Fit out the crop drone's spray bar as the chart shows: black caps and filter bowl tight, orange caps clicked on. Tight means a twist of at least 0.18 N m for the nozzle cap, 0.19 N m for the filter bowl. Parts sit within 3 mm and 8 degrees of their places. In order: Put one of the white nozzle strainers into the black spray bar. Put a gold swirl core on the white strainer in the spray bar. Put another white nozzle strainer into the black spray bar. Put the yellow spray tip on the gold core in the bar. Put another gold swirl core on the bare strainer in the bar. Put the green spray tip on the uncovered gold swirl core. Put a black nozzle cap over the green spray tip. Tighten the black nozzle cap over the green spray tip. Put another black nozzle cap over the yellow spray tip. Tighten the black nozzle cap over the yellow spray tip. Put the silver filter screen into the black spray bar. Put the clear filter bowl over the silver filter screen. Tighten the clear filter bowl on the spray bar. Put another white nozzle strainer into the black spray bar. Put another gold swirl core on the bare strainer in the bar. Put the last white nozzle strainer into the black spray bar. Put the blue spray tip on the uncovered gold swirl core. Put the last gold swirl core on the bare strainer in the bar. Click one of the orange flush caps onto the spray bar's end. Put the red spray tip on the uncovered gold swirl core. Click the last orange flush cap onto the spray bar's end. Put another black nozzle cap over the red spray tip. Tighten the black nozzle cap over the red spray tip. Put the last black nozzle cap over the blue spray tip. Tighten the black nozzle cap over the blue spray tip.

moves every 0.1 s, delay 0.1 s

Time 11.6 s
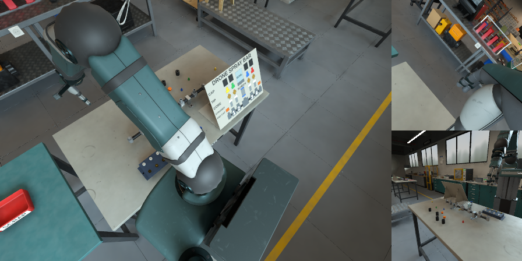C561 R375653380501600501420500560096t515488623i521606624m504606625e455545323 E447561

hold
Rm500498500
Ri498500500m500481499
Ri496500500m500456485
Ri495500500m501445462
Rm502459456
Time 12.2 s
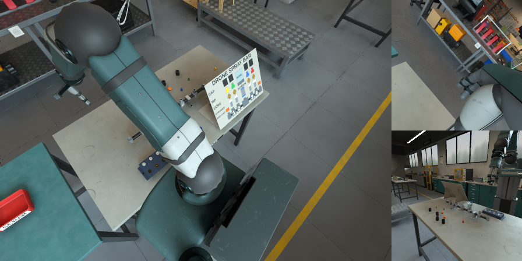C561 R375653380500600501420500560086t515488623i518605624m504573617e455545323 E447561

Ri498500500
Rm501496487
Rm501499493
Rm500500495
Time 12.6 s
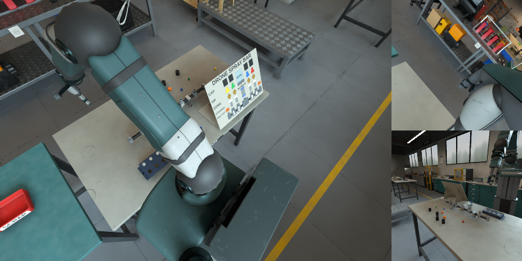C561 R375653380500600501420500560072t515488623i516605624m506544579e455545323 E447561

B497500497
B490500490
B479500480
B468501469
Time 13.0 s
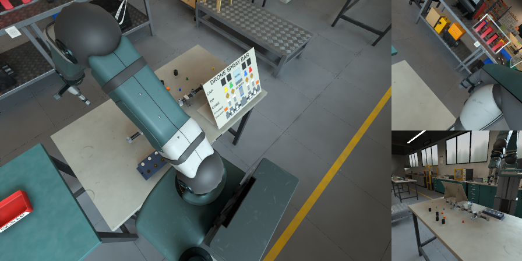C561 R375653380501600500420500560072t515488623i516605624m506544574e455545323 E447561

R503498499 B458502459
R503499500 B450502452
B442503446
R501499499 B437503440
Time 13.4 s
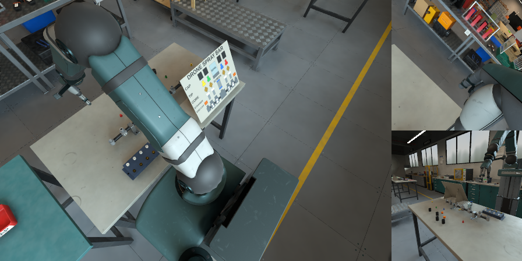C561 R375653380501600500420500560072t515488623i516605624m506544574e452545324 E447561

B432504435
R501499500 B430504434
B429504432
B430504434
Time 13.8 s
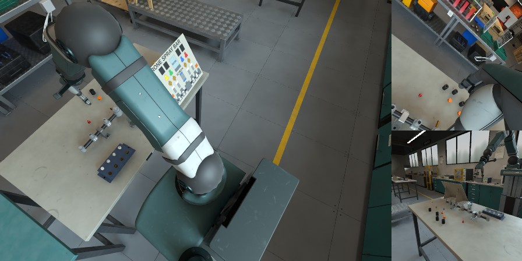C561 R375653380501600501420500560072t515488623i516605624m506544574e451545324 E447561

B432504436
B436504440
B443503445
R499500500 B451503453
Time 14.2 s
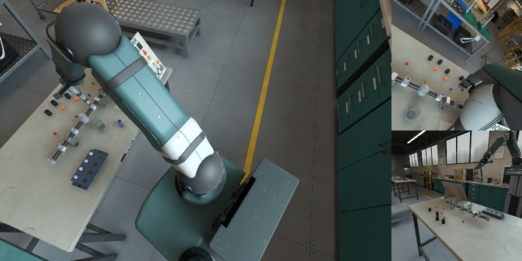C561 R375653380500600501420500560072t515488623i516605624m506544574e451545324 E447561

B459502462
B468501472
R499501500 B479501482
B491501490
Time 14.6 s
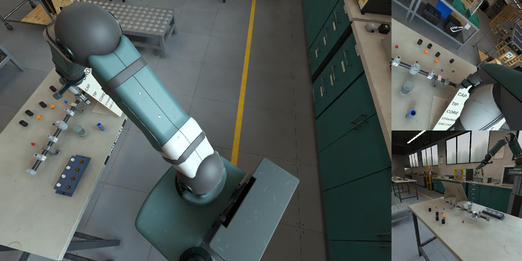C561 R375652380500600501420500560072t515488623i516605624m506544574e453545324 E447561

R497502501 B502501492
B514501483
B527500468
R500501503 B538499452
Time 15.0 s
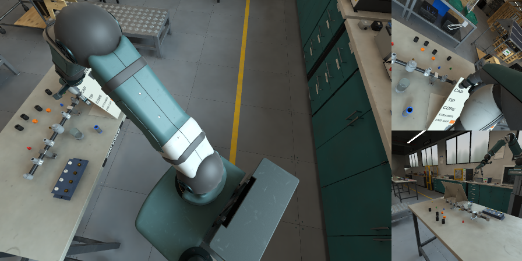C560 R375652380500600501420500560072t515488623i516605624m506544574e455545323 E447561

B548498439
B556497430
B562496424
R500500502 B565495421
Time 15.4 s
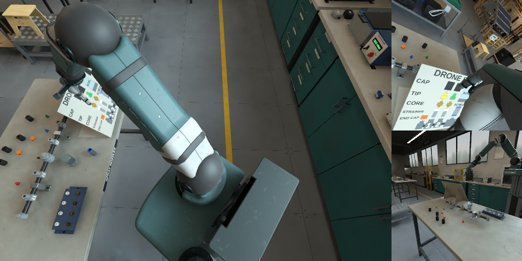C561 R375653380501600501420500560072t515488623i516605624m506544574e456545320 E447561

R501500502 B566495419
B565495422
B562495426
B556496433
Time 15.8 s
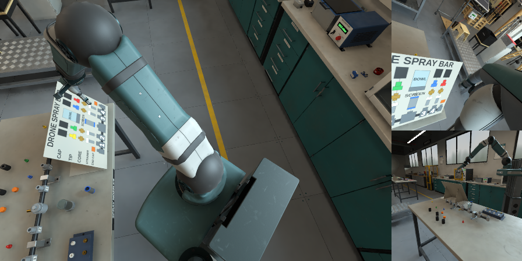C561 R376653380501600501420500560072t515488623i516605624m506544574e457545320 E447561

B548497443
R502499499 B539497455
R501499498 B528498468
R501499498 B515499485
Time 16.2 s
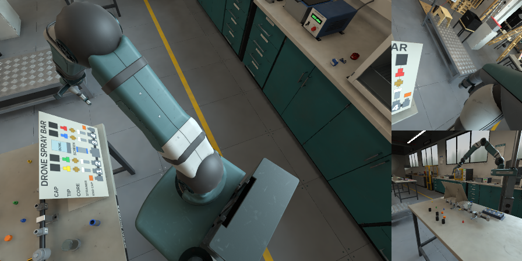C561 R376653380501600500420500560072t515488623i516605624m506544574e456545321 E447561

R501498497 B506499500
B506499511
B513499523
R498502502 B522500535
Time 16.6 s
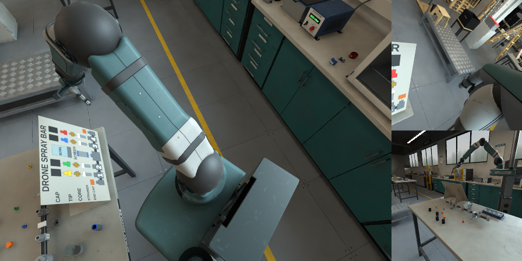C560 R375652380500600501420500560072t515488623i516605624m506544574e455545324 E447561

R496503502 B530500547
B536501558
B541502567
R500499499 B546503575
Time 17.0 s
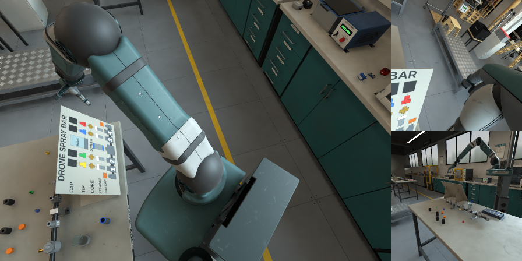C561 R375653379500600500420500560072t515488623i516605624m506544574e457545323 E447561

B550503579
R498501500 B552503582
B553504586
B554504587
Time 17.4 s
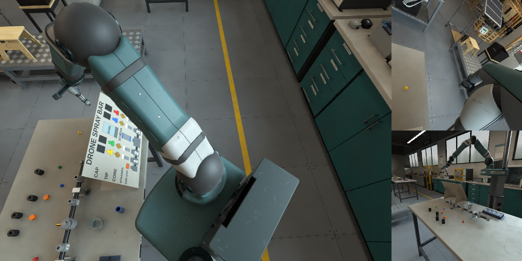C561 R375653379500600500420500560072t515488623i516605624m506544574e458545323 E447561

B552504583
B550504579
B546504574
B542503566
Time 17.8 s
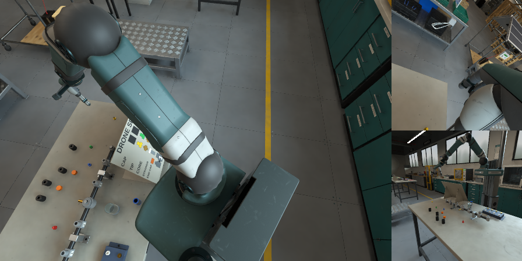C561 R375653379500600500420500560072t515488623i516605624m506544574e458545323 E447561

B536503556
B530502545
B523502534
R502499500 B515501522
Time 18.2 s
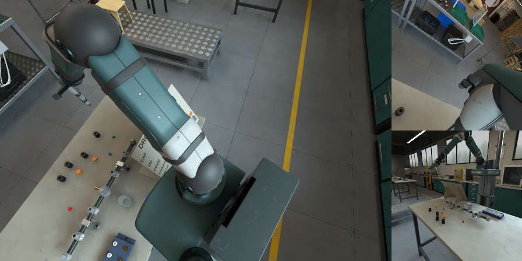C561 R375653379501600500420500560072t515488623i516605624m506544574e457545323 E447561

B507501510
R502499500
hold
hold
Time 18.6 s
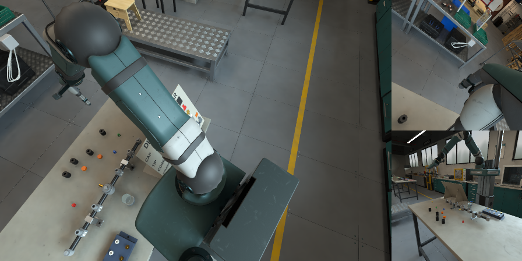C561 R375653380501600501420500560072t515488623i516605624m506544574e455545323 E447561

hold
B500500500
E513501
E538503
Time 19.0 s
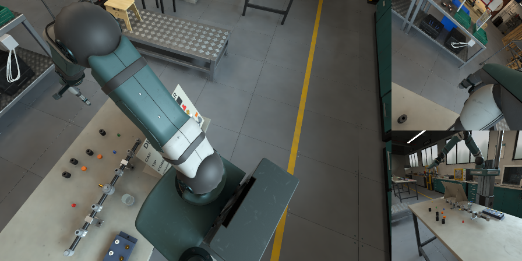C561 R375653380500600501420500560072t515488623i516605624m506544574e455545323 E447561

E572506
E605509
E630512
E642513
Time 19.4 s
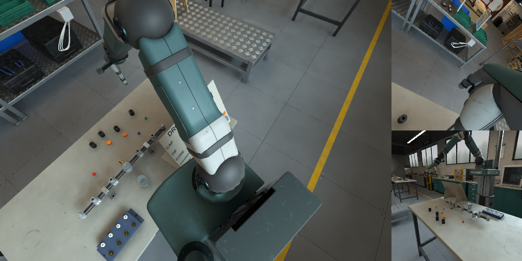C562 R423652410501600500441500581072t515488623i516605624m506544574e483545333 E465562

E639513
E622511
E592508
E555505
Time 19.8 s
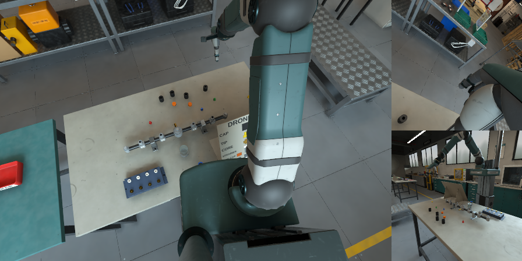C565 R529652425501600500494500600072t515488623i516605624m506544574e538544328 E497565

hold
hold
hold
hold
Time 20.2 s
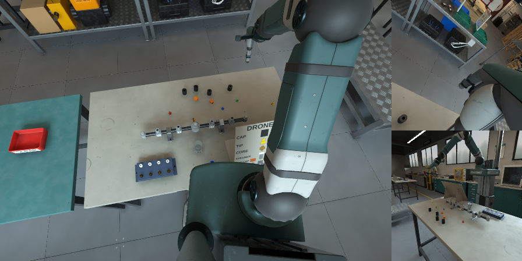C566 R554652420501600500508500600072t515488623i516605624m506544574e549544322 E505566

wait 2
R490505490500498500500t500507502i500494502
R478511478500496500500t500512501i500489501
R465517466500494500500i500488501
R457520460500492500500t500510499i500489497
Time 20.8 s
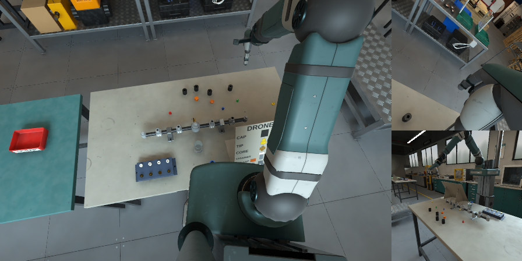C566 R548654414501600500504500600058t515497625i516596626m506544574e547541319 E505566

R453522456500491500500t500509494i500489489
R452522456499490500500t500512488i500487483
R452522456499490500500t500512484i500489486
R451522455500489501500t501510487i501490492
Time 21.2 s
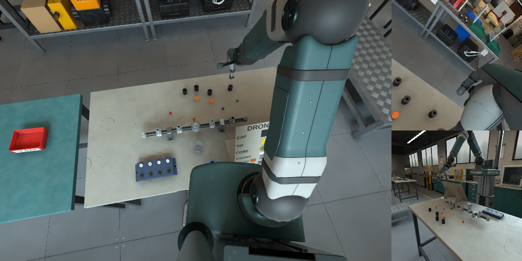C566 R530663396501600500490500600036t516511616i516579612m506544574e539539316 E505566

R450522455500488501500t501512493i501491498
R450522455499487500500t500504498i500500499
R450522455499486500500t500508498i501494498m500500498
R450522455499486501500t500501499i500497500m501500500
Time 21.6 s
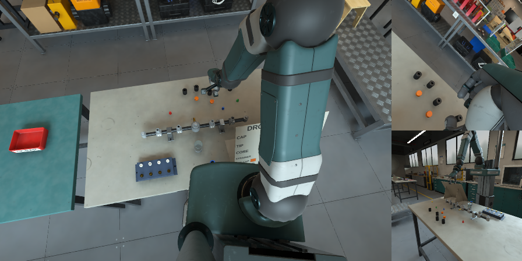C566 R513671379501600500476500597021t516521607i517571608m506544574e532539315 E505566

R449522454500485501500t500501500
R449522454500484501500t501501500m500500501
R449521454499484501500t501504499i501495498m500500499
R449521454499483501500t501502500i500500501m499500500
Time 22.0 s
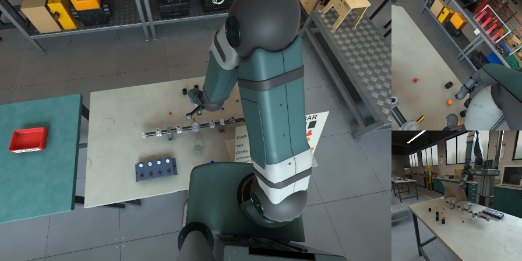C566 R494680361501600501456500590018t516524606i517568608m507544574e520543316 E505566

R448521454499482501500i500501500
R448521454500482501500m500500501
R448521453499482501500i500501500
R449521453499482501500
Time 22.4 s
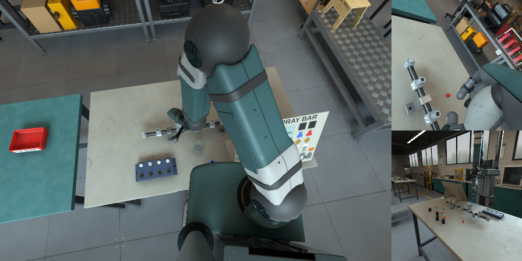C566 R475689342501600501435500576015t517526606i517568607m506544574e504549313 E505566

R449520453499483501500
R450520453499483501500
R453519456500484501500
R457517460500486501500
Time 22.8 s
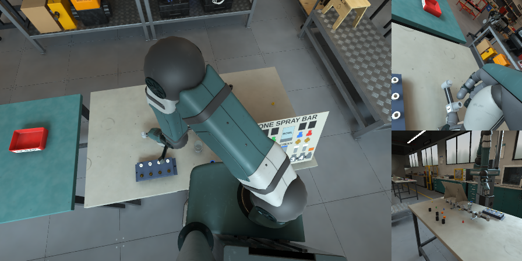C566 R456697324501600500418500558015t517526606i517568608m506544574e488557305 E505566

R466514469499490501500
R476510478499493500500
R487505488
hold
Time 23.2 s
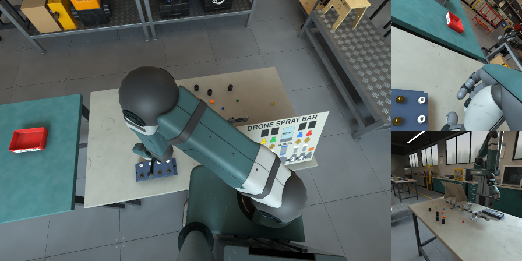C566 R442703311501600500410501544016t517526606i517568608m506544574e479563297 E505566

R499500498500500501500
hold
hold
R499514501
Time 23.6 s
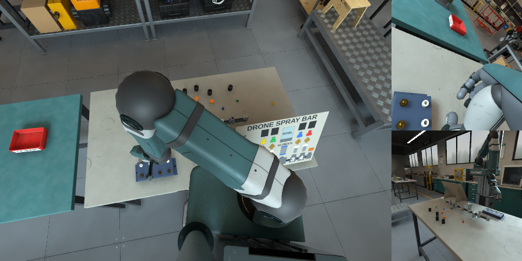C566 R441704310500600500410500543016t517526606i517568608m506544574e478564296 E505566

R498528503
R498540505500501500500
R499542505
R501537503
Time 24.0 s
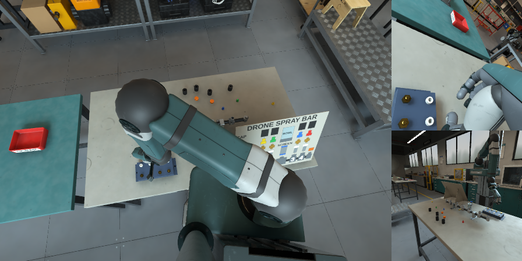C566 R440714311500600500410500544016t517526606i517568608m506544574e474573298 E505566

R501526502
R500513501
R500504500
hold
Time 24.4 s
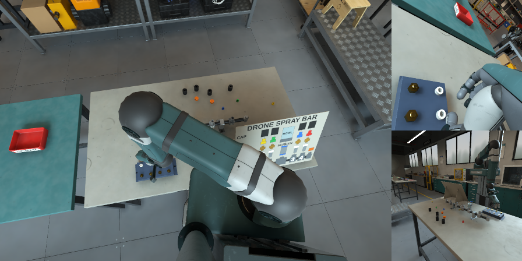C566 R440725312500600500410500544016t517526606i517568608m506544574e471585301 E505566

hold
R501501500t500502500i500499500
R501504501t500505499i500496499m500500498
R501505501t500502499i500498499m500500499
R500506501t500505498i501495498m500500498
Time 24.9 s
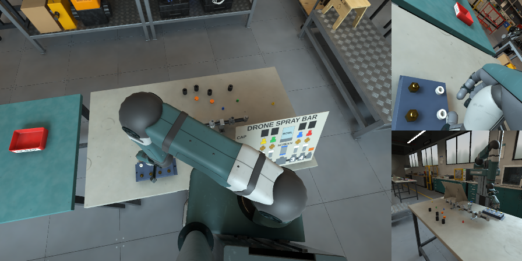C566 R440726312500600500410500544013t517527606i517567607m506544574e470585301 E505566

R500506500t500499501i500501501m500500501
R501506500t500498501i500501501
R501505500
R501506500
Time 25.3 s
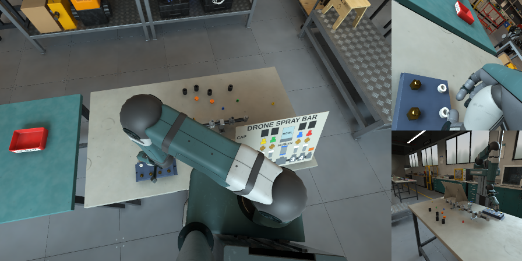C566 R440729312500600500410500544011t517529606i518566607m506543574e470588301 E505566

R500506500
R500506500
R500505500
R501506500
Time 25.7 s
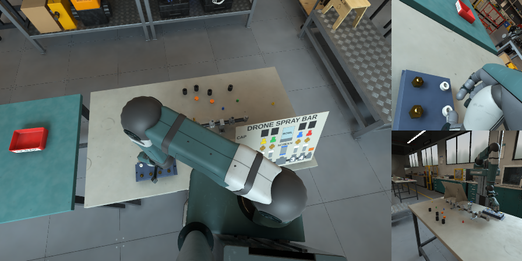C566 R440731312500600500410500544013t517528606i518566607m506544574e470590301 E505566

R500506501
R500506501
R500505500
R501504500
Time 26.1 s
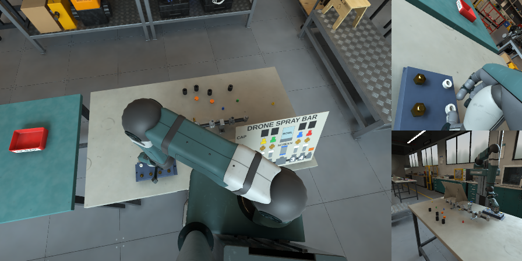C566 R440734312500600500410500544013t517527606i518566607m506544574e469593302 E505566

R501503500
R500502500
R500502500
R500502500
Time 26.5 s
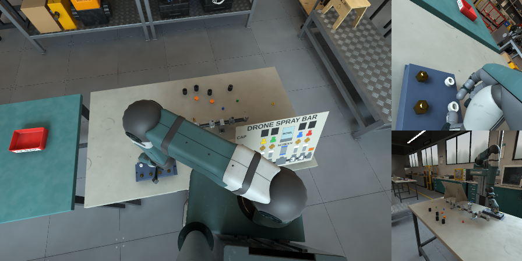C566 R440735312500600500410500544013t517527606i518566607m506544574e469594302 E505566

hold
R500501500
R500502500
hold
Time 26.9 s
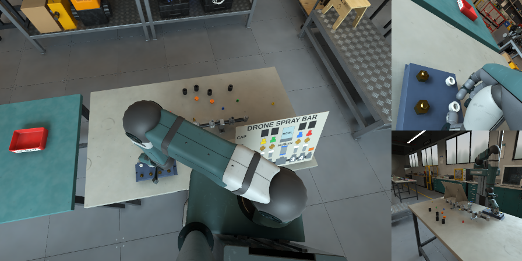C566 R440736312500600500410500544013t517527606i518566607m506544574e469595302 E505566

R501502500
R501502500
hold
R500502500
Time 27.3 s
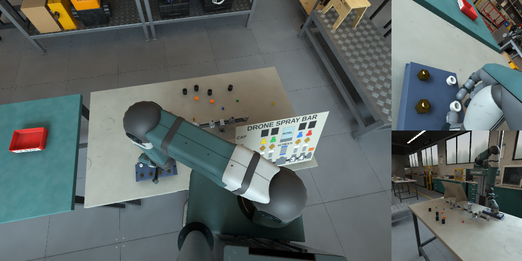C566 R440737312500600500410500544013t517527606i518566607m506544574e469596302 E505566

R500503500
R500500500500500500500i499501501
hold
hold
hold
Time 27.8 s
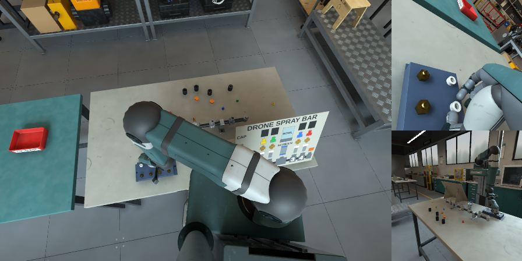C566 R440736312500600500410500544013t517527606i517566607m506544574e469596302 E505566

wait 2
R501500500i500501501
R501499500
R500500501
R500501501i499500501
hold
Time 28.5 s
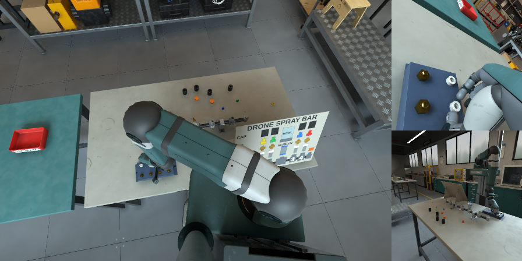C566 R440736312500600500410500544013t517527606i517567608m506544574e469596302 E505566

hold
R501502500t500505500i500495500
Ri501495500
Ri501495500
R501501500i500495500
Rt500497500
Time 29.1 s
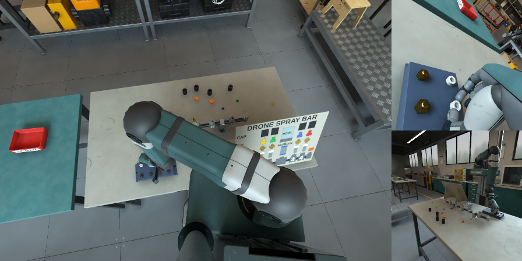C566 R440737312500600500410500545006t517531606i518562607m506544574e469596302 E505566

Ri500496500
Rt500501499i500499499
Rt501506498i501497498m500500497
Rt501508497i501495497
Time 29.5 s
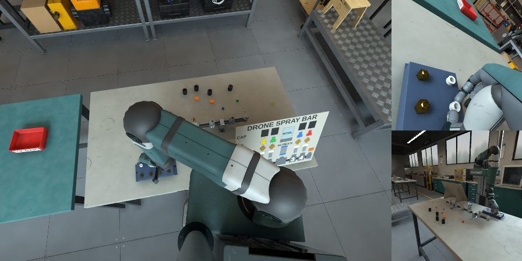C566 R440737312500600500410500545007t517529606i518558607m506544574e469596302 E505566

Rm500500497
R500496500t500506498i501493498m500500497
R500489500i501494498m500500497
R500483500i501493497m500500497
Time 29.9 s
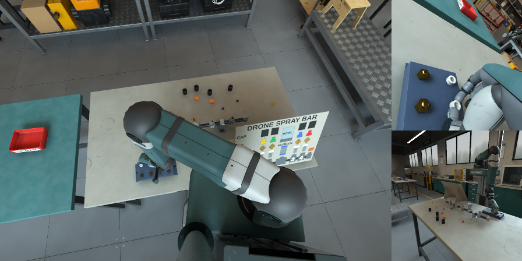C566 R440736312500600500410500545004t518533606i518559607m506544570e469595302 E505566

R500481500m500500497
R501480505500501500500
R501478514500503500500m500500497
R503476528500507500500
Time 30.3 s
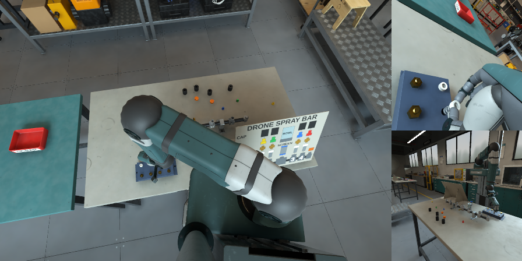C566 R441729313500600500411500545004t518533606i518559608m507544567e470588302 E505566

R507474542500510500500
R510474552500512500500m500501498
R512476557500512500500
R514480556500512499500
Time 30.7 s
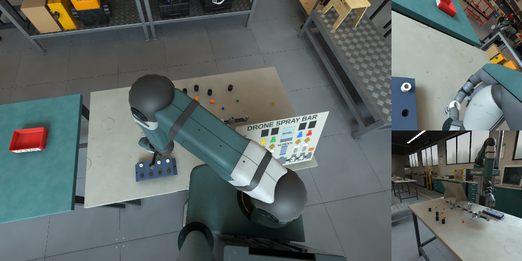C566 R442718328499600500417499556004t518533606i518559608m507544564e478578309 E505566

R515484552500511499500
R513491543500509500500
R511498531500506500500
R508502519500503500500
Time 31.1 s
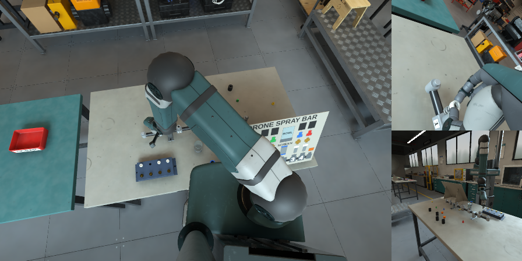C566 R447712348500600500427500568004t518533606i518559608m507545563e486574317 E505566

hold
hold
R501500501500500500500
hold
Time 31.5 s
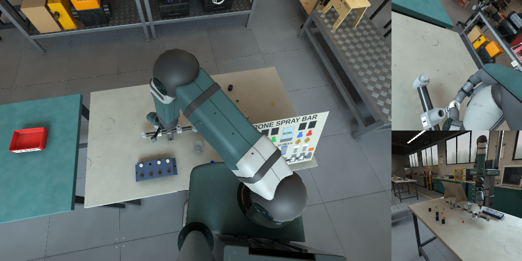C566 R449712353500600500429500570004t518533606i518559608m507545563e488575320 E505566

hold
R500501500
R500503501
R500505502
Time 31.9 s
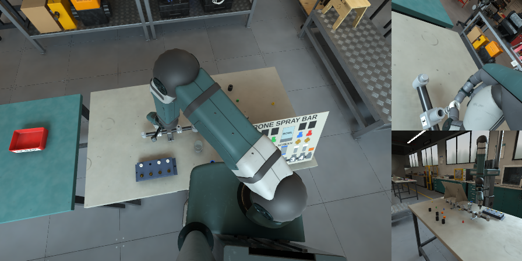C566 R449713353500600500429500570004t518533606i518559608m507545563e488575320 E505566

R500506502
R500506502
R500505502
R501505501
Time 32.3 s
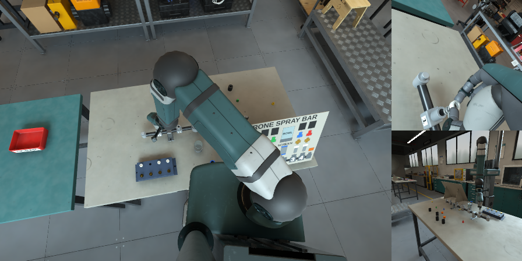C566 R449715354500600500429501570004t518533606i518559608m507545563e488577321 E505566

R501506500
R500506500
R500505500500500501500
R500506500
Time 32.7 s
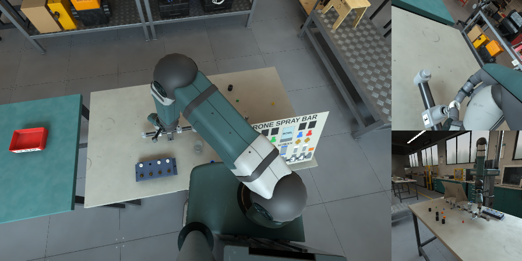C566 R449717354500600500429500570004t518533606i518559608m507545563e487579321 E505566

R501508500500500500500
R500500500
R500499500t498503498
hold
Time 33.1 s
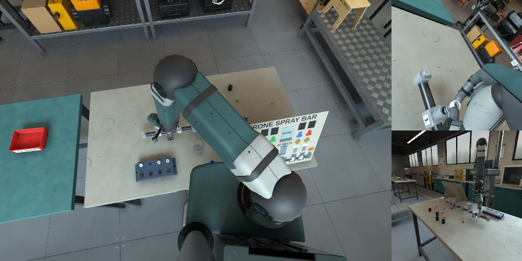C566 R448717355500600500429500571004t518533606i518559607m507545563e487580322 E505566

hold
Rt499502499i501494497m500500501
hold
R501499500
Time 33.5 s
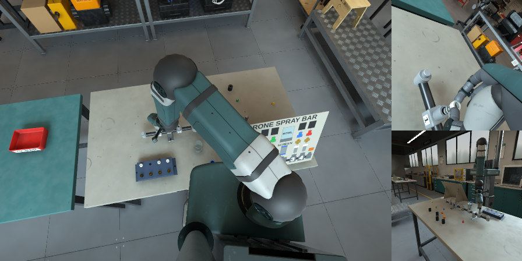C566 R449717355500600500429500571004t517533606i518559608m507545563e487579321 E505566

R501497500
R500496500t499503498i501493496
hold
R500500500t500504497i502492495
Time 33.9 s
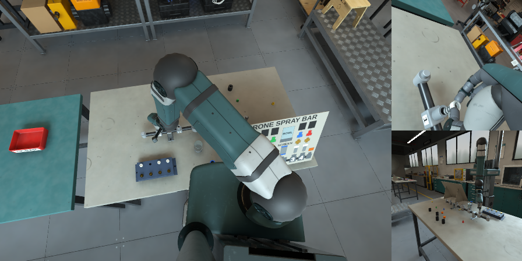C566 R449717354500600500429500571004t517533606i518559608m507545564e488579321 E505566

R500503500
R500505500
R500505500i501492496m500500499
R501505500
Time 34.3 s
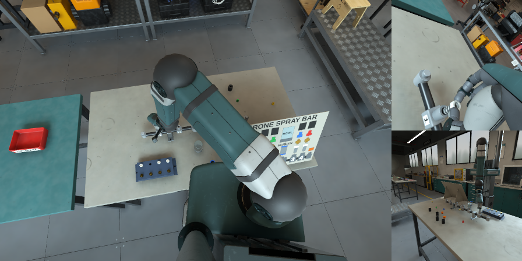C566 R449717354500600500429500571004t518533606i519559608m507545564e487579321 E505566

R501506500
R500506500
R500505500
R501505500
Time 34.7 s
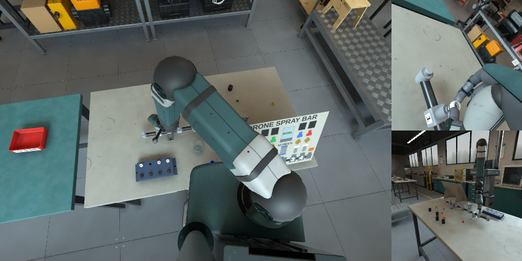C566 R449720354500600500429500571004t518533606i518559608m507545563e487582322 E505566

R501506500
R501506501
R501504501
R501503501
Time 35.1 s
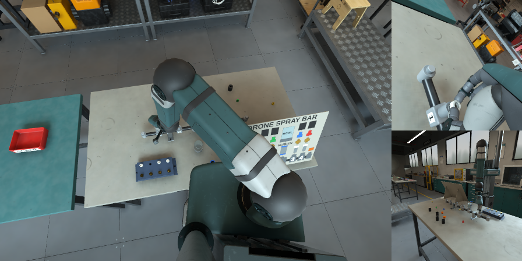C566 R449722354500600500429500571004t518533606i518559608m507545563e487584322 E505566

R500499500
R500499500
hold
hold
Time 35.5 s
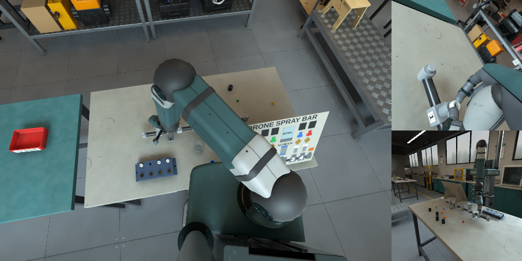C566 R449722354500600500429500571004t518533606i518558608m507545563e487584322 E505566

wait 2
R501496501
R501493501
R500488500
R500484500
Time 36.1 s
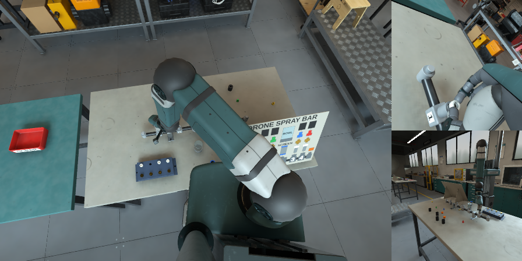C566 R449721354500600500429500571004t519533606i518558608m507545563e487583322 E505566

R500483500
R500484500
R500487500
R500491500t498504498
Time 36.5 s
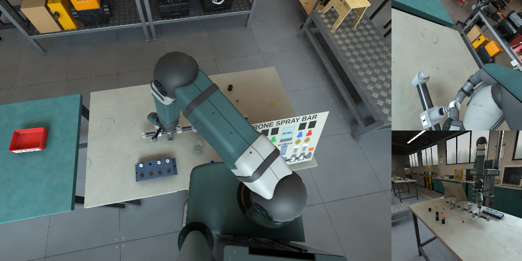C566 R449714354500600500429500571004t518533606i518558608m507545563e488577321 E505566

hold
hold
hold
hold
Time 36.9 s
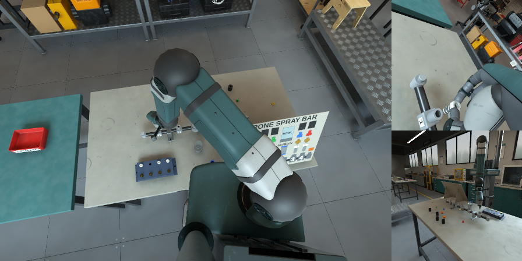C566 R449712354500600500429500571004t517533607i518558608m507545563e489575320 E505566

R500501500
R500503500
R500505499
R500506499
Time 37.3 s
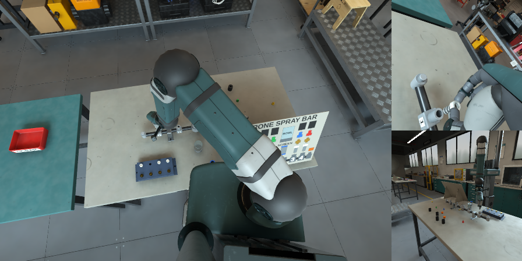C566 R449713354500600500429500571004t517533607i518558608m507545563e488575320 E505566

R500506500
R500505500
R500505500
R500506500
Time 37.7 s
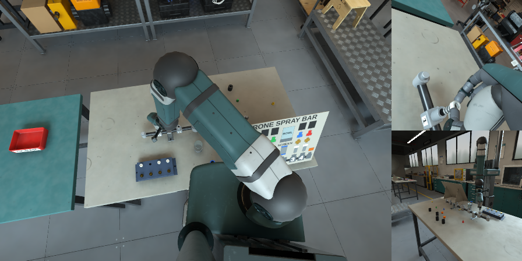C566 R449715354500600500429500571004t517533607i518558608m507545563e488577321 E505566

R500506500
R500505500
R500505500
R500506500
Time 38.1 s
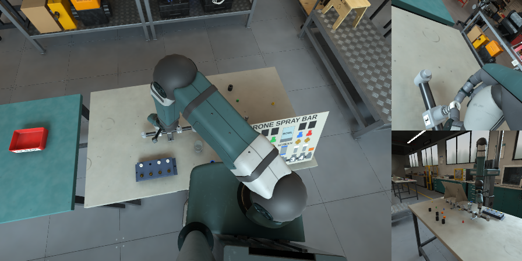C566 R449718354500600500429500571004t517533607i518558608m507545563e487580321 E505566

R500506500
R500505500
R501505500
R501506500
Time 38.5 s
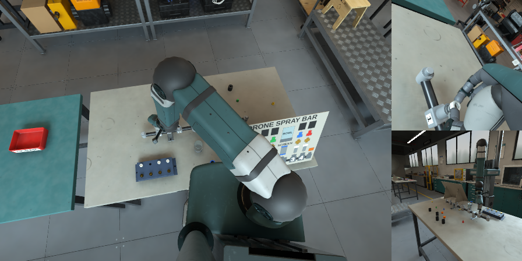C566 R449720354500600500429500571004t517533607i518558608m507545563e487582322 E505566

R500506500
R500504500
R500503500
R500502500
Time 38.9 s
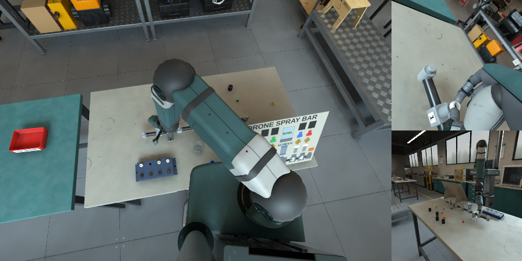C566 R449722354500600500429500571004t517533607i518558608m507545563e486584322 E505566

R500502500
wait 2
Rt499503498i501494496
Rt500501499i501498499
Rt500499500i500501500
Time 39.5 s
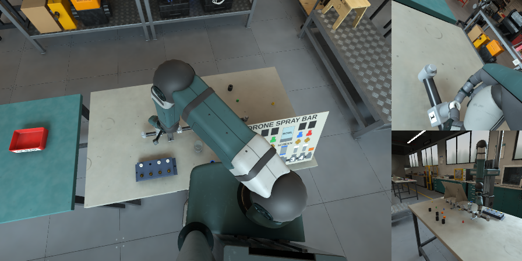C566 R449723354500600500429500571004t517533607i518558608m507545563e486584322 E505566

Rt500496500i500503500
Rt500494501i499505500
Rt499492501i498510500m500499505
Rt500495500i499508500m500498507
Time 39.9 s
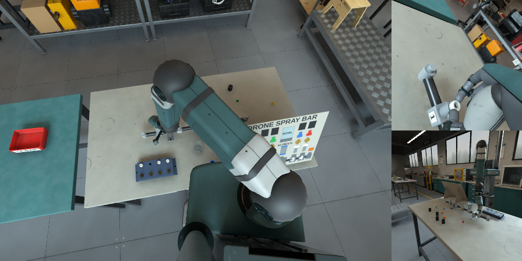C566 R449723354500600500429500571009t517529607i518561608m507545563e486584322 E505566

Rt500498499i499504500m500498507
Rm500500506
Rm500501504
Rt500501500m500501503
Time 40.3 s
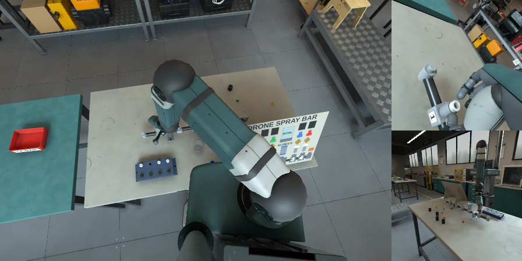C566 R449723354500600500429500571016t517525606i517569608m507543571e486584322 E505566

hold
R501498500
R501492498
R502485494500499500500
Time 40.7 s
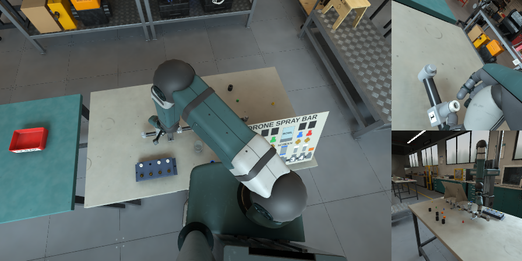C566 R449722354500600500429500571016t517525607i517568608m507544574e486583322 E505566

R505485478500497500500
R510490461500495500500
R514498447500494500500
R517504440500492500500
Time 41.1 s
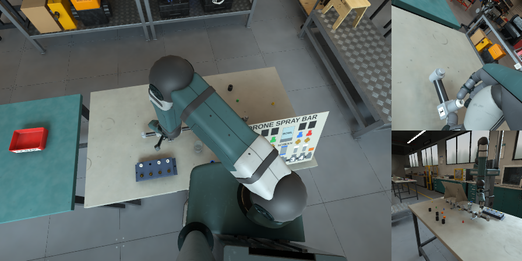C566 R452717343500600500426500567016t517525606i517568608m507544574e486578319 E505566

R518510436499491500500
R519512437499490500500
R518514442499490500500
R516515449500491500500
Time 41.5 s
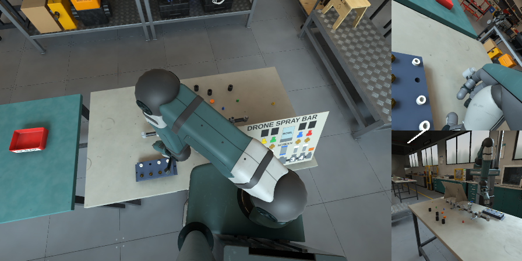C566 R460721318500600500418500557016t517525606i517568608m507544574e479580312 E505566

R512514461499493500500
R508512474499495500500
R503507487500497500500
hold
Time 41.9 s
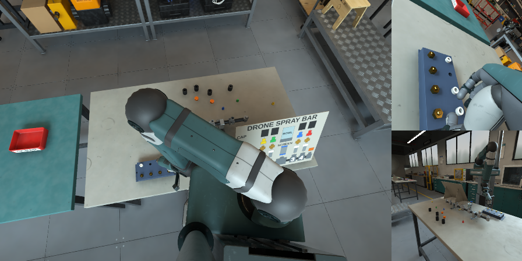C566 R465726304500600500413500549016t517525606i517568608m507544574e472588305 E505566

hold
R500500499
Rt500501500
R500504500t500502499i500497499
R500508500t500502500i500498500
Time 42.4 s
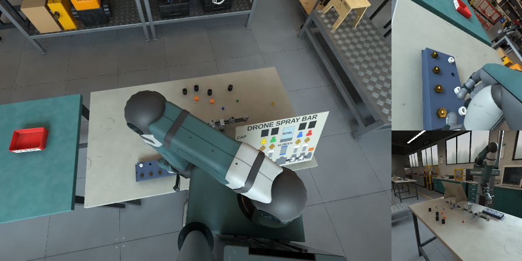C566 R465727304500600500412500548015t517526606i517568608m507544574e471589304 E505566

R500512500t500502499i500497499
R500514500t500500501i500500501
R500514500t500502499i500498499m500500499
R501513500t500499500i500500501m500500501
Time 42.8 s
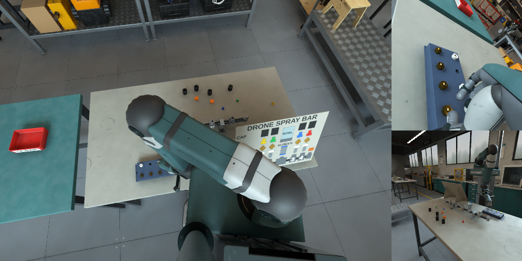C566 R465732304500600500412500548012t517527606i517566608m507544574e471594305 E505566

R500511500t501500500
R500508500t500500501m500500501
R500506500
Ri500500499
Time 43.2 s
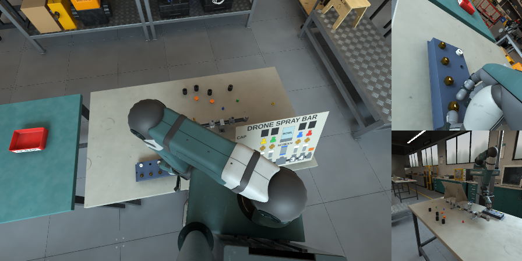C566 R465736304500600500412500548012t517528607i517566608m507543575e470598305 E505566

R500502500
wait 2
Rt501505500i501496501
hold
Ri500496501
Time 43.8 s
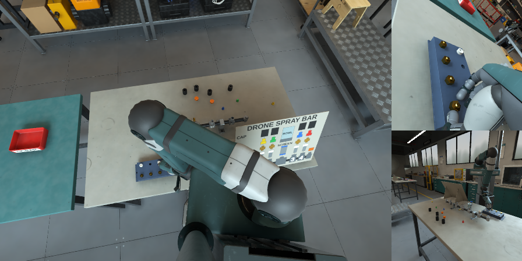C566 R465737304500600500412500548011t517529606i518565607m507543575e470599305 E505566

Rt500498500i500496500
Rt500497500i500495500
hold
R501501500t500501500i500501500
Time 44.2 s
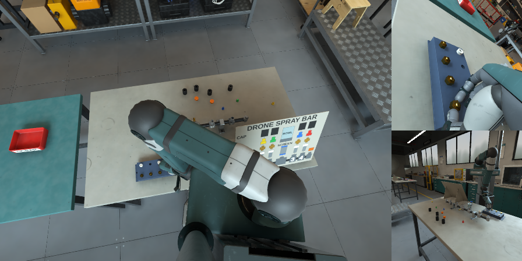C566 R465737304499600500412499548007t517530606i518560607m507543575e470599305 E505566

Rt500504499i500499499m500500498
Rt501507498i501496498m500500497
Rt501506497m500500497
R500499500t501506498i501494498m500500497
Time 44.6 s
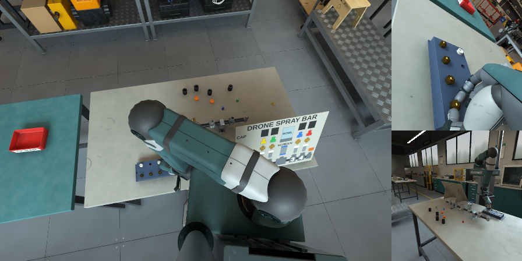C566 R465737304500600500412500548005t517532606i518559607m507544573e470599305 E505566

R500493500t501506498i501494498m500500497
R500486501i501493497m500500497
R497482508500502500500t501506497m500500497
R493480518500504500500m500500497
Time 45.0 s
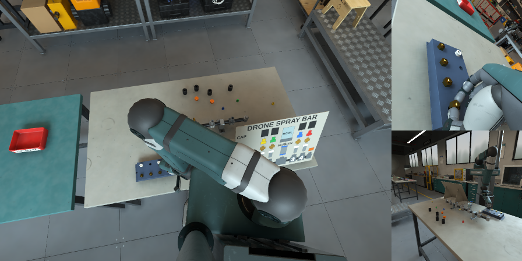C566 R465734304500600500412500548004t518533606i519559607m507544569e470597305 E505566

R487478532500506500500
R483477544500508500500m500500497
R482478551500509500500
R483480554500509500500
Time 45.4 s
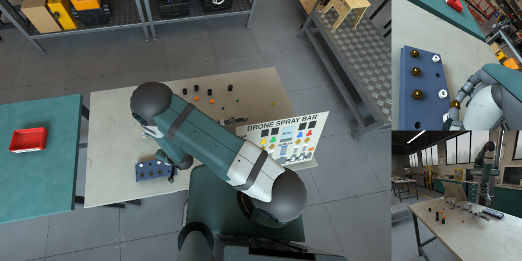C566 R459724318499600500418500557004t518533606i518559607m507544565e478583311 E505566

R484481556500509500500m500501498
R485483557500508500500
R488486553500507499500
R491489546500506500500
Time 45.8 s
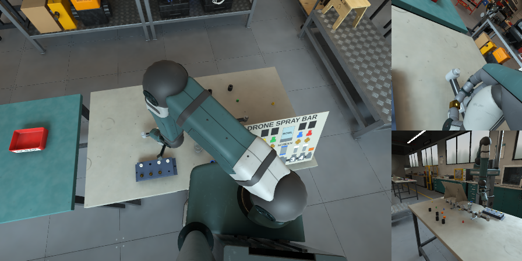C566 R452717338500600500424500565004t518533606i518559607m507545563e484577316 E505566

R494493536501504500500
R497496525501503500500
R499499513
hold
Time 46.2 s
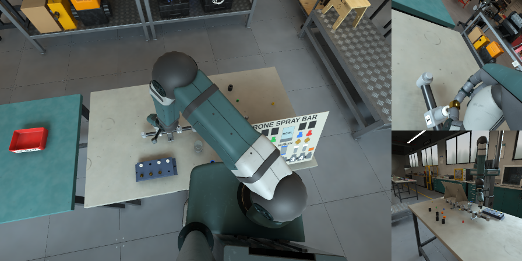C566 R449714353500600500429500570004t518533606i518559607m507545563e488576320 E505566

R501500501
hold
hold
R500502500
R500505500
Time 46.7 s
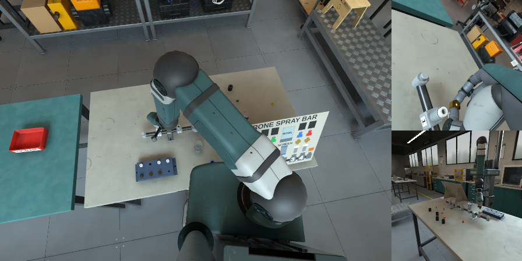C566 R449714354500600500429500571004t518533606i518559607m507545563e488577321 E505566

R501506499
R501506499
R500506500
R500506500
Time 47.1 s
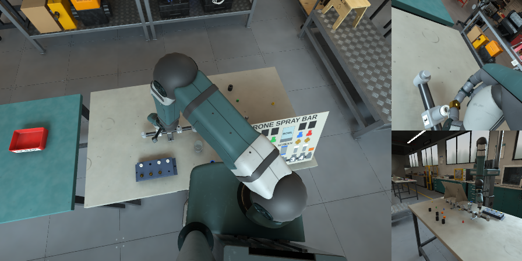C566 R449717354500600500429500571004t518533606i518559607m507545563e488579321 E505566

R500505500
R501504500
R501504500
R500504500
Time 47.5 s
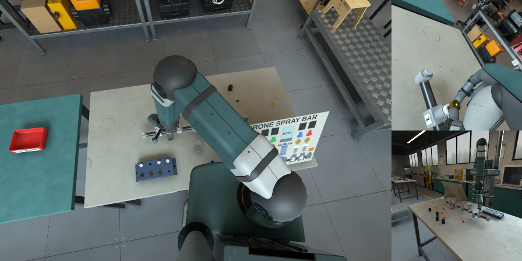C566 R449719354500600500429500571004t518533606i518559607m507545563e487581322 E505566

R500503500
R500502500
R501502500
R500502500
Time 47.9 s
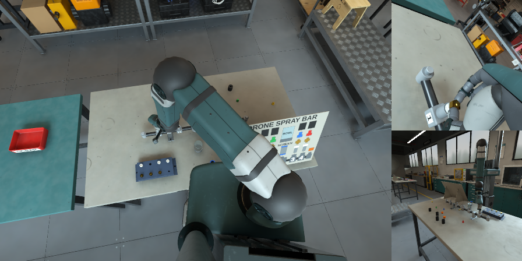C566 R449720354500600500429500571004t518533606i518559607m507545563e487582322 E505566

R500502500
hold
hold
Rt500503498i501496498
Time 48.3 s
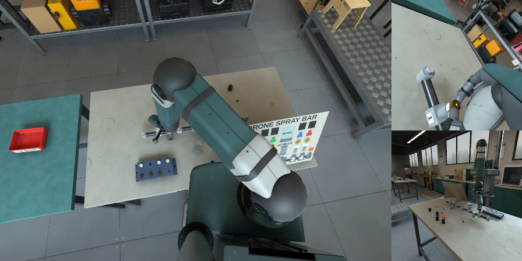C566 R449721354500600500429500571004t518533606i518559607m507545563e487583322 E505566

Rt499500500i500499500
Rt500497501i500502500
Rt500495501i499504500
Rt500494499i499509500m500499503
Rt499494499i499508500m500500506
Rt499497499m500500506
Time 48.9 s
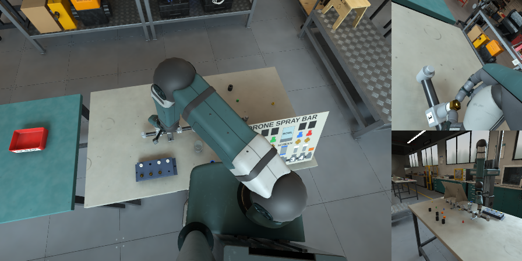C566 R449721354500600500429500571011t518528607i518563608m507544564e487583322 E505566

Rm500500506
Rm500499505
Rm499499504
hold
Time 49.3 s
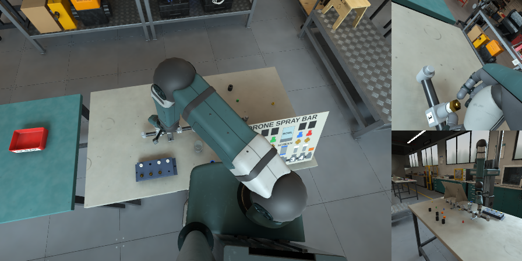C566 R449721354500600500429500571016t517525606i517569608m507544571e487583322 E505566

hold
R500495500m500500501
R500488500
R497486493500499500500
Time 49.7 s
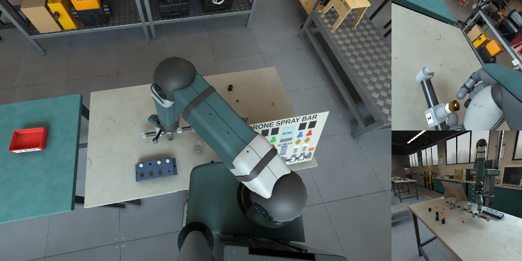C566 R449720354500600500429500571016t517525606i517569608m506543574e487582322 E505566

R491489481500496500500
R484498465500492500500
R476505453500489500500
R473511444500487500500
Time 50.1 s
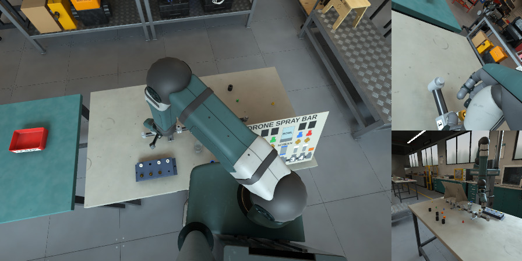C566 R444717344500600500424500565016t517525606i517569608m506543574e484578317 E505566

R473514441500486500500
R474515443500486500500
R477515448500487500500
R480513457500490500500
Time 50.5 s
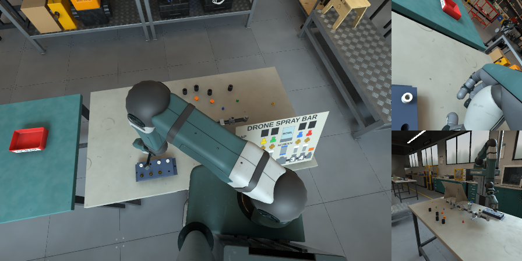C566 R434722322500600500413500549016t517525606i517569608m506543574e474582306 E505566

R486511468499493500500
R491508479499496500500
hold
hold
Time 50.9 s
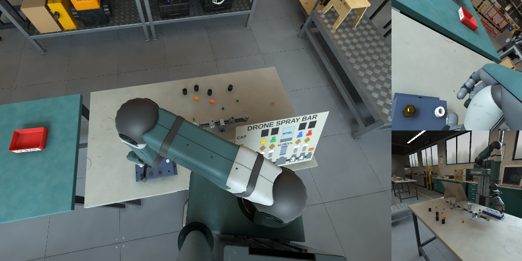C566 R429727310500600500408501540016t517525606i517569608m506543574e469587297 E505566

hold
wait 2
R500504500t500502500i500499500
R500508500i500498499m500500499
R501512500t500503500i500497500m500501500
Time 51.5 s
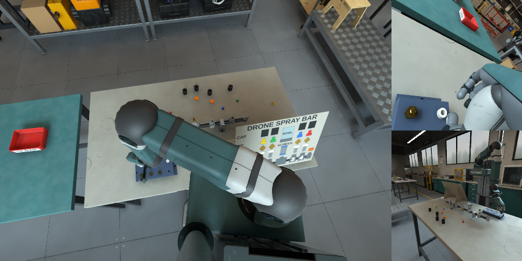C566 R429728310500600500408500540015t517526606i517568608m506543574e468587297 E505566

R501513499i500498500
R500513500i500498501m500500501
R500513500i500498499m500500499
R500511500t500499500i500499500m500500501
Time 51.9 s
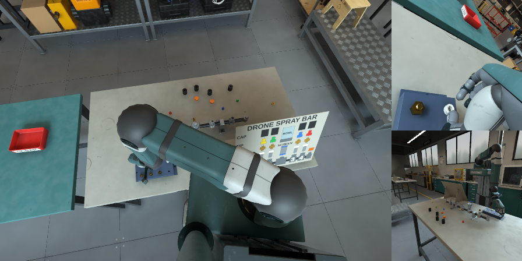C566 R429733310500600499408501540012t517528606i517566608m506543574e467592298 E505566

R500509500t501501500i501497499m500500499
R500506500t501500500i500500501m500500501
R501504500
hold
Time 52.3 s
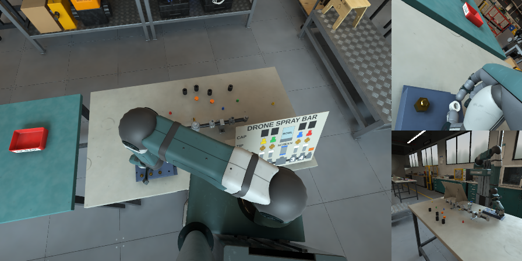C566 R429736310500600499408500540010t518529606i518564607m506543574e467596298 E505566

hold
Rt500505500i500496500
hold
Ri500495500
Rt500498500i501496500
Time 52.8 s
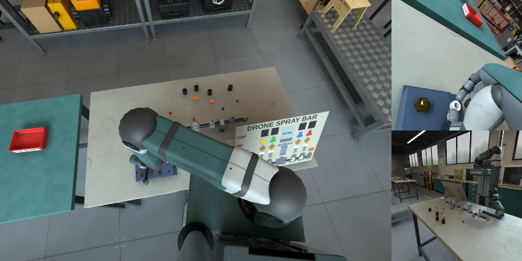C566 R429737310500600500408500540006t518531606i518562607m506543574e467596298 E505566

Ri501496501
Rt500498500i500501500
Rt500502499i500499499m500500499
Rt500507498i500496498m500500497
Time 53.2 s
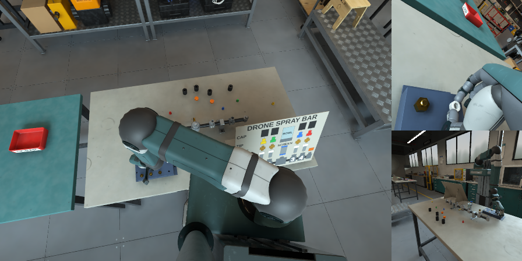C566 R429736310500600500408500540007t518530606i519559607m506543574e467596298 E505566

Rt501508497i501494497
Ri501494498m500500497
R500496500m500500497
R500489500m500500497
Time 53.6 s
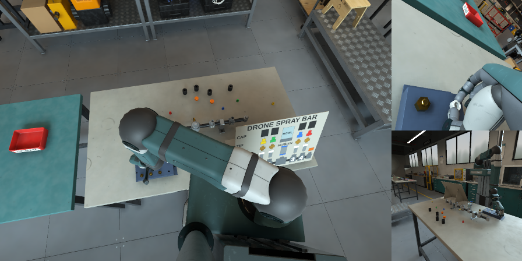C566 R429737310500600500408500540004t518532606i519559607m506543571e467596298 E505566

R500483500i501493497m500500497
R500481500m500500497
R504482504500501500500
R511482511500504500500t499506497m500500497
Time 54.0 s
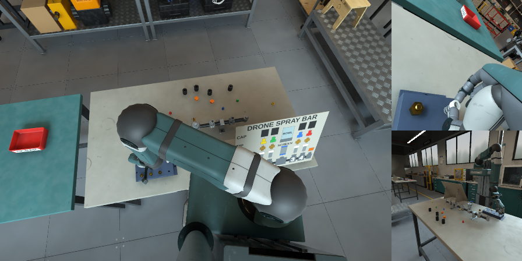C566 R429731310500600500408500540003t519533606i518559607m506544567e468591298 E505566

R521482520500507500500
R531482530500510500500
R538482538500512500500m500501498
R541483542500514500500
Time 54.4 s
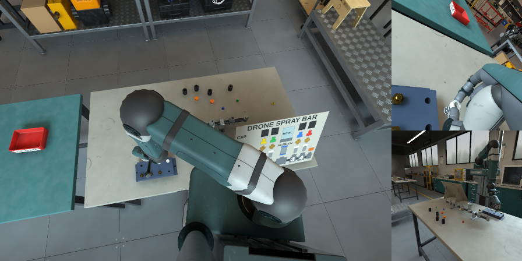C566 R437723318500600499412500548003t518533606i518559608m506544565e472583303 E505566

R543484544500514500500
R544485545500514499500
R544486545500515499500
R544487546500515500500
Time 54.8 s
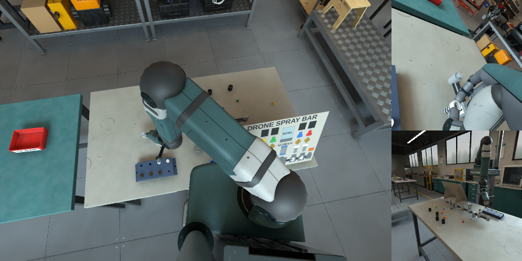C566 R454716335500600499424500565004t518533606i518559608m506545563e483576315 E505566

R542490544501514500500
R538492541501512499500
R532496533500510499500
R523500524500507500500
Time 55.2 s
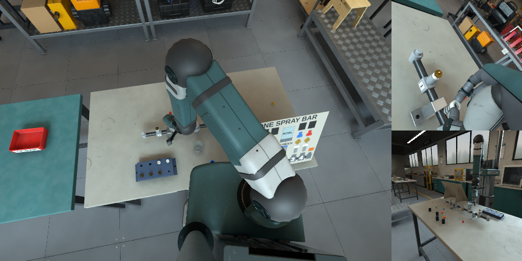C566 R469712352500600500438500579004t518533606i518559608m506545563e496572325 E505566

R514502515501504500500
R507502507
R503501502500501500500
hold
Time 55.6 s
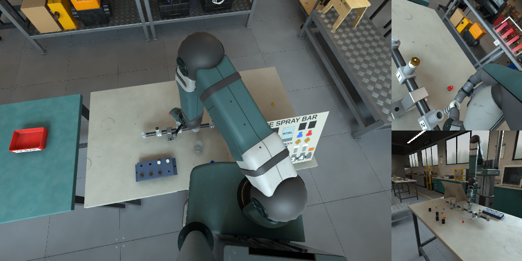C566 R476712359500600500444500583004t518533606i518559608m506545563e501572329 E505566

hold
R501501500
R501503500
R500505500
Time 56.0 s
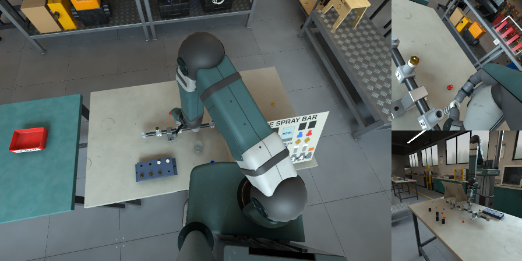C566 R476713359500600500445500583004t518533606i518559608m506545563e501572329 E505566

R500506500
R500506500
R500506500
R500506500
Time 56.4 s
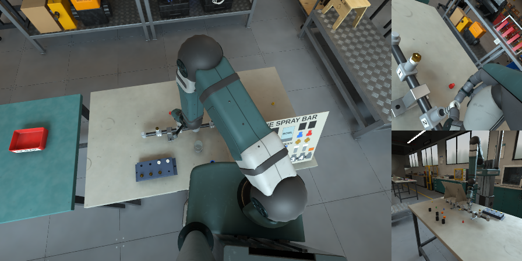C566 R476715359500600500445500583004t518533606i518559608m506545563e500575330 E505566

R500505500
R500505500
R500505500
R500506499
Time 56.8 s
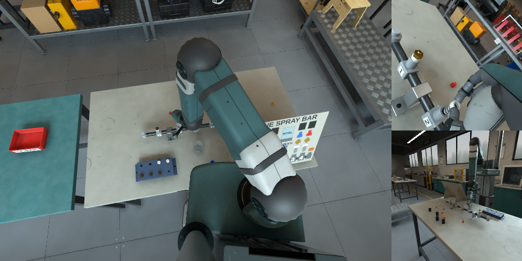C566 R476718359500600500445500583004t518533606i518559608m506545563e500577331 E505566

R500506500
R500506500
R501505500
R501505500
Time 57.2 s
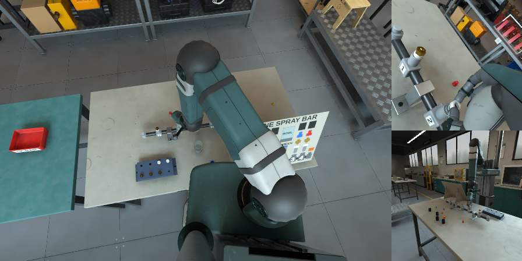C566 R476720359500600500445500583004t518533606i518559608m506545563e499579331 E505566

R501506500
R500505500
R500504500
R500503500
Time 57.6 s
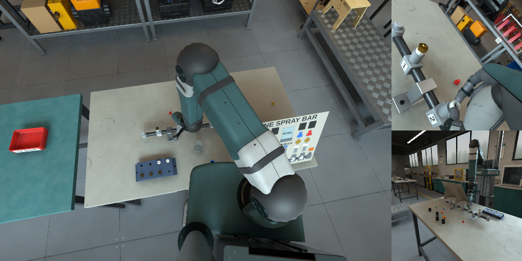C566 R476722359500600500445500583004t518533606i518559608m506545563e499581332 E505566

R500502500
Rt500505498i502492496
R500501500
hold
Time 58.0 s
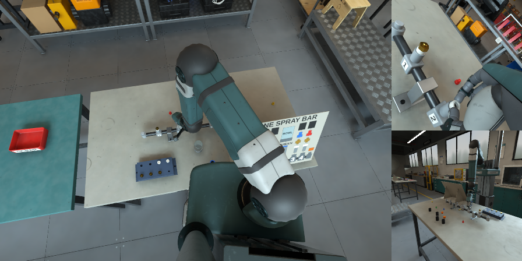C566 R476723359500600500445500583004t518533606i519559608m506545563e499582332 E505566

hold
Rt500503498i500495497
Rt500501500i500499500
Rt500498500i500502500
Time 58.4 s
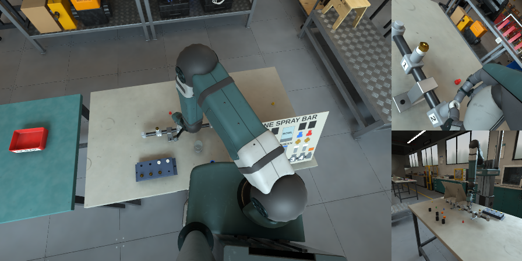C566 R476723359500600500445500583004t518533606i519559608m506545563e499582332 E505566

Rt500496501i500504500
Rt499493500i499508500m500500501
Rt499491501i498509500m500499505
Rt500495500i499506500m500500506
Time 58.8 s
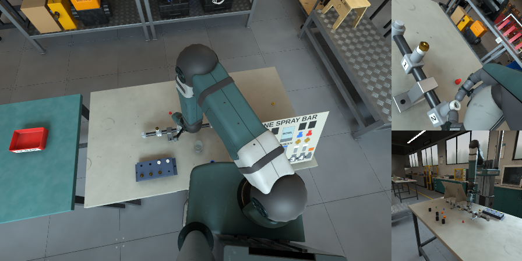C566 R476723359500600500445500583012t517528607i518565608m506544564e499582332 E505566

Rt500499500m500500506
Rt500501499m500500506
Rm500499505
Ri499500500
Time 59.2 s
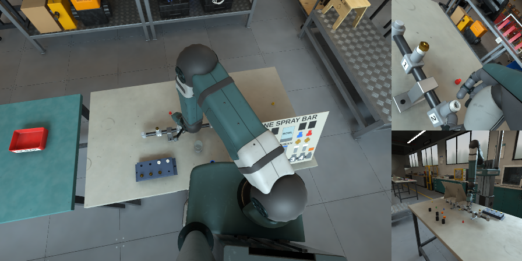C566 R476723359500600500445500583017t517525607i518569608m506544572e499582332 E505566

hold
R501497501
R503491501
R510486504500502500500
R524486509500506500500
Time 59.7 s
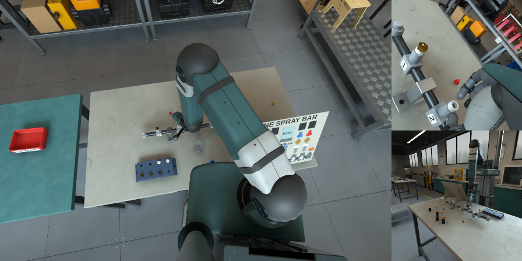C566 R477721359500600500445500583016t517525606i517569608m506543574e499581332 E505566

R539489515500511500500
R552492520500514500500
R559494522500515500500
R563496523500516500500
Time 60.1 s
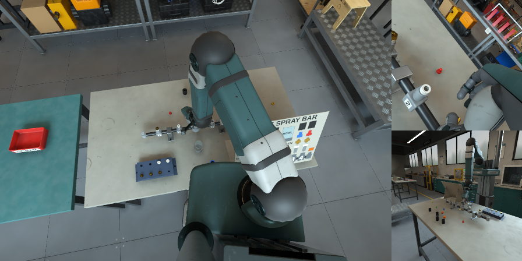C566 R490717365499600500456500590016t517525606i517569608m506543574e509576336 E505566

R563498523500516500500
R564500522500516499500
R565501522500516499500
R565503522500516499500
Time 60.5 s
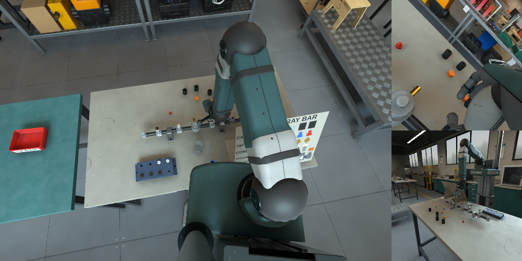C566 R515716374499600500478500598016t517525606i517569608m506543574e527575341 E505566

R566504521500516500500
R566505521500515499500
R565505520500514499500
R565507520500514499500
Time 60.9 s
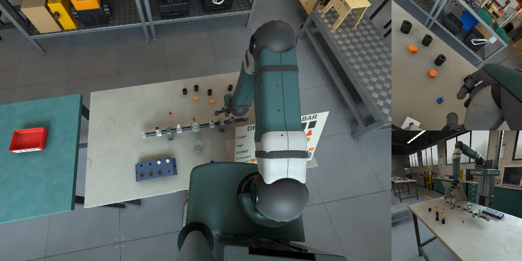C566 R541717384499600500501500600016t517525606i517569608m506543574e544577344 E505566

R565508519500514500500
R565509519501513500500
R565510519501512499500
R565511518500511499500
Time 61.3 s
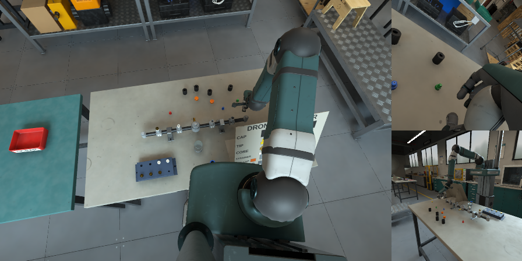C566 R566720392499600500520500598016t517525606i517569608m506543574e560582344 E505566

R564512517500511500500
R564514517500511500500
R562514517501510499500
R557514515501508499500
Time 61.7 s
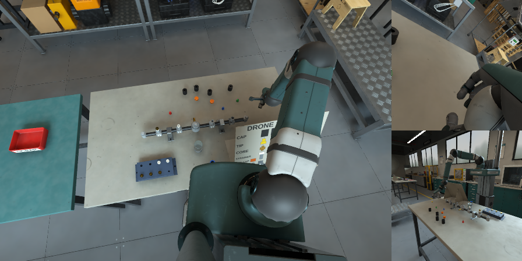C566 R592725400499600499536501593016t517525606i517569608m506543574e574590343 E505566

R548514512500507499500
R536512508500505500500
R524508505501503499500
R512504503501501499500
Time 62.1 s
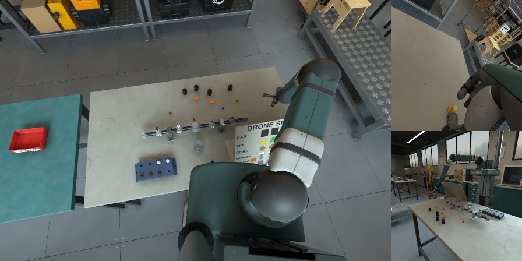C566 R611731406499600499545501589016t517525606i517569608m506543574e583601340 E505566

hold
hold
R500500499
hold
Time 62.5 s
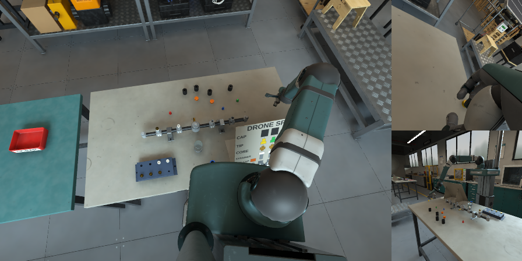C566 R614732407500600500546500589016t517525606i517569608m506543574e584604340 E505566

R508500503500501500500
R518501509500502500500
R528500513500503500500
R534499515500504500500
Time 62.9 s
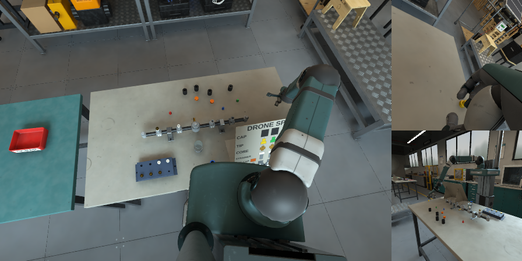C566 R618732408500600500547500588016t517525606i517569608m506543574e585606339 E505566

R531499513500504500500
R523500510
R513500505
R506500502
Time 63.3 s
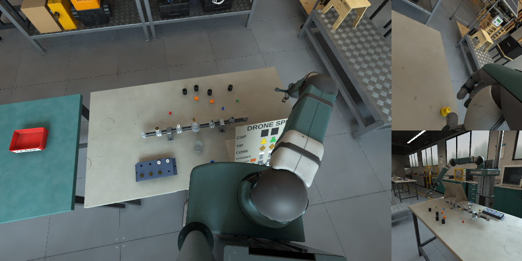C566 R629732414500600500551501586016t517525606i517569608m506543574e588613337 E505566

hold
hold
R500504500t500502500i500498500
R501507500
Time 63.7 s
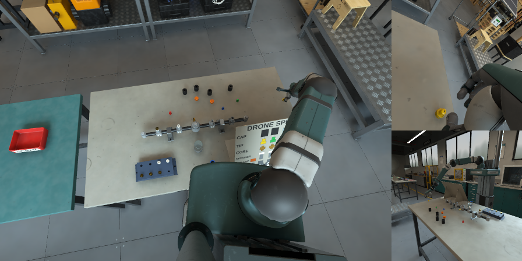C566 R631732414500600500551500586016t517525606i517569608m506543574e589615337 E505566

R501511500500501500500t501504499i501496499m500500498
R501512500t500501500i500499500m500501500
R500514499t500503499i500496499m500500499
R501512500t500499501i500501501m500500502
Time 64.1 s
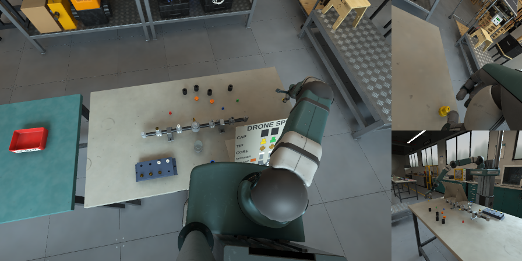C566 R631736414500600500552500585012t517528606i518566607m506543573e588619336 E505566

R500510500
R500508500
R500506500
R500504500
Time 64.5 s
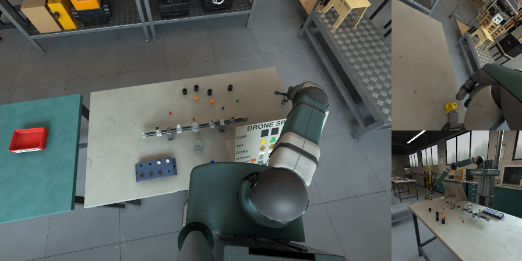C566 R631741414500600500552500585013t517527607i518566608m506543574e588625335 E505566

hold
hold
hold
R500500500500500500500t500505500i500495500
hold
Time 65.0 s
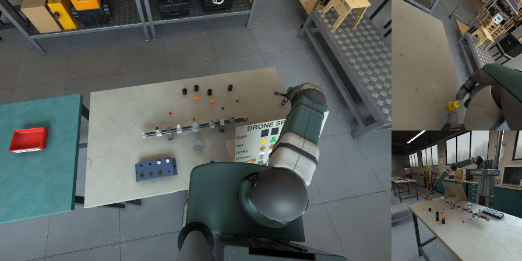C566 R631742414500600500552500585013t517527607i518567608m506543575e588626335 E505566

Ri500494500
Ri501494500
Rt500501500i501494500
Rt500498500i501494500
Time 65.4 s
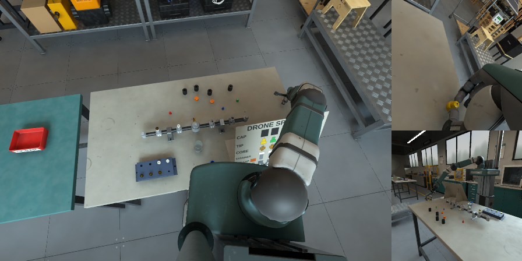C566 R631742414500600500552500585004t517532607i518559608m506543575e588626335 E505566

Rt500496500i500494500
Ri500494499
Rt500503499i500498498m500500499
Rt501506498i501498497m500500497
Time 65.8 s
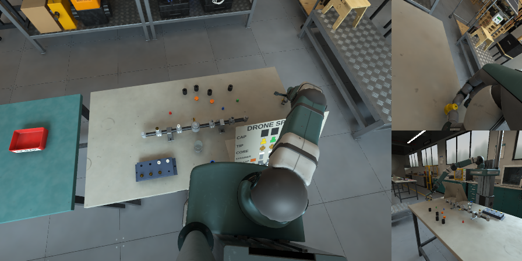C566 R631742414500600500552500585004t517529607i519553608m506543574e588626335 E505566

R498496500t501505499i500500499
R495489499i500499500m500500497
R483485497500498500500m500500497
R466485493500496500500m500500497
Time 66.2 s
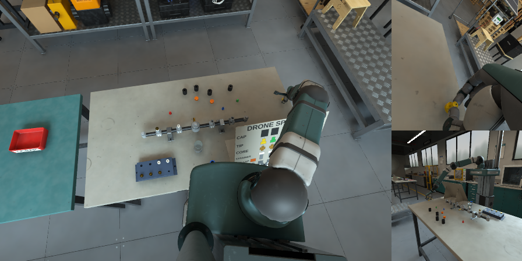C566 R628738414500600500551500586000t518534606i519554608m506543571e587619337 E505566

R452487489500493500500i501497498
R442487487499492500500m500500498
R437487485499491500500t500502499i501496498
R435488484499491501500i500495498m500501498
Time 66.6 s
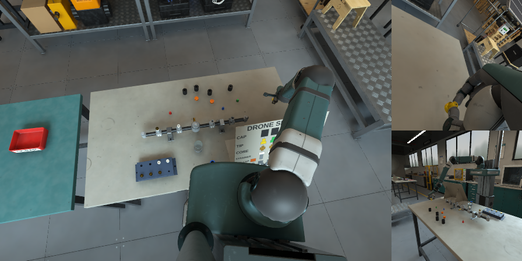C566 R610733409500600500543500590000t518534606i519554608m506543568e583607340 E505566

R434489484500490501500t499503499m500501498
R433489484500490500500m500501498
R433489484499489500500i501496498m500500498
R434489484499488501500
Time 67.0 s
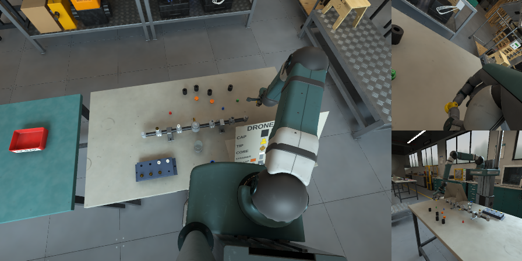C566 R584728401500600501530499596000t517534607i519553608m506545566e571594344 E505566

R433489483499488501500
R434490482500488501500
R434490482500487500500
R433490482500486500500
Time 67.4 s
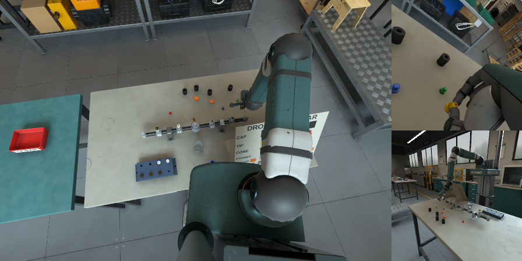C566 R558724394500600501513499599000t517534607i519554608m507544565e557586346 E505566

R433490482499486500500
R433490482499486501500
R433490481500485501500
R433490480500484500500
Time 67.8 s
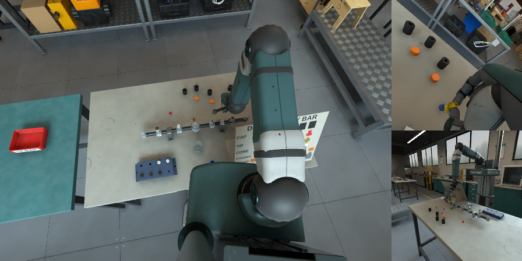C566 R531719386500600500492500600000t517534607i519554608m507544565e541580345 E505566

R434490479500484500500
R434490479500484501500
R434491478499485501500
R434491478499484501500
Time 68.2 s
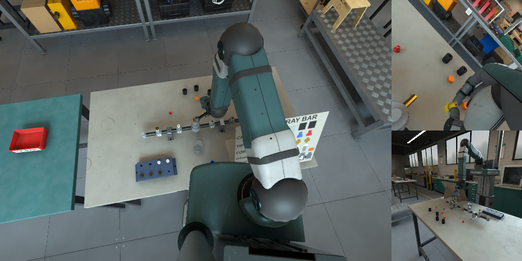C566 R502715376500600500467500594000t517534607i519554608m507544565e519575339 E505566

R434491477500484500500
R434491476500484501500
R434492476500485501500
R434492475500485501500
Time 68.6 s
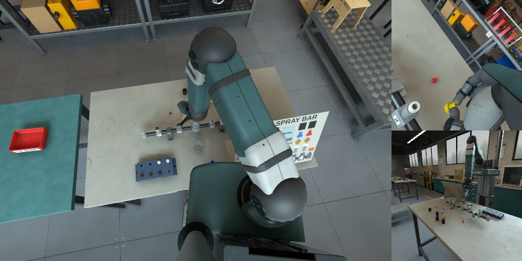C566 R480711367500600500449500586000t517534607i519554608m507544565e507572333 E505566

R437493475500486500500
R442495476500487500500
R453498480500490500500
R465501485500493500500
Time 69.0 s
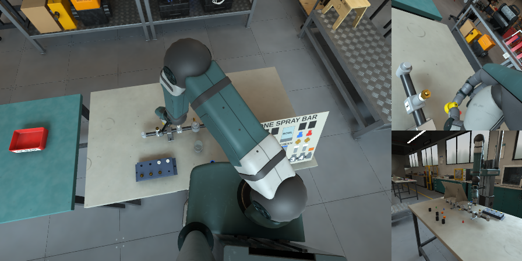C566 R456709358500600500433500574000t517534607i519554608m507544565e494571323 E505566

R479503490500496501500
R491502495
hold
R499500499500500500500
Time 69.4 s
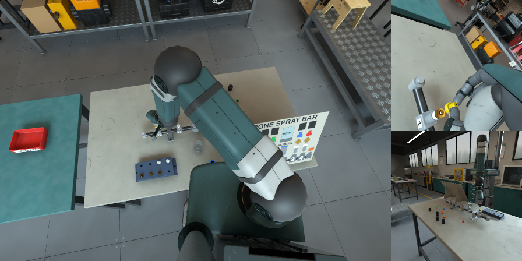C566 R449710355500600500429499571000t517534607i519554608m507544565e489573320 E505566

hold
R500501500
R500503501
R500505502
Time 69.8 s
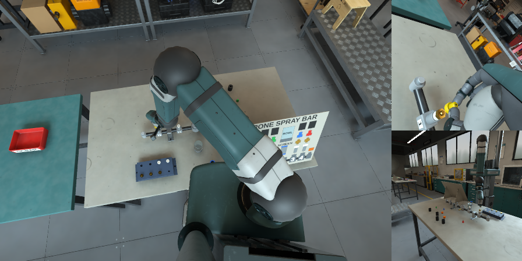C566 R449710354500600500429500571000t517534607i519554608m507544565e489573320 E505566

R500506502
R500505501
R501506501
R501506501
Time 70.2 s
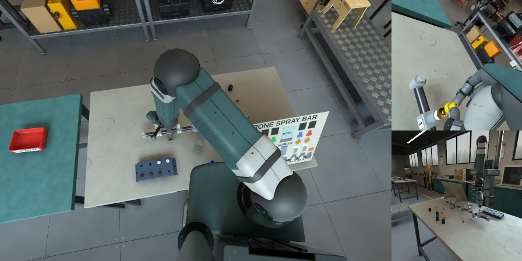C566 R448712355500600500429500571000t517534607i519554608m507544565e489575320 E505566

R500505501
R499504500
R500504500
R501504500
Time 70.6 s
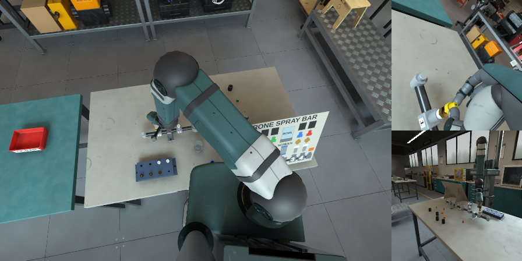C566 R448715355500600500429500571000t517534607i519554608m507544565e488577321 E505566

R501504500
R500503499
R500502499
R500502500
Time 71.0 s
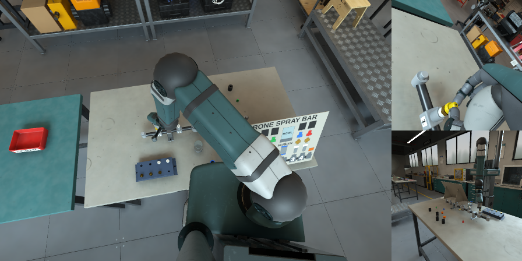C566 R448716355500600500429500571000t517534607i519554608m507544565e488578321 E505566

hold
R500500500
hold
hold
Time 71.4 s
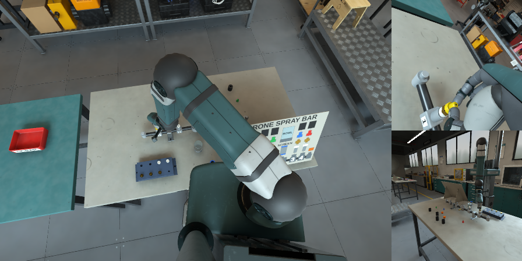C566 R448717355500600500429500571000t517534607i519554608m507544565e488579321 E505566

hold
hold
hold
Rt501502499
Rt500501499i500498499
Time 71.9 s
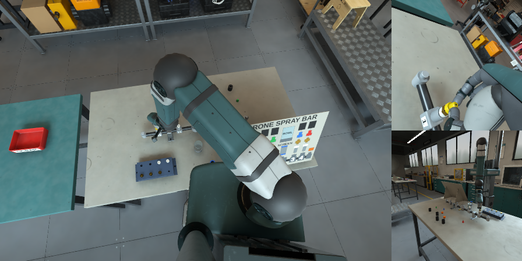C566 R448717355500600500429500571000t517534607i519554608m507544565e488579321 E505566

Rt500499500i500501500
Rt500497501i500503500
Rt500495501i500504500
R501500500t498488499i498515499m500499503
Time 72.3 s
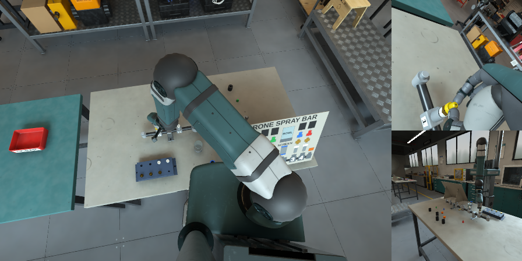C566 R448717355500600500429500571003t517532607i519556608m507544565e488579321 E505566

Rt499488499i498513500m500500506
Rt500495499m500500506
Rt501502500i500502500m500500506
hold
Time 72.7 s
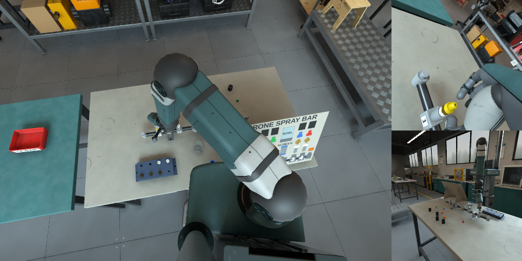C566 R449717355500600500429500571020t516522606i517569608m507544571e488579321 E505566

hold
Rt500501500m500500501
R500499500
R500494499
R500486496
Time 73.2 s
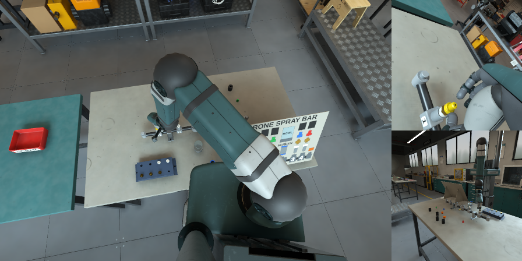C566 R449716355500600500429500571016t517525606i518569608m506543574e488579321 E505566

R499485482500497500500
R498491464500494500500
R498500448500491500500
R500506438500489500500
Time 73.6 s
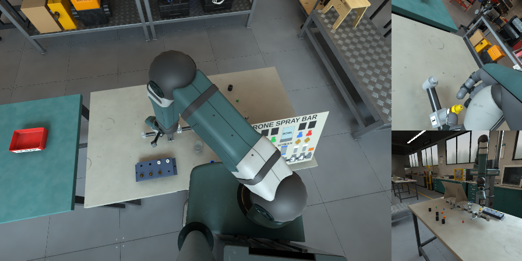C566 R448712345499600500425499567016t517525606i518569608m506543574e487573317 E505566

R503513433500488500500
R505519432499487500500
R507523436499488500500
R508524443499489500500
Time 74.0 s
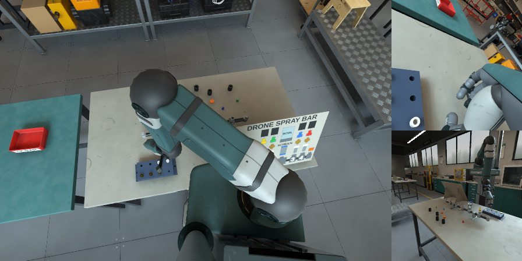C566 R450718318500600501415500553016t517525606i518569608m506543574e478576308 E505566

R507522455499491500500
R505519468500493500500
R503512482500496500500
R501505492
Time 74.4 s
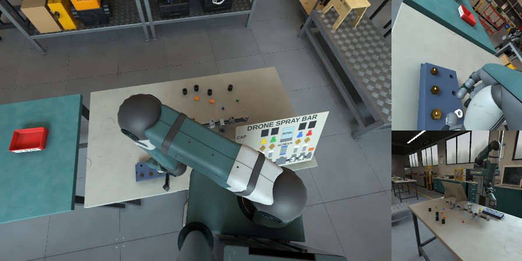C566 R454726302500600500409500542016t517525606i518569608m506543574e470585300 E505566

hold
hold
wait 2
R500504500i500499500
R501508500t500503499i500497499m500500499
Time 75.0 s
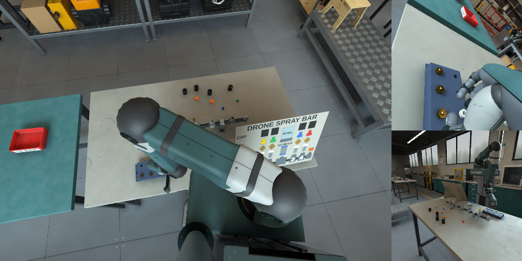C566 R454727301500600500409500542016t517525606i518569608m506543574e469587299 E505566

R501512500t501503500i500498500m500500501
R500513500t500502499i500498499m499500500
R501514500t500500501i500500501m500500501
R500513500t500501500i500498500m500500499
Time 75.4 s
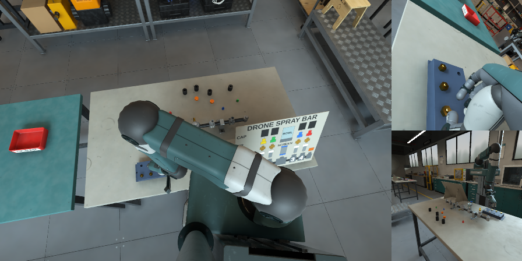C566 R454731301500600500409500542012t517528606i518566607m506543574e468591299 E505566

R501511500t500499500i500500501m500500501
R500508500t500501500
R500506500m500500501
R500503500
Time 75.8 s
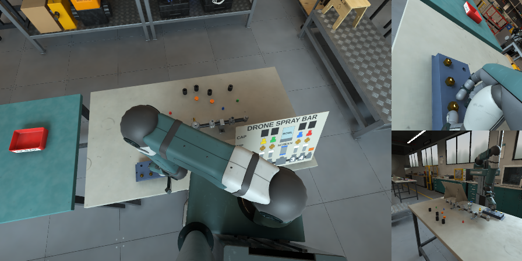C566 R454736301500600500409500542012t517528606i518566608m506543574e468596299 E505566

R500501500
Rt500499500
hold
Ri499500500
Rt500505500i500495500
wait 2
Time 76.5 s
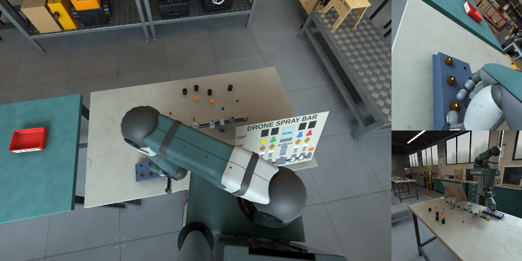C566 R454736301500600500409500542011t517528606i518565607m506543575e467597299 E505566

Rt500498500i500495500
R500501500i500499500
Rt501501499i501498499m500500498
Rt501506498i501497498m500500497
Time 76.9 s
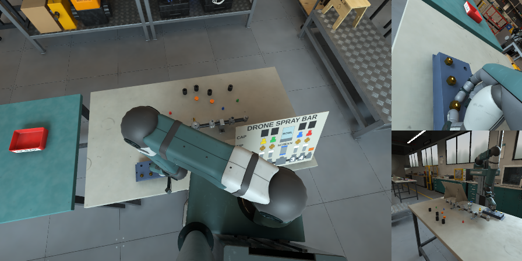C566 R454736301500600500409500542007t517530607i518560608m506543575e467597299 E505566

Rt501507497i501495497m500500497
R500499500m500500497
R500492500t501506498i501494498m500500497
R501484502500501500500m500500497
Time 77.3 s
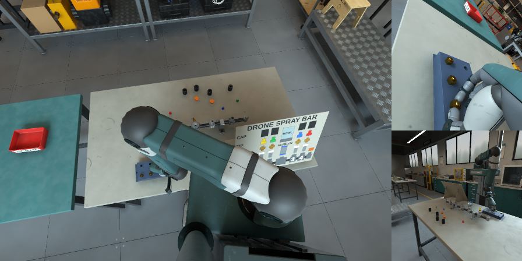C566 R454737301500600500409500542004t517532605i519560606m506543571e467597299 E505566

R505480512500504500500t501506498i501494498m500500497
R510480526500508500500i501493498m500500497
R516480541500512500500
R521479552500515500500t501506497i501493497m500500497
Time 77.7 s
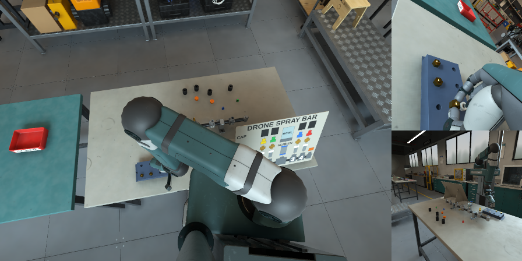C566 R456729307499600500412499547003t517533606i519559607m506543567e471590303 E505566

R523480558500517500500
R525481560500517500500
R525482561500516499500m500501498
R526483561500516499500
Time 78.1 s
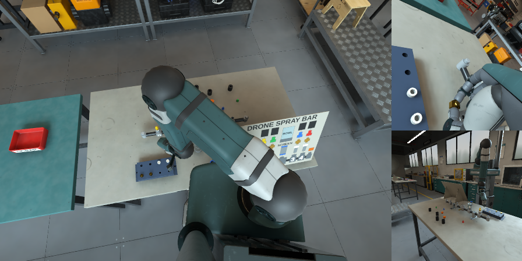C566 R465720331499600500427500568003t517533606i519559608m506543564e487579320 E505566

R525485558500514500500
R523488552501512500500
R517493540501509500500
R513497528500506500500
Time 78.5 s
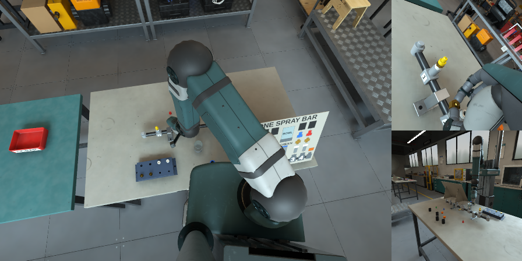C566 R472715352499600500440500580004t517533606i519559608m506544563e496574327 E505566

R508499515
hold
hold
R501500501500500500500
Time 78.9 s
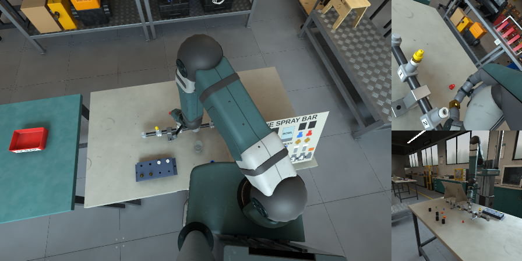C566 R476714359500600500444500583004t517533606i519559608m506544563e500574329 E505566

hold
hold
R500502500
R500505500
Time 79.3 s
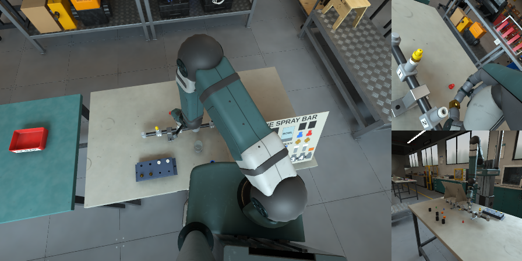C566 R476714359500600500444500583004t517533606i519559608m506544563e500574330 E505566

R500506500
R501506500
R501506500
R500506500
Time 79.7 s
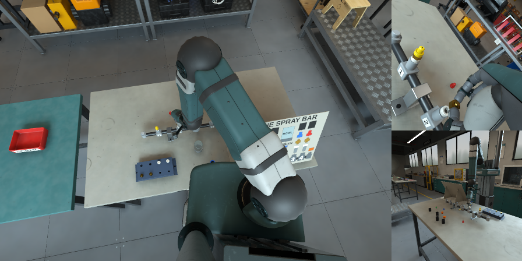C566 R476717359500600500444500583004t517533606i519559608m506544563e500576330 E505566

R500505500
R500504500
R500504500
R500504500
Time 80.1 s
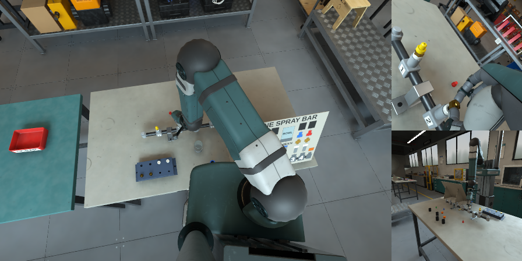C566 R476719359500600500444500583004t517533606i519559608m506544563e500579331 E505566

R500503500
R501503500
R501503500
R500503501
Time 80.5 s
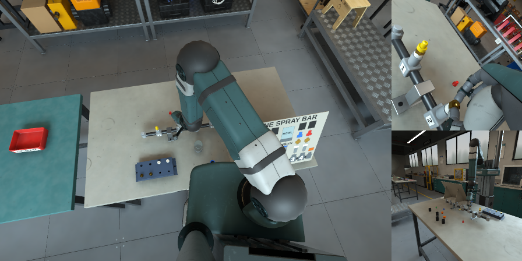C566 R476720359500600500444500583004t517533606i519559608m506544563e499580331 E505566

R500502501
hold
hold
hold
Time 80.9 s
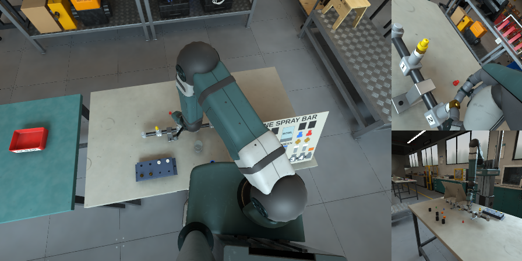C566 R476721360500600500444500583004t518533606i519559608m506544563e499580332 E505566

R500499500
R500496500
R500493500
R501490500
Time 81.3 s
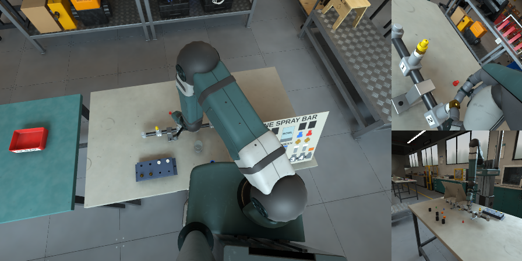C566 R476720359500600500444500583004t518533606i519559608m506544563e500579331 E505566

R501488500
R500489501
R500491500
R500494500
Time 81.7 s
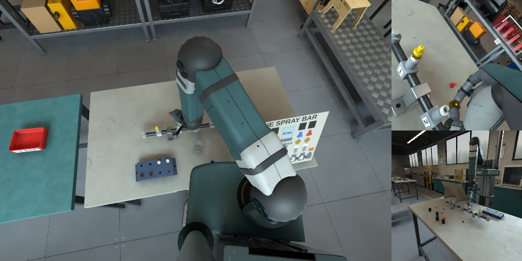C566 R476716360500600500444500583004t518533606i519559608m506544563e500576330 E505566

R500497500
hold
hold
hold
R500502500
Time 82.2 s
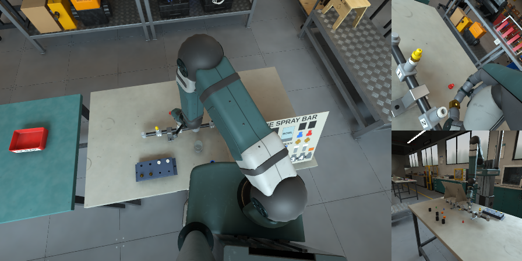C566 R476714359500600500444500583004t518533606i519559608m506544563e501574330 E505566

R500505500
R500506500
R500506500
R501506500
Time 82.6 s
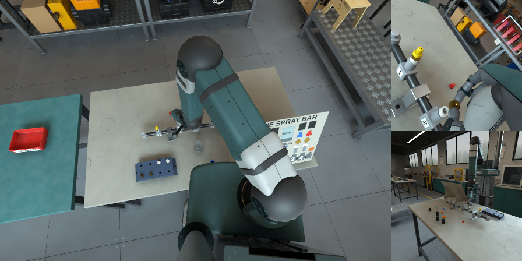C566 R476716360500600500444500583004t518533606i519559608m506544563e500576330 E505566

R501506500
R500505500
R500504500
R500504500
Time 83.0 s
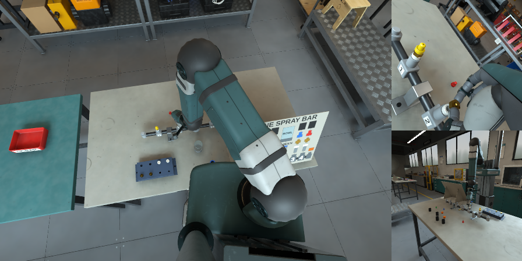C566 R476718359500600500444500583004t518533606i519559608m506544563e500578331 E505566

R500504500
R500503500t502506497i501493496m500501500
R500503500
R501504500
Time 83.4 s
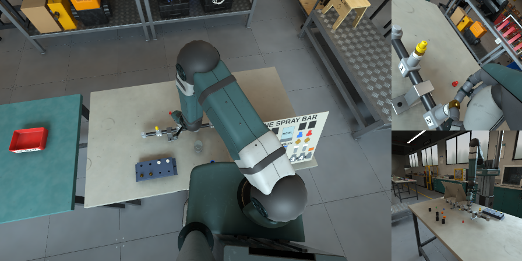C566 R476720360500600500444500583004t518533606i519559608m506545563e499579331 E505566

R501504500
R500500500
hold
hold
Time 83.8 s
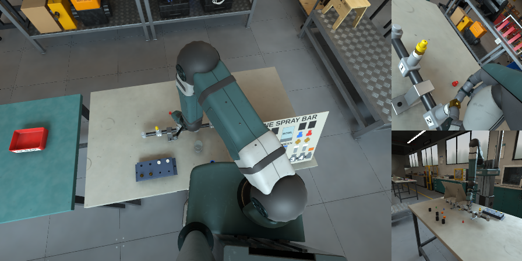C566 R476720360500600500444500583004t519533606i519559607m506545563e499580331 E505566

hold
hold
hold
R501499499
R501497499
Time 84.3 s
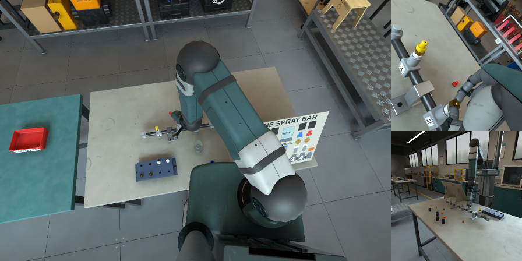C566 R476720360500600500444500583004t519533606i519559607m506545563e499580331 E505566

R501493500
R501491500
R500490500
R500491500
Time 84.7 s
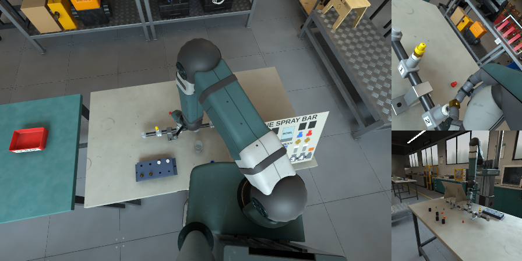C566 R476718359500600500444500583004t519533606i519559607m506545563e500577331 E505566

R500492501
R500494500
hold
hold
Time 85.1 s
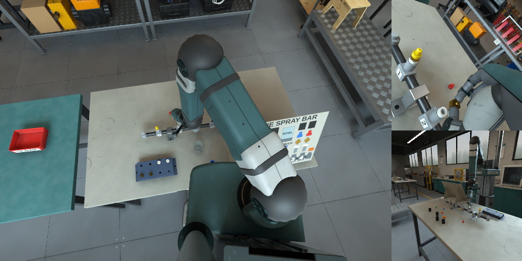C566 R476714360500600500444500583004t519533606i519559607m506545563e501574330 E505566

hold
R500501501
R501503500
R501505500
R501506500
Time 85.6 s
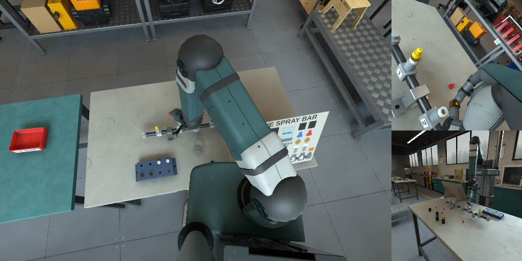C566 R476715359500600500444500583004t519533606i519559607m506545563e500575330 E505566

R501506500
R501506500t500505498
R500506500
R500505500
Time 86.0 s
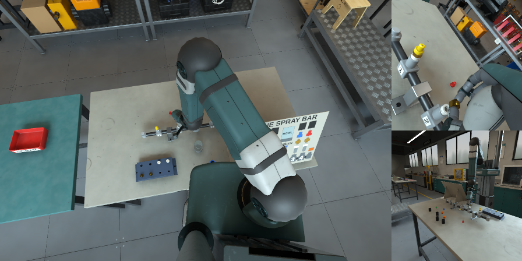C566 R476718360500600500444500583004t519533606i519559607m506545563e500577331 E505566

R500505500
R500504500
R500504500
R500503500500500500500
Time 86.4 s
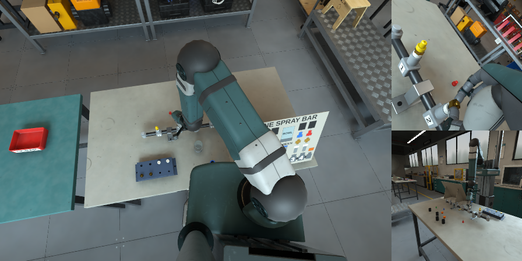C566 R476720360500600500444500583004t518533606i519559607m506545563e500579331 E505566

R501503500
R501503500
R500504500
hold
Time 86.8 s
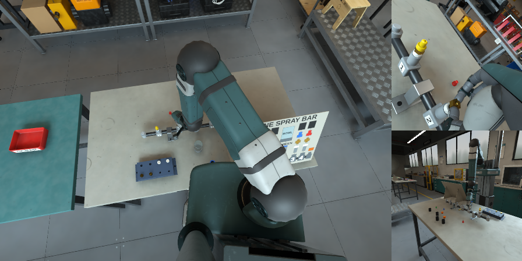C566 R476720360500600500444500583004t518533606i519559607m506545563e499580332 E505566

R500500500
hold
R501500500
hold
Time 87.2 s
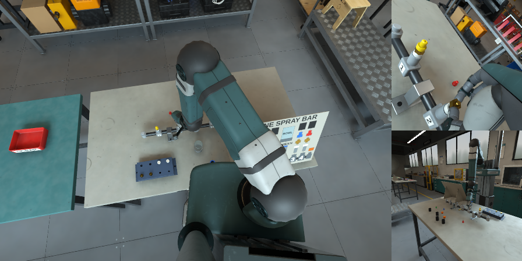C566 R476720360500600500444500583004t518533606i519558607m506545563e500580331 E505566

hold
hold
hold
hold
Rt500504499i501495498
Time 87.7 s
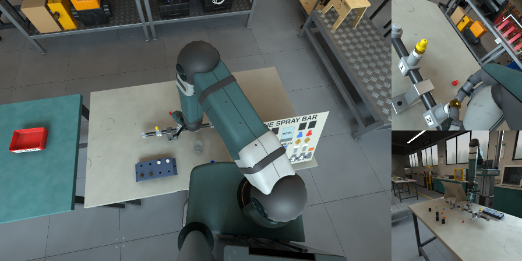C566 R476720360500600500444500583004t518533606i519558607m506545563e500580332 E505566

R500500499t500501499i500498499
Rt500499500i500501500
Rt500497500i500503500
Rt500494500i500505500
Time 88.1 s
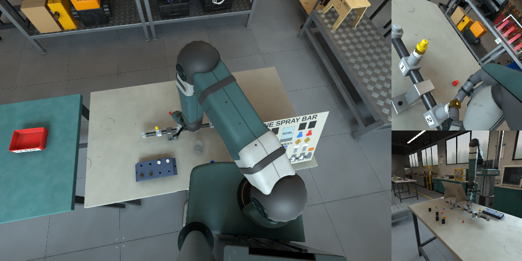C566 R476720360500600500444500583005t518533606i519560607m506545563e499580332 E505566

Rt499492500i499509500m500499505
Rm500498507
Rt499498500i499504500m500498507
Rm500500506
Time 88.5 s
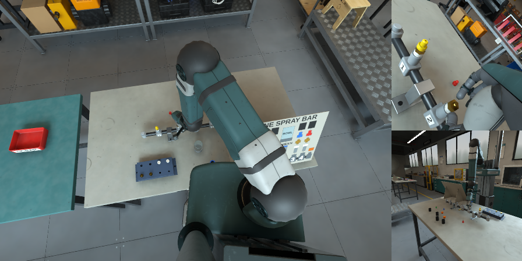C566 R476720359500600500444500583017t517524606i518568607m506544568e499580332 E505566

Rm500500504
Rm500500503
hold
R501498500
R501492500
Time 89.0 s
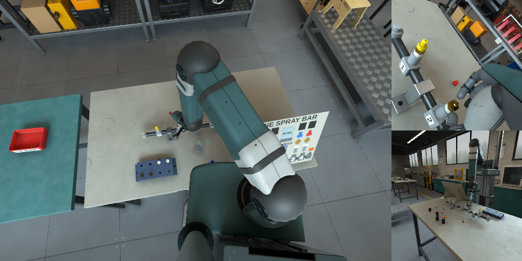C566 R476720359500600500444500583016t517525606i517569607m506543574e499580332 E505566

R502486501
R511487508500503500500
R523492517500507500500
R537497527500511500500
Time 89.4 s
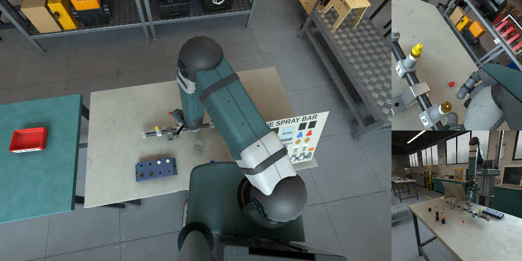C566 R478716361500600500446500584016t517525606i517569607m506543574e502576331 E505566

R547502533500514500500
R553505535500515500500
R555506535500515500500
R556507535501514500500
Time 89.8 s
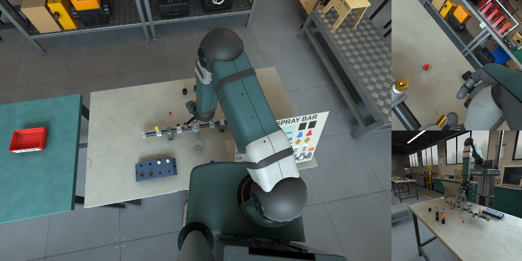C566 R495716373500600500462500592016t517525606i517569607m506543574e514576338 E505566

R557509534501514500500
R557511533500514500500
R558511533500513500500
R558512532500513499500
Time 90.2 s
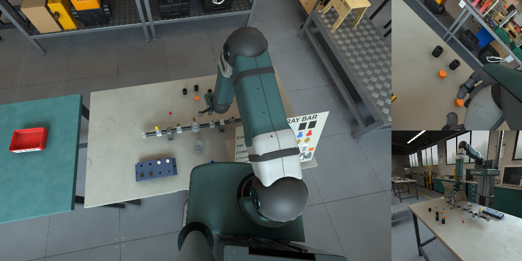C566 R517720387499600500482500598016t517525606i517569607m506543574e529581344 E505566

R558513531500512499500
R558514530501512500500
R557514529501511500500
R553514526500510500500
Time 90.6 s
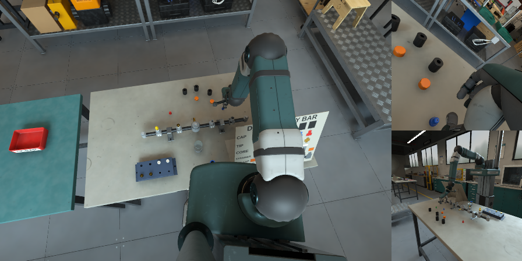C566 R539725401500600500500500600016t517525606i517569607m506543574e544588347 E505566

R547514522500508500500
R536512516501506500500
R525509510501504500500
R514504505
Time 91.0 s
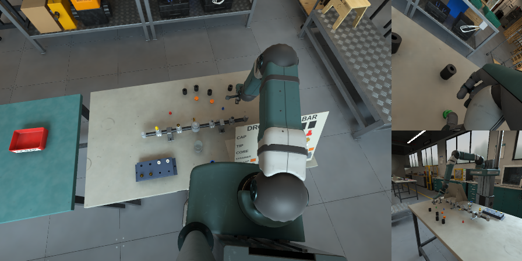C566 R558731410500600500512500599016t517525606i517569607m506543574e554597348 E505566

hold
R501500500500500500500
hold
hold
R500503500t500501500
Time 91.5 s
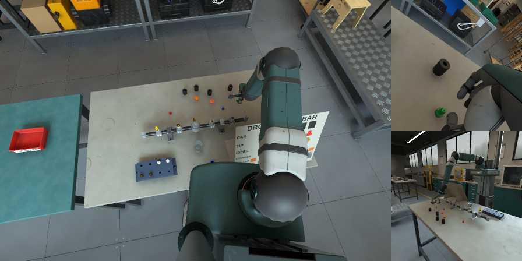C566 R561732412500600500514500599016t517525606i517569607m506543574e556599348 E505566

R500507501t500502500i500498500
R499511501
R499513501t500502500
R499513500t500499500i500500501
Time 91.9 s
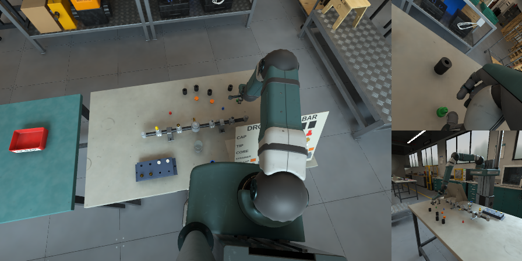C566 R561735412500600500514500599014t517527606i517567607m506543574e556601349 E505566

R500512500t500502499i500498499
R500510500t500499500i500500501
R500508501t500502499i500497499
R500506500t500500501i500500501
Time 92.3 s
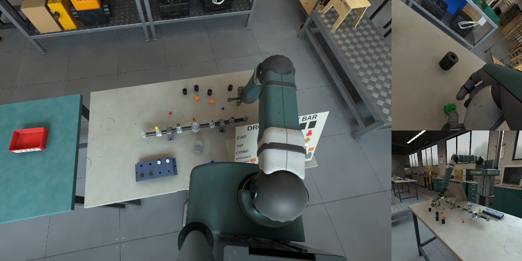C566 R561740412500600500514500599012t517528606i517566607m506543574e556606349 E505566

R500504500
hold
hold
hold
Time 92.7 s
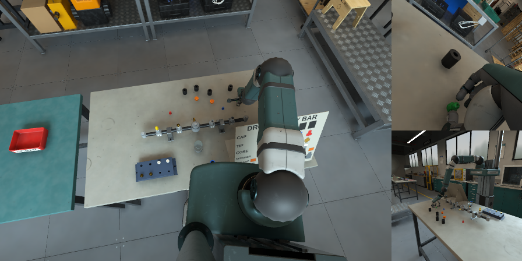C566 R561742412500600500514500599012t517528607i517566608m506543574e556608349 E505566

Rt500505500i500495500
hold
Ri501495500
Ri501494500
Ri501495500
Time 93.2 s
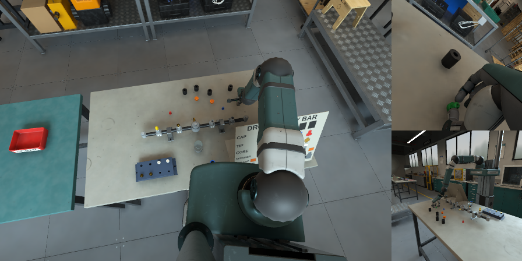C566 R561742412500600500514500599004t517533607i518560608m506543574e556608349 E505566

Rt500498500i500494500
Rt500496500i500494500
Ri500494499
Rt501503499i501499499
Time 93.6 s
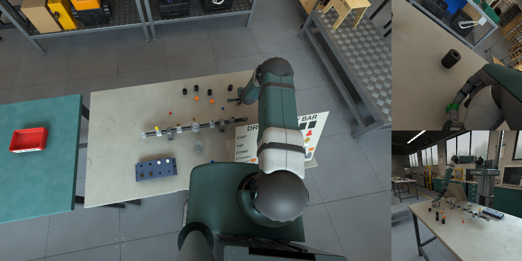C566 R561742412500600500514500599004t517530607i519554609m506543574e556608349 E505566

Rt501506498i501499498m500500497
R499496499
R497489498t500504499i500497498m500500497
R488483494500498500500i500496498m500500497
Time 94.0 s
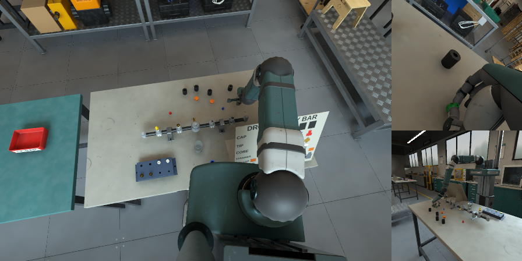C566 R560740412500600500514500599000t518534606i519555608m506543571e556606349 E505566

R475481486500495500500m500500497
R462481479500493500500m500500497
R453480474500491500500
R449480471499490500500m500500497
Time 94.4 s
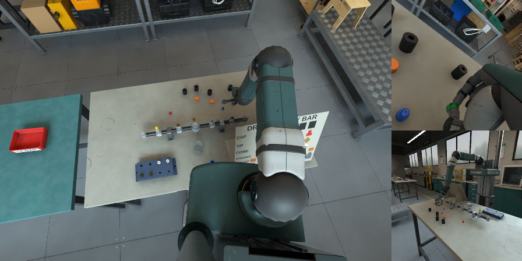C566 R549733405500600500506500600000t518534607i519555608m507543568e551598349 E505566

R447480470499489500500
R446481469500488500500
R445482469500488500500m500501499
R445482469499488500500
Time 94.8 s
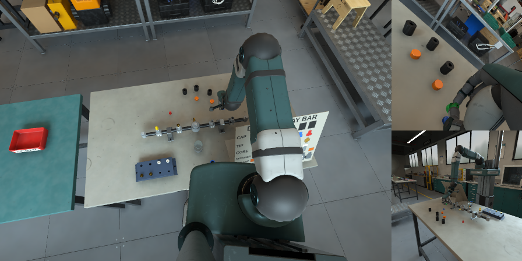C566 R528725392500600501490499599000t518534607i519555608m507543565e538587347 E505566

R445482469499487500500
R445482468500486500500
R445483468500486501500
R444483467499486501500
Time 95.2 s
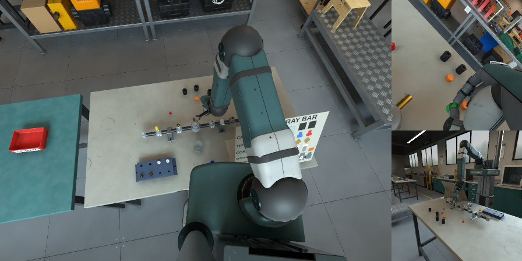C566 R507717379500600501471500596000t518534607i519555608m507544565e524578342 E505566

R444484467499486501500
R448486468500486500500
R452488471500487500500
R460493475500489500500
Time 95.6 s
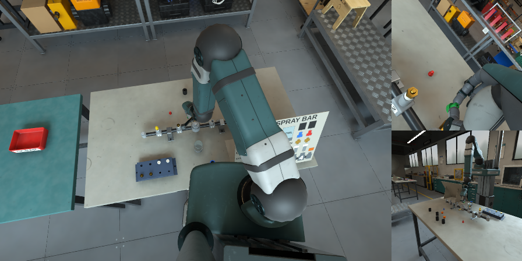C566 R487711366500600501453500588000t518534607i519555608m507544565e510571334 E505566

R470498482500492501500
R482502489500496501500
R492502495499498500500
hold
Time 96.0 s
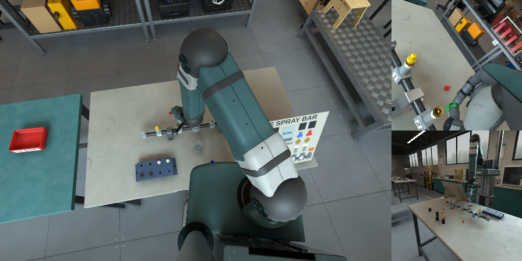C566 R476710360500600501444499583000t518534607i519555608m507544565e502570329 E505566

R499499499
hold
R499501500
R499504500
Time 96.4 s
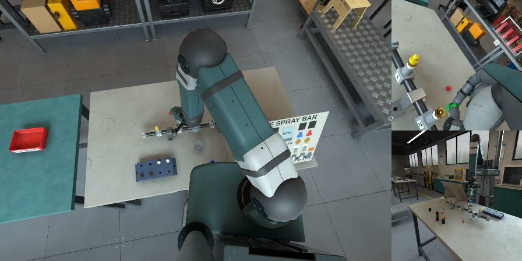C566 R476710359500600500444500583000t518534607i519555608m507544565e502570328 E505566

R499506501
R499506501
R499505501
R499505500
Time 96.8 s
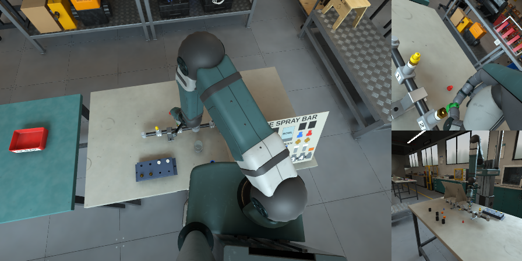C566 R475712360500600500444500583000t518534607i519555608m507544565e501572329 E505566

R499506500
R500505500
R500504500
R501504500
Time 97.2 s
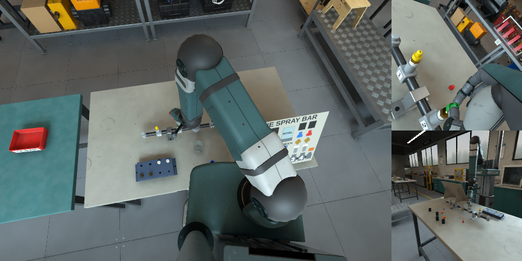C566 R475714360500600500444500583000t518534607i519555608m507544565e500574329 E505566

R500504500
R500504500
R500503499
R501503499
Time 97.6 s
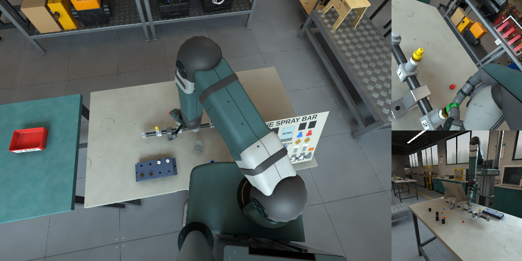C566 R475716360500600500444500583000t518534606i519555608m507544565e500575330 E505566

hold
R500501500
hold
Rt499502499
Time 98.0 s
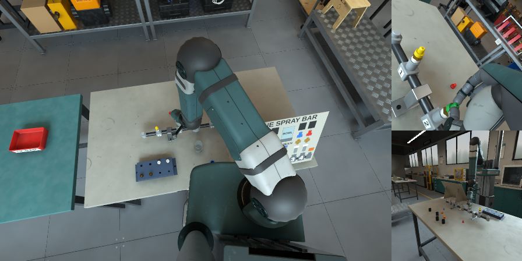C566 R475717359500600500444500583000t518534606i519555608m507544565e500576330 E505566

hold
Ri500497499
Rt500501500i500499500
Rt501499500i500501500
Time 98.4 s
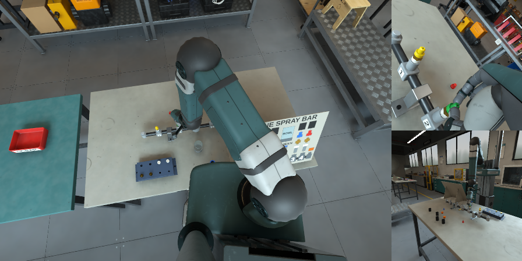C566 R475717359500600500444500583000t517534606i519555608m507544565e500576330 E505566

Rt501496501i500503499
Rt500494501i499505499
Rt499488499i498515499m500499504
Rt499491500i498512500m500500506
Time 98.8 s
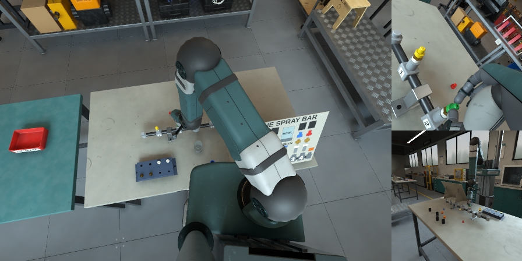C566 R475717359500600500444500583007t518529607i518559607m507544565e500576330 E505566

Rt500498499i499507500m500500506
Rt500502500m500500505
Rm500500504
hold
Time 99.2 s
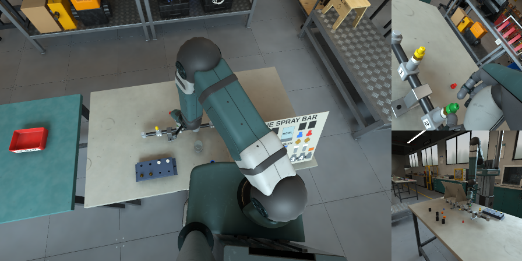C566 R475717359500600500444500583017t517524607i517569607m507544572e500576330 E505566

hold
R500499500
R500494500
R501488500
R501483500
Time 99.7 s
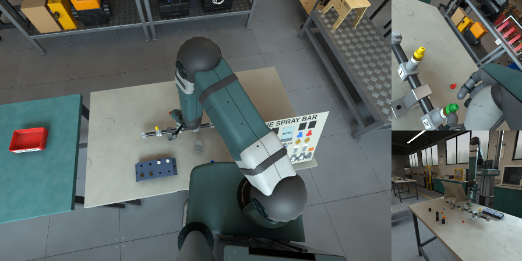C566 R475716359500600500444500583016t517525607i517569607m507544574e500575330 E505566

R500481500
R500481500
R500484500
R500491500
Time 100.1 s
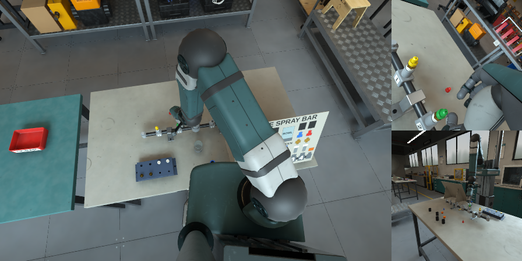C566 R475708360500600500444500583016t517525607i517569607m507544574e502568327 E505566

R500497500500500500500
R500500500
hold
hold
Rt500498504i499504506
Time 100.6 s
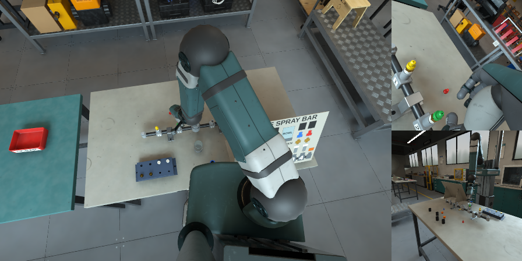C566 R475706360500600500444500583016t517525607i517569607m507544574e502566327 E505566

Rt501489513i498515515
Rt502477517i498528516
Rt501470512i500530508
Rt500474504i501519501
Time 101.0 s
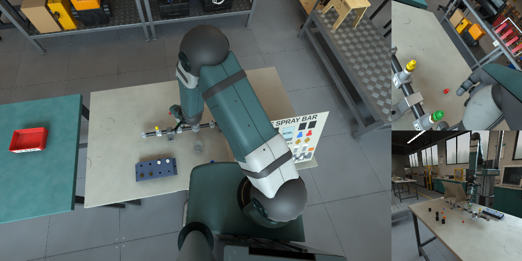C566 R475706360500600500444500583044t519509622i514592624m507544574e502566327 E505566

Rt498485499i501509499
Rt497493499
hold
hold
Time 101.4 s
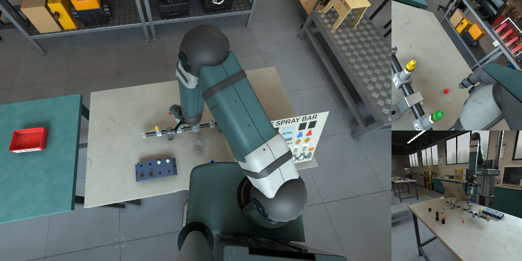C566 R475706360500600500444500583072t516488623i516606624m507544574e502566327 E505566

R508503512500503500500t499510502i499494502
R518508526500507500500t499517502i499488502
R527512541500510500500i500489501
R533515549500512500500t500510500i500489500
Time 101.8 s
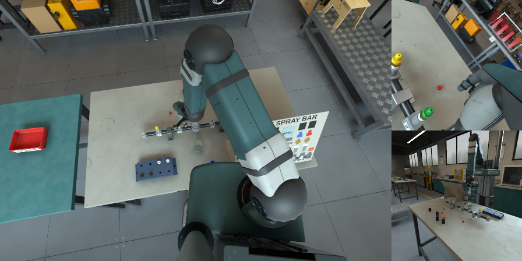C566 R480708367500600500449500586056t515500625i515597626m507544574e505568329 E505566

R537515553501513500500t500508499i500490499
R539514554501512500500t500510499i500488500
R540514556500512500500t500511500i500488500
R540514556500511500500t500502500i500497500
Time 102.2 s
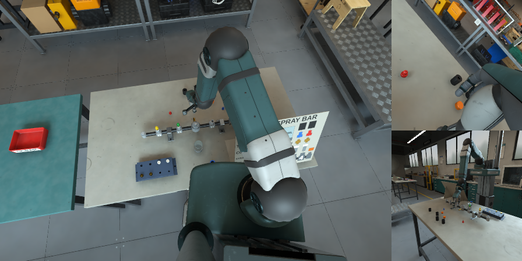C566 R494714388500600500465500594037t515511624i515583625m507544574e515576338 E505566

R541514556501510500500t501505500i501494500m500500498
R540513555501510500500t500502500i500496500m499500500
R538511550501509500500t500503500
R534510545501507500500t500501500m500500501
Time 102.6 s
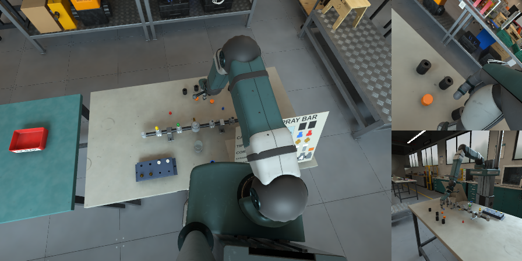C566 R509720411499600500480500598029t515516624i515576625m506544573e526587345 E505566

R526508535501505500500t500505499i500495499m500500499
R519506524500503500500t500501500i500498500m500500501
R511503512t500505499i500494499m500500499
R504501504501501500500t500499500i500502500m500500501
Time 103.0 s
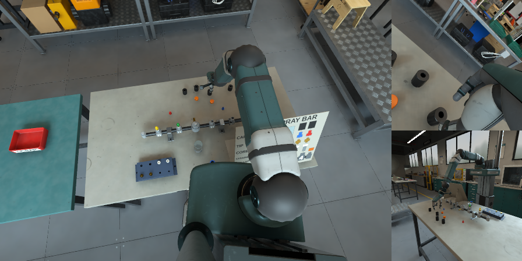C566 R518724424500600499486501599024t515519624i515573625m506544574e533598348 E505566

R501500501501500500500
Ri500503501
R500501500
R500505500
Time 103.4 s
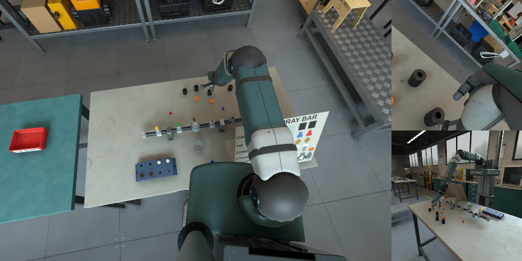C566 R519724425500600500486500599026t515519624i515575625m506544574e533598348 E505566

R500510500
R500514500
R499516501
R499518500
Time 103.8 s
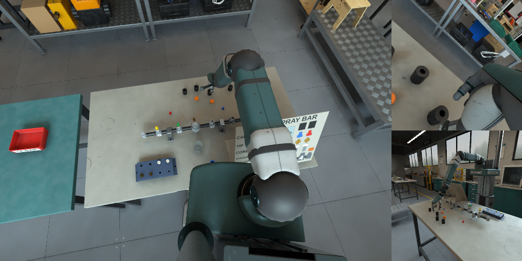C566 R518728425500600500486500599026t515519624i515575626m506544574e533601348 E505566

R500517500
R500514500
R500510500
R500506500
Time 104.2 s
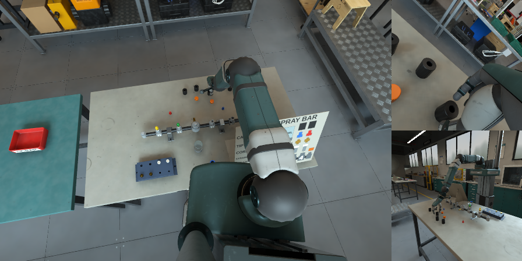C566 R518735425500600500486500599026t515519624i515575626m506544574e533608349 E505566

R500505500
hold
hold
hold
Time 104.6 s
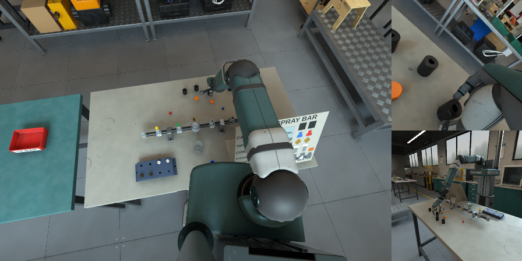C566 R518736425500600500486500599026t515519624i515575626m506544574e533610349 E505566

Rt500505501i500494500
hold
Rt500505500i500494500
Rt500505500i500494500
Rt500505500i500494500
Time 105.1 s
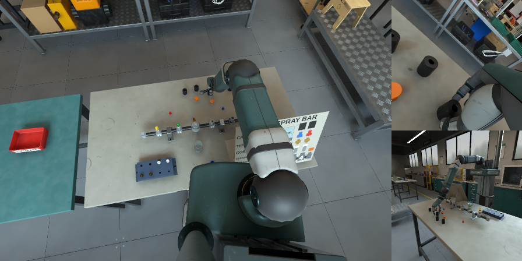C566 R518736425500600500486500599018t515523625i515569626m506544574e533610349 E505566

Rt500505500i500494500
Rt500501499i500497499
Rt500506498i500493498m500500499
Rt501511497i502489496m500500497
Rt501514496i502487496
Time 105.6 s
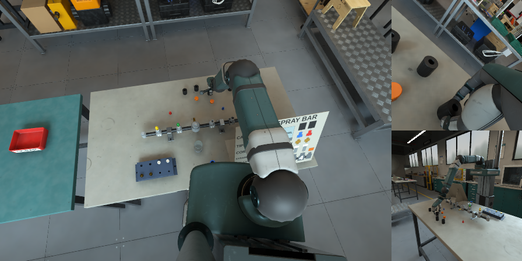C566 R518736425500600500486500599013t515526624i515565625m506544574e533610349 E505566

R500496498m500500497
R498488495t501509498i501492498m500500497
R491480487500498500500t500506499i500495499m500500497
R482476473500496500500m500500497
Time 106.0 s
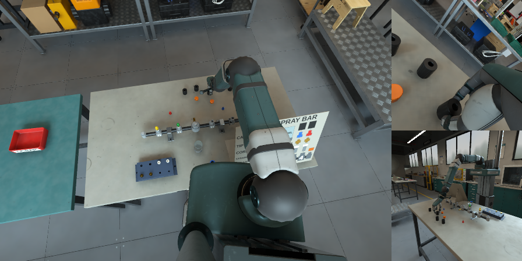C566 R518733424500600500486500599012t515527624i516564625m506544570e533608348 E505566

R474475460500494500500m500500497
R469473452499493500500t501508498i501492498m500500497
R466472449499492500500t501509498i501491498m500500497
R464472448499491500500t501511498i502490497m500500497
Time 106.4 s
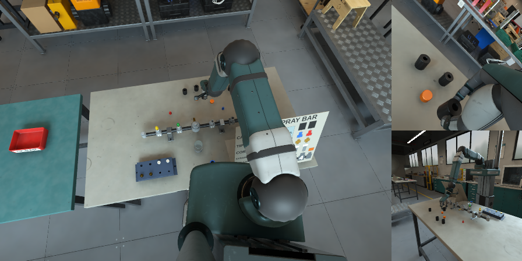C566 R507722407500600501477499597013t515527624i515565625m506544566e527591346 E505566

R464473447499490500500t501512498i502488497m500501498
R463473447499489500500t501513497i502487496m500501498
R462473447499488500500
R462474447499488500500
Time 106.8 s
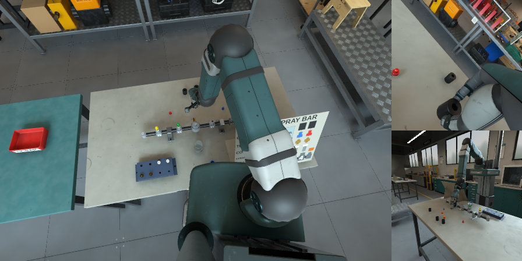C566 R493711385500600501463499593013t515527624i515564625m506545563e517575339 E505566

R463477448499488500500
R464481450499488500500
R470489459500490500500
R478500472500493500500
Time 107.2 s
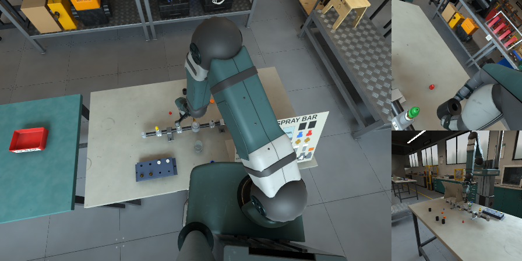C566 R480702365500600501448500585012t515527624i515564625m506545563e508564328 E505566

R486506484499496500500
R493505493t501509498i502492498
R497502497t500505499i501495499
Rm500500501
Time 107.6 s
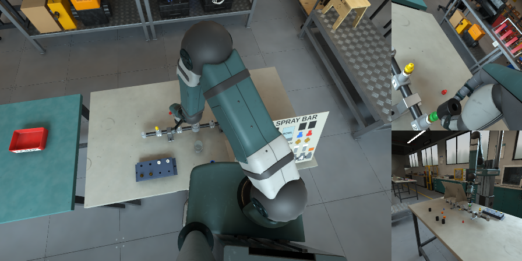C566 R476703359500600500444500583013t515527624i516564625m506545563e503563325 E505566

Rm500500502
R500501500
R500503500
R501504500
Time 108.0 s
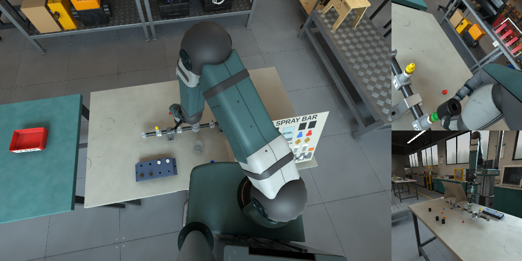C566 R475703359500600500444500583013t515527624i515565626m506545564e503564325 E505566

R501504500
R500505500
R500506500
R500506500
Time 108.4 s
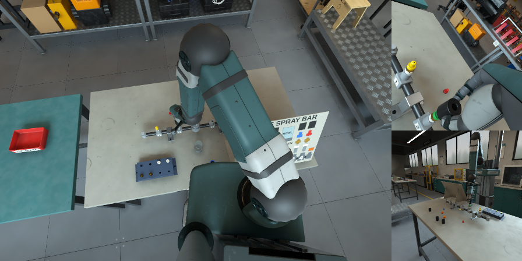C566 R475705359500600500444500583013t515527624i515565626m506545564e502565326 E505566

R500505500
R500505500
R501506500
R501506500
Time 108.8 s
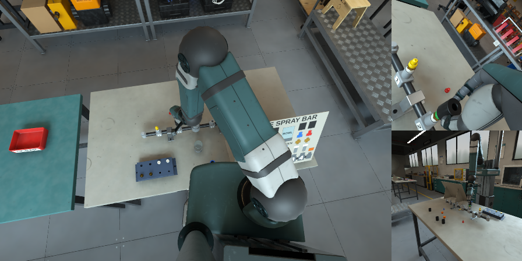C566 R475708359500600500444500583013t515527624i515565626m506545564e502568327 E505566

R500506500
R500505500
R500505500
R500506500
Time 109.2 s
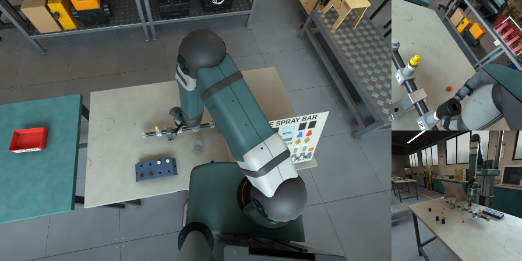C566 R476710359500600500444500583013t515527624i515565626m506545564e501570328 E505566

R500506500
R500506500
R500505500
R500506499
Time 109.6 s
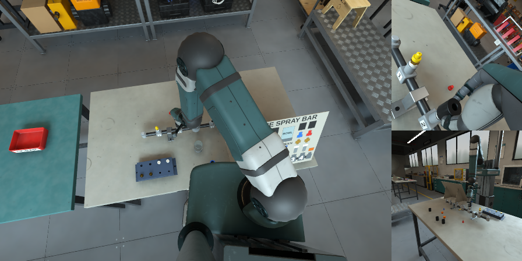C566 R475713359500600500444500583013t515527624i515565626m506545564e501572329 E505566

R500506500
R500505500
R500503500
R501502500
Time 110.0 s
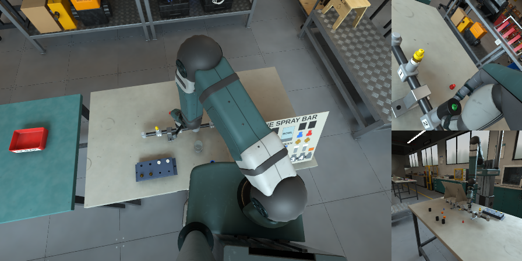C566 R475715359500600500444500583013t515527624i515565626m506545564e500575330 E505566

R501502500
R500502500
hold
hold
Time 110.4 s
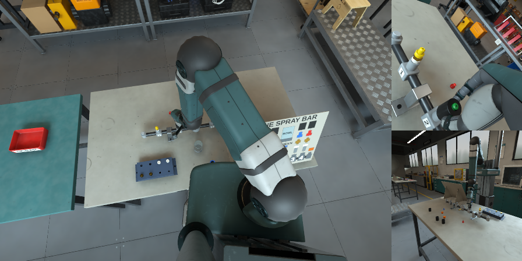C566 R475716359500600500444500583015t515525625i515565626m506545564e500575330 E505566

Rt501505499i500496499
Rt500502500i500499500
Rt500499500i500501500
Rt500497500i500503500
Rt500497500i500503500
Ri500503500
Rt501500500i500503500m500500502
Rm500501503
R502500501t501501500i500501500m500499506
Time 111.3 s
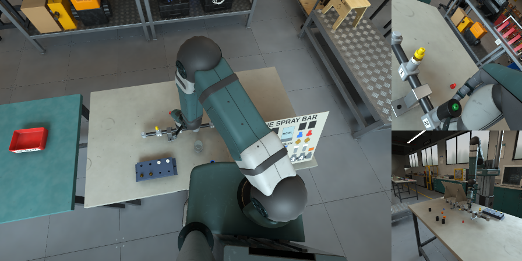C566 R475716359500600500444500583019t515523625i515568625m506545565e500575330 E505566

R510500506500503500500t500501500m500500504
R515501511501504500500
R504500512501501500500m500500502
R488500510500498500500m500500502
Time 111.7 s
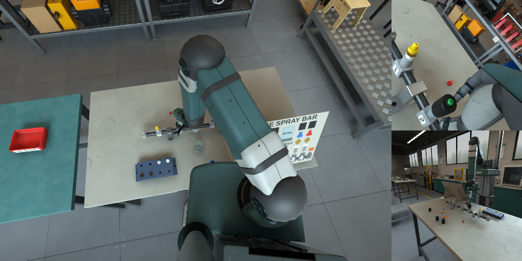C566 R479716361500600500446500584019t515524625i515570625m506545570e502576331 E505566

R477500500500495499500m500500502
R477500489500493499500m500500502
R483499481501493500500t508506500
R492499479501495500500t513511500
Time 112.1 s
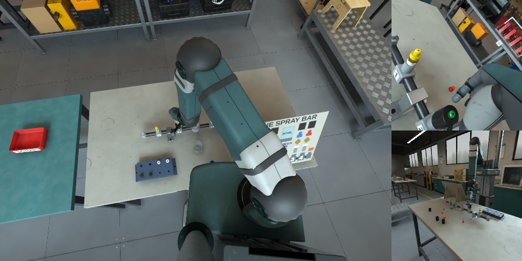C566 R472716361501600500441501581027t505515624i515570625m506544572e498576330 E505566

R506500482501499500500t510513499m500499501
R518500488500502500500t502504499
R524500500500504500500t499499500
R522500511500505499500t497497500m500500501
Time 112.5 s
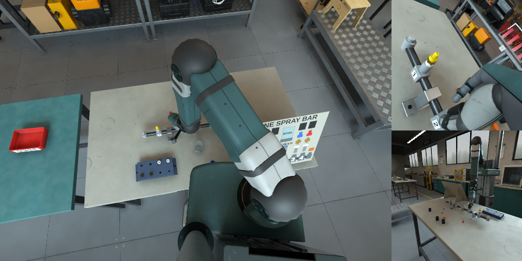C566 R474716354501600501439500579015t518527624i515570626m506544574e498575328 E505566

R517501519500505499500i499493499
R508500522i500490499
R494500519500500500500i500495499
R482500511500497499500i500499500
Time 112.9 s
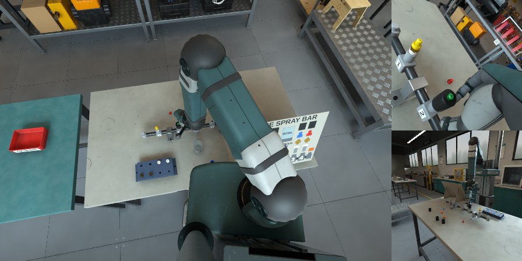C566 R479716361502600502444500583017t515524624i515569625m507543574e502576331 E505566

R477500499501494499500i500501500
R478499489501493500500
R484499481501494500500t508506500
R493499478501496500500t512511500
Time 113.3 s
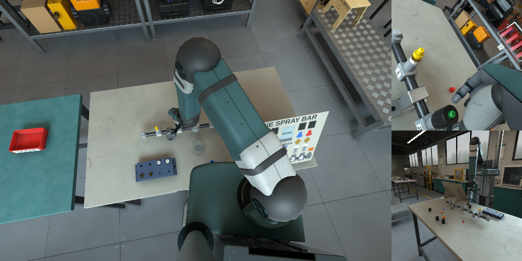C566 R472716361503600502438500578026t505515624i515569625m507544574e498576329 E505566

R506500482t509513499
R519500489500502500500t502504500
R524500501500504500500t499500500
R522500512500505499500t498498500
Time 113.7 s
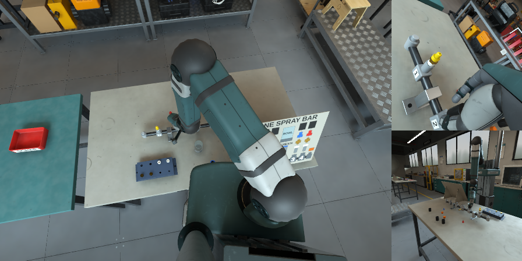C566 R474716354503600503436500577015t518527624i515569625m507544575e498575328 E505566

R516501520500505499500t498498500
R507500522i500491499
R493500518500500499500
R482500510500497499500i500499500
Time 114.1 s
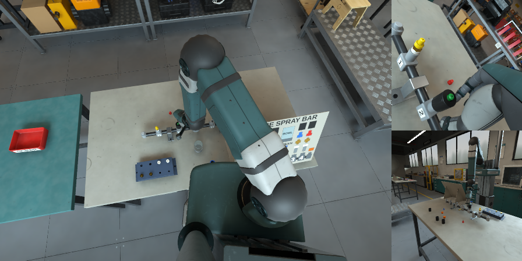C566 R479716361504600504441499580017t516525624i515570625m507544575e501576331 E505566

R477500498501494499500
R478499488501493500500i499501500
R485499480501494500500t508506500
R494499478501496500500t513511500
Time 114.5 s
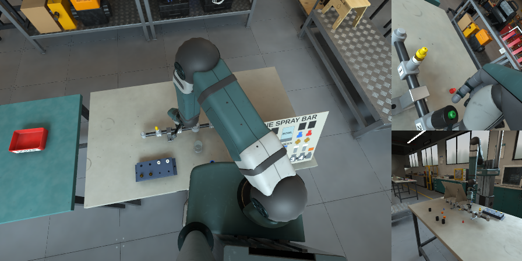C566 R472716361505600504435500576026t505515624i515569625m507544575e498576329 E505566

R509500481t509513499
R522500487500502500500t502504500
R527500499500505500500t498499500
R523501511500506499500
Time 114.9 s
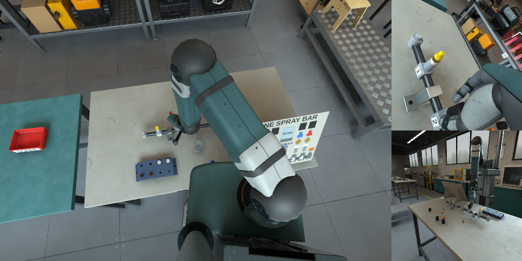C566 R475716354505600505433499574015t518527624i515571626m507544575e498575328 E505566

R515501521i499490499
R506500526500503499500i500486498
R491499521500500500500
R480500511500497499500i500499500
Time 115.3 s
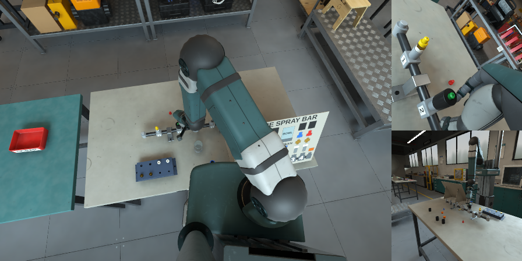C566 R479716361506600505437500578017t515525624i515570625m507544575e501576331 E505566

R476500497501494499500
R479500486501493500500i500502501
R487500479501494500500t508506500
R493499478501495500500t511511500
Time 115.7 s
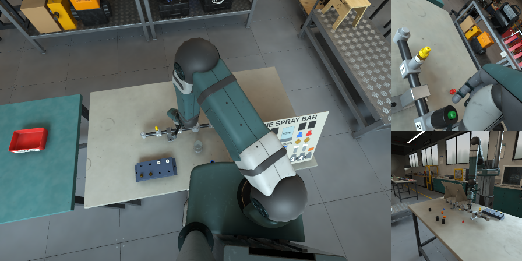C566 R472716360507600506432500573026t506515624i515569625m507544575e497576329 E505566

R497499486t508512499
R501500494t502503500
Rt499499500
hold
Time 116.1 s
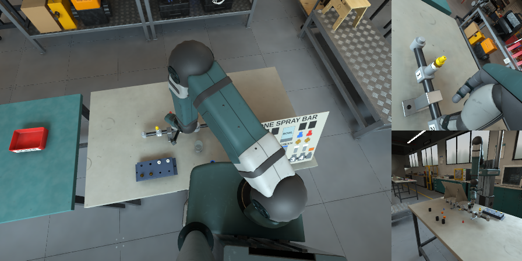C566 R471716355507600507429500570015t518527624i515570626m507544575e496575327 E505566

R501500499t498498500
R511500496500501500500
R522500494500503500500
R526500502500505500500
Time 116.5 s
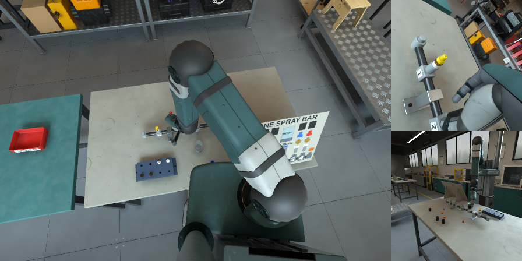C566 R473716354507600507429500571018t515524624i515570626m507544575e496575327 E505566

R522500513500506499500
R515501523500505499500i499490498
R505500526i500486498
R490500520501499499500
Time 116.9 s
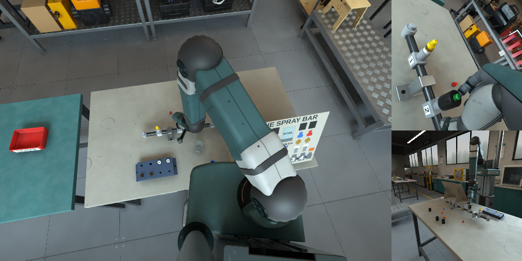C566 R480716358508599507434500575020t515524624i515574626m507544575e501575330 E505566

R479500510501496499500i500499500
R477500497501494499500i500502500
R480499486500493500500
R487499479500494500500t508507500
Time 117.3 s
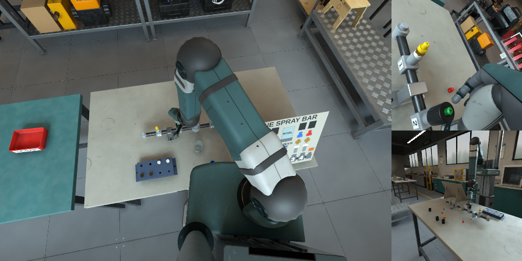C566 R474716362509599508431500572022t508518624i515568625m507544575e499576330 E505566

R495499476501496500500t512511500
R510499481501499500500t509513499
R524500489500503500500t502504500
R527500502500505500500t499499500
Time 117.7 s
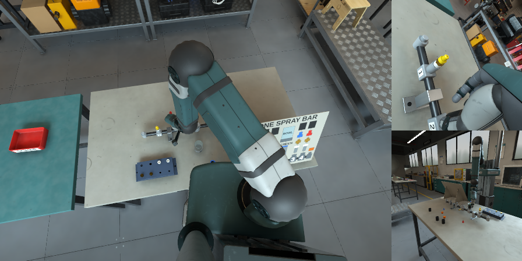C566 R473716354509599509427500568016t517525624i515569625m507544575e497575327 E505566

R522501513500505500500t497497500i499499500
R514501523500505499500i499490500
R504501526i499486499
R490500520500499499500i500491499
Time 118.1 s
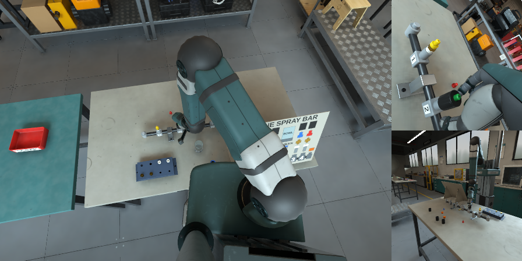C566 R480716358509599509431500573020t516524624i515575626m507544575e501575330 E505566

R479500509501496499500i500499499
R476499496501494500500i500502500
R480499485501493500500
R488499478501494500500t509506500
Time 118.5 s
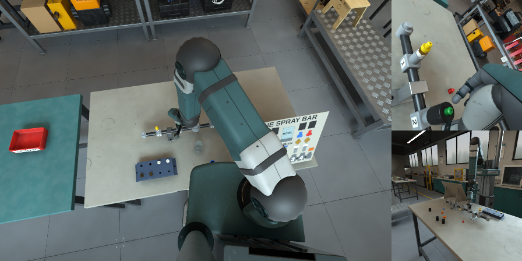C566 R474716362510599510428500570022t508519624i515568625m507544575e499576329 E505566

R497499477501496500500t512511500
R511500482500499500500t509512499
R524500490500503500500t501503500
R527500503500505500500t498500500
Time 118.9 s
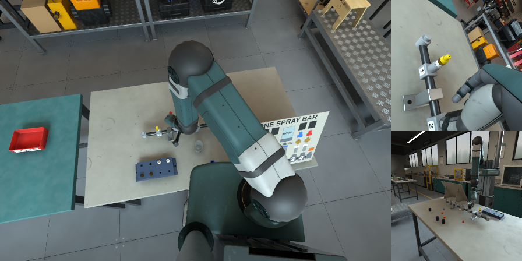C566 R473716354510599512424500565016t517525624i515569625m507544575e497575327 E505566

R521500514500505499500t497498500
R513501523500505499500i499490499
R503501526i499486499
R490500520501499500500i500490499
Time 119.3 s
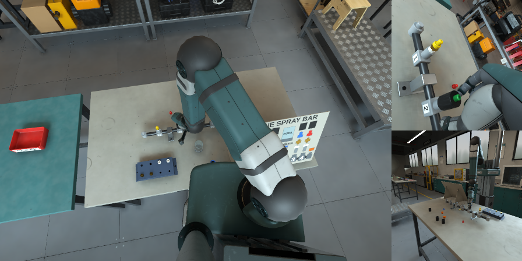C566 R480716358511599512428500570020t515525624i515575626m507544575e501575330 E505566

R479500509501496499500i500498500
R476500494500494499500i500502500
R481499484500493500500
R489499477501494500500t508506500
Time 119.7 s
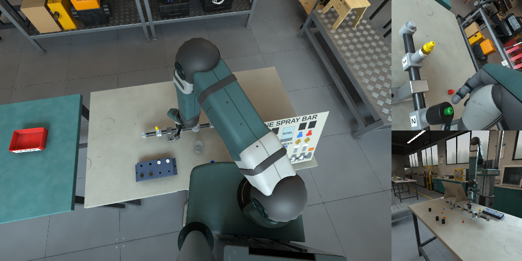C566 R473716362512599512426500567021t508519624i515567625m507544575e499576329 E505566

R498499476501496500500t514510500
R511499482501500500500t512512499
R524500491500503500500t503503500
R528500504500505500500t498500500
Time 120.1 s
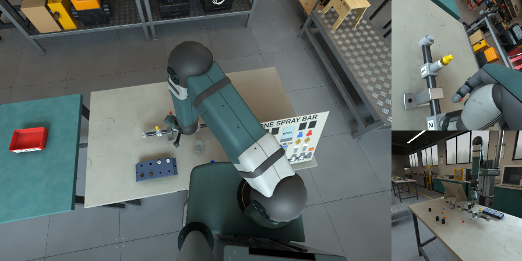C566 R473716354511598514422500562016t518525624i515569625m507544575e496576327 E505566

R521500516500505499500t497498501
R512501527500505499500t497498500i497493499
R507502532i496489499
R497501513500500500500i498490499
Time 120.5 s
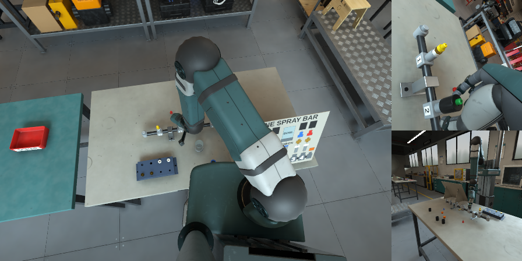C566 R480716359513598514425500567020t516525624i516576626m507544575e501575331 E505566

R486499492501496500500i499498500
R487499486501496500500i499501500
R495500494500498500500i500502500
hold
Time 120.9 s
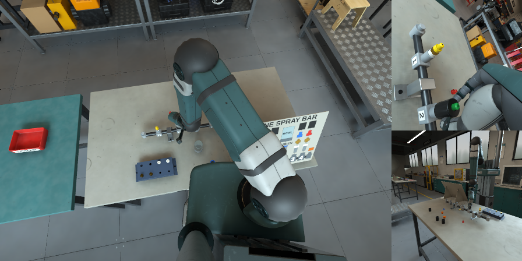C566 R476716359512598515424500565017t515524624i515568625m507544575e499576330 E505566

hold
hold
hold
hold
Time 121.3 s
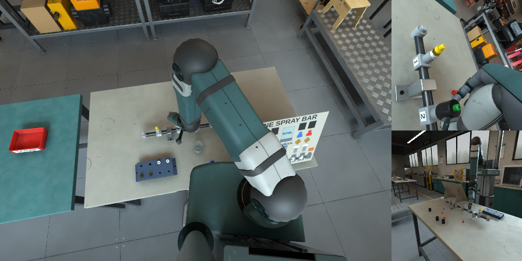C566 R475716359512598515423500564017t515524624i515569625m507544575e498576329 E505566

hold
hold
hold
Rt500504500i500495500
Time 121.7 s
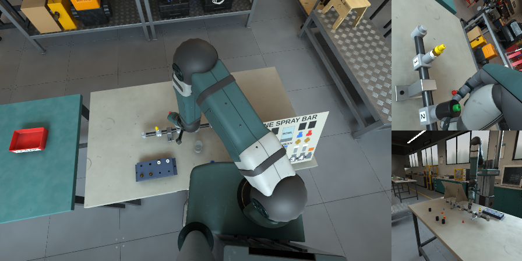C566 R475716358512598515423500564017t515524624i515569625m507544575e498576329 E505566

R500499500
Rt500504500i500495500
Rt501500500i500499500
Rt501511497i502489497m500500498
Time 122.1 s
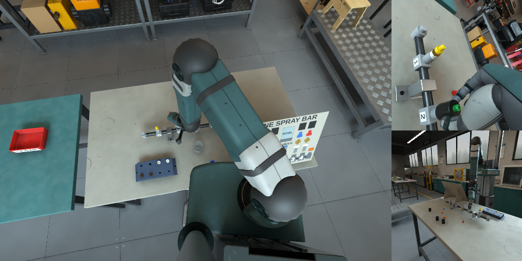C566 R475716358512598515423500564014t515526624i515565626m507544575e498576329 E505566

Rt502523493i504478492m500500497
R500500500t503531488i505471487m500500497
Rt503530489m500500497
R500500500499502501500t503530489m500500497
R500500501496507504500m500500497
R500500501494511506500m500500497
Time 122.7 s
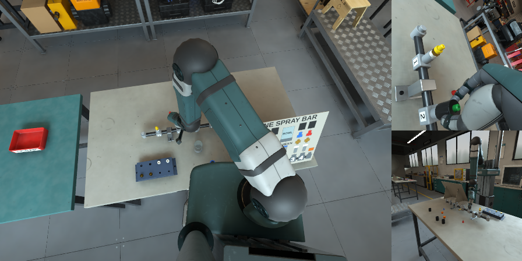C566 R475716359512598514424500565011t516527624i517563625m507544570e498576329 E505566

R500500501494513506500
R500500501494512507500m500500497
R501499501494513507500
R501499501495513507500t507530488m500500497
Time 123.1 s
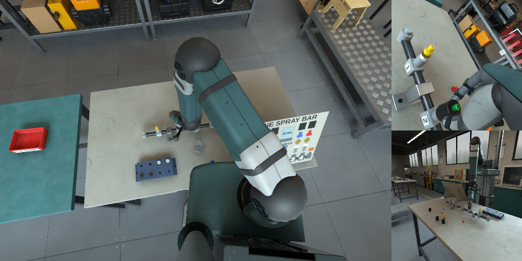C566 R475716359505600504436500577011t513527624i518563625m507544567e499576330 E505566

R501500501495512507500
R502500501496513508500
R502499501496513508500t511530489m500501498
R502500501496513508500
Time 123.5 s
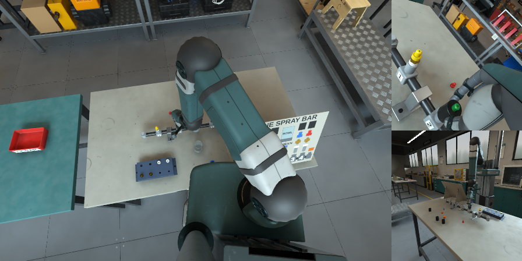C566 R475716359494600497451500587010t510528623i519563625m507544564e500576330 E505566

R502500501497512508500
R502500501498510507500t515530489
hold
hold
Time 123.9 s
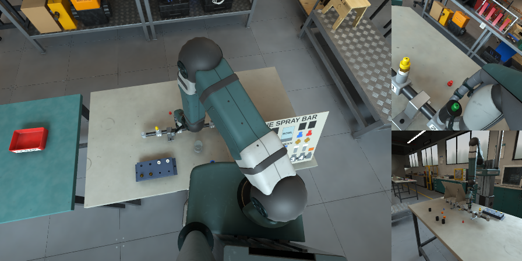C566 R475716359483598494466500594010t508529623i519562625m507545562e500577331 E505566

Rt517530488
hold
Rt519530488i502472488
hold
Rt510516496i500485495
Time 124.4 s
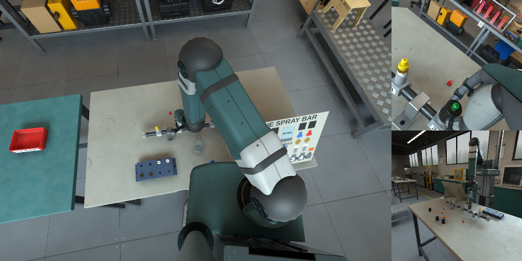C566 R475716359482598494467500595010t509529623i518563625m507545562e501577331 E505566

Rt498501500i504498500
R502500501t497499499i503501500
Rt498497499i502504500
Rt502493500i501508500m500499503
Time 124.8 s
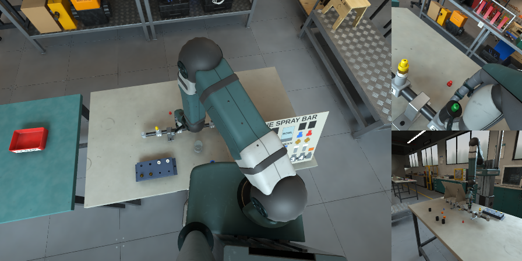C566 R475716359482598494467500595013t509526624i518564626m507545562e501577331 E505566

Rt505493501i499510500m500499507
Rt505496501i497505500m500499509
Rt504499501
Rt502501500m500500505
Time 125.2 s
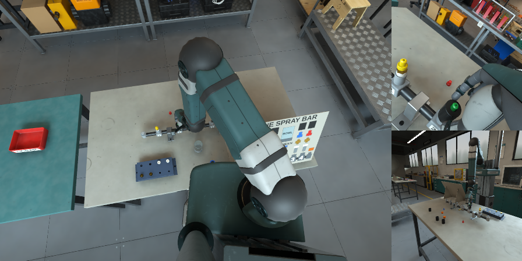C566 R475716359482598494468500595024t512520624i517573625m507543569e501577331 E505566

Rt502501500i499500500
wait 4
R501500500
hold
hold
hold
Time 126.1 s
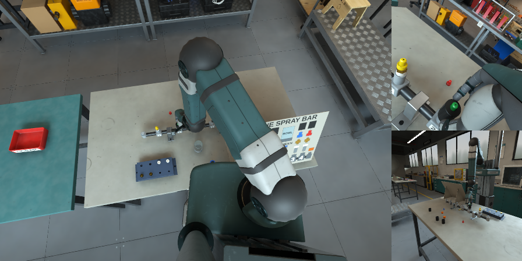C566 R476716359482598494468500595023t515520624i515573625m507543574e501577331 E505566

R500492500t500498500i500502500
R500483501
R500477503
R500477509
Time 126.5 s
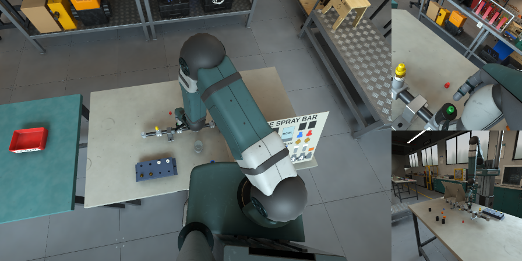C566 R476712359482598494468499595025t515519624i515574625m507543574e502574330 E505566

R500481527501500498500
R500488546502500496500
R501498559502500495500
R503507564501500495500
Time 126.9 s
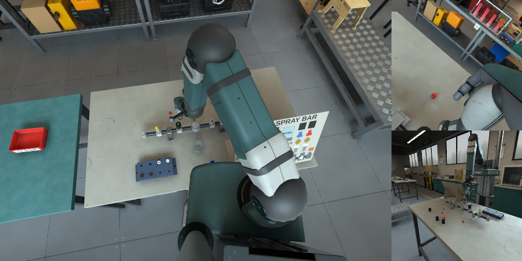C566 R475705376486599496468499595026t515519624i515575625m507543574e507569331 E505566

R504513565502500495500
R506517564502499495500
R508521563502499495500
R509523562502499495500
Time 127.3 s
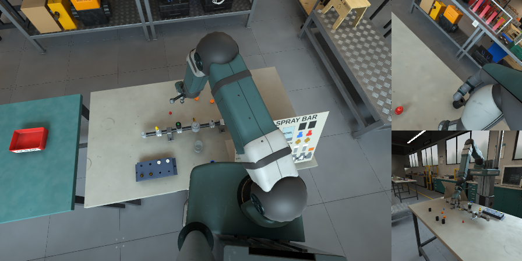C566 R477711399493600498467500594026t515519624i515575625m507543574e510578337 E505566

R509524556502499496500
R508523549502499496500
R507519536
R506514524502499498500
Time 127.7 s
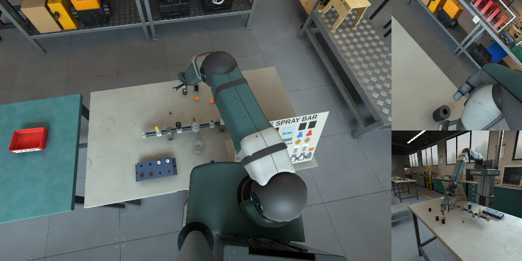C566 R479721421499600499465501594026t515519624i515575625m507543574e513598343 E505566

R504508512
R501504504501500500500
hold
hold
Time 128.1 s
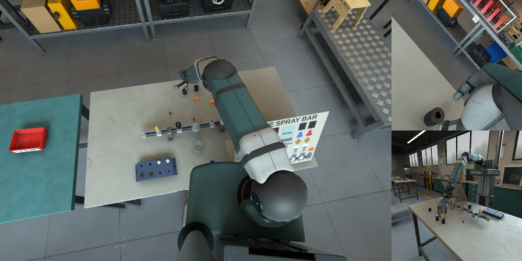C566 R480724426500600500465500594026t515519624i515575625m507543574e515606344 E505566

R500505500
R500510500
R500515500
R499516501
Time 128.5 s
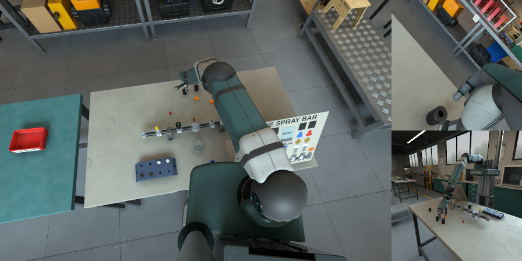C566 R480726426500600500465500594026t515519624i515575625m507543574e515608344 E505566

R500518500
R500516500
R500513500
R500510500
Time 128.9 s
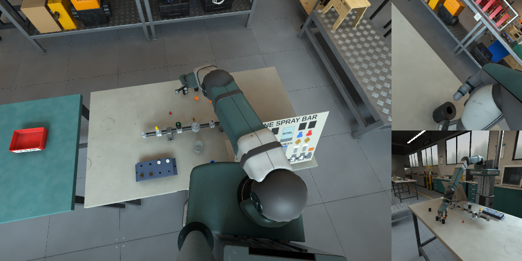C566 R480733426500600500465500594026t515519624i515575625m507543574e515616344 E505566

R500508500
R500505500
hold
hold
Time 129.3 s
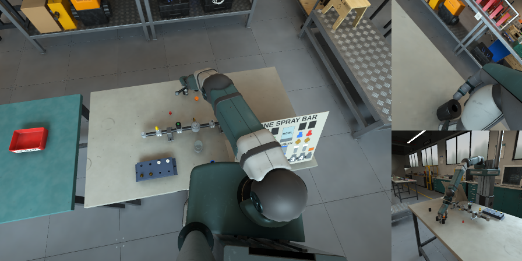C566 R480736426500600500465500594026t515519624i515575625m507543574e515620343 E505566

hold
Rt500505500i500495500
hold
Rt500505500i500495500
Rt500504500i500495500
Rt500504500i500495500
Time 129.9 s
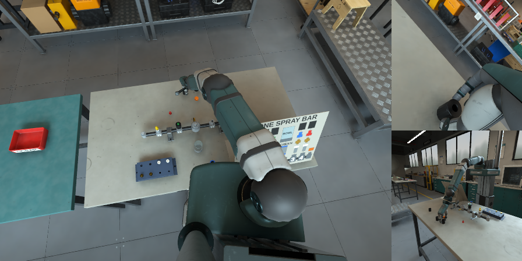C566 R480736426500600500465500594019t515523624i515570625m507543574e515620343 E505566

Rt500504500i500495500
Rt500504500i500495500
Rt500502499i500497499
Rt501507498i501493498m500500499
Rt501512497i502488496m500500497
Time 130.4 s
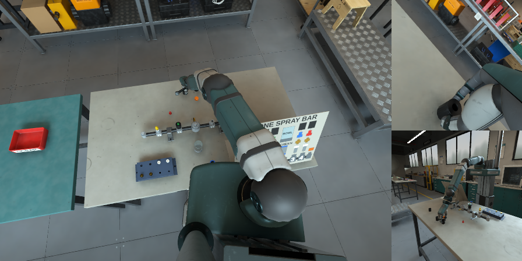C566 R480736426500600500465500594014t515526625i515566626m507543574e515620343 E505566

R499496498t501513497
R498488496i502488497m500500497
R494480486500498500500t501508498i501492498m500500497
R487476471500496500500t500505499i500495499m500500497
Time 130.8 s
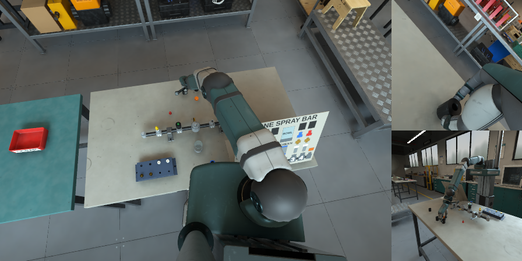C566 R480734425500600500465500594012t515527624i516564625m507544571e515617343 E505566

R480474457500494500500m500500497
R476472448500493500500t501507498i501493498m500500497
R474471444499492500500t501509498i502491498m500500497
R473471442499491499500t501510498i502490498m500500497
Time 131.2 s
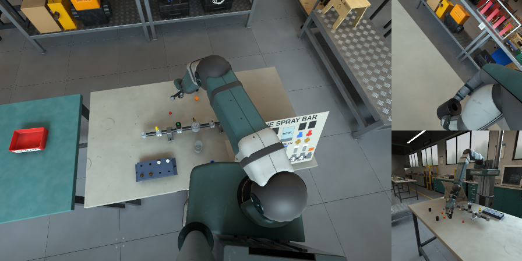C566 R473724410499600501458499591013t515527624i515565625m507544567e509597341 E505566

R473472442499490499500t501511497i502489497
R472473442499490500500t501512497i502488496m500501498
R471473441499490500500i501488496
R471474440499489500500
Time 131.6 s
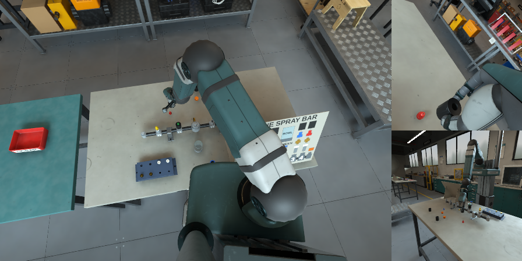C566 R463712386500600501446499584012t515527624i516564625m507544564e501579333 E505566

R472476442499489500500
R474481446499489500500
R478490456499490500500
R484501468499493500500
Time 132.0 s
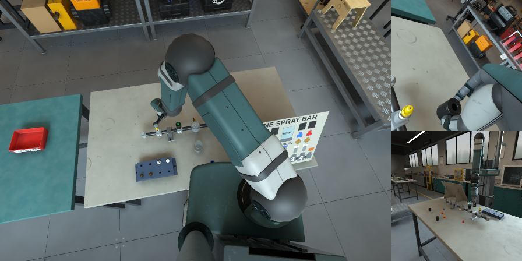C566 R453702363499600501434499575012t515527624i515564625m507545563e495567321 E505566

R490506482499496500500
R495504491t500508498i501492498
Rt500505499i501496499
Rm500500501
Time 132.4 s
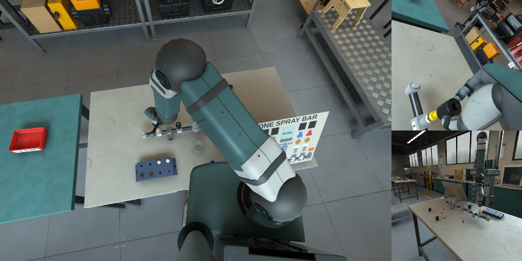C566 R449703354500600500429500570012t515527624i515564625m507545563e491566317 E505566

hold
R499501500t500505499m500500502
R499503500
R500505500
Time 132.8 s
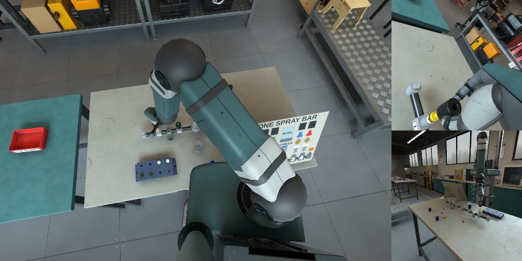C566 R448703354500600500429500570013t515527624i515565625m507545564e491567317 E505566

R500505500
R501506500
R500506500
R500505500
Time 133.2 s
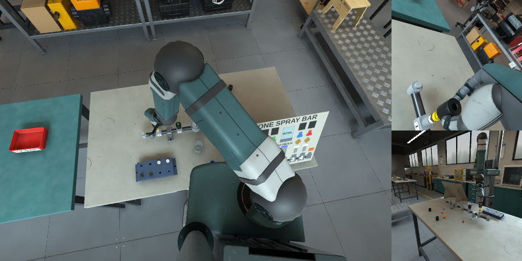C566 R448705354500600500429500570013t515527624i515565625m507545565e490568318 E505566

R500505500
R501506500
R500506500
R500506500
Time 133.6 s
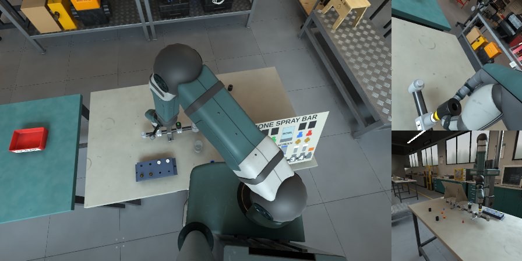C566 R448708354500600500429500570013t515527624i515565625m507545565e490571319 E505566

R500505500
R501505500
R501506500
R500506500
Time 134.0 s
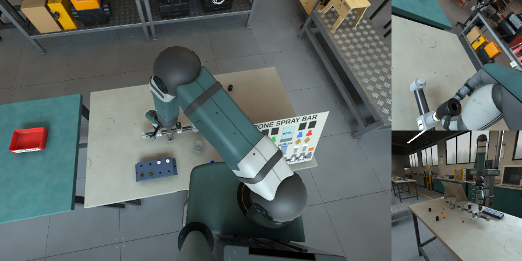C566 R448710354500600500429500570013t515527624i515565625m507545565e489573319 E505566

R500506500
R500505500
R500506500
R500506500
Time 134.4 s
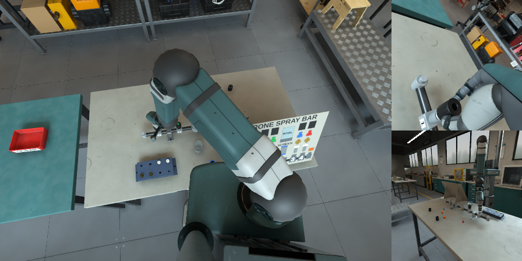C566 R448712354500600500429500570013t515527624i515565625m507545565e488575320 E505566

R501506500
R500504500
R500503500
R500502500
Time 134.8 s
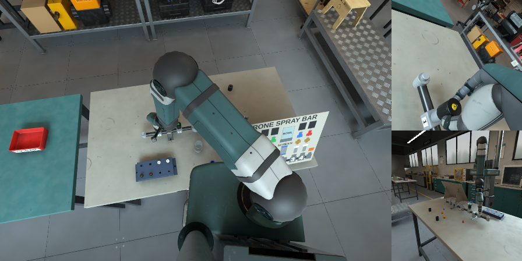C566 R448715354500600500429500570013t515527624i515565625m507545565e488577320 E505566

R501502500
R501502500
R500501500
Rt501507499i500495499
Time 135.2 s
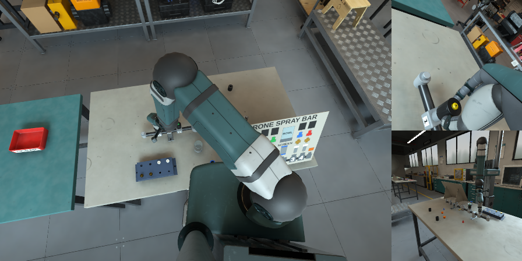C566 R449716354500600500429500570013t515526624i516565625m507545565e487578321 E505566

Rt501506499i500496499
hold
Rt501503500i501498500
Rt500500499i501500500
Rt500498500i500502500
Ri500502500
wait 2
R505500504500501500500
R512501512500503500500
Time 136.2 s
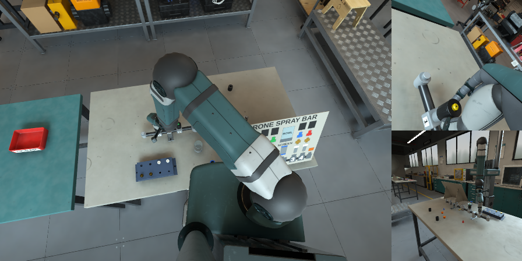C566 R448716354500600500429500570017t514524624i516566625m507545565e487578321 E505566

R508501515i500502500m500499503
R493500511500500500500m500499505
R482500501501496499500m499500506
R478500489501494499500i500501500m499500506
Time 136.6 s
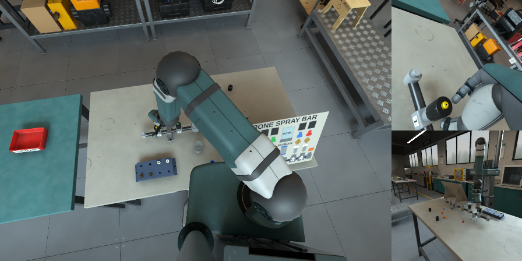C566 R448716359500600500430500572018t513523624i516568625m507544569e489579322 E505566

R483499481501494500500t505503500m500500502
R492499476500495500500t512507500m500500502
R502499480t514513500
R516501487500500500500
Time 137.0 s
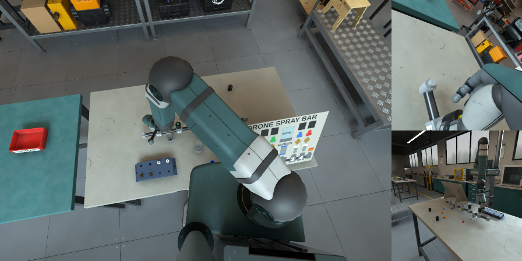C566 R444716351501600501425500566020t514522624i516569625m506544573e485579319 E505566

R523500499501502500500t500502500m500500501
R523500510501504500500t497499500
R517501519500505499500t497498500i499497500
R509501523500504499500i499492499
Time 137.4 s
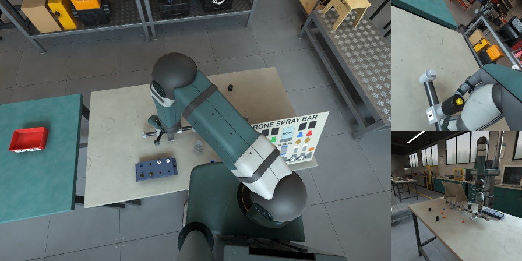C566 R452716352501600502427499568020t516526624i516576626m506544574e488577320 E505566

R497500520i499492499
R484499512500499499500i500498500
R478500501500496499500
R478499489501494500500i500501500
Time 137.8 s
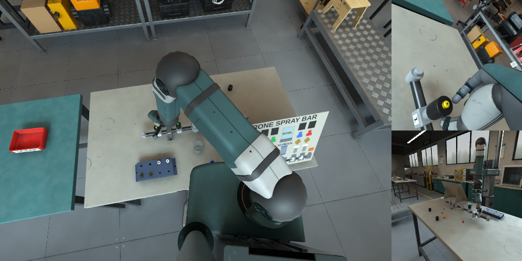C566 R448716358502600502428500569018t514523624i515568625m506544574e489579322 E505566

R484499481501494500500
R493499476501495500500t512508500
R502499480501497500500t512512500
R515500488
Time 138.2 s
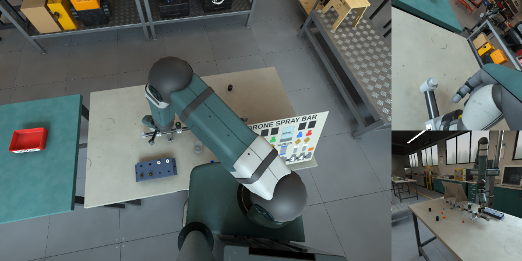C566 R444716351503600503422500563019t515522625i515569625m506544574e485578319 E505566

R523500500500503500500t500501500
R524500511500505500500t498499500
R517501519500505499500
R508501523500504499500i500491499
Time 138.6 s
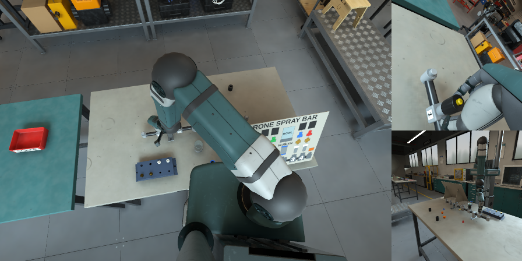C566 R452716352503600504425499566020t516525624i515577626m506544574e488577320 E505566

R496500521500501499500t499499500i500492499
R483500512501498499500i500498500
R477500500501496500500
R479499488501494500500i500501500
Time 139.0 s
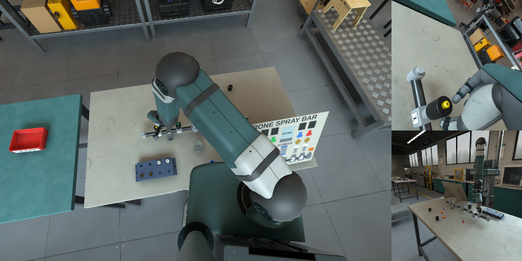C566 R448716358504600504425500566018t514523625i515568625m506544574e488579322 E505566

R485499480501494500500
R494499476501495500500t512508500
R505499479t513512499
R519500486500500500500t506509499
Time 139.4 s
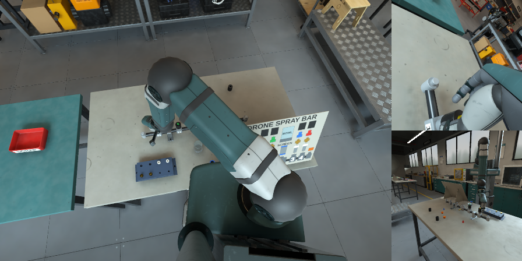C566 R444716351504600506420500560020t515522625i515569625m506544574e485579319 E505566

R526500498500503500500t500501500
R525500511500505500500t497499500
R516501521500505499500
R507501527t498499500i499487499
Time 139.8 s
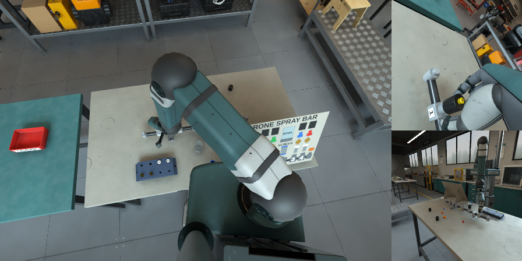C566 R453716352504600507422499563022t516525624i516581626m506544574e488577320 E505566

R494500524500501499500i500487498
R481500514501498500500i500496499
R476500499501496500500i500501500
R479499487500494500500
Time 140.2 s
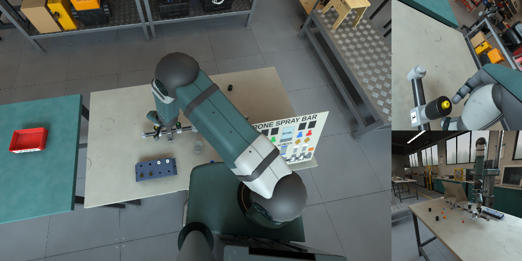C566 R448716359505600507422500563017t514523624i515567625m506544574e488579322 E505566

R487499479501494500500
R495499475501495500500t513507500
R499499480501497500500t514512500
hold
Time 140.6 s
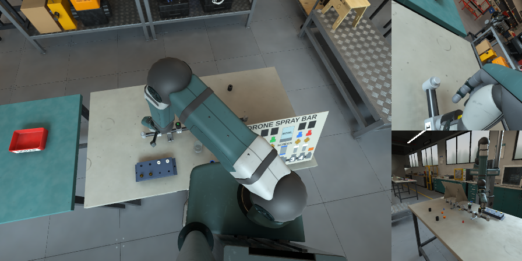C566 R444716350505600508417500556019t515522624i515569625m506544574e485579318 E505566

Rt500501500
Rt497499500
hold
R506500498t498499500
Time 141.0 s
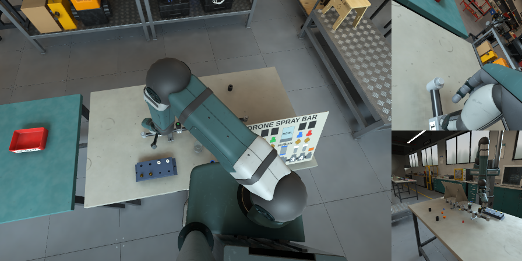C566 R444716349505600508417499556016t517525624i515569625m506544574e484578317 E505566

R519500497500502500500
R526499502500503500500
R523500512500505499500
R515501522500505499500
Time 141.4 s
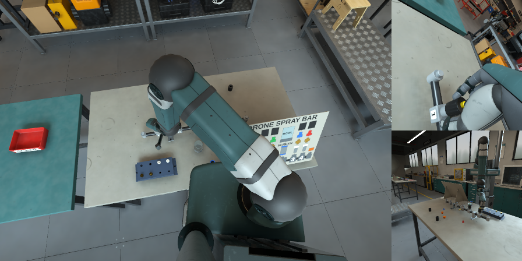C566 R451716349505599509419499558021t515525624i517578626m506544574e486577319 E505566

R506501528i499488499
R494500523i500488498
R481499512501498500500i500496499
R476500498501495499500i499500500
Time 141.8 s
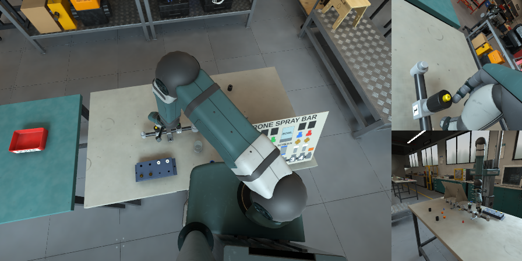C566 R449716358506599509420500561016t515524624i515567625m506544574e488579322 E505566

R479500487501494499500i500502501
R487499480501494500500
R496499475501495500500t511508500
R506499478t514512500
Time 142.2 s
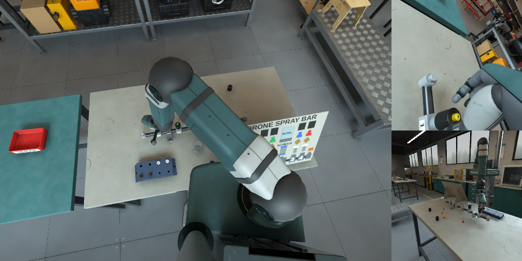C566 R443716352507599510416500554026t509515625i515569626m506544574e484579319 E505566

R520500487500501500500t507509499
R527500501500504500500t501502500
R524500513500505500500t497499500
R514501522500505499500
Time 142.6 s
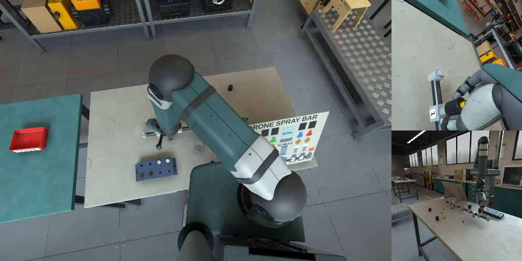C566 R452716350507599511417499556021t517526624i517580627m506544574e487577320 E505566

R505501528t498498500i499487498
R493500523501501500500i499487498
R481500512501498500500i500496499
R476500497501495499500i500501500
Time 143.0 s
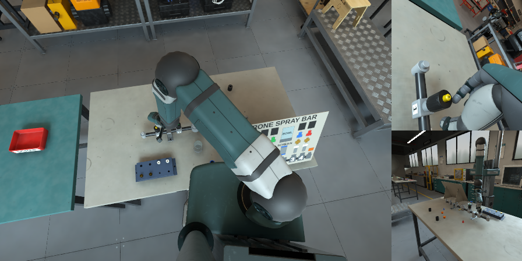C566 R450716358507599511419499558016t515524624i515567625m506544574e488578322 E505566

R479499485501494499500
R488499478501494500500t505503500
R497499475501495500500t511508500
R507499479t512513500
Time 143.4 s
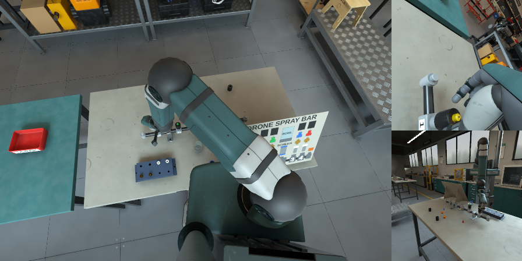C566 R444716352508599513414500551026t509515625i515569625m506544574e484579318 E505566

R520500488500501500500
R527500502500504500500t500501500
R524500515500505500500t498498500
R514501523500505499500
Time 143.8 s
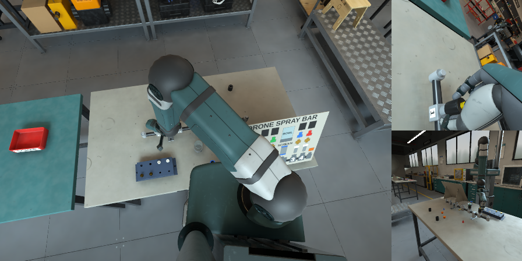C566 R451716349508599514415499552019t517526624i517577626m506544574e486577319 E505566

R504501530500504499500i498489499
R494501525500501500500i499487499
R482500512501498500500t499500500i499495500
R477500495501495499500i499500500
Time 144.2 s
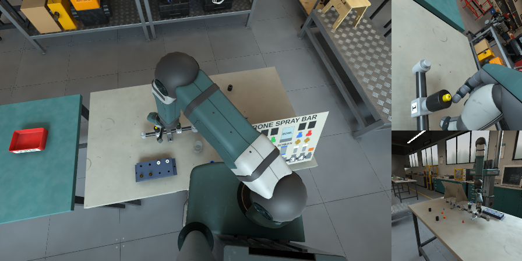C566 R449716358509599514416500555016t516524624i515568625m506544574e487579321 E505566

R480499484501494500500i500502500
R489499478501494500500
R498499474501495500500t512507500
R508499479t515511500
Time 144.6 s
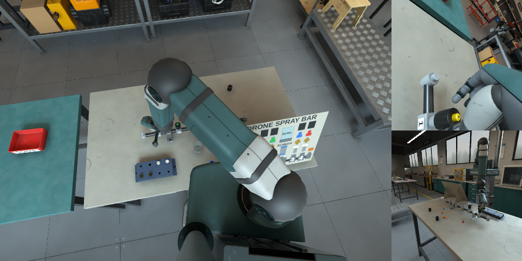C566 R443716352508598515412500548025t506516624i515569625m506544574e484579318 E505566

R521500489500501500500t509509499
R527500503500504500500t501502500
R523500516500505500500t498499500
R513500525500505499500t497498500
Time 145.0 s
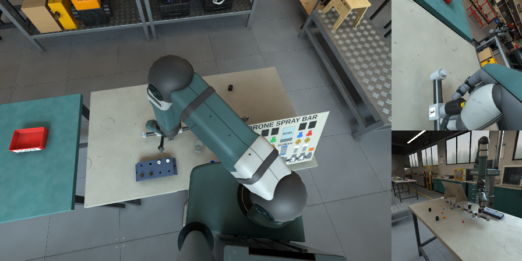C566 R451716349508598516413499549018t518526624i518575626m506544574e485577318 E505566

R504501533500504499500i497491499
R498502522500501500500i498488498
R489500499501497500500i499495499
R487499485501496500500i499500500
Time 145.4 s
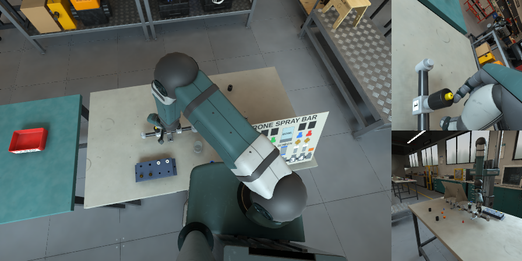C566 R450716356509598516414500551016t516525624i516568625m506544574e487579320 E505566

R493499489i500502501
hold
hold
hold
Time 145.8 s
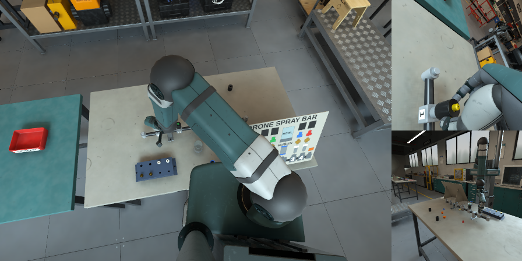C566 R448716354509598517413499549017t516524624i515570626m506544574e486578319 E505566

hold
hold
R500500500
hold
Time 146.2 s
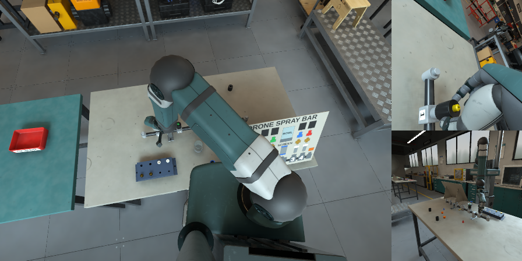C566 R448716354509598517413499549018t516524624i515570626m506544574e486578319 E505566

hold
hold
hold
Rt500499501i500494500
hold
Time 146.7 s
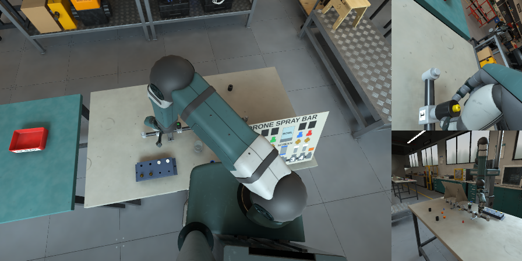C566 R448716353509598517413499549018t515524624i515569626m506544574e486578319 E505566

Ri500494499
Ri500493500
Rt500505499i500496499
Rt501515496i502487496m500500499
Rt502526492i504477490m500500497
Rt503531488i506470486
R500499500499501500500t503530489m500500497
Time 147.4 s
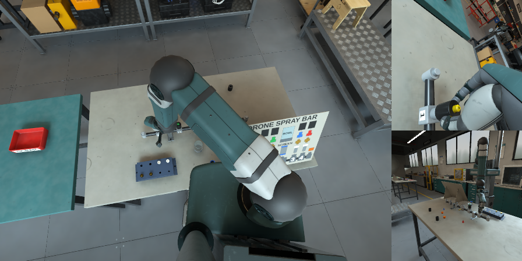C566 R448716354509598517413499549012t516526624i515562625m506544573e486578319 E505566

R500499500497505502500t503530489m500500497
R500499501494509504500i506470486m500500497
R501499501493512505500m500500497
R501499502493513505500
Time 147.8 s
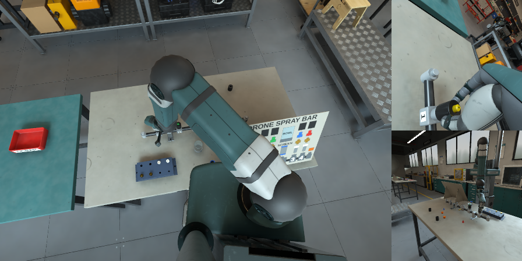C566 R448716353507599512416499554012t515526624i515562625m507544569e486578320 E505566

R502499502493513505500t505531489m500500497
R502499502493513506500
R502499501494513506500
R503499501494513506500t509531489i505471487m500500497
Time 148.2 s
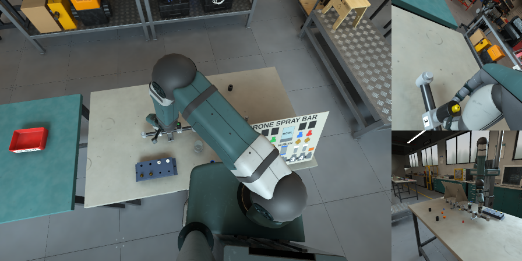C566 R448716354501600501427500569011t511526624i516561625m507544566e487578320 E505566

R503499502494513507500
R503499502495513507500t512531489i505472487m500501498
R503500501495512507500
R503500501495512507500
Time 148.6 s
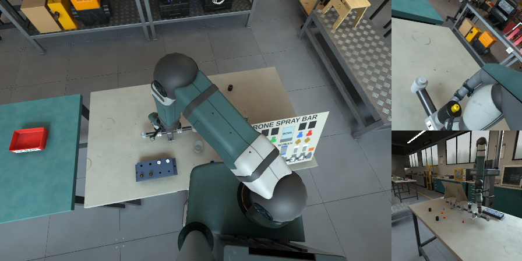C566 R448716354490599493441500581011t508527624i517561625m507544563e488579321 E505566

R503500501497508505500t515531488
R503500501
Rt517531488
hold
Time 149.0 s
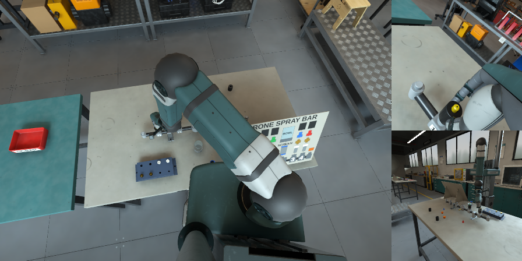C566 R448716354483598491450500587011t507527623i515561625m507545563e488579322 E505566

Rt518531489
hold
Rt513524493i504479492
Rt504509499i501493498
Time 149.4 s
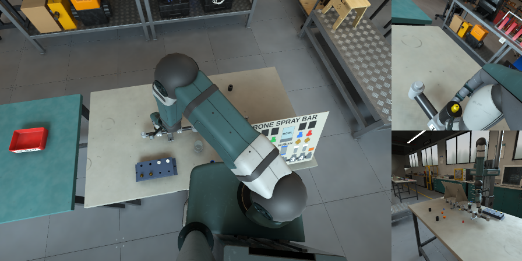C566 R448716354483598491450500586011t508527624i515561625m507545563e488579322 E505566

Rt499499500i499501500
Rt499497500i499503500
Rt500495499i499504499
Rt504492500i499510499m500498503
Rt506495501m500498507
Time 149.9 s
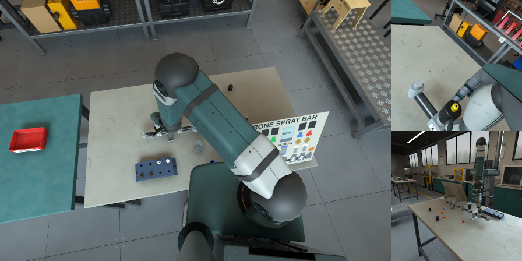C566 R448716354483598491450500587016t507524624i516565625m507545563e488579322 E505566

Rt506498501i500506500m500498508
Rt504501501m500500506
Rm499501505
Ri500499501
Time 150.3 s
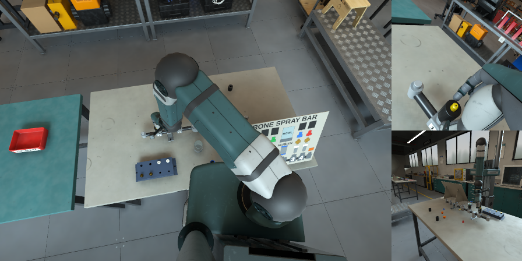C566 R448716354483598491450500587024t514519624i515574625m507543571e488579322 E505566

Rt501501500
Ri500499500m500500501
hold
hold
R501499500
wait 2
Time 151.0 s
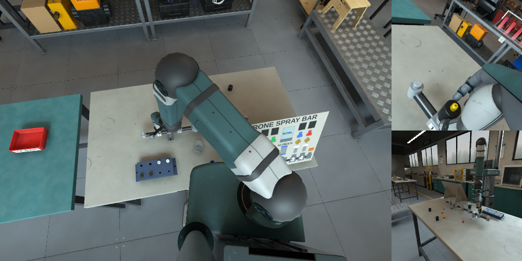C566 R448716354483598491450500587023t515520625i515573625m506543574e488579322 E505566

hold
R500493500t500499500i500502500
R500485500
R501480500501497498500
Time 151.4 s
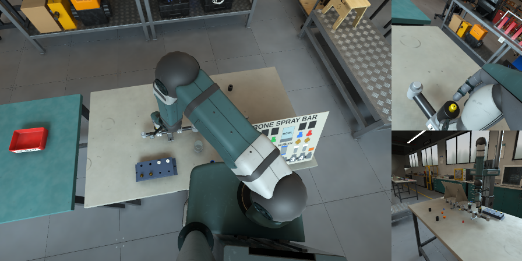C566 R449714354483598491450500587023t515520625i515574625m506543574e489578322 E505566

R502480499501493494500
R506481495502484486500
R510483492503476480500
R517487487503470477500
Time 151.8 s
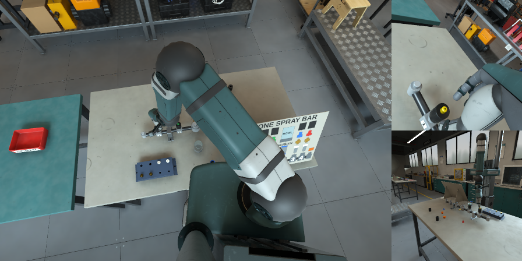C566 R451706353498600492437505578025t515520625i515575625m506543574e491570319 E505566

R522491484501467476500
R525495482500465476500
R527499482499464478500
R529502480498463480500
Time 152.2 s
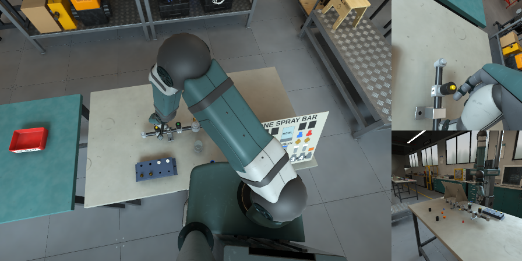C566 R461703347532595502413528541025t515520625i515575625m506543574e493562316 E505566

R530504479496462481500
R531505479494462482500
R532507479493462484500
R533508478492462486500
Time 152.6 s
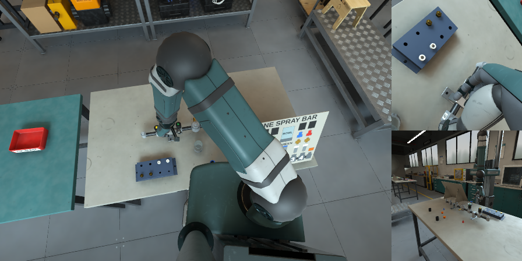C566 R475704339550584521415552491025t515520625i515575625m506543574e493561315 E505566

R534509477490462487500
R534510478489462488500
R534510478487462490500
R535511478485463492500
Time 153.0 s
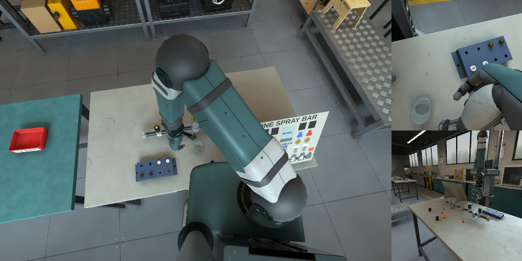C566 R489708331548580537445560443025t515520625i515575625m506543574e492563316 E505566

R535511479483463493500
R534511479481464495500
R534511479479464497500
R533512480477466500500
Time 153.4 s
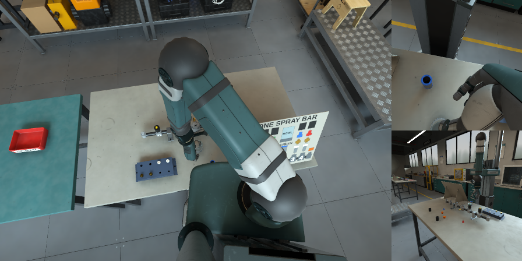C566 R503712322534586539489545411025t515520625i515575625m506543574e492567319 E505566

R531512482476468502500
R527512485476472504500
R521510488477476506500
R513507492482482506500
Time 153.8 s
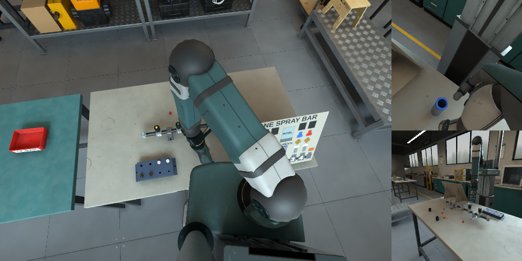C566 R515718315517597519530513405025t515520625i515575625m506543574e496575327 E505566

R507505496487488504500
R502503498493494502500
hold
hold
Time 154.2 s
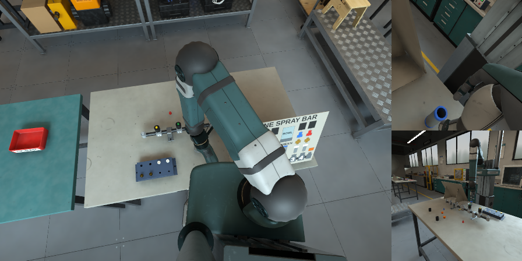C566 R518720313510599505544500410025t515520625i515575625m506543574e499580331 E505566

hold
R502505500
R503510499
R503515499500501500500
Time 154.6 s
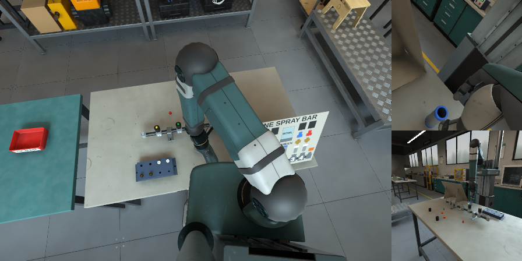C566 R518721313510599505543500410025t515520625i515575625m506543574e499581331 E505566

R502517499
R501518500
R501518500
R501515500
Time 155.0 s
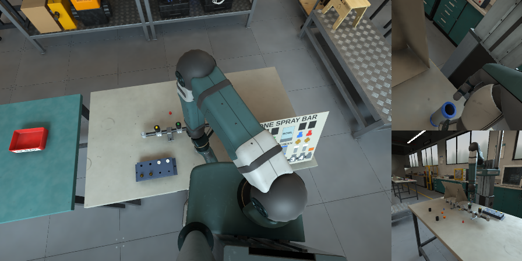C566 R519729312510599505543500410025t515520625i515575625m506543574e498589334 E505566

R501511499
R500507500
R500505500
R500502500
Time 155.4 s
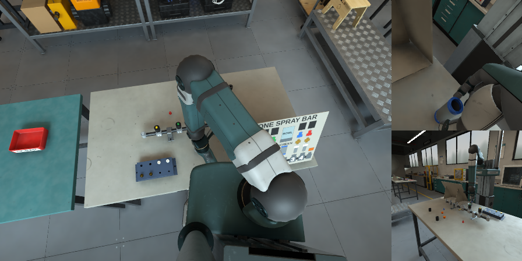C566 R519733312510599505543500410025t515520625i515575625m506543574e498592334 E505566

hold
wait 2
Rt501506500i500496500
hold
Rt500506500i500496500
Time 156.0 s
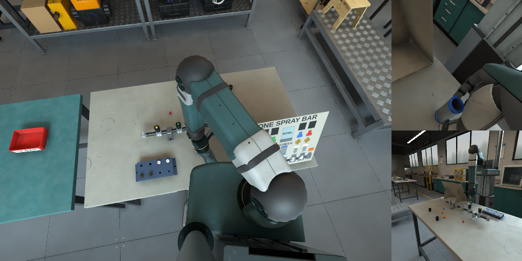C566 R519733312510599505543500410023t515521625i515574625m506543574e498593334 E505566

Rt500505500i500496500
Rt500505500i500496500
Rt500505500i500496500
Rt500505500i500496500
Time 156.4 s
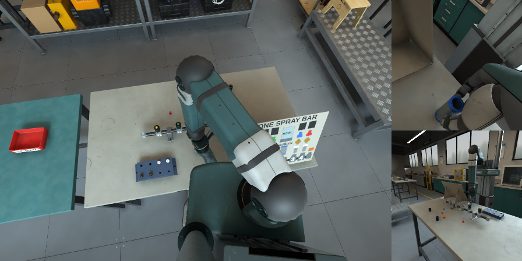C566 R519733312510599505543500410013t515528625i516569625m506543574e498593334 E505566

Rt500505500i500495500
Rt500503499i500497499
Rt500507497i500493498m500500498
Rt501511496i502489497m500500497
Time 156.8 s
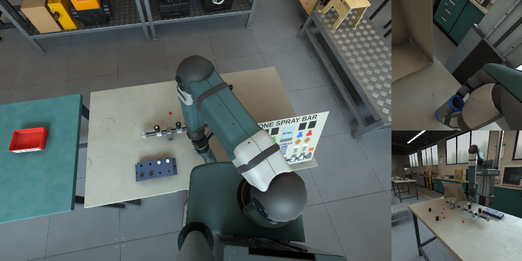C566 R519733312510599505543500410010t515530625i515567626m506543574e498593334 E505566

Rm500500497
R500496500t501511497i502489497m500500497
R500488501i501489497m500500497
R499478507500501500500m500500497
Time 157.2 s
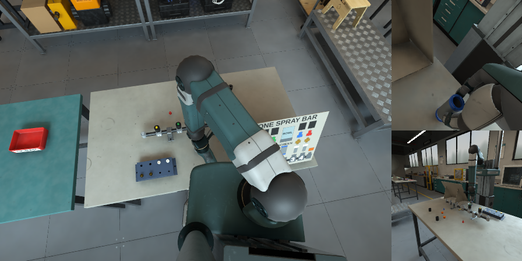C566 R519732312510599505543500410009t515532624i516567625m506543571e498592334 E505566

R498470518500504500500
R496466530500506500500m500500497
R492466541500506500500
R487468549500505500500m500500497
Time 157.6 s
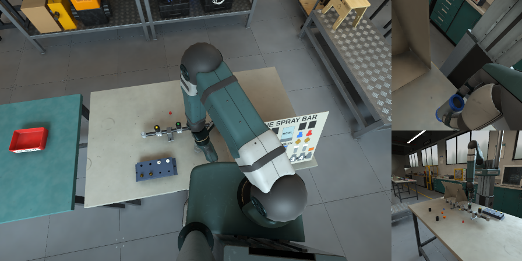C566 R518721319510599505538500408009t515531624i516567625m506543567e503581334 E505566

R482472554500504500500
R478477555500503499500m500501498
R475482555
R473487551
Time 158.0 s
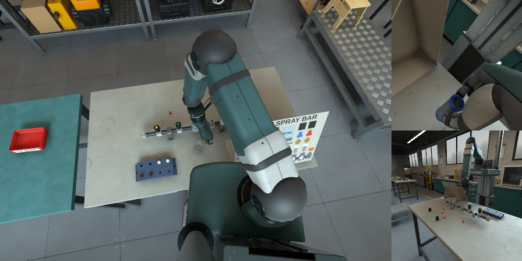C566 R511709340510599504533500405009t515531624i516567625m506544564e508575335 E505566

R472492545500499500500
R475497535500498500500
R480501525
R487503514
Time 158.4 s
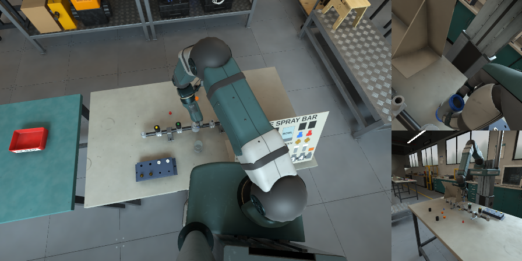C566 R500705359511599503533499406009t515531624i516567625m506544564e506582336 E505566

R495502506
hold
R500500500501500501500
R500500500
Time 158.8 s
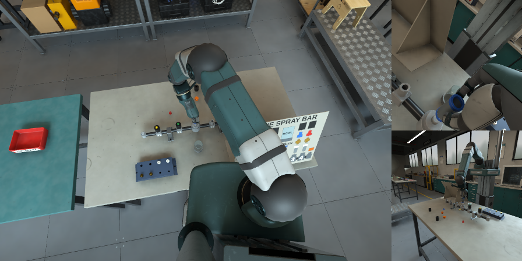C566 R497706362511599503534499406009t515531624i516567625m506544564e505586337 E505566

hold
R500501500
R500503500
R499505499
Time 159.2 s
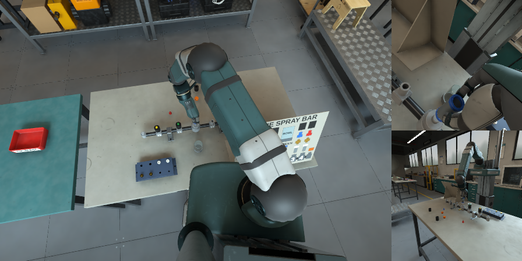C566 R497706363511599504534500406009t515531624i516567625m506544564e505586337 E505566

R499506499
R499506500
R500506500
R500506500
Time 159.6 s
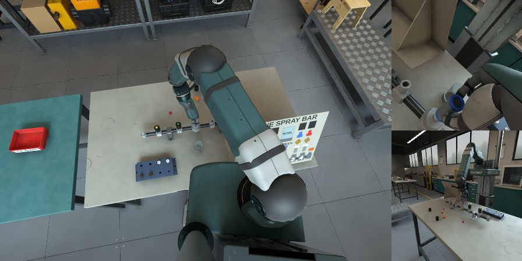C566 R496708362511599504534500406009t515531624i516567625m506544564e504588337 E505566

R500505500500499500500
R500504500
R500504500500500500500
R500504500
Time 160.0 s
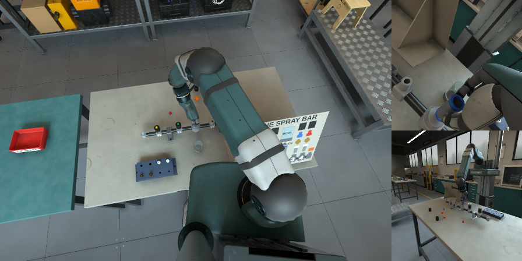C566 R496711362511599504535500406009t515531624i516567625m506544564e504590337 E505566

R500504500
R500504500
R500504501
R500503501
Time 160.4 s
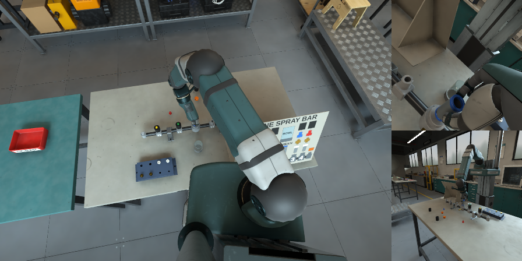C566 R496712362511599504535500406009t515531624i516567625m506544564e504591338 E505566

R500502500
R500502500
hold
hold
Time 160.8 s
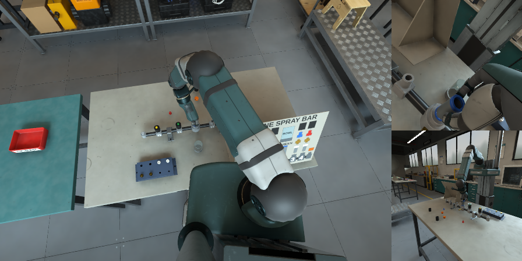C566 R496714363511599504535500406009t515531624i516567625m506544564e504592338 E505566

Rt502509498i501491498m500501499
Rt500504499i500496499m500500499
Rt500499500i500501500m500499500
Rt499497500i500503500m500499501
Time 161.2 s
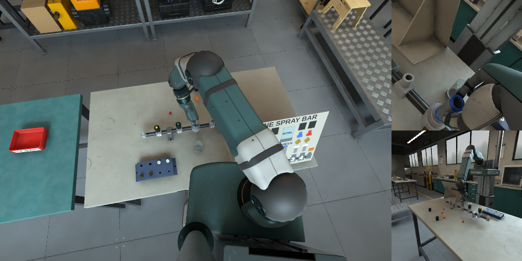C566 R496714363511599504535500406010t516531624i516567625m506545563e504592338 E505566

Rt499495500i500505500
Rt500483500i500515500m500500504
Rt500481500i500515500m500500506
Rm500499507
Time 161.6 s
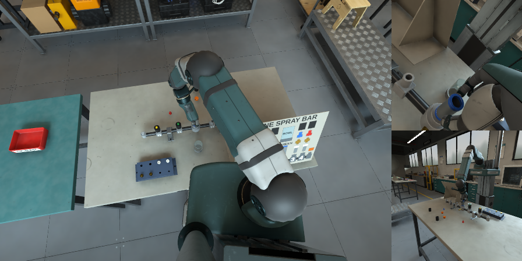C566 R496714363511599504535500406020t515524624i516574625m506544565e504592338 E505566

Rm500500506
Rm500500504
Rm500500503
hold
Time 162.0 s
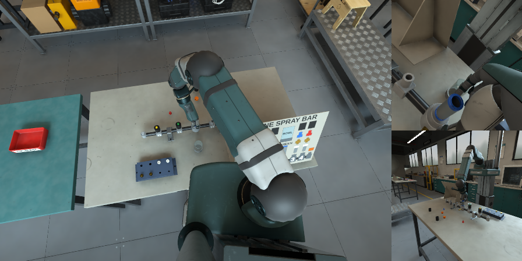C566 R496714363511599504535500406040t515509624i516584625m506543573e504592338 E505566

Rm500500501
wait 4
R500494500
R501486500
R501481500
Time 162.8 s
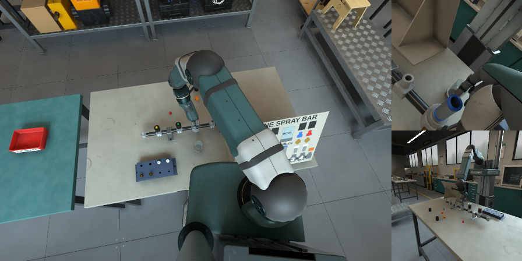C566 R496712363511599504535500406040t515509624i516584625m506543574e504592338 E505566

R500480499
R499478489500498500500
R499478476500496500500
R501488459500494500500
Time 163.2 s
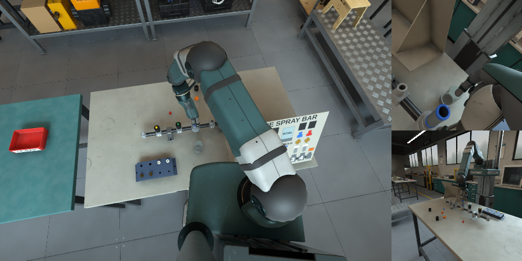C566 R496703359510599505536501407040t515509624i516584625m506543574e504584335 E505566

R504502446499493499500
R507518448499494499500
R508530459499495500500
R508532475499497500500
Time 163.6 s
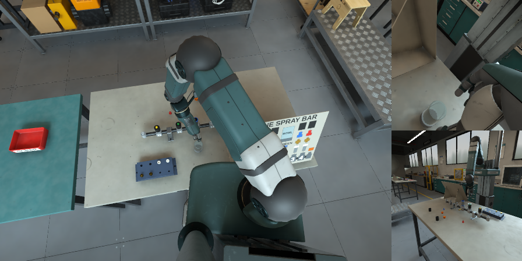C566 R498706340511599506544500410040t515509624i516584625m506543574e500575330 E505566

R506526487
R504516495
hold
hold
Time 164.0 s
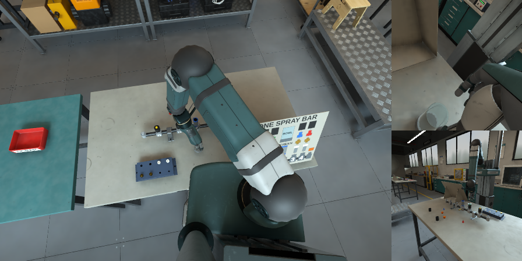C566 R500716334511599505546500411040t515509624i516584625m506543574e496581330 E505566

hold
R502505501
R503511501
R503516501500501500500
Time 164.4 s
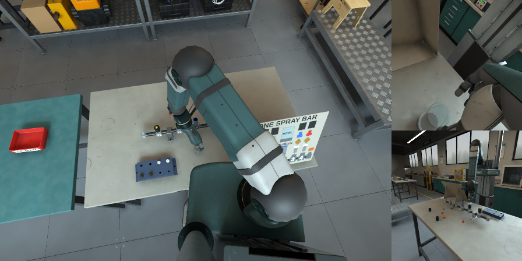C566 R500717335510599505546500411040t515509624i516584625m506543574e497582330 E505566

R503518501
R502519500
R501518500
R500516500501500500500
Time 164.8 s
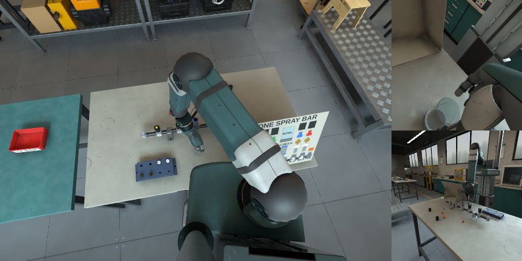C566 R501725335511599505545499411040t515509624i516584625m506543574e496589332 E505566

R500512500
R500508500
R500505500
hold
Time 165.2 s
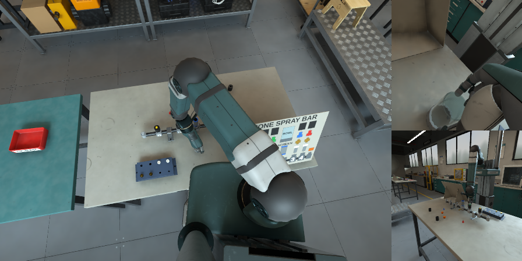C566 R501729335510599505545500411040t515509624i516584625m506543574e496594333 E505566

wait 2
Rt500505500i500495500
hold
Ri500495500
Rt500504500i500495500
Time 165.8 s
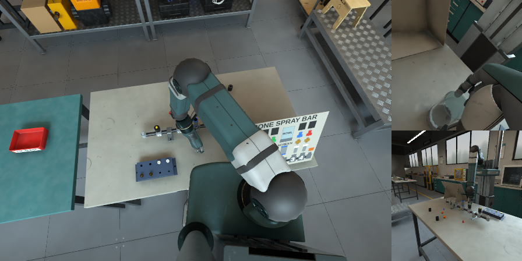C566 R501730335510599505545500411035t515512624i516581625m506543574e496594333 E505566

Ri499495500
Rt500503500i500495500
Rt500504500i500496500
Rt500504500i500496500
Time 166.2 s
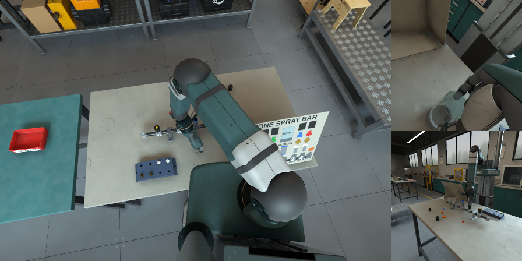C566 R501730335510599505545500411028t515516624i515575625m506543574e496594333 E505566

Rt500504500i500496500
Rt500504499i500495499m500500499
Rt500510498i501490498m500500497
Rt501515497i502485497
R500495500m500500497
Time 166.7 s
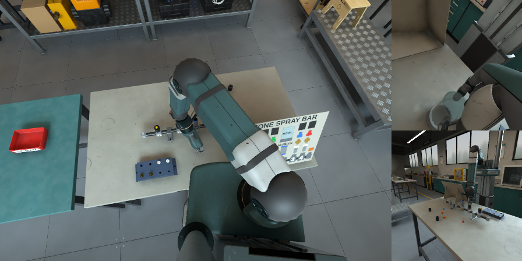C566 R501730335510599505545500411025t515518624i515573625m506543573e496594333 E505566

R500487500t501516498i501485497m500500497
R500475501500500500500i501485497m500500497
R500462502t501516497m500500497
R499451507500501500500m500500497
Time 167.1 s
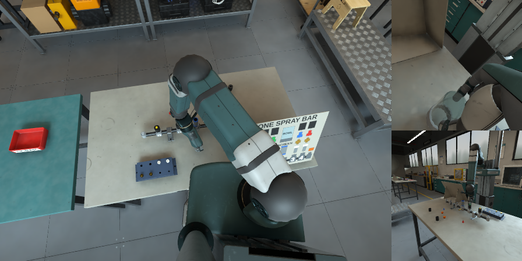C566 R501724335510599505545500411024t515519624i515572625m506543569e496589332 E505566

R497444513
R494443522499502500500i502484496m500500497
R492447532499503499500
R491460540500505499500
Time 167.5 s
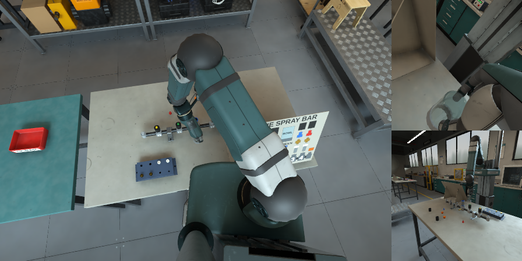C566 R499702340510599505543501410023t515520624i515572625m506544566e501571329 E505566

R490477545500505499500m500501498
R492494541500504500500
R494505530500503500500
R497508517
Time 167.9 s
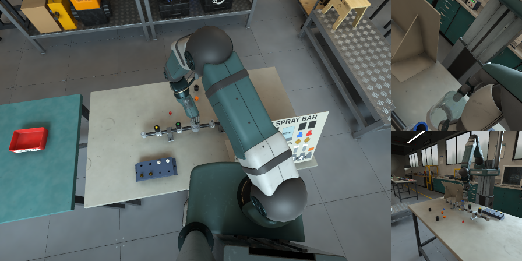C566 R496691357510599504538500407024t515519624i515572625m506544563e505571331 E505566

R498505506
R499502501
hold
hold
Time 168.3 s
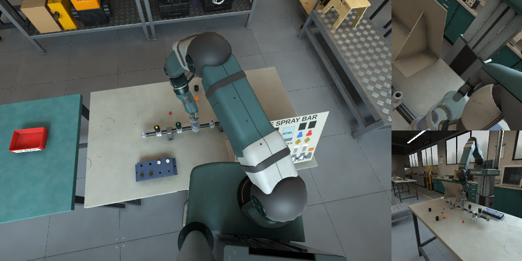C566 R495693362511599504536500407024t515519624i515572625m506545563e505576333 E505566

R501500500
R502502501500501500500
R504504502
R504504502500501500500
R502504501
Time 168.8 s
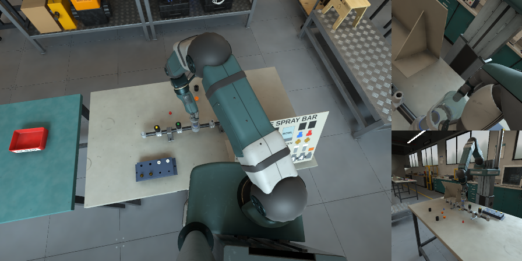C566 R496694362511599504535500406024t515519624i515572625m506545563e505576334 E505566

R501505500
R500506500
R500506500
R500506500
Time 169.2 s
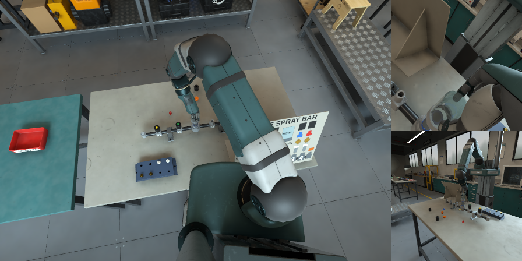C566 R496696362511599504535500406024t515519624i515572625m506545563e506578335 E505566

R501506500
R501506500
R500506500
R500506500
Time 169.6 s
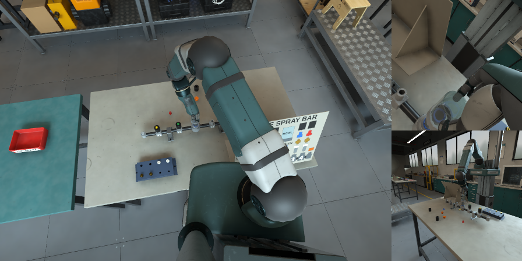C566 R496699362511599504535500406024t515519624i515572625m506545563e505580335 E505566

R500505499
R500505499
R500506500
R500506500
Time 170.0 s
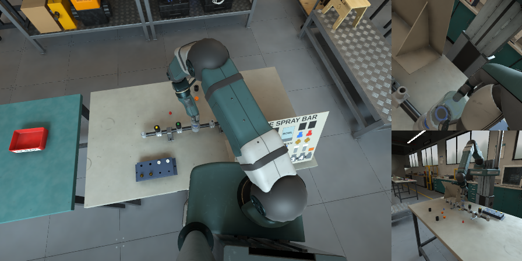C566 R496701362511599504535500406024t515519624i515572625m506545563e505582336 E505566

R501506500
R500506500
R500506500
R500505500
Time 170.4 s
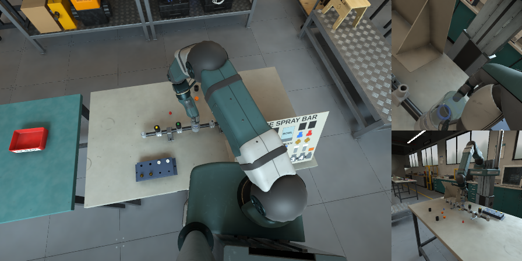C566 R496704362511599504535500406024t515519624i515572625m506545563e505584336 E505566

R500505500
R500506500
R501506500
R501506500
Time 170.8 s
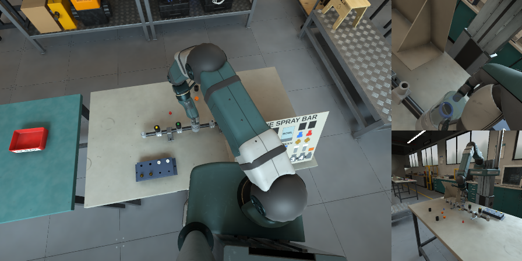C566 R496706362511599504535500406024t515519624i515572625m506545563e504586337 E505566

R500506500
R500506500
R500506499
R500505499
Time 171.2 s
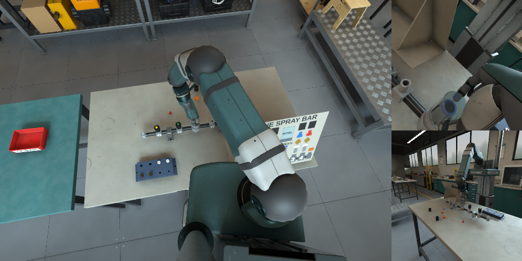C566 R496709362511599504535500406024t515519624i515572625m506545563e504588337 E505566

R500503500
R500502500
R500503500
R500503500
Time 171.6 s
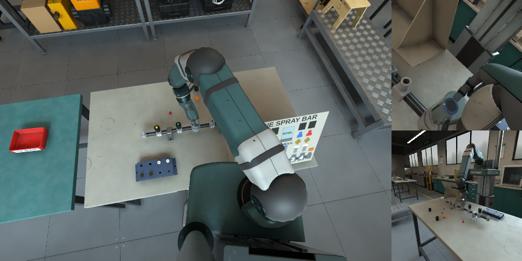C566 R496710362511599504535500406024t515519624i515572625m506545563e504589337 E505566

hold
hold
Rt499515497
hold
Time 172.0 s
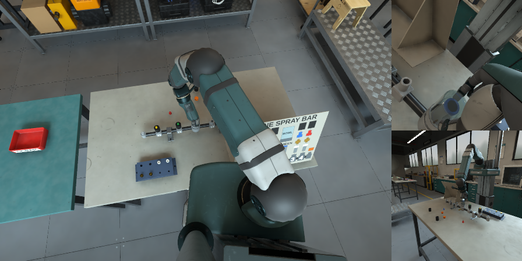C566 R496711362511599504535500406024t516520624i515572625m506545563e504590337 E505566

R500500500
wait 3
Rt499511498i501489498
R499501500t500503500i501497500
Rt500499500i500501500
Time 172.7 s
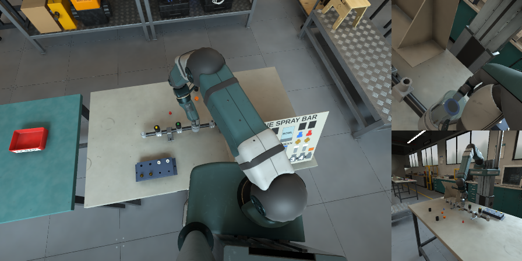C566 R496711362511599504535500406024t516520624i515572625m506545563e504590337 E505566

Rt500497500i500503500
R499501501t500497500i500503500
Ri500502500
hold
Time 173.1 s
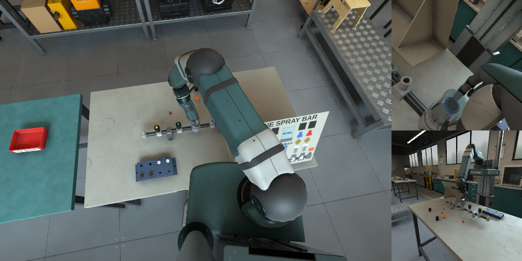C566 R496711362511599504535500406029t516517624i515576625m506545563e504590337 E505566

hold
R497500498500499500500i500501500m500499505
R485501494500496500500t499500500m500498507
R477501489500493500500i500501500m500499507
R492501486500496500500m500500506
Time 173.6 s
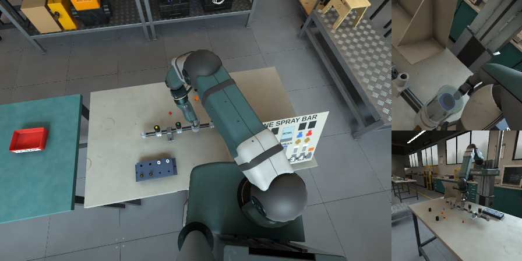C566 R492712360511599505538500408029t516516624i515577625m506543568e502590336 E505566

R515500488500502500500m500501504
R532500499500507500500m500501503
R535499510500509500500
R528500519499509500500t507504500m500500501
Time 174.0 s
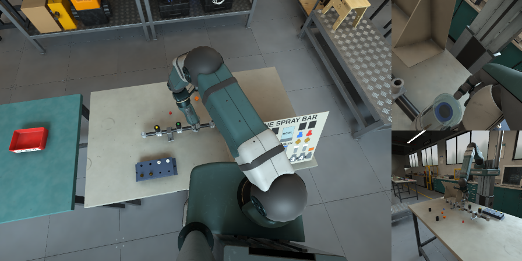C566 R498712358510599505535501406037t506508624i515577625m506544573e503587336 E505566

R517500522499507500500t511512501
R498500521500502500500
R479500515500497500500t501502500
R467501502500493500500t499499500
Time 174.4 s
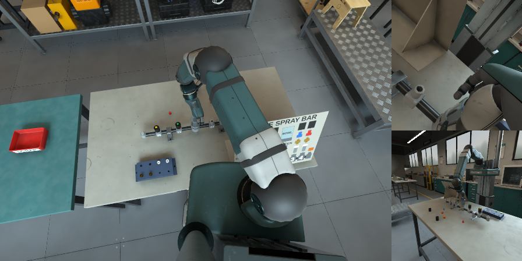C566 R501712367511599503530500404028t517517625i515577625m506544574e508591340 E505566

R465501491501492500500
R472500483501492500500i498489500
R485500479501494500500i499488500
R506500479500498500500i500496500
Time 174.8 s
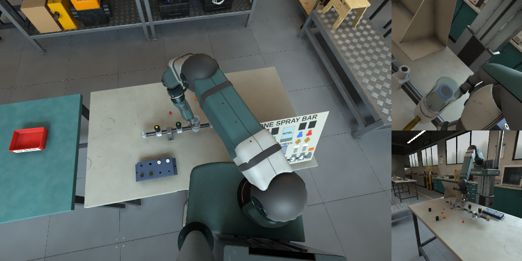C566 R490712362511599504540500408030t516516624i515578625m506544574e501593336 E505566

R522499485500503500500i500501500
R533499498500507500500
R534500511500509500500
R529501519499509500500
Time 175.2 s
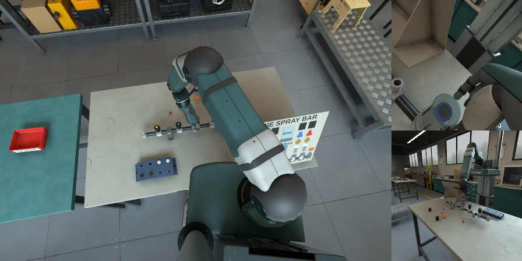C566 R498711358510599505535501406037t507508624i515577625m506544574e503587336 E505566

R518500522499507500500t510511500
R497500521500502500500t505508500
R478500515500497500500t501502500
R467501502500493500500t499499500
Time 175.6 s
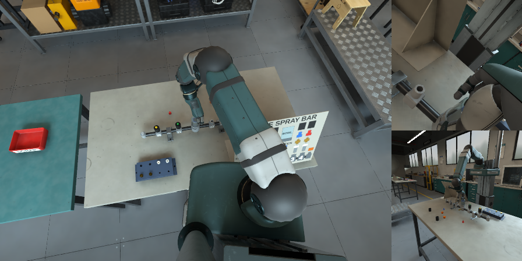C566 R501712367511599503530500404028t517517624i515578625m506544574e508591340 E505566

R465500491501492500500
R472500483501493500500t499499500i499488500
R485500479501494500500i500488499
R506500479500498501500i500496500
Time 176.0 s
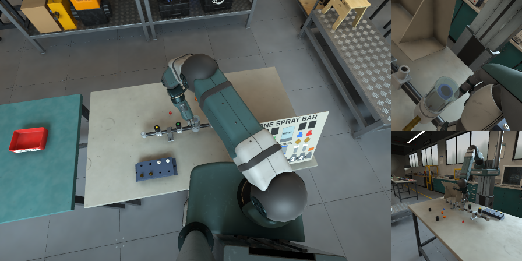C566 R490712362511599505540500408030t516516624i515578626m506544574e501593336 E505566

R523499485500502501500i500501500
R533499498500507500500
R534500511500509500500
R528500519499509499500
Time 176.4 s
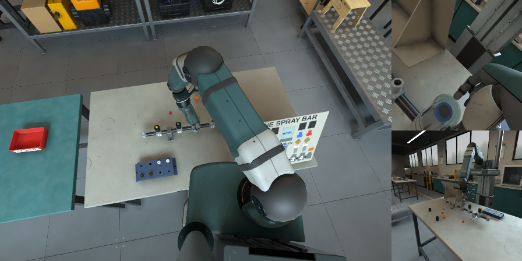C566 R498712358510599505535501407037t507508624i515577625m506544574e503587336 E505566

R518500523499507499500t510511501
R497500523500502500500t505508500
R477500518500497500500t501502500
R466500505500494499500t499499500
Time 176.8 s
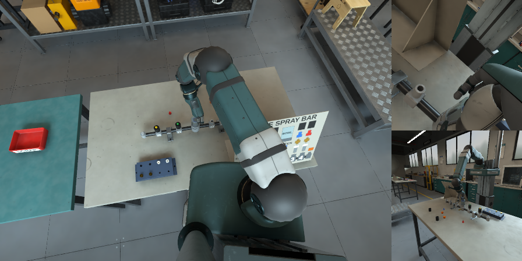C566 R501712367510599503530500404028t517517624i515578625m506544574e508591340 E505566

R464500492501492500500
R472500482501492501500t499499500i499485500
R486500476501494501500i499484500
R507500477500498500500i499494500
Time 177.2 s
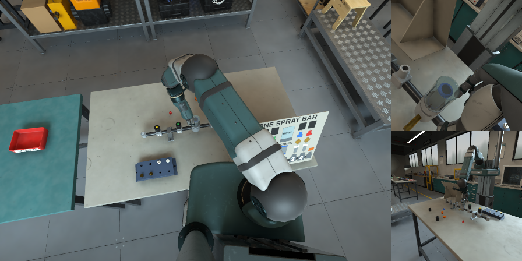C566 R490712362511599505540500408030t516516624i516578625m506544574e501594336 E505566

R523499485500503500500i499500500
R533499498500507500500i500503500
R534500510500509500500
R529500519499509500500
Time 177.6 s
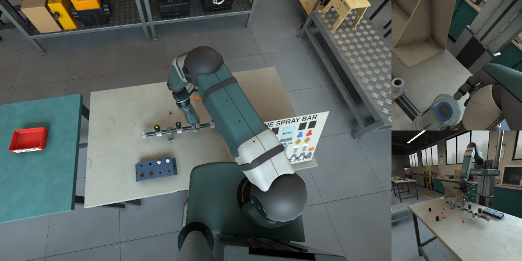C566 R500712359511599505534501406038t508507624i515577625m506544574e506587337 E505566

R520500521499507500500t509510500
R509500514t505507500
Rt501502500
Rt499500500
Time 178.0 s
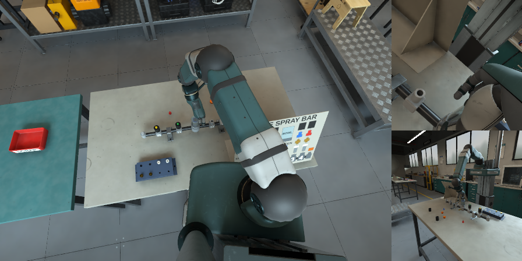C566 R504712365511599503528500404029t517517624i515578625m506544574e510590340 E505566

hold
Rt499499500
hold
R492500505500499500500
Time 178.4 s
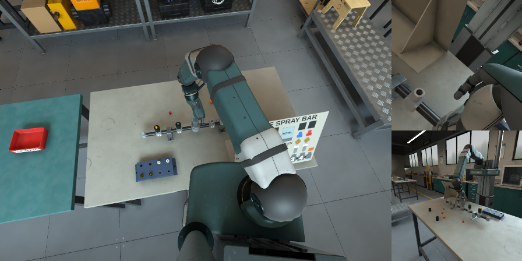C566 R504712365511599503528500404029t515516624i515578625m506544574e510590340 E505566

R482500513500497500500
R472500510500495500500
R466500499500493500500
R467499487501492500500i499489500
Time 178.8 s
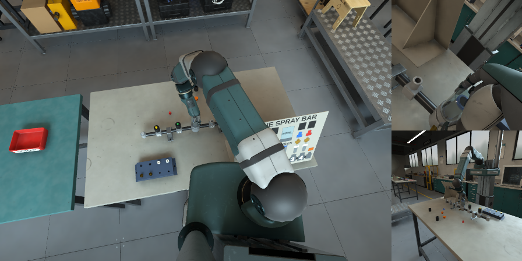C566 R496712367511599503533499406036t515516624i517590625m506544574e505594340 E505566

R478499478501493500500i499483500
R498500476i500488499
R517500480500500501500i500498500
R529499492500504501500i500502500
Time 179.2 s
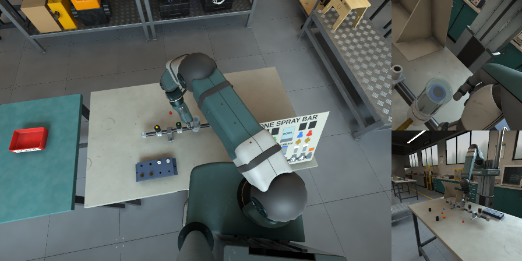C566 R490712358511599505540500408028t515516624i515574625m506544574e499591335 E505566

R535500504500508500500i500504500
R531500515499509500500
R524500521499508499500t509508501i500501500
R507500523t508511500
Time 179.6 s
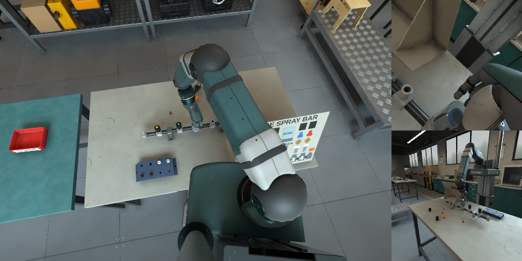C566 R502712361510599504531500405035t512511624i515578625m506544574e507587338 E505566

R486500522500500500500t503504500
R471501512500495500500t500501500
R464500498501492500500t498499500
R467499487502492500500i498490500
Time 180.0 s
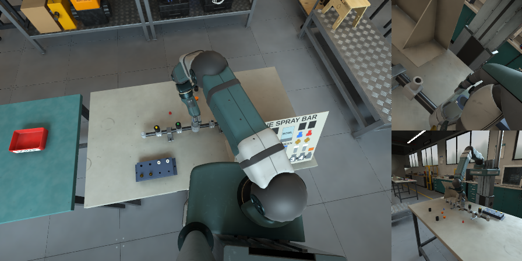C566 R494712367511599503535499406036t516517624i517591625m506544574e503595338 E505566

R478500479501493500500t499499500i498483500
R497500476i500487500
R516499479500500500500i500498500
R529499491500505500500i500502500
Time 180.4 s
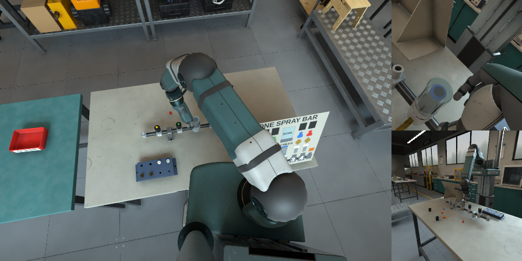C566 R490712358511599505541500409028t515516624i515574625m506544574e499591335 E505566

R535500504500508500500
R531500515499509500500i500502500
R524501521499508500500t510508501
R507500523t508511500
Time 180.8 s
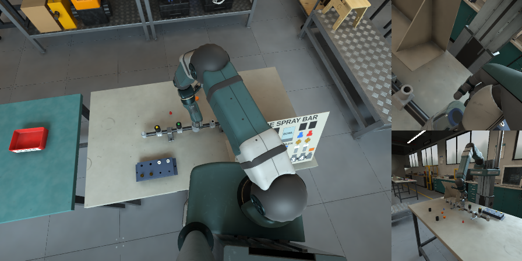C566 R502712361511599503531500405035t512511624i515577625m506544574e507587338 E505566

R486500522500500500500t502504500
R471500512500495499500t499500500
R464500498500492500500
R467500487502492500500i499490500
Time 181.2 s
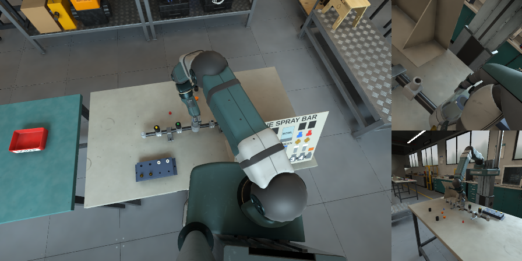C566 R494712367511599503535499406036t516517625i516591625m506544574e503595338 E505566

R478500479501493500500i499483500
R497500476i500487499
R516499479500500501500i499498500
R529499491500505501500i499502500
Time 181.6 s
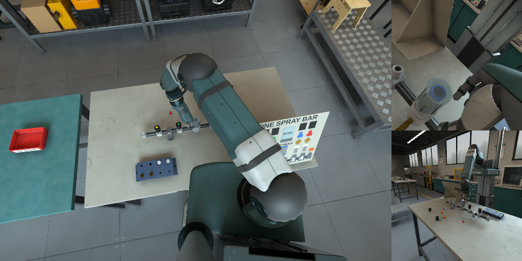C566 R490712358511599505541500409028t515516625i515574625m506544574e499591335 E505566

R535500504500508500500
R531500515500509500500i500502500
R524501521499508499500t510508500
R507500523t508511500
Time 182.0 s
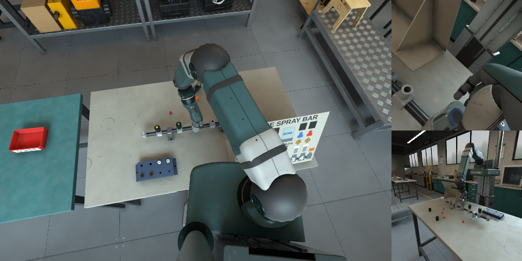C566 R502712361510599504531501405034t512511625i515577625m506544574e507587338 E505566

R486500522500500499500t502504500
R470500512501495500500t499500500
R464500498501492500500
R467500487501491500500i499490500
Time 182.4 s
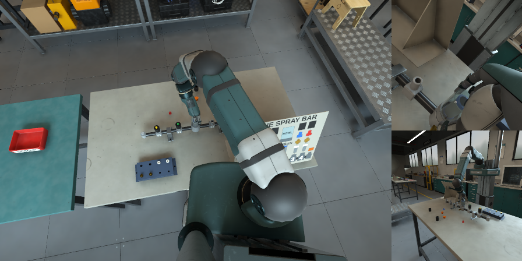C566 R496712367511599503533499406035t516517624i518590625m506544574e506594339 E505566

R477500479501493500500i498483500
R491500480500495500500i499487499
R500499489i499498500
Ri499502500
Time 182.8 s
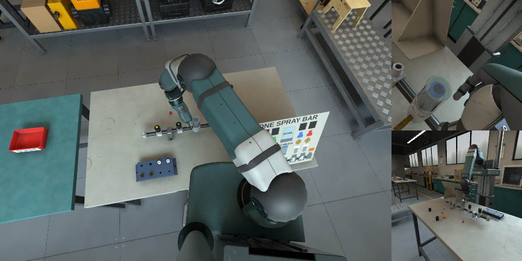C566 R489712359511599505541500409028t515516624i515574625m506544574e499592335 E505566

Ri500503500
Ri500502500
hold
R503500498
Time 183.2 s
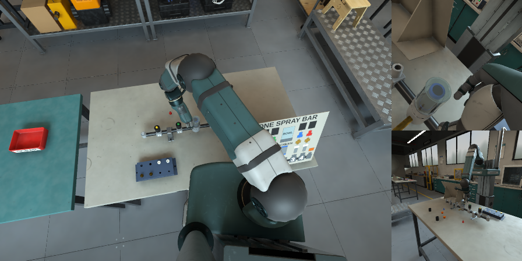C566 R489712359511599505542500409029t515516624i515577625m506544574e499591334 E505566

R512500493500502500500
R522500491500504500500
R531499498500507500500
R534499509500509500500
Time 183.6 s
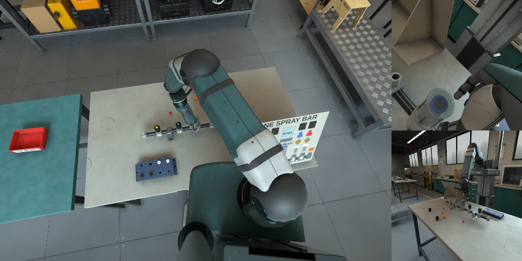C566 R495712357511599504538500408031t513515624i515578625m506544574e501589335 E505566

R528500518500509500500t507503501
R518501524500507500500t514508501
R498500524500502500500t509508500
R478500518500498499500t502502500
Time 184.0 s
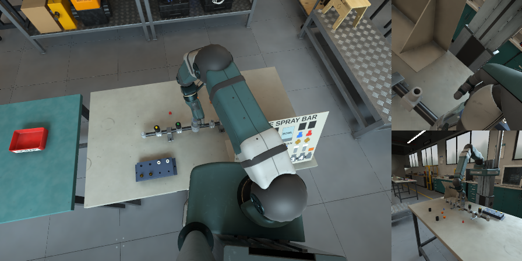C566 R503712365510599503529500404030t515515624i515578625m506544574e508589340 E505566

R466500504500494499500
R464500492501491500500t498499500
R471499482501492500500i495487500
R486500479501495500500i498483500
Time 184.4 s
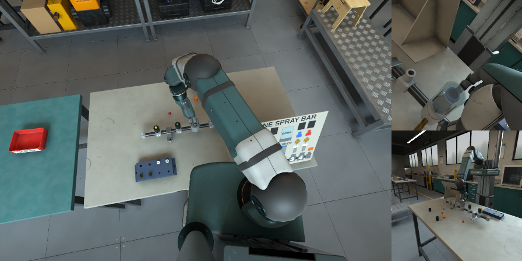C566 R490711365511599504538500407034t516516624i516586626m506544574e502595338 E505566

R513500490500501500500i500494499
R530499504500506501500i500500499
R524500508i500503500
R508501503500502500500
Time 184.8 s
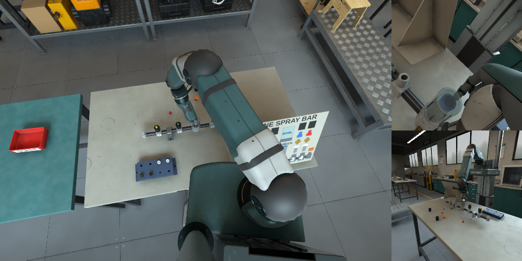C566 R495711362510599504535500406029t515516624i515576625m506544574e502591337 E505566

hold
hold
hold
Rt500501500i500499500
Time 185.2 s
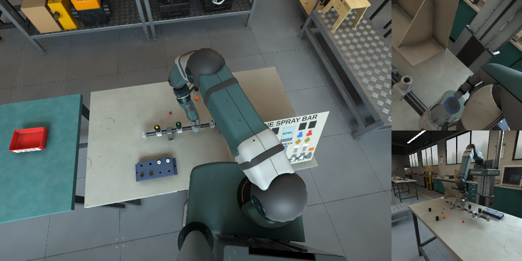C566 R496712362511599504535500406030t515516624i515578625m506544574e504590338 E505566

Rt500505500i500495500
hold
Rt500505500i500495500
Rt500500501i500501500
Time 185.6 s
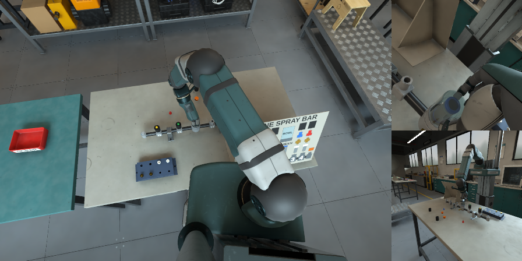C566 R496712362511599504535500406025t515519624i515575625m506544574e504590338 E505566

Rt501511498i501488498m500500499
Rt502523494i503477494m500500497
Rt503530490i504469490
Rm500500497
R500499500500503498500t503530490i504469489m500500497
R500499500501507495500m500500497
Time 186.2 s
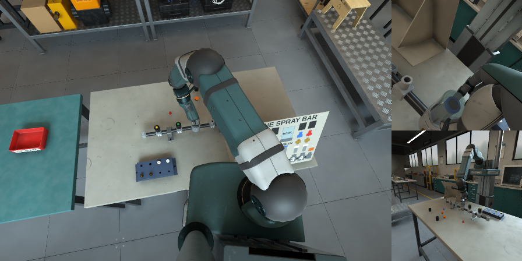C566 R496712362511599504535500406021t515522624i515573625m506544571e504590337 E505566

R499500500502509493500i505469490m500500497
R498500500503510492500
R498500500502510491500t506530491m500500497
R499500501501510491500
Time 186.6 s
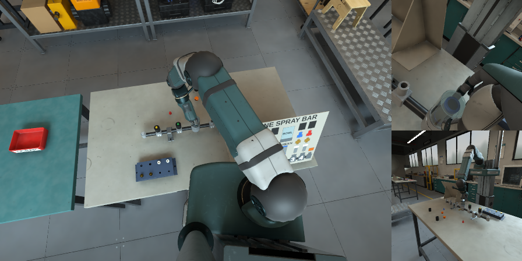C566 R496712362520598505524500403021t512523624i517573625m506544567e503593337 E505566

R499500501501509491500t508530490i501469489m500500497
R499500501501509491500
R499500501501509491500
R500501501501510490500t510529491m500501499
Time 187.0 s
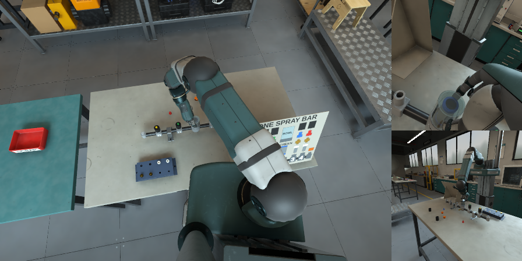C566 R495712362533594504512500401020t511523624i516572625m506544564e501598337 E505566

R501501501500510489500
R501501501500510489500
R502501501500507492500
R503501501500504496500t512529490i505472490
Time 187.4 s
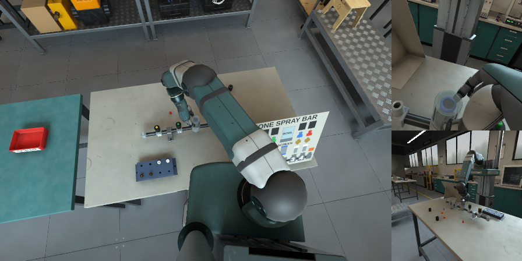C566 R495712362547588499498500400019t510524623i515571625m506545563e501605337 E505566

hold
hold
hold
R501500500500500500500t513528491i502470490
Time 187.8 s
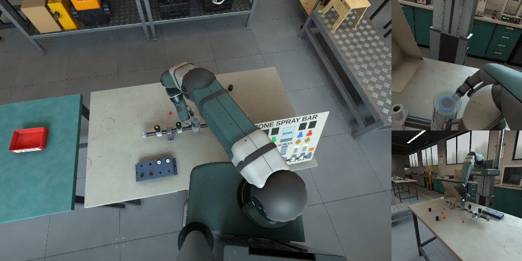C566 R495712363550587498496501400019t510524623i517571625m506545563e501607337 E505566

hold
hold
Ri504473491
hold
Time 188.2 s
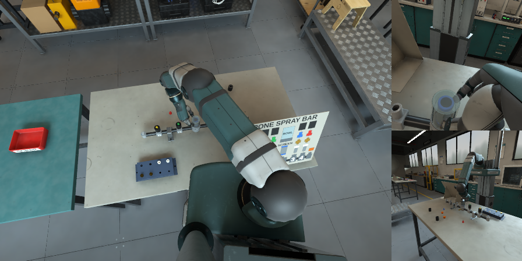C566 R494712363550587499496501400018t513525624i514570625m506545563e501607337 E505566

Rt507518496i503484496
Rt501503500i500497500
Rt500498500i500501500
Rt501496500i500503500
Rt502491500i500506500m500500502
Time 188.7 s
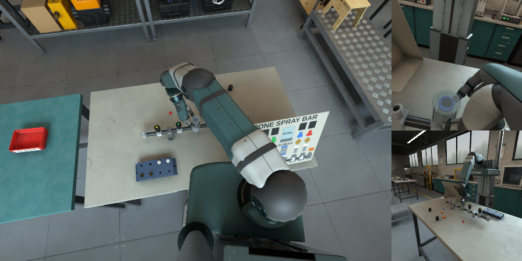C566 R495712363550586498496501400020t511523624i514572625m506545563e501607337 E505566

Rt504486500i501512500m500499505
Rt503489500i501511500m500498507
Rt502495500i501504500m500499507
Rt500500501m500500506
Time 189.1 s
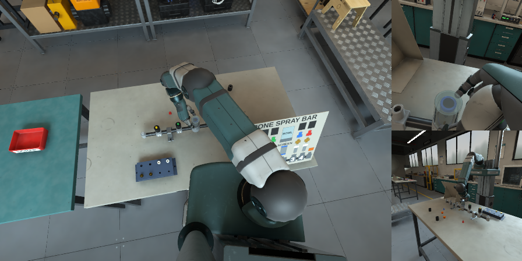C566 R495712363550587498496501400038t515511624i515583625m506543568e500607337 E505566

hold
Rt500501500
hold
hold
R502494500
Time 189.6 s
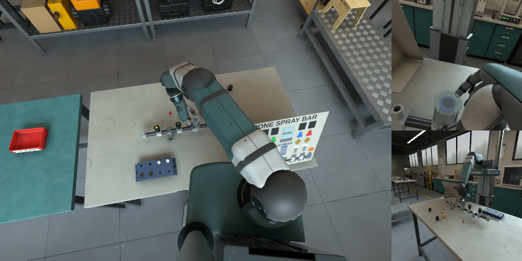C566 R495712363550587498496501400037t515511624i515583625m506543574e500607337 E505566

R504488500499501500500
R503482500
R502479500
R500477500500500500500
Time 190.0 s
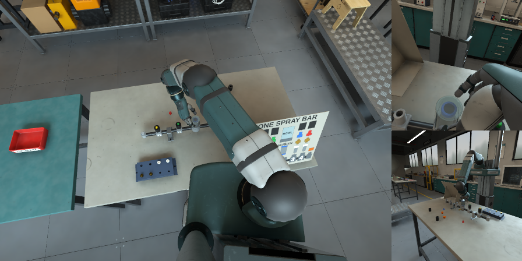C566 R496707363550586498495500400037t515511624i515583625m506543574e501603337 E505566

R500477500
R500480500
R501484500
hold
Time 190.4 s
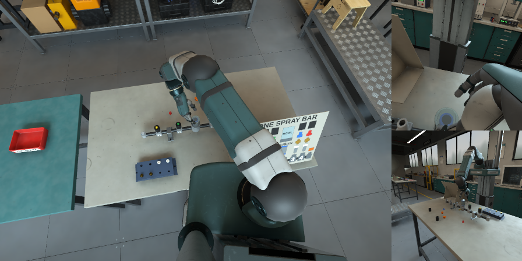C566 R496698363550587498495500400037t515511624i515583625m506543574e501594337 E505566

R500497500
hold
hold
hold
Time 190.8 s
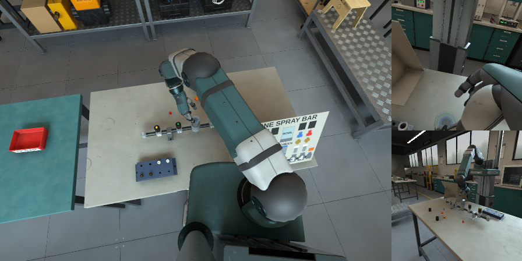C566 R496696362550586498495500400037t515511624i515583625m506543574e501592336 E505566

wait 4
Ri500501500
Rt500495501i500507501
Rt500486501i500514500
Rt500482500i500516500
Rt500483498i500516498
hold
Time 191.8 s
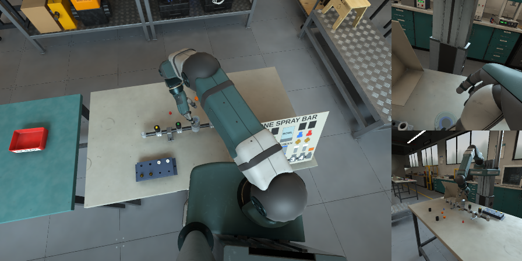C566 R496696362550586498495500400057t515498625i515596626m506543574e501593336 E505566

hold
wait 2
Rt500499500
hold
hold
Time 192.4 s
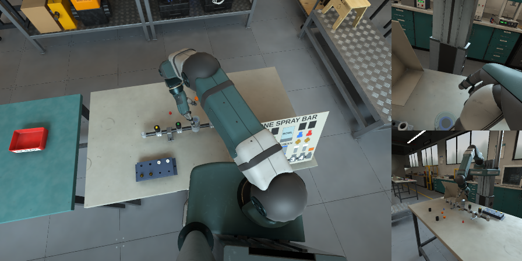C566 R496696362550586498495500400071t515488623i515604624m506543574e501593336 E505566

hold
R493503490500495503500t500512501i500487501
R485507479499489506500t500514501
R477512467498483508500t500512501i500488499
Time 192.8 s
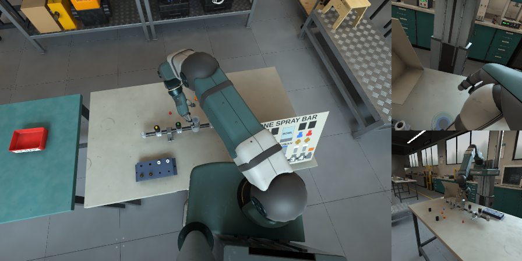C566 R494697360548588500500500400063t515492624i515597626m506543574e500592335 E505566

R473517461497479510500t500507499i500489488
R472521459497476511500t500503497i501487482
R472522459496476510500t500507493i501490485
R473524459496476510500t501511485i501491493
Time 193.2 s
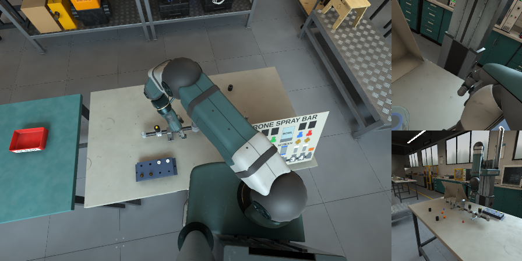C566 R482705344534594509531498405042t515504623i516579611m506543574e490587327 E505566

R473525460496476510500t501511484i501491498
R474527460495475509500t501510489i501495500
R475527462495476509500t501510495i501496500
R478526467495479508500t500505499i500499500
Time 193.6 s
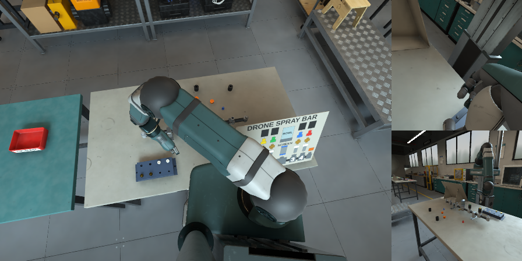C566 R470716326518598512562498422024t517518607i517570608m506543574e478590315 E505566

R481523472496482507500t500502499i501494498m500500499
R486519480497487505500i500499500m500500501
R491514487498492503500t500502500
R496508494499496501500t500504499i500498500m499500500
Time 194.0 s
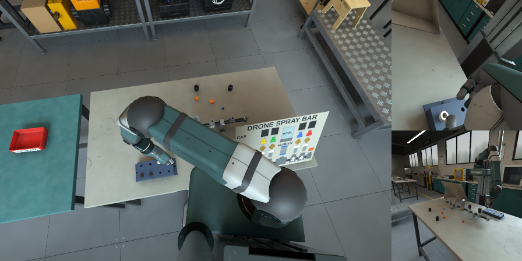C566 R462725315508599510579500438019t517522606i518567607m506543574e471595305 E505566

Rt501509498i501492497m500500497
Rt501502500i500501500m500501500
R501499501500500501500t500499501m500500501
R500500501
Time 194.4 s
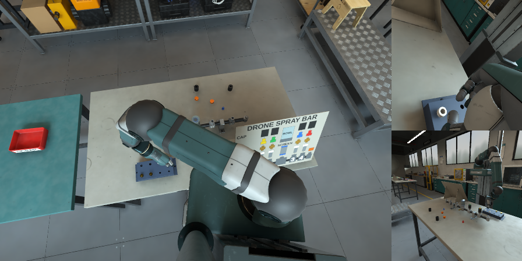C566 R461727314507599510580500440012t517527606i518565607m506544573e470597304 E505566

hold
Rt500501500
R502503500t500504499i500496499m500500499
R503508500t501503500i500497500m501500500
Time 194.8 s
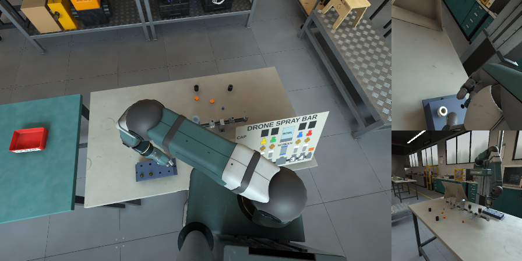C566 R461727314507599510580500440015t517526606i517568607m506543574e470597304 E505566

R503512501t501505498i501495498m500500499
R502513501t500499500i500500501m500500501
R501514500t500503499i500496499m500500499
R501514500t500498501i500501501m500500501
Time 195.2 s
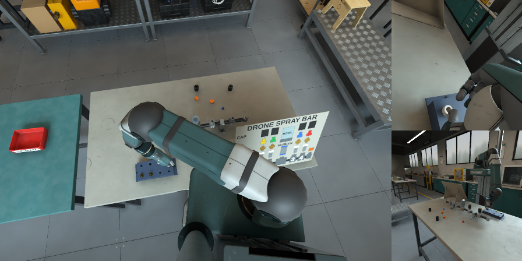C566 R462732315507599509580500440010t517529605i518565607m506543574e470601305 E505566

R500511500t500499501i500501501
R500508500
R500506500500500500500
R501504500
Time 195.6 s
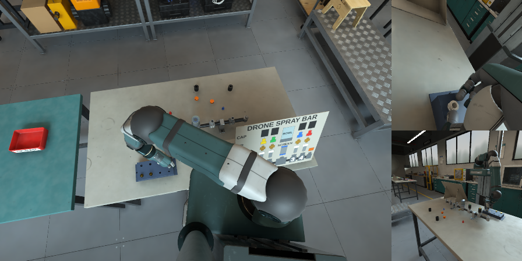C566 R462736315507599509580500440011t517528606i518565608m506543574e470605305 E505566

hold
hold
Rt500505500i500495500
hold
R500501500i500495500
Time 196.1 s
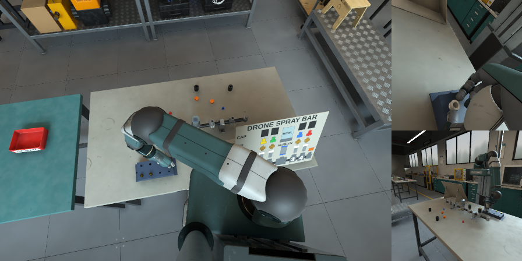C566 R462736315507599509580500440008t517530606i518563608m506543574e470606305 E505566

Ri500495500
Rt500498500i500499500
Rt500500499i500498499m500500499
Rt501504497i501496497m500500497
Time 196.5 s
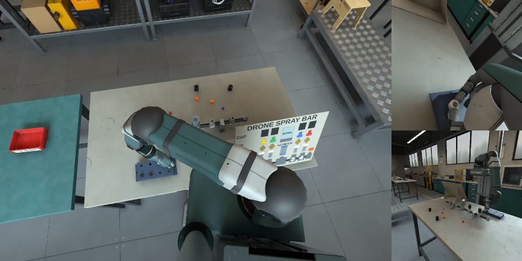C566 R462736315507599509580500440005t517531606i518559608m506543574e469606305 E505566

Rt501506497i501495497
R500496500t501504498i501496498m500500497
R501488500t500502499i500496499m500500497
R501481500t500501500i500497500m500500497
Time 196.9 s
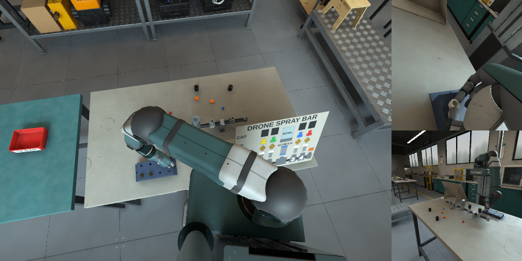C566 R462736315507599509580500440003t518533605i518559607m506543571e470606305 E505566

R501479501m500500497
R510479503500502500500m500500497
R525480507500506500500t500503499i501496498m500500497
R541480514500511500500
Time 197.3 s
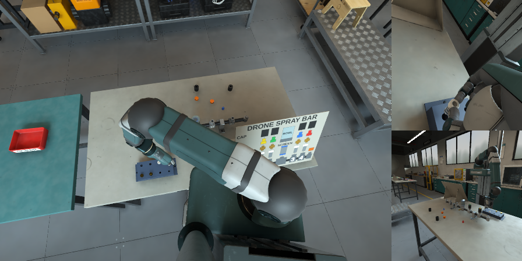C566 R465727316506599509579501438003t518533606i518559608m506543567e471597306 E505566

R553479520500515500500
R559479525500518499500
R558480528500521499500i501495498m500501499
R556482533500522499500t500504498i501494497
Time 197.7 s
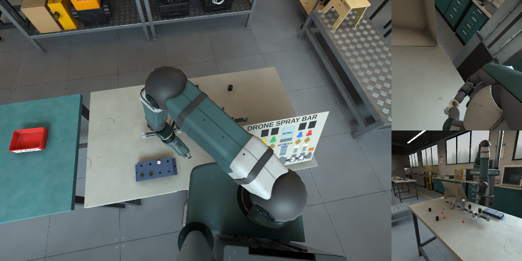C566 R487719325508599507563501422003t518533606i518559608m506543565e482585318 E505566

R552484538500523499500t500505498m500501498
R548486543500523499500t500506497i501493496
R543489548500521499500t500507497i501492496
R534492552500518499500
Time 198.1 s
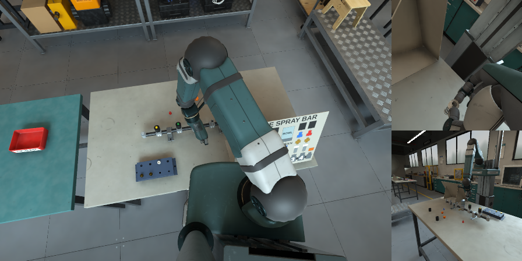C566 R511712344510599504531500405003t518533606i518559608m506545563e509579337 E505566

R524496554500514499500
R513501548500510499500
R504506535500506499500
R499507520
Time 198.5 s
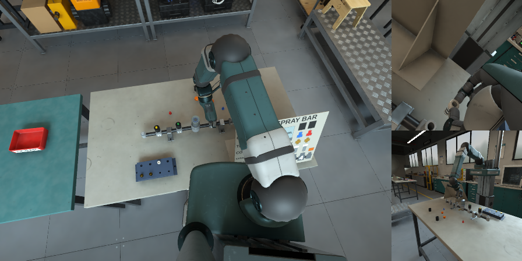C566 R518712363511599501516499401003t517533606i518558608m506545563e519587343 E505566

R498504509t501506497m500501499
R498501502501500500500t501504498i501495497
Rt501503499i501496498m500500501
hold
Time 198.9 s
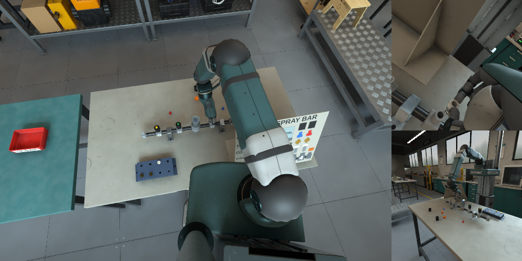C566 R518713366512599501515500401004t518533606i518558608m506545563e520589344 E505566

Rm500499502
Rt500503498
R500502500500503498500
R500504500501505496500
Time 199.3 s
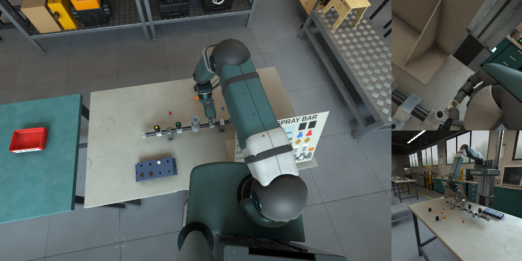C566 R518713366512599502515500401003t518533606i518558608m506544565e519589344 E505566

R500506500501506495500
R500506501500506495500
R500506500500507494500
R500506501500506495500
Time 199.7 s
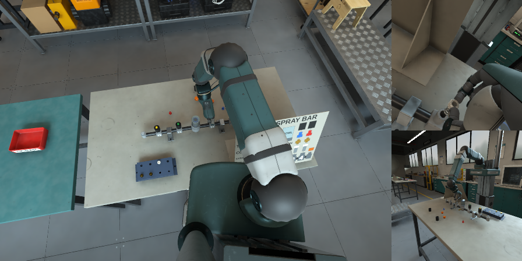C566 R518715366519598501506500400003t518533606i518558608m506544565e519592344 E505566

R500506500
R500506500
R500506500
R500506500
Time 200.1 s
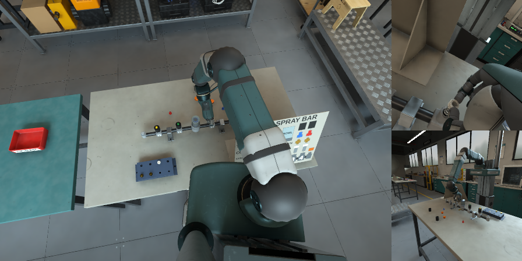C566 R518717366523597500502500400003t518533606i518558608m506544565e518595345 E505566

R500506500
R500505500
R500505500
R500506500
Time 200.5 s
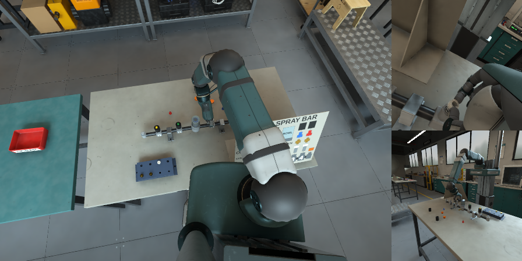C566 R518720366523597500502500400003t518533606i518558608m506544565e518598345 E505566

R500506500
R500505500
R500504500
hold
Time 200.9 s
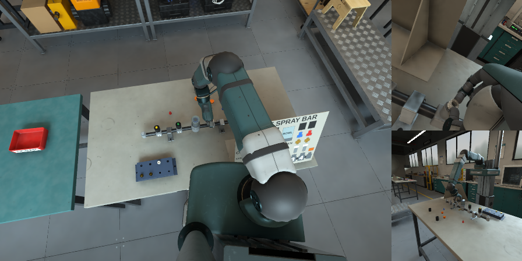C566 R518722366523597500502500400003t518533606i519558608m506544565e518600345 E505566

R500502499
R500502499
hold
R500500500i501495498
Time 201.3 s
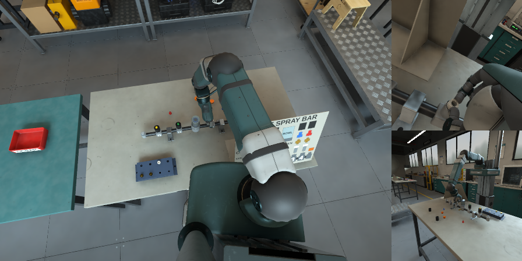C566 R518723366523597500502500400003t518533606i519558608m506544565e518601345 E505566

Ri501495497m500500499
hold
Rt500504498
Rm500501499
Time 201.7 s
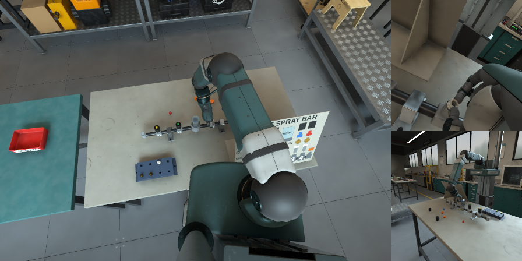C566 R518723366523597500502500400004t518533606i519558608m506545563e518601345 E505566

hold
Rt500503499i501496498
R500500499t500501500i500499500m500499500
Rt500499500i500501500m500499501
Rt500496501i499504500
Rt500494501i499507500
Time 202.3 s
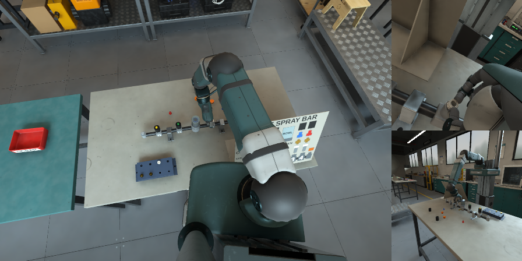C566 R518723366523597500502500400004t518532607i519559608m506544564e518601345 E505566

Rt499491501i499509500m500499505
Rt499495500m500500506
Rt499498499m500500506
Rm500500506
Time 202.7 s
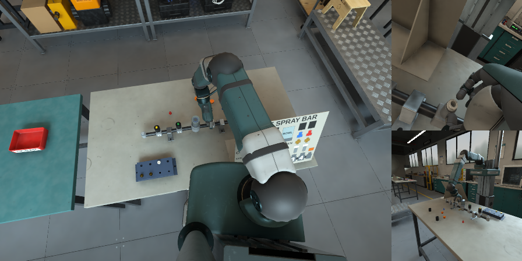C566 R518723366523597500502500400017t517524607i518568608m506544569e518601345 E505566

Rt500501499
hold
hold
R500497500
R500490500
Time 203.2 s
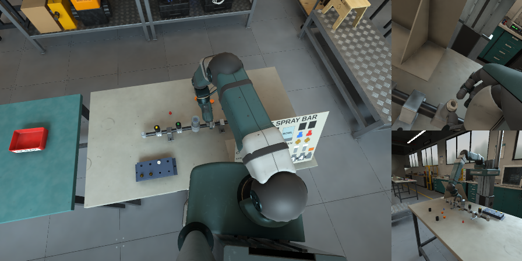C566 R518723366523597500502500400016t517525606i517569608m506543574e518601345 E505566

R499480498500499500500
R493468493500497500500
R485460485500494501500
R472462473500489501500
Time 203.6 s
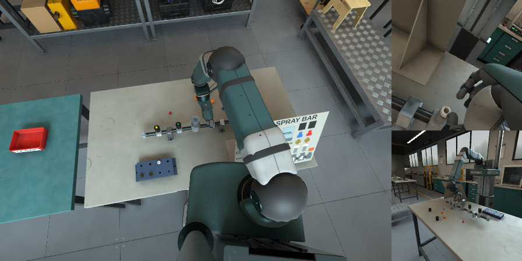C566 R516713364522597501505500400016t517525606i517569608m506543574e516588342 E505566

R462471463499484501500
R455482457499481501500
R453492456499479502500
R453500457498478502500
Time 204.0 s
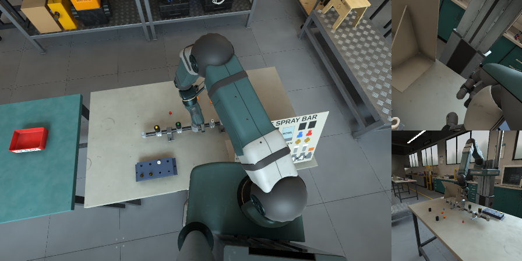C566 R502703351520598506525500403016t517525606i517569608m506543574e505577334 E505566

R452504458498478502500
R452509459498478502500
R452512459499478502500
R451515461499479502500
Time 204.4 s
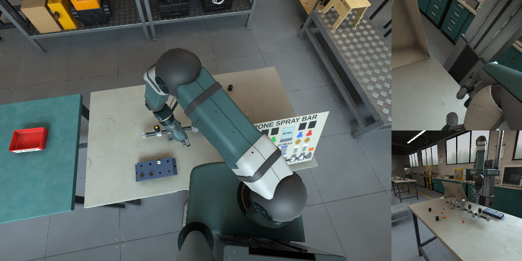C566 R482704332516598510554500416016t517525606i517569608m506543574e487576319 E505566

R451518463498479502500
R451520464498480502500
R451522465498481502500
R450523465498482502500
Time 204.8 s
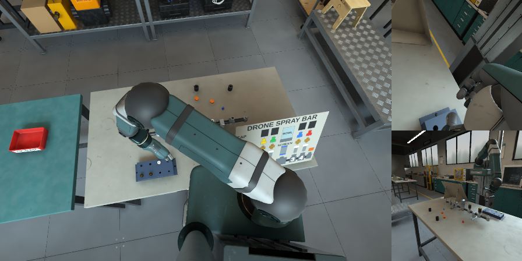C566 R461711316511599512576499435016t517525606i517569608m506543574e472584303 E505566

R451525467498484502500
R454525471499486502500
R459524476499488502500
R469519482499491502500
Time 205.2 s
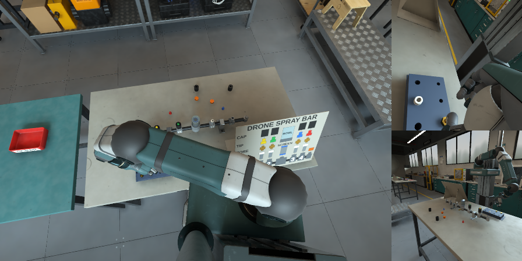C566 R441720301507599512589499455016t517525606i517569608m506543574e463599289 E505566

R480514489499495501500
R490508496
R497503500500499501500
hold
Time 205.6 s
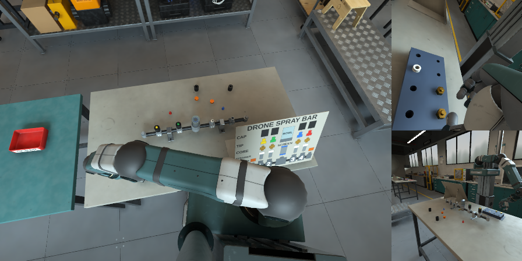C566 R431726295505599511593499463016t517525606i517569608m506543574e462611283 E505566

hold
hold
hold
R501500501
R501500501500500500500
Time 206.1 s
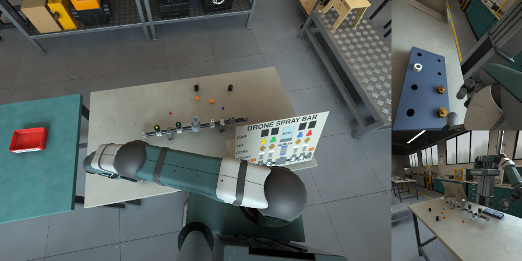C566 R431726295504599511593500463016t517525606i517569608m506543574e462611283 E505566

R500500501
hold
hold
Rt500501500i500498499
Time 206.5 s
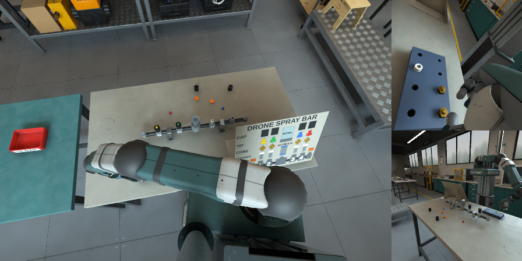C566 R431726295504599511593500463016t517525606i517569608m506543574e462611283 E505566

R501504501
R502508501t500504499i500496498m500500499
R502512501t500501500i500499500m500500501
R501513501500500500500t500503499i500497499m500500499
R501514500t500499500i500500501m500500501
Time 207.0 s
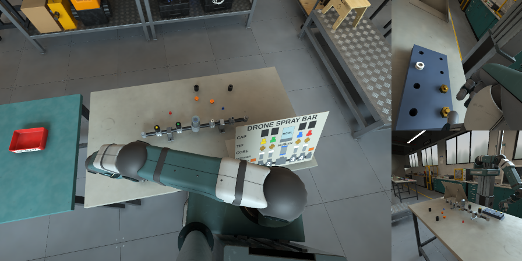C566 R432729296504599511593500463012t517528606i518566607m506543573e462614283 E505566

R501513500t500503499i500497499m500500498
R501511500t501499501i500501501m500500501
R500509500
R500507500t500499501
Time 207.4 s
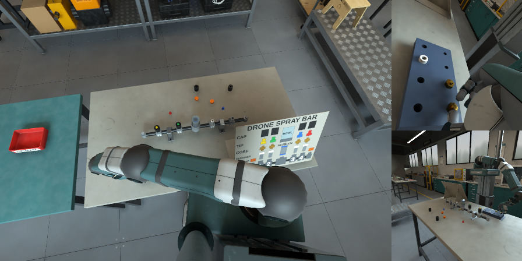C566 R432735296504599511593500463010t517529605i518564607m506543573e463620283 E505566

hold
R500501500
hold
hold
Rt500505500i500495500
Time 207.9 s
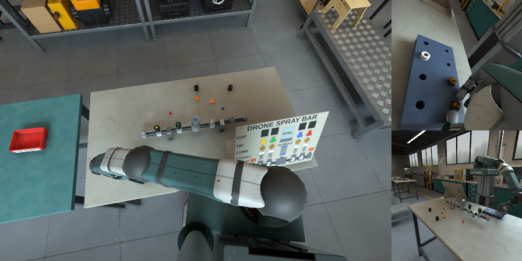C566 R432736296504599511593500463012t517528606i518566608m506543574e463622283 E505566

hold
Ri500495500
Rt500501500i501495500
Rt500499499i500498499
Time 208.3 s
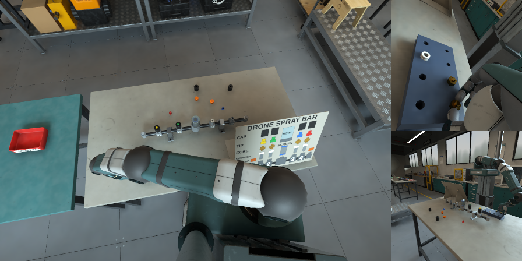C566 R432736296504599511593500463006t517532607i518562608m506543574e463622283 E505566

Rt501502498i501496498m500500497
R500501500t501506497i501495497
Rt500504498i500497498m500500497
R500496500t500502500i500497500m500500497
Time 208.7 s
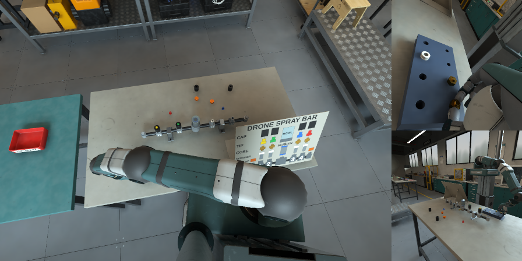C566 R432737296504599511593500463004t518532605i518560607m507543572e463622283 E505566

R501488500m500500497
R506480504500501500500m500500497
R516475511500503500500t501503499i501496498m500500497
R528472519500507500500
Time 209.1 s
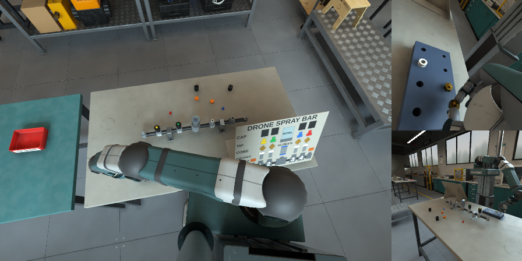C566 R433731297504599511593500462004t518533606i518560608m507544568e462616284 E505566

R539469527500510500500
R547468533500512500500t500504498i501496498m500501498
R550469535500514499500i501495498
R550472536500516499500t500505498i501494497m500501498
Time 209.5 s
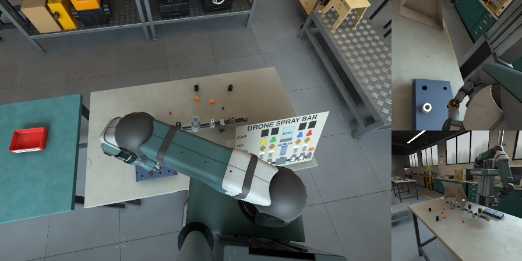C566 R450719309504599510586501449004t518533606i519560608m507544566e466595294 E505566

R550475537500517499500t500506498i501493497m500501498
R551478538500518499500t501506497i501493496
R551480539500519499500t501507497i501493496
R550483539500519499500m500500499
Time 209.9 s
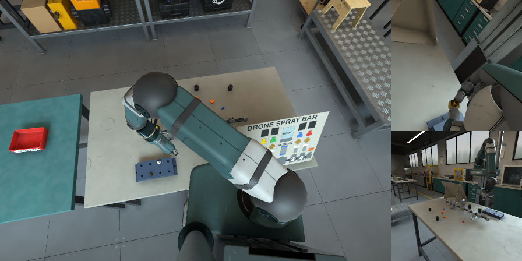C566 R471709325507599508571501430004t517533606i518559608m507545563e478581310 E505566

R550486540500520499500
R550489541500521499500
R550492542500521499500
R549497543500520499500
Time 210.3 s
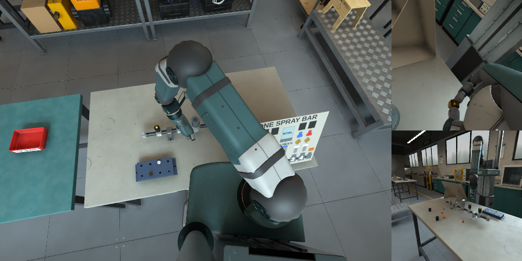C566 R492703342509599506548500412004t517533606i518559608m507545563e495575326 E505566

R549503543500520499500
R545511541500518499500
R539520537500515499500
R528525527500511499500
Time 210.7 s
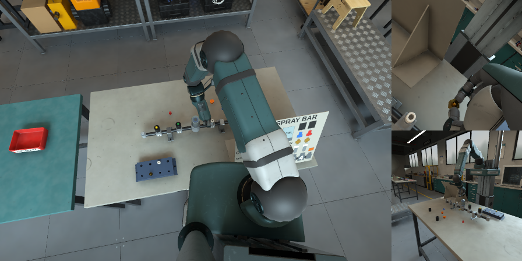C566 R512705360511599502523499403004t517533606i518559608m507545563e513579338 E505566

R514526515501506499500
R504519506
R499510502501501500500
R499502501501500500500t501506498i501494497
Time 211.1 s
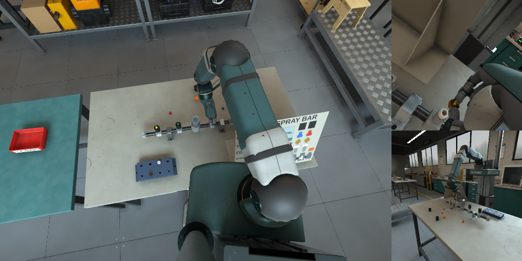C566 R519714366511599501515499401004t517533606i518559608m507545563e520590344 E505566

Rt501503499i501496498
Rm500500501
R499501499
R500504500m500499502
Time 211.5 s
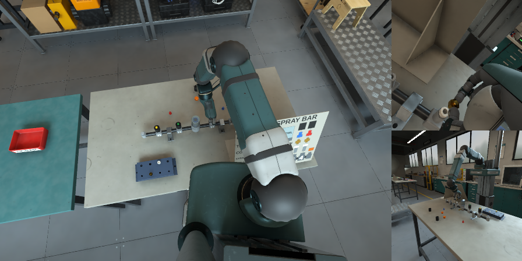C566 R518714366511599502515500401004t518533606i518559608m507545563e520590344 E505566

R500506500
R500506500
R500505500
R500505500
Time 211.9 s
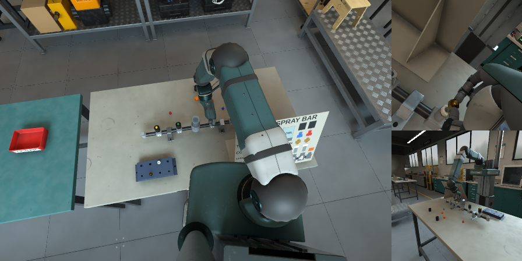C566 R518717366511599502515500401004t518533606i518559608m507544565e519592344 E505566

R500506500
R500505500
R500504500
R500504500
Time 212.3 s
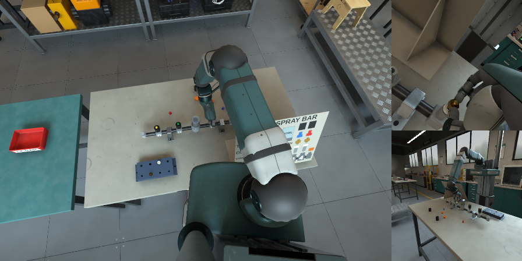C566 R518719366511599502515500401004t518533606i518559608m507544565e519594345 E505566

R500504500
R500503500
R500503500
hold
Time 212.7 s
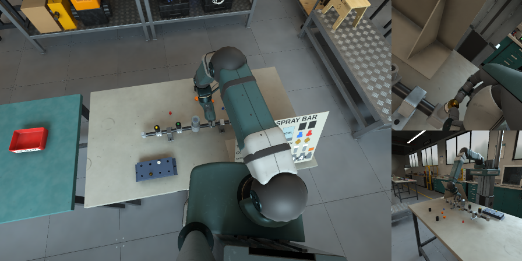C566 R518720366511599502515500401004t518533606i518559608m507544565e519596345 E505566

R500502500
hold
hold
Ri500497499
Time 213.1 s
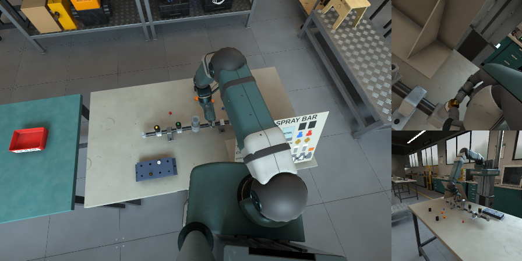C566 R518721366511599502515500401004t518533606i519559608m507544565e519596345 E505566

Rt500501499i500499499
Rt500499500i500501500
Rt500497500i500503500
Rt500495501i500504500
Rt499492501i499509500m500499504
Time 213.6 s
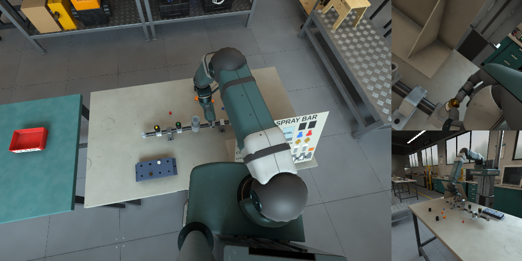C566 R518721366511599502515500401006t518532606i518561608m507544565e519596345 E505566

Rt499494501i499507500m500500506
Rt499497499i499504500m500500506
Rt500500499m500500505
Rm500500504
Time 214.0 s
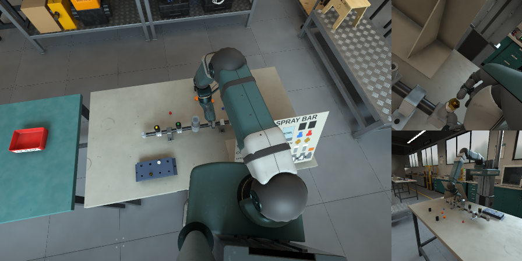C566 R518721366511599502515500401017t517525607i517569608m507544570e519596345 E505566

hold
hold
R500499500
R500494500
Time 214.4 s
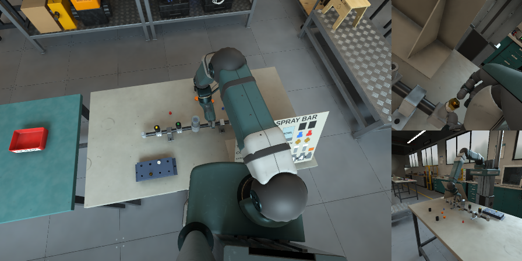C566 R518721366511599502515500401016t517525606i517569608m507544574e519596345 E505566

R500486500
R499478497500499500500
R496471493500498500500
R485468483500495500500
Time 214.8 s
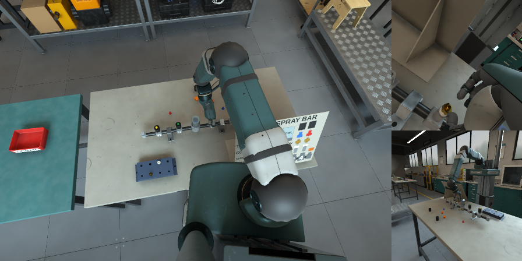C566 R517713365511599502516500401016t517525606i517569608m507544574e519588343 E505566

R473468471499490500500
R463477462499486500500
R457488459499484500500
R455499460499482500500
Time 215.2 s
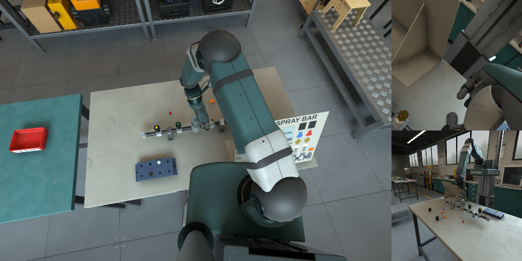C566 R506703353511599504531501405016t517525606i517569608m507544574e511577337 E505566

R454505461499482500500
R454511462500482500500
R454515464500482500500
R454519467499482501500
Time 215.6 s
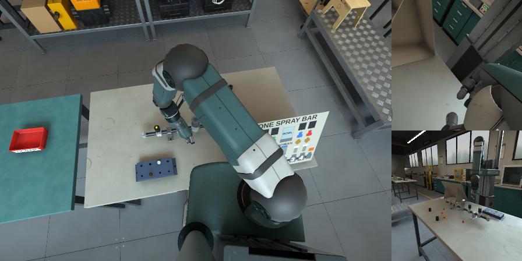C566 R486706336510599507555500416016t517525606i517569608m507544574e493576325 E505566

R454521468499482501500
R454524470500483501500
R455526471500485501500
R458526474500487501500
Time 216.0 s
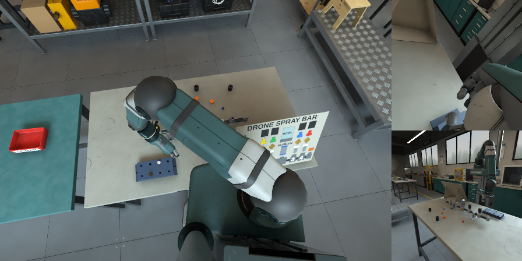C566 R466715322508599509574500433016t517525606i517569608m507544574e477585311 E505566

R463525479500489501500
R472522485499492501500
R482518491500494501500
R491511496
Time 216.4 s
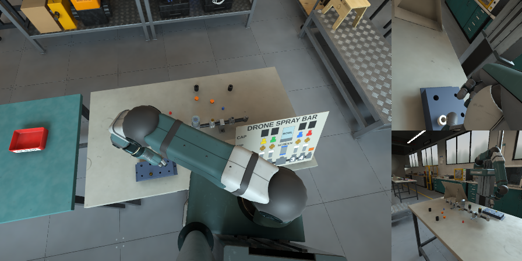C566 R452725313507599510583500444016t517525606i517569608m507544574e468598301 E505566

R497504499500499501500
hold
hold
R501504502t500501500i500499500
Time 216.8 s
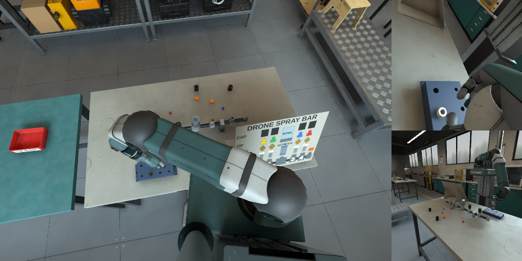C566 R451727312506599510584500446016t517525606i517569608m507544574e467602299 E505566

R502508502t500503499i501497499m500500499
R503512501t500501500i500499500m499500500
R502513501t500503499i500497499m500500499
R502514500t500500501i500499500m500500501
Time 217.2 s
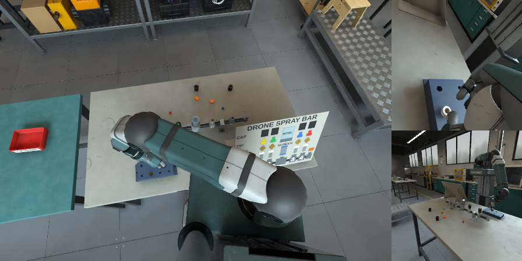C566 R451730312506599510584500445014t517527606i517567607m506544573e467604299 E505566

R500513500t500503499i500497499m500500499
R501511500t500500501i500499500m500500501
R500508500t500503499i500497499m500500499
R501506500t500500501i500501501m500500501
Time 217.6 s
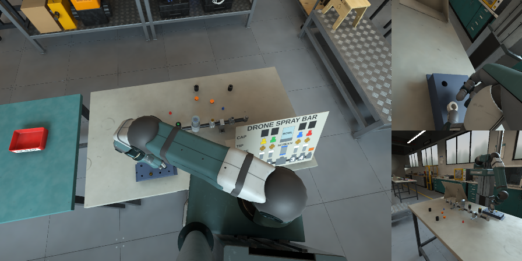C566 R451735313506599509584500445011t517529606i518565607m506544573e467609300 E505566

R500504500
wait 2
Rt500504500i500496500
hold
Rt500504500i500495500
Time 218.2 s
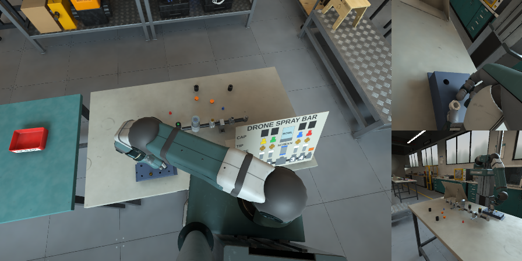C566 R451737313506599510584500445010t517530606i518565607m506544574e467611300 E505566

Ri500495500
Rt500497500
Rt500499499i500499499
Rt501502498i501498498m500500498
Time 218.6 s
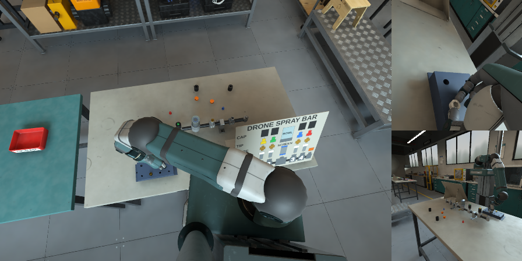C566 R451736313506599510584500445005t517532606i518560608m506544574e467611300 E505566

Rt501507497i501496497m500500497
R500499500t501505498i501497498m500500497
R501492500500500500500t500503500i500497500m500500497
R501485500t500502500i500498500m500500497
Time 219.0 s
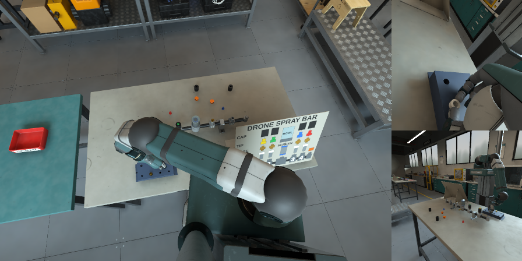C566 R451737313506599510584500445004t518533605i519559607m506544571e467611300 E505566

R500481501m500500497
R502481501t500503499i500497499m500500497
R513483503500502500500m500500497
R526485507500505500500
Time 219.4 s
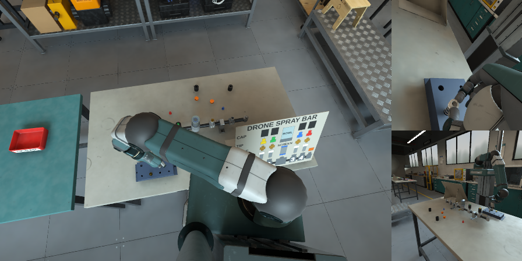C566 R452730313506599510584500445003t518533606i518559607m506544568e467604300 E505566

R541487513500509500500
R551487518500512499500m500501499
R557487521500515499500
R557488523500517499500t501504498i501496498
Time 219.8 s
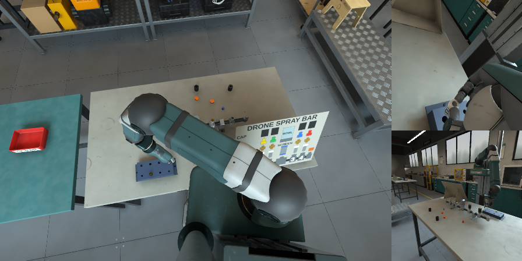C566 R467724318506599509577501436003t518533606i518559608m506544566e473593308 E505566

R557489525500519499500i501495498m500500499
R555489526500520499500t500505498m500500498
R554489528500520499500t500506497i501494497
R553490530500521499500t500507497i501493497
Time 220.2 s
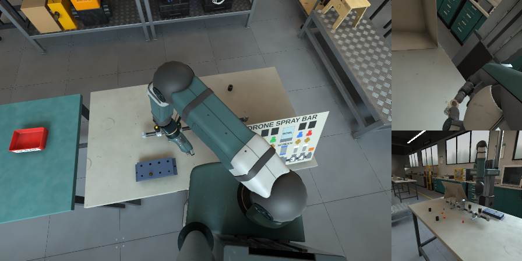C566 R494719330509599506554500416003t518533606i518559608m506545564e493583328 E505566

R552491532500522499500
R550492533500521499500
R549492535500521499500
R548492537501520499500
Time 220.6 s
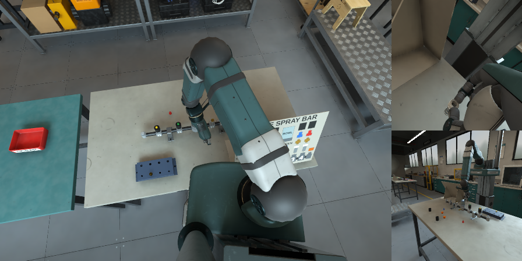C566 R513715342510599503530500405003t518533606i518559608m506545563e510581338 E505566

R547492539501519499500
R544493540500517499500
R539495539500514499500
R533498536500511499500
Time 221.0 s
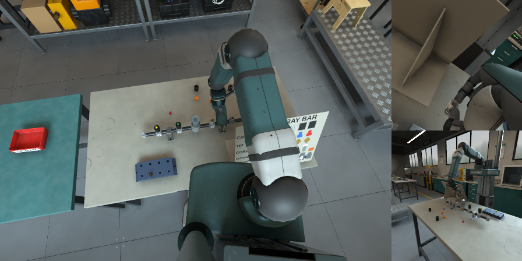C566 R533712358511599500503500400003t517533606i518559608m506545563e530583345 E505566

R523501528501508499500
R515503519501505499500
R506503510
Rt501505497i501495497
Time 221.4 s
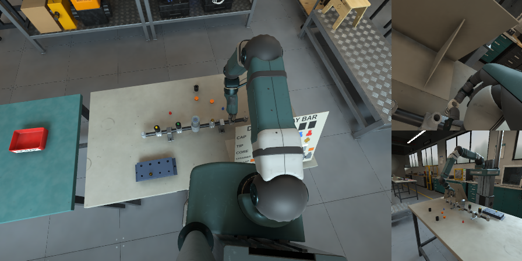C566 R545712371511599499489500401003t517533606i518559608m506545563e541590348 E505566

Rt501503498i501497498
Rm500500501
hold
R500500500500500500500t500503499
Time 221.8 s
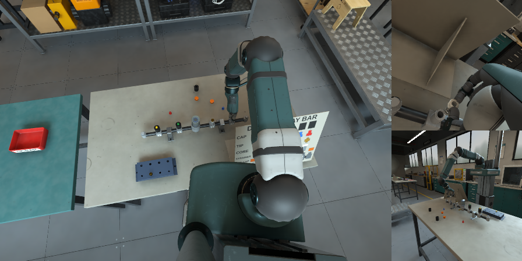C566 R545713371511599499489500401003t518533606i519559608m506545563e541590348 E505566

R500501500500501499500
R500503500499504496500
R500505501499507494500
R500506501499507494500
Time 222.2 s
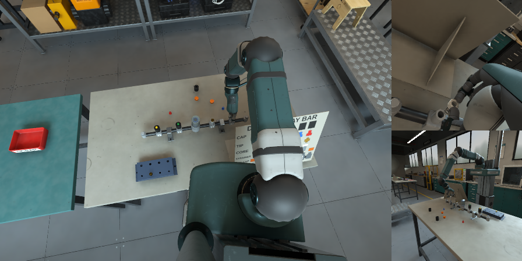C566 R545713372513599498487500401004t518533606i519559608m506545564e541591348 E505566

R499506501499507494500
R499506500499507494500
R499506500499505495500
R500506500
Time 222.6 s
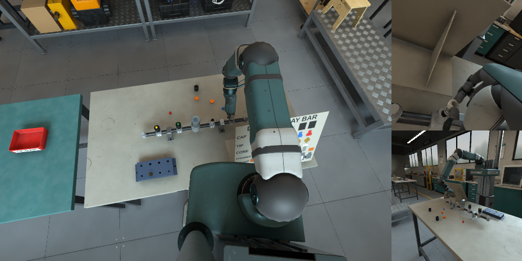C566 R545715372522597495477500403004t518533606i519559608m506545564e540595349 E505566

R500506500
R501506500500500500500
R500506500
R500506500
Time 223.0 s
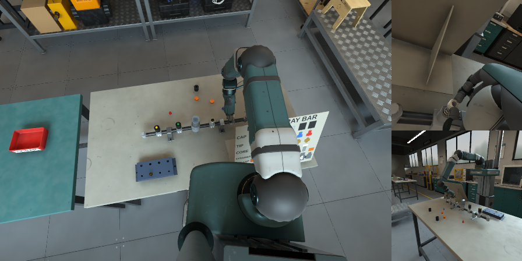C566 R545718372524597494475500403004t518533606i519559608m506545564e540598349 E505566

R500505500
R500505500
R500505500
R500506500
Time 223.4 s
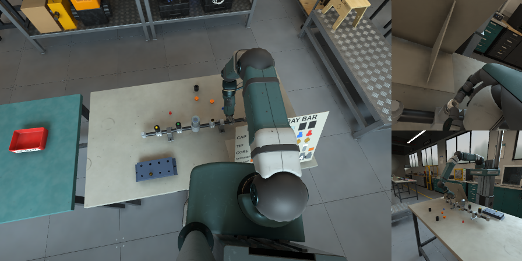C566 R545720372524597494475500403004t518533606i519559608m506545564e540601349 E505566

R500506500
R500504500
R500502500
R500502500
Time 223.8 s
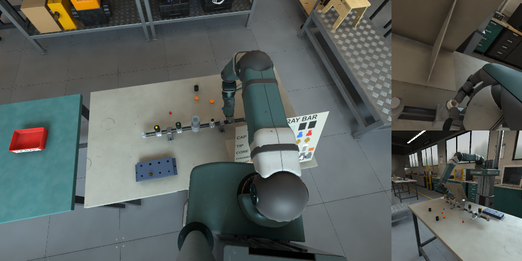C566 R545723372524597494475500403003t518533606i519559608m506545564e540603349 E505566

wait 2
Rm500500501
Rt500501500i500499500
Rt500499500i500501500m500500499
Rt500496501i500503500m500500499
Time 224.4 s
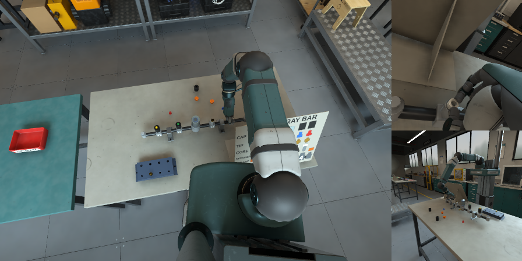C566 R545723372524597494475500403003t518533606i519559608m506545565e540603349 E505566

Rt500494501i500506500
Rt499492501i499509500m500499505
Rm500499507
Rt500498499i499504500m500499507
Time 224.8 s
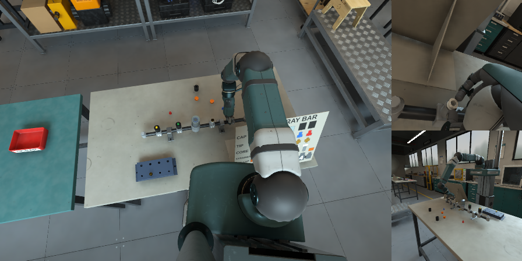C566 R545723372524597494475500403012t518527607i518565608m506544565e540603349 E505566

Rt500500499i499501500m500500505
Rm500500504
hold
hold
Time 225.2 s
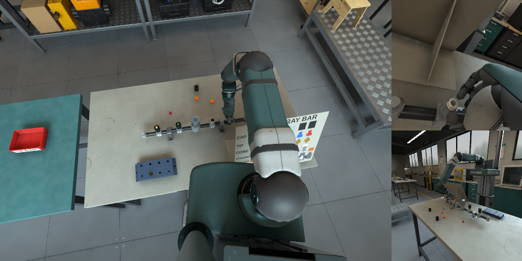C566 R545723372524597494475500403016t517525606i517568608m506543573e540603349 E505566

R500499500
R500494500501502499500
R500489500503504496500
R498488503509511491500
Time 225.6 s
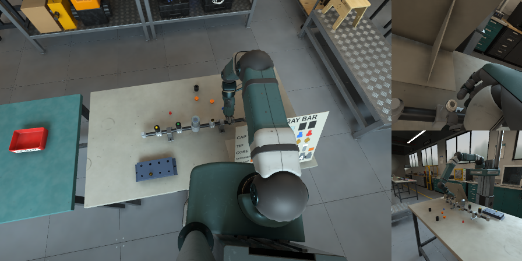C566 R545722372525597494473501404016t517525606i517568608m506543574e540602349 E505566

R495492505515519486500
R493496508519527483500
R492499511521532483500
R492502514522535486500
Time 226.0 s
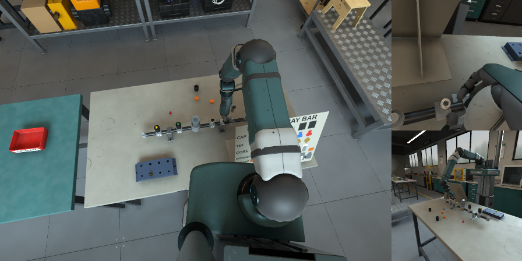C566 R543719375544590505449529419016t517525606i517568608m506543574e537592348 E505566

R493504515522537489500
R495505515522538492500
R496506516522538495500
R497507516521539498500
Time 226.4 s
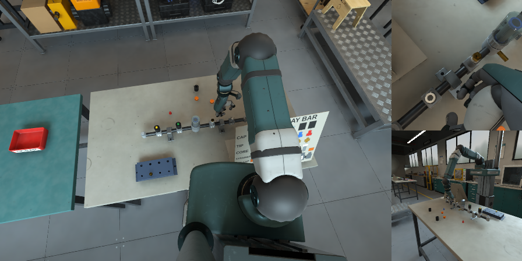C566 R540720381559580503424557469016t517525606i517568608m506543574e535587347 E505566

R497508517521540501500
R498508516520539503500
R499509516520539506500
R499509516519539508500
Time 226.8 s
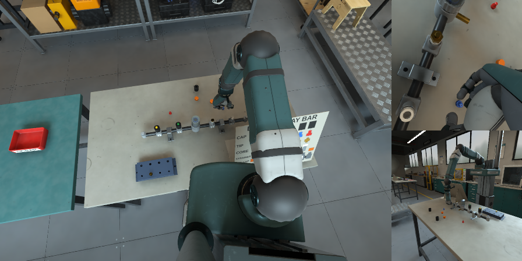C566 R539723387557582493423556531016t517525606i517568608m506543574e536585346 E505566

R500510515519539511500
R501511514519538513500
R502511513519537515500
R502510512518533516500
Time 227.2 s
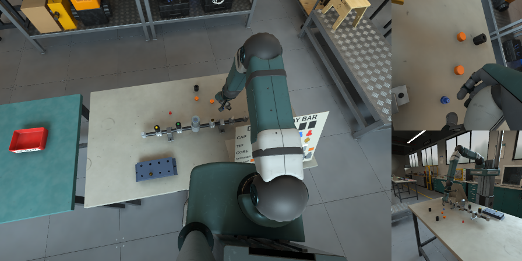C566 R538728394536593490447529580016t517525606i517568608m506543574e539587347 E505566

R503510509516529516500
R503509505513522513500
R502507502509514509500
R501503501505507505500
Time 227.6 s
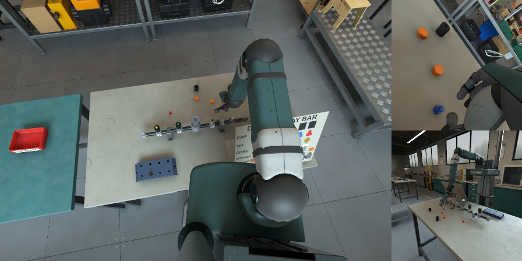C566 R538731397514599500478503597016t517525606i517568608m506543574e542592348 E505566

hold
R500501500
hold
hold
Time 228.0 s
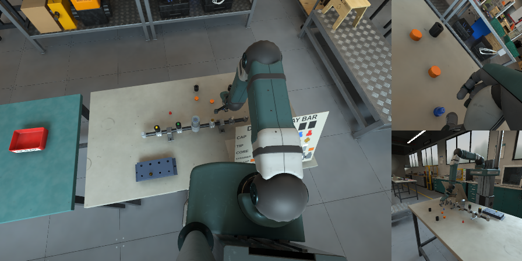C566 R538732398511599502482500598016t517525606i517568608m506543574e542594348 E505566

R501503501t500503499i500497499m500500499
R501507501t500501500i500499500m499500500
R501511501t500503499i500497499m500500499
R501513501t500500501i500500501m500500501
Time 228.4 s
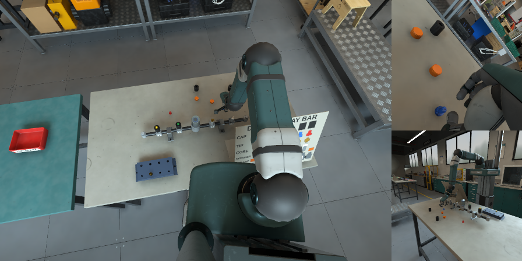C566 R538734398511599502482500598014t517527606i517567607m506543574e542595349 E505566

R501514500t500502500i500498500m501500500
R500513501t500500501i500500501m500500501
R500511500
R500508500i500501500
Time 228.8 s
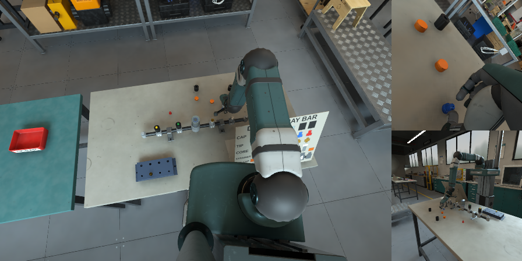C566 R539740399511599502482500598012t517528607i517566608m507543574e542601349 E505566

R500505499
R500503500
hold
hold
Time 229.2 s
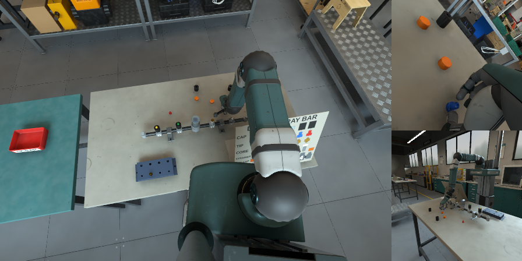C566 R539742398511599502482500598013t517527607i517567608m506543574e542603349 E505566

hold
Rt500505499i500495500
hold
Rt500505500i500495500
Ri500495500
Ri500495500
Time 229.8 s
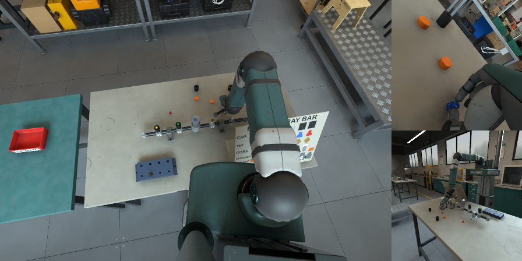C566 R539742398511599502482500598006t517532606i518562608m506543574e542603349 E505566

Rt500501500i500495500
Rt500502500i500495500
Rt500503500i500497500
Rt500500499i500498499
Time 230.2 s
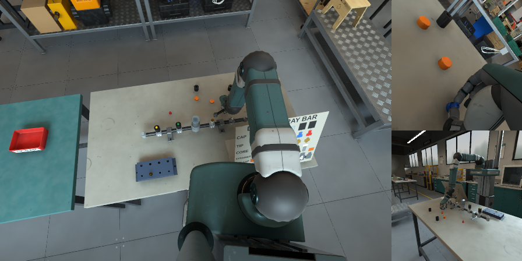C566 R539742398511599502482500598002t517534607i518557608m506543574e542603349 E505566

Rt501502498i501497497m500500497
R500497500500501501500
R500489500499503502500t501503498i501496498m500500497
R500481499495509506500t500503499i500497499m500500497
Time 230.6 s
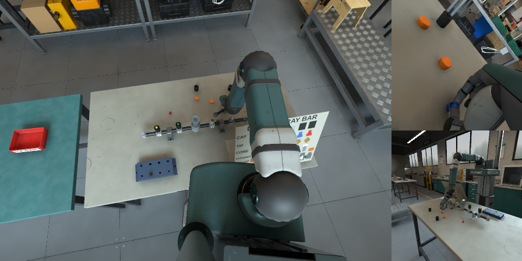C566 R538741398511599502482500598000t518534606i519556607m506543572e542603349 E505566

R500477496491518512500m500500497
R499476493488526516500m500500497
R497475489485531518500m500500497
R495475487483535518500
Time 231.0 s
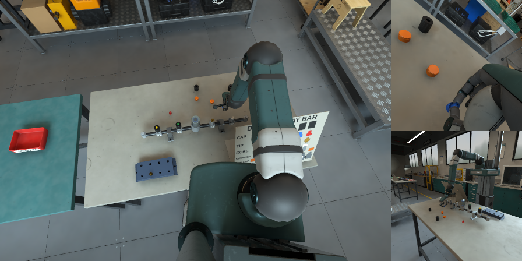C566 R538733396495599490505510599000t518535606i519556607m506543569e543593348 E505566

R494476485483537516500i501497499m500500497
R493479483482537514500
R492481482482538512500
R491482482482539509500
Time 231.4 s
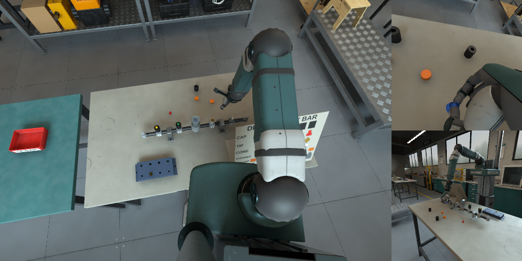C566 R534723390464591478547538580000t517535606i519555608m506543565e543582346 E505566

R491483482482540507500
R490484482481540504500
R489486481481540501500
R487488481481539498500
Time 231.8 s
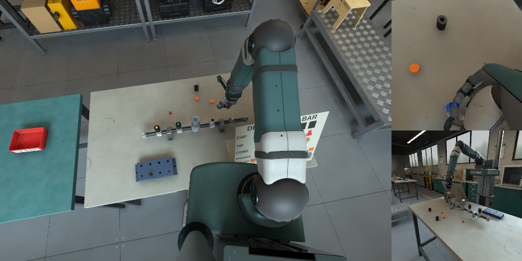C566 R530715382443581484575559531000t517535606i519555608m506543565e541575343 E505566

R487489481481539494500
R486490482482539491500
R486492482482538487500
R485494483482537484500
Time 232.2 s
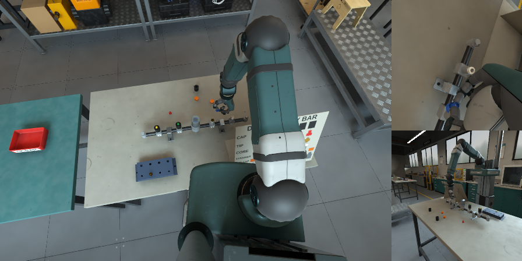C566 R525710375443582496579553470000t517535606i519555608m506543565e535572342 E505566

R486496484483536480500
R487498487485533478500
R489501489487528478500
R493503493490523481500
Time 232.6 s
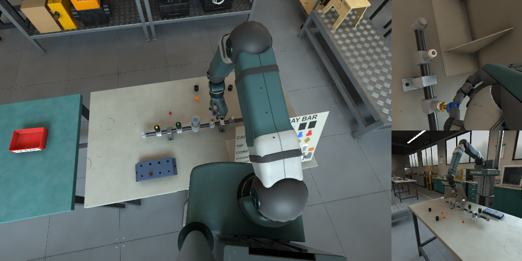C566 R520709368467594500561521424000t517535606i519555608m506543565e527577342 E505566

R497503496493517485500
R499502499496510490500
R500502500498504496500
R500501500
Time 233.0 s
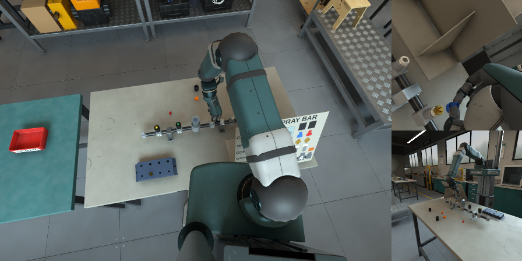C566 R518710366489599496542501409000t517535606i519555608m506543565e523584344 E505566

hold
Rt501504499m500501500
R501501500
R501503499
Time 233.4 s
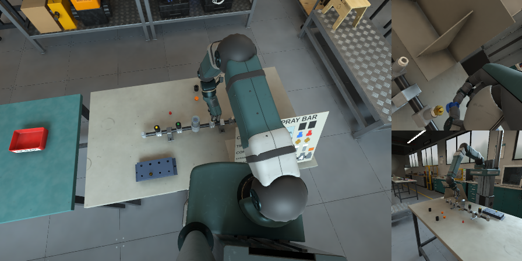C566 R518710366489599495541500409000t518535606i519555608m506544565e522585344 E505566

R501505499
R501506499
R501506499
R501506499
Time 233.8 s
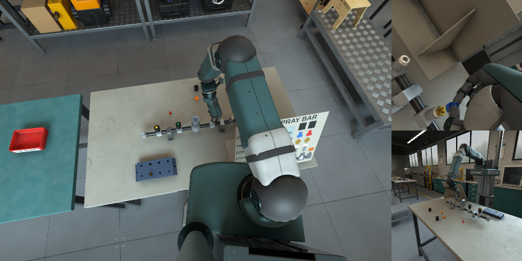C566 R519712366489599495541500409000t518535606i519556608m506544565e523586344 E505566

R501506499
R500505500
R500504500
R500504500
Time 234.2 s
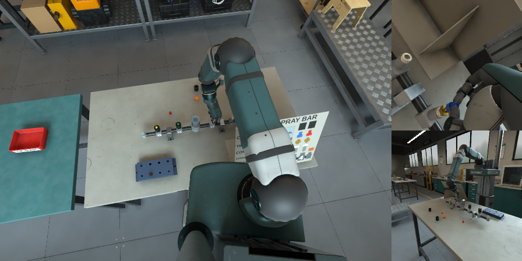C566 R519714365489599495541500409000t518535606i519556608m506544565e523588345 E505566

R500504500
R500503500
R500503500
R499503500
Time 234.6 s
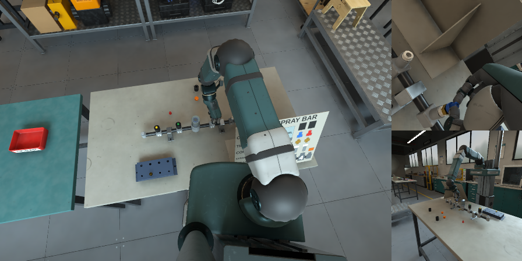C566 R519716365489599495541500409000t518535606i519556608m506544565e522590345 E505566

hold
R500501500
hold
hold
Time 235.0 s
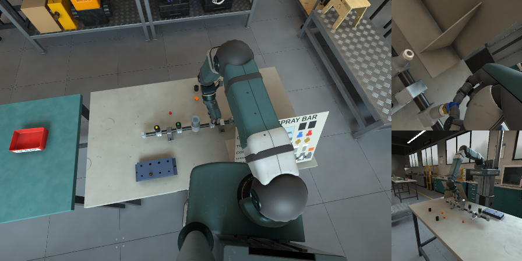C566 R519717366489599495541500409000t518535606i519555608m506544565e522590345 E505566

Rt501502499i500498499
Rt500501500i500499500
Rt500498500i500502500
Rt500496501i500504500
Rt500492500i499512500m500500502
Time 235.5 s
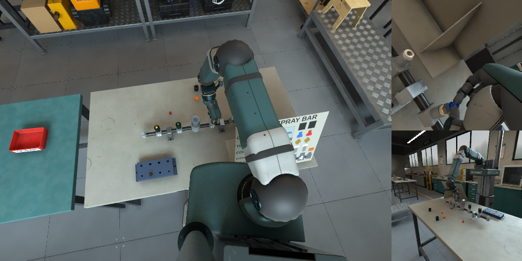C566 R519717366489599495541500409001t518534607i519556608m506544565e522590345 E505566

Rt499490500i498514500m500499505
Rt499492500i498509500m500499507
Rt500498500i499503500m500500506
Rt500501500m500500504
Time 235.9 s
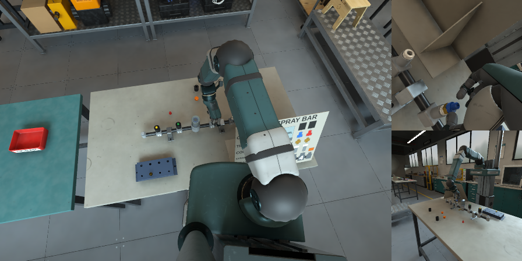C566 R519717365489599495541500409017t517524607i518569608m506543569e522591345 E505566

Ri500499500
Rm500500502
hold
R500496500
R500488500
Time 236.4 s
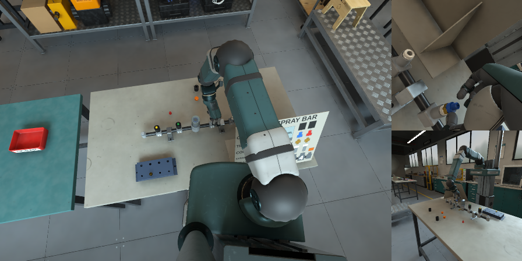C566 R519717365489599495541500409016t517525607i517568607m506543574e522591345 E505566

R497479495500499500500
R490471487500496500500
R480471474500492500500
R468478461500488500500
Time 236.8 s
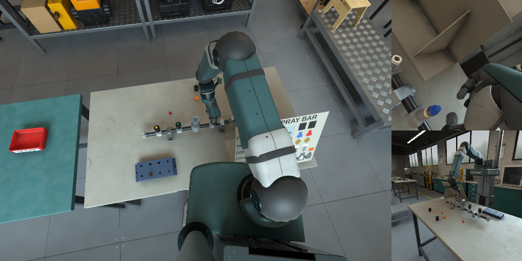C566 R516707362489599495545500411016t517525607i517568607m506544574e521583342 E505566

R459489453500484500500
R455498452499481500500
R454505453499480500500
R455510455499479500500
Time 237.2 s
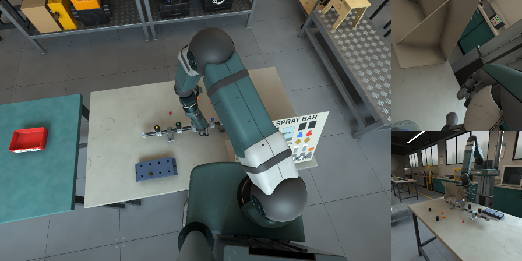C566 R499703342491599493565500424016t517525607i517568607m506544574e506572332 E505566

R454513457499479500500
R453516459500479501500
R451518461500479501500
R451520462499480501500
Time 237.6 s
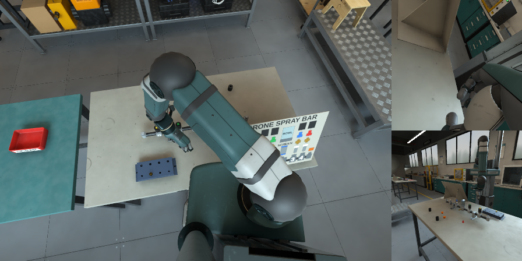C566 R479709323494599491584500446016t517525607i517568607m506544574e487575318 E505566

R450521464499481500500
R450523465500482501500
R451523467500484501500
R454523471500486501500
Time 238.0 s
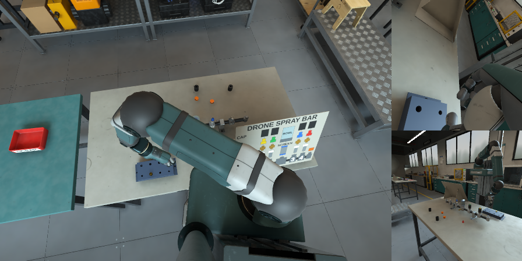C566 R459718307497599489596500471016t517525607i517568607m506544574e471586302 E505566

R461521477499489501500
R471517485499492501500
R482511492500496501500
R493505498
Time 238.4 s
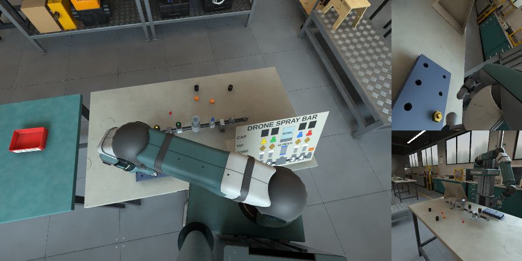C566 R444725297499599488599499485016t517525607i517568607m506544574e464599290 E505566

hold
hold
R500500501
R500502500t500501500i500499500
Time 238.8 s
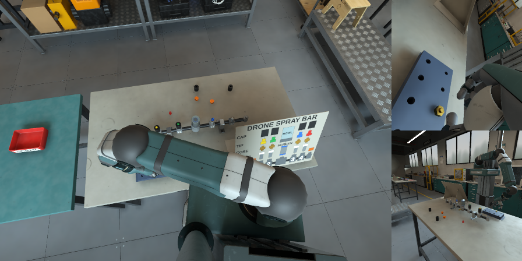C566 R443726297498599489599500485016t517525607i517568607m506544574e463601289 E505566

R500506500t500503499i500497499m500500498
R501510500t500501500i500499500m499500500
R501513500t500502499i500498499m500500498
R501514500t500499500i500500501m500500501
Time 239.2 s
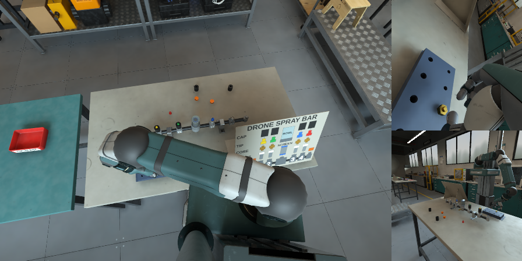C566 R443729297498599489599500485013t517527606i517567607m506543574e463603289 E505566

R501514500t500502499i500497499m500500499
R500512500t500501501i500500501m500500501
R500510500t500501500i500499500
R500508500t500500501i500501501
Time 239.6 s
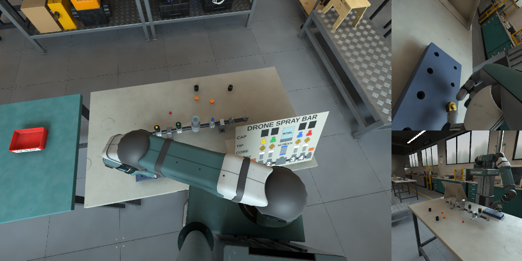C566 R443735297498599489599500485011t517528606i517566607m506543573e463608289 E505566

R500505500
R500503500
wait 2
Rt500505500i500496501
hold
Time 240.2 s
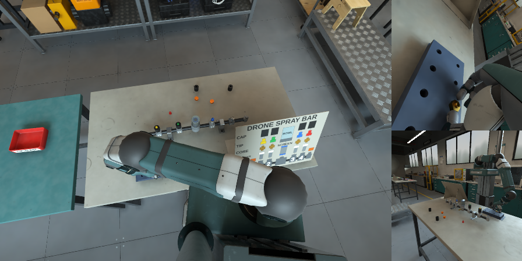C566 R443736297498599489599500485012t517528607i518566607m506543574e463611289 E505566

R500501501i500496501
Rt500498500i500496501
Ri500495501
hold
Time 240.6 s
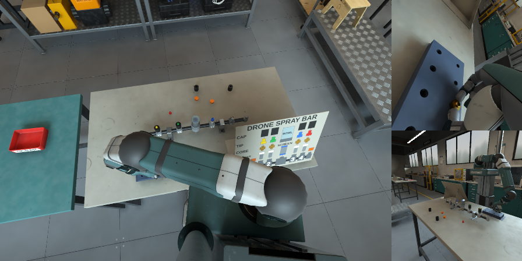C566 R443736297498599489599500485006t517532607i518562607m506543574e463611289 E505566

Ri500495500
Rt500501500i500499500
Rt501504498i501498498m500500499
Rt501507497i501496497m500500497
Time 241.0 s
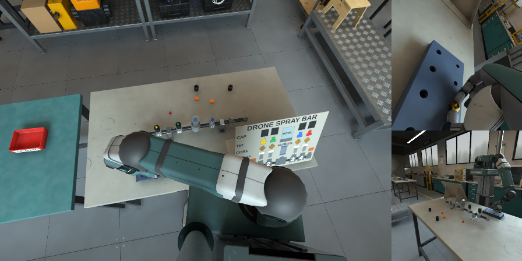C566 R443736297498599489599500485006t517529607i518558608m506543574e463611289 E505566

Rt501507497i501494497
R500494500m500500497
R502486501m500500497
R511481504500502500500i502492497m500500497
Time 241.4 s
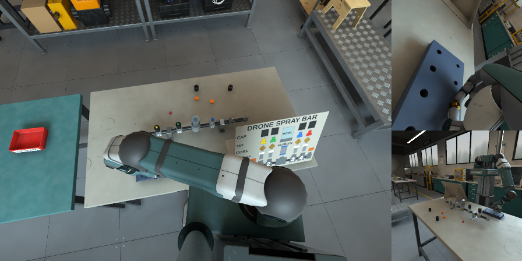C566 R443736297498599489599500485004t518533606i518559607m506543571e463610289 E505566

R525480508500504500500m500500497
R540480514500508500500
R551479519500511500500m500500497
R557480523500514499500
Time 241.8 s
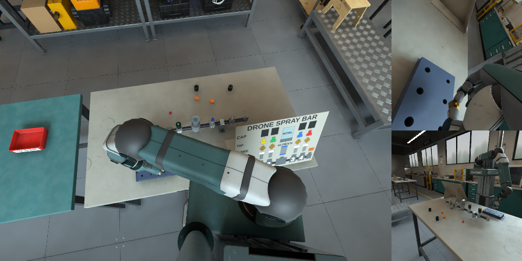C566 R452728301497599489598501480003t519533606i519558608m506544567e465597294 E505566

R558481525499515499500t499505497i500492495m500500497
R557483527500517499500
R556485529500519499500
R555487530500521499500m500501499
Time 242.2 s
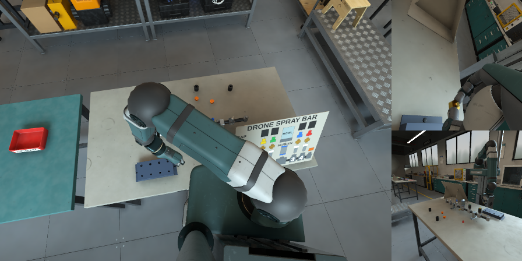C566 R476720312494599490591501459003t518533606i518558608m506544564e476584309 E505566

R554488532500522499500
R552489533500523499500
R551490535500524499500
R550492537500524499500
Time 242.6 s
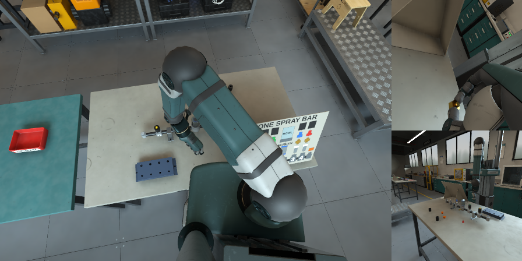C566 R498715326491599491574501433004t518533606i518558608m506545563e495577327 E505566

R549493539500523499500
R547495541500522499500
R546497542500521499500
R545499545501519499500
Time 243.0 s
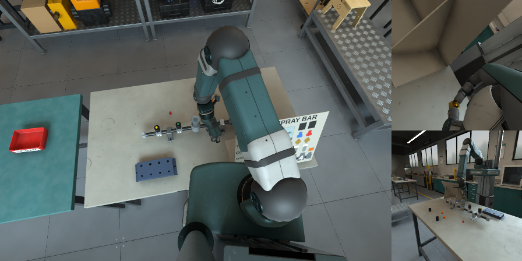C566 R519712342489599494548500412004t518533606i518558608m506545563e518576339 E505566

R544500546501517499500
R539503544500514499500
R533505541500511499500
R524507533501508499500
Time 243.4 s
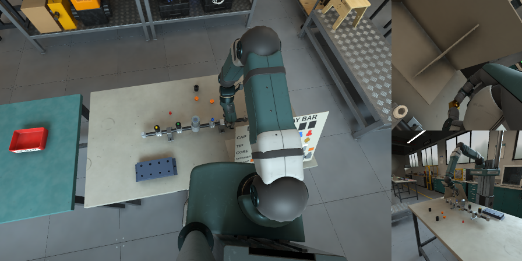C566 R538712361488599497525500403004t518533606i518558608m506545563e537582346 E505566

R515508523501505499500
R506506512
hold
hold
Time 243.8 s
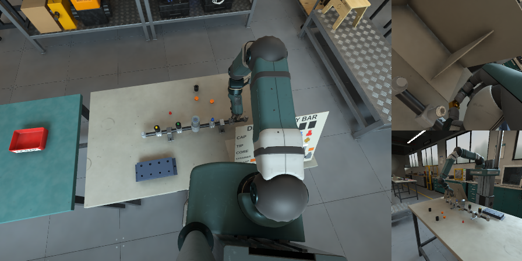C566 R545714371488599498517500401004t518533606i518558608m506545563e544590348 E505566

hold
Rt499504498i502492495
R500502500500500500500
R500504500
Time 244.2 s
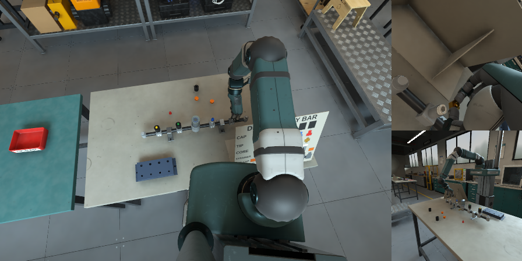C566 R545714371488599498517500401004t518533606i518558608m506545563e543590348 E505566

R500506499
R500506499
R500506500
R500505500
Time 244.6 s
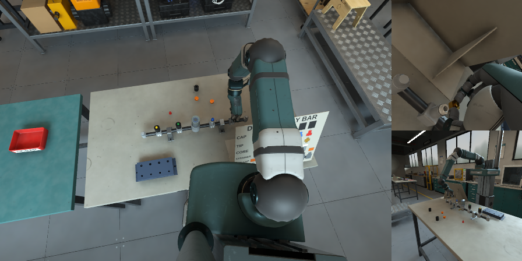C566 R545717371488599498517500401004t518533607i519558608m506545563e543592348 E505566

R500505500
R500505500
R500504500
R500503500
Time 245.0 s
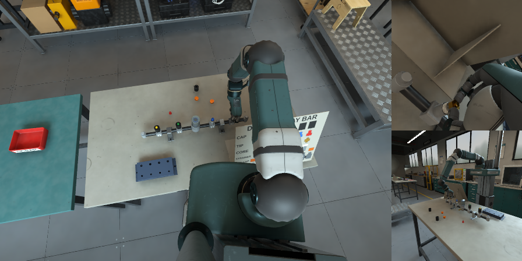C566 R545719371488599498517500401004t518533607i519558608m506545563e543594349 E505566

R500503500
R500503500
R500502500
R499502500
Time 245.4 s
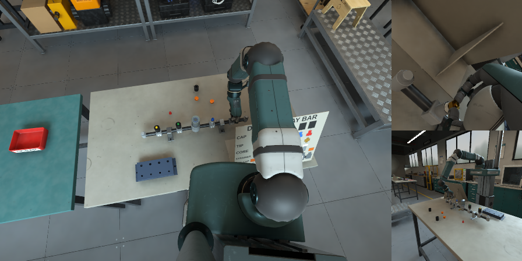C566 R545720371488599498517500401004t518533607i519558608m506545563e543595349 E505566

hold
hold
R500501500t499504499
Rt499502499i500496498
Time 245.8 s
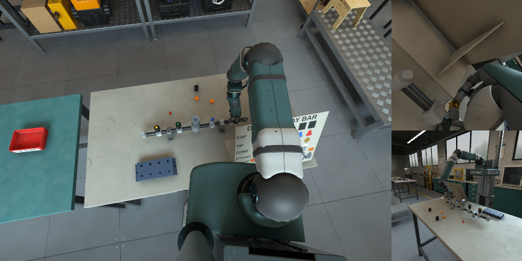C566 R545720371489599498517500401004t518533607i519558608m506545563e543595349 E505566

Rt500499500i500501500
Rt500498500i500502500
Rt500495500i500504500
Rt499488500i499513500m500499503
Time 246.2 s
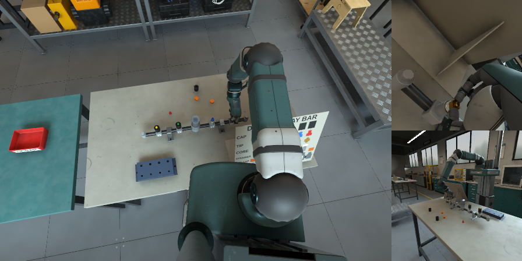C566 R545721371489599498517500401006t518531607i519560608m506545563e543596349 E505566

Ri498514500m500500506
Rt499493501i498509500m500500506
Rt500499500m500500506
Rm500500505
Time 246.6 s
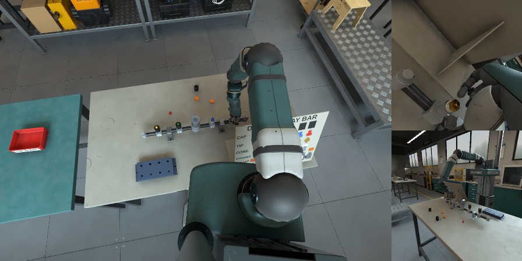C566 R545721371489599498517500401023t517520607i517573608m506544568e543596349 E505566

Rm500500504
hold
hold
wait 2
R500495500
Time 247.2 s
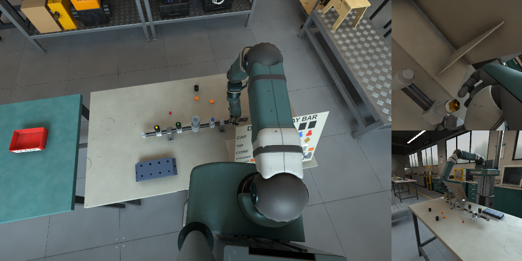C566 R545721371489599498517500401023t517521607i516573608m506544574e543596349 E505566

R500488500
R500482501503496503500
R499481502506489508500
R496482506510480514500
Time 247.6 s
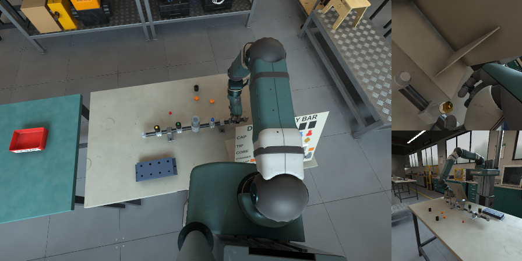C566 R545716371486599500521503402023t517521607i516573608m506544574e543591348 E505566

R493484511514472517500
R491487515517467518500
R490491517517464517500
R489495518517463514500
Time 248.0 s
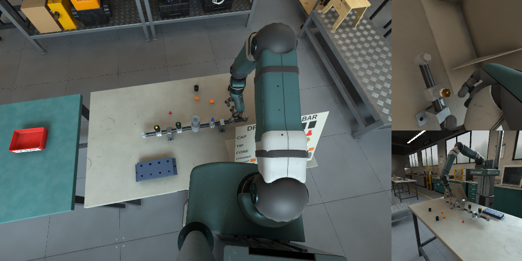C566 R541709377460591508554531421023t517521607i516573608m506544574e544579345 E505566

R488499519517463512500
R488502521517462510500
R488504521517461508500
R489506521517461505500
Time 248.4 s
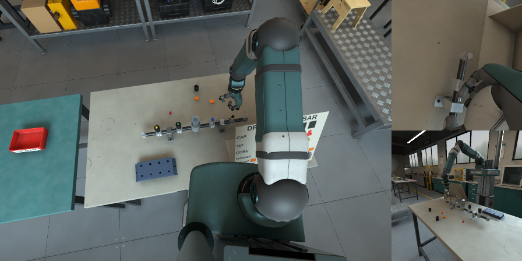C566 R535709385442582501577555469023t517521607i516573608m506544574e543574343 E505566

R489508521518460503500
R489511521517460501500
R488513521517461498500
R488514521517461496500
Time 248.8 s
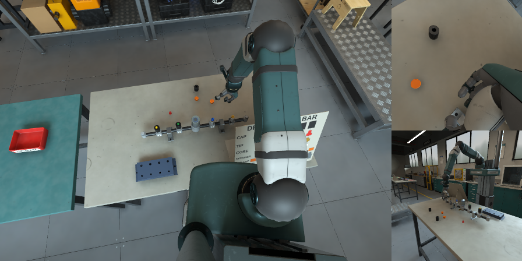C566 R530713393443581486576559528023t517521607i516573608m506544574e541576344 E505566

R489515521518461494500
R489517520518461492500
R489519519518462490500
R489520518518463488500
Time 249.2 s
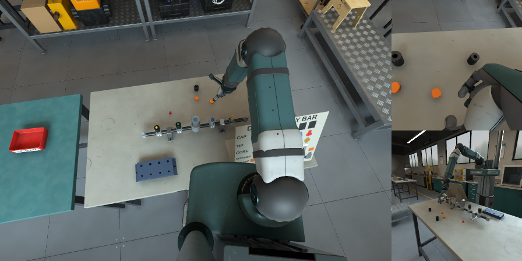C566 R526719401460590479549539578023t517521607i516573608m506544574e539582346 E505566

R490521517518464487500
R491522515517466486500
R492521512516470486500
R494518508513477488500
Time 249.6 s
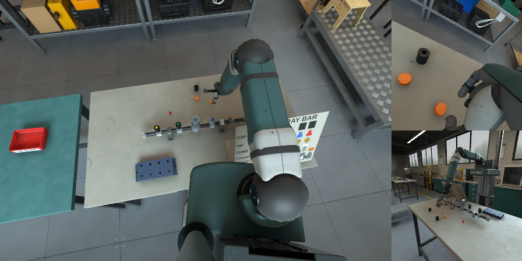C566 R523728408487599489508512599023t517521607i516573608m506544574e536592348 E505566

R496515505510484491500
R499510502506491494500
hold
hold
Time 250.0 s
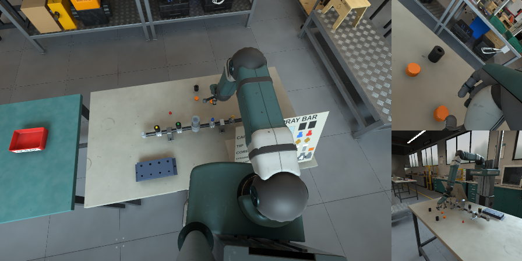C566 R522733410500600500487500599023t517521607i516573608m506544574e534599348 E505566

R500501500500500500500
R500504500
R500508500
R500512499
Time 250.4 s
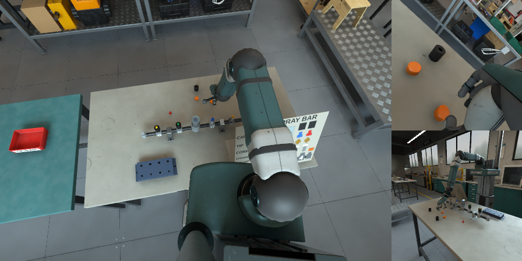C566 R522735411500600500487500599023t517521607i516573608m506544574e534601349 E505566

R500514499
R500514500
R500514500
R500512500
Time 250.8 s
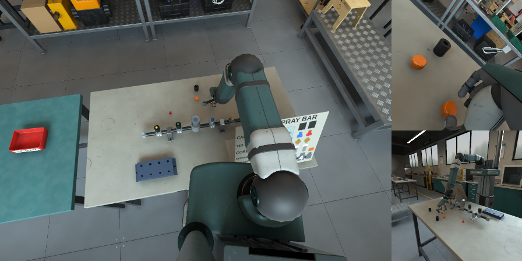C566 R522740410500600500487500599023t517521607i516573608m506544574e534605349 E505566

R500509499
R500505500
R501504500
hold
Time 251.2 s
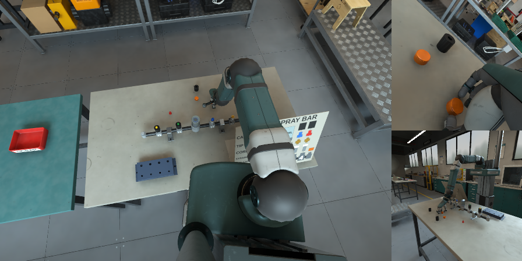C566 R522743410500600500487500599023t517521607i516573608m506544574e534609349 E505566

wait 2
Rt500505500i501495500
hold
Ri500495500
Ri500495500
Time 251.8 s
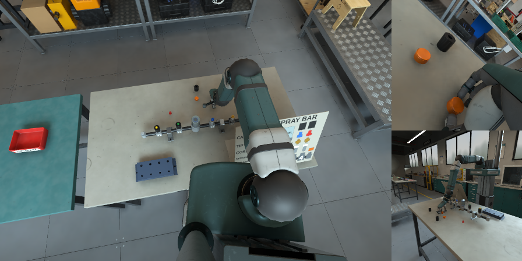C566 R522744410500600500487500599018t517524607i517569608m506544574e534610349 E505566

Rt500501499i500495500
Rt500502499i500495500
Rt501503500i501495500
Rt501504500i501495500
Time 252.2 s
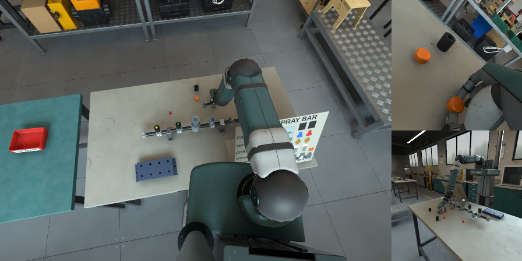C566 R522744410500600500487500599013t517527606i518564608m506544574e534610349 E505566

Rt500501500i500498499
Rt500505497i501495496m500500498
Rt501510495i502491494m500500497
Ri502490495m500500497
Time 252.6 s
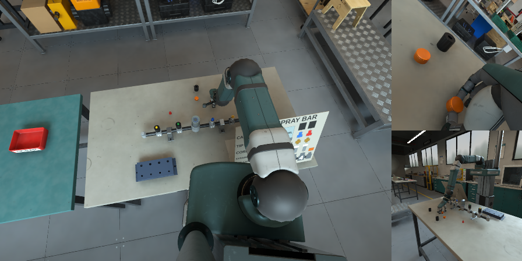C566 R522744410500600500487500599010t518529606i518562607m506544573e534610349 E505566

R499495499t501511496i502488495m500500497
R497487499m500500497
R488479495500498500500m500500497
R475475488500495500500m500500497
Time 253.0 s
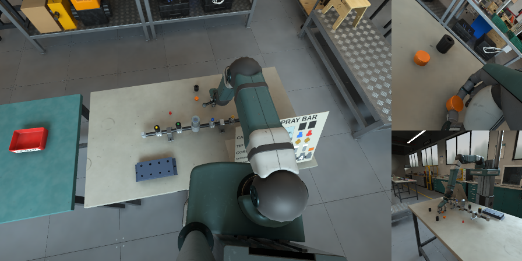C566 R522742410500600500487500599009t518529607i518563608m506544569e534607349 E505566

R462472481500492500500
R453471476500490500500t500510495m500500497
R447471474500489500500
R446473472499488500500m500500497
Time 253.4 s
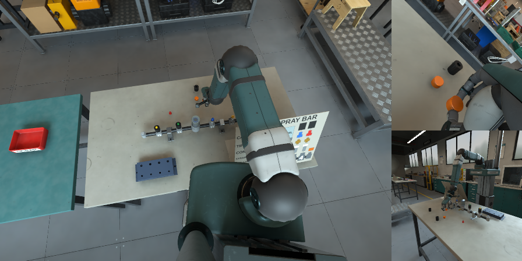C566 R508730403500600501477499597009t518529607i518563608m506544566e525595346 E505566

R445475470499488500500
R444476468500487500500
R443478468500487500500
R443480467499487500500
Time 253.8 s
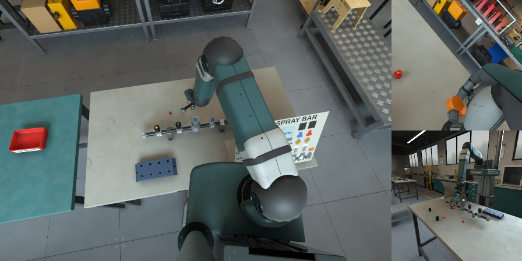C566 R487719391500600501460499592009t517530607i518563608m506544563e512583340 E505566

R443482466499487500500
R444483464499487500500
R443486463500487500500
R443489462500487501500
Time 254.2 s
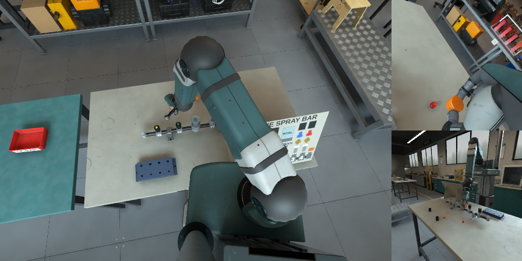C566 R464712377500600500444500583009t517530607i518563608m506544563e500576330 E505566

R444493462500487501500
R444499461499487500500
R449508462499488500500
R456519467500490500500
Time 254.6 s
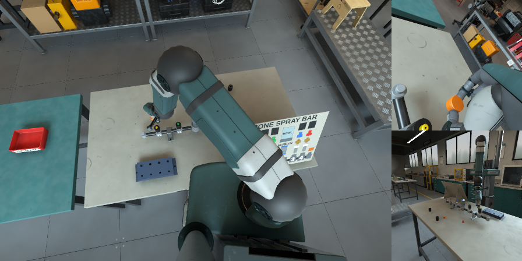C566 R442709362500600500429500571009t517530607i518563608m506544563e489575320 E505566

R470526476500493500500
R483527486500496501500
R493519493
R498509496
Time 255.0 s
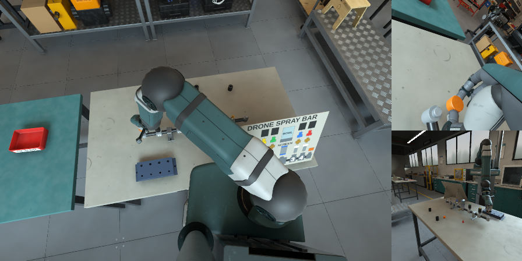C566 R429718352500600500422500562009t517530607i518563608m506544563e481584316 E505566

hold
hold
hold
R500501501
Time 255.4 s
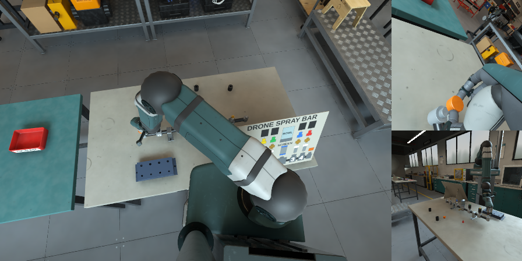C566 R428720351500600500422500562009t517530607i518563608m506544563e480586315 E505566

R501503500
R502505500
R502506500
R502506500
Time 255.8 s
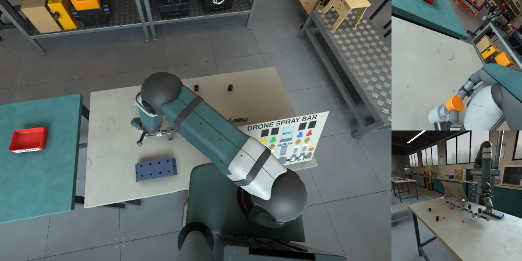C566 R429722351500600500422500562009t517530607i518563608m506544563e479587316 E505566

R501506500
R501505500
R500505500
R500504500
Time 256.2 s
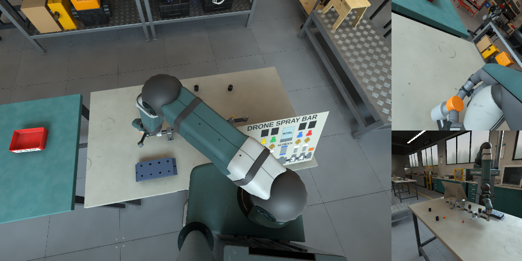C566 R429724351500600500422500562009t517530607i518563608m506544563e479589316 E505566

R500504500
R501505500
R501505500
R501507500
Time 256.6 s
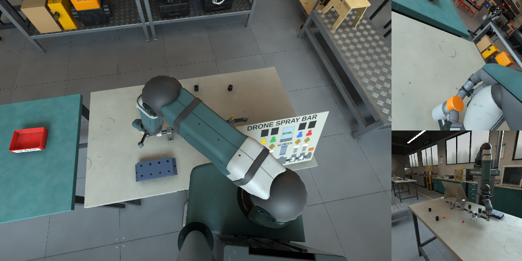C566 R429725351499600500422499562009t517530606i518563608m506544563e479591316 E505566

R501508500
R501509500
R500506500
R500503500
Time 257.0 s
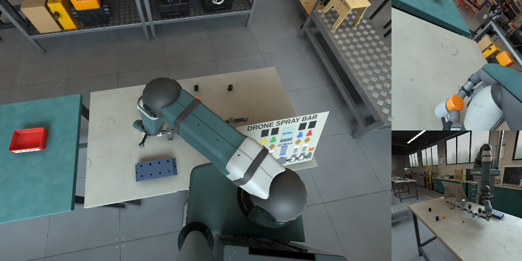C566 R429728351500600500422500562007t516531606i518562607m506544563e479592316 E505566

R500504500
R499505500t502510496i502488495m500501500
hold
hold
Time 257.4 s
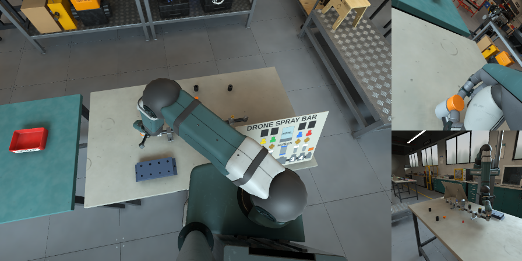C566 R429728351499600500422499562007t516531606i518561607m506545563e478593317 E505566

hold
R500505500
R500506500
R500507500
hold
R500508500
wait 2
R500506500
R500503500
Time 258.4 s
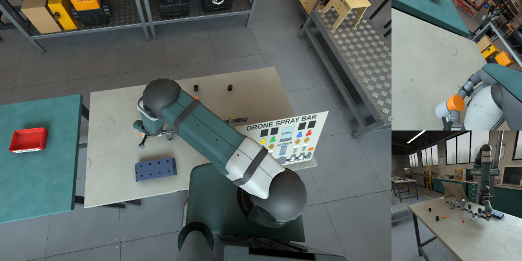C566 R428728351499600500422499563008t516531606i518561607m506545563e478594317 E505566

R500499500
R500494500
R500489500
R499486500
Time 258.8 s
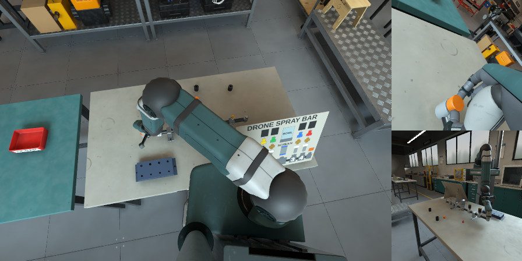C566 R429727350499600500422500562008t516531607i518562608m506545563e479591316 E505566

R500489500
R501493501
hold
hold
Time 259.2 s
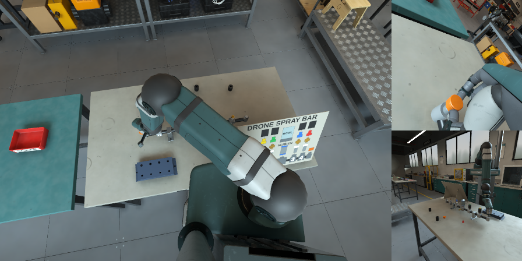C566 R429723351499600500422499562008t517531607i518561608m506545563e479588316 E505566

R500500499
hold
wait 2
R501501501
R501502501
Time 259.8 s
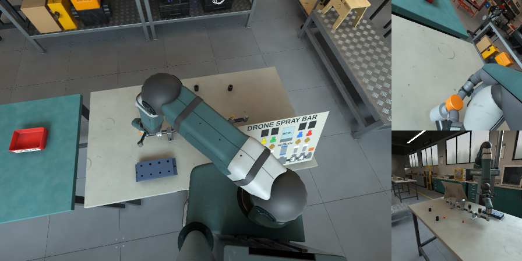C566 R429723351500600500422500562008t517531607i518561608m506545563e479588316 E505566

R501503501
R501503501500500500500
R501504501
R500504501
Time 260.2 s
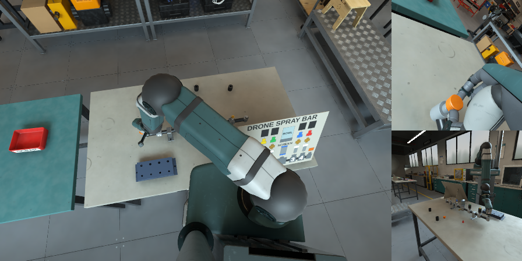C566 R430724351500600500422500562008t517531607i518561608m506545563e479589316 E505566

R500504500
R500504500
R501505499
R501505500t500510495i502488493
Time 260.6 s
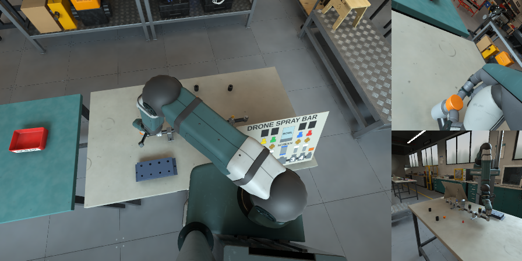C566 R429725351500600500422500562008t517531607i518561608m506545563e479591316 E505566

R501505500t500508496i502489494
R500504500
R500503500t500506497i502491496
R500503500t499503498i501493497m500500499
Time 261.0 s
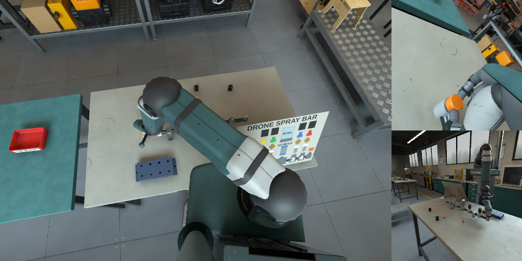C566 R430727351500600500422500562008t517531607i518561608m506545563e479592317 E505566

R500504500
R500505500t500505497i501492496
R501506500t500506497
Rt501507497i502490496
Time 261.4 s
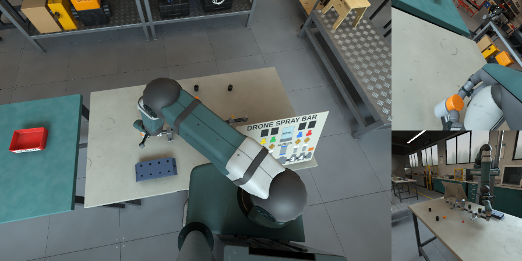C566 R429728351499600500422499562008t517531606i518562607m506545562e478593317 E505566

Rt500508497i502489496m500500501
Rt500509496i502488495
Rt501510496
hold
R501506500
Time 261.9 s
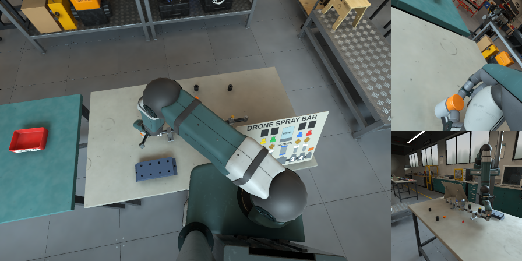C566 R429728352499600501422499562007t516531606i518561607m506545563e478593317 E505566

R501507500
hold
R500508500
R500509500
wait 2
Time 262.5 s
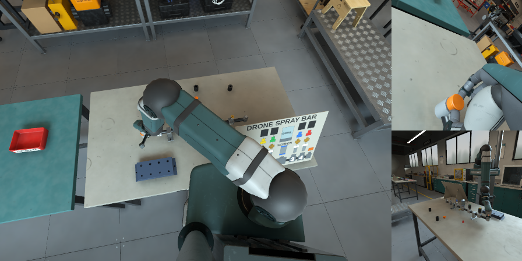C566 R429728352499600501422499562007t516531605i518561606m506545563e478594317 E505566

R501507500
R501504500
R501499500
R501494500
R501490500
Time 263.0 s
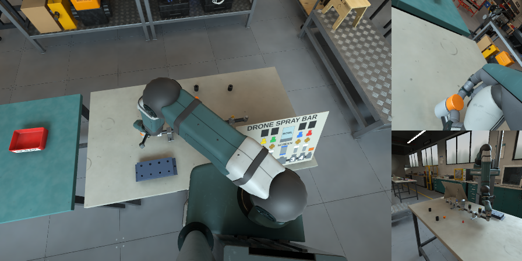C566 R430728351500600500422500562007t516531606i518562607m506545563e479593317 E505566

R500488500
R500490500
R500493500
hold
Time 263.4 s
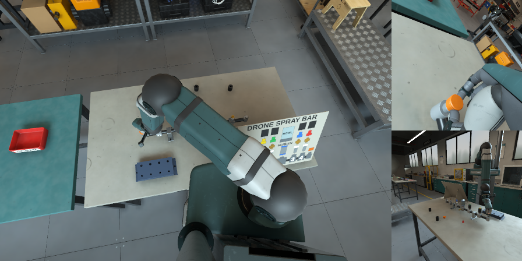C566 R430723351500600500422500562007t516531607i518561608m506545563e479589316 E505566

hold
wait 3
R500501500
R500502500
R500503500
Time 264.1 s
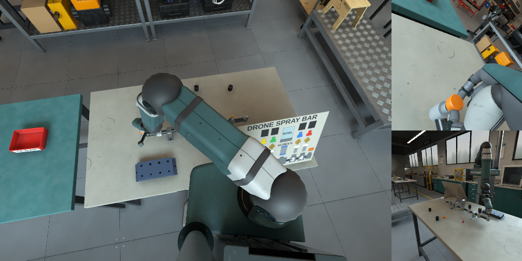C566 R430723351500600500422500562007t516531607i518561608m506545563e479589316 E505566

R500503501
R500504501
R500504500
R501504500
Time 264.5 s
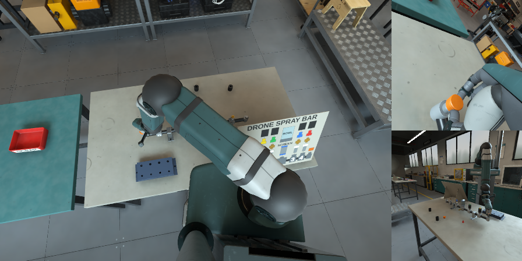C566 R430724351500600500422500562007t516531607i518561608m506545563e479590316 E505566

R501505500
R501505500
R500505499
R500504500t502506496i502491496m500500499
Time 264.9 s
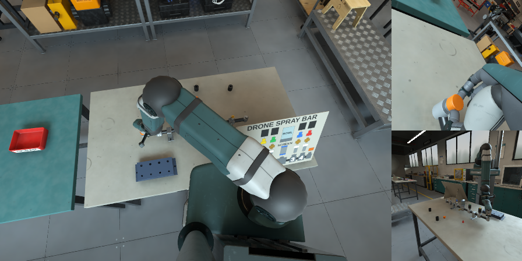C566 R430726351500600500422500562007t517531606i518561608m506545563e479591317 E505566

R500503500t501503498i501494498
R500503500
R500504500
R500505500t500505497i502492496
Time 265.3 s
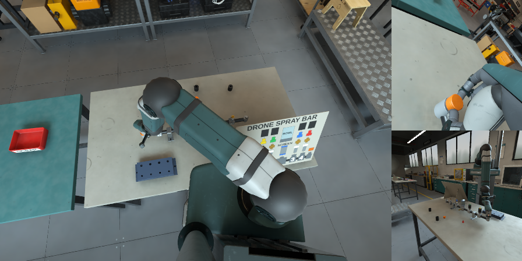C566 R429728351500600500422500562008t518531607i518562608m506545562e479593317 E505566

R500506500t500506497
Rt500507496i502490496m500500501
Rt500508497i501489496
Rt500509496
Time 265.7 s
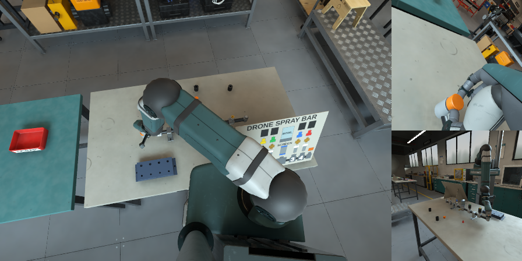C566 R429728351499600500422499562008t517531606i519562607m506545562e478593317 E505566

Rt501510496i502488495
hold
R501506500
hold
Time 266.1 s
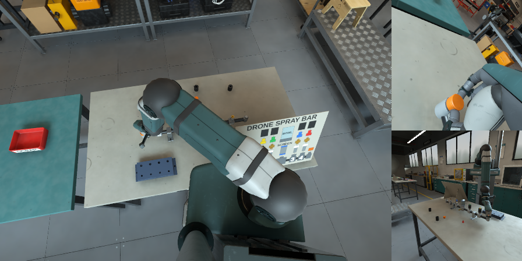C566 R429728351499600500422499562007t517531606i519561607m506545563e478593317 E505566

R500507500
R500508500
hold
R500509500
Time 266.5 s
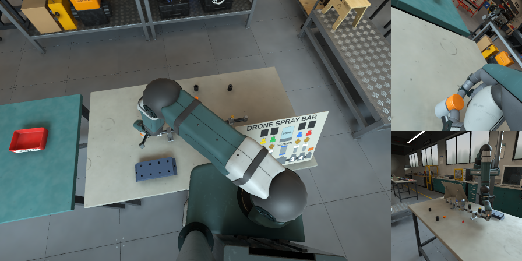C566 R429728351499600501422499563007t517531605i519561606m506545563e478594317 E505566

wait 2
R501507500
R501504500
R501500500
R501495500
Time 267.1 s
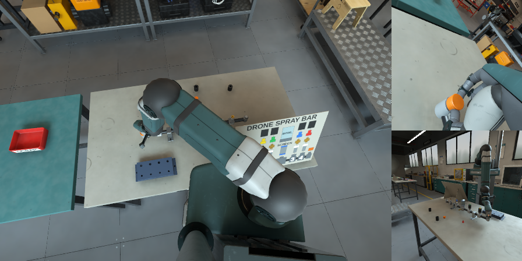C566 R429728351499600500422499563007t517531605i519561606m506545563e478593317 E505566

R500490500
R500487500
R500489500
R501494501t502508496i501489495
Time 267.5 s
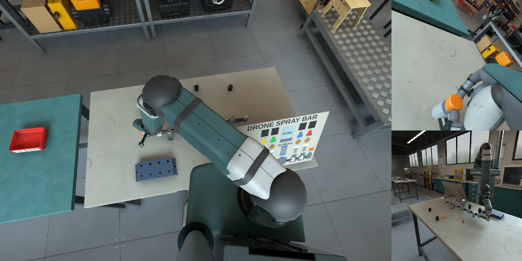C566 R429725351500600500422499562007t517531606i519562608m506545563e479590316 E505566

R500497501t501504497i500493497m500500499
Rt501503498i500494498
hold
Ri501493497
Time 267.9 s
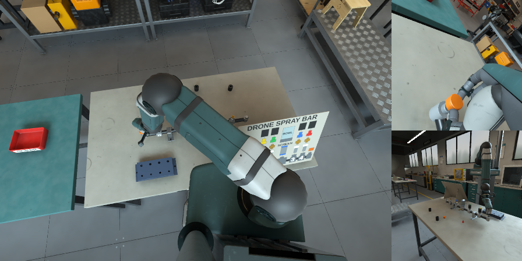C566 R430723351500600500422500562008t518531606i518562608m506545562e479588316 E505566

Rt499503498
R501501501
R501502501
R501502501
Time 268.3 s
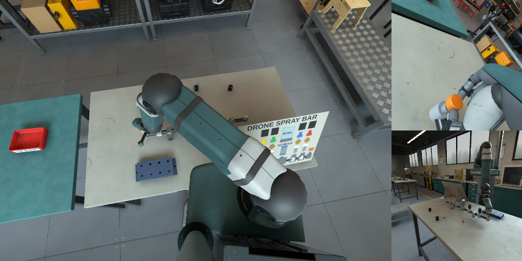C566 R430723351500600500422500562008t518531606i518562608m507545562e479588316 E505566

R501503501
R501503501
R501504500
R500504500
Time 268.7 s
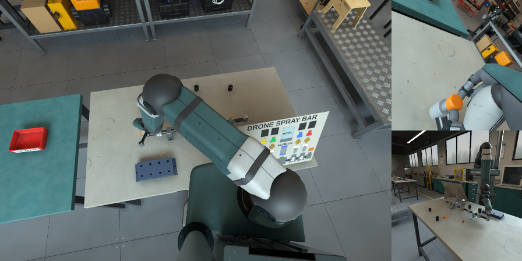C566 R430724352500600500422500562008t517531606i518562608m507545562e479590317 E505566

R500505500
R501505499
R501505499
R501504500
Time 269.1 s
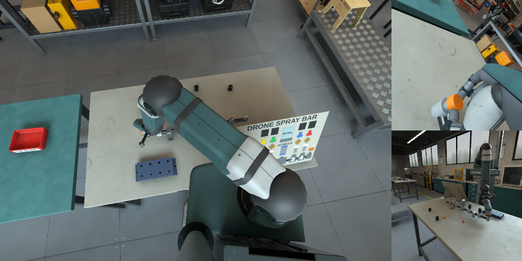C566 R430726351500600500422500562008t517531606i518562608m507545562e479591317 E505566

R500504500
R501504500
R501505500t499504498i502492496m500500501
R501505500t499506498i502491496
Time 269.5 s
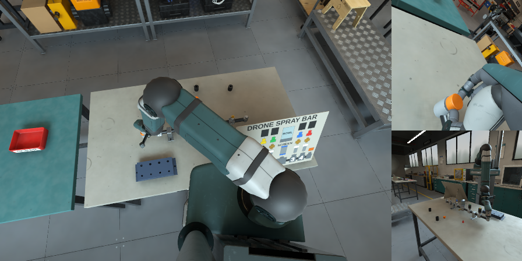C566 R430728351500600500422500562008t518531606i518562608m507545562e479593317 E505566

R501505500t499507497i502490496
Rt499508497i501489496
Rt500509496i502488495
R501505500
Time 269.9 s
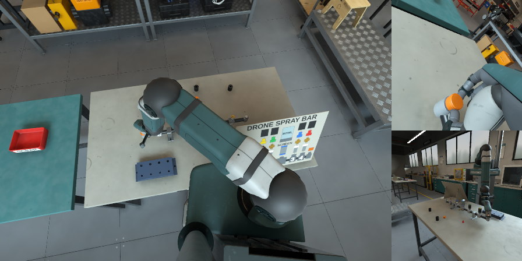C566 R430728352499600501422499563007t517531606i518561607m506545563e479593317 E505566

hold
hold
R501506499
hold
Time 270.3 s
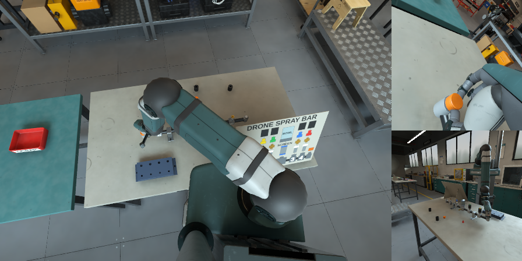C566 R430728352499600501422499563007t517532606i520561607m506545563e479593317 E505566

R501507499
R501508499499500499500
hold
R501509499
hold
Rt502509496
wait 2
R501506499
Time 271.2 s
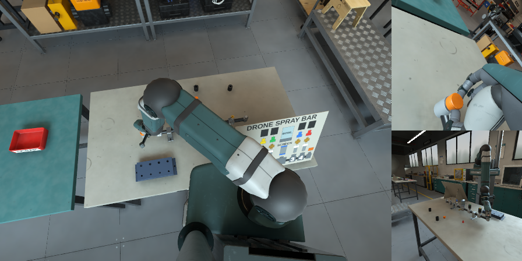C566 R429728352499600500422499563006t516532605i520561606m506545563e478594317 E505566

R501504499
R501499500
R501494500
R501490500
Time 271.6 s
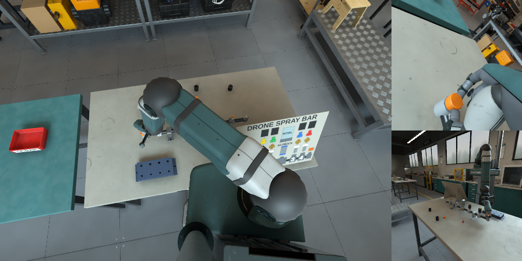C566 R430728351500600500422500563006t517532606i519562608m506545563e479593317 E505566

R501487500
R501490500t501505497i500491496m500500499
R500493500t501502498i500494497
hold
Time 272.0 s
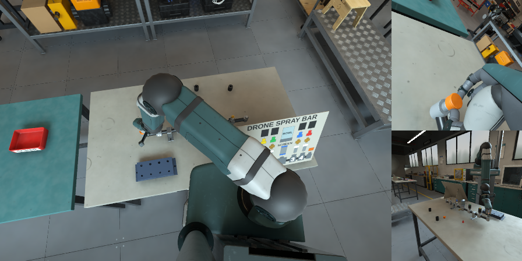C566 R430723351500600500422500563007t518532606i518562608m506545562e480588316 E505566

Ri501493497
Rt499502499
hold
hold
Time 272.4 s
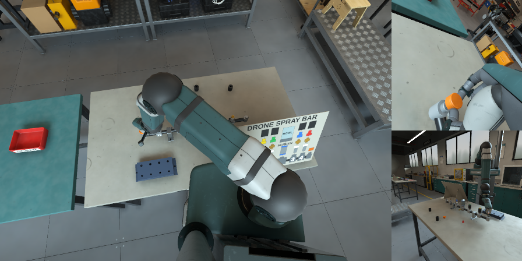C566 R430723351500600500422500563007t518531606i518562608m507545562e480588316 E505566

R501501500
R501503501
R500504501
R500504501
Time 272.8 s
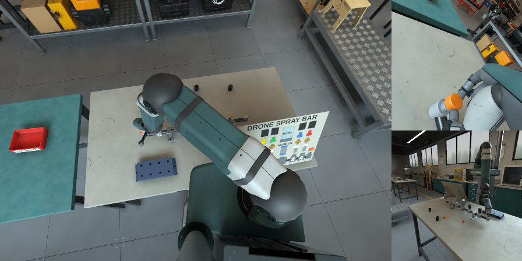C566 R430724352500600500422500563007t517531607i518562608m507545562e480589317 E505566

R500503500
R500504500
R500504500
R501505500
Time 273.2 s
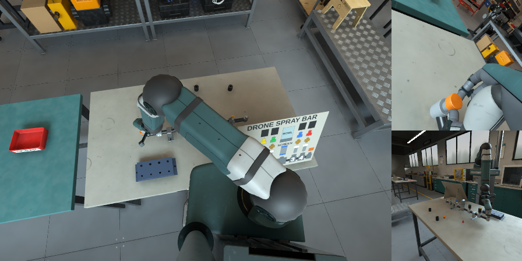C566 R430725352500600500422500563007t517531607i518562608m507545562e479590317 E505566

R501505500
R500504500
R500504500
R500504500t498503498
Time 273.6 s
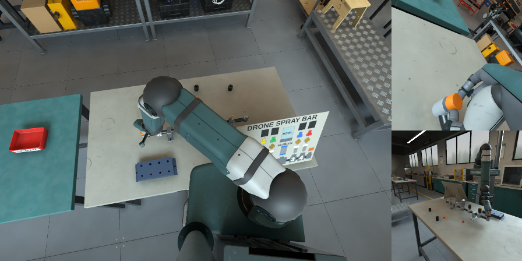C566 R430727352500600500422500563007t517531607i518562608m507545562e479592317 E505566

R500504500
R501504500i501493497m500500501
R501505500t499505497i501492496
R501506500t500506497i502491496
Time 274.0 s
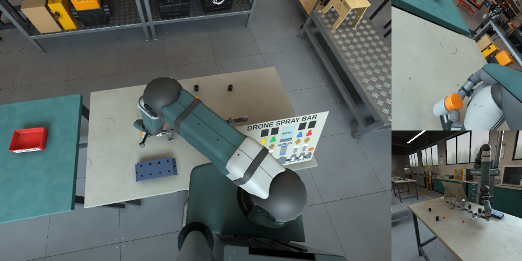C566 R430728352500600500422500563007t516531606i518561607m506545562e479593317 E505566

R501506500t500507497i502490496
Rt501507497
Rt501508497i501490496
hold
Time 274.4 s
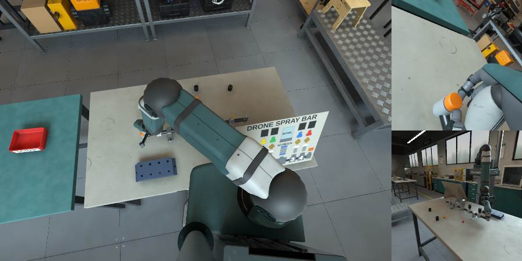C566 R430728352500600500422500563004t514533605i519559605m506545563e479594317 E505566

hold
R501506499t503506497
hold
R501507499
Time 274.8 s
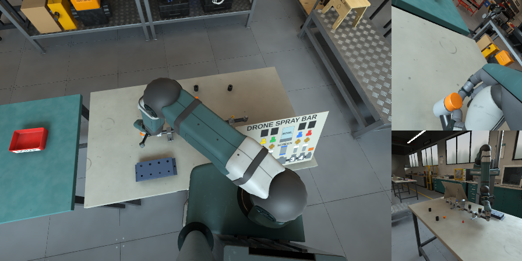C566 R429728352499600500422500563003t514534605i519559605m506545563e478594317 E505566

R501508499
Rt504506497i501491497
R501509499
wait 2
R501507499
R501504499
R501499499
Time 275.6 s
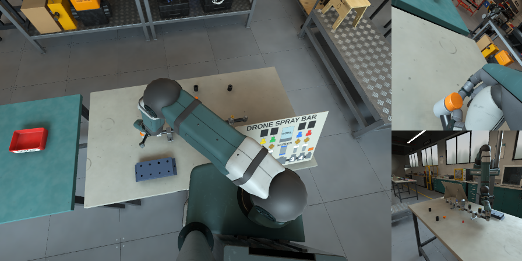C566 R429729352499600500422499563003t514534604i519559605m506545563e478594317 E505566

R501494499
R501490500
R501487500
R501488500
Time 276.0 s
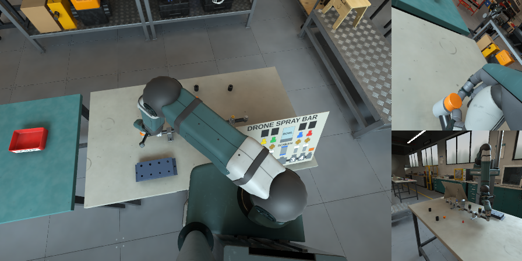C566 R430726351500600500422500563003t515534605i518560608m506545563e479591316 E505566

R501493501t502507498i501492498
hold
R501499501t500500504i499500504m500499511
Rt500501503
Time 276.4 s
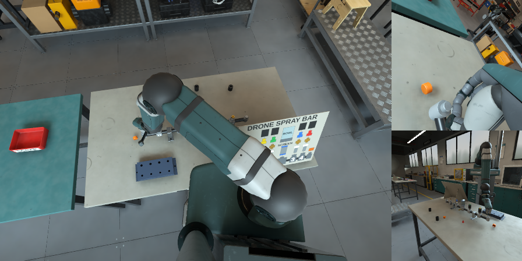C566 R430723352500600500422500563000t518539604i520551605m507545563e480588316 E505566

Rt500503502
Rt500504500
Rt501502499i501497499m499500500
Rm500500497
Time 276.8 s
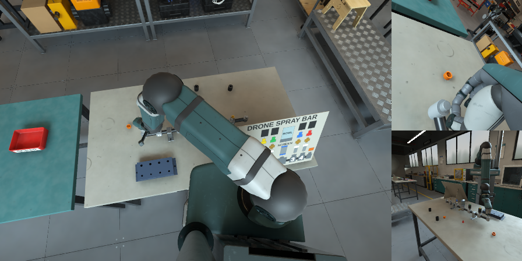C566 R430723352500600500422500563000t517540607i519552608m507544574e480588317 E505566

R498498501501498500500i501497499m500500498
R492491503506492498500t500495500i499505500
R483487506511484497500t499488501i497515500m500500502
R471489511517477495500t499483500i498517500m500500503
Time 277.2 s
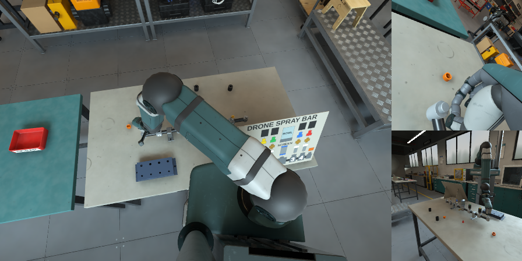C566 R429722352501600503419499559000t518539607i520552608m506544571e480587316 E505566

R462496515521473494500t499487501i498516500m500500502
R458505517523472493500t500492501m500500501
R459513515524473493500t500497499
R465521512522476494500
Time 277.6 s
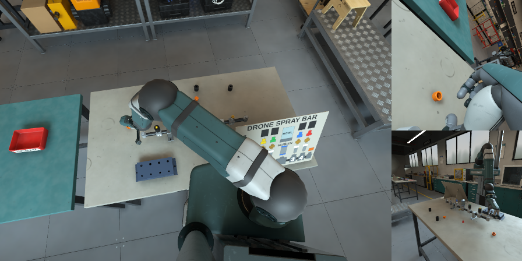C566 R415720359503595532403495525020t517523608i517571608m506544574e477593314 E505566

R473525509520480495500
R484523505515486497500
R492519502510491498500
R497510500
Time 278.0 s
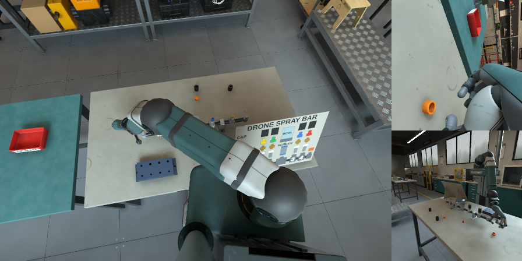C566 R403728364497583556400500495022t517522606i517573608m506544574e474609312 E505566

hold
hold
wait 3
R500500499
hold
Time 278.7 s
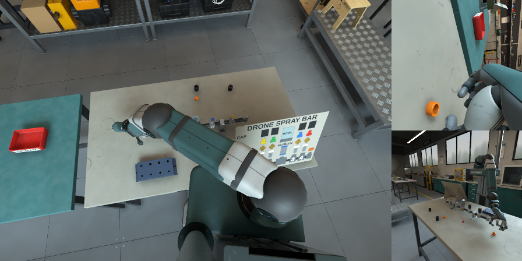C566 R402731364495580559400500492022t517522606i517573608m506544574e474613311 E505566

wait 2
R500501500
R500504500
R500506501
R500506501
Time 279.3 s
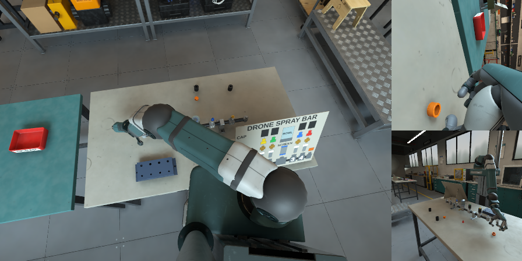C566 R402732364495580559400500492022t517522606i517573608m506544574e474613311 E505566

R500506501
R500506500
R500506500
R500506501
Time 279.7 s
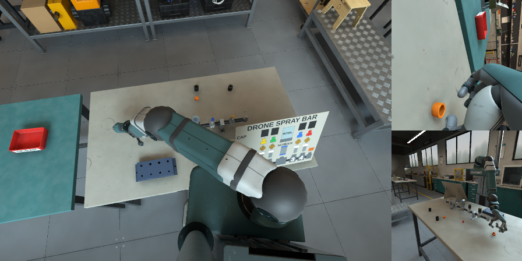C566 R402734365496580559400500492022t517522606i517573608m506544574e474616311 E505566

R500505501
R500505501
R500505502
R500505503
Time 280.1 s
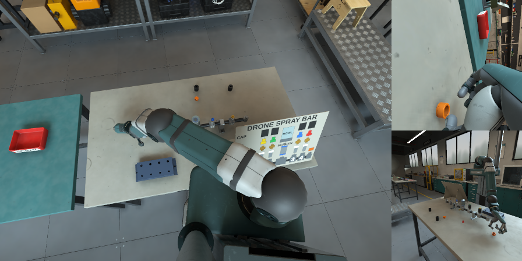C566 R402737365496580559400500492022t517522606i517573608m506544574e475619311 E505566

R500505503
R500505503
R501505503500501500500
R501505503
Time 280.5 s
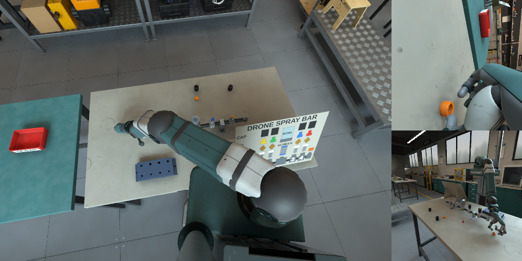C566 R402739366496580559400501493022t517522606i517573608m506544574e475622311 E505566

R500505503
R499505502
R499505502
R500505503
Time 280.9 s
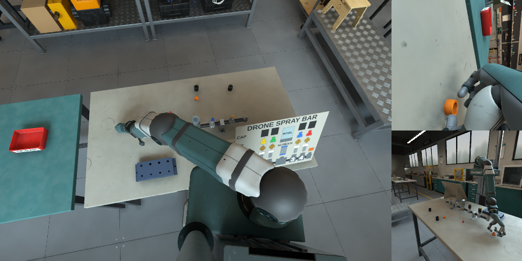C566 R402741367496580559400500493022t517522606i517573608m506544574e476626311 E505566

R500504503
R501504502
R500502501
R500501500500500501500
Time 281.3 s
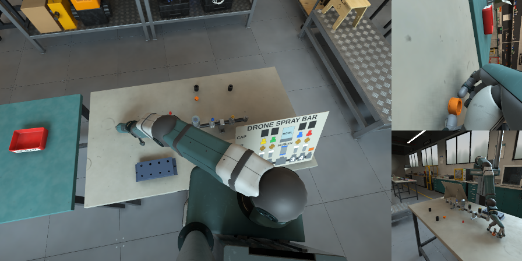C566 R402743369497580560400501494022t517522606i517573608m506544574e477629311 E505566

hold
hold
Rt500505500i500495500
hold
Ri501495500
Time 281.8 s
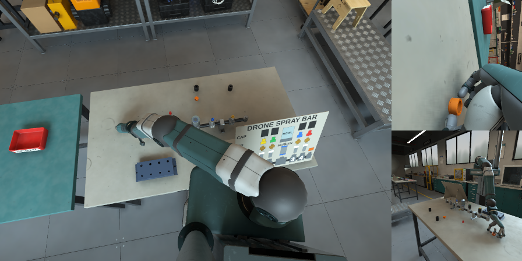C566 R402743369496580560400500494020t517522606i517572608m506544574e477629311 E505566

Ri501495500
Ri500495500
Rt500501500i500495500
Rt501503500i501495500
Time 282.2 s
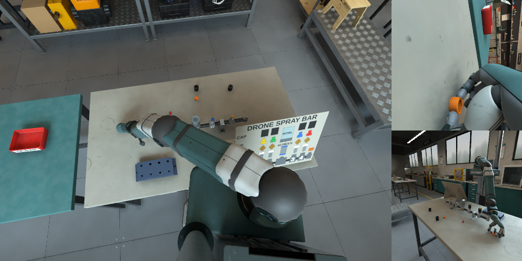C566 R402743369496580560400500494013t517527606i518565608m506544574e477629311 E505566

Ri500498500
Rt500501499i500498499
Rt500503498i501496498m500500497
Rt500505498i501494497
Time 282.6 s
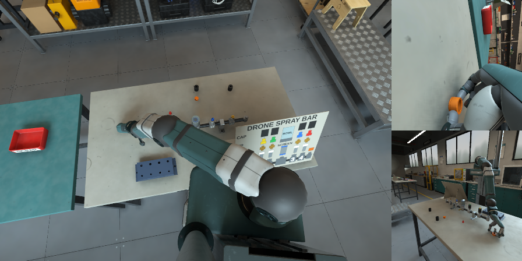C566 R402743369496580560400500494011t517528606i518563608m506544574e477629311 E505566

Rm500500497
Rt500505499i501493498m500500497
R500498501t500503499i501495499m500500497
R500496501t500502499m500500497
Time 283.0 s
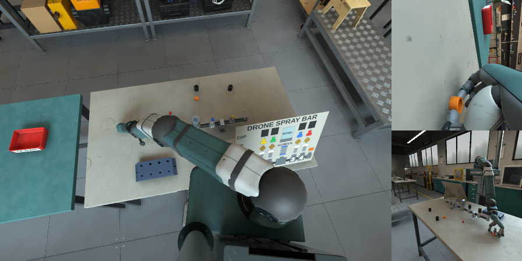C566 R402743369496580560400500494009t517530606i518563607m506544570e477629311 E505566

R500493501500500500500i501496498m500500497
R500490500t500501499m500500497
R500487500
R500486500
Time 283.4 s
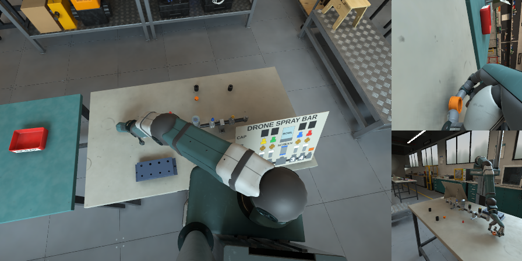C566 R402740369496580560400500494009t518530606i518563608m507544566e477626312 E505566

hold
hold
R501500500
hold
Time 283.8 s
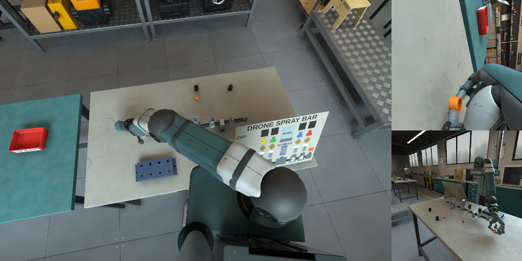C566 R402737369496580560400500494009t518529606i518563608m507544565e476622312 E505566

hold
R500490500499501501500
R502480499498503502500
R507468494493507506500
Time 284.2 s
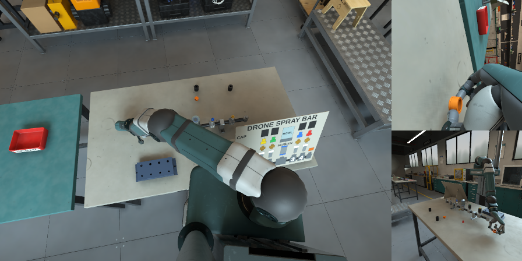C566 R402736369496580559400500494009t518529606i518563608m507544565e476620312 E505566

R515463487489513510500
R525463478484517513500t500502499
R536469471481520515500i501495498m500501499
R544478467480521517500t500503499i501494498
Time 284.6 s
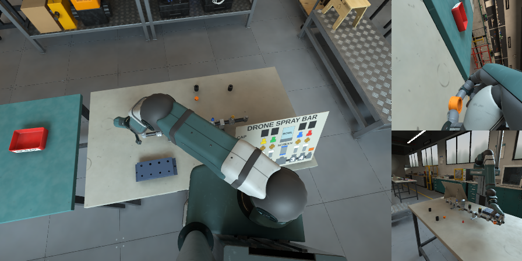C566 R407722363494588548401487511009t518529606i518563608m507544565e475601313 E505566

R549486466481522517500t500504498i501493497m500501498
R552494466481522517500
R553499467481521517500t500505498i501493497
R554504469481521517500m500500499
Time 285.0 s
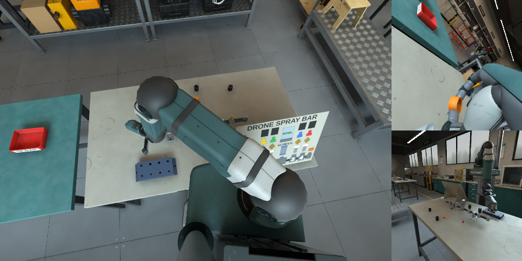C566 R426715348483595525415472545009t518530606i518563608m507545564e478587313 E505566

R555507470481522517500
R557511471482522517500
R557513473483522517500
R557516474483522518500
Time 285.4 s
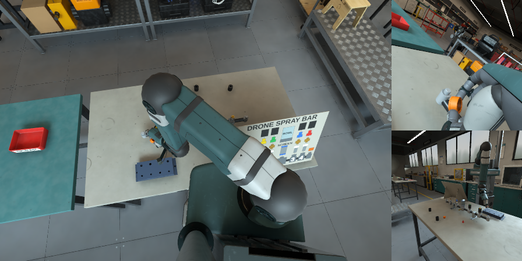C566 R448717335465593508441471575009t518530607i518563608m507545563e480589317 E505566

R557519476483523518500
R557523478484524519500
R555525480485524519500
R550526483486523519500
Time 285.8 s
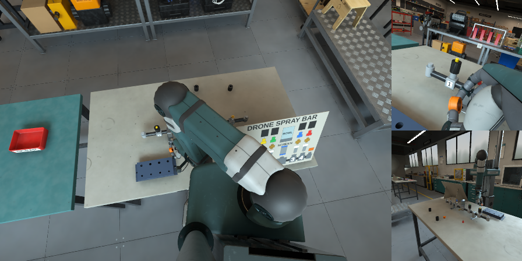C566 R470724325443582502476481595009t518530607i518563608m507545563e484607324 E505566

R542526486488521517500
R530524491491516513500
R518519496494511509500t500504498i501494497
R508511499t499502498i500496498
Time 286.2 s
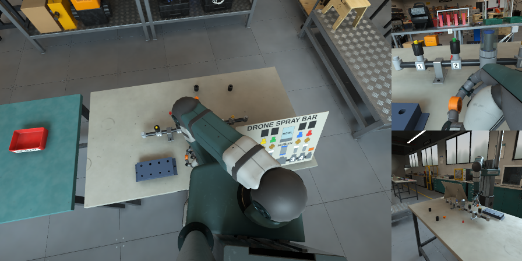C566 R486734319426567507507497600009t518530607i518563608m507545563e492630327 E505566

R503504500499502501500t499501499m500500501
Rm500499502
hold
R500500500t500501499m500500502
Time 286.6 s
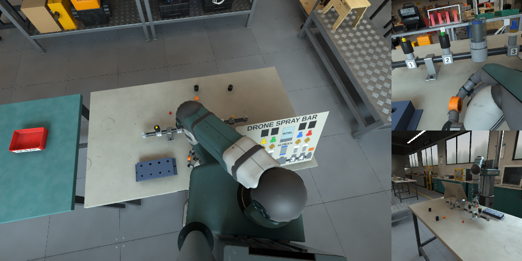C566 R489736319424565509512500599010t517530606i518563608m507545564e494634327 E505566

R500502500
R500505500
R500506500
R500506500
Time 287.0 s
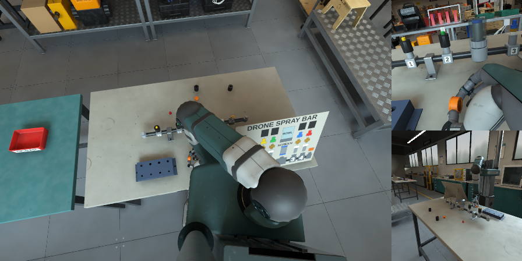C566 R489737319424565509512500599010t517529606i518563608m506545565e494634327 E505566

R500506500
R500506499
R500506499
R500505500
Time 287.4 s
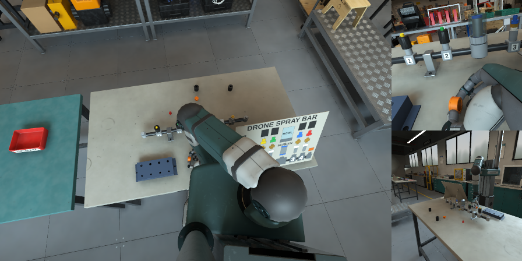C566 R488740319424565509512500599010t517529606i518563608m506545565e495636326 E505566

R500505500
R500504500
R500503500
R500502500
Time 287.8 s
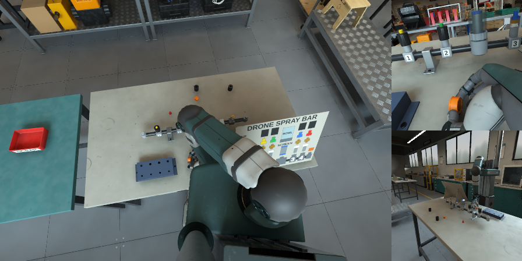C566 R488742319424565509511500599010t517529606i518563608m506545565e495638326 E505566

hold
hold
R500500500
hold
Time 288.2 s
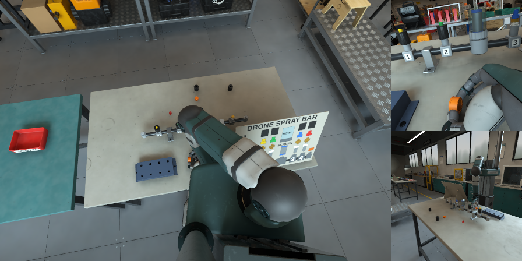C566 R488742319424565509511500599010t517529606i518563608m506545565e495639326 E505566

Ri501497499
Rt500501500i500499500
Rt500499500i500501500
Rt500497500i500503500
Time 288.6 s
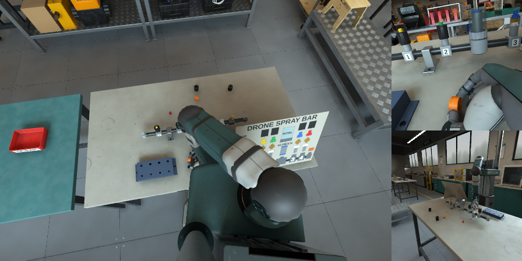C566 R488742319424565509512500599010t517529606i518564608m506545565e495639326 E505566

Rt499495500i499504500
Rt499491501i499510499m500499504
Ri499508499m500499505
Rt500496500m500500506
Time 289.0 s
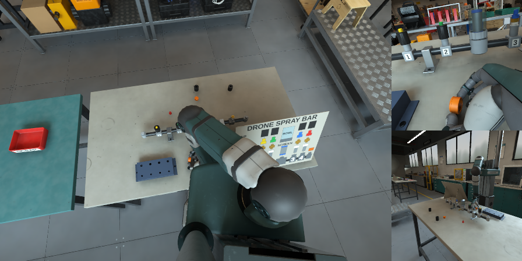C566 R488742319424565509512500599021t517522607i517571608m507544568e495639326 E505566

Ri500501500m500500505
hold
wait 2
R501499500m500500501
R502498500
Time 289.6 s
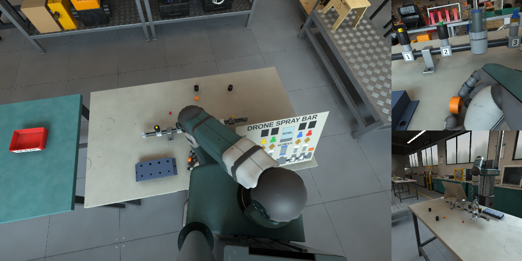C566 R488742319424565509511500599024t517520607i517574607m506544574e495639326 E505566

R504495499500501500500
R506493499500502500500
R509491499500503500500
R510490499500503500500
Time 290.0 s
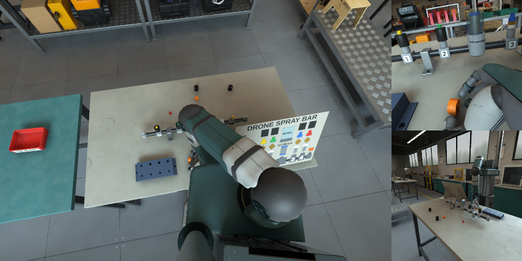C566 R490741319424565510513500599024t517520607i517574607m506544574e496638327 E505566

R511489498500503500500
R512489498500503500500
R512491498500504500500
R510493499500503501500
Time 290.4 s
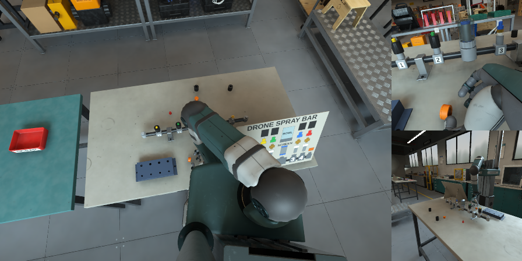C566 R495736319425565513517500599024t517520607i517574607m506544574e498636329 E505566

R507495499500502501500
R505497499500502500500
hold
R501500500
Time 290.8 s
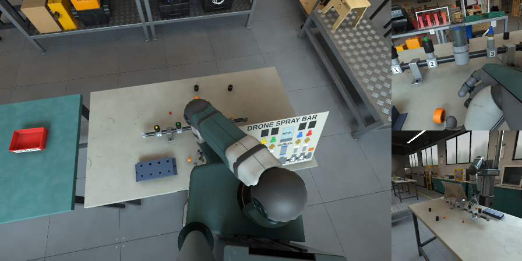C566 R498734318425565516521500598024t517520607i517574607m506544574e501636331 E505566

hold
hold
R499497500500495491500t500501500i500499500
R498494500499489482500
R495492501498482473500
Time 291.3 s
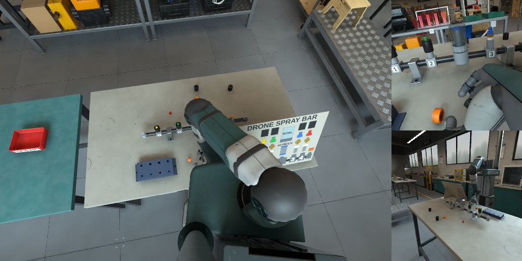C566 R498734318428568514519499598024t517520607i517574607m506544574e500634332 E505566

R494491501498476468500
R493491501497472467500
R493492501496469468500
R492493501495467469500
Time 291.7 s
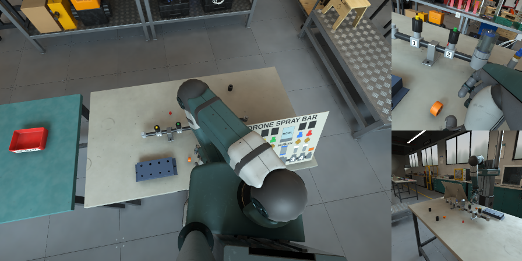C566 R497732318461592495487500599023t517521607i517573607m506544574e496612334 E505566

R491494501494465471500
R490495501493464473500
R490495500492462475500
R490496500491461477500
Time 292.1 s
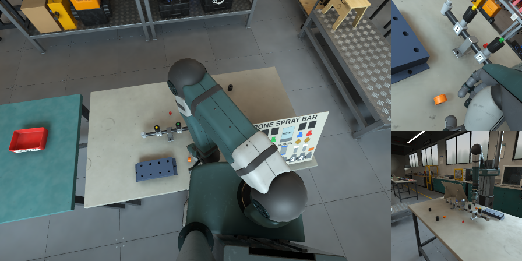C566 R496729318514597480441524577023t517521607i517573607m506544574e492585328 E505566

R490497500490461479500
R490497500489460481500
R490498500488460483500
R490499500486460484500
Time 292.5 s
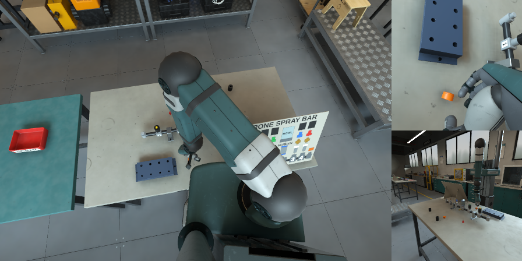C566 R494728318547587485421549537023t517521607i517573607m506544574e489580323 E505566

R490500500485460486500
R490501500483460487500
R491502499482460489500
R492502499480461490500
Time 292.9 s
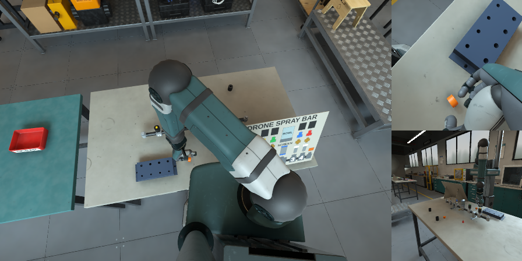C566 R491727318568573503429567479023t517521607i517573607m506544574e484582319 E505566

R493502499478462491500
R493503500476463492500
R493504499474464494500
R494505499472465495500
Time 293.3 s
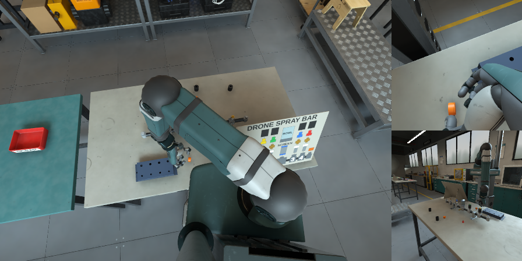C566 R488728319571568520464559428023t517521607i517573607m506544574e478592316 E505566

R494505499470467496500
R494506499470471497500
R495507498472476498500
R497508498479483499500
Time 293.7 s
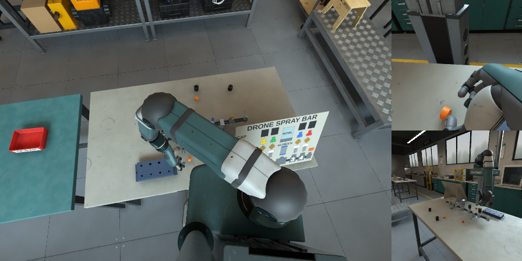C566 R485730318564573523508523403023t517521607i517573607m506544574e475606314 E505566

R498507498485489499500
R499504499492495499500
hold
hold
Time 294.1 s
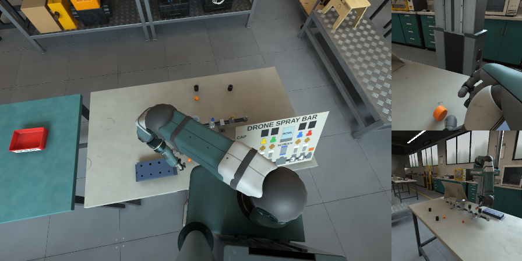C566 R484733318562577516526500403023t517521607i517573607m506544574e475616313 E505566

hold
R501501500
R503502500
R504504500500501500500
R505504501
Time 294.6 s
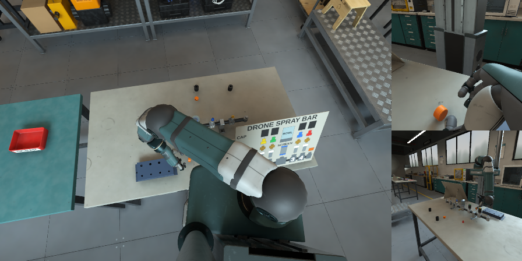C566 R484733318562577516525500403023t517521607i517573607m506544574e475616313 E505566

R505504501500501500500
R505504501500501500500
R505504500
R504504500501501500500
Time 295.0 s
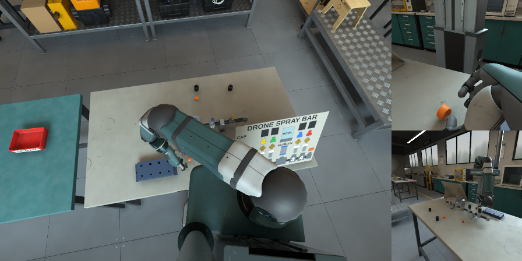C566 R486735318562577515524500403023t517521607i517573607m506544574e476618314 E505566

R504504501501501500500
R504504501500501500500
R504505501
R503505500500501500500
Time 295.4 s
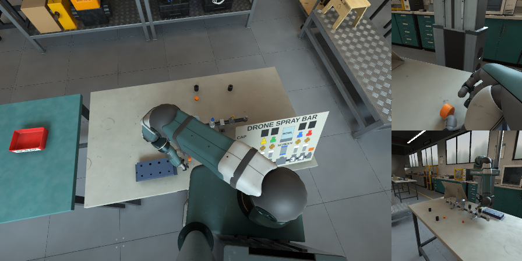C566 R488737318562577514522500402023t517521607i517573607m506544574e477619315 E505566

R503505500
R503505500
R503505501500501500500
R503505501
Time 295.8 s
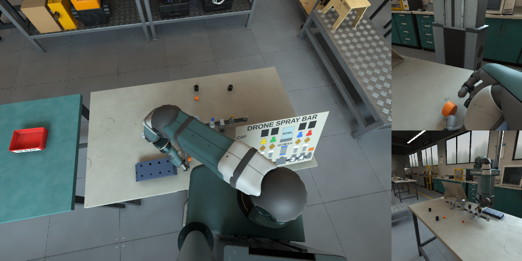C566 R489739318563577513521500402023t517521607i517573607m506544574e478621315 E505566

R504505501
R504505500500501501500
R503505500
R503504500500501500500
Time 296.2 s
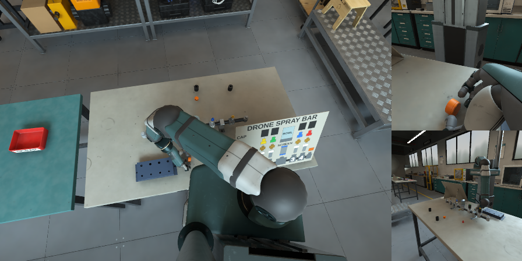C566 R490741319562577513520500402023t517521607i517573607m506544574e479623316 E505566

R502503501
R502503501
R501502500
hold
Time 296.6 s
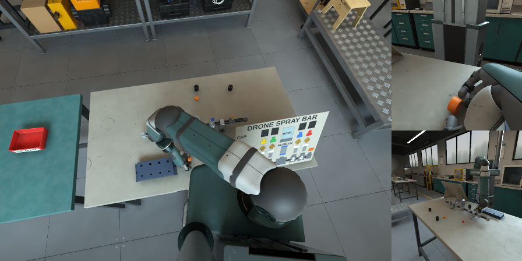C566 R491743319563577512519500402023t517521607i517573607m506544574e480624316 E505566

hold
Rt500505500i500495501
hold
Ri500495500
Ri501494500
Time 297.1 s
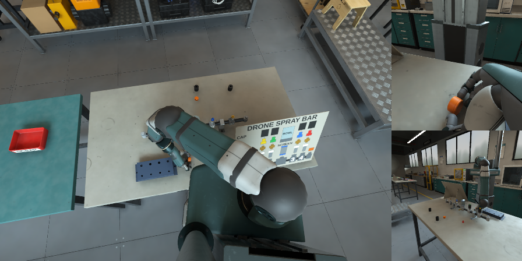C566 R491743319563577512519500402018t517524607i517569608m506544574e480624316 E505566

Rt501501500i501494500
Rt501502500i501495500
hold
Rt499501499i500498498m500500499
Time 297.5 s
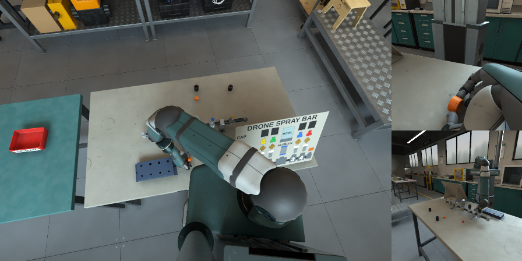C566 R491743319563577512519500402013t517526607i518564609m506544574e480624316 E505566

Rt500503498i501496497m500500497
Rt500505498i501494497
Rm500500497
Rt501505498i501493498m500500497
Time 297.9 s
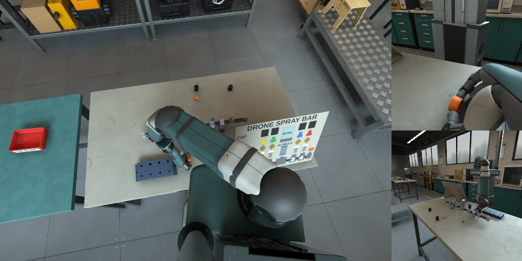C566 R491743319563577512519500402011t517528606i518563607m507544572e480624316 E505566

R500499500t501505498m500500497
R500497500m500500497
R500495500t500504498i501492497m500500497
R500492500
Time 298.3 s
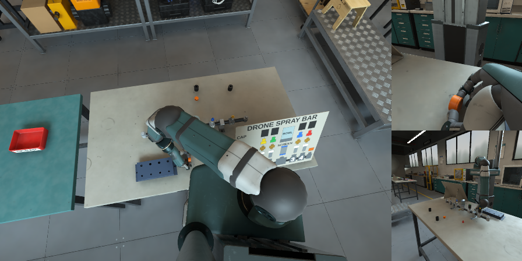C566 R491742319563577512519500402009t518529606i518563608m507544568e480624316 E505566

R500489500m500500497
R501487500
R500488500m500500497
hold
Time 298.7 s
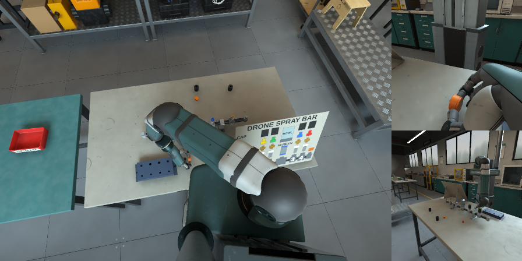C566 R491738319563577512519500402009t518530606i518563608m507544565e479619317 E505566

R500498500
Rm500501499
hold
R500496500501500500500
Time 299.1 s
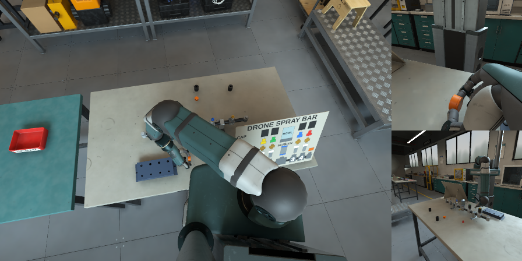C566 R491736319563577512519500402009t518530606i518563608m507544563e479618317 E505566

R499489500503501501500
R493485502508502504500
R481484504517504509500
R468485505525507513500
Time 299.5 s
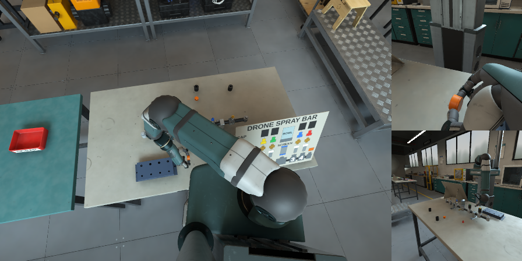C566 R489732319560578517517509402009t518530606i518563608m507545563e478612317 E505566

R457488507528510517500
R451491508527511520500
R447493510525512522500
R446496511522514524500
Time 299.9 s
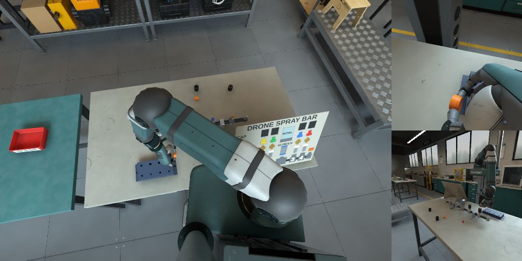C566 R470728322544580541496547412009t518530606i518563608m507545563e474594310 E505566

R446498512520515525500t499502499i502492496
R446500512517515527500
R447503512515516528500
R446504512513516529500
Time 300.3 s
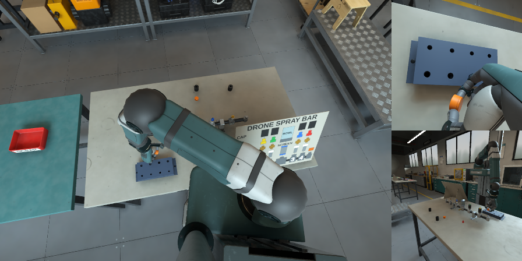C566 R443728328523580556453559435009t517530606i518563608m507545563e471587303 E505566

R446506511511516530500
R446508509508515531500
R447511509506515532500
R450512509505514533500
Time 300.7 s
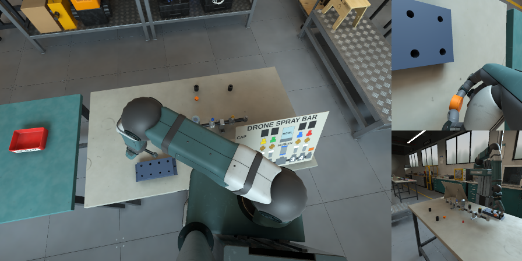C566 R423730332505579562422542453009t517530606i519563608m507545563e469591302 E505566

R456513508503512532500
R464513506501510527500
R475512504501506520500
R486510502501503512500
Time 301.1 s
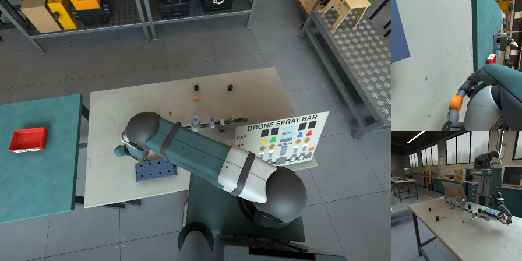C566 R405734335485575564405507469009t517530606i519563608m507545563e467606301 E505566

R495506500
R499502499500500502500
hold
hold
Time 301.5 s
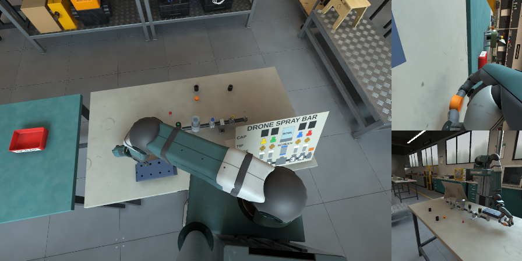C566 R402736336480573565404500471009t517530606i519563608m507545563e467612300 E505566

hold
hold
R500502501
R500505501
R500506501
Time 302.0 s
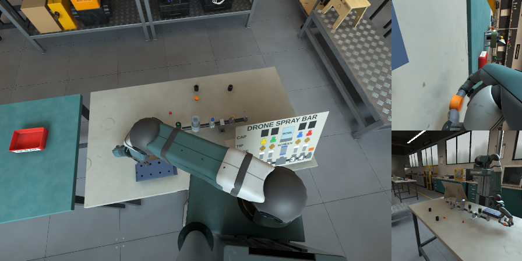C566 R402737336480573565404500471009t517530606i519563608m507545563e467613300 E505566

R500506500
R500506500
R500506500
R500505500
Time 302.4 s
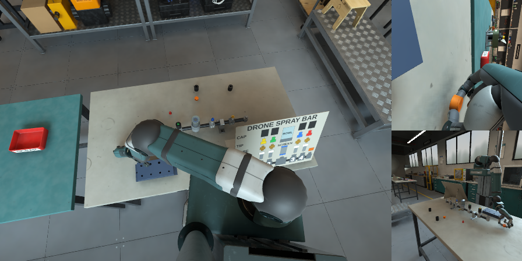C566 R402740336480573565404500471009t517530606i519563608m507545563e468615300 E505566

R500505500
R501505500
R501505500
R500503500
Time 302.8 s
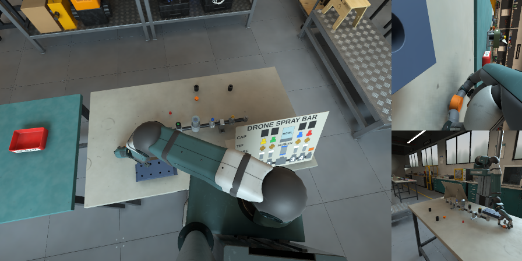C566 R402742336480573565404500471009t517530606i519563608m507545563e468618300 E505566

R500502500
R500501500
R500501500500500500500
hold
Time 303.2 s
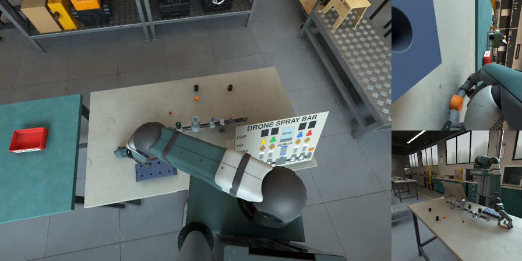C566 R402742336480573565404500471009t517530606i519563608m507545563e468619300 E505566

hold
Rt500501500i500494498
Ri500499500
Rt500498500i500501500
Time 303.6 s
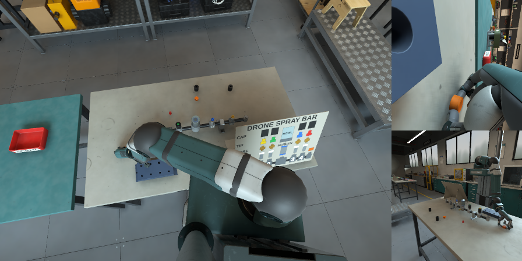C566 R402742336480573565404500471009t517530606i518563608m507545563e468619300 E505566

Rt500496500i501503500
Rt500494500i500507499m500500501
Rt498489500i498513500m500499505
Rt498492499i498513499m500499506
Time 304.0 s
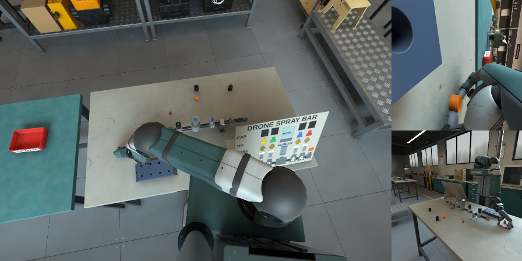C566 R402743336480573565404500471016t517525606i518568607m507545563e468619300 E505566

Rt499493500i498510500m500500506
Rt501499500i499504500m500500506
Ri500498500m500500505
Rt501502500i500496500
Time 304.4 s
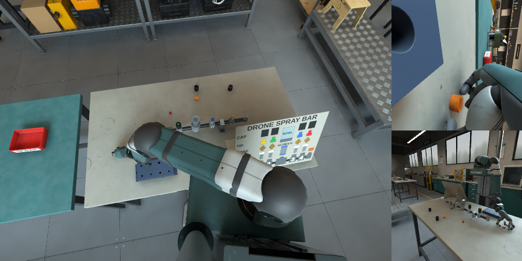C566 R402743336480573565404500471028t516518606i516578607m507544572e468619300 E505566

Rm500500502
hold
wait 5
R501499499
R501497498t501500500
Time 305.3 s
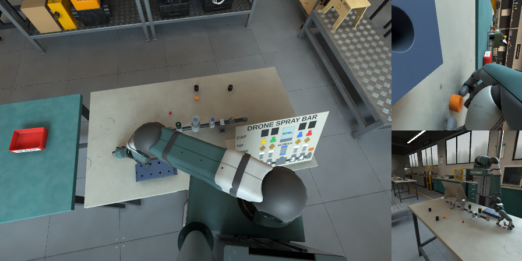C566 R402743336480573565404500471025t517519606i516575607m507544574e468619300 E505566

R501494497
R501492495500499500500t499500500
R502490493t499500500
R502487492500499500500
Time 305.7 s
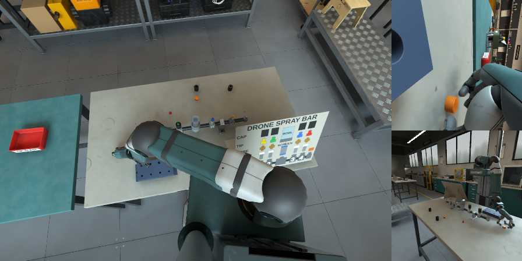C566 R403740334480573565405500470025t517519606i516575607m507544574e468616299 E505566

R502485493500499500500
R503486493500499500500
R502487494500499500500
R501488496
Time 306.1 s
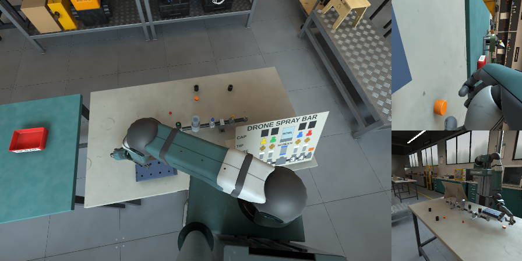C566 R404734331478573564405500468025t516519606i516575607m507544574e467610298 E505566

R501491498
R501493499
hold
hold
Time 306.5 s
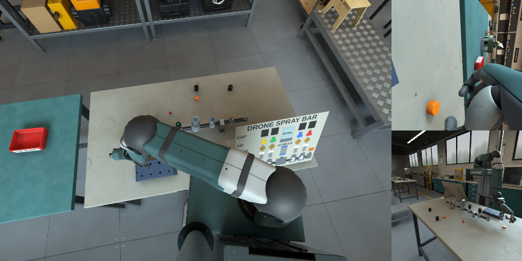C566 R404731330478573564405500468025t516519606i516575607m507544574e466606298 E505566

hold
R499499502493505500500t500501500i500499500
R499499503485512501500t500503499i500496499m500500498
R498499506477519502500t500501500i500499500m499500500
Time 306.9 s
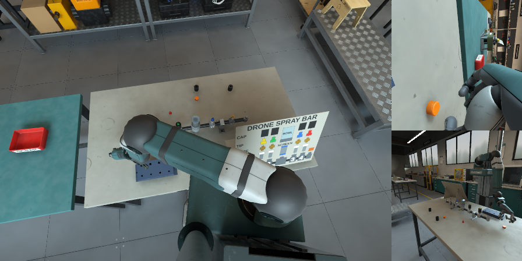C566 R404731330481577560404498473025t516520606i516575607m507544574e466605298 E505566

R497500507473524502500t500503500i500497500m500500499
R496500508471527502500t500499500i500499500m500500501
R497501509471529501500t500502500i500497500m500500499
R498502509474528501500t500499500i500501500m500500501
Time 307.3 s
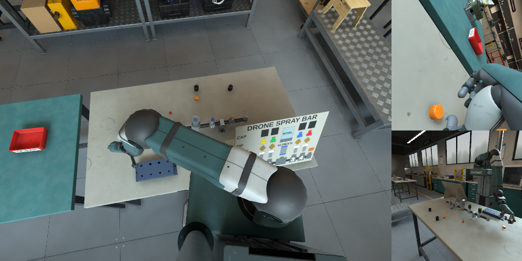C566 R403732332495595531401492510021t516521606i517572607m506544573e468603301 E505566

R499502507478525501500
R499503504484519501500
R500502503490513501500
R500502502495507500500
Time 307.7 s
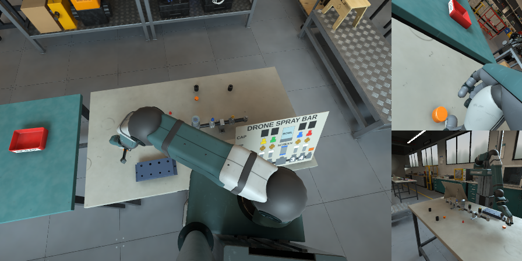C566 R403733334500600502410499544022t516521606i517573607m506544574e469604303 E505566

R500500501498503500500
hold
hold
R501504499
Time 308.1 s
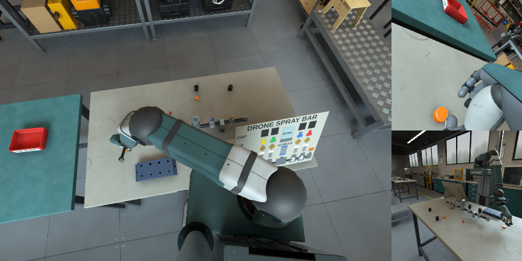C566 R403733334500600500411500546022t516521606i517573607m506544574e469604304 E505566

R502509499
R502512499
R501513499
R501515499
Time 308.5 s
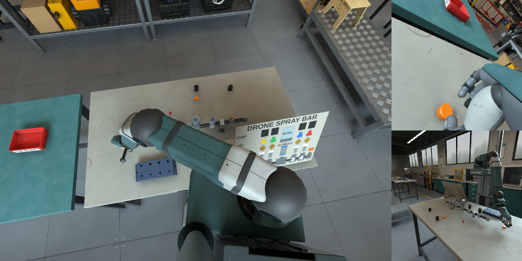C566 R403737333500600500411500546022t516521606i517573607m506544574e469607304 E505566

R501514500
R501512500
R500508500
R500506500
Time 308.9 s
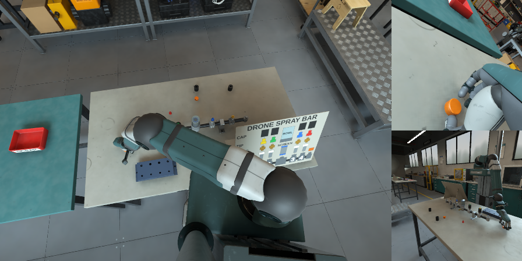C566 R403743333500600500411500546022t516521606i517573607m506544574e469613303 E505566

R500503500
hold
hold
Rt501505500i501496500
R500500500
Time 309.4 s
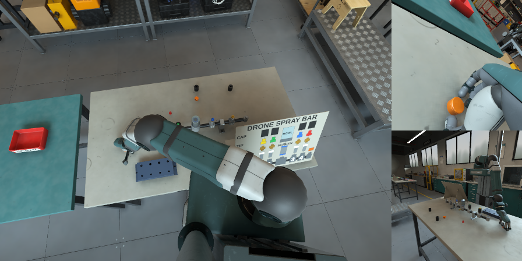C566 R403744333500600500411500546022t516521606i517573607m506544574e469614303 E505566

Ri500496500
Ri500496501
Rt500501500i500496501
Rt500502500i500495500
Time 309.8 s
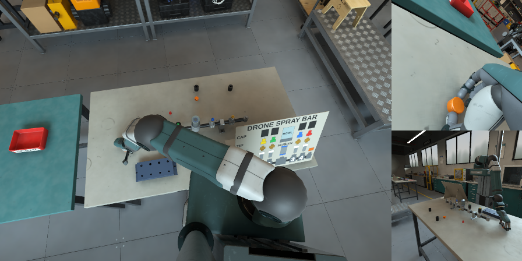C566 R403744333500600500411500546015t517526606i517567608m506544574e469615303 E505566

Rt500503500i500495500
Rt501503500i501495500
Rt500499500i500499500
Rt500503498i501496497m500500499
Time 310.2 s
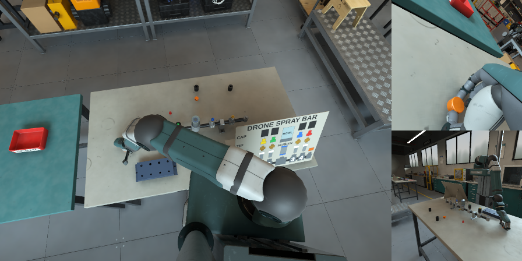C566 R403744333500600500411500546011t518528607i518563608m506544574e469615303 E505566

Rt500508496i501492495m500500497
Rt501511496i502490495
R501499500m500500497
R501491500t501511496i502488495m500500497
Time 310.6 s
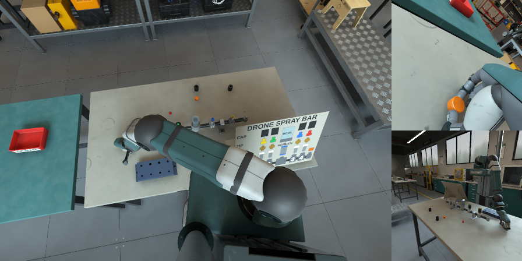C566 R403744333500600500411500546009t518529606i518563607m506544571e469615303 E505566

R503481502m500500497
R510470506500502500500m500500497
R521463511500504500500
R532460518500506500500m500500497
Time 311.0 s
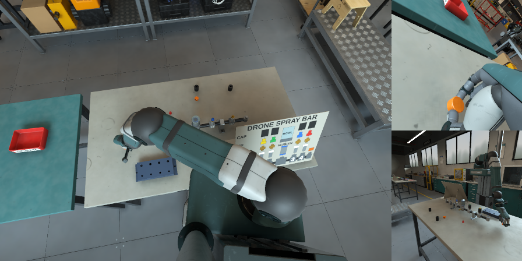C566 R406735335500600500412500548009t518529607i518563608m506544568e470607304 E505566

R540461525500508500500
R542469527500509499500m500500497
R540478527500508499500
R531492522500507499500
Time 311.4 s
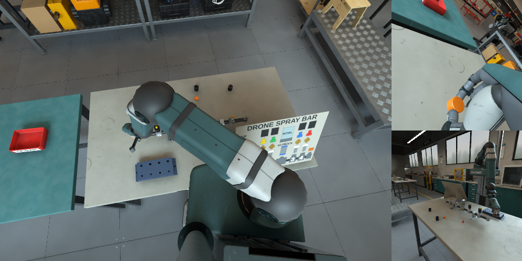C566 R421720344499600500418499557009t518529607i518563608m506544565e475588311 E505566

R521501517500505499500m500501498
R511505509
R505502504
hold
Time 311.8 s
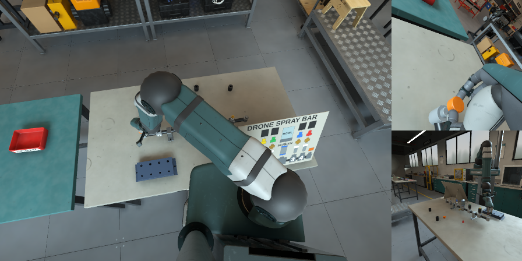C566 R429720350500600500421500562009t518529607i518563608m506545562e479586315 E505566

hold
R500500501
R500502501
R500505501
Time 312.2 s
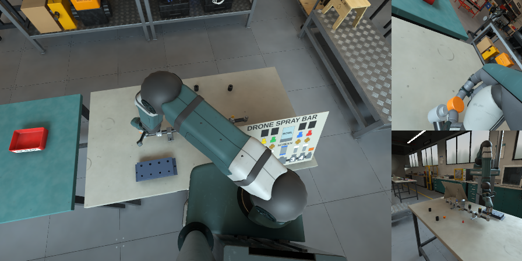C566 R429721350500600500421500562010t518529607i518563608m506545562e480586315 E505566

R500506500
R500506500
R501506500
R501506501500501500500
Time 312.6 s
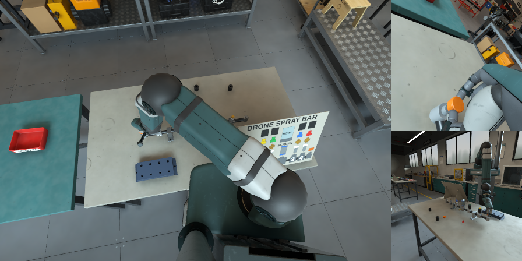C566 R429723351500600500421500562010t518529607i518563608m506545562e479588316 E505566

R500505501
R500504500
R500504499500500500500
R500504499
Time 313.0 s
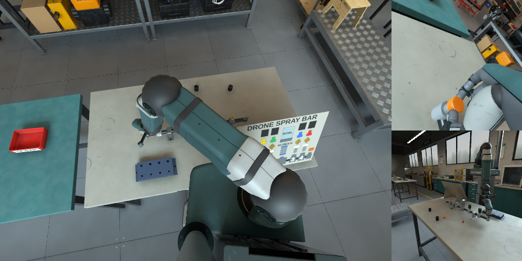C566 R429725351500600500422500562010t518529607i518563608m506545562e479590316 E505566

R501505499
R501506500
R500500500
hold
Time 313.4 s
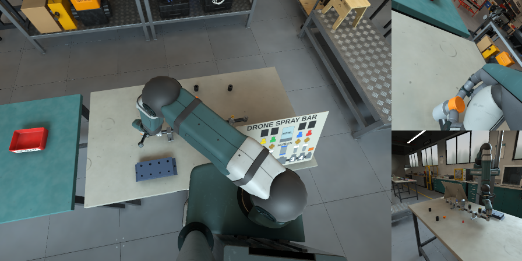C566 R429726351500600500422500562009t518530606i518563608m506545562e478591316 E505566

hold
hold
hold
hold
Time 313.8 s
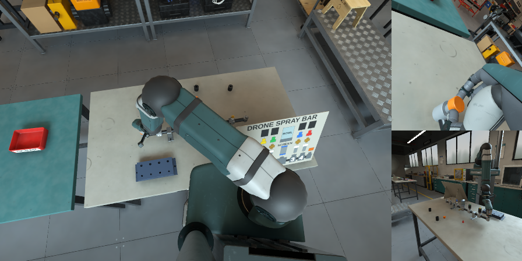C566 R429725351500600500422500562009t518530606i518563608m506545562e479590316 E505566

hold
R501499499
R501497499
hold
hold
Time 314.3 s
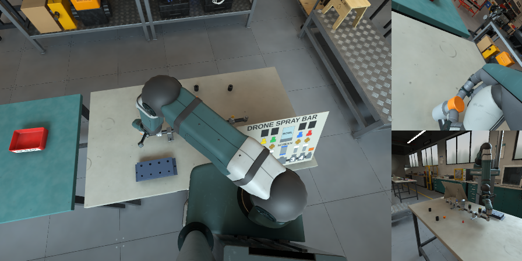C566 R429725351500600500422500562009t518530606i518563608m506545562e479590316 E505566

R500501499
R500503499
R500504500
R500504500
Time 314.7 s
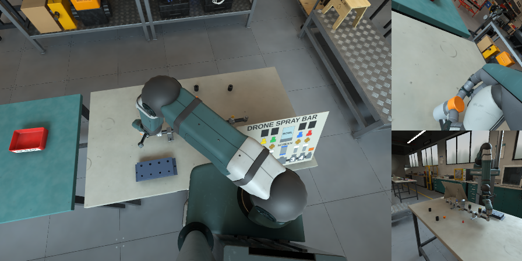C566 R429725350500600500422500562009t518530606i518563608m506545562e479590316 E505566

R500504499
R500503499
R500503500
R500503500
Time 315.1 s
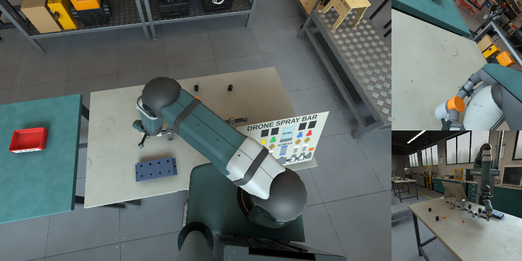C566 R429727350500600500422500562009t518530606i518563608m506545562e479592316 E505566

R500503499
R500503499
R500504500
R500504500
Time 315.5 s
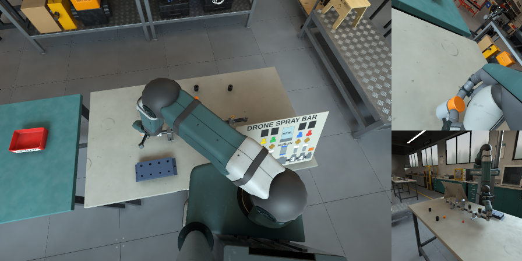C566 R429728350500600500422500562009t518530606i518563608m506545562e478593316 E505566

hold
hold
R500500500500500500500
hold
hold
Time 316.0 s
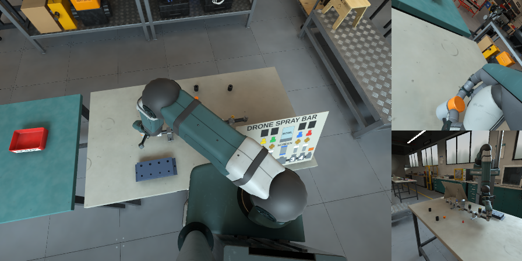C566 R429727350499600500422500562009t518530606i518563608m506545562e478593316 E505566

hold
R500500500
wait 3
Rt500507497i502490495
R500502500t500503499i501496498
R500504500t500499500i500501500
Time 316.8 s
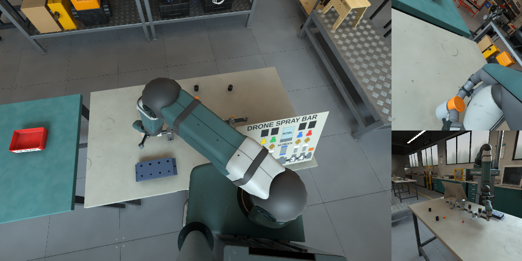C566 R429727350499600500422500562009t518530606i518563608m506545562e478592316 E505566

R500504500t500497500i500503500
R500504500t499495500i499505500
Rt499493499i498510500m500499505
Rt499491501i499507500m500499506
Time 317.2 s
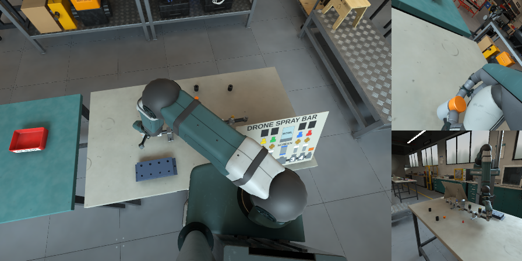C566 R429728350499600500422499562012t517528605i518566608m506545562e478593316 E505566

Rt500491502m500500506
Rt500498501m500500506
Rt500501500m500500506
Rt500503500
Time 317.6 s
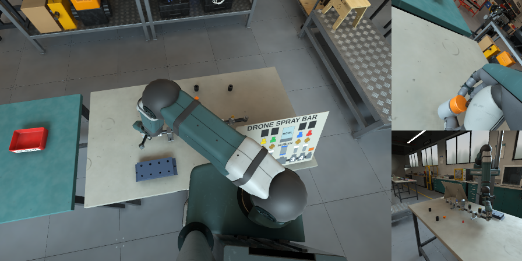C566 R429729350500600500422500562024t517520607i517573608m506544570e478594316 E505566

Ri500499500
R500500500m500500503
R500498500
R500495500m499500503
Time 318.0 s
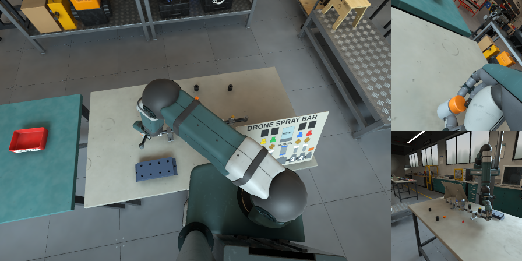C566 R429728350499600500422500562021t517522607i517572608m506543573e478593316 E505566

R500491500
R500488501m500500499
R500489501
R500492501
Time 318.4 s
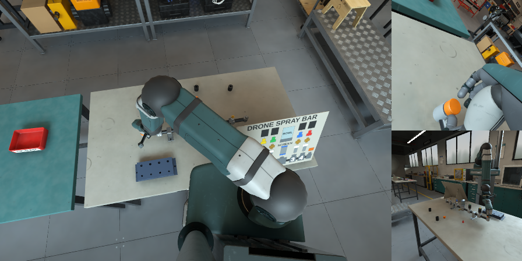C566 R429724350499600500422499562021t517522607i517572608m506543575e479590316 E505566

hold
hold
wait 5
Rt501505500i501495500
hold
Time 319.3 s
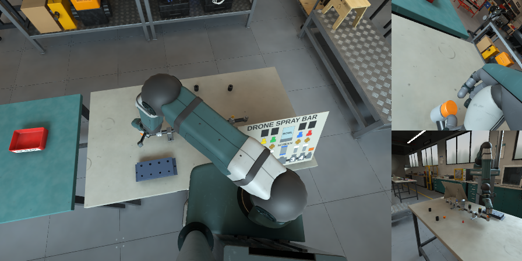C566 R429723351500600500422500562019t517523607i517571608m506543574e479588316 E505566

Ri501495500
Ri500495500
Rt500501500i500495500
Rt500502500i500495500
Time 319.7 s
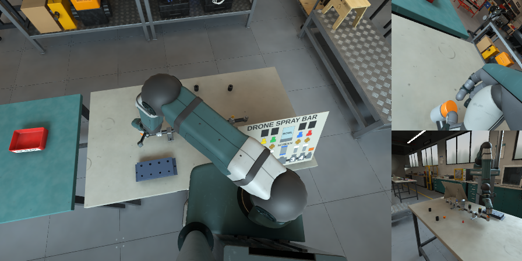C566 R429723351500600500422500562012t518527607i518565608m506543574e479588316 E505566

Rt500503500i501495500
Rt500504500i501495500
Rt500504500i501495500
Rt500504500i500495500
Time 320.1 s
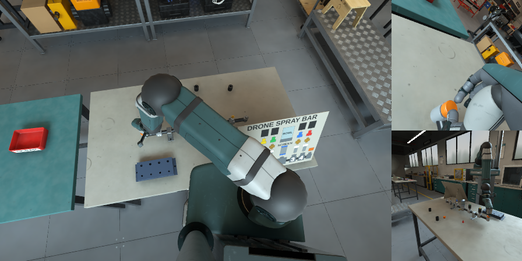C566 R429723351500600500422500562006t517531607i519559608m506543574e479588316 E505566

Rt500504500i500495500
Ri500495500
Rt500503499i500496499
Rt500503499i500497499
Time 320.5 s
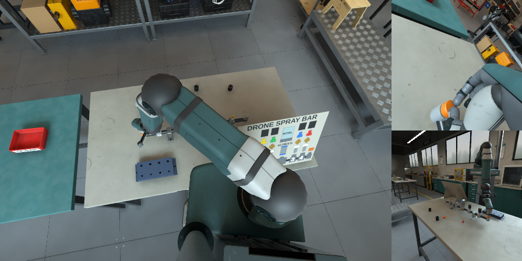C566 R429723351500600500422500562000t517536606i519552608m506543574e479588316 E505566

Rt500504500
Ri500499500
Rt500504500
Rt500505500
Rt500502499i500498499
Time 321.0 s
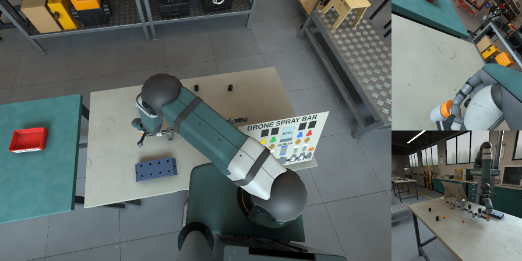C566 R429723351500600500422500562000t517539607i519552608m506543574e479588316 E505566

Rt501502498i501497498m500500498
Rm500500497
Rm500500497
R500501500t500502499m500500497
R500502500
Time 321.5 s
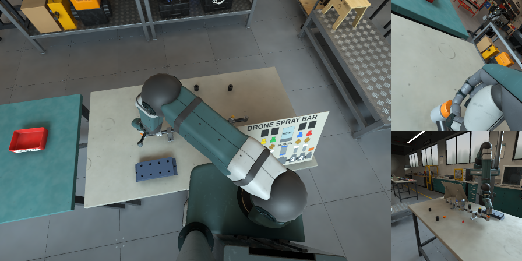C566 R429723351500600500422500562000t518540606i520551608m506543571e479588316 E505566

R501503500m500500498
R501503500
R500503500
R501504500t500501499
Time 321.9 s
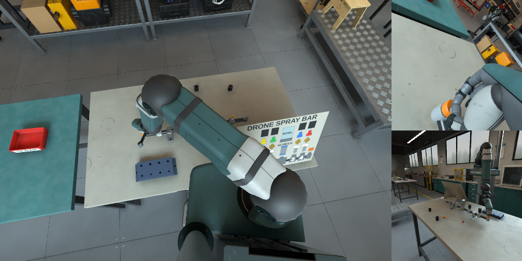C566 R429724351499600500422499562000t517540606i520551607m506543569e479589316 E505566

R501505500t500504498i500496498
R501506500t501507497i501494497m500501498
R501507500m500500497
R501508500t501507497m500500497
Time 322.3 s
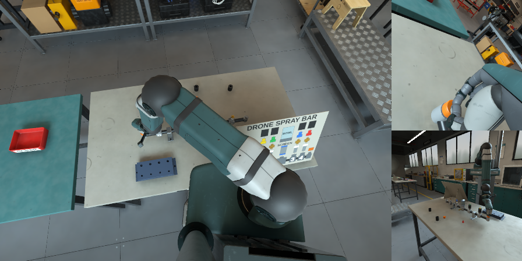C566 R428724351499600501422499562000t517540605i520550606m506544567e479590316 E505566

R501509499m500500497
R501510498i499494498
R502510499m500501498
R502511499
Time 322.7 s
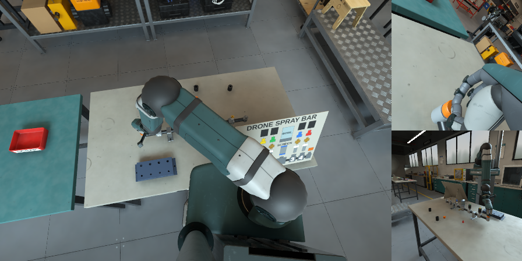C566 R428724351499600501422498562000t517540605i520550606m506544564e478590317 E505566

hold
hold
hold
R503512501
R503513501
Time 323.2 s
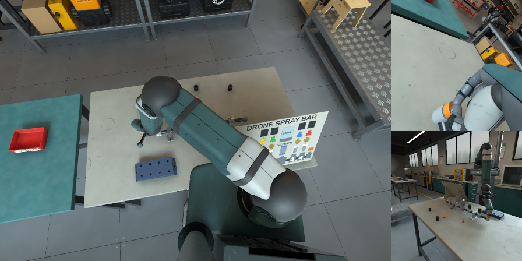C566 R427724351498600501422498562000t517540605i520550606m506545563e478590316 E505566

R503514501
hold
R503515501
R503516501
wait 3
R503512500t502506499i501497499
R503507500t501498502i499506502m500500502
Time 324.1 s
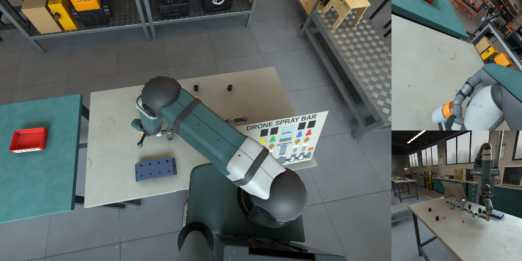C566 R427725351498600501422498562000t517539604i520549605m506545563e477591317 E505566

R503503500t500489503i498518503m500499509
R503498500500499498500t499484503i498519503m500500508
R503495500t499483503i497519502m500500506
R502495501t500486502i498512500m500500504
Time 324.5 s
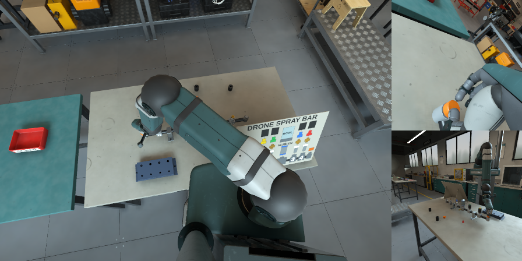C566 R429724350500600500421500562012t517529607i518566608m506544571e479589316 E505566

R501496501t500495500i498504500
Rt500499499
hold
Ri500499500
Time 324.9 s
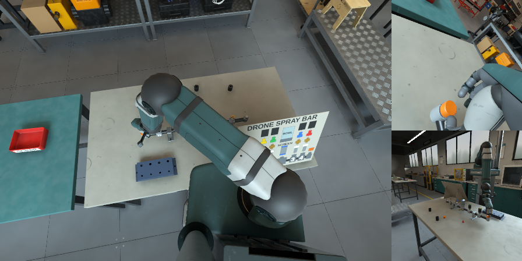C566 R429722350500600500421500562022t516521607i517573608m506544574e479588316 E505566

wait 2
R500505500t500502499i500498499
R500509500t501504499i501496498m500500498
R500510500t500501500i500499500m499500500
R499509500m500500501
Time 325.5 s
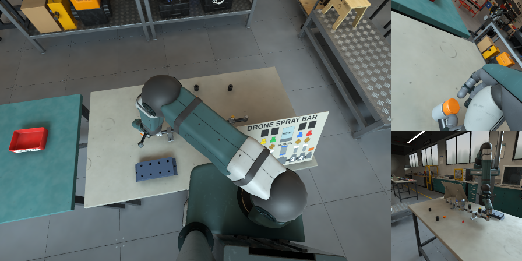C566 R429725351500600500421500562018t517524606i517570607m506544573e479590316 E505566

R500507500
R500504500
hold
R500501500
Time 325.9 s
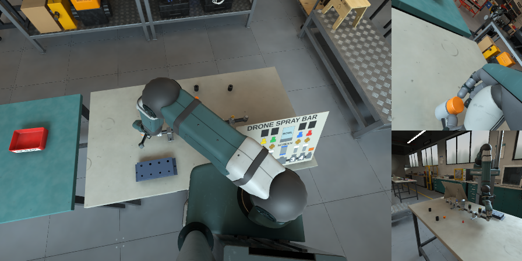C566 R429727350500600500421500562020t516523606i517571608m506544574e479592316 E505566

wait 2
Rt501505500i501495500
hold
Ri501495500
Ri500495500
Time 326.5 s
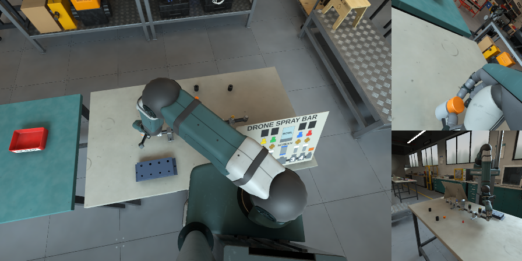C566 R429727351500600500421500562015t517526606i517567608m506544574e478593316 E505566

Rt500499500i500495500
Rt499497500i500495500
Rt500499500i500499500
Rt500503499i500498498m500500498
Rm500500497
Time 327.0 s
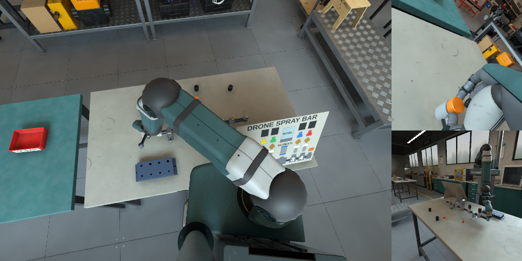C566 R429727351500600500421500562013t517525606i518562608m506544574e479592316 E505566

Rt501504499i501497498m500500497
Ri501496499m500500497
Rm500500497
Rt500502499m500500497
Rm500500497
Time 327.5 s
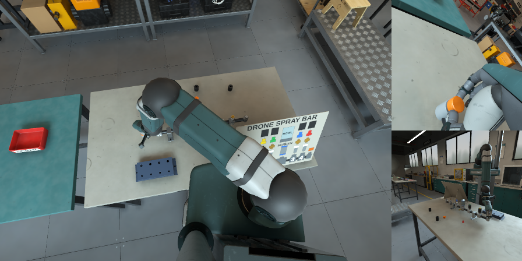C566 R429727350500600500421500562010t518529606i518562608m507544570e478592316 E505566

R500499500
Rm500500497
R500498500
R500497500
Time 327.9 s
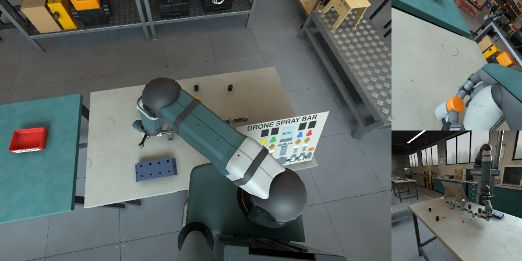C566 R429727350500600500421500562010t518529606i518563608m507544566e479592316 E505566

hold
R500497500
hold
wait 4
R500500500
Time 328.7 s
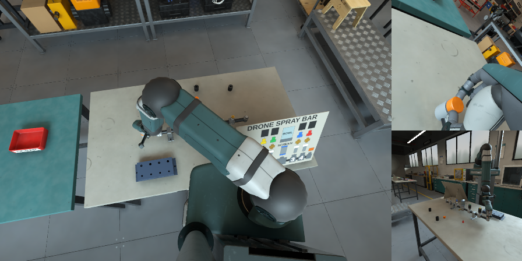C566 R429727350500600500421500562010t517529607i518563608m507544565e479592316 E505566

hold
hold
hold
R500500500
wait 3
R500499500t500501499i500497499
R500498500i500499500
R500497500t500499500i500501500
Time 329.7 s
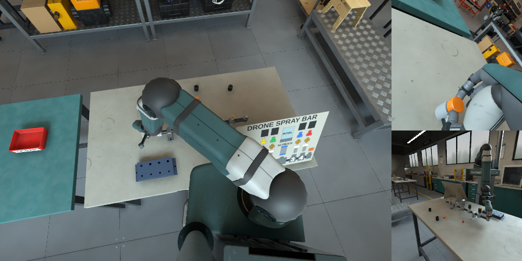C566 R429727350500600500421500562010t517529607i518563608m507544565e478592316 E505566

Rt500496501i500503500
Rt500494501i500506499
Rt499491500i499511499m500500504
Rt499494499i499508499m500500506
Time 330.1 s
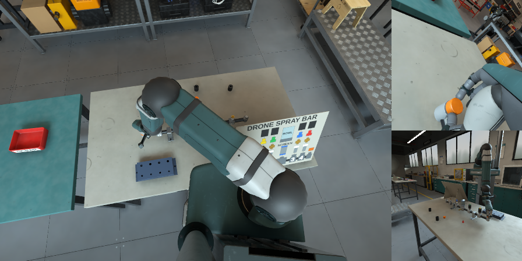C566 R429726350500600500421500562017t517524608i518567608m507544565e479592316 E505566

Rt499498499m500500506
R501499500t500501499m500500505
hold
R500498500
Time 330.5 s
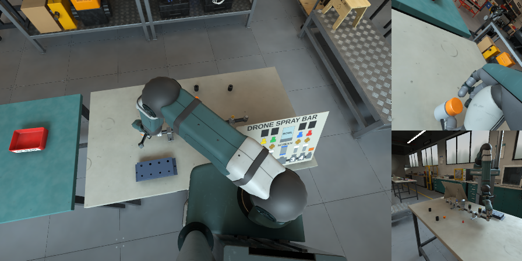C566 R429726351500600500421500562024t516520607i517574608m507544573e479591316 E505566

R500492500
R500484503m500500501
R498480512499503501500
R498480526498507502500
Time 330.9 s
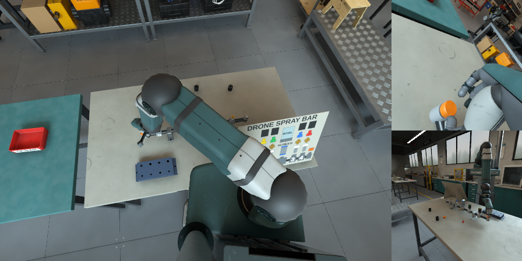C566 R429722352500600500421500562024t517520606i517574607m507544574e479588316 E505566

R503486543497512503500
R513493555497515503500
R528501557497517503500
R541506551497518503500
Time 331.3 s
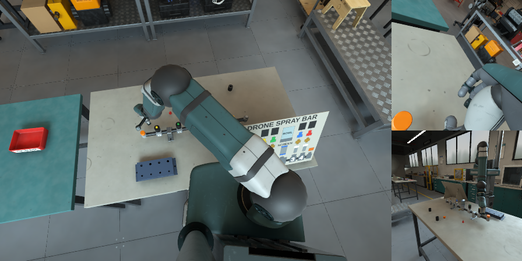C566 R431717370496600497434500575024t517520606i517574607m507544574e484587321 E505566

R551512542498518503500i500499500
R554516534499516503500
R552522525499513502500
R544525518500510501500
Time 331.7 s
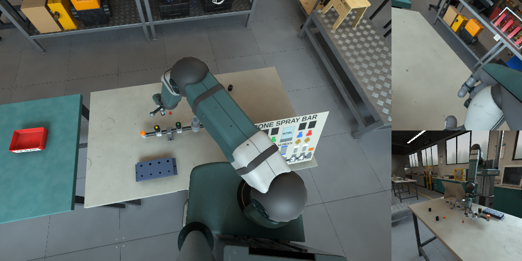C566 R450723386490599495454500589023t517520606i517573607m507544574e494591331 E505566

R530525510500506500500
R517520505501503500500
R508512502
hold
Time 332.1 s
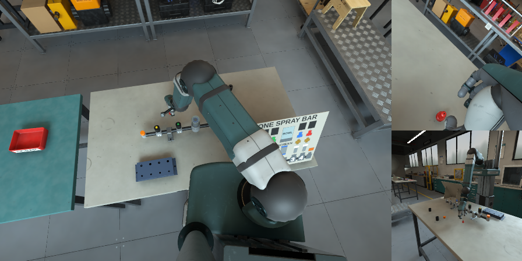C566 R461732390489599495461500592023t517520606i517573607m507544574e500599336 E505566

R501500501500500500500
hold
hold
R499503499t500505500i500495500
R498507499
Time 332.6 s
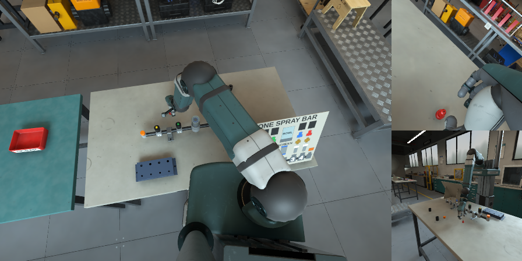C566 R461732390489599496461500592023t517520606i517573607m507544574e500600337 E505566

R498511499i500495500
R499513500t500503500
R499513500
R500512500t501502500i500499500
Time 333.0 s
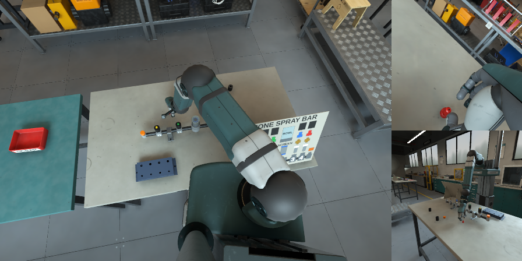C566 R460736390489599495461500592015t517525606i517567608m507544574e500604337 E505566

R500510500t500499499i500497499m500500499
R500508500t500501500i500499500m499500500
R500505500t500501500i500498500m500500499
R500503500i500501500m500500501
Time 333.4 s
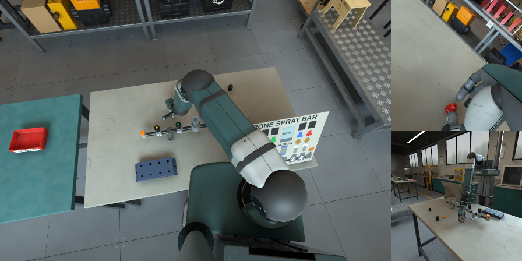C566 R460741390489599495461500592013t517526606i518565607m506544574e500608337 E505566

Ri500501500
hold
hold
Rt500505500i500495500
hold
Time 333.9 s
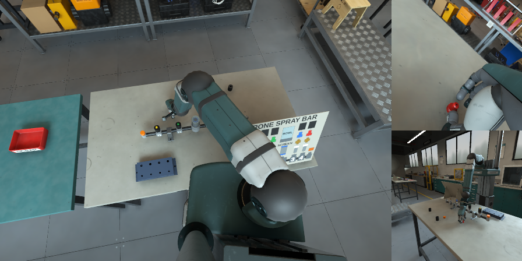C566 R460742390489599495461500592012t517528606i517566607m506544575e500609337 E505566

hold
Ri501495500
hold
Rt500497500i500495500
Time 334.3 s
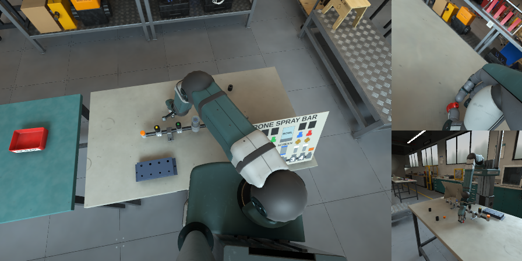C566 R460742390489599495461500592005t517533606i518561608m506544575e500609337 E505566

Ri500495500
Ri500495500
Ri501495500
Rt501501500i500499500
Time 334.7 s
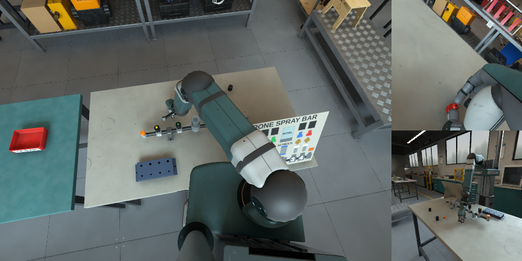C566 R460742390489599495461500592004t517530606i519555608m506544575e500609337 E505566

Rt501504499i501498499m500500498
Rt501505498i501498498m500500497
R501496500500499499500i500497498m500500497
R501490500500497497500t500503499i500496498m500500497
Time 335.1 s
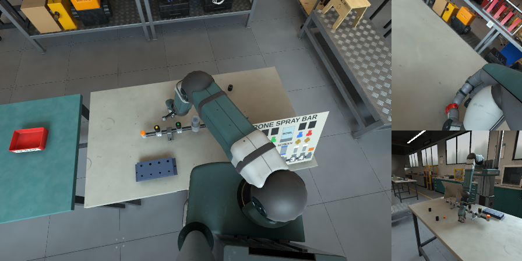C566 R460742390489599495461500592001t518533606i519554608m506544573e500609337 E505566

R505483500500492492500m500500497
R511479501499484485500m500500497
R520477502497477479500m500500497
R528475502495471476500
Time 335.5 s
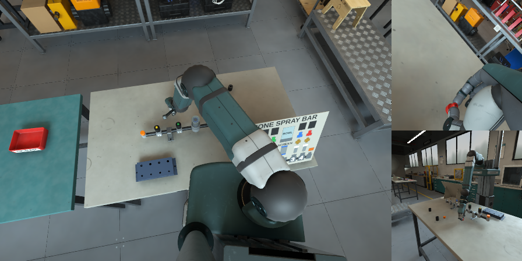C566 R463736390501600495450505587000t518534606i519554608m507544569e500602337 E505566

R534475501494468476500m500500497
R539475500492467477500
R541476499491466479500
R543478497489465481500t499501499m500501498
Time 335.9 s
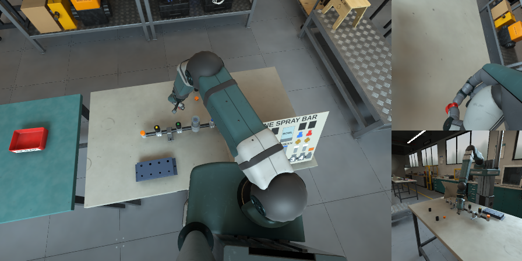C566 R477725390536593496424531557000t518534606i519554608m507544566e505592338 E505566

R545480495487465484500
R546481494486464486500
R547483492485464489500
R547484490483464492500
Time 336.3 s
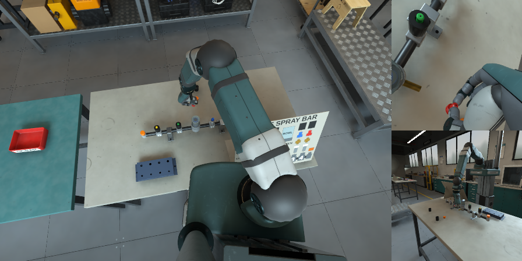C566 R496716389556582507417556509000t518534606i519554608m507545564e511585340 E505566

R548486489482464495500
R548488487480464498500
R548490485479465501500
R546491483479466505500
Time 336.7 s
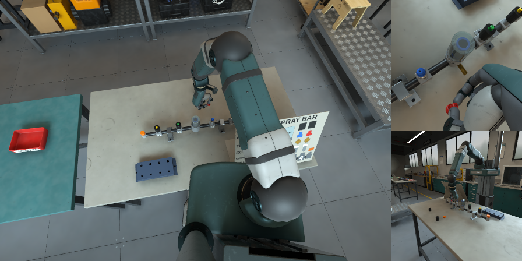C566 R516711385557581517432557454000t517534606i519554608m507545564e520581342 E505566

R545494482478467509500
R543496480477467512500
R539499480478470515500
R533501482481474517500
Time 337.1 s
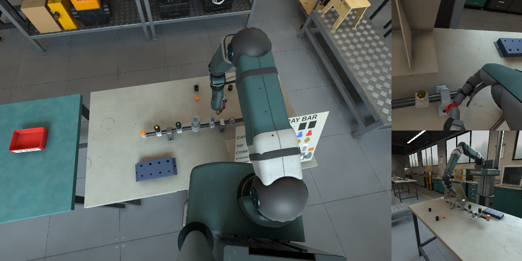C566 R535708378538591515460531413000t517534606i519554608m507545564e532582345 E505566

R523504486484479516500
R514505491488485512500
R506504495493491508500
hold
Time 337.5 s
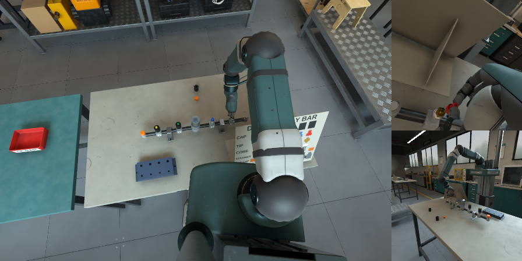C566 R545709372514599501486503401000t517534606i519554608m507545564e540586347 E505566

hold
hold
hold
R500502500
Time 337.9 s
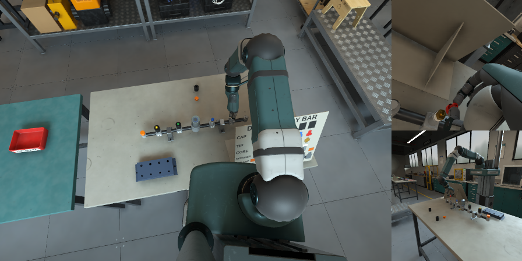C566 R545710371511599499490500401000t517534606i519554608m507545564e541587347 E505566

R501504499
R501505498
R501505498
R501506498
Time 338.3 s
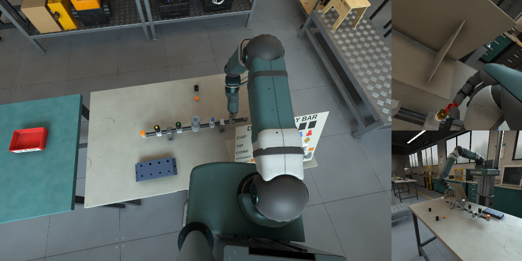C566 R545711371511599499489500401000t517534606i519554608m507545564e541588347 E505566

R501506499
R500506499
R500505500
R500505500
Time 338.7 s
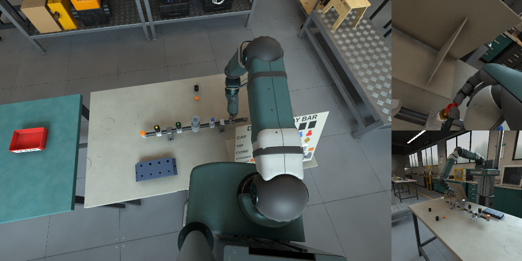C566 R545714370511599499489500401000t517534606i519554608m507545564e541590348 E505566

R500504500
R500504500
R500503500
R500503500
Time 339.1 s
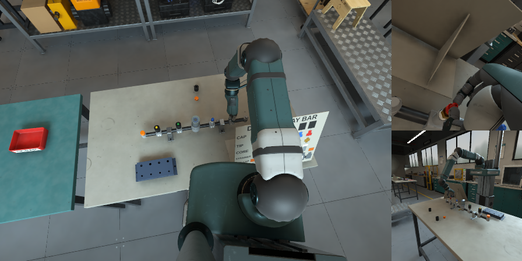C566 R545715370511599499489500401000t517534606i519554608m507545564e541592348 E505566

R501503501
R501504501
R500500500
hold
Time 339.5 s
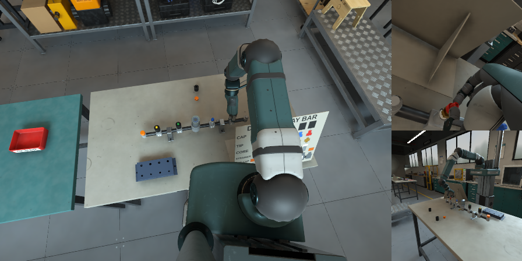C566 R545716371511599499489500401000t517534606i519554608m507545564e541592348 E505566

hold
hold
hold
hold
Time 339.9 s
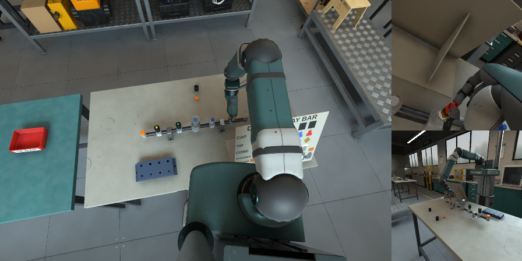C566 R545716371511599499489500401000t517534606i519554608m507545564e541592348 E505566

R501500500
R501498500
R501497500
R500497501
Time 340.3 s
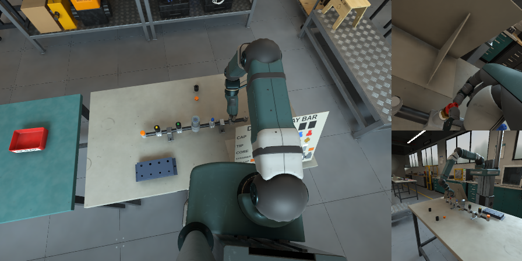C566 R545715371511599499489500401000t517534606i519554608m507545564e541592348 E505566

R499499501
R499502501
R500504500
R500504500
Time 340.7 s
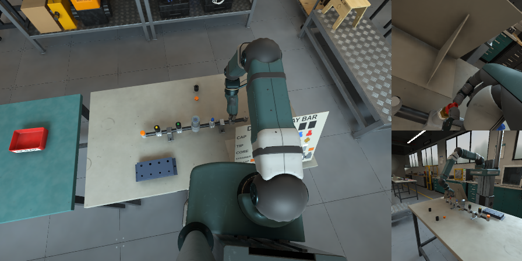C566 R545715371511599499489500401000t517534606i519554608m507545564e541592348 E505566

R500503500
R500503500
hold
hold
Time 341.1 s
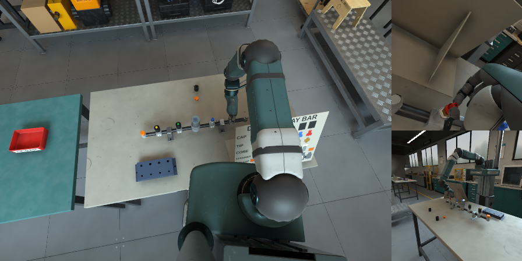C566 R545716371511599499489500401000t517534606i519554608m507545564e541593348 E505566

Rt499501499m500500501
R500501500t500500499i501497499
Rt500500499i500499500
Rt501500500i500501500m500500499
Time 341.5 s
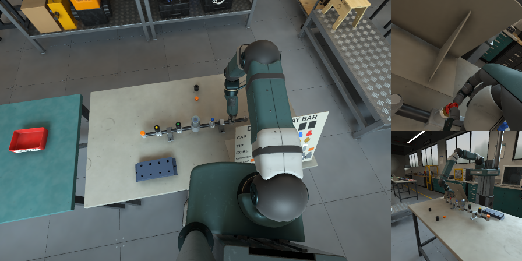C566 R545717371511599499489500401001t517534606i519554608m507545565e541593348 E505566

Rt500498500i499503500m500500499
Rt500496501i500504500
Rt498488500i498514499m500499503
Rt499487500i498517500m500500506
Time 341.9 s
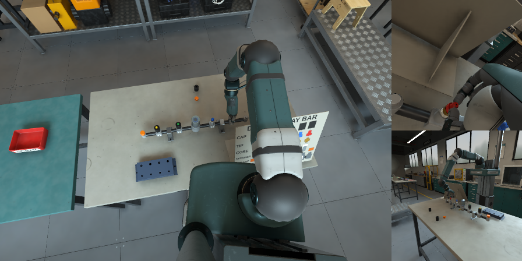C566 R545717371511599499489500401006t517530607i519558608m507545564e541593348 E505566

Rt499492500m500499507
Ri499506500m500500506
Rm500500504
hold
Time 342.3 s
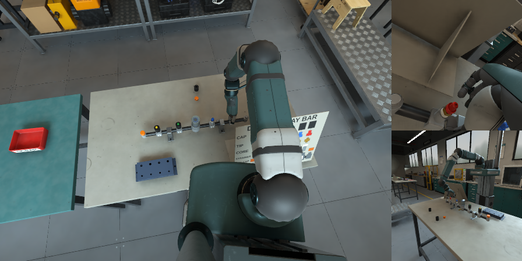C566 R545717371511599499489500401023t516520607i516573608m507544571e541593348 E505566

Rm500500502
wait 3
R500495500500501499500
R500488500501502498500
R498484503506507494500
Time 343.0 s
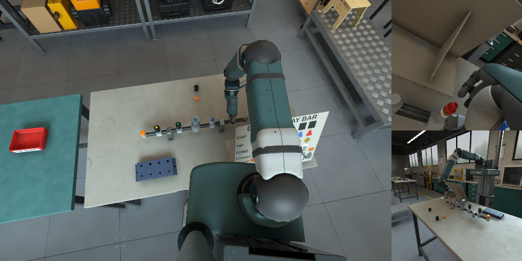C566 R545716371512599499489500401023t516520607i516573608m507544574e541593348 E505566

R494484508511515489500
R488488515516523484500
R482494522520530482500
R478500527522534484500
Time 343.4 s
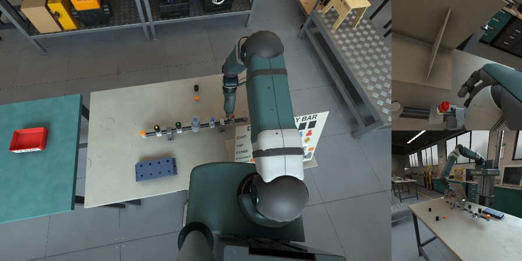C566 R543710375527596509471517406023t516520607i516573608m507544574e538584346 E505566

R476505530522535487500
R475509531522537491500
R474511531522538494500
R473512531521538498500
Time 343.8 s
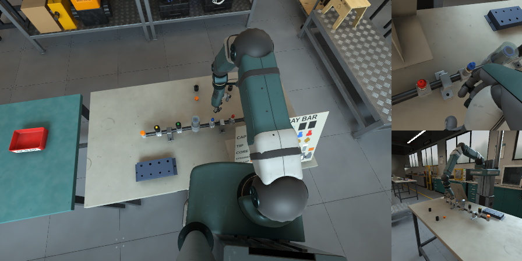C566 R533711387552584517437551441023t516520607i516573608m507544574e531583345 E505566

R472514531521538501500
R472515529520538505500
R471516528520539508500
R471517527519538511500
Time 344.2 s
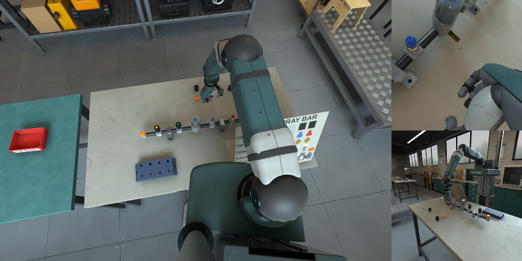C566 R522716399559580509419559498023t516520607i516573608m507544574e526587345 E505566

R471518526518537514500
R471519524517537517500
R472519522516536519500
R475519518514534521500
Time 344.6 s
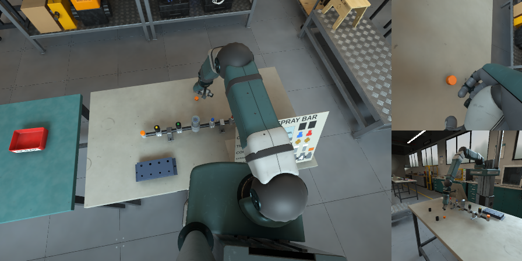C566 R510724409545589501425538555023t516520607i516573608m507544574e523594346 E505566

R479519514513530521500
R485516509511524519500
R492512505508518515500
R497507502504511509500
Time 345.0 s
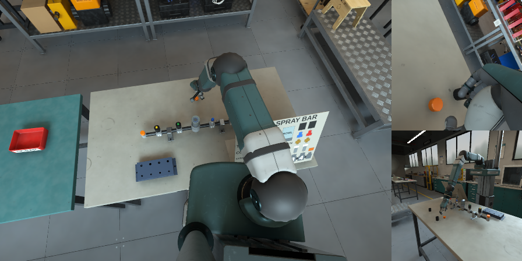C566 R500731415518598503450507586023t516520607i516573608m507544574e521602346 E505566

R499504500502504504500
hold
hold
hold
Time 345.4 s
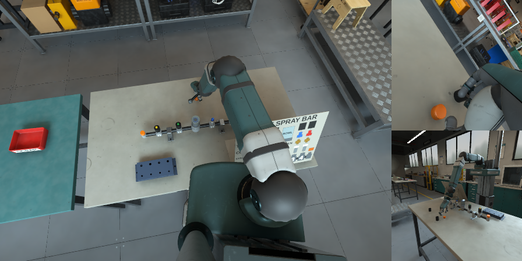C566 R499733416510599505458500591023t516520607i516573608m507544574e521605346 E505566

R501504499
R500508498
R500512498
R500513498
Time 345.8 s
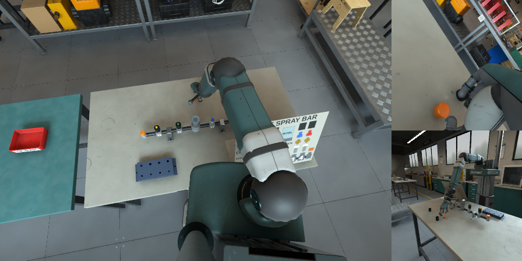C566 R499736416510599505458500591023t516520607i516573608m507544574e521606346 E505566

R500514499
R500513500
R500512499
R500509500
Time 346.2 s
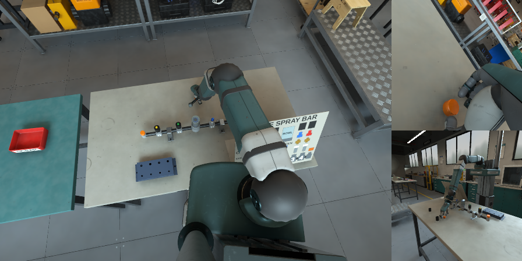C566 R499741415510599505458500591023t516520607i516573608m507544574e521611346 E505566

R500506500
R500503500
R501502500
hold
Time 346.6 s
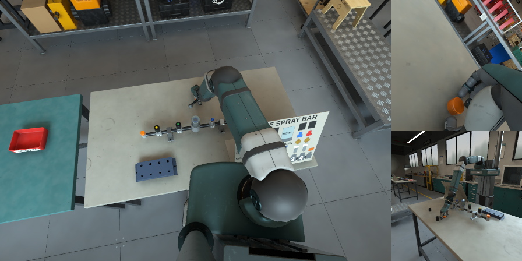C566 R499744415510599505458500591023t516520607i516573608m507544574e521614346 E505566

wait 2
Rt501505500i501495500
hold
Rt501505500i501495500
Ri500495500
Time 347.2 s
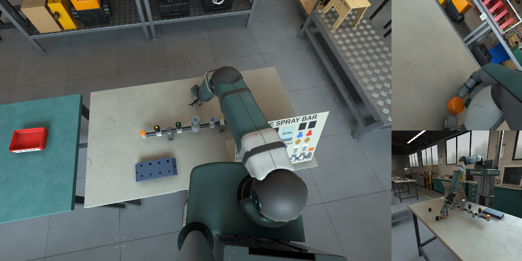C566 R499744415510599505458500591018t517523607i517569608m507544574e521615346 E505566

Ri500495500
Rt500502499i500495500
Rt500503499i500495500
Rt500502500i500498500
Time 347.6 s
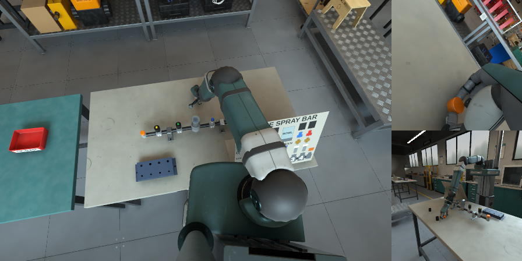C566 R499744415511599505458500591013t517526607i518564608m507544574e521615346 E505566

Rt500503499i501497498m500500499
Rt501507497i502493496m500500497
Rt501510495i502490494
Rt501509496m500500497
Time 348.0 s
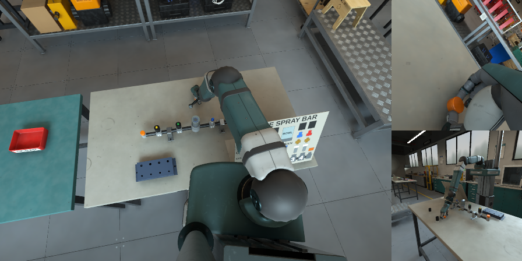C566 R499744415511599505458500591010t517529606i518563607m507544573e521615346 E505566

R500496500499501500500t501510496i502488495m500500497
R501489499498503501500m500500497
R504484498495509505500m500500497
R510482497490518509500m500500497
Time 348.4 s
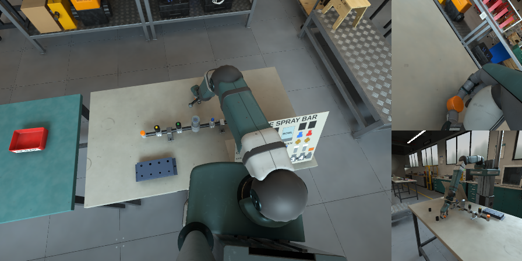C566 R499742415510599503459501591009t518529607i519563608m507544569e521613346 E505566

R517482494485527512500
R524482490483533513500m500500497
R528483488482536513500
R530484486482538512500m500500497
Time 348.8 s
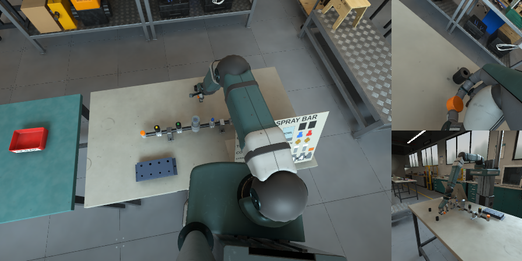C566 R506734411489598482498518598009t518529607i519563608m507544565e527601347 E505566

R531485485483539511500
R532486484483539509500
R532488483484539508500
R533489483484540506500
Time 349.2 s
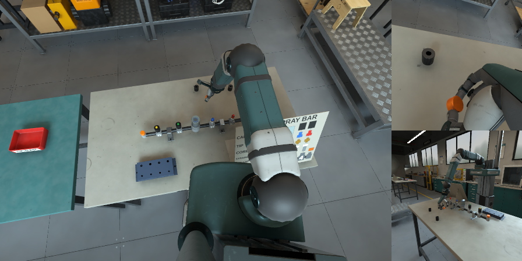C566 R516728405465590474540540583009t518529607i519563608m507544563e532595348 E505566

R533489482484541505500
R532489482484541503500
R531491481485541502500
R531491481485541500500
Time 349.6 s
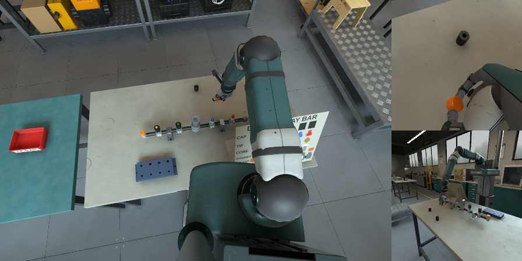C566 R528723398445581482573558538009t518529607i519563608m507544563e540589347 E505566

R530492480484541499500
R529493481484540497500
R528494480484540496500
R528494480484540494500
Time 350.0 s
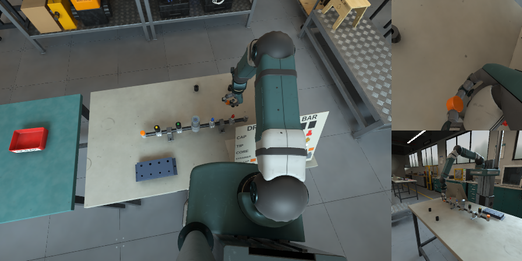C566 R540719391440580499579558479009t518529607i519563608m507544563e547585347 E505566

R526495481484540492500
R525497481483540490500
R523499482483539489500
R522500482482538487500
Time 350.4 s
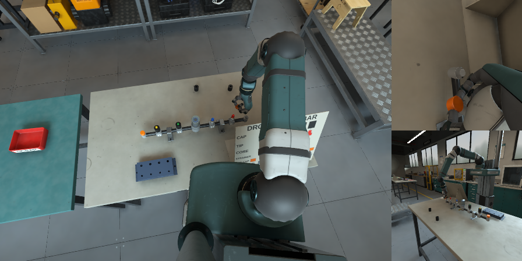C566 R553717384453588512556540427009t518529607i519563608m507544563e553586347 E505566

R520501484482535486500
R517503486483532486500
R512505490486525487500
R507506494490518490500
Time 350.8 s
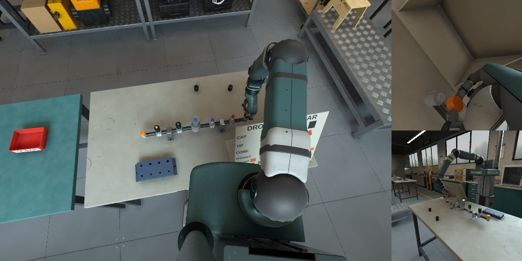C566 R563718377477597507516511402009t518529607i519563608m507544563e558593347 E505566

R503505497493510494500
R501503499497504497500
R500501500
hold
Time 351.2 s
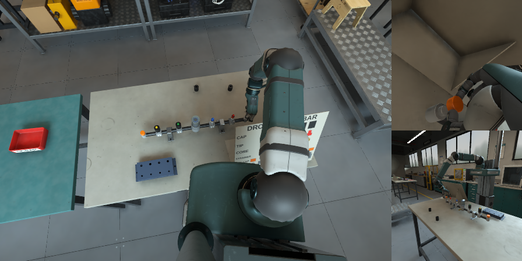C566 R565720375488599500499500400009t518529607i519563608m507544563e559599348 E505566

hold
R499501500
R499503500
R499505501
R499506501
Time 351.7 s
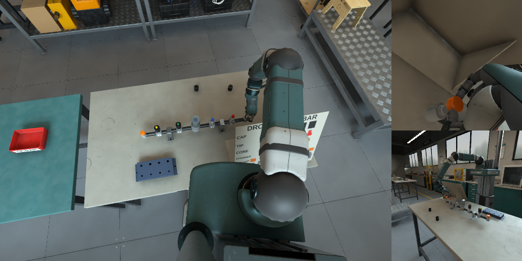C566 R565721375488599500499500400009t518529607i519563608m507544563e558599348 E505566

R499506501
R499506500
R500505500
R500505500
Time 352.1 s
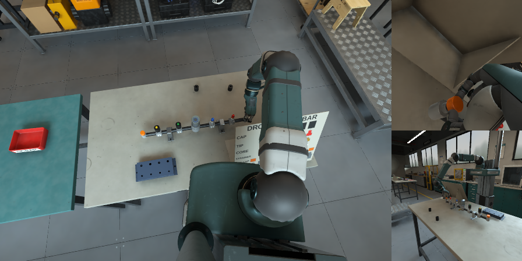C566 R564724375489599500499500400009t518529607i519563608m507544563e558603348 E505566

R500505500
R500505500
R500504500
R500505500
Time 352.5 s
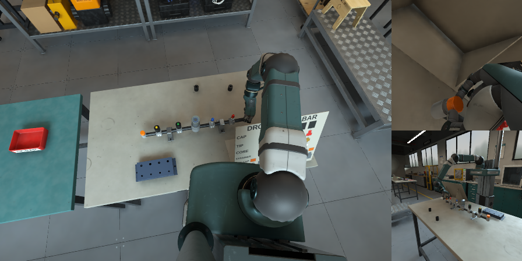C566 R564725375489599500499500400009t518529607i519563608m507544563e558604348 E505566

R500505500
R500505500
R500505500
R500505500
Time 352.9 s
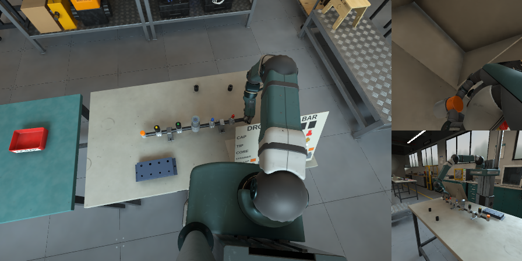C566 R564727375489599500499500400009t518529607i519563608m507544563e558606348 E505566

R500507500
R500508500
R500508500
hold
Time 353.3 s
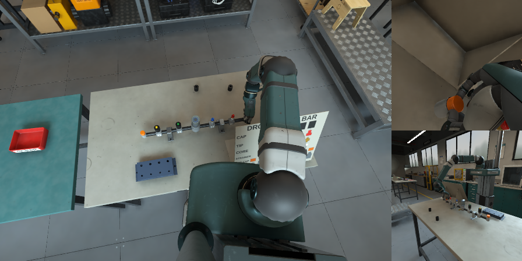C566 R564728376489599500499500400009t518529606i519563607m507544563e558607349 E505566

hold
R500505500i501488496m500501499
R500503500t500507497i501490497
R500502500t500506498i501491498
R500500500t500504498i501492498
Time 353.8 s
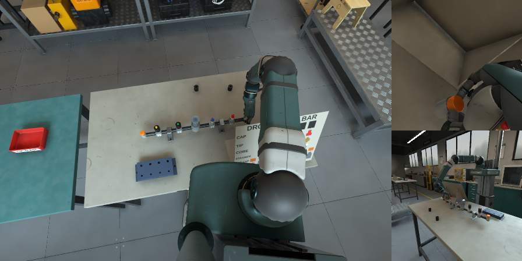C566 R564728376489599500499500400010t518530606i519563607m507545562e558607349 E505566

Ri500493498
R500500500t499503498
Ri500494498
hold
Rt500502498m500500501
hold
Ri501495498
R500499500t499502499
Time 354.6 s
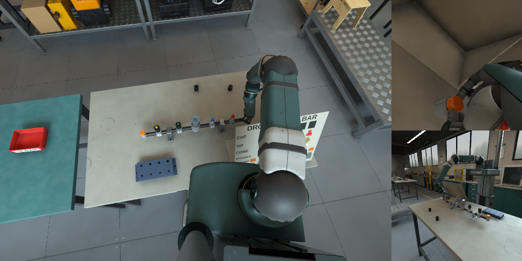C566 R564727375489599500499500400010t518529607i518563608m507545563e558606348 E505566

hold
R500498500m500500501
R500497500
hold
hold
R499498500
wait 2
R500500500
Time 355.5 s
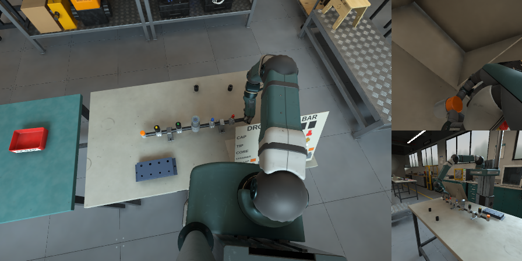C566 R564727375489599500499500400010t518529607i518563608m507545564e558606348 E505566

hold
hold
hold
R500500500
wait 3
Rt500502499
R500499500t500501499i501498499
R499498500t500499500i500501500
R499497500t500497500i500502500
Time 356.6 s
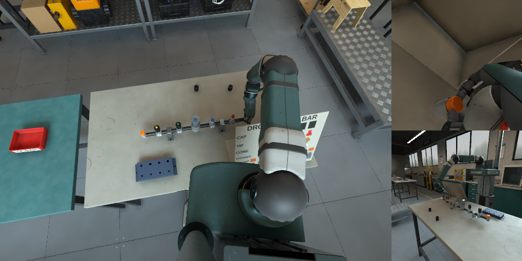C566 R565727375489599500499500400010t518529607i518563608m507545564e558606348 E505566

Rt499495501i499504500
Rt499491499i499510499m500499503
Rt499494499i499508499m500499506
Rm500500506
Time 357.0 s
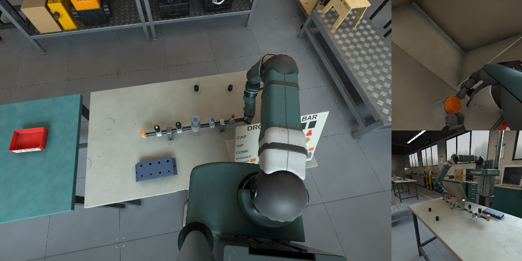C566 R564726375489599500499500400021t517522607i517571608m507544566e558605348 E505566

Rm500500506
Rm500500504
Rm500499503
R500496500
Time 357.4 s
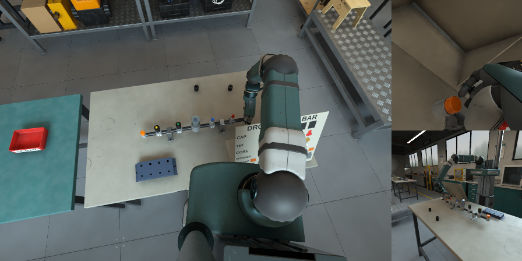C566 R564726375489599500499500400023t517520606i517573607m507544573e558605348 E505566

R500490500
R500483500
R500479499
R500479500
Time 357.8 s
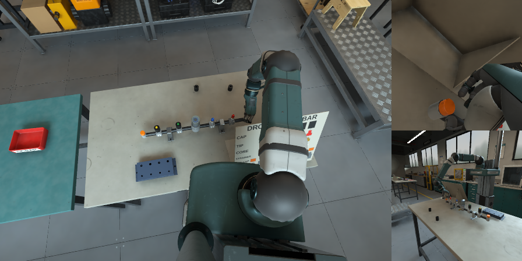C566 R564721375489599501499501400023t517520606i517573607m507543574e558601348 E505566

R500482500
R500488500
hold
R500499500
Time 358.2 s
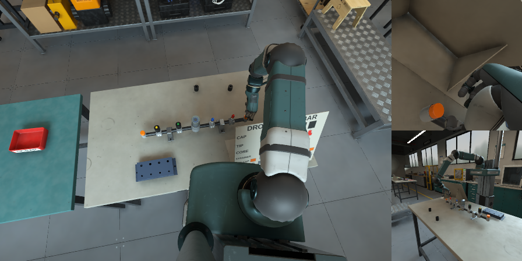C566 R564715375489599500499500400023t516520606i517573607m507543574e558594348 E505566

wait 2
Rt500500502i499501503
Rt501495509i498508511
Rt501484516i498520517
Rt498473514i499527512
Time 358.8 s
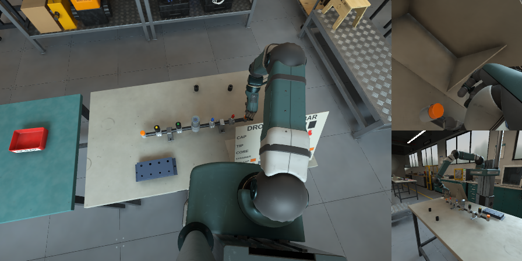C566 R564715375489599500499500400029t517517612i515579616m507543574e558594348 E505566

Rt500474507i501521504
Ri501510500
Rt500494500i501504500
Rt498497500
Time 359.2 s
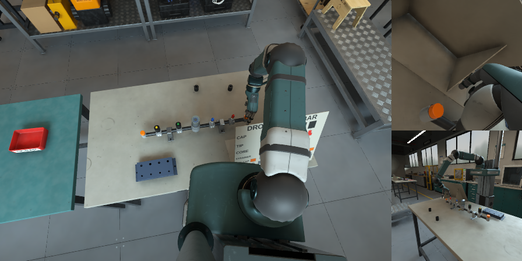C566 R564715375489599500499500400070t517490623i515605624m507543574e558594348 E505566

hold
hold
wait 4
R500499500501499501500t500502501i500498501
R500495502505493505500t500517501i500487501
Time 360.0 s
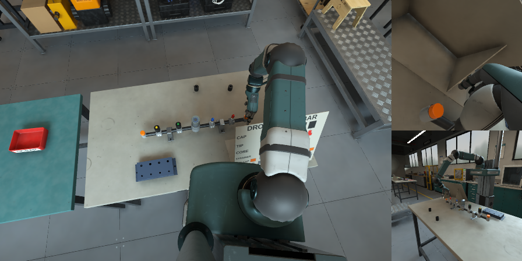C566 R564715375489599500499500400071t515488623i516604624m507543574e558594348 E505566

R501490506511485509500t500516501
R500488512517476513500t500512501i499489500
R499489519520469514500i499490500
R497492525521465513500t500502498i500489500
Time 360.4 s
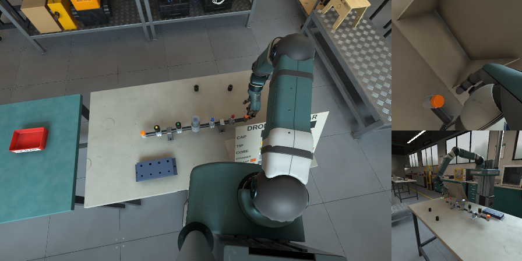C566 R564711380472595513523520405047t515504626i515589626m507543574e559586346 E505566

R496495529521463511500t500507499i500489500
R496498531521461509500t500509500i500495500
R496500532521461506500t500511500i500495500
R495502533520460503500t500501500
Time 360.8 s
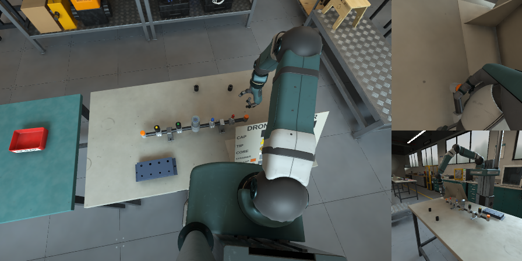C566 R561709394447583517565553445033t515512625i515578626m507543574e559580344 E505566

R495503534519460501500t500503500i500492499m500500498
R494505535519460498500t500503500i500499500m499500501
R494507535519460496500i500501500
R493508535518460493500t500501500i500501500
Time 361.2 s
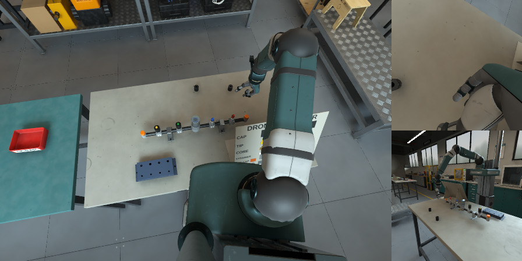C566 R558710406440580507580560497028t515515625i515573625m506543573e558581345 E505566

R492509534518460491500t500502500i500501500
R492510533517461489500
R491512532517461487500
R491513531517462485500
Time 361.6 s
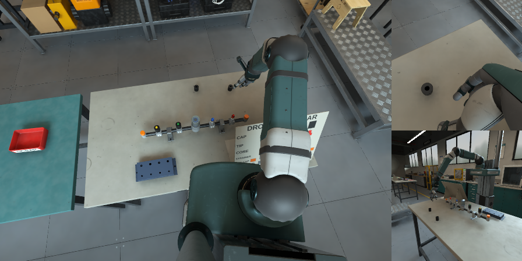C566 R556714419451587495571543555027t515517625i515575625m506543575e556588347 E505566

R491514529517463483500
R491514524516466482500
R492514519514470482500
R494512512511478486500
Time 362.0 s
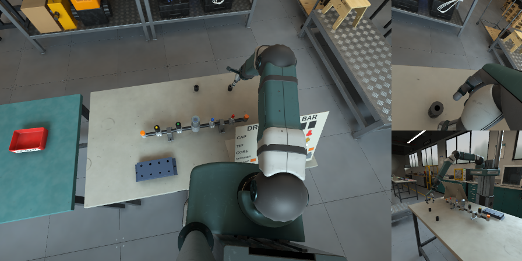C566 R553720430476597497540513591026t515518625i515575625m506543575e553597348 E505566

R496510506507486490500
R498505503504493495500
R499503501502497498500
hold
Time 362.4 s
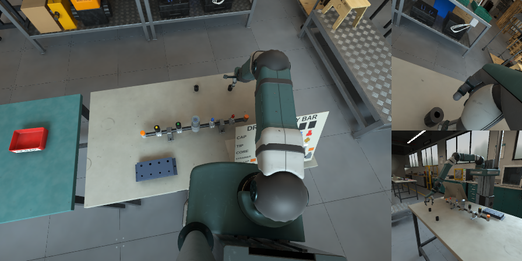C566 R552723433489599503523500597026t515518625i515575625m506543575e551602349 E505566

hold
R498504500
R496509501
R495515501500499500500
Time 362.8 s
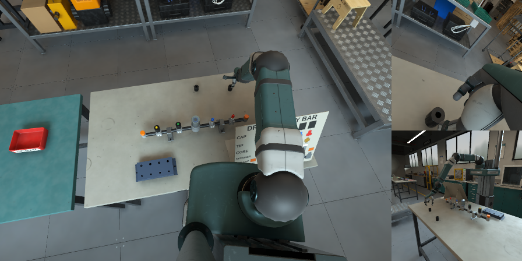C566 R552725433489599503522500597026t515518625i515575625m506543575e551603349 E505566

R496517500
R498517500
R500517500
R500514500
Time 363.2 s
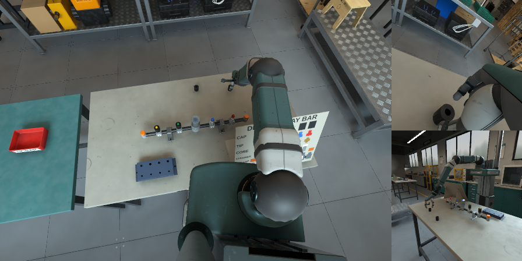C566 R550731433489599503522500598026t515518625i515575625m506543575e550609349 E505566

R500511500
R500507500
R500505500
hold
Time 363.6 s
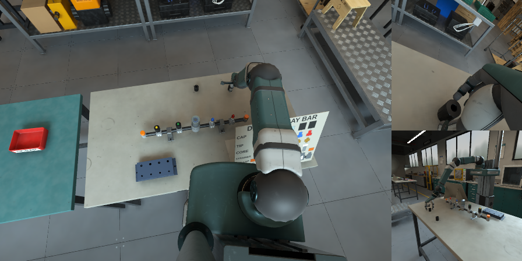C566 R550736433489599503522500598026t515518625i515575625m506543575e550614349 E505566

hold
hold
Rt500505500i500495500
hold
Rt500505500i500495500
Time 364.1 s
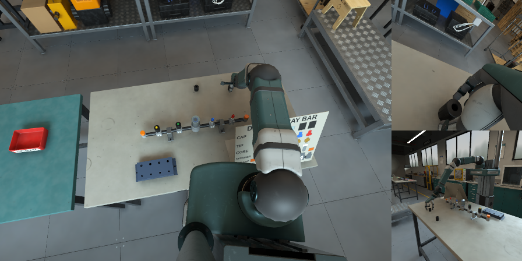C566 R550736433489599503522500598023t515520625i515573626m506543575e550615349 E505566

Rt500505500i500494500
Rt500505500
Rt500505500i500494500
Rt500506500i500494500
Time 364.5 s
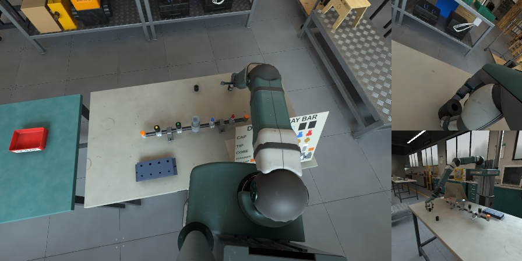C566 R550736433489599503522500598014t515526625i516567626m506543574e550615349 E505566

Rt500502499i500498499
Rt500506498i500494498m500500499
Rt500511497i501489497m501500497
Rt501514496i502487496
Rm500500497
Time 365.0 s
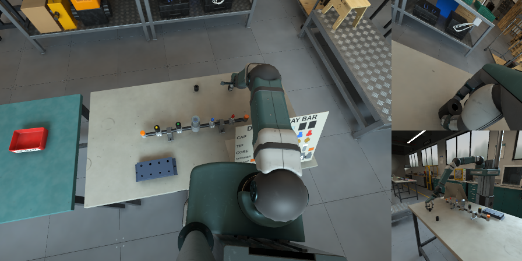C566 R550736433489599503522500598012t515527624i515565625m506543573e550615349 E505566

R500496499499499499500t501514496i502487496m500500497
R500490499498497498500m500500497
R498484498496491494500m500500497
R496482494491482489500
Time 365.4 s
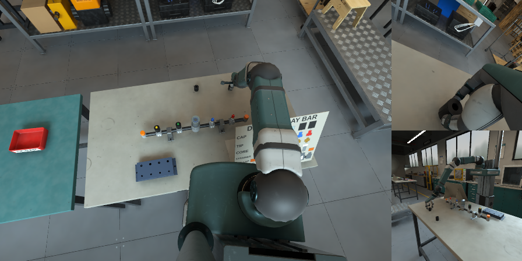C566 R550734433491600501518501598011t515528624i515565625m507543569e550611349 E505566

R493481488487474485500m500500497
R491480483484468483500
R490480478483464483500m500500497
R490481475483462485500
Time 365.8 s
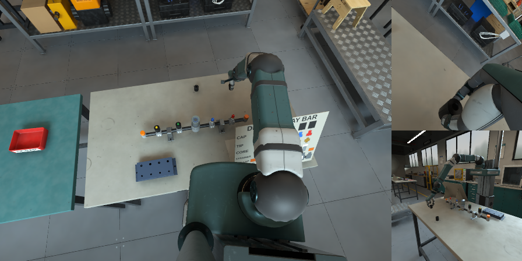C566 R549727428512598486488515598011t515528624i515565625m507543566e548604349 E505566

R491482473483461487500
R491482472483460488500m500501498
R491483470483460490500
R492484469483460492500
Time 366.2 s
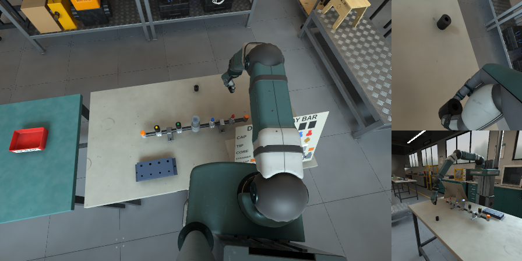C566 R546719417541589480445542572011t515528624i515565625m507544564e544595349 E505566

R493484468483460494500
R495485467483459496500
R496485467483459498500
R497486467483459500500
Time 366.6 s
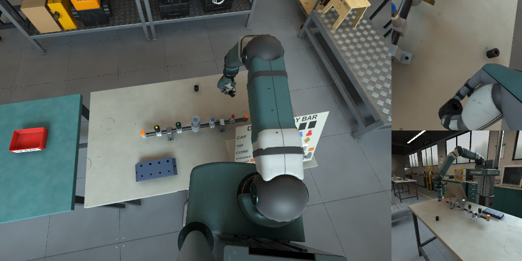C566 R545712404559580491422559520012t515528624i515565625m507544563e540587347 E505566

R498486467483460503500
R499487466482460505500
R499487467482460507500
R500488468482461509500
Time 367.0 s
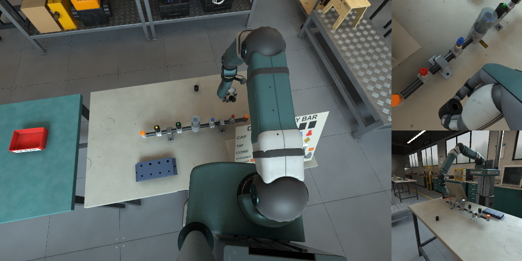C566 R544706391557582507426555460012t515528624i515565625m507544563e538581345 E505566

R501490469481462512500
R502491471480462514500
R503494475481465516500
R504498479483469517500
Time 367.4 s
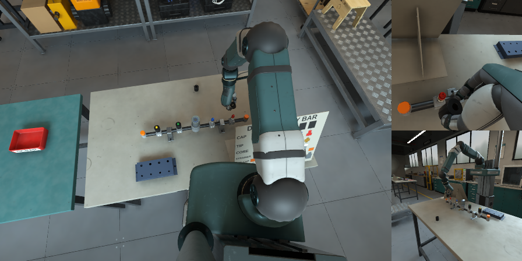C566 R544702379538592511456528415012t515528624i515565625m507544563e538577344 E505566

R503502485486476516500
R502504491489483512500
R501504496493490507500
R500503499497496503500
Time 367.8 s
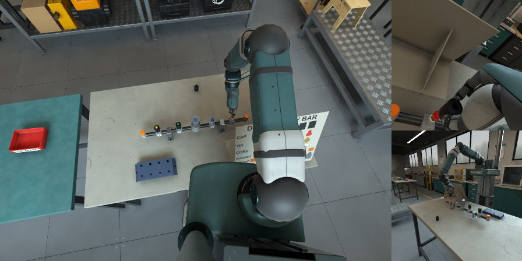C566 R544703372513599500488501401012t515528624i515565625m507544563e540581346 E505566

hold
hold
hold
R501500500
R503502500500501500500
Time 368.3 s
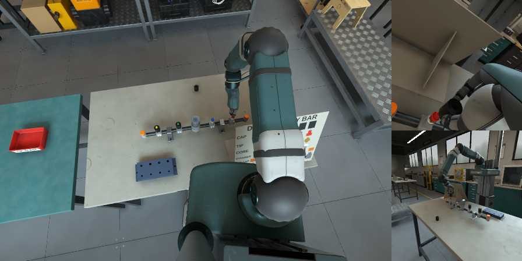C566 R544703372512599499490500401012t515528624i515565625m507544563e540582346 E505566

R504503500
R504504500500501500500
R504505500500501500500
R502505499
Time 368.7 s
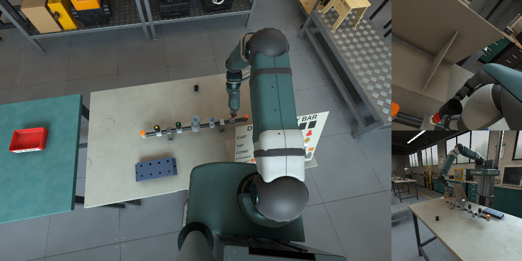C566 R545704372512599499489500401012t515528624i515565625m507544563e541583346 E505566

R501505500
R500505500
R500506500
R500506500
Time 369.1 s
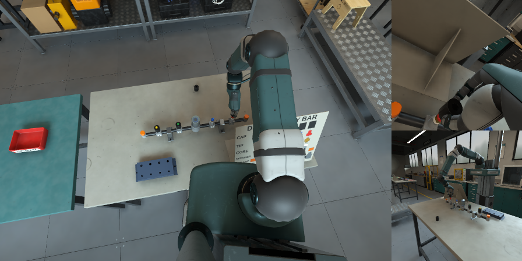C566 R546706372512599499488500401012t515528624i515565625m507544563e542585347 E505566

R500506500
R500506500
R500505500
R500505500
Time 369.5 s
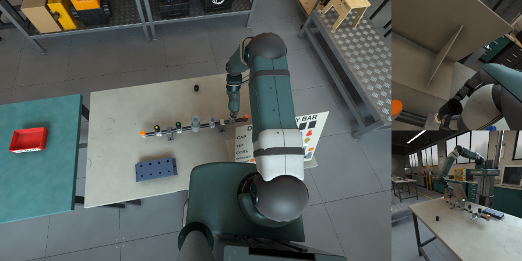C566 R546709372512599498488500401012t515528624i515565625m507544563e542587347 E505566

R500506500
R500506500
R500506500
R500505500
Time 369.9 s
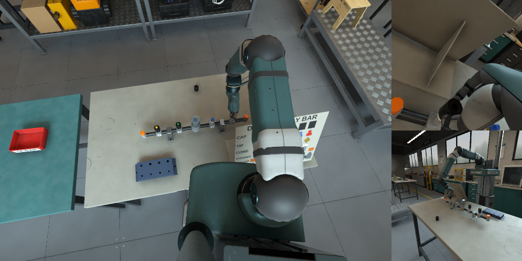C566 R546711372512599498488500401012t515528624i515565625m507544563e542589348 E505566

R500505499
R500506499
R500506500
R500504500
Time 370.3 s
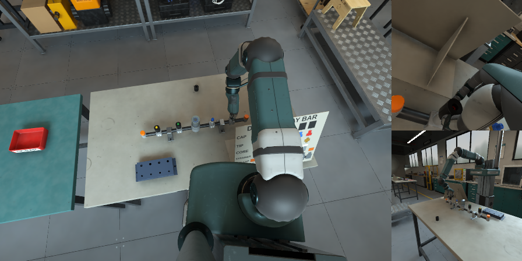C566 R546714371512599499488500401012t515528624i515565625m507544563e542591348 E505566

R500503500
R500502500
R500502500
hold
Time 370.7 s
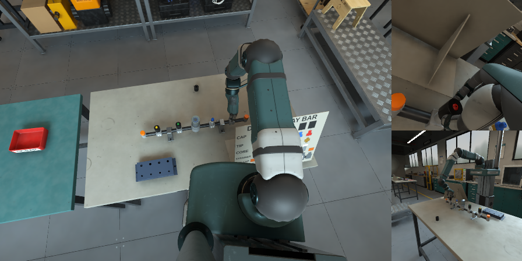C566 R546715372512599499488500401012t515528624i515565625m507544563e542592348 E505566

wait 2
Rt501511497i501490497
Rt500504499i500496499
Rt500499500i500501500
Rt500497500i500503500
Ri500503500
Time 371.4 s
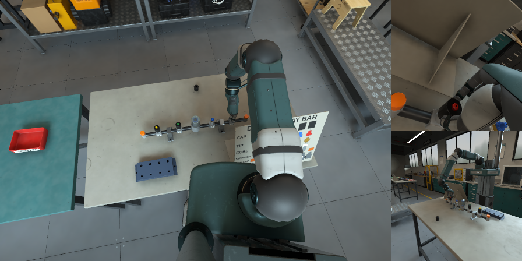C566 R546716371512599499488500401014t516526624i515565625m507544563e541593348 E505566

hold
R499500500m500500501
R489501501500497500500i500501500m500499505
R479501501500494500500i500501500m500498507
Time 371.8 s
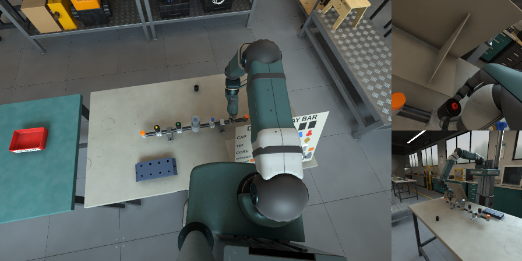C566 R545716372512599499489500401017t516524624i515568625m507544563e541593348 E505566

R485501493500496500500t499500500i500501500m500499507
R501500484500500500500m500500503
R518500485500504500500m500500502
R526499493500507500500m500500502
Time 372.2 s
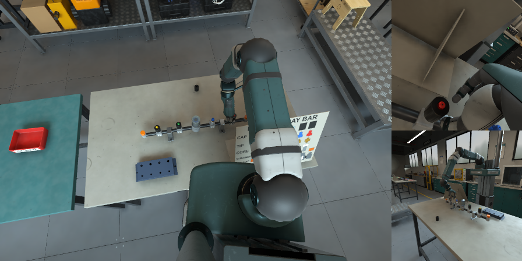C566 R543716368512599499491500400019t510522624i515569625m507543570e539590348 E505566

R526500503500507500500t506502500
R523500511499506500500t513506501m500500502
R511500516499503500500t515510500m500501502
R496500520500499500500t505505500
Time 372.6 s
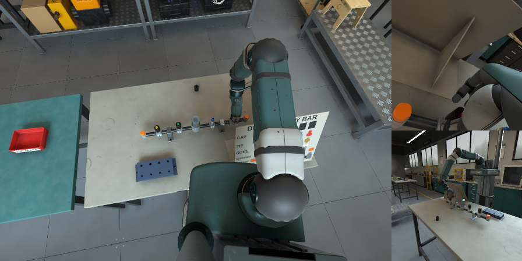C566 R551716370511599498484500401018t514523624i515569625m507543573e544592348 E505566

R481501516500496500500t500501500
R475500508500494500500t497499500
R476500499501494500500
R481500489501495500500i500491499
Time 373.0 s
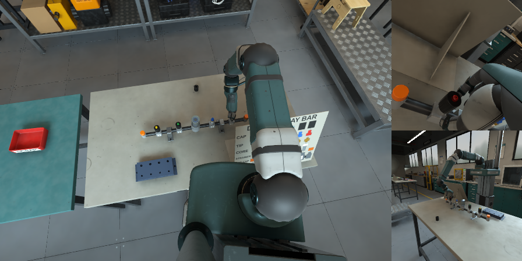C566 R544716375512599498490499400019t516525624i515574626m507543574e541596349 E505566

R493500481i500496500
R506499479500501500500i500499500
R519500484500505500500i500501500
R526500493500507500500
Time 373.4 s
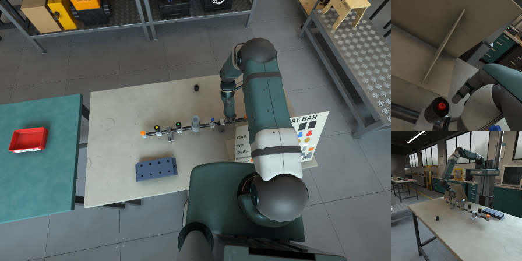C566 R542716368512599499492500400018t513523624i515568625m507543574e538591348 E505566

R526501503499507500500t506502500
R523501511499506500500t514506501
R511501516t514511500
R495499520500499500500t504505500
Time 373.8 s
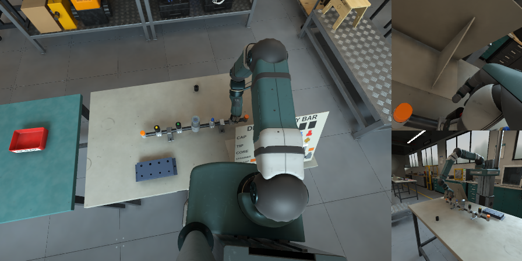C566 R551716370511599498484500401019t515523624i515569625m507544574e544592348 E505566

R480500516500495500500t499501500
R474500508501494500500t497499500
R476500499501494500500i499493499
R482500489500495500500t499499500i500491499
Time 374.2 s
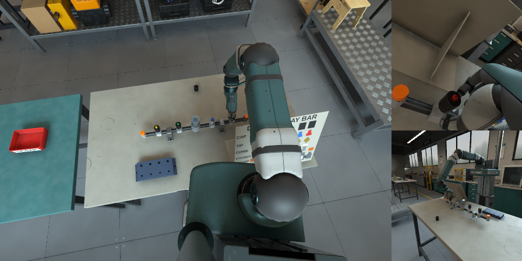C566 R543716375512599499490500400019t516525624i515574626m507544574e541596349 E505566

R494500481
R506500479500501500500i500499500
R519500484500504500500i500501500
R525500493500507500500
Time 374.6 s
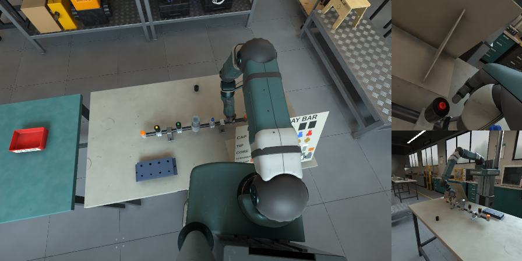C566 R542716368512599499492500400018t513523624i515568625m507544574e538591348 E505566

R526500503500507500500t506502500
R523500511499506500500t513507500
R511501518499503500500t513511500
R496500525500499500500t504504500
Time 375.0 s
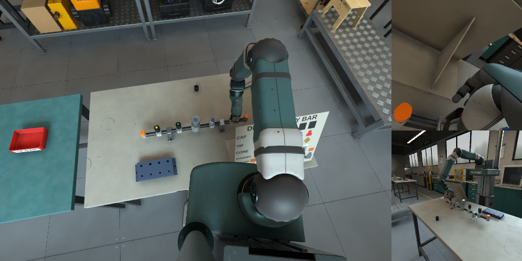C566 R551716371511599498484500401018t515523624i515569625m507544574e544592348 E505566

R481500520500496500500t499500500
R475500510501494500500
R475500498501494500500i499489499
R481500486501495500500i500486499
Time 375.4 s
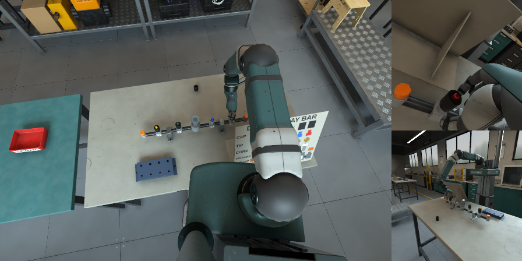C566 R544716376512599499490500400021t516525624i515578626m507544574e541597349 E505566

R493500478
R506499477500501500500i500499500
R519500484500505500500i500502500
R525500493500507500500
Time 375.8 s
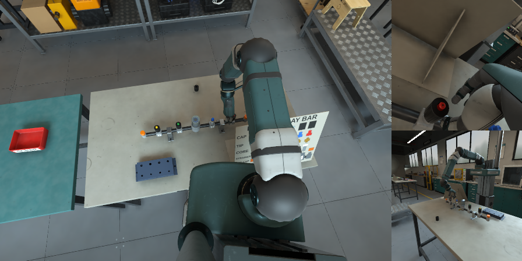C566 R542716368512599499492500400017t513523624i515567625m507544574e538591348 E505566

R526501502499507500500
R523501510499506500500t513506501
R516501508t515510500
Rt506505500
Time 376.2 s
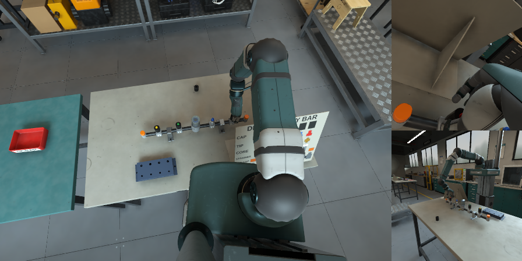C566 R551716370511599498484500401019t514523624i515569625m507544574e544592348 E505566

Rt500501500
Rt497499500
R500500501
R496500510500499500500
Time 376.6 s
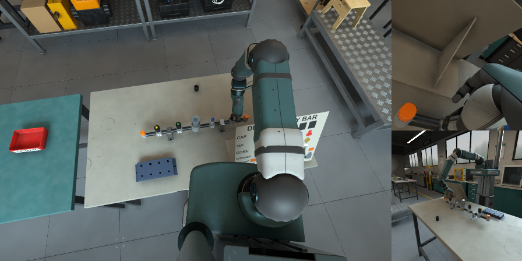C566 R552716371511599498483500401016t516525624i515569625m507544574e546593348 E505566

R491500520500498500500
R482500519500496500500
R476500510500494500500
R475500498501493500500i499490499
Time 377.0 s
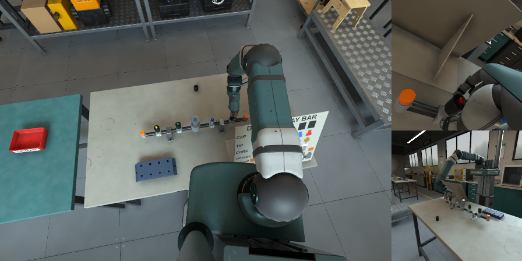C566 R546716376512599498488499401023t515524624i516580626m507544574e542597349 E505566

R480500487501495500500i500486498
R494499478i500494499
R507499477500501500500i500499500
R519500484500504500500i500502500
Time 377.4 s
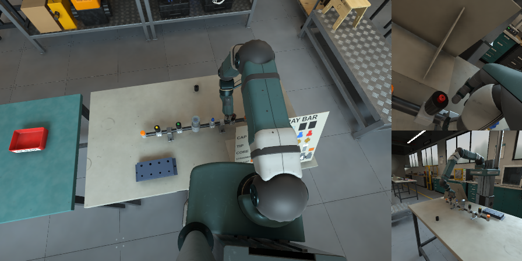C566 R540716370512599499493500400016t515524624i515567625m507544574e537593348 E505566

R525500493500506500500i500502500
R526500503499507500500i500501500
R524501511499506500500t513506501
R512501518t514510500
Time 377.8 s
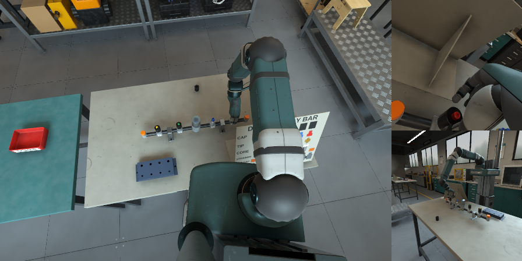C566 R550716369512599498485500401023t510518625i515569625m507544574e544590348 E505566

R496500524500499500500t505505500
R481500520500496500500t500501500
R474500510500494500500t497499500
R475500498501494500500i499490499
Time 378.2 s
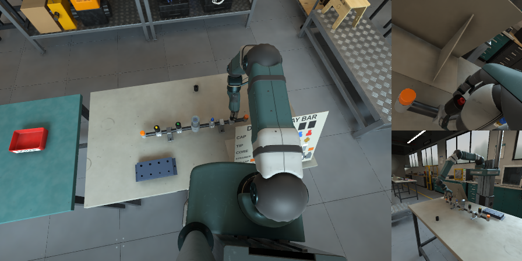C566 R546716376511599498488499401021t517525625i516580626m507544574e543597349 E505566

R480501486501495500500i499486499
R494500478i500493499
R507499477500501500500i500499500
R519499484500505500500i500502500
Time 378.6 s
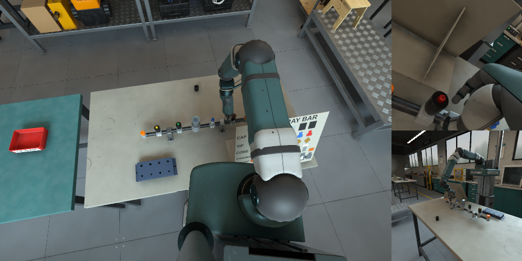C566 R541716370512599499493500400016t515524624i515567625m507544574e537593348 E505566

R525500493500507500500
R526500503499507500500
R523501511499506500500t513507500
R511501518t513511499
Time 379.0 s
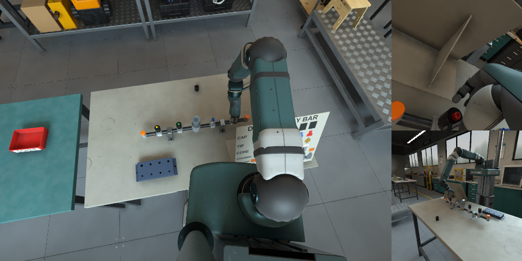C566 R550716369511599498485500401023t510518625i515569625m507544574e544590348 E505566

R496500525500499500500t504504499
R481500520500495500500t500500501
R474500510501494500500t498499501
R474500498501494500500i499490499
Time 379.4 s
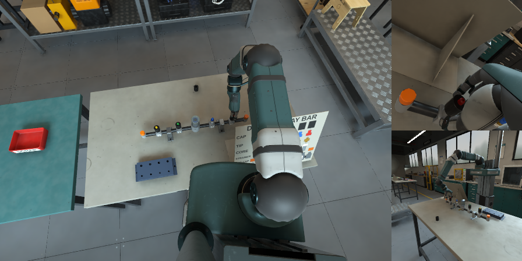C566 R546716376511599498488499401022t517525624i517580626m507544574e543597349 E505566

R480500487501495500500i500486499
R494500478500498500500t499500500i500493499
R507499476500501500500i499499500
R519500484500505500500i500502500
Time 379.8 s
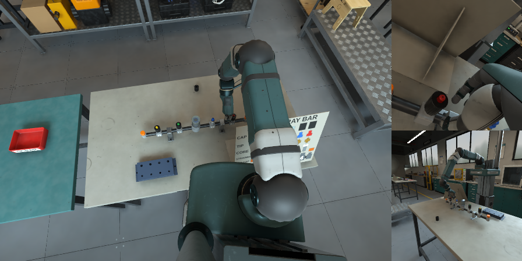C566 R541716370512599499493500400016t515525625i515567625m507544574e537593348 E505566

R525500493500507500500
R526500503499507500500t506502500
R523500511499506500500t514505500
R514501519t517508501
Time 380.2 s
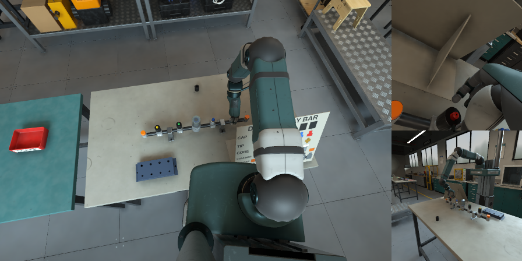C566 R549716369512599498486500401023t505518624i516569625m507544574e544590348 E505566

R499501524500499500500t510506499
R481500520500496500500t502501500
R473500510500494500500t499499500
R473500498501493500500i497493499
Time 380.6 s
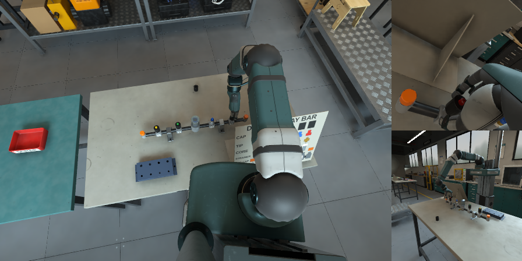C566 R546716376511599497488499401021t518526624i518580627m507544574e542597349 E505566

R480500487501495500500i499487499
R500500485501500500500t499499500i499493499
R519499490500504500500i499499500
R520499496500505500500
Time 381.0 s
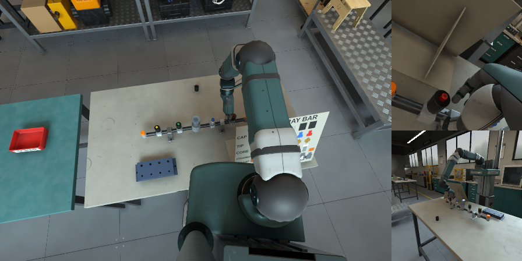C566 R542716372512599499492500400016t516525624i515568625m507544574e538593348 E505566

Ri500502500
R500500500
hold
Rt500504500i500496500
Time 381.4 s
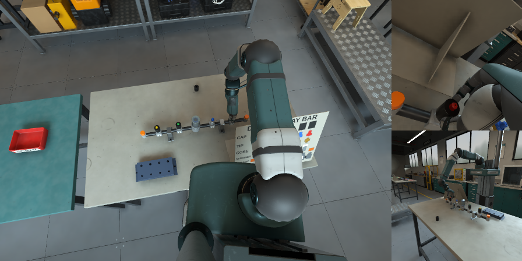C566 R546716371512599499488500401018t515524624i515569625m507544574e542593348 E505566

Rt500500501
Ri500496500
Rt500499500i500495500
hold
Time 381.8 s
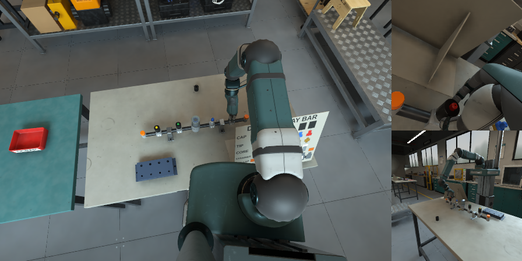C566 R546716371512599499488500401016t515524625i515565625m507544574e541593348 E505566

Ri500495500
Rt501508499i501495499
Rt502519496i503485495m500500498
Rt502528491i504476489m500500497
Rt503529490i505474488m500500497
Rt503529490i505473488m500500497
R500500500499503497500t503522493i504479492m500500497
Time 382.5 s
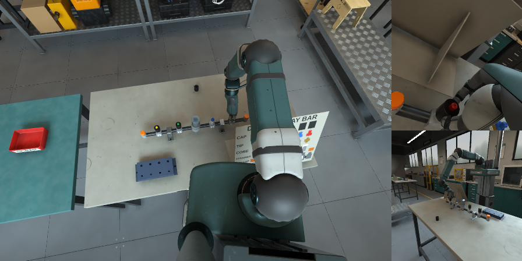C566 R545716371512599499489500401011t514527624i515562625m507544571e541593348 E505566

R500500500499507494500m500500497
R499500501499509492500t504526491i504476490m500500497
R499500501498510492500t505528490i504473488m500500497
R499500501498510491500t506530489i505472487m500500497
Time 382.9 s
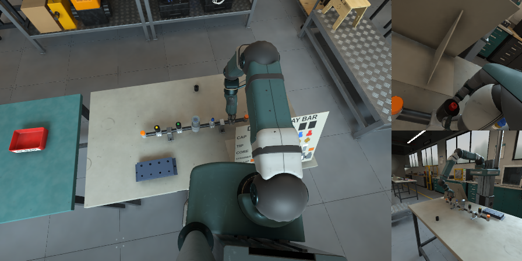C566 R545716371518598497481500402011t513527624i516562625m507544568e541594348 E505566

R499501501497510491500t507530489m500500497
R499501501497510491500t508529489m500500497
R499500501497509491500
R499501501496509491500t510529489m500501499
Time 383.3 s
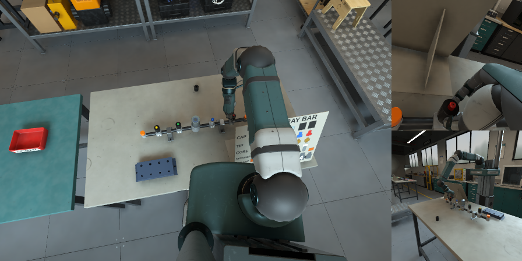C566 R545716372531594489466500406010t511528624i516562625m507544564e538600349 E505566

R500501501495509491500
R501501500495509491500
R502501499495509491500
R502501499497507493500
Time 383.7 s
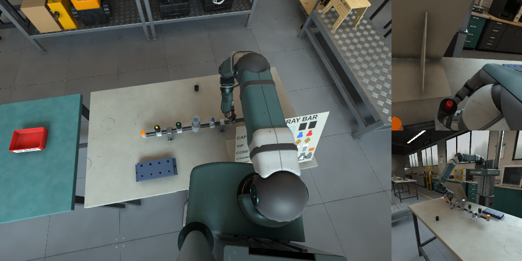C566 R545716372540589480456500410010t512529624i515561625m507545563e538606349 E505566

hold
hold
R501500499500500500500
Rt511528489
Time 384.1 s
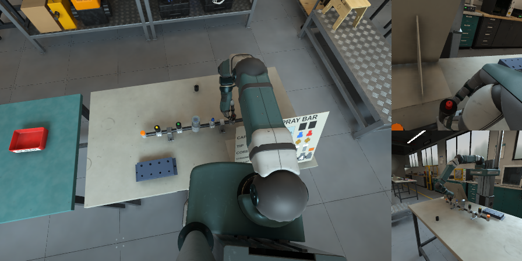C566 R545716372544586476451501413010t511529623i515561625m507545563e538609349 E505566

hold
hold
Rt510525492i504476490
Rt505512497i502489496
Rt500499500i498500500
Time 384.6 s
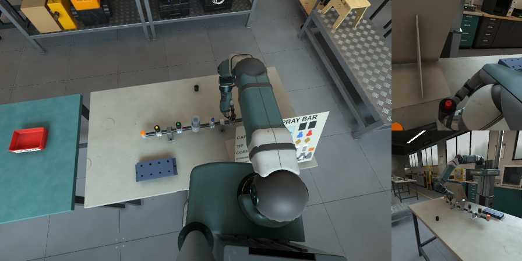C566 R544716372544586476451501413009t513529623i522562626m507545563e538609349 E505566

R503499498t499497500i493501499
Rt500496500i499503500
Rt502492500i499509499m500499504
Rt504492501i499510500m500499506
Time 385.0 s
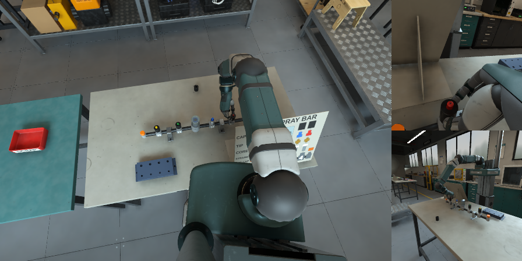C566 R544716372544586476451501413014t511526624i516565625m507545563e538609349 E505566

Rt503496501i499507500m499500506
Ri500502500m499500506
Rt501501500m500500505
hold
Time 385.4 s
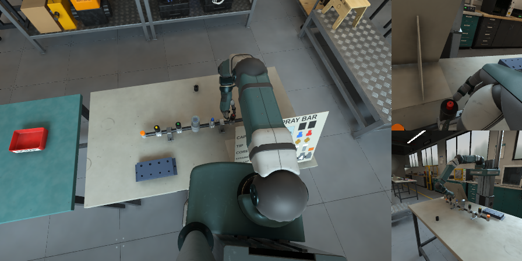C566 R545716372544586476451501413024t514519624i515574625m506544570e538609349 E505566

Rm500500502
hold
Rt500498500i500502500
R501494499
R501487498
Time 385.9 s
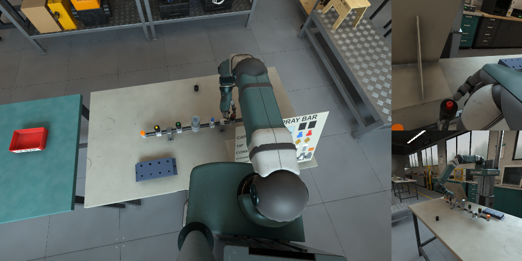C566 R545716372544586476451501413025t515519624i515574625m506544574e538609349 E505566

R500482500503502498500
R498482501506505494500
R492484508512511489500
R484489516519517484500
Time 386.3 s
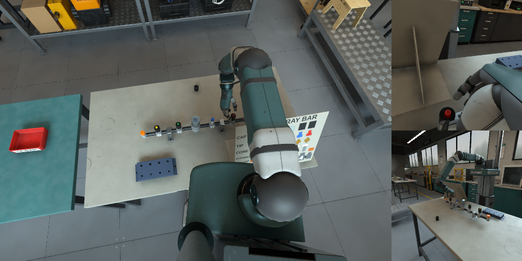C566 R544709372548585479447509416026t515518624i515575625m506544574e538600349 E505566

R477495525524522483500
R472501531527526484500
R471506535527528488500
R471509538527530491500
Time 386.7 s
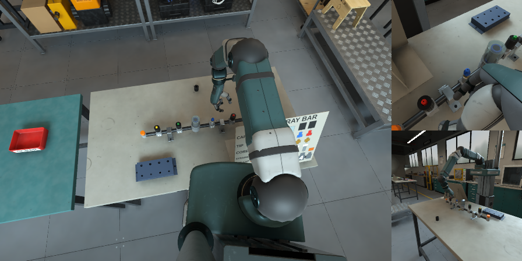C566 R534707383561578489430548447026t515518624i515575625m506544574e532591347 E505566

R472511539526531495500
R472512540525531498500
R472512540525531502500
R472512541524532505500
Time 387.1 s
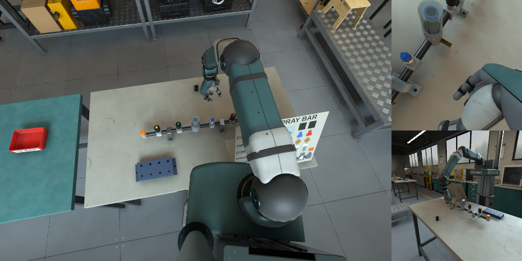C566 R521712399561578489422562501026t515518624i515575625m506544574e527591346 E505566

R473512541523532508500
R473513540522532510500
R474513539522532513500
R475514537521532516500
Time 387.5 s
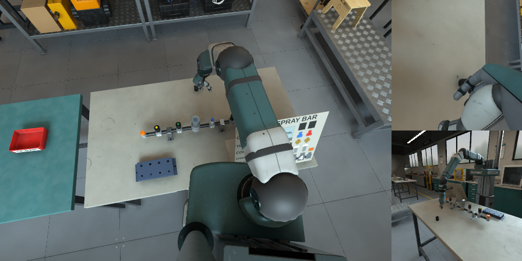C566 R509717416546588489429544554026t515518624i515575625m506544574e524596346 E505566

R478513533520529518500
R482511529518526519500
R488509521514521516500
R492507513510515513500
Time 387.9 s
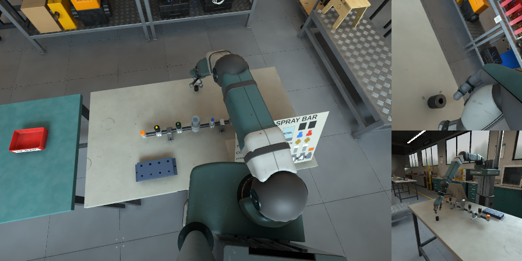C566 R499722430517598500454508588026t515518624i515575625m506544574e523605347 E505566

R496505506506508507500
R499502502503503503500
hold
hold
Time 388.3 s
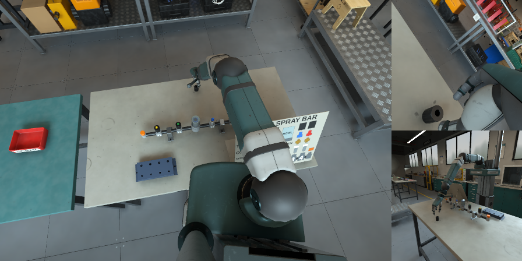C566 R498724432511599504460500592026t515518624i515575625m506544574e523606347 E505566

R500506500
R500511501
R500515501
R500516501
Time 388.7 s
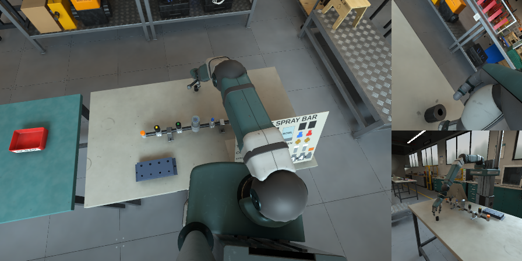C566 R498726432511599504460500592026t515518624i515575625m506544574e523609347 E505566

R500517501
R500516500
R500514500
R500511500
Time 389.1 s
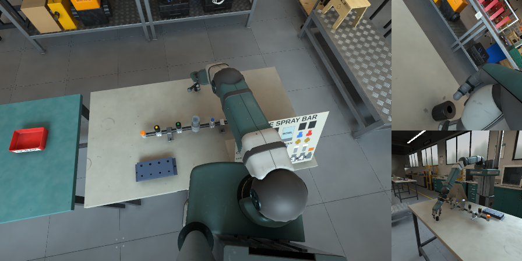C566 R498733432511599504460500592026t515518624i515575625m506544574e523616346 E505566

R500508500
R500504500
hold
hold
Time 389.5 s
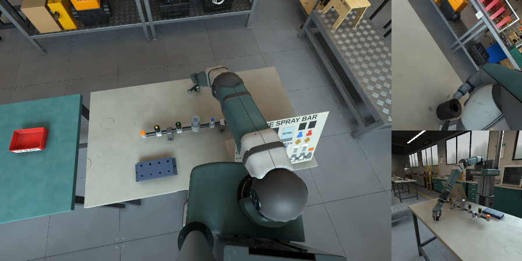C566 R498736432511599504460500592026t515518624i515575625m506544574e523620345 E505566

hold
Rt500505500i499496500
hold
Rt500505500i500496500
Rt500504500i500496500
Rt500504500i500496500
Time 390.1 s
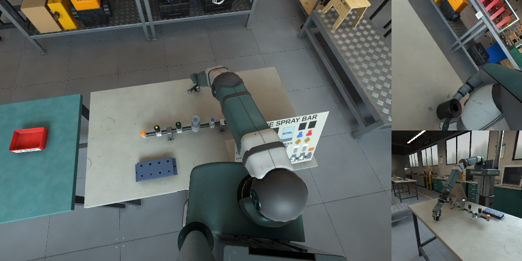C566 R498736432511599505460500592020t515523624i515572625m506544574e523620345 E505566

Rt500504500i500496500
Rt500504500i500496500
Rt500504500i500496500
Rt500500499i501500500
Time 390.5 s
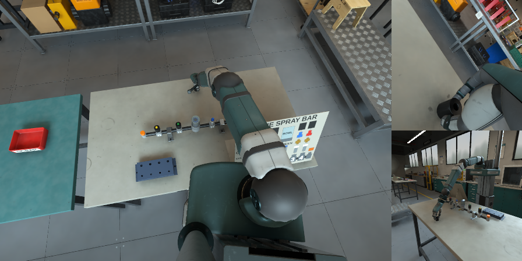C566 R498736432511599505460500592014t515527624i515568625m506544574e523620345 E505566

Rt501504499i501496499
Rt501508498i501492498m500500497
Rt501509498i501491498
R500496500499501500500m500500497
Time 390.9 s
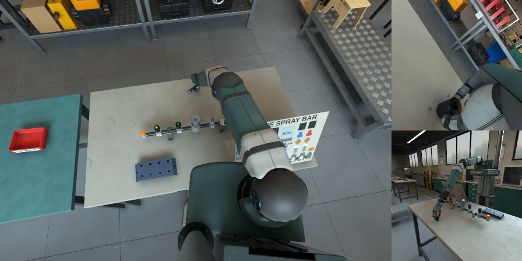C566 R498736432511599505460500592012t515528624i516566625m506544572e523620345 E505566

R501490500498503501500t501509498i501491498m500500497
R503484498495509505500m500500497
R506482494490517509500t501510498m500500497
R509481489485525512500i501491498m500500497
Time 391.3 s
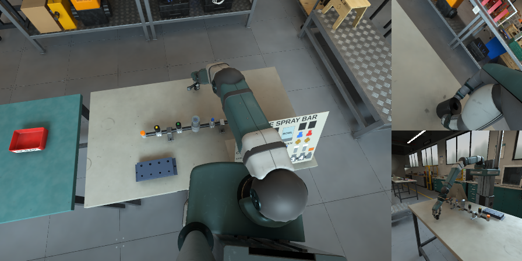C566 R498732431506600499468503595011t515529624i516566625m506544568e523616346 E505566

R511481484482531513500t501511497i501490497m500500497
R513480479481535513500i501488497m500500497
R514481476481537512500t501512497m500500497
R515482473481538510500m500501498
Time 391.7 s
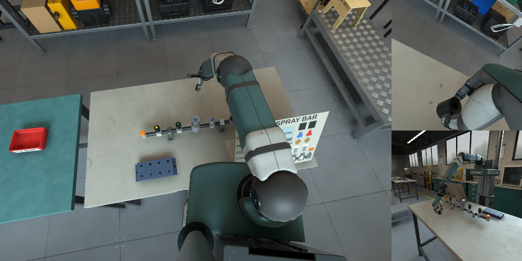C566 R502724423482595477510525596011t516529624i515566625m506544565e526605347 E505566

R515483472481538508500
R514483470482539506500m500501499
R514484468483539505500
R514485467483539502500
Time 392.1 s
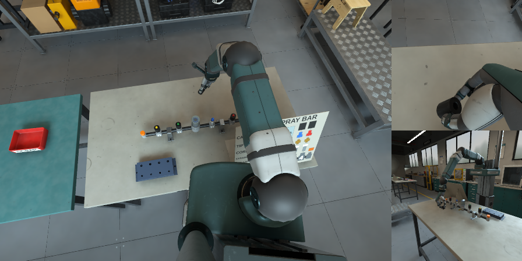C566 R507716411456585471553550568011t516529624i515566625m506545563e528593347 E505566

R513485466482539500500
R512485466483539498500
R511486465483539496500
R510486464484539494500
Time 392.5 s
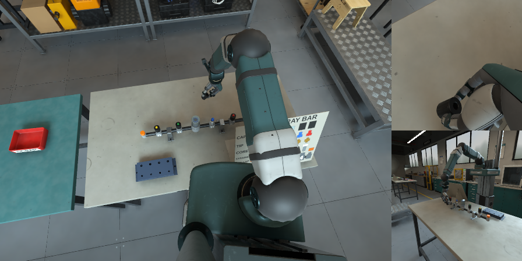C566 R512710398442580482578560517011t516529624i515566625m506545563e530583345 E505566

R508486463484538491500
R507487463484538489500
R506489464484537486500
R505490466484537483500
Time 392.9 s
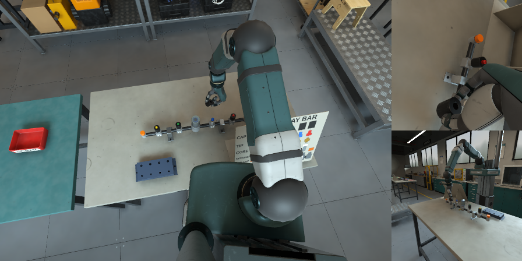C566 R516705383447585496579547460011t516529624i515566625m506545563e530575342 E505566

R504491467485536481500
R503494470487533479500
R502497474488529479500
R501501481490523481500
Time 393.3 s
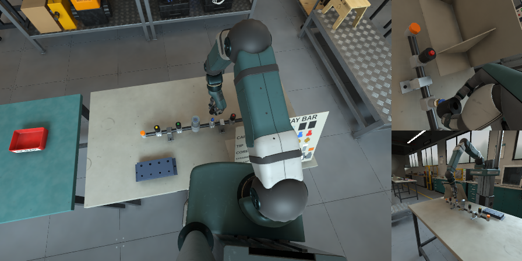C566 R519702371472596500556516419011t516529624i515566625m506545563e527574341 E505566

R500504488493515486500
R500504494496508492500t499511497
R500503497498504496500
R500501500
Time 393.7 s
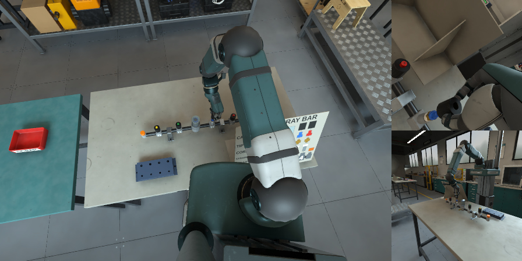C566 R520703366489599495540500409011t515529624i515566625m506545563e524578342 E505566

hold
hold
R500501500
R500503501
R499504502t502511497i502487496
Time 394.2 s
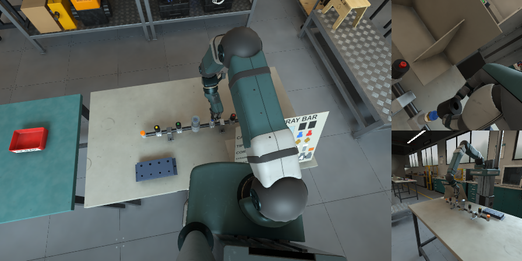C566 R520703366490599495540500408011t514530624i515566625m506545563e524579342 E505566

R499505502
R499505502
R500505501
R500505500
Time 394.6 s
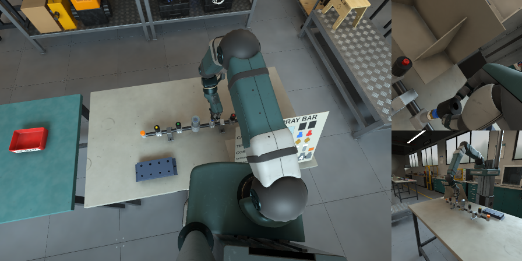C566 R519705367490599495540500408011t515529624i515566625m506545563e523582343 E505566

R500506500
R500506500
R500506500
R500505500
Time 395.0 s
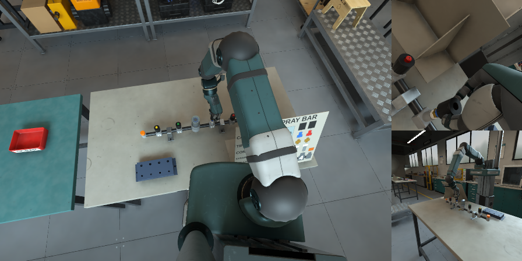C566 R519708367490599495540500408011t515529624i515565625m506545563e523584344 E505566

R500505500
R500506500
R500506500
R500506500
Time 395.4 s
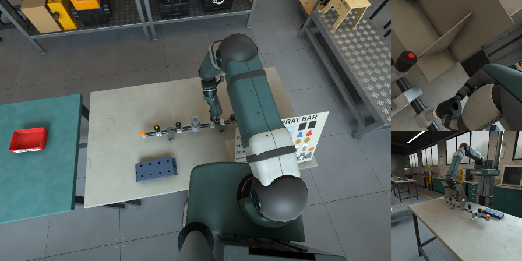C566 R519710367490599495540500408011t515529624i515565625m506545563e523586344 E505566

R500505500
R500505499
R500506499
R500506500
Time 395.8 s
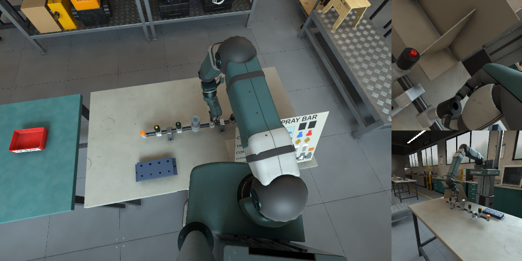C566 R519712367490599495540500408012t515529624i515565625m506545563e523587344 E505566

R500506500
R500505500
R500503500
R500502500
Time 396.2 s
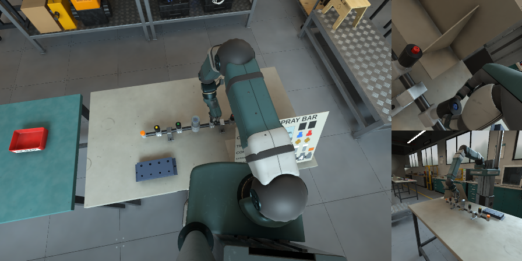C566 R519715367490599495540500408012t515529624i515565625m506545563e523590345 E505566

R500502500
R500502500
R500501500
hold
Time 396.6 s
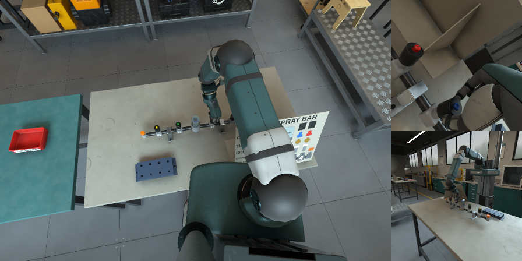C566 R519716367490599495540500408012t515529624i515566625m506545563e523590345 E505566

R500500500500499501500
hold
R500501500500500500500
Rt501506499i501494499
Rt499500500i500500501
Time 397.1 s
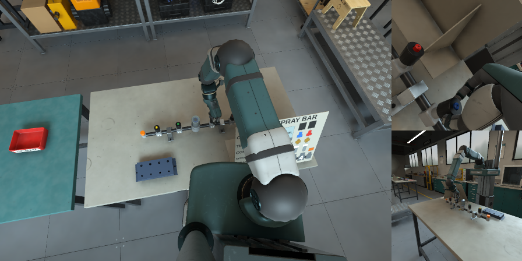C566 R519716367489599495541500409012t515529624i515566625m506545563e523590345 E505566

Rt500498500i500502500
Rt500498500i500502500
R500500500i500501499
hold
R495500497500498500500
R486500492500495501500
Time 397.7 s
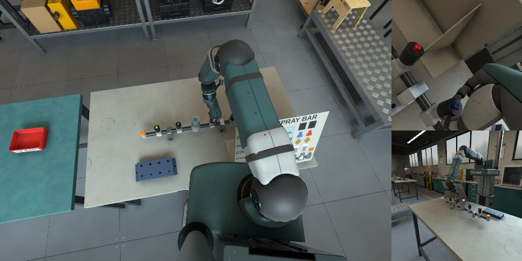C566 R519716367489599495541500409015t515527624i515568625m506545563e523590345 E505566

R488500488500495501500t500498500m500499503
R504500486499499501500i500500501m500498507
R519500492499503501500i500501501m500498507
R527500503499505502500m500498505
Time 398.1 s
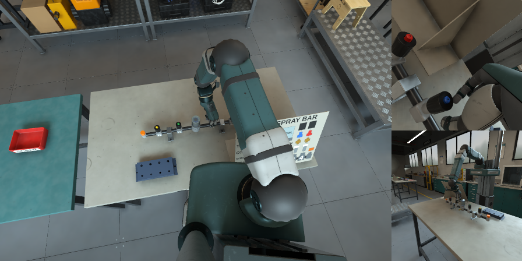C566 R517716362489599494545500411016t515525624i515568625m506544566e521589344 E505566

R523500512499505501500t504501500m500499503
R517499519499504501500t511507500m500500502
R505499520500501501500t511512500
R490500518500497501500m500501502
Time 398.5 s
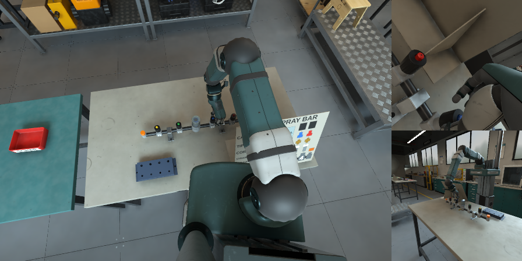C566 R524716366486599494540500408021t513520625i515569626m507542571e527590346 E505566

R478501509500494501500t500501500
R474500498500493501500t498499500
R478500488500493501500m500501502
R486500482500494501500i500489499
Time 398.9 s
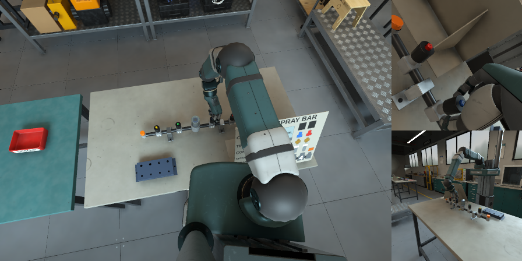C566 R517716369485599492546500411021t516525624i515578626m507543573e522593346 E505566

R500500481i501492499
R514500483500501501500i500498499
R524500492499504501500i500501500
R527500503499505501500
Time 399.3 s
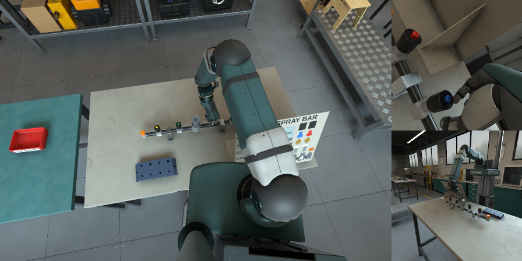C566 R517716362485598492550500413016t515525624i515567625m507544574e521589344 E505566

R522500513499505501500
R516499520499504501500t510509500
R504499520499501501500t510513499
R489500517500497501500t504506499
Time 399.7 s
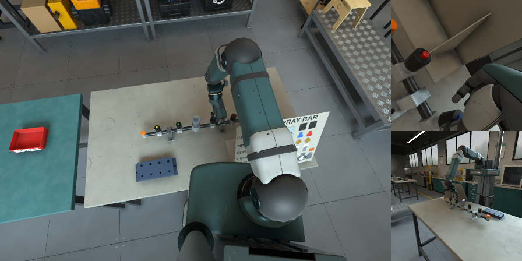C566 R525716366482598491544500410021t513520625i515569626m507544574e528590346 E505566

R477501508500494501500t500501500
R474501497500492501500t498498500
R479500487500492501500
R487500482500494501500i500489499
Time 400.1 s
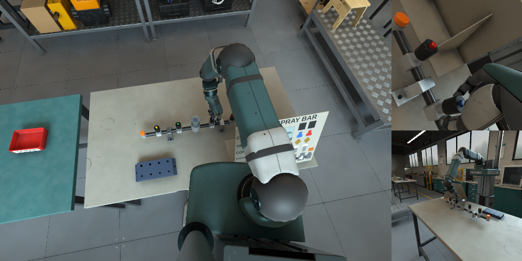C566 R517716369482598489551500414020t516526624i515578626m507544574e523594346 E505566

R501500481i500491498
R515499484499501501500i500498499
R525499493499504501500i500501500
R527500504499506501500
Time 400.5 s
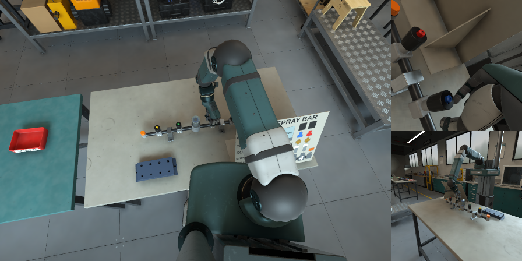C566 R517716362481597488554500416016t515524624i515567625m507544574e522589345 E505566

R521500514499505501500
R514500521499503501500t511510500
R502500522499500501500t510513499
R486500520500496501500t504506500
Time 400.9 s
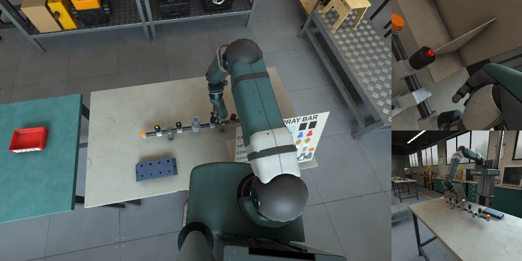C566 R525716367478597487549500413021t513520624i515569625m507544574e528592346 E505566

R475500510500493501500t499500500
R473500497500492501500
R479501486500493501500
R490501479500495501500i499484499
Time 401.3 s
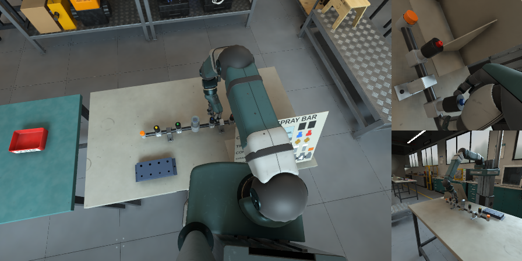C566 R516716370478596484556500417023t516525624i516582626m507544574e522596346 E505566

R504500478i500487498
R518499482499502501500i500497499
R526499493499505501500i500501500
R526500505499506501500i500503501
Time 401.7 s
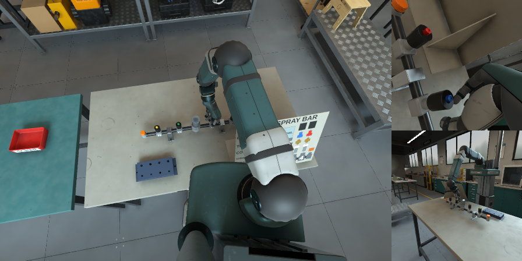C566 R517716362477596483559500419016t515524624i515566625m507544574e522590345 E505566

R520500515499505501500
R514500521499503501500t509510500
R507500518t508513499
R501500510t503506500
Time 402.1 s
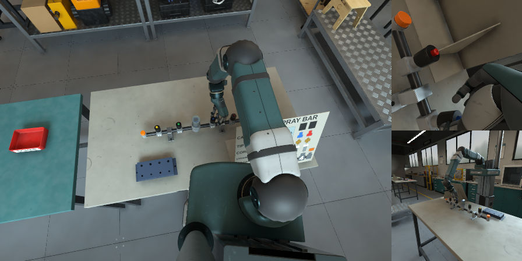C566 R525716367475595484554500416021t514520625i515569625m507544574e529593347 E505566

R498500503t500501500
R499500501500500500500t498498500
hold
hold
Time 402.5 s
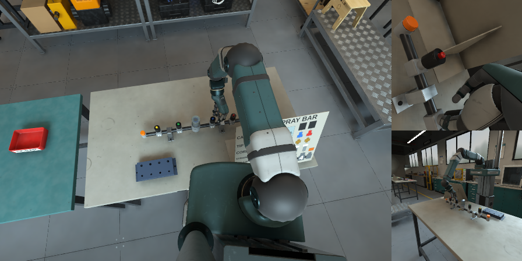C566 R525716370474595484553500415016t516525624i515569625m507544574e530595347 E505566

R489500506500497500500
R478500509500494501500
R473500502499492501500
R476500490499492501500
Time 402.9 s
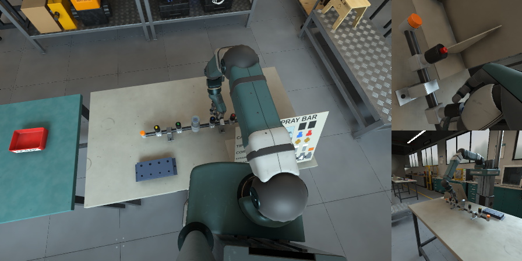C566 R521716372475595482557500418019t515524624i516572626m507544574e527597347 E505566

R485501481500494501500i499486498
R498500477500497501500i500484498
R514500480499500502500i500492499
R524499489499504502500i500500501
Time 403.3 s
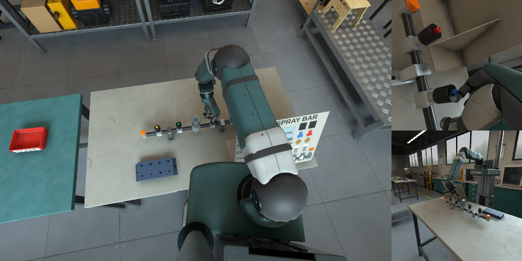C566 R515716364475595479564500423017t515524624i515568625m507544574e522593345 E505566

R526500501499506501500
R522500512499506501500t501501500i500503500
R516499519t507508500
R507499522499501501500t509512500
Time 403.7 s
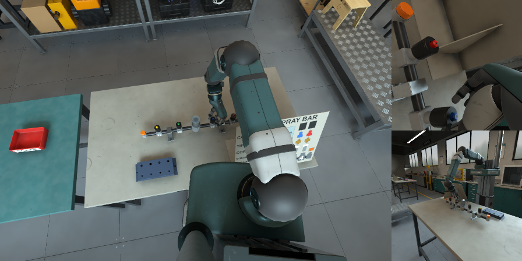C566 R524716364472594480559500419027t509515625i515569626m507544574e529592347 E505566

R491500520499497501500t505510499
R477501514499494501500t500502499
R473501501500492501500t499499500
R477500489500492501500t498498500
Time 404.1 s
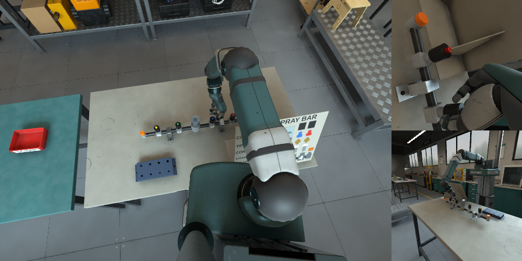C566 R520716372471593477561499421016t517527624i515572626m507544574e527599347 E505566

R487501480500494501500i499486499
R499501477t499499500i500483499
R514500480499501501500i501492499
R524499489499504502500i500499500
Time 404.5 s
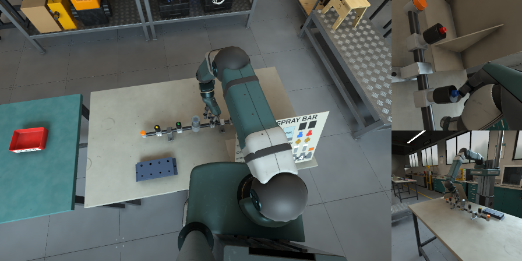C566 R515716364472592474568500426017t515525624i515569625m507544574e523595346 E505566

R527499502499506502500i500503500
R522500513499506501500
R514500521499504501500t508507500
R507499525499501501500t513512500
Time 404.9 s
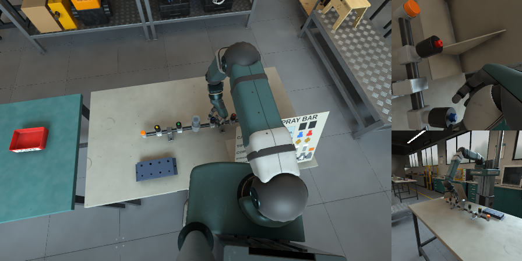C566 R524716364469592475563500423026t505515624i515569625m507544574e529594347 E505566

R492500520499497501500t510512499
R477500513499494501500t502503500
R472501500499492501500t498499500
R478501487499492501500
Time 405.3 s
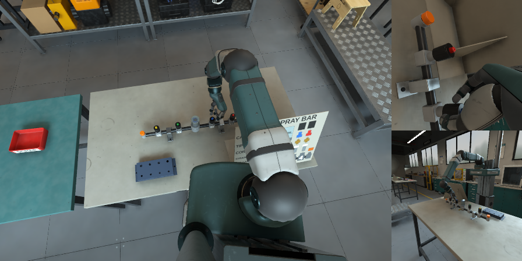C566 R519716372468591472566500425019t518527624i518577626m507544574e525601347 E505566

R488502475499495501500t498498500i497486499
R501500475500498501500i499481499
R516500482499502501500i500491499
R527500491499505502500i500499500
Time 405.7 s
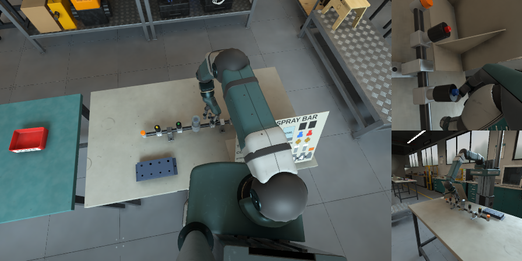C566 R515716364469590469572500430017t515525624i516569625m507544574e523597346 E505566

R528500504499506501500i500503500
R521500514499506501500
R513499521498504501500t507509499
R505499523499501501500t509513499
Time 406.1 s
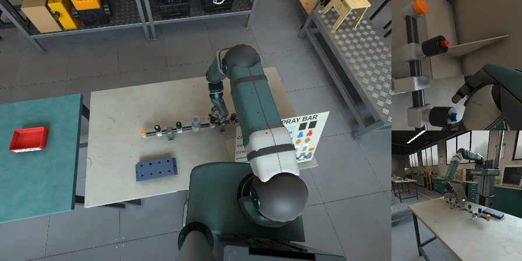C566 R524716365466589470567500426027t508514625i515568625m507544574e530596348 E505566

R490500519499496502500t507512499
R476500512499493501500t502502500
R473501499499492501500t499498500
R478501487499493501500
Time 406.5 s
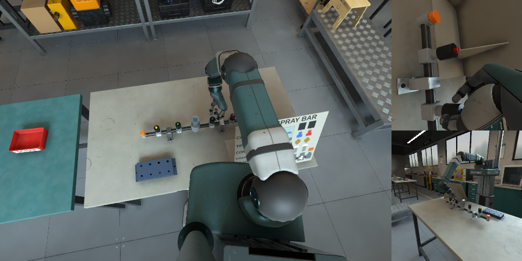C566 R520716372465588466569500428016t518527624i516573626m507544574e528604348 E505566

R489502476499495501500i497485499
R501500477i499481499
R515500492500502501500i500490499
R522500508499505501500i500499500
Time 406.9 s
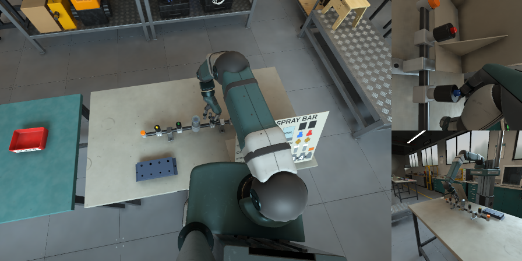C566 R515716365467587463575500434017t516524624i515569625m507544574e524600347 E505566

R516500511i500503500
R505500504500502500500
hold
Ri500501500
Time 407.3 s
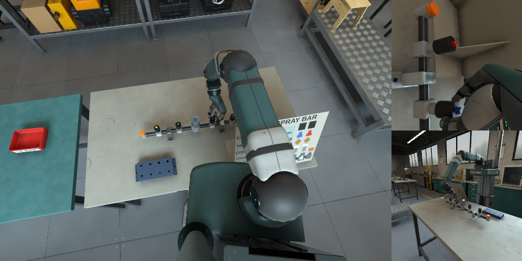C566 R520716367464586464571500430017t516524624i515568625m507544574e527601347 E505566

Rt499504500i500496500
hold
Rt500499500i500496500
hold
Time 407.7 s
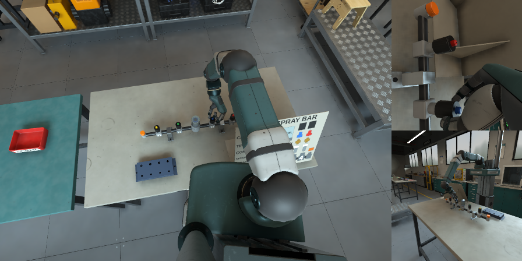C566 R520716367465586464571500430015t515525624i515566625m507544574e527600347 E505566

Rt501511498i502490497m500500499
Rt502523494i503479493m500500497
R500500500500501499500t503531489i505472488
R500499500503504496500m500500497
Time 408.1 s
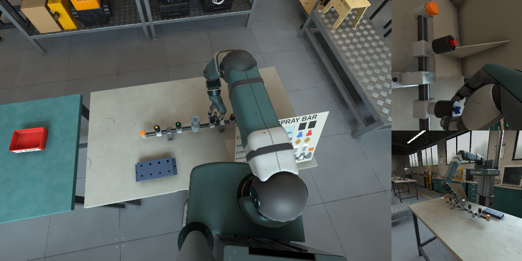C566 R520716367465586464571500430012t515526624i516564625m507544573e527600348 E505566

R500498499506506494500t503530489i505472488m500500497
R500498499507508493500t504530489m500500497
R500498499507509492500t505530489m500500497
R499499499506509492500
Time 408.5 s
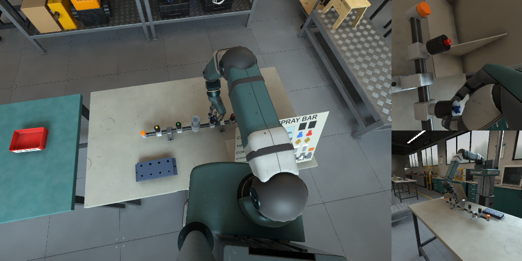C566 R520716366469591472566500425011t514527624i517563625m507544569e527597347 E505566

R499499499506509492500m500500497
R500499500506509492500
R500499500505509492500t506524492i501479492m500500497
R499499499505509493500t507523492i501480492m500500497
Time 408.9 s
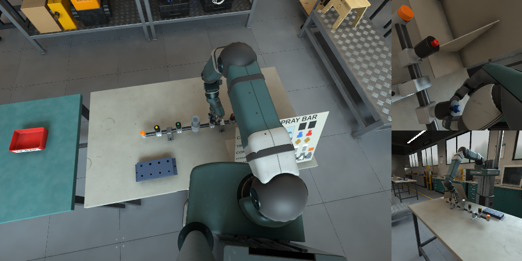C566 R520716366477596484556500417011t512527624i517563625m507544566e525593346 E505566

R499499499505509493500t508527491i503477491
R499499499504509493500t508529489i505475489m500501498
R499499500503509493500t508531488i505473488
R500499500502506495500
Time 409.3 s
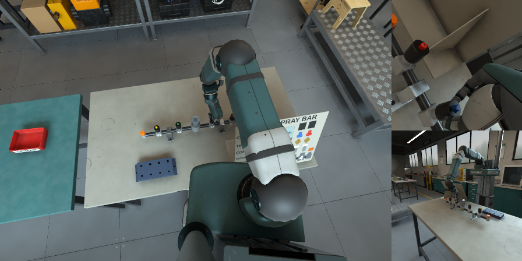C566 R519716366486599493545500411011t513527624i515563625m507544563e523591345 E505566

Ri505474489
hold
hold
R500500500t510530488
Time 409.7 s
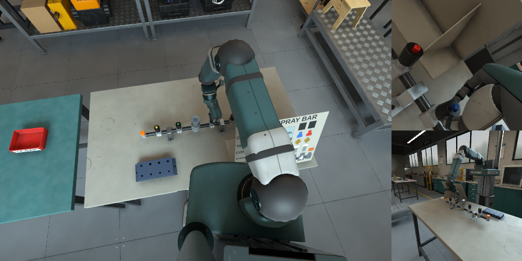C566 R519716366489599495540500408011t512527624i515563625m507545562e523590345 E505566

hold
hold
hold
hold
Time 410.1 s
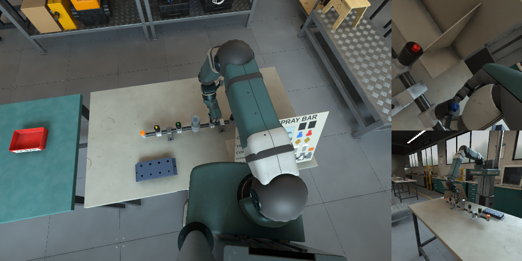C566 R519716366490599495541500409011t514528624i515563625m507545562e523590345 E505566

hold
hold
Rt506526491i504476490
Rt503513497i502489497
Rt500499500i500501500
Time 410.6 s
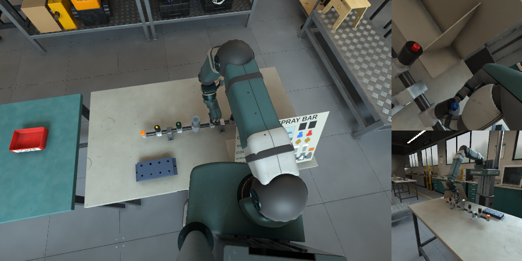C566 R519716366490599495540500409011t514528624i515563625m507545562e523590345 E505566

Rt501498500i500502500
R501500500t501496500i500504500
Rt501493500i500508500m500500502
Rt501494500i500508500m500498507
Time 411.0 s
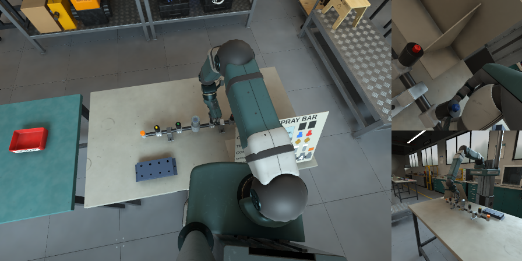C566 R519716366490599495540500408017t514524624i515567625m507545562e523590345 E505566

Rt501497500i500505500m500498508
Rm499499507
Rt500501500m499500505
Rm500501504
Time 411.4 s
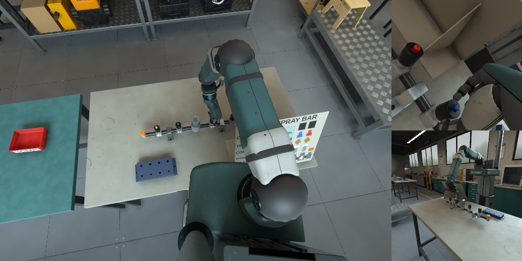C566 R519716366490599495540500408023t515520624i515573625m506543571e523590345 E505566

Rm500500502
hold
Rt500498500i500502500m500500501
R500494500
R501485500
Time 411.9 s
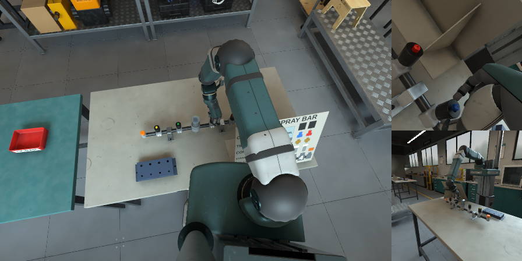C566 R519716366490599495540500408024t515520624i515574625m506543574e523590345 E505566

R501477501
R500472501
R500462500
R500449499
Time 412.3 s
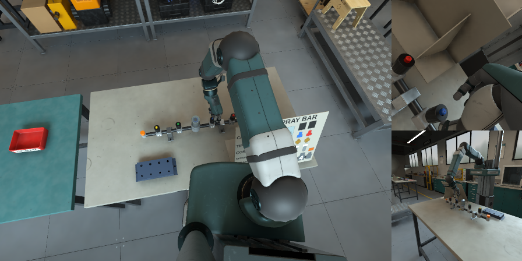C566 R519703366489599496540500408026t515519624i515575625m506543574e524579342 E505566

R500442499
R500442499
R500453500
R500466501
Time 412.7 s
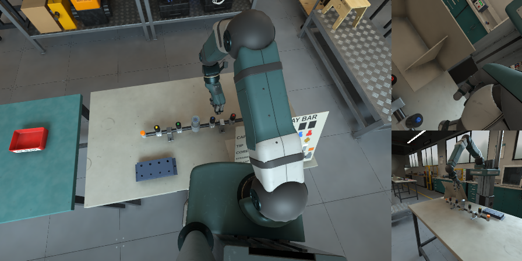C566 R519683366489599496540501408026t515519624i515575625m506543574e525566337 E505566

R500482501
R500493501
hold
hold
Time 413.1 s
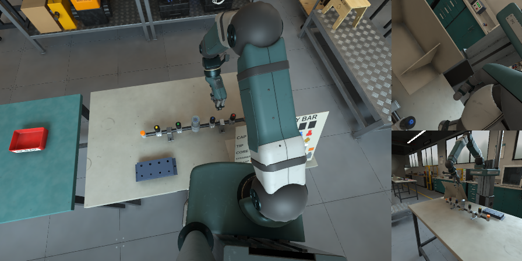C566 R519676366489599496540500408026t515519624i515575625m506543574e526560333 E505566

hold
hold
hold
hold
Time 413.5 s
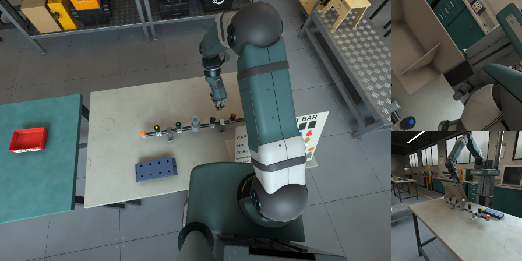C566 R519676366489599495540500408026t515519624i515575625m506543574e526560333 E505566

hold
hold
hold
hold
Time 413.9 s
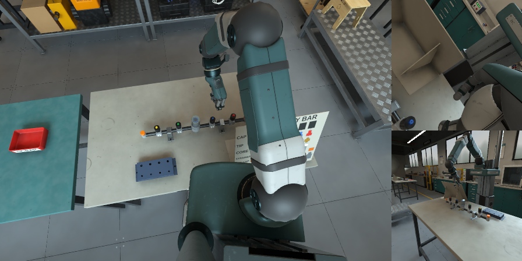C566 R519676366489599495540500408026t515519624i515575625m506543574e526560333 E505566

done
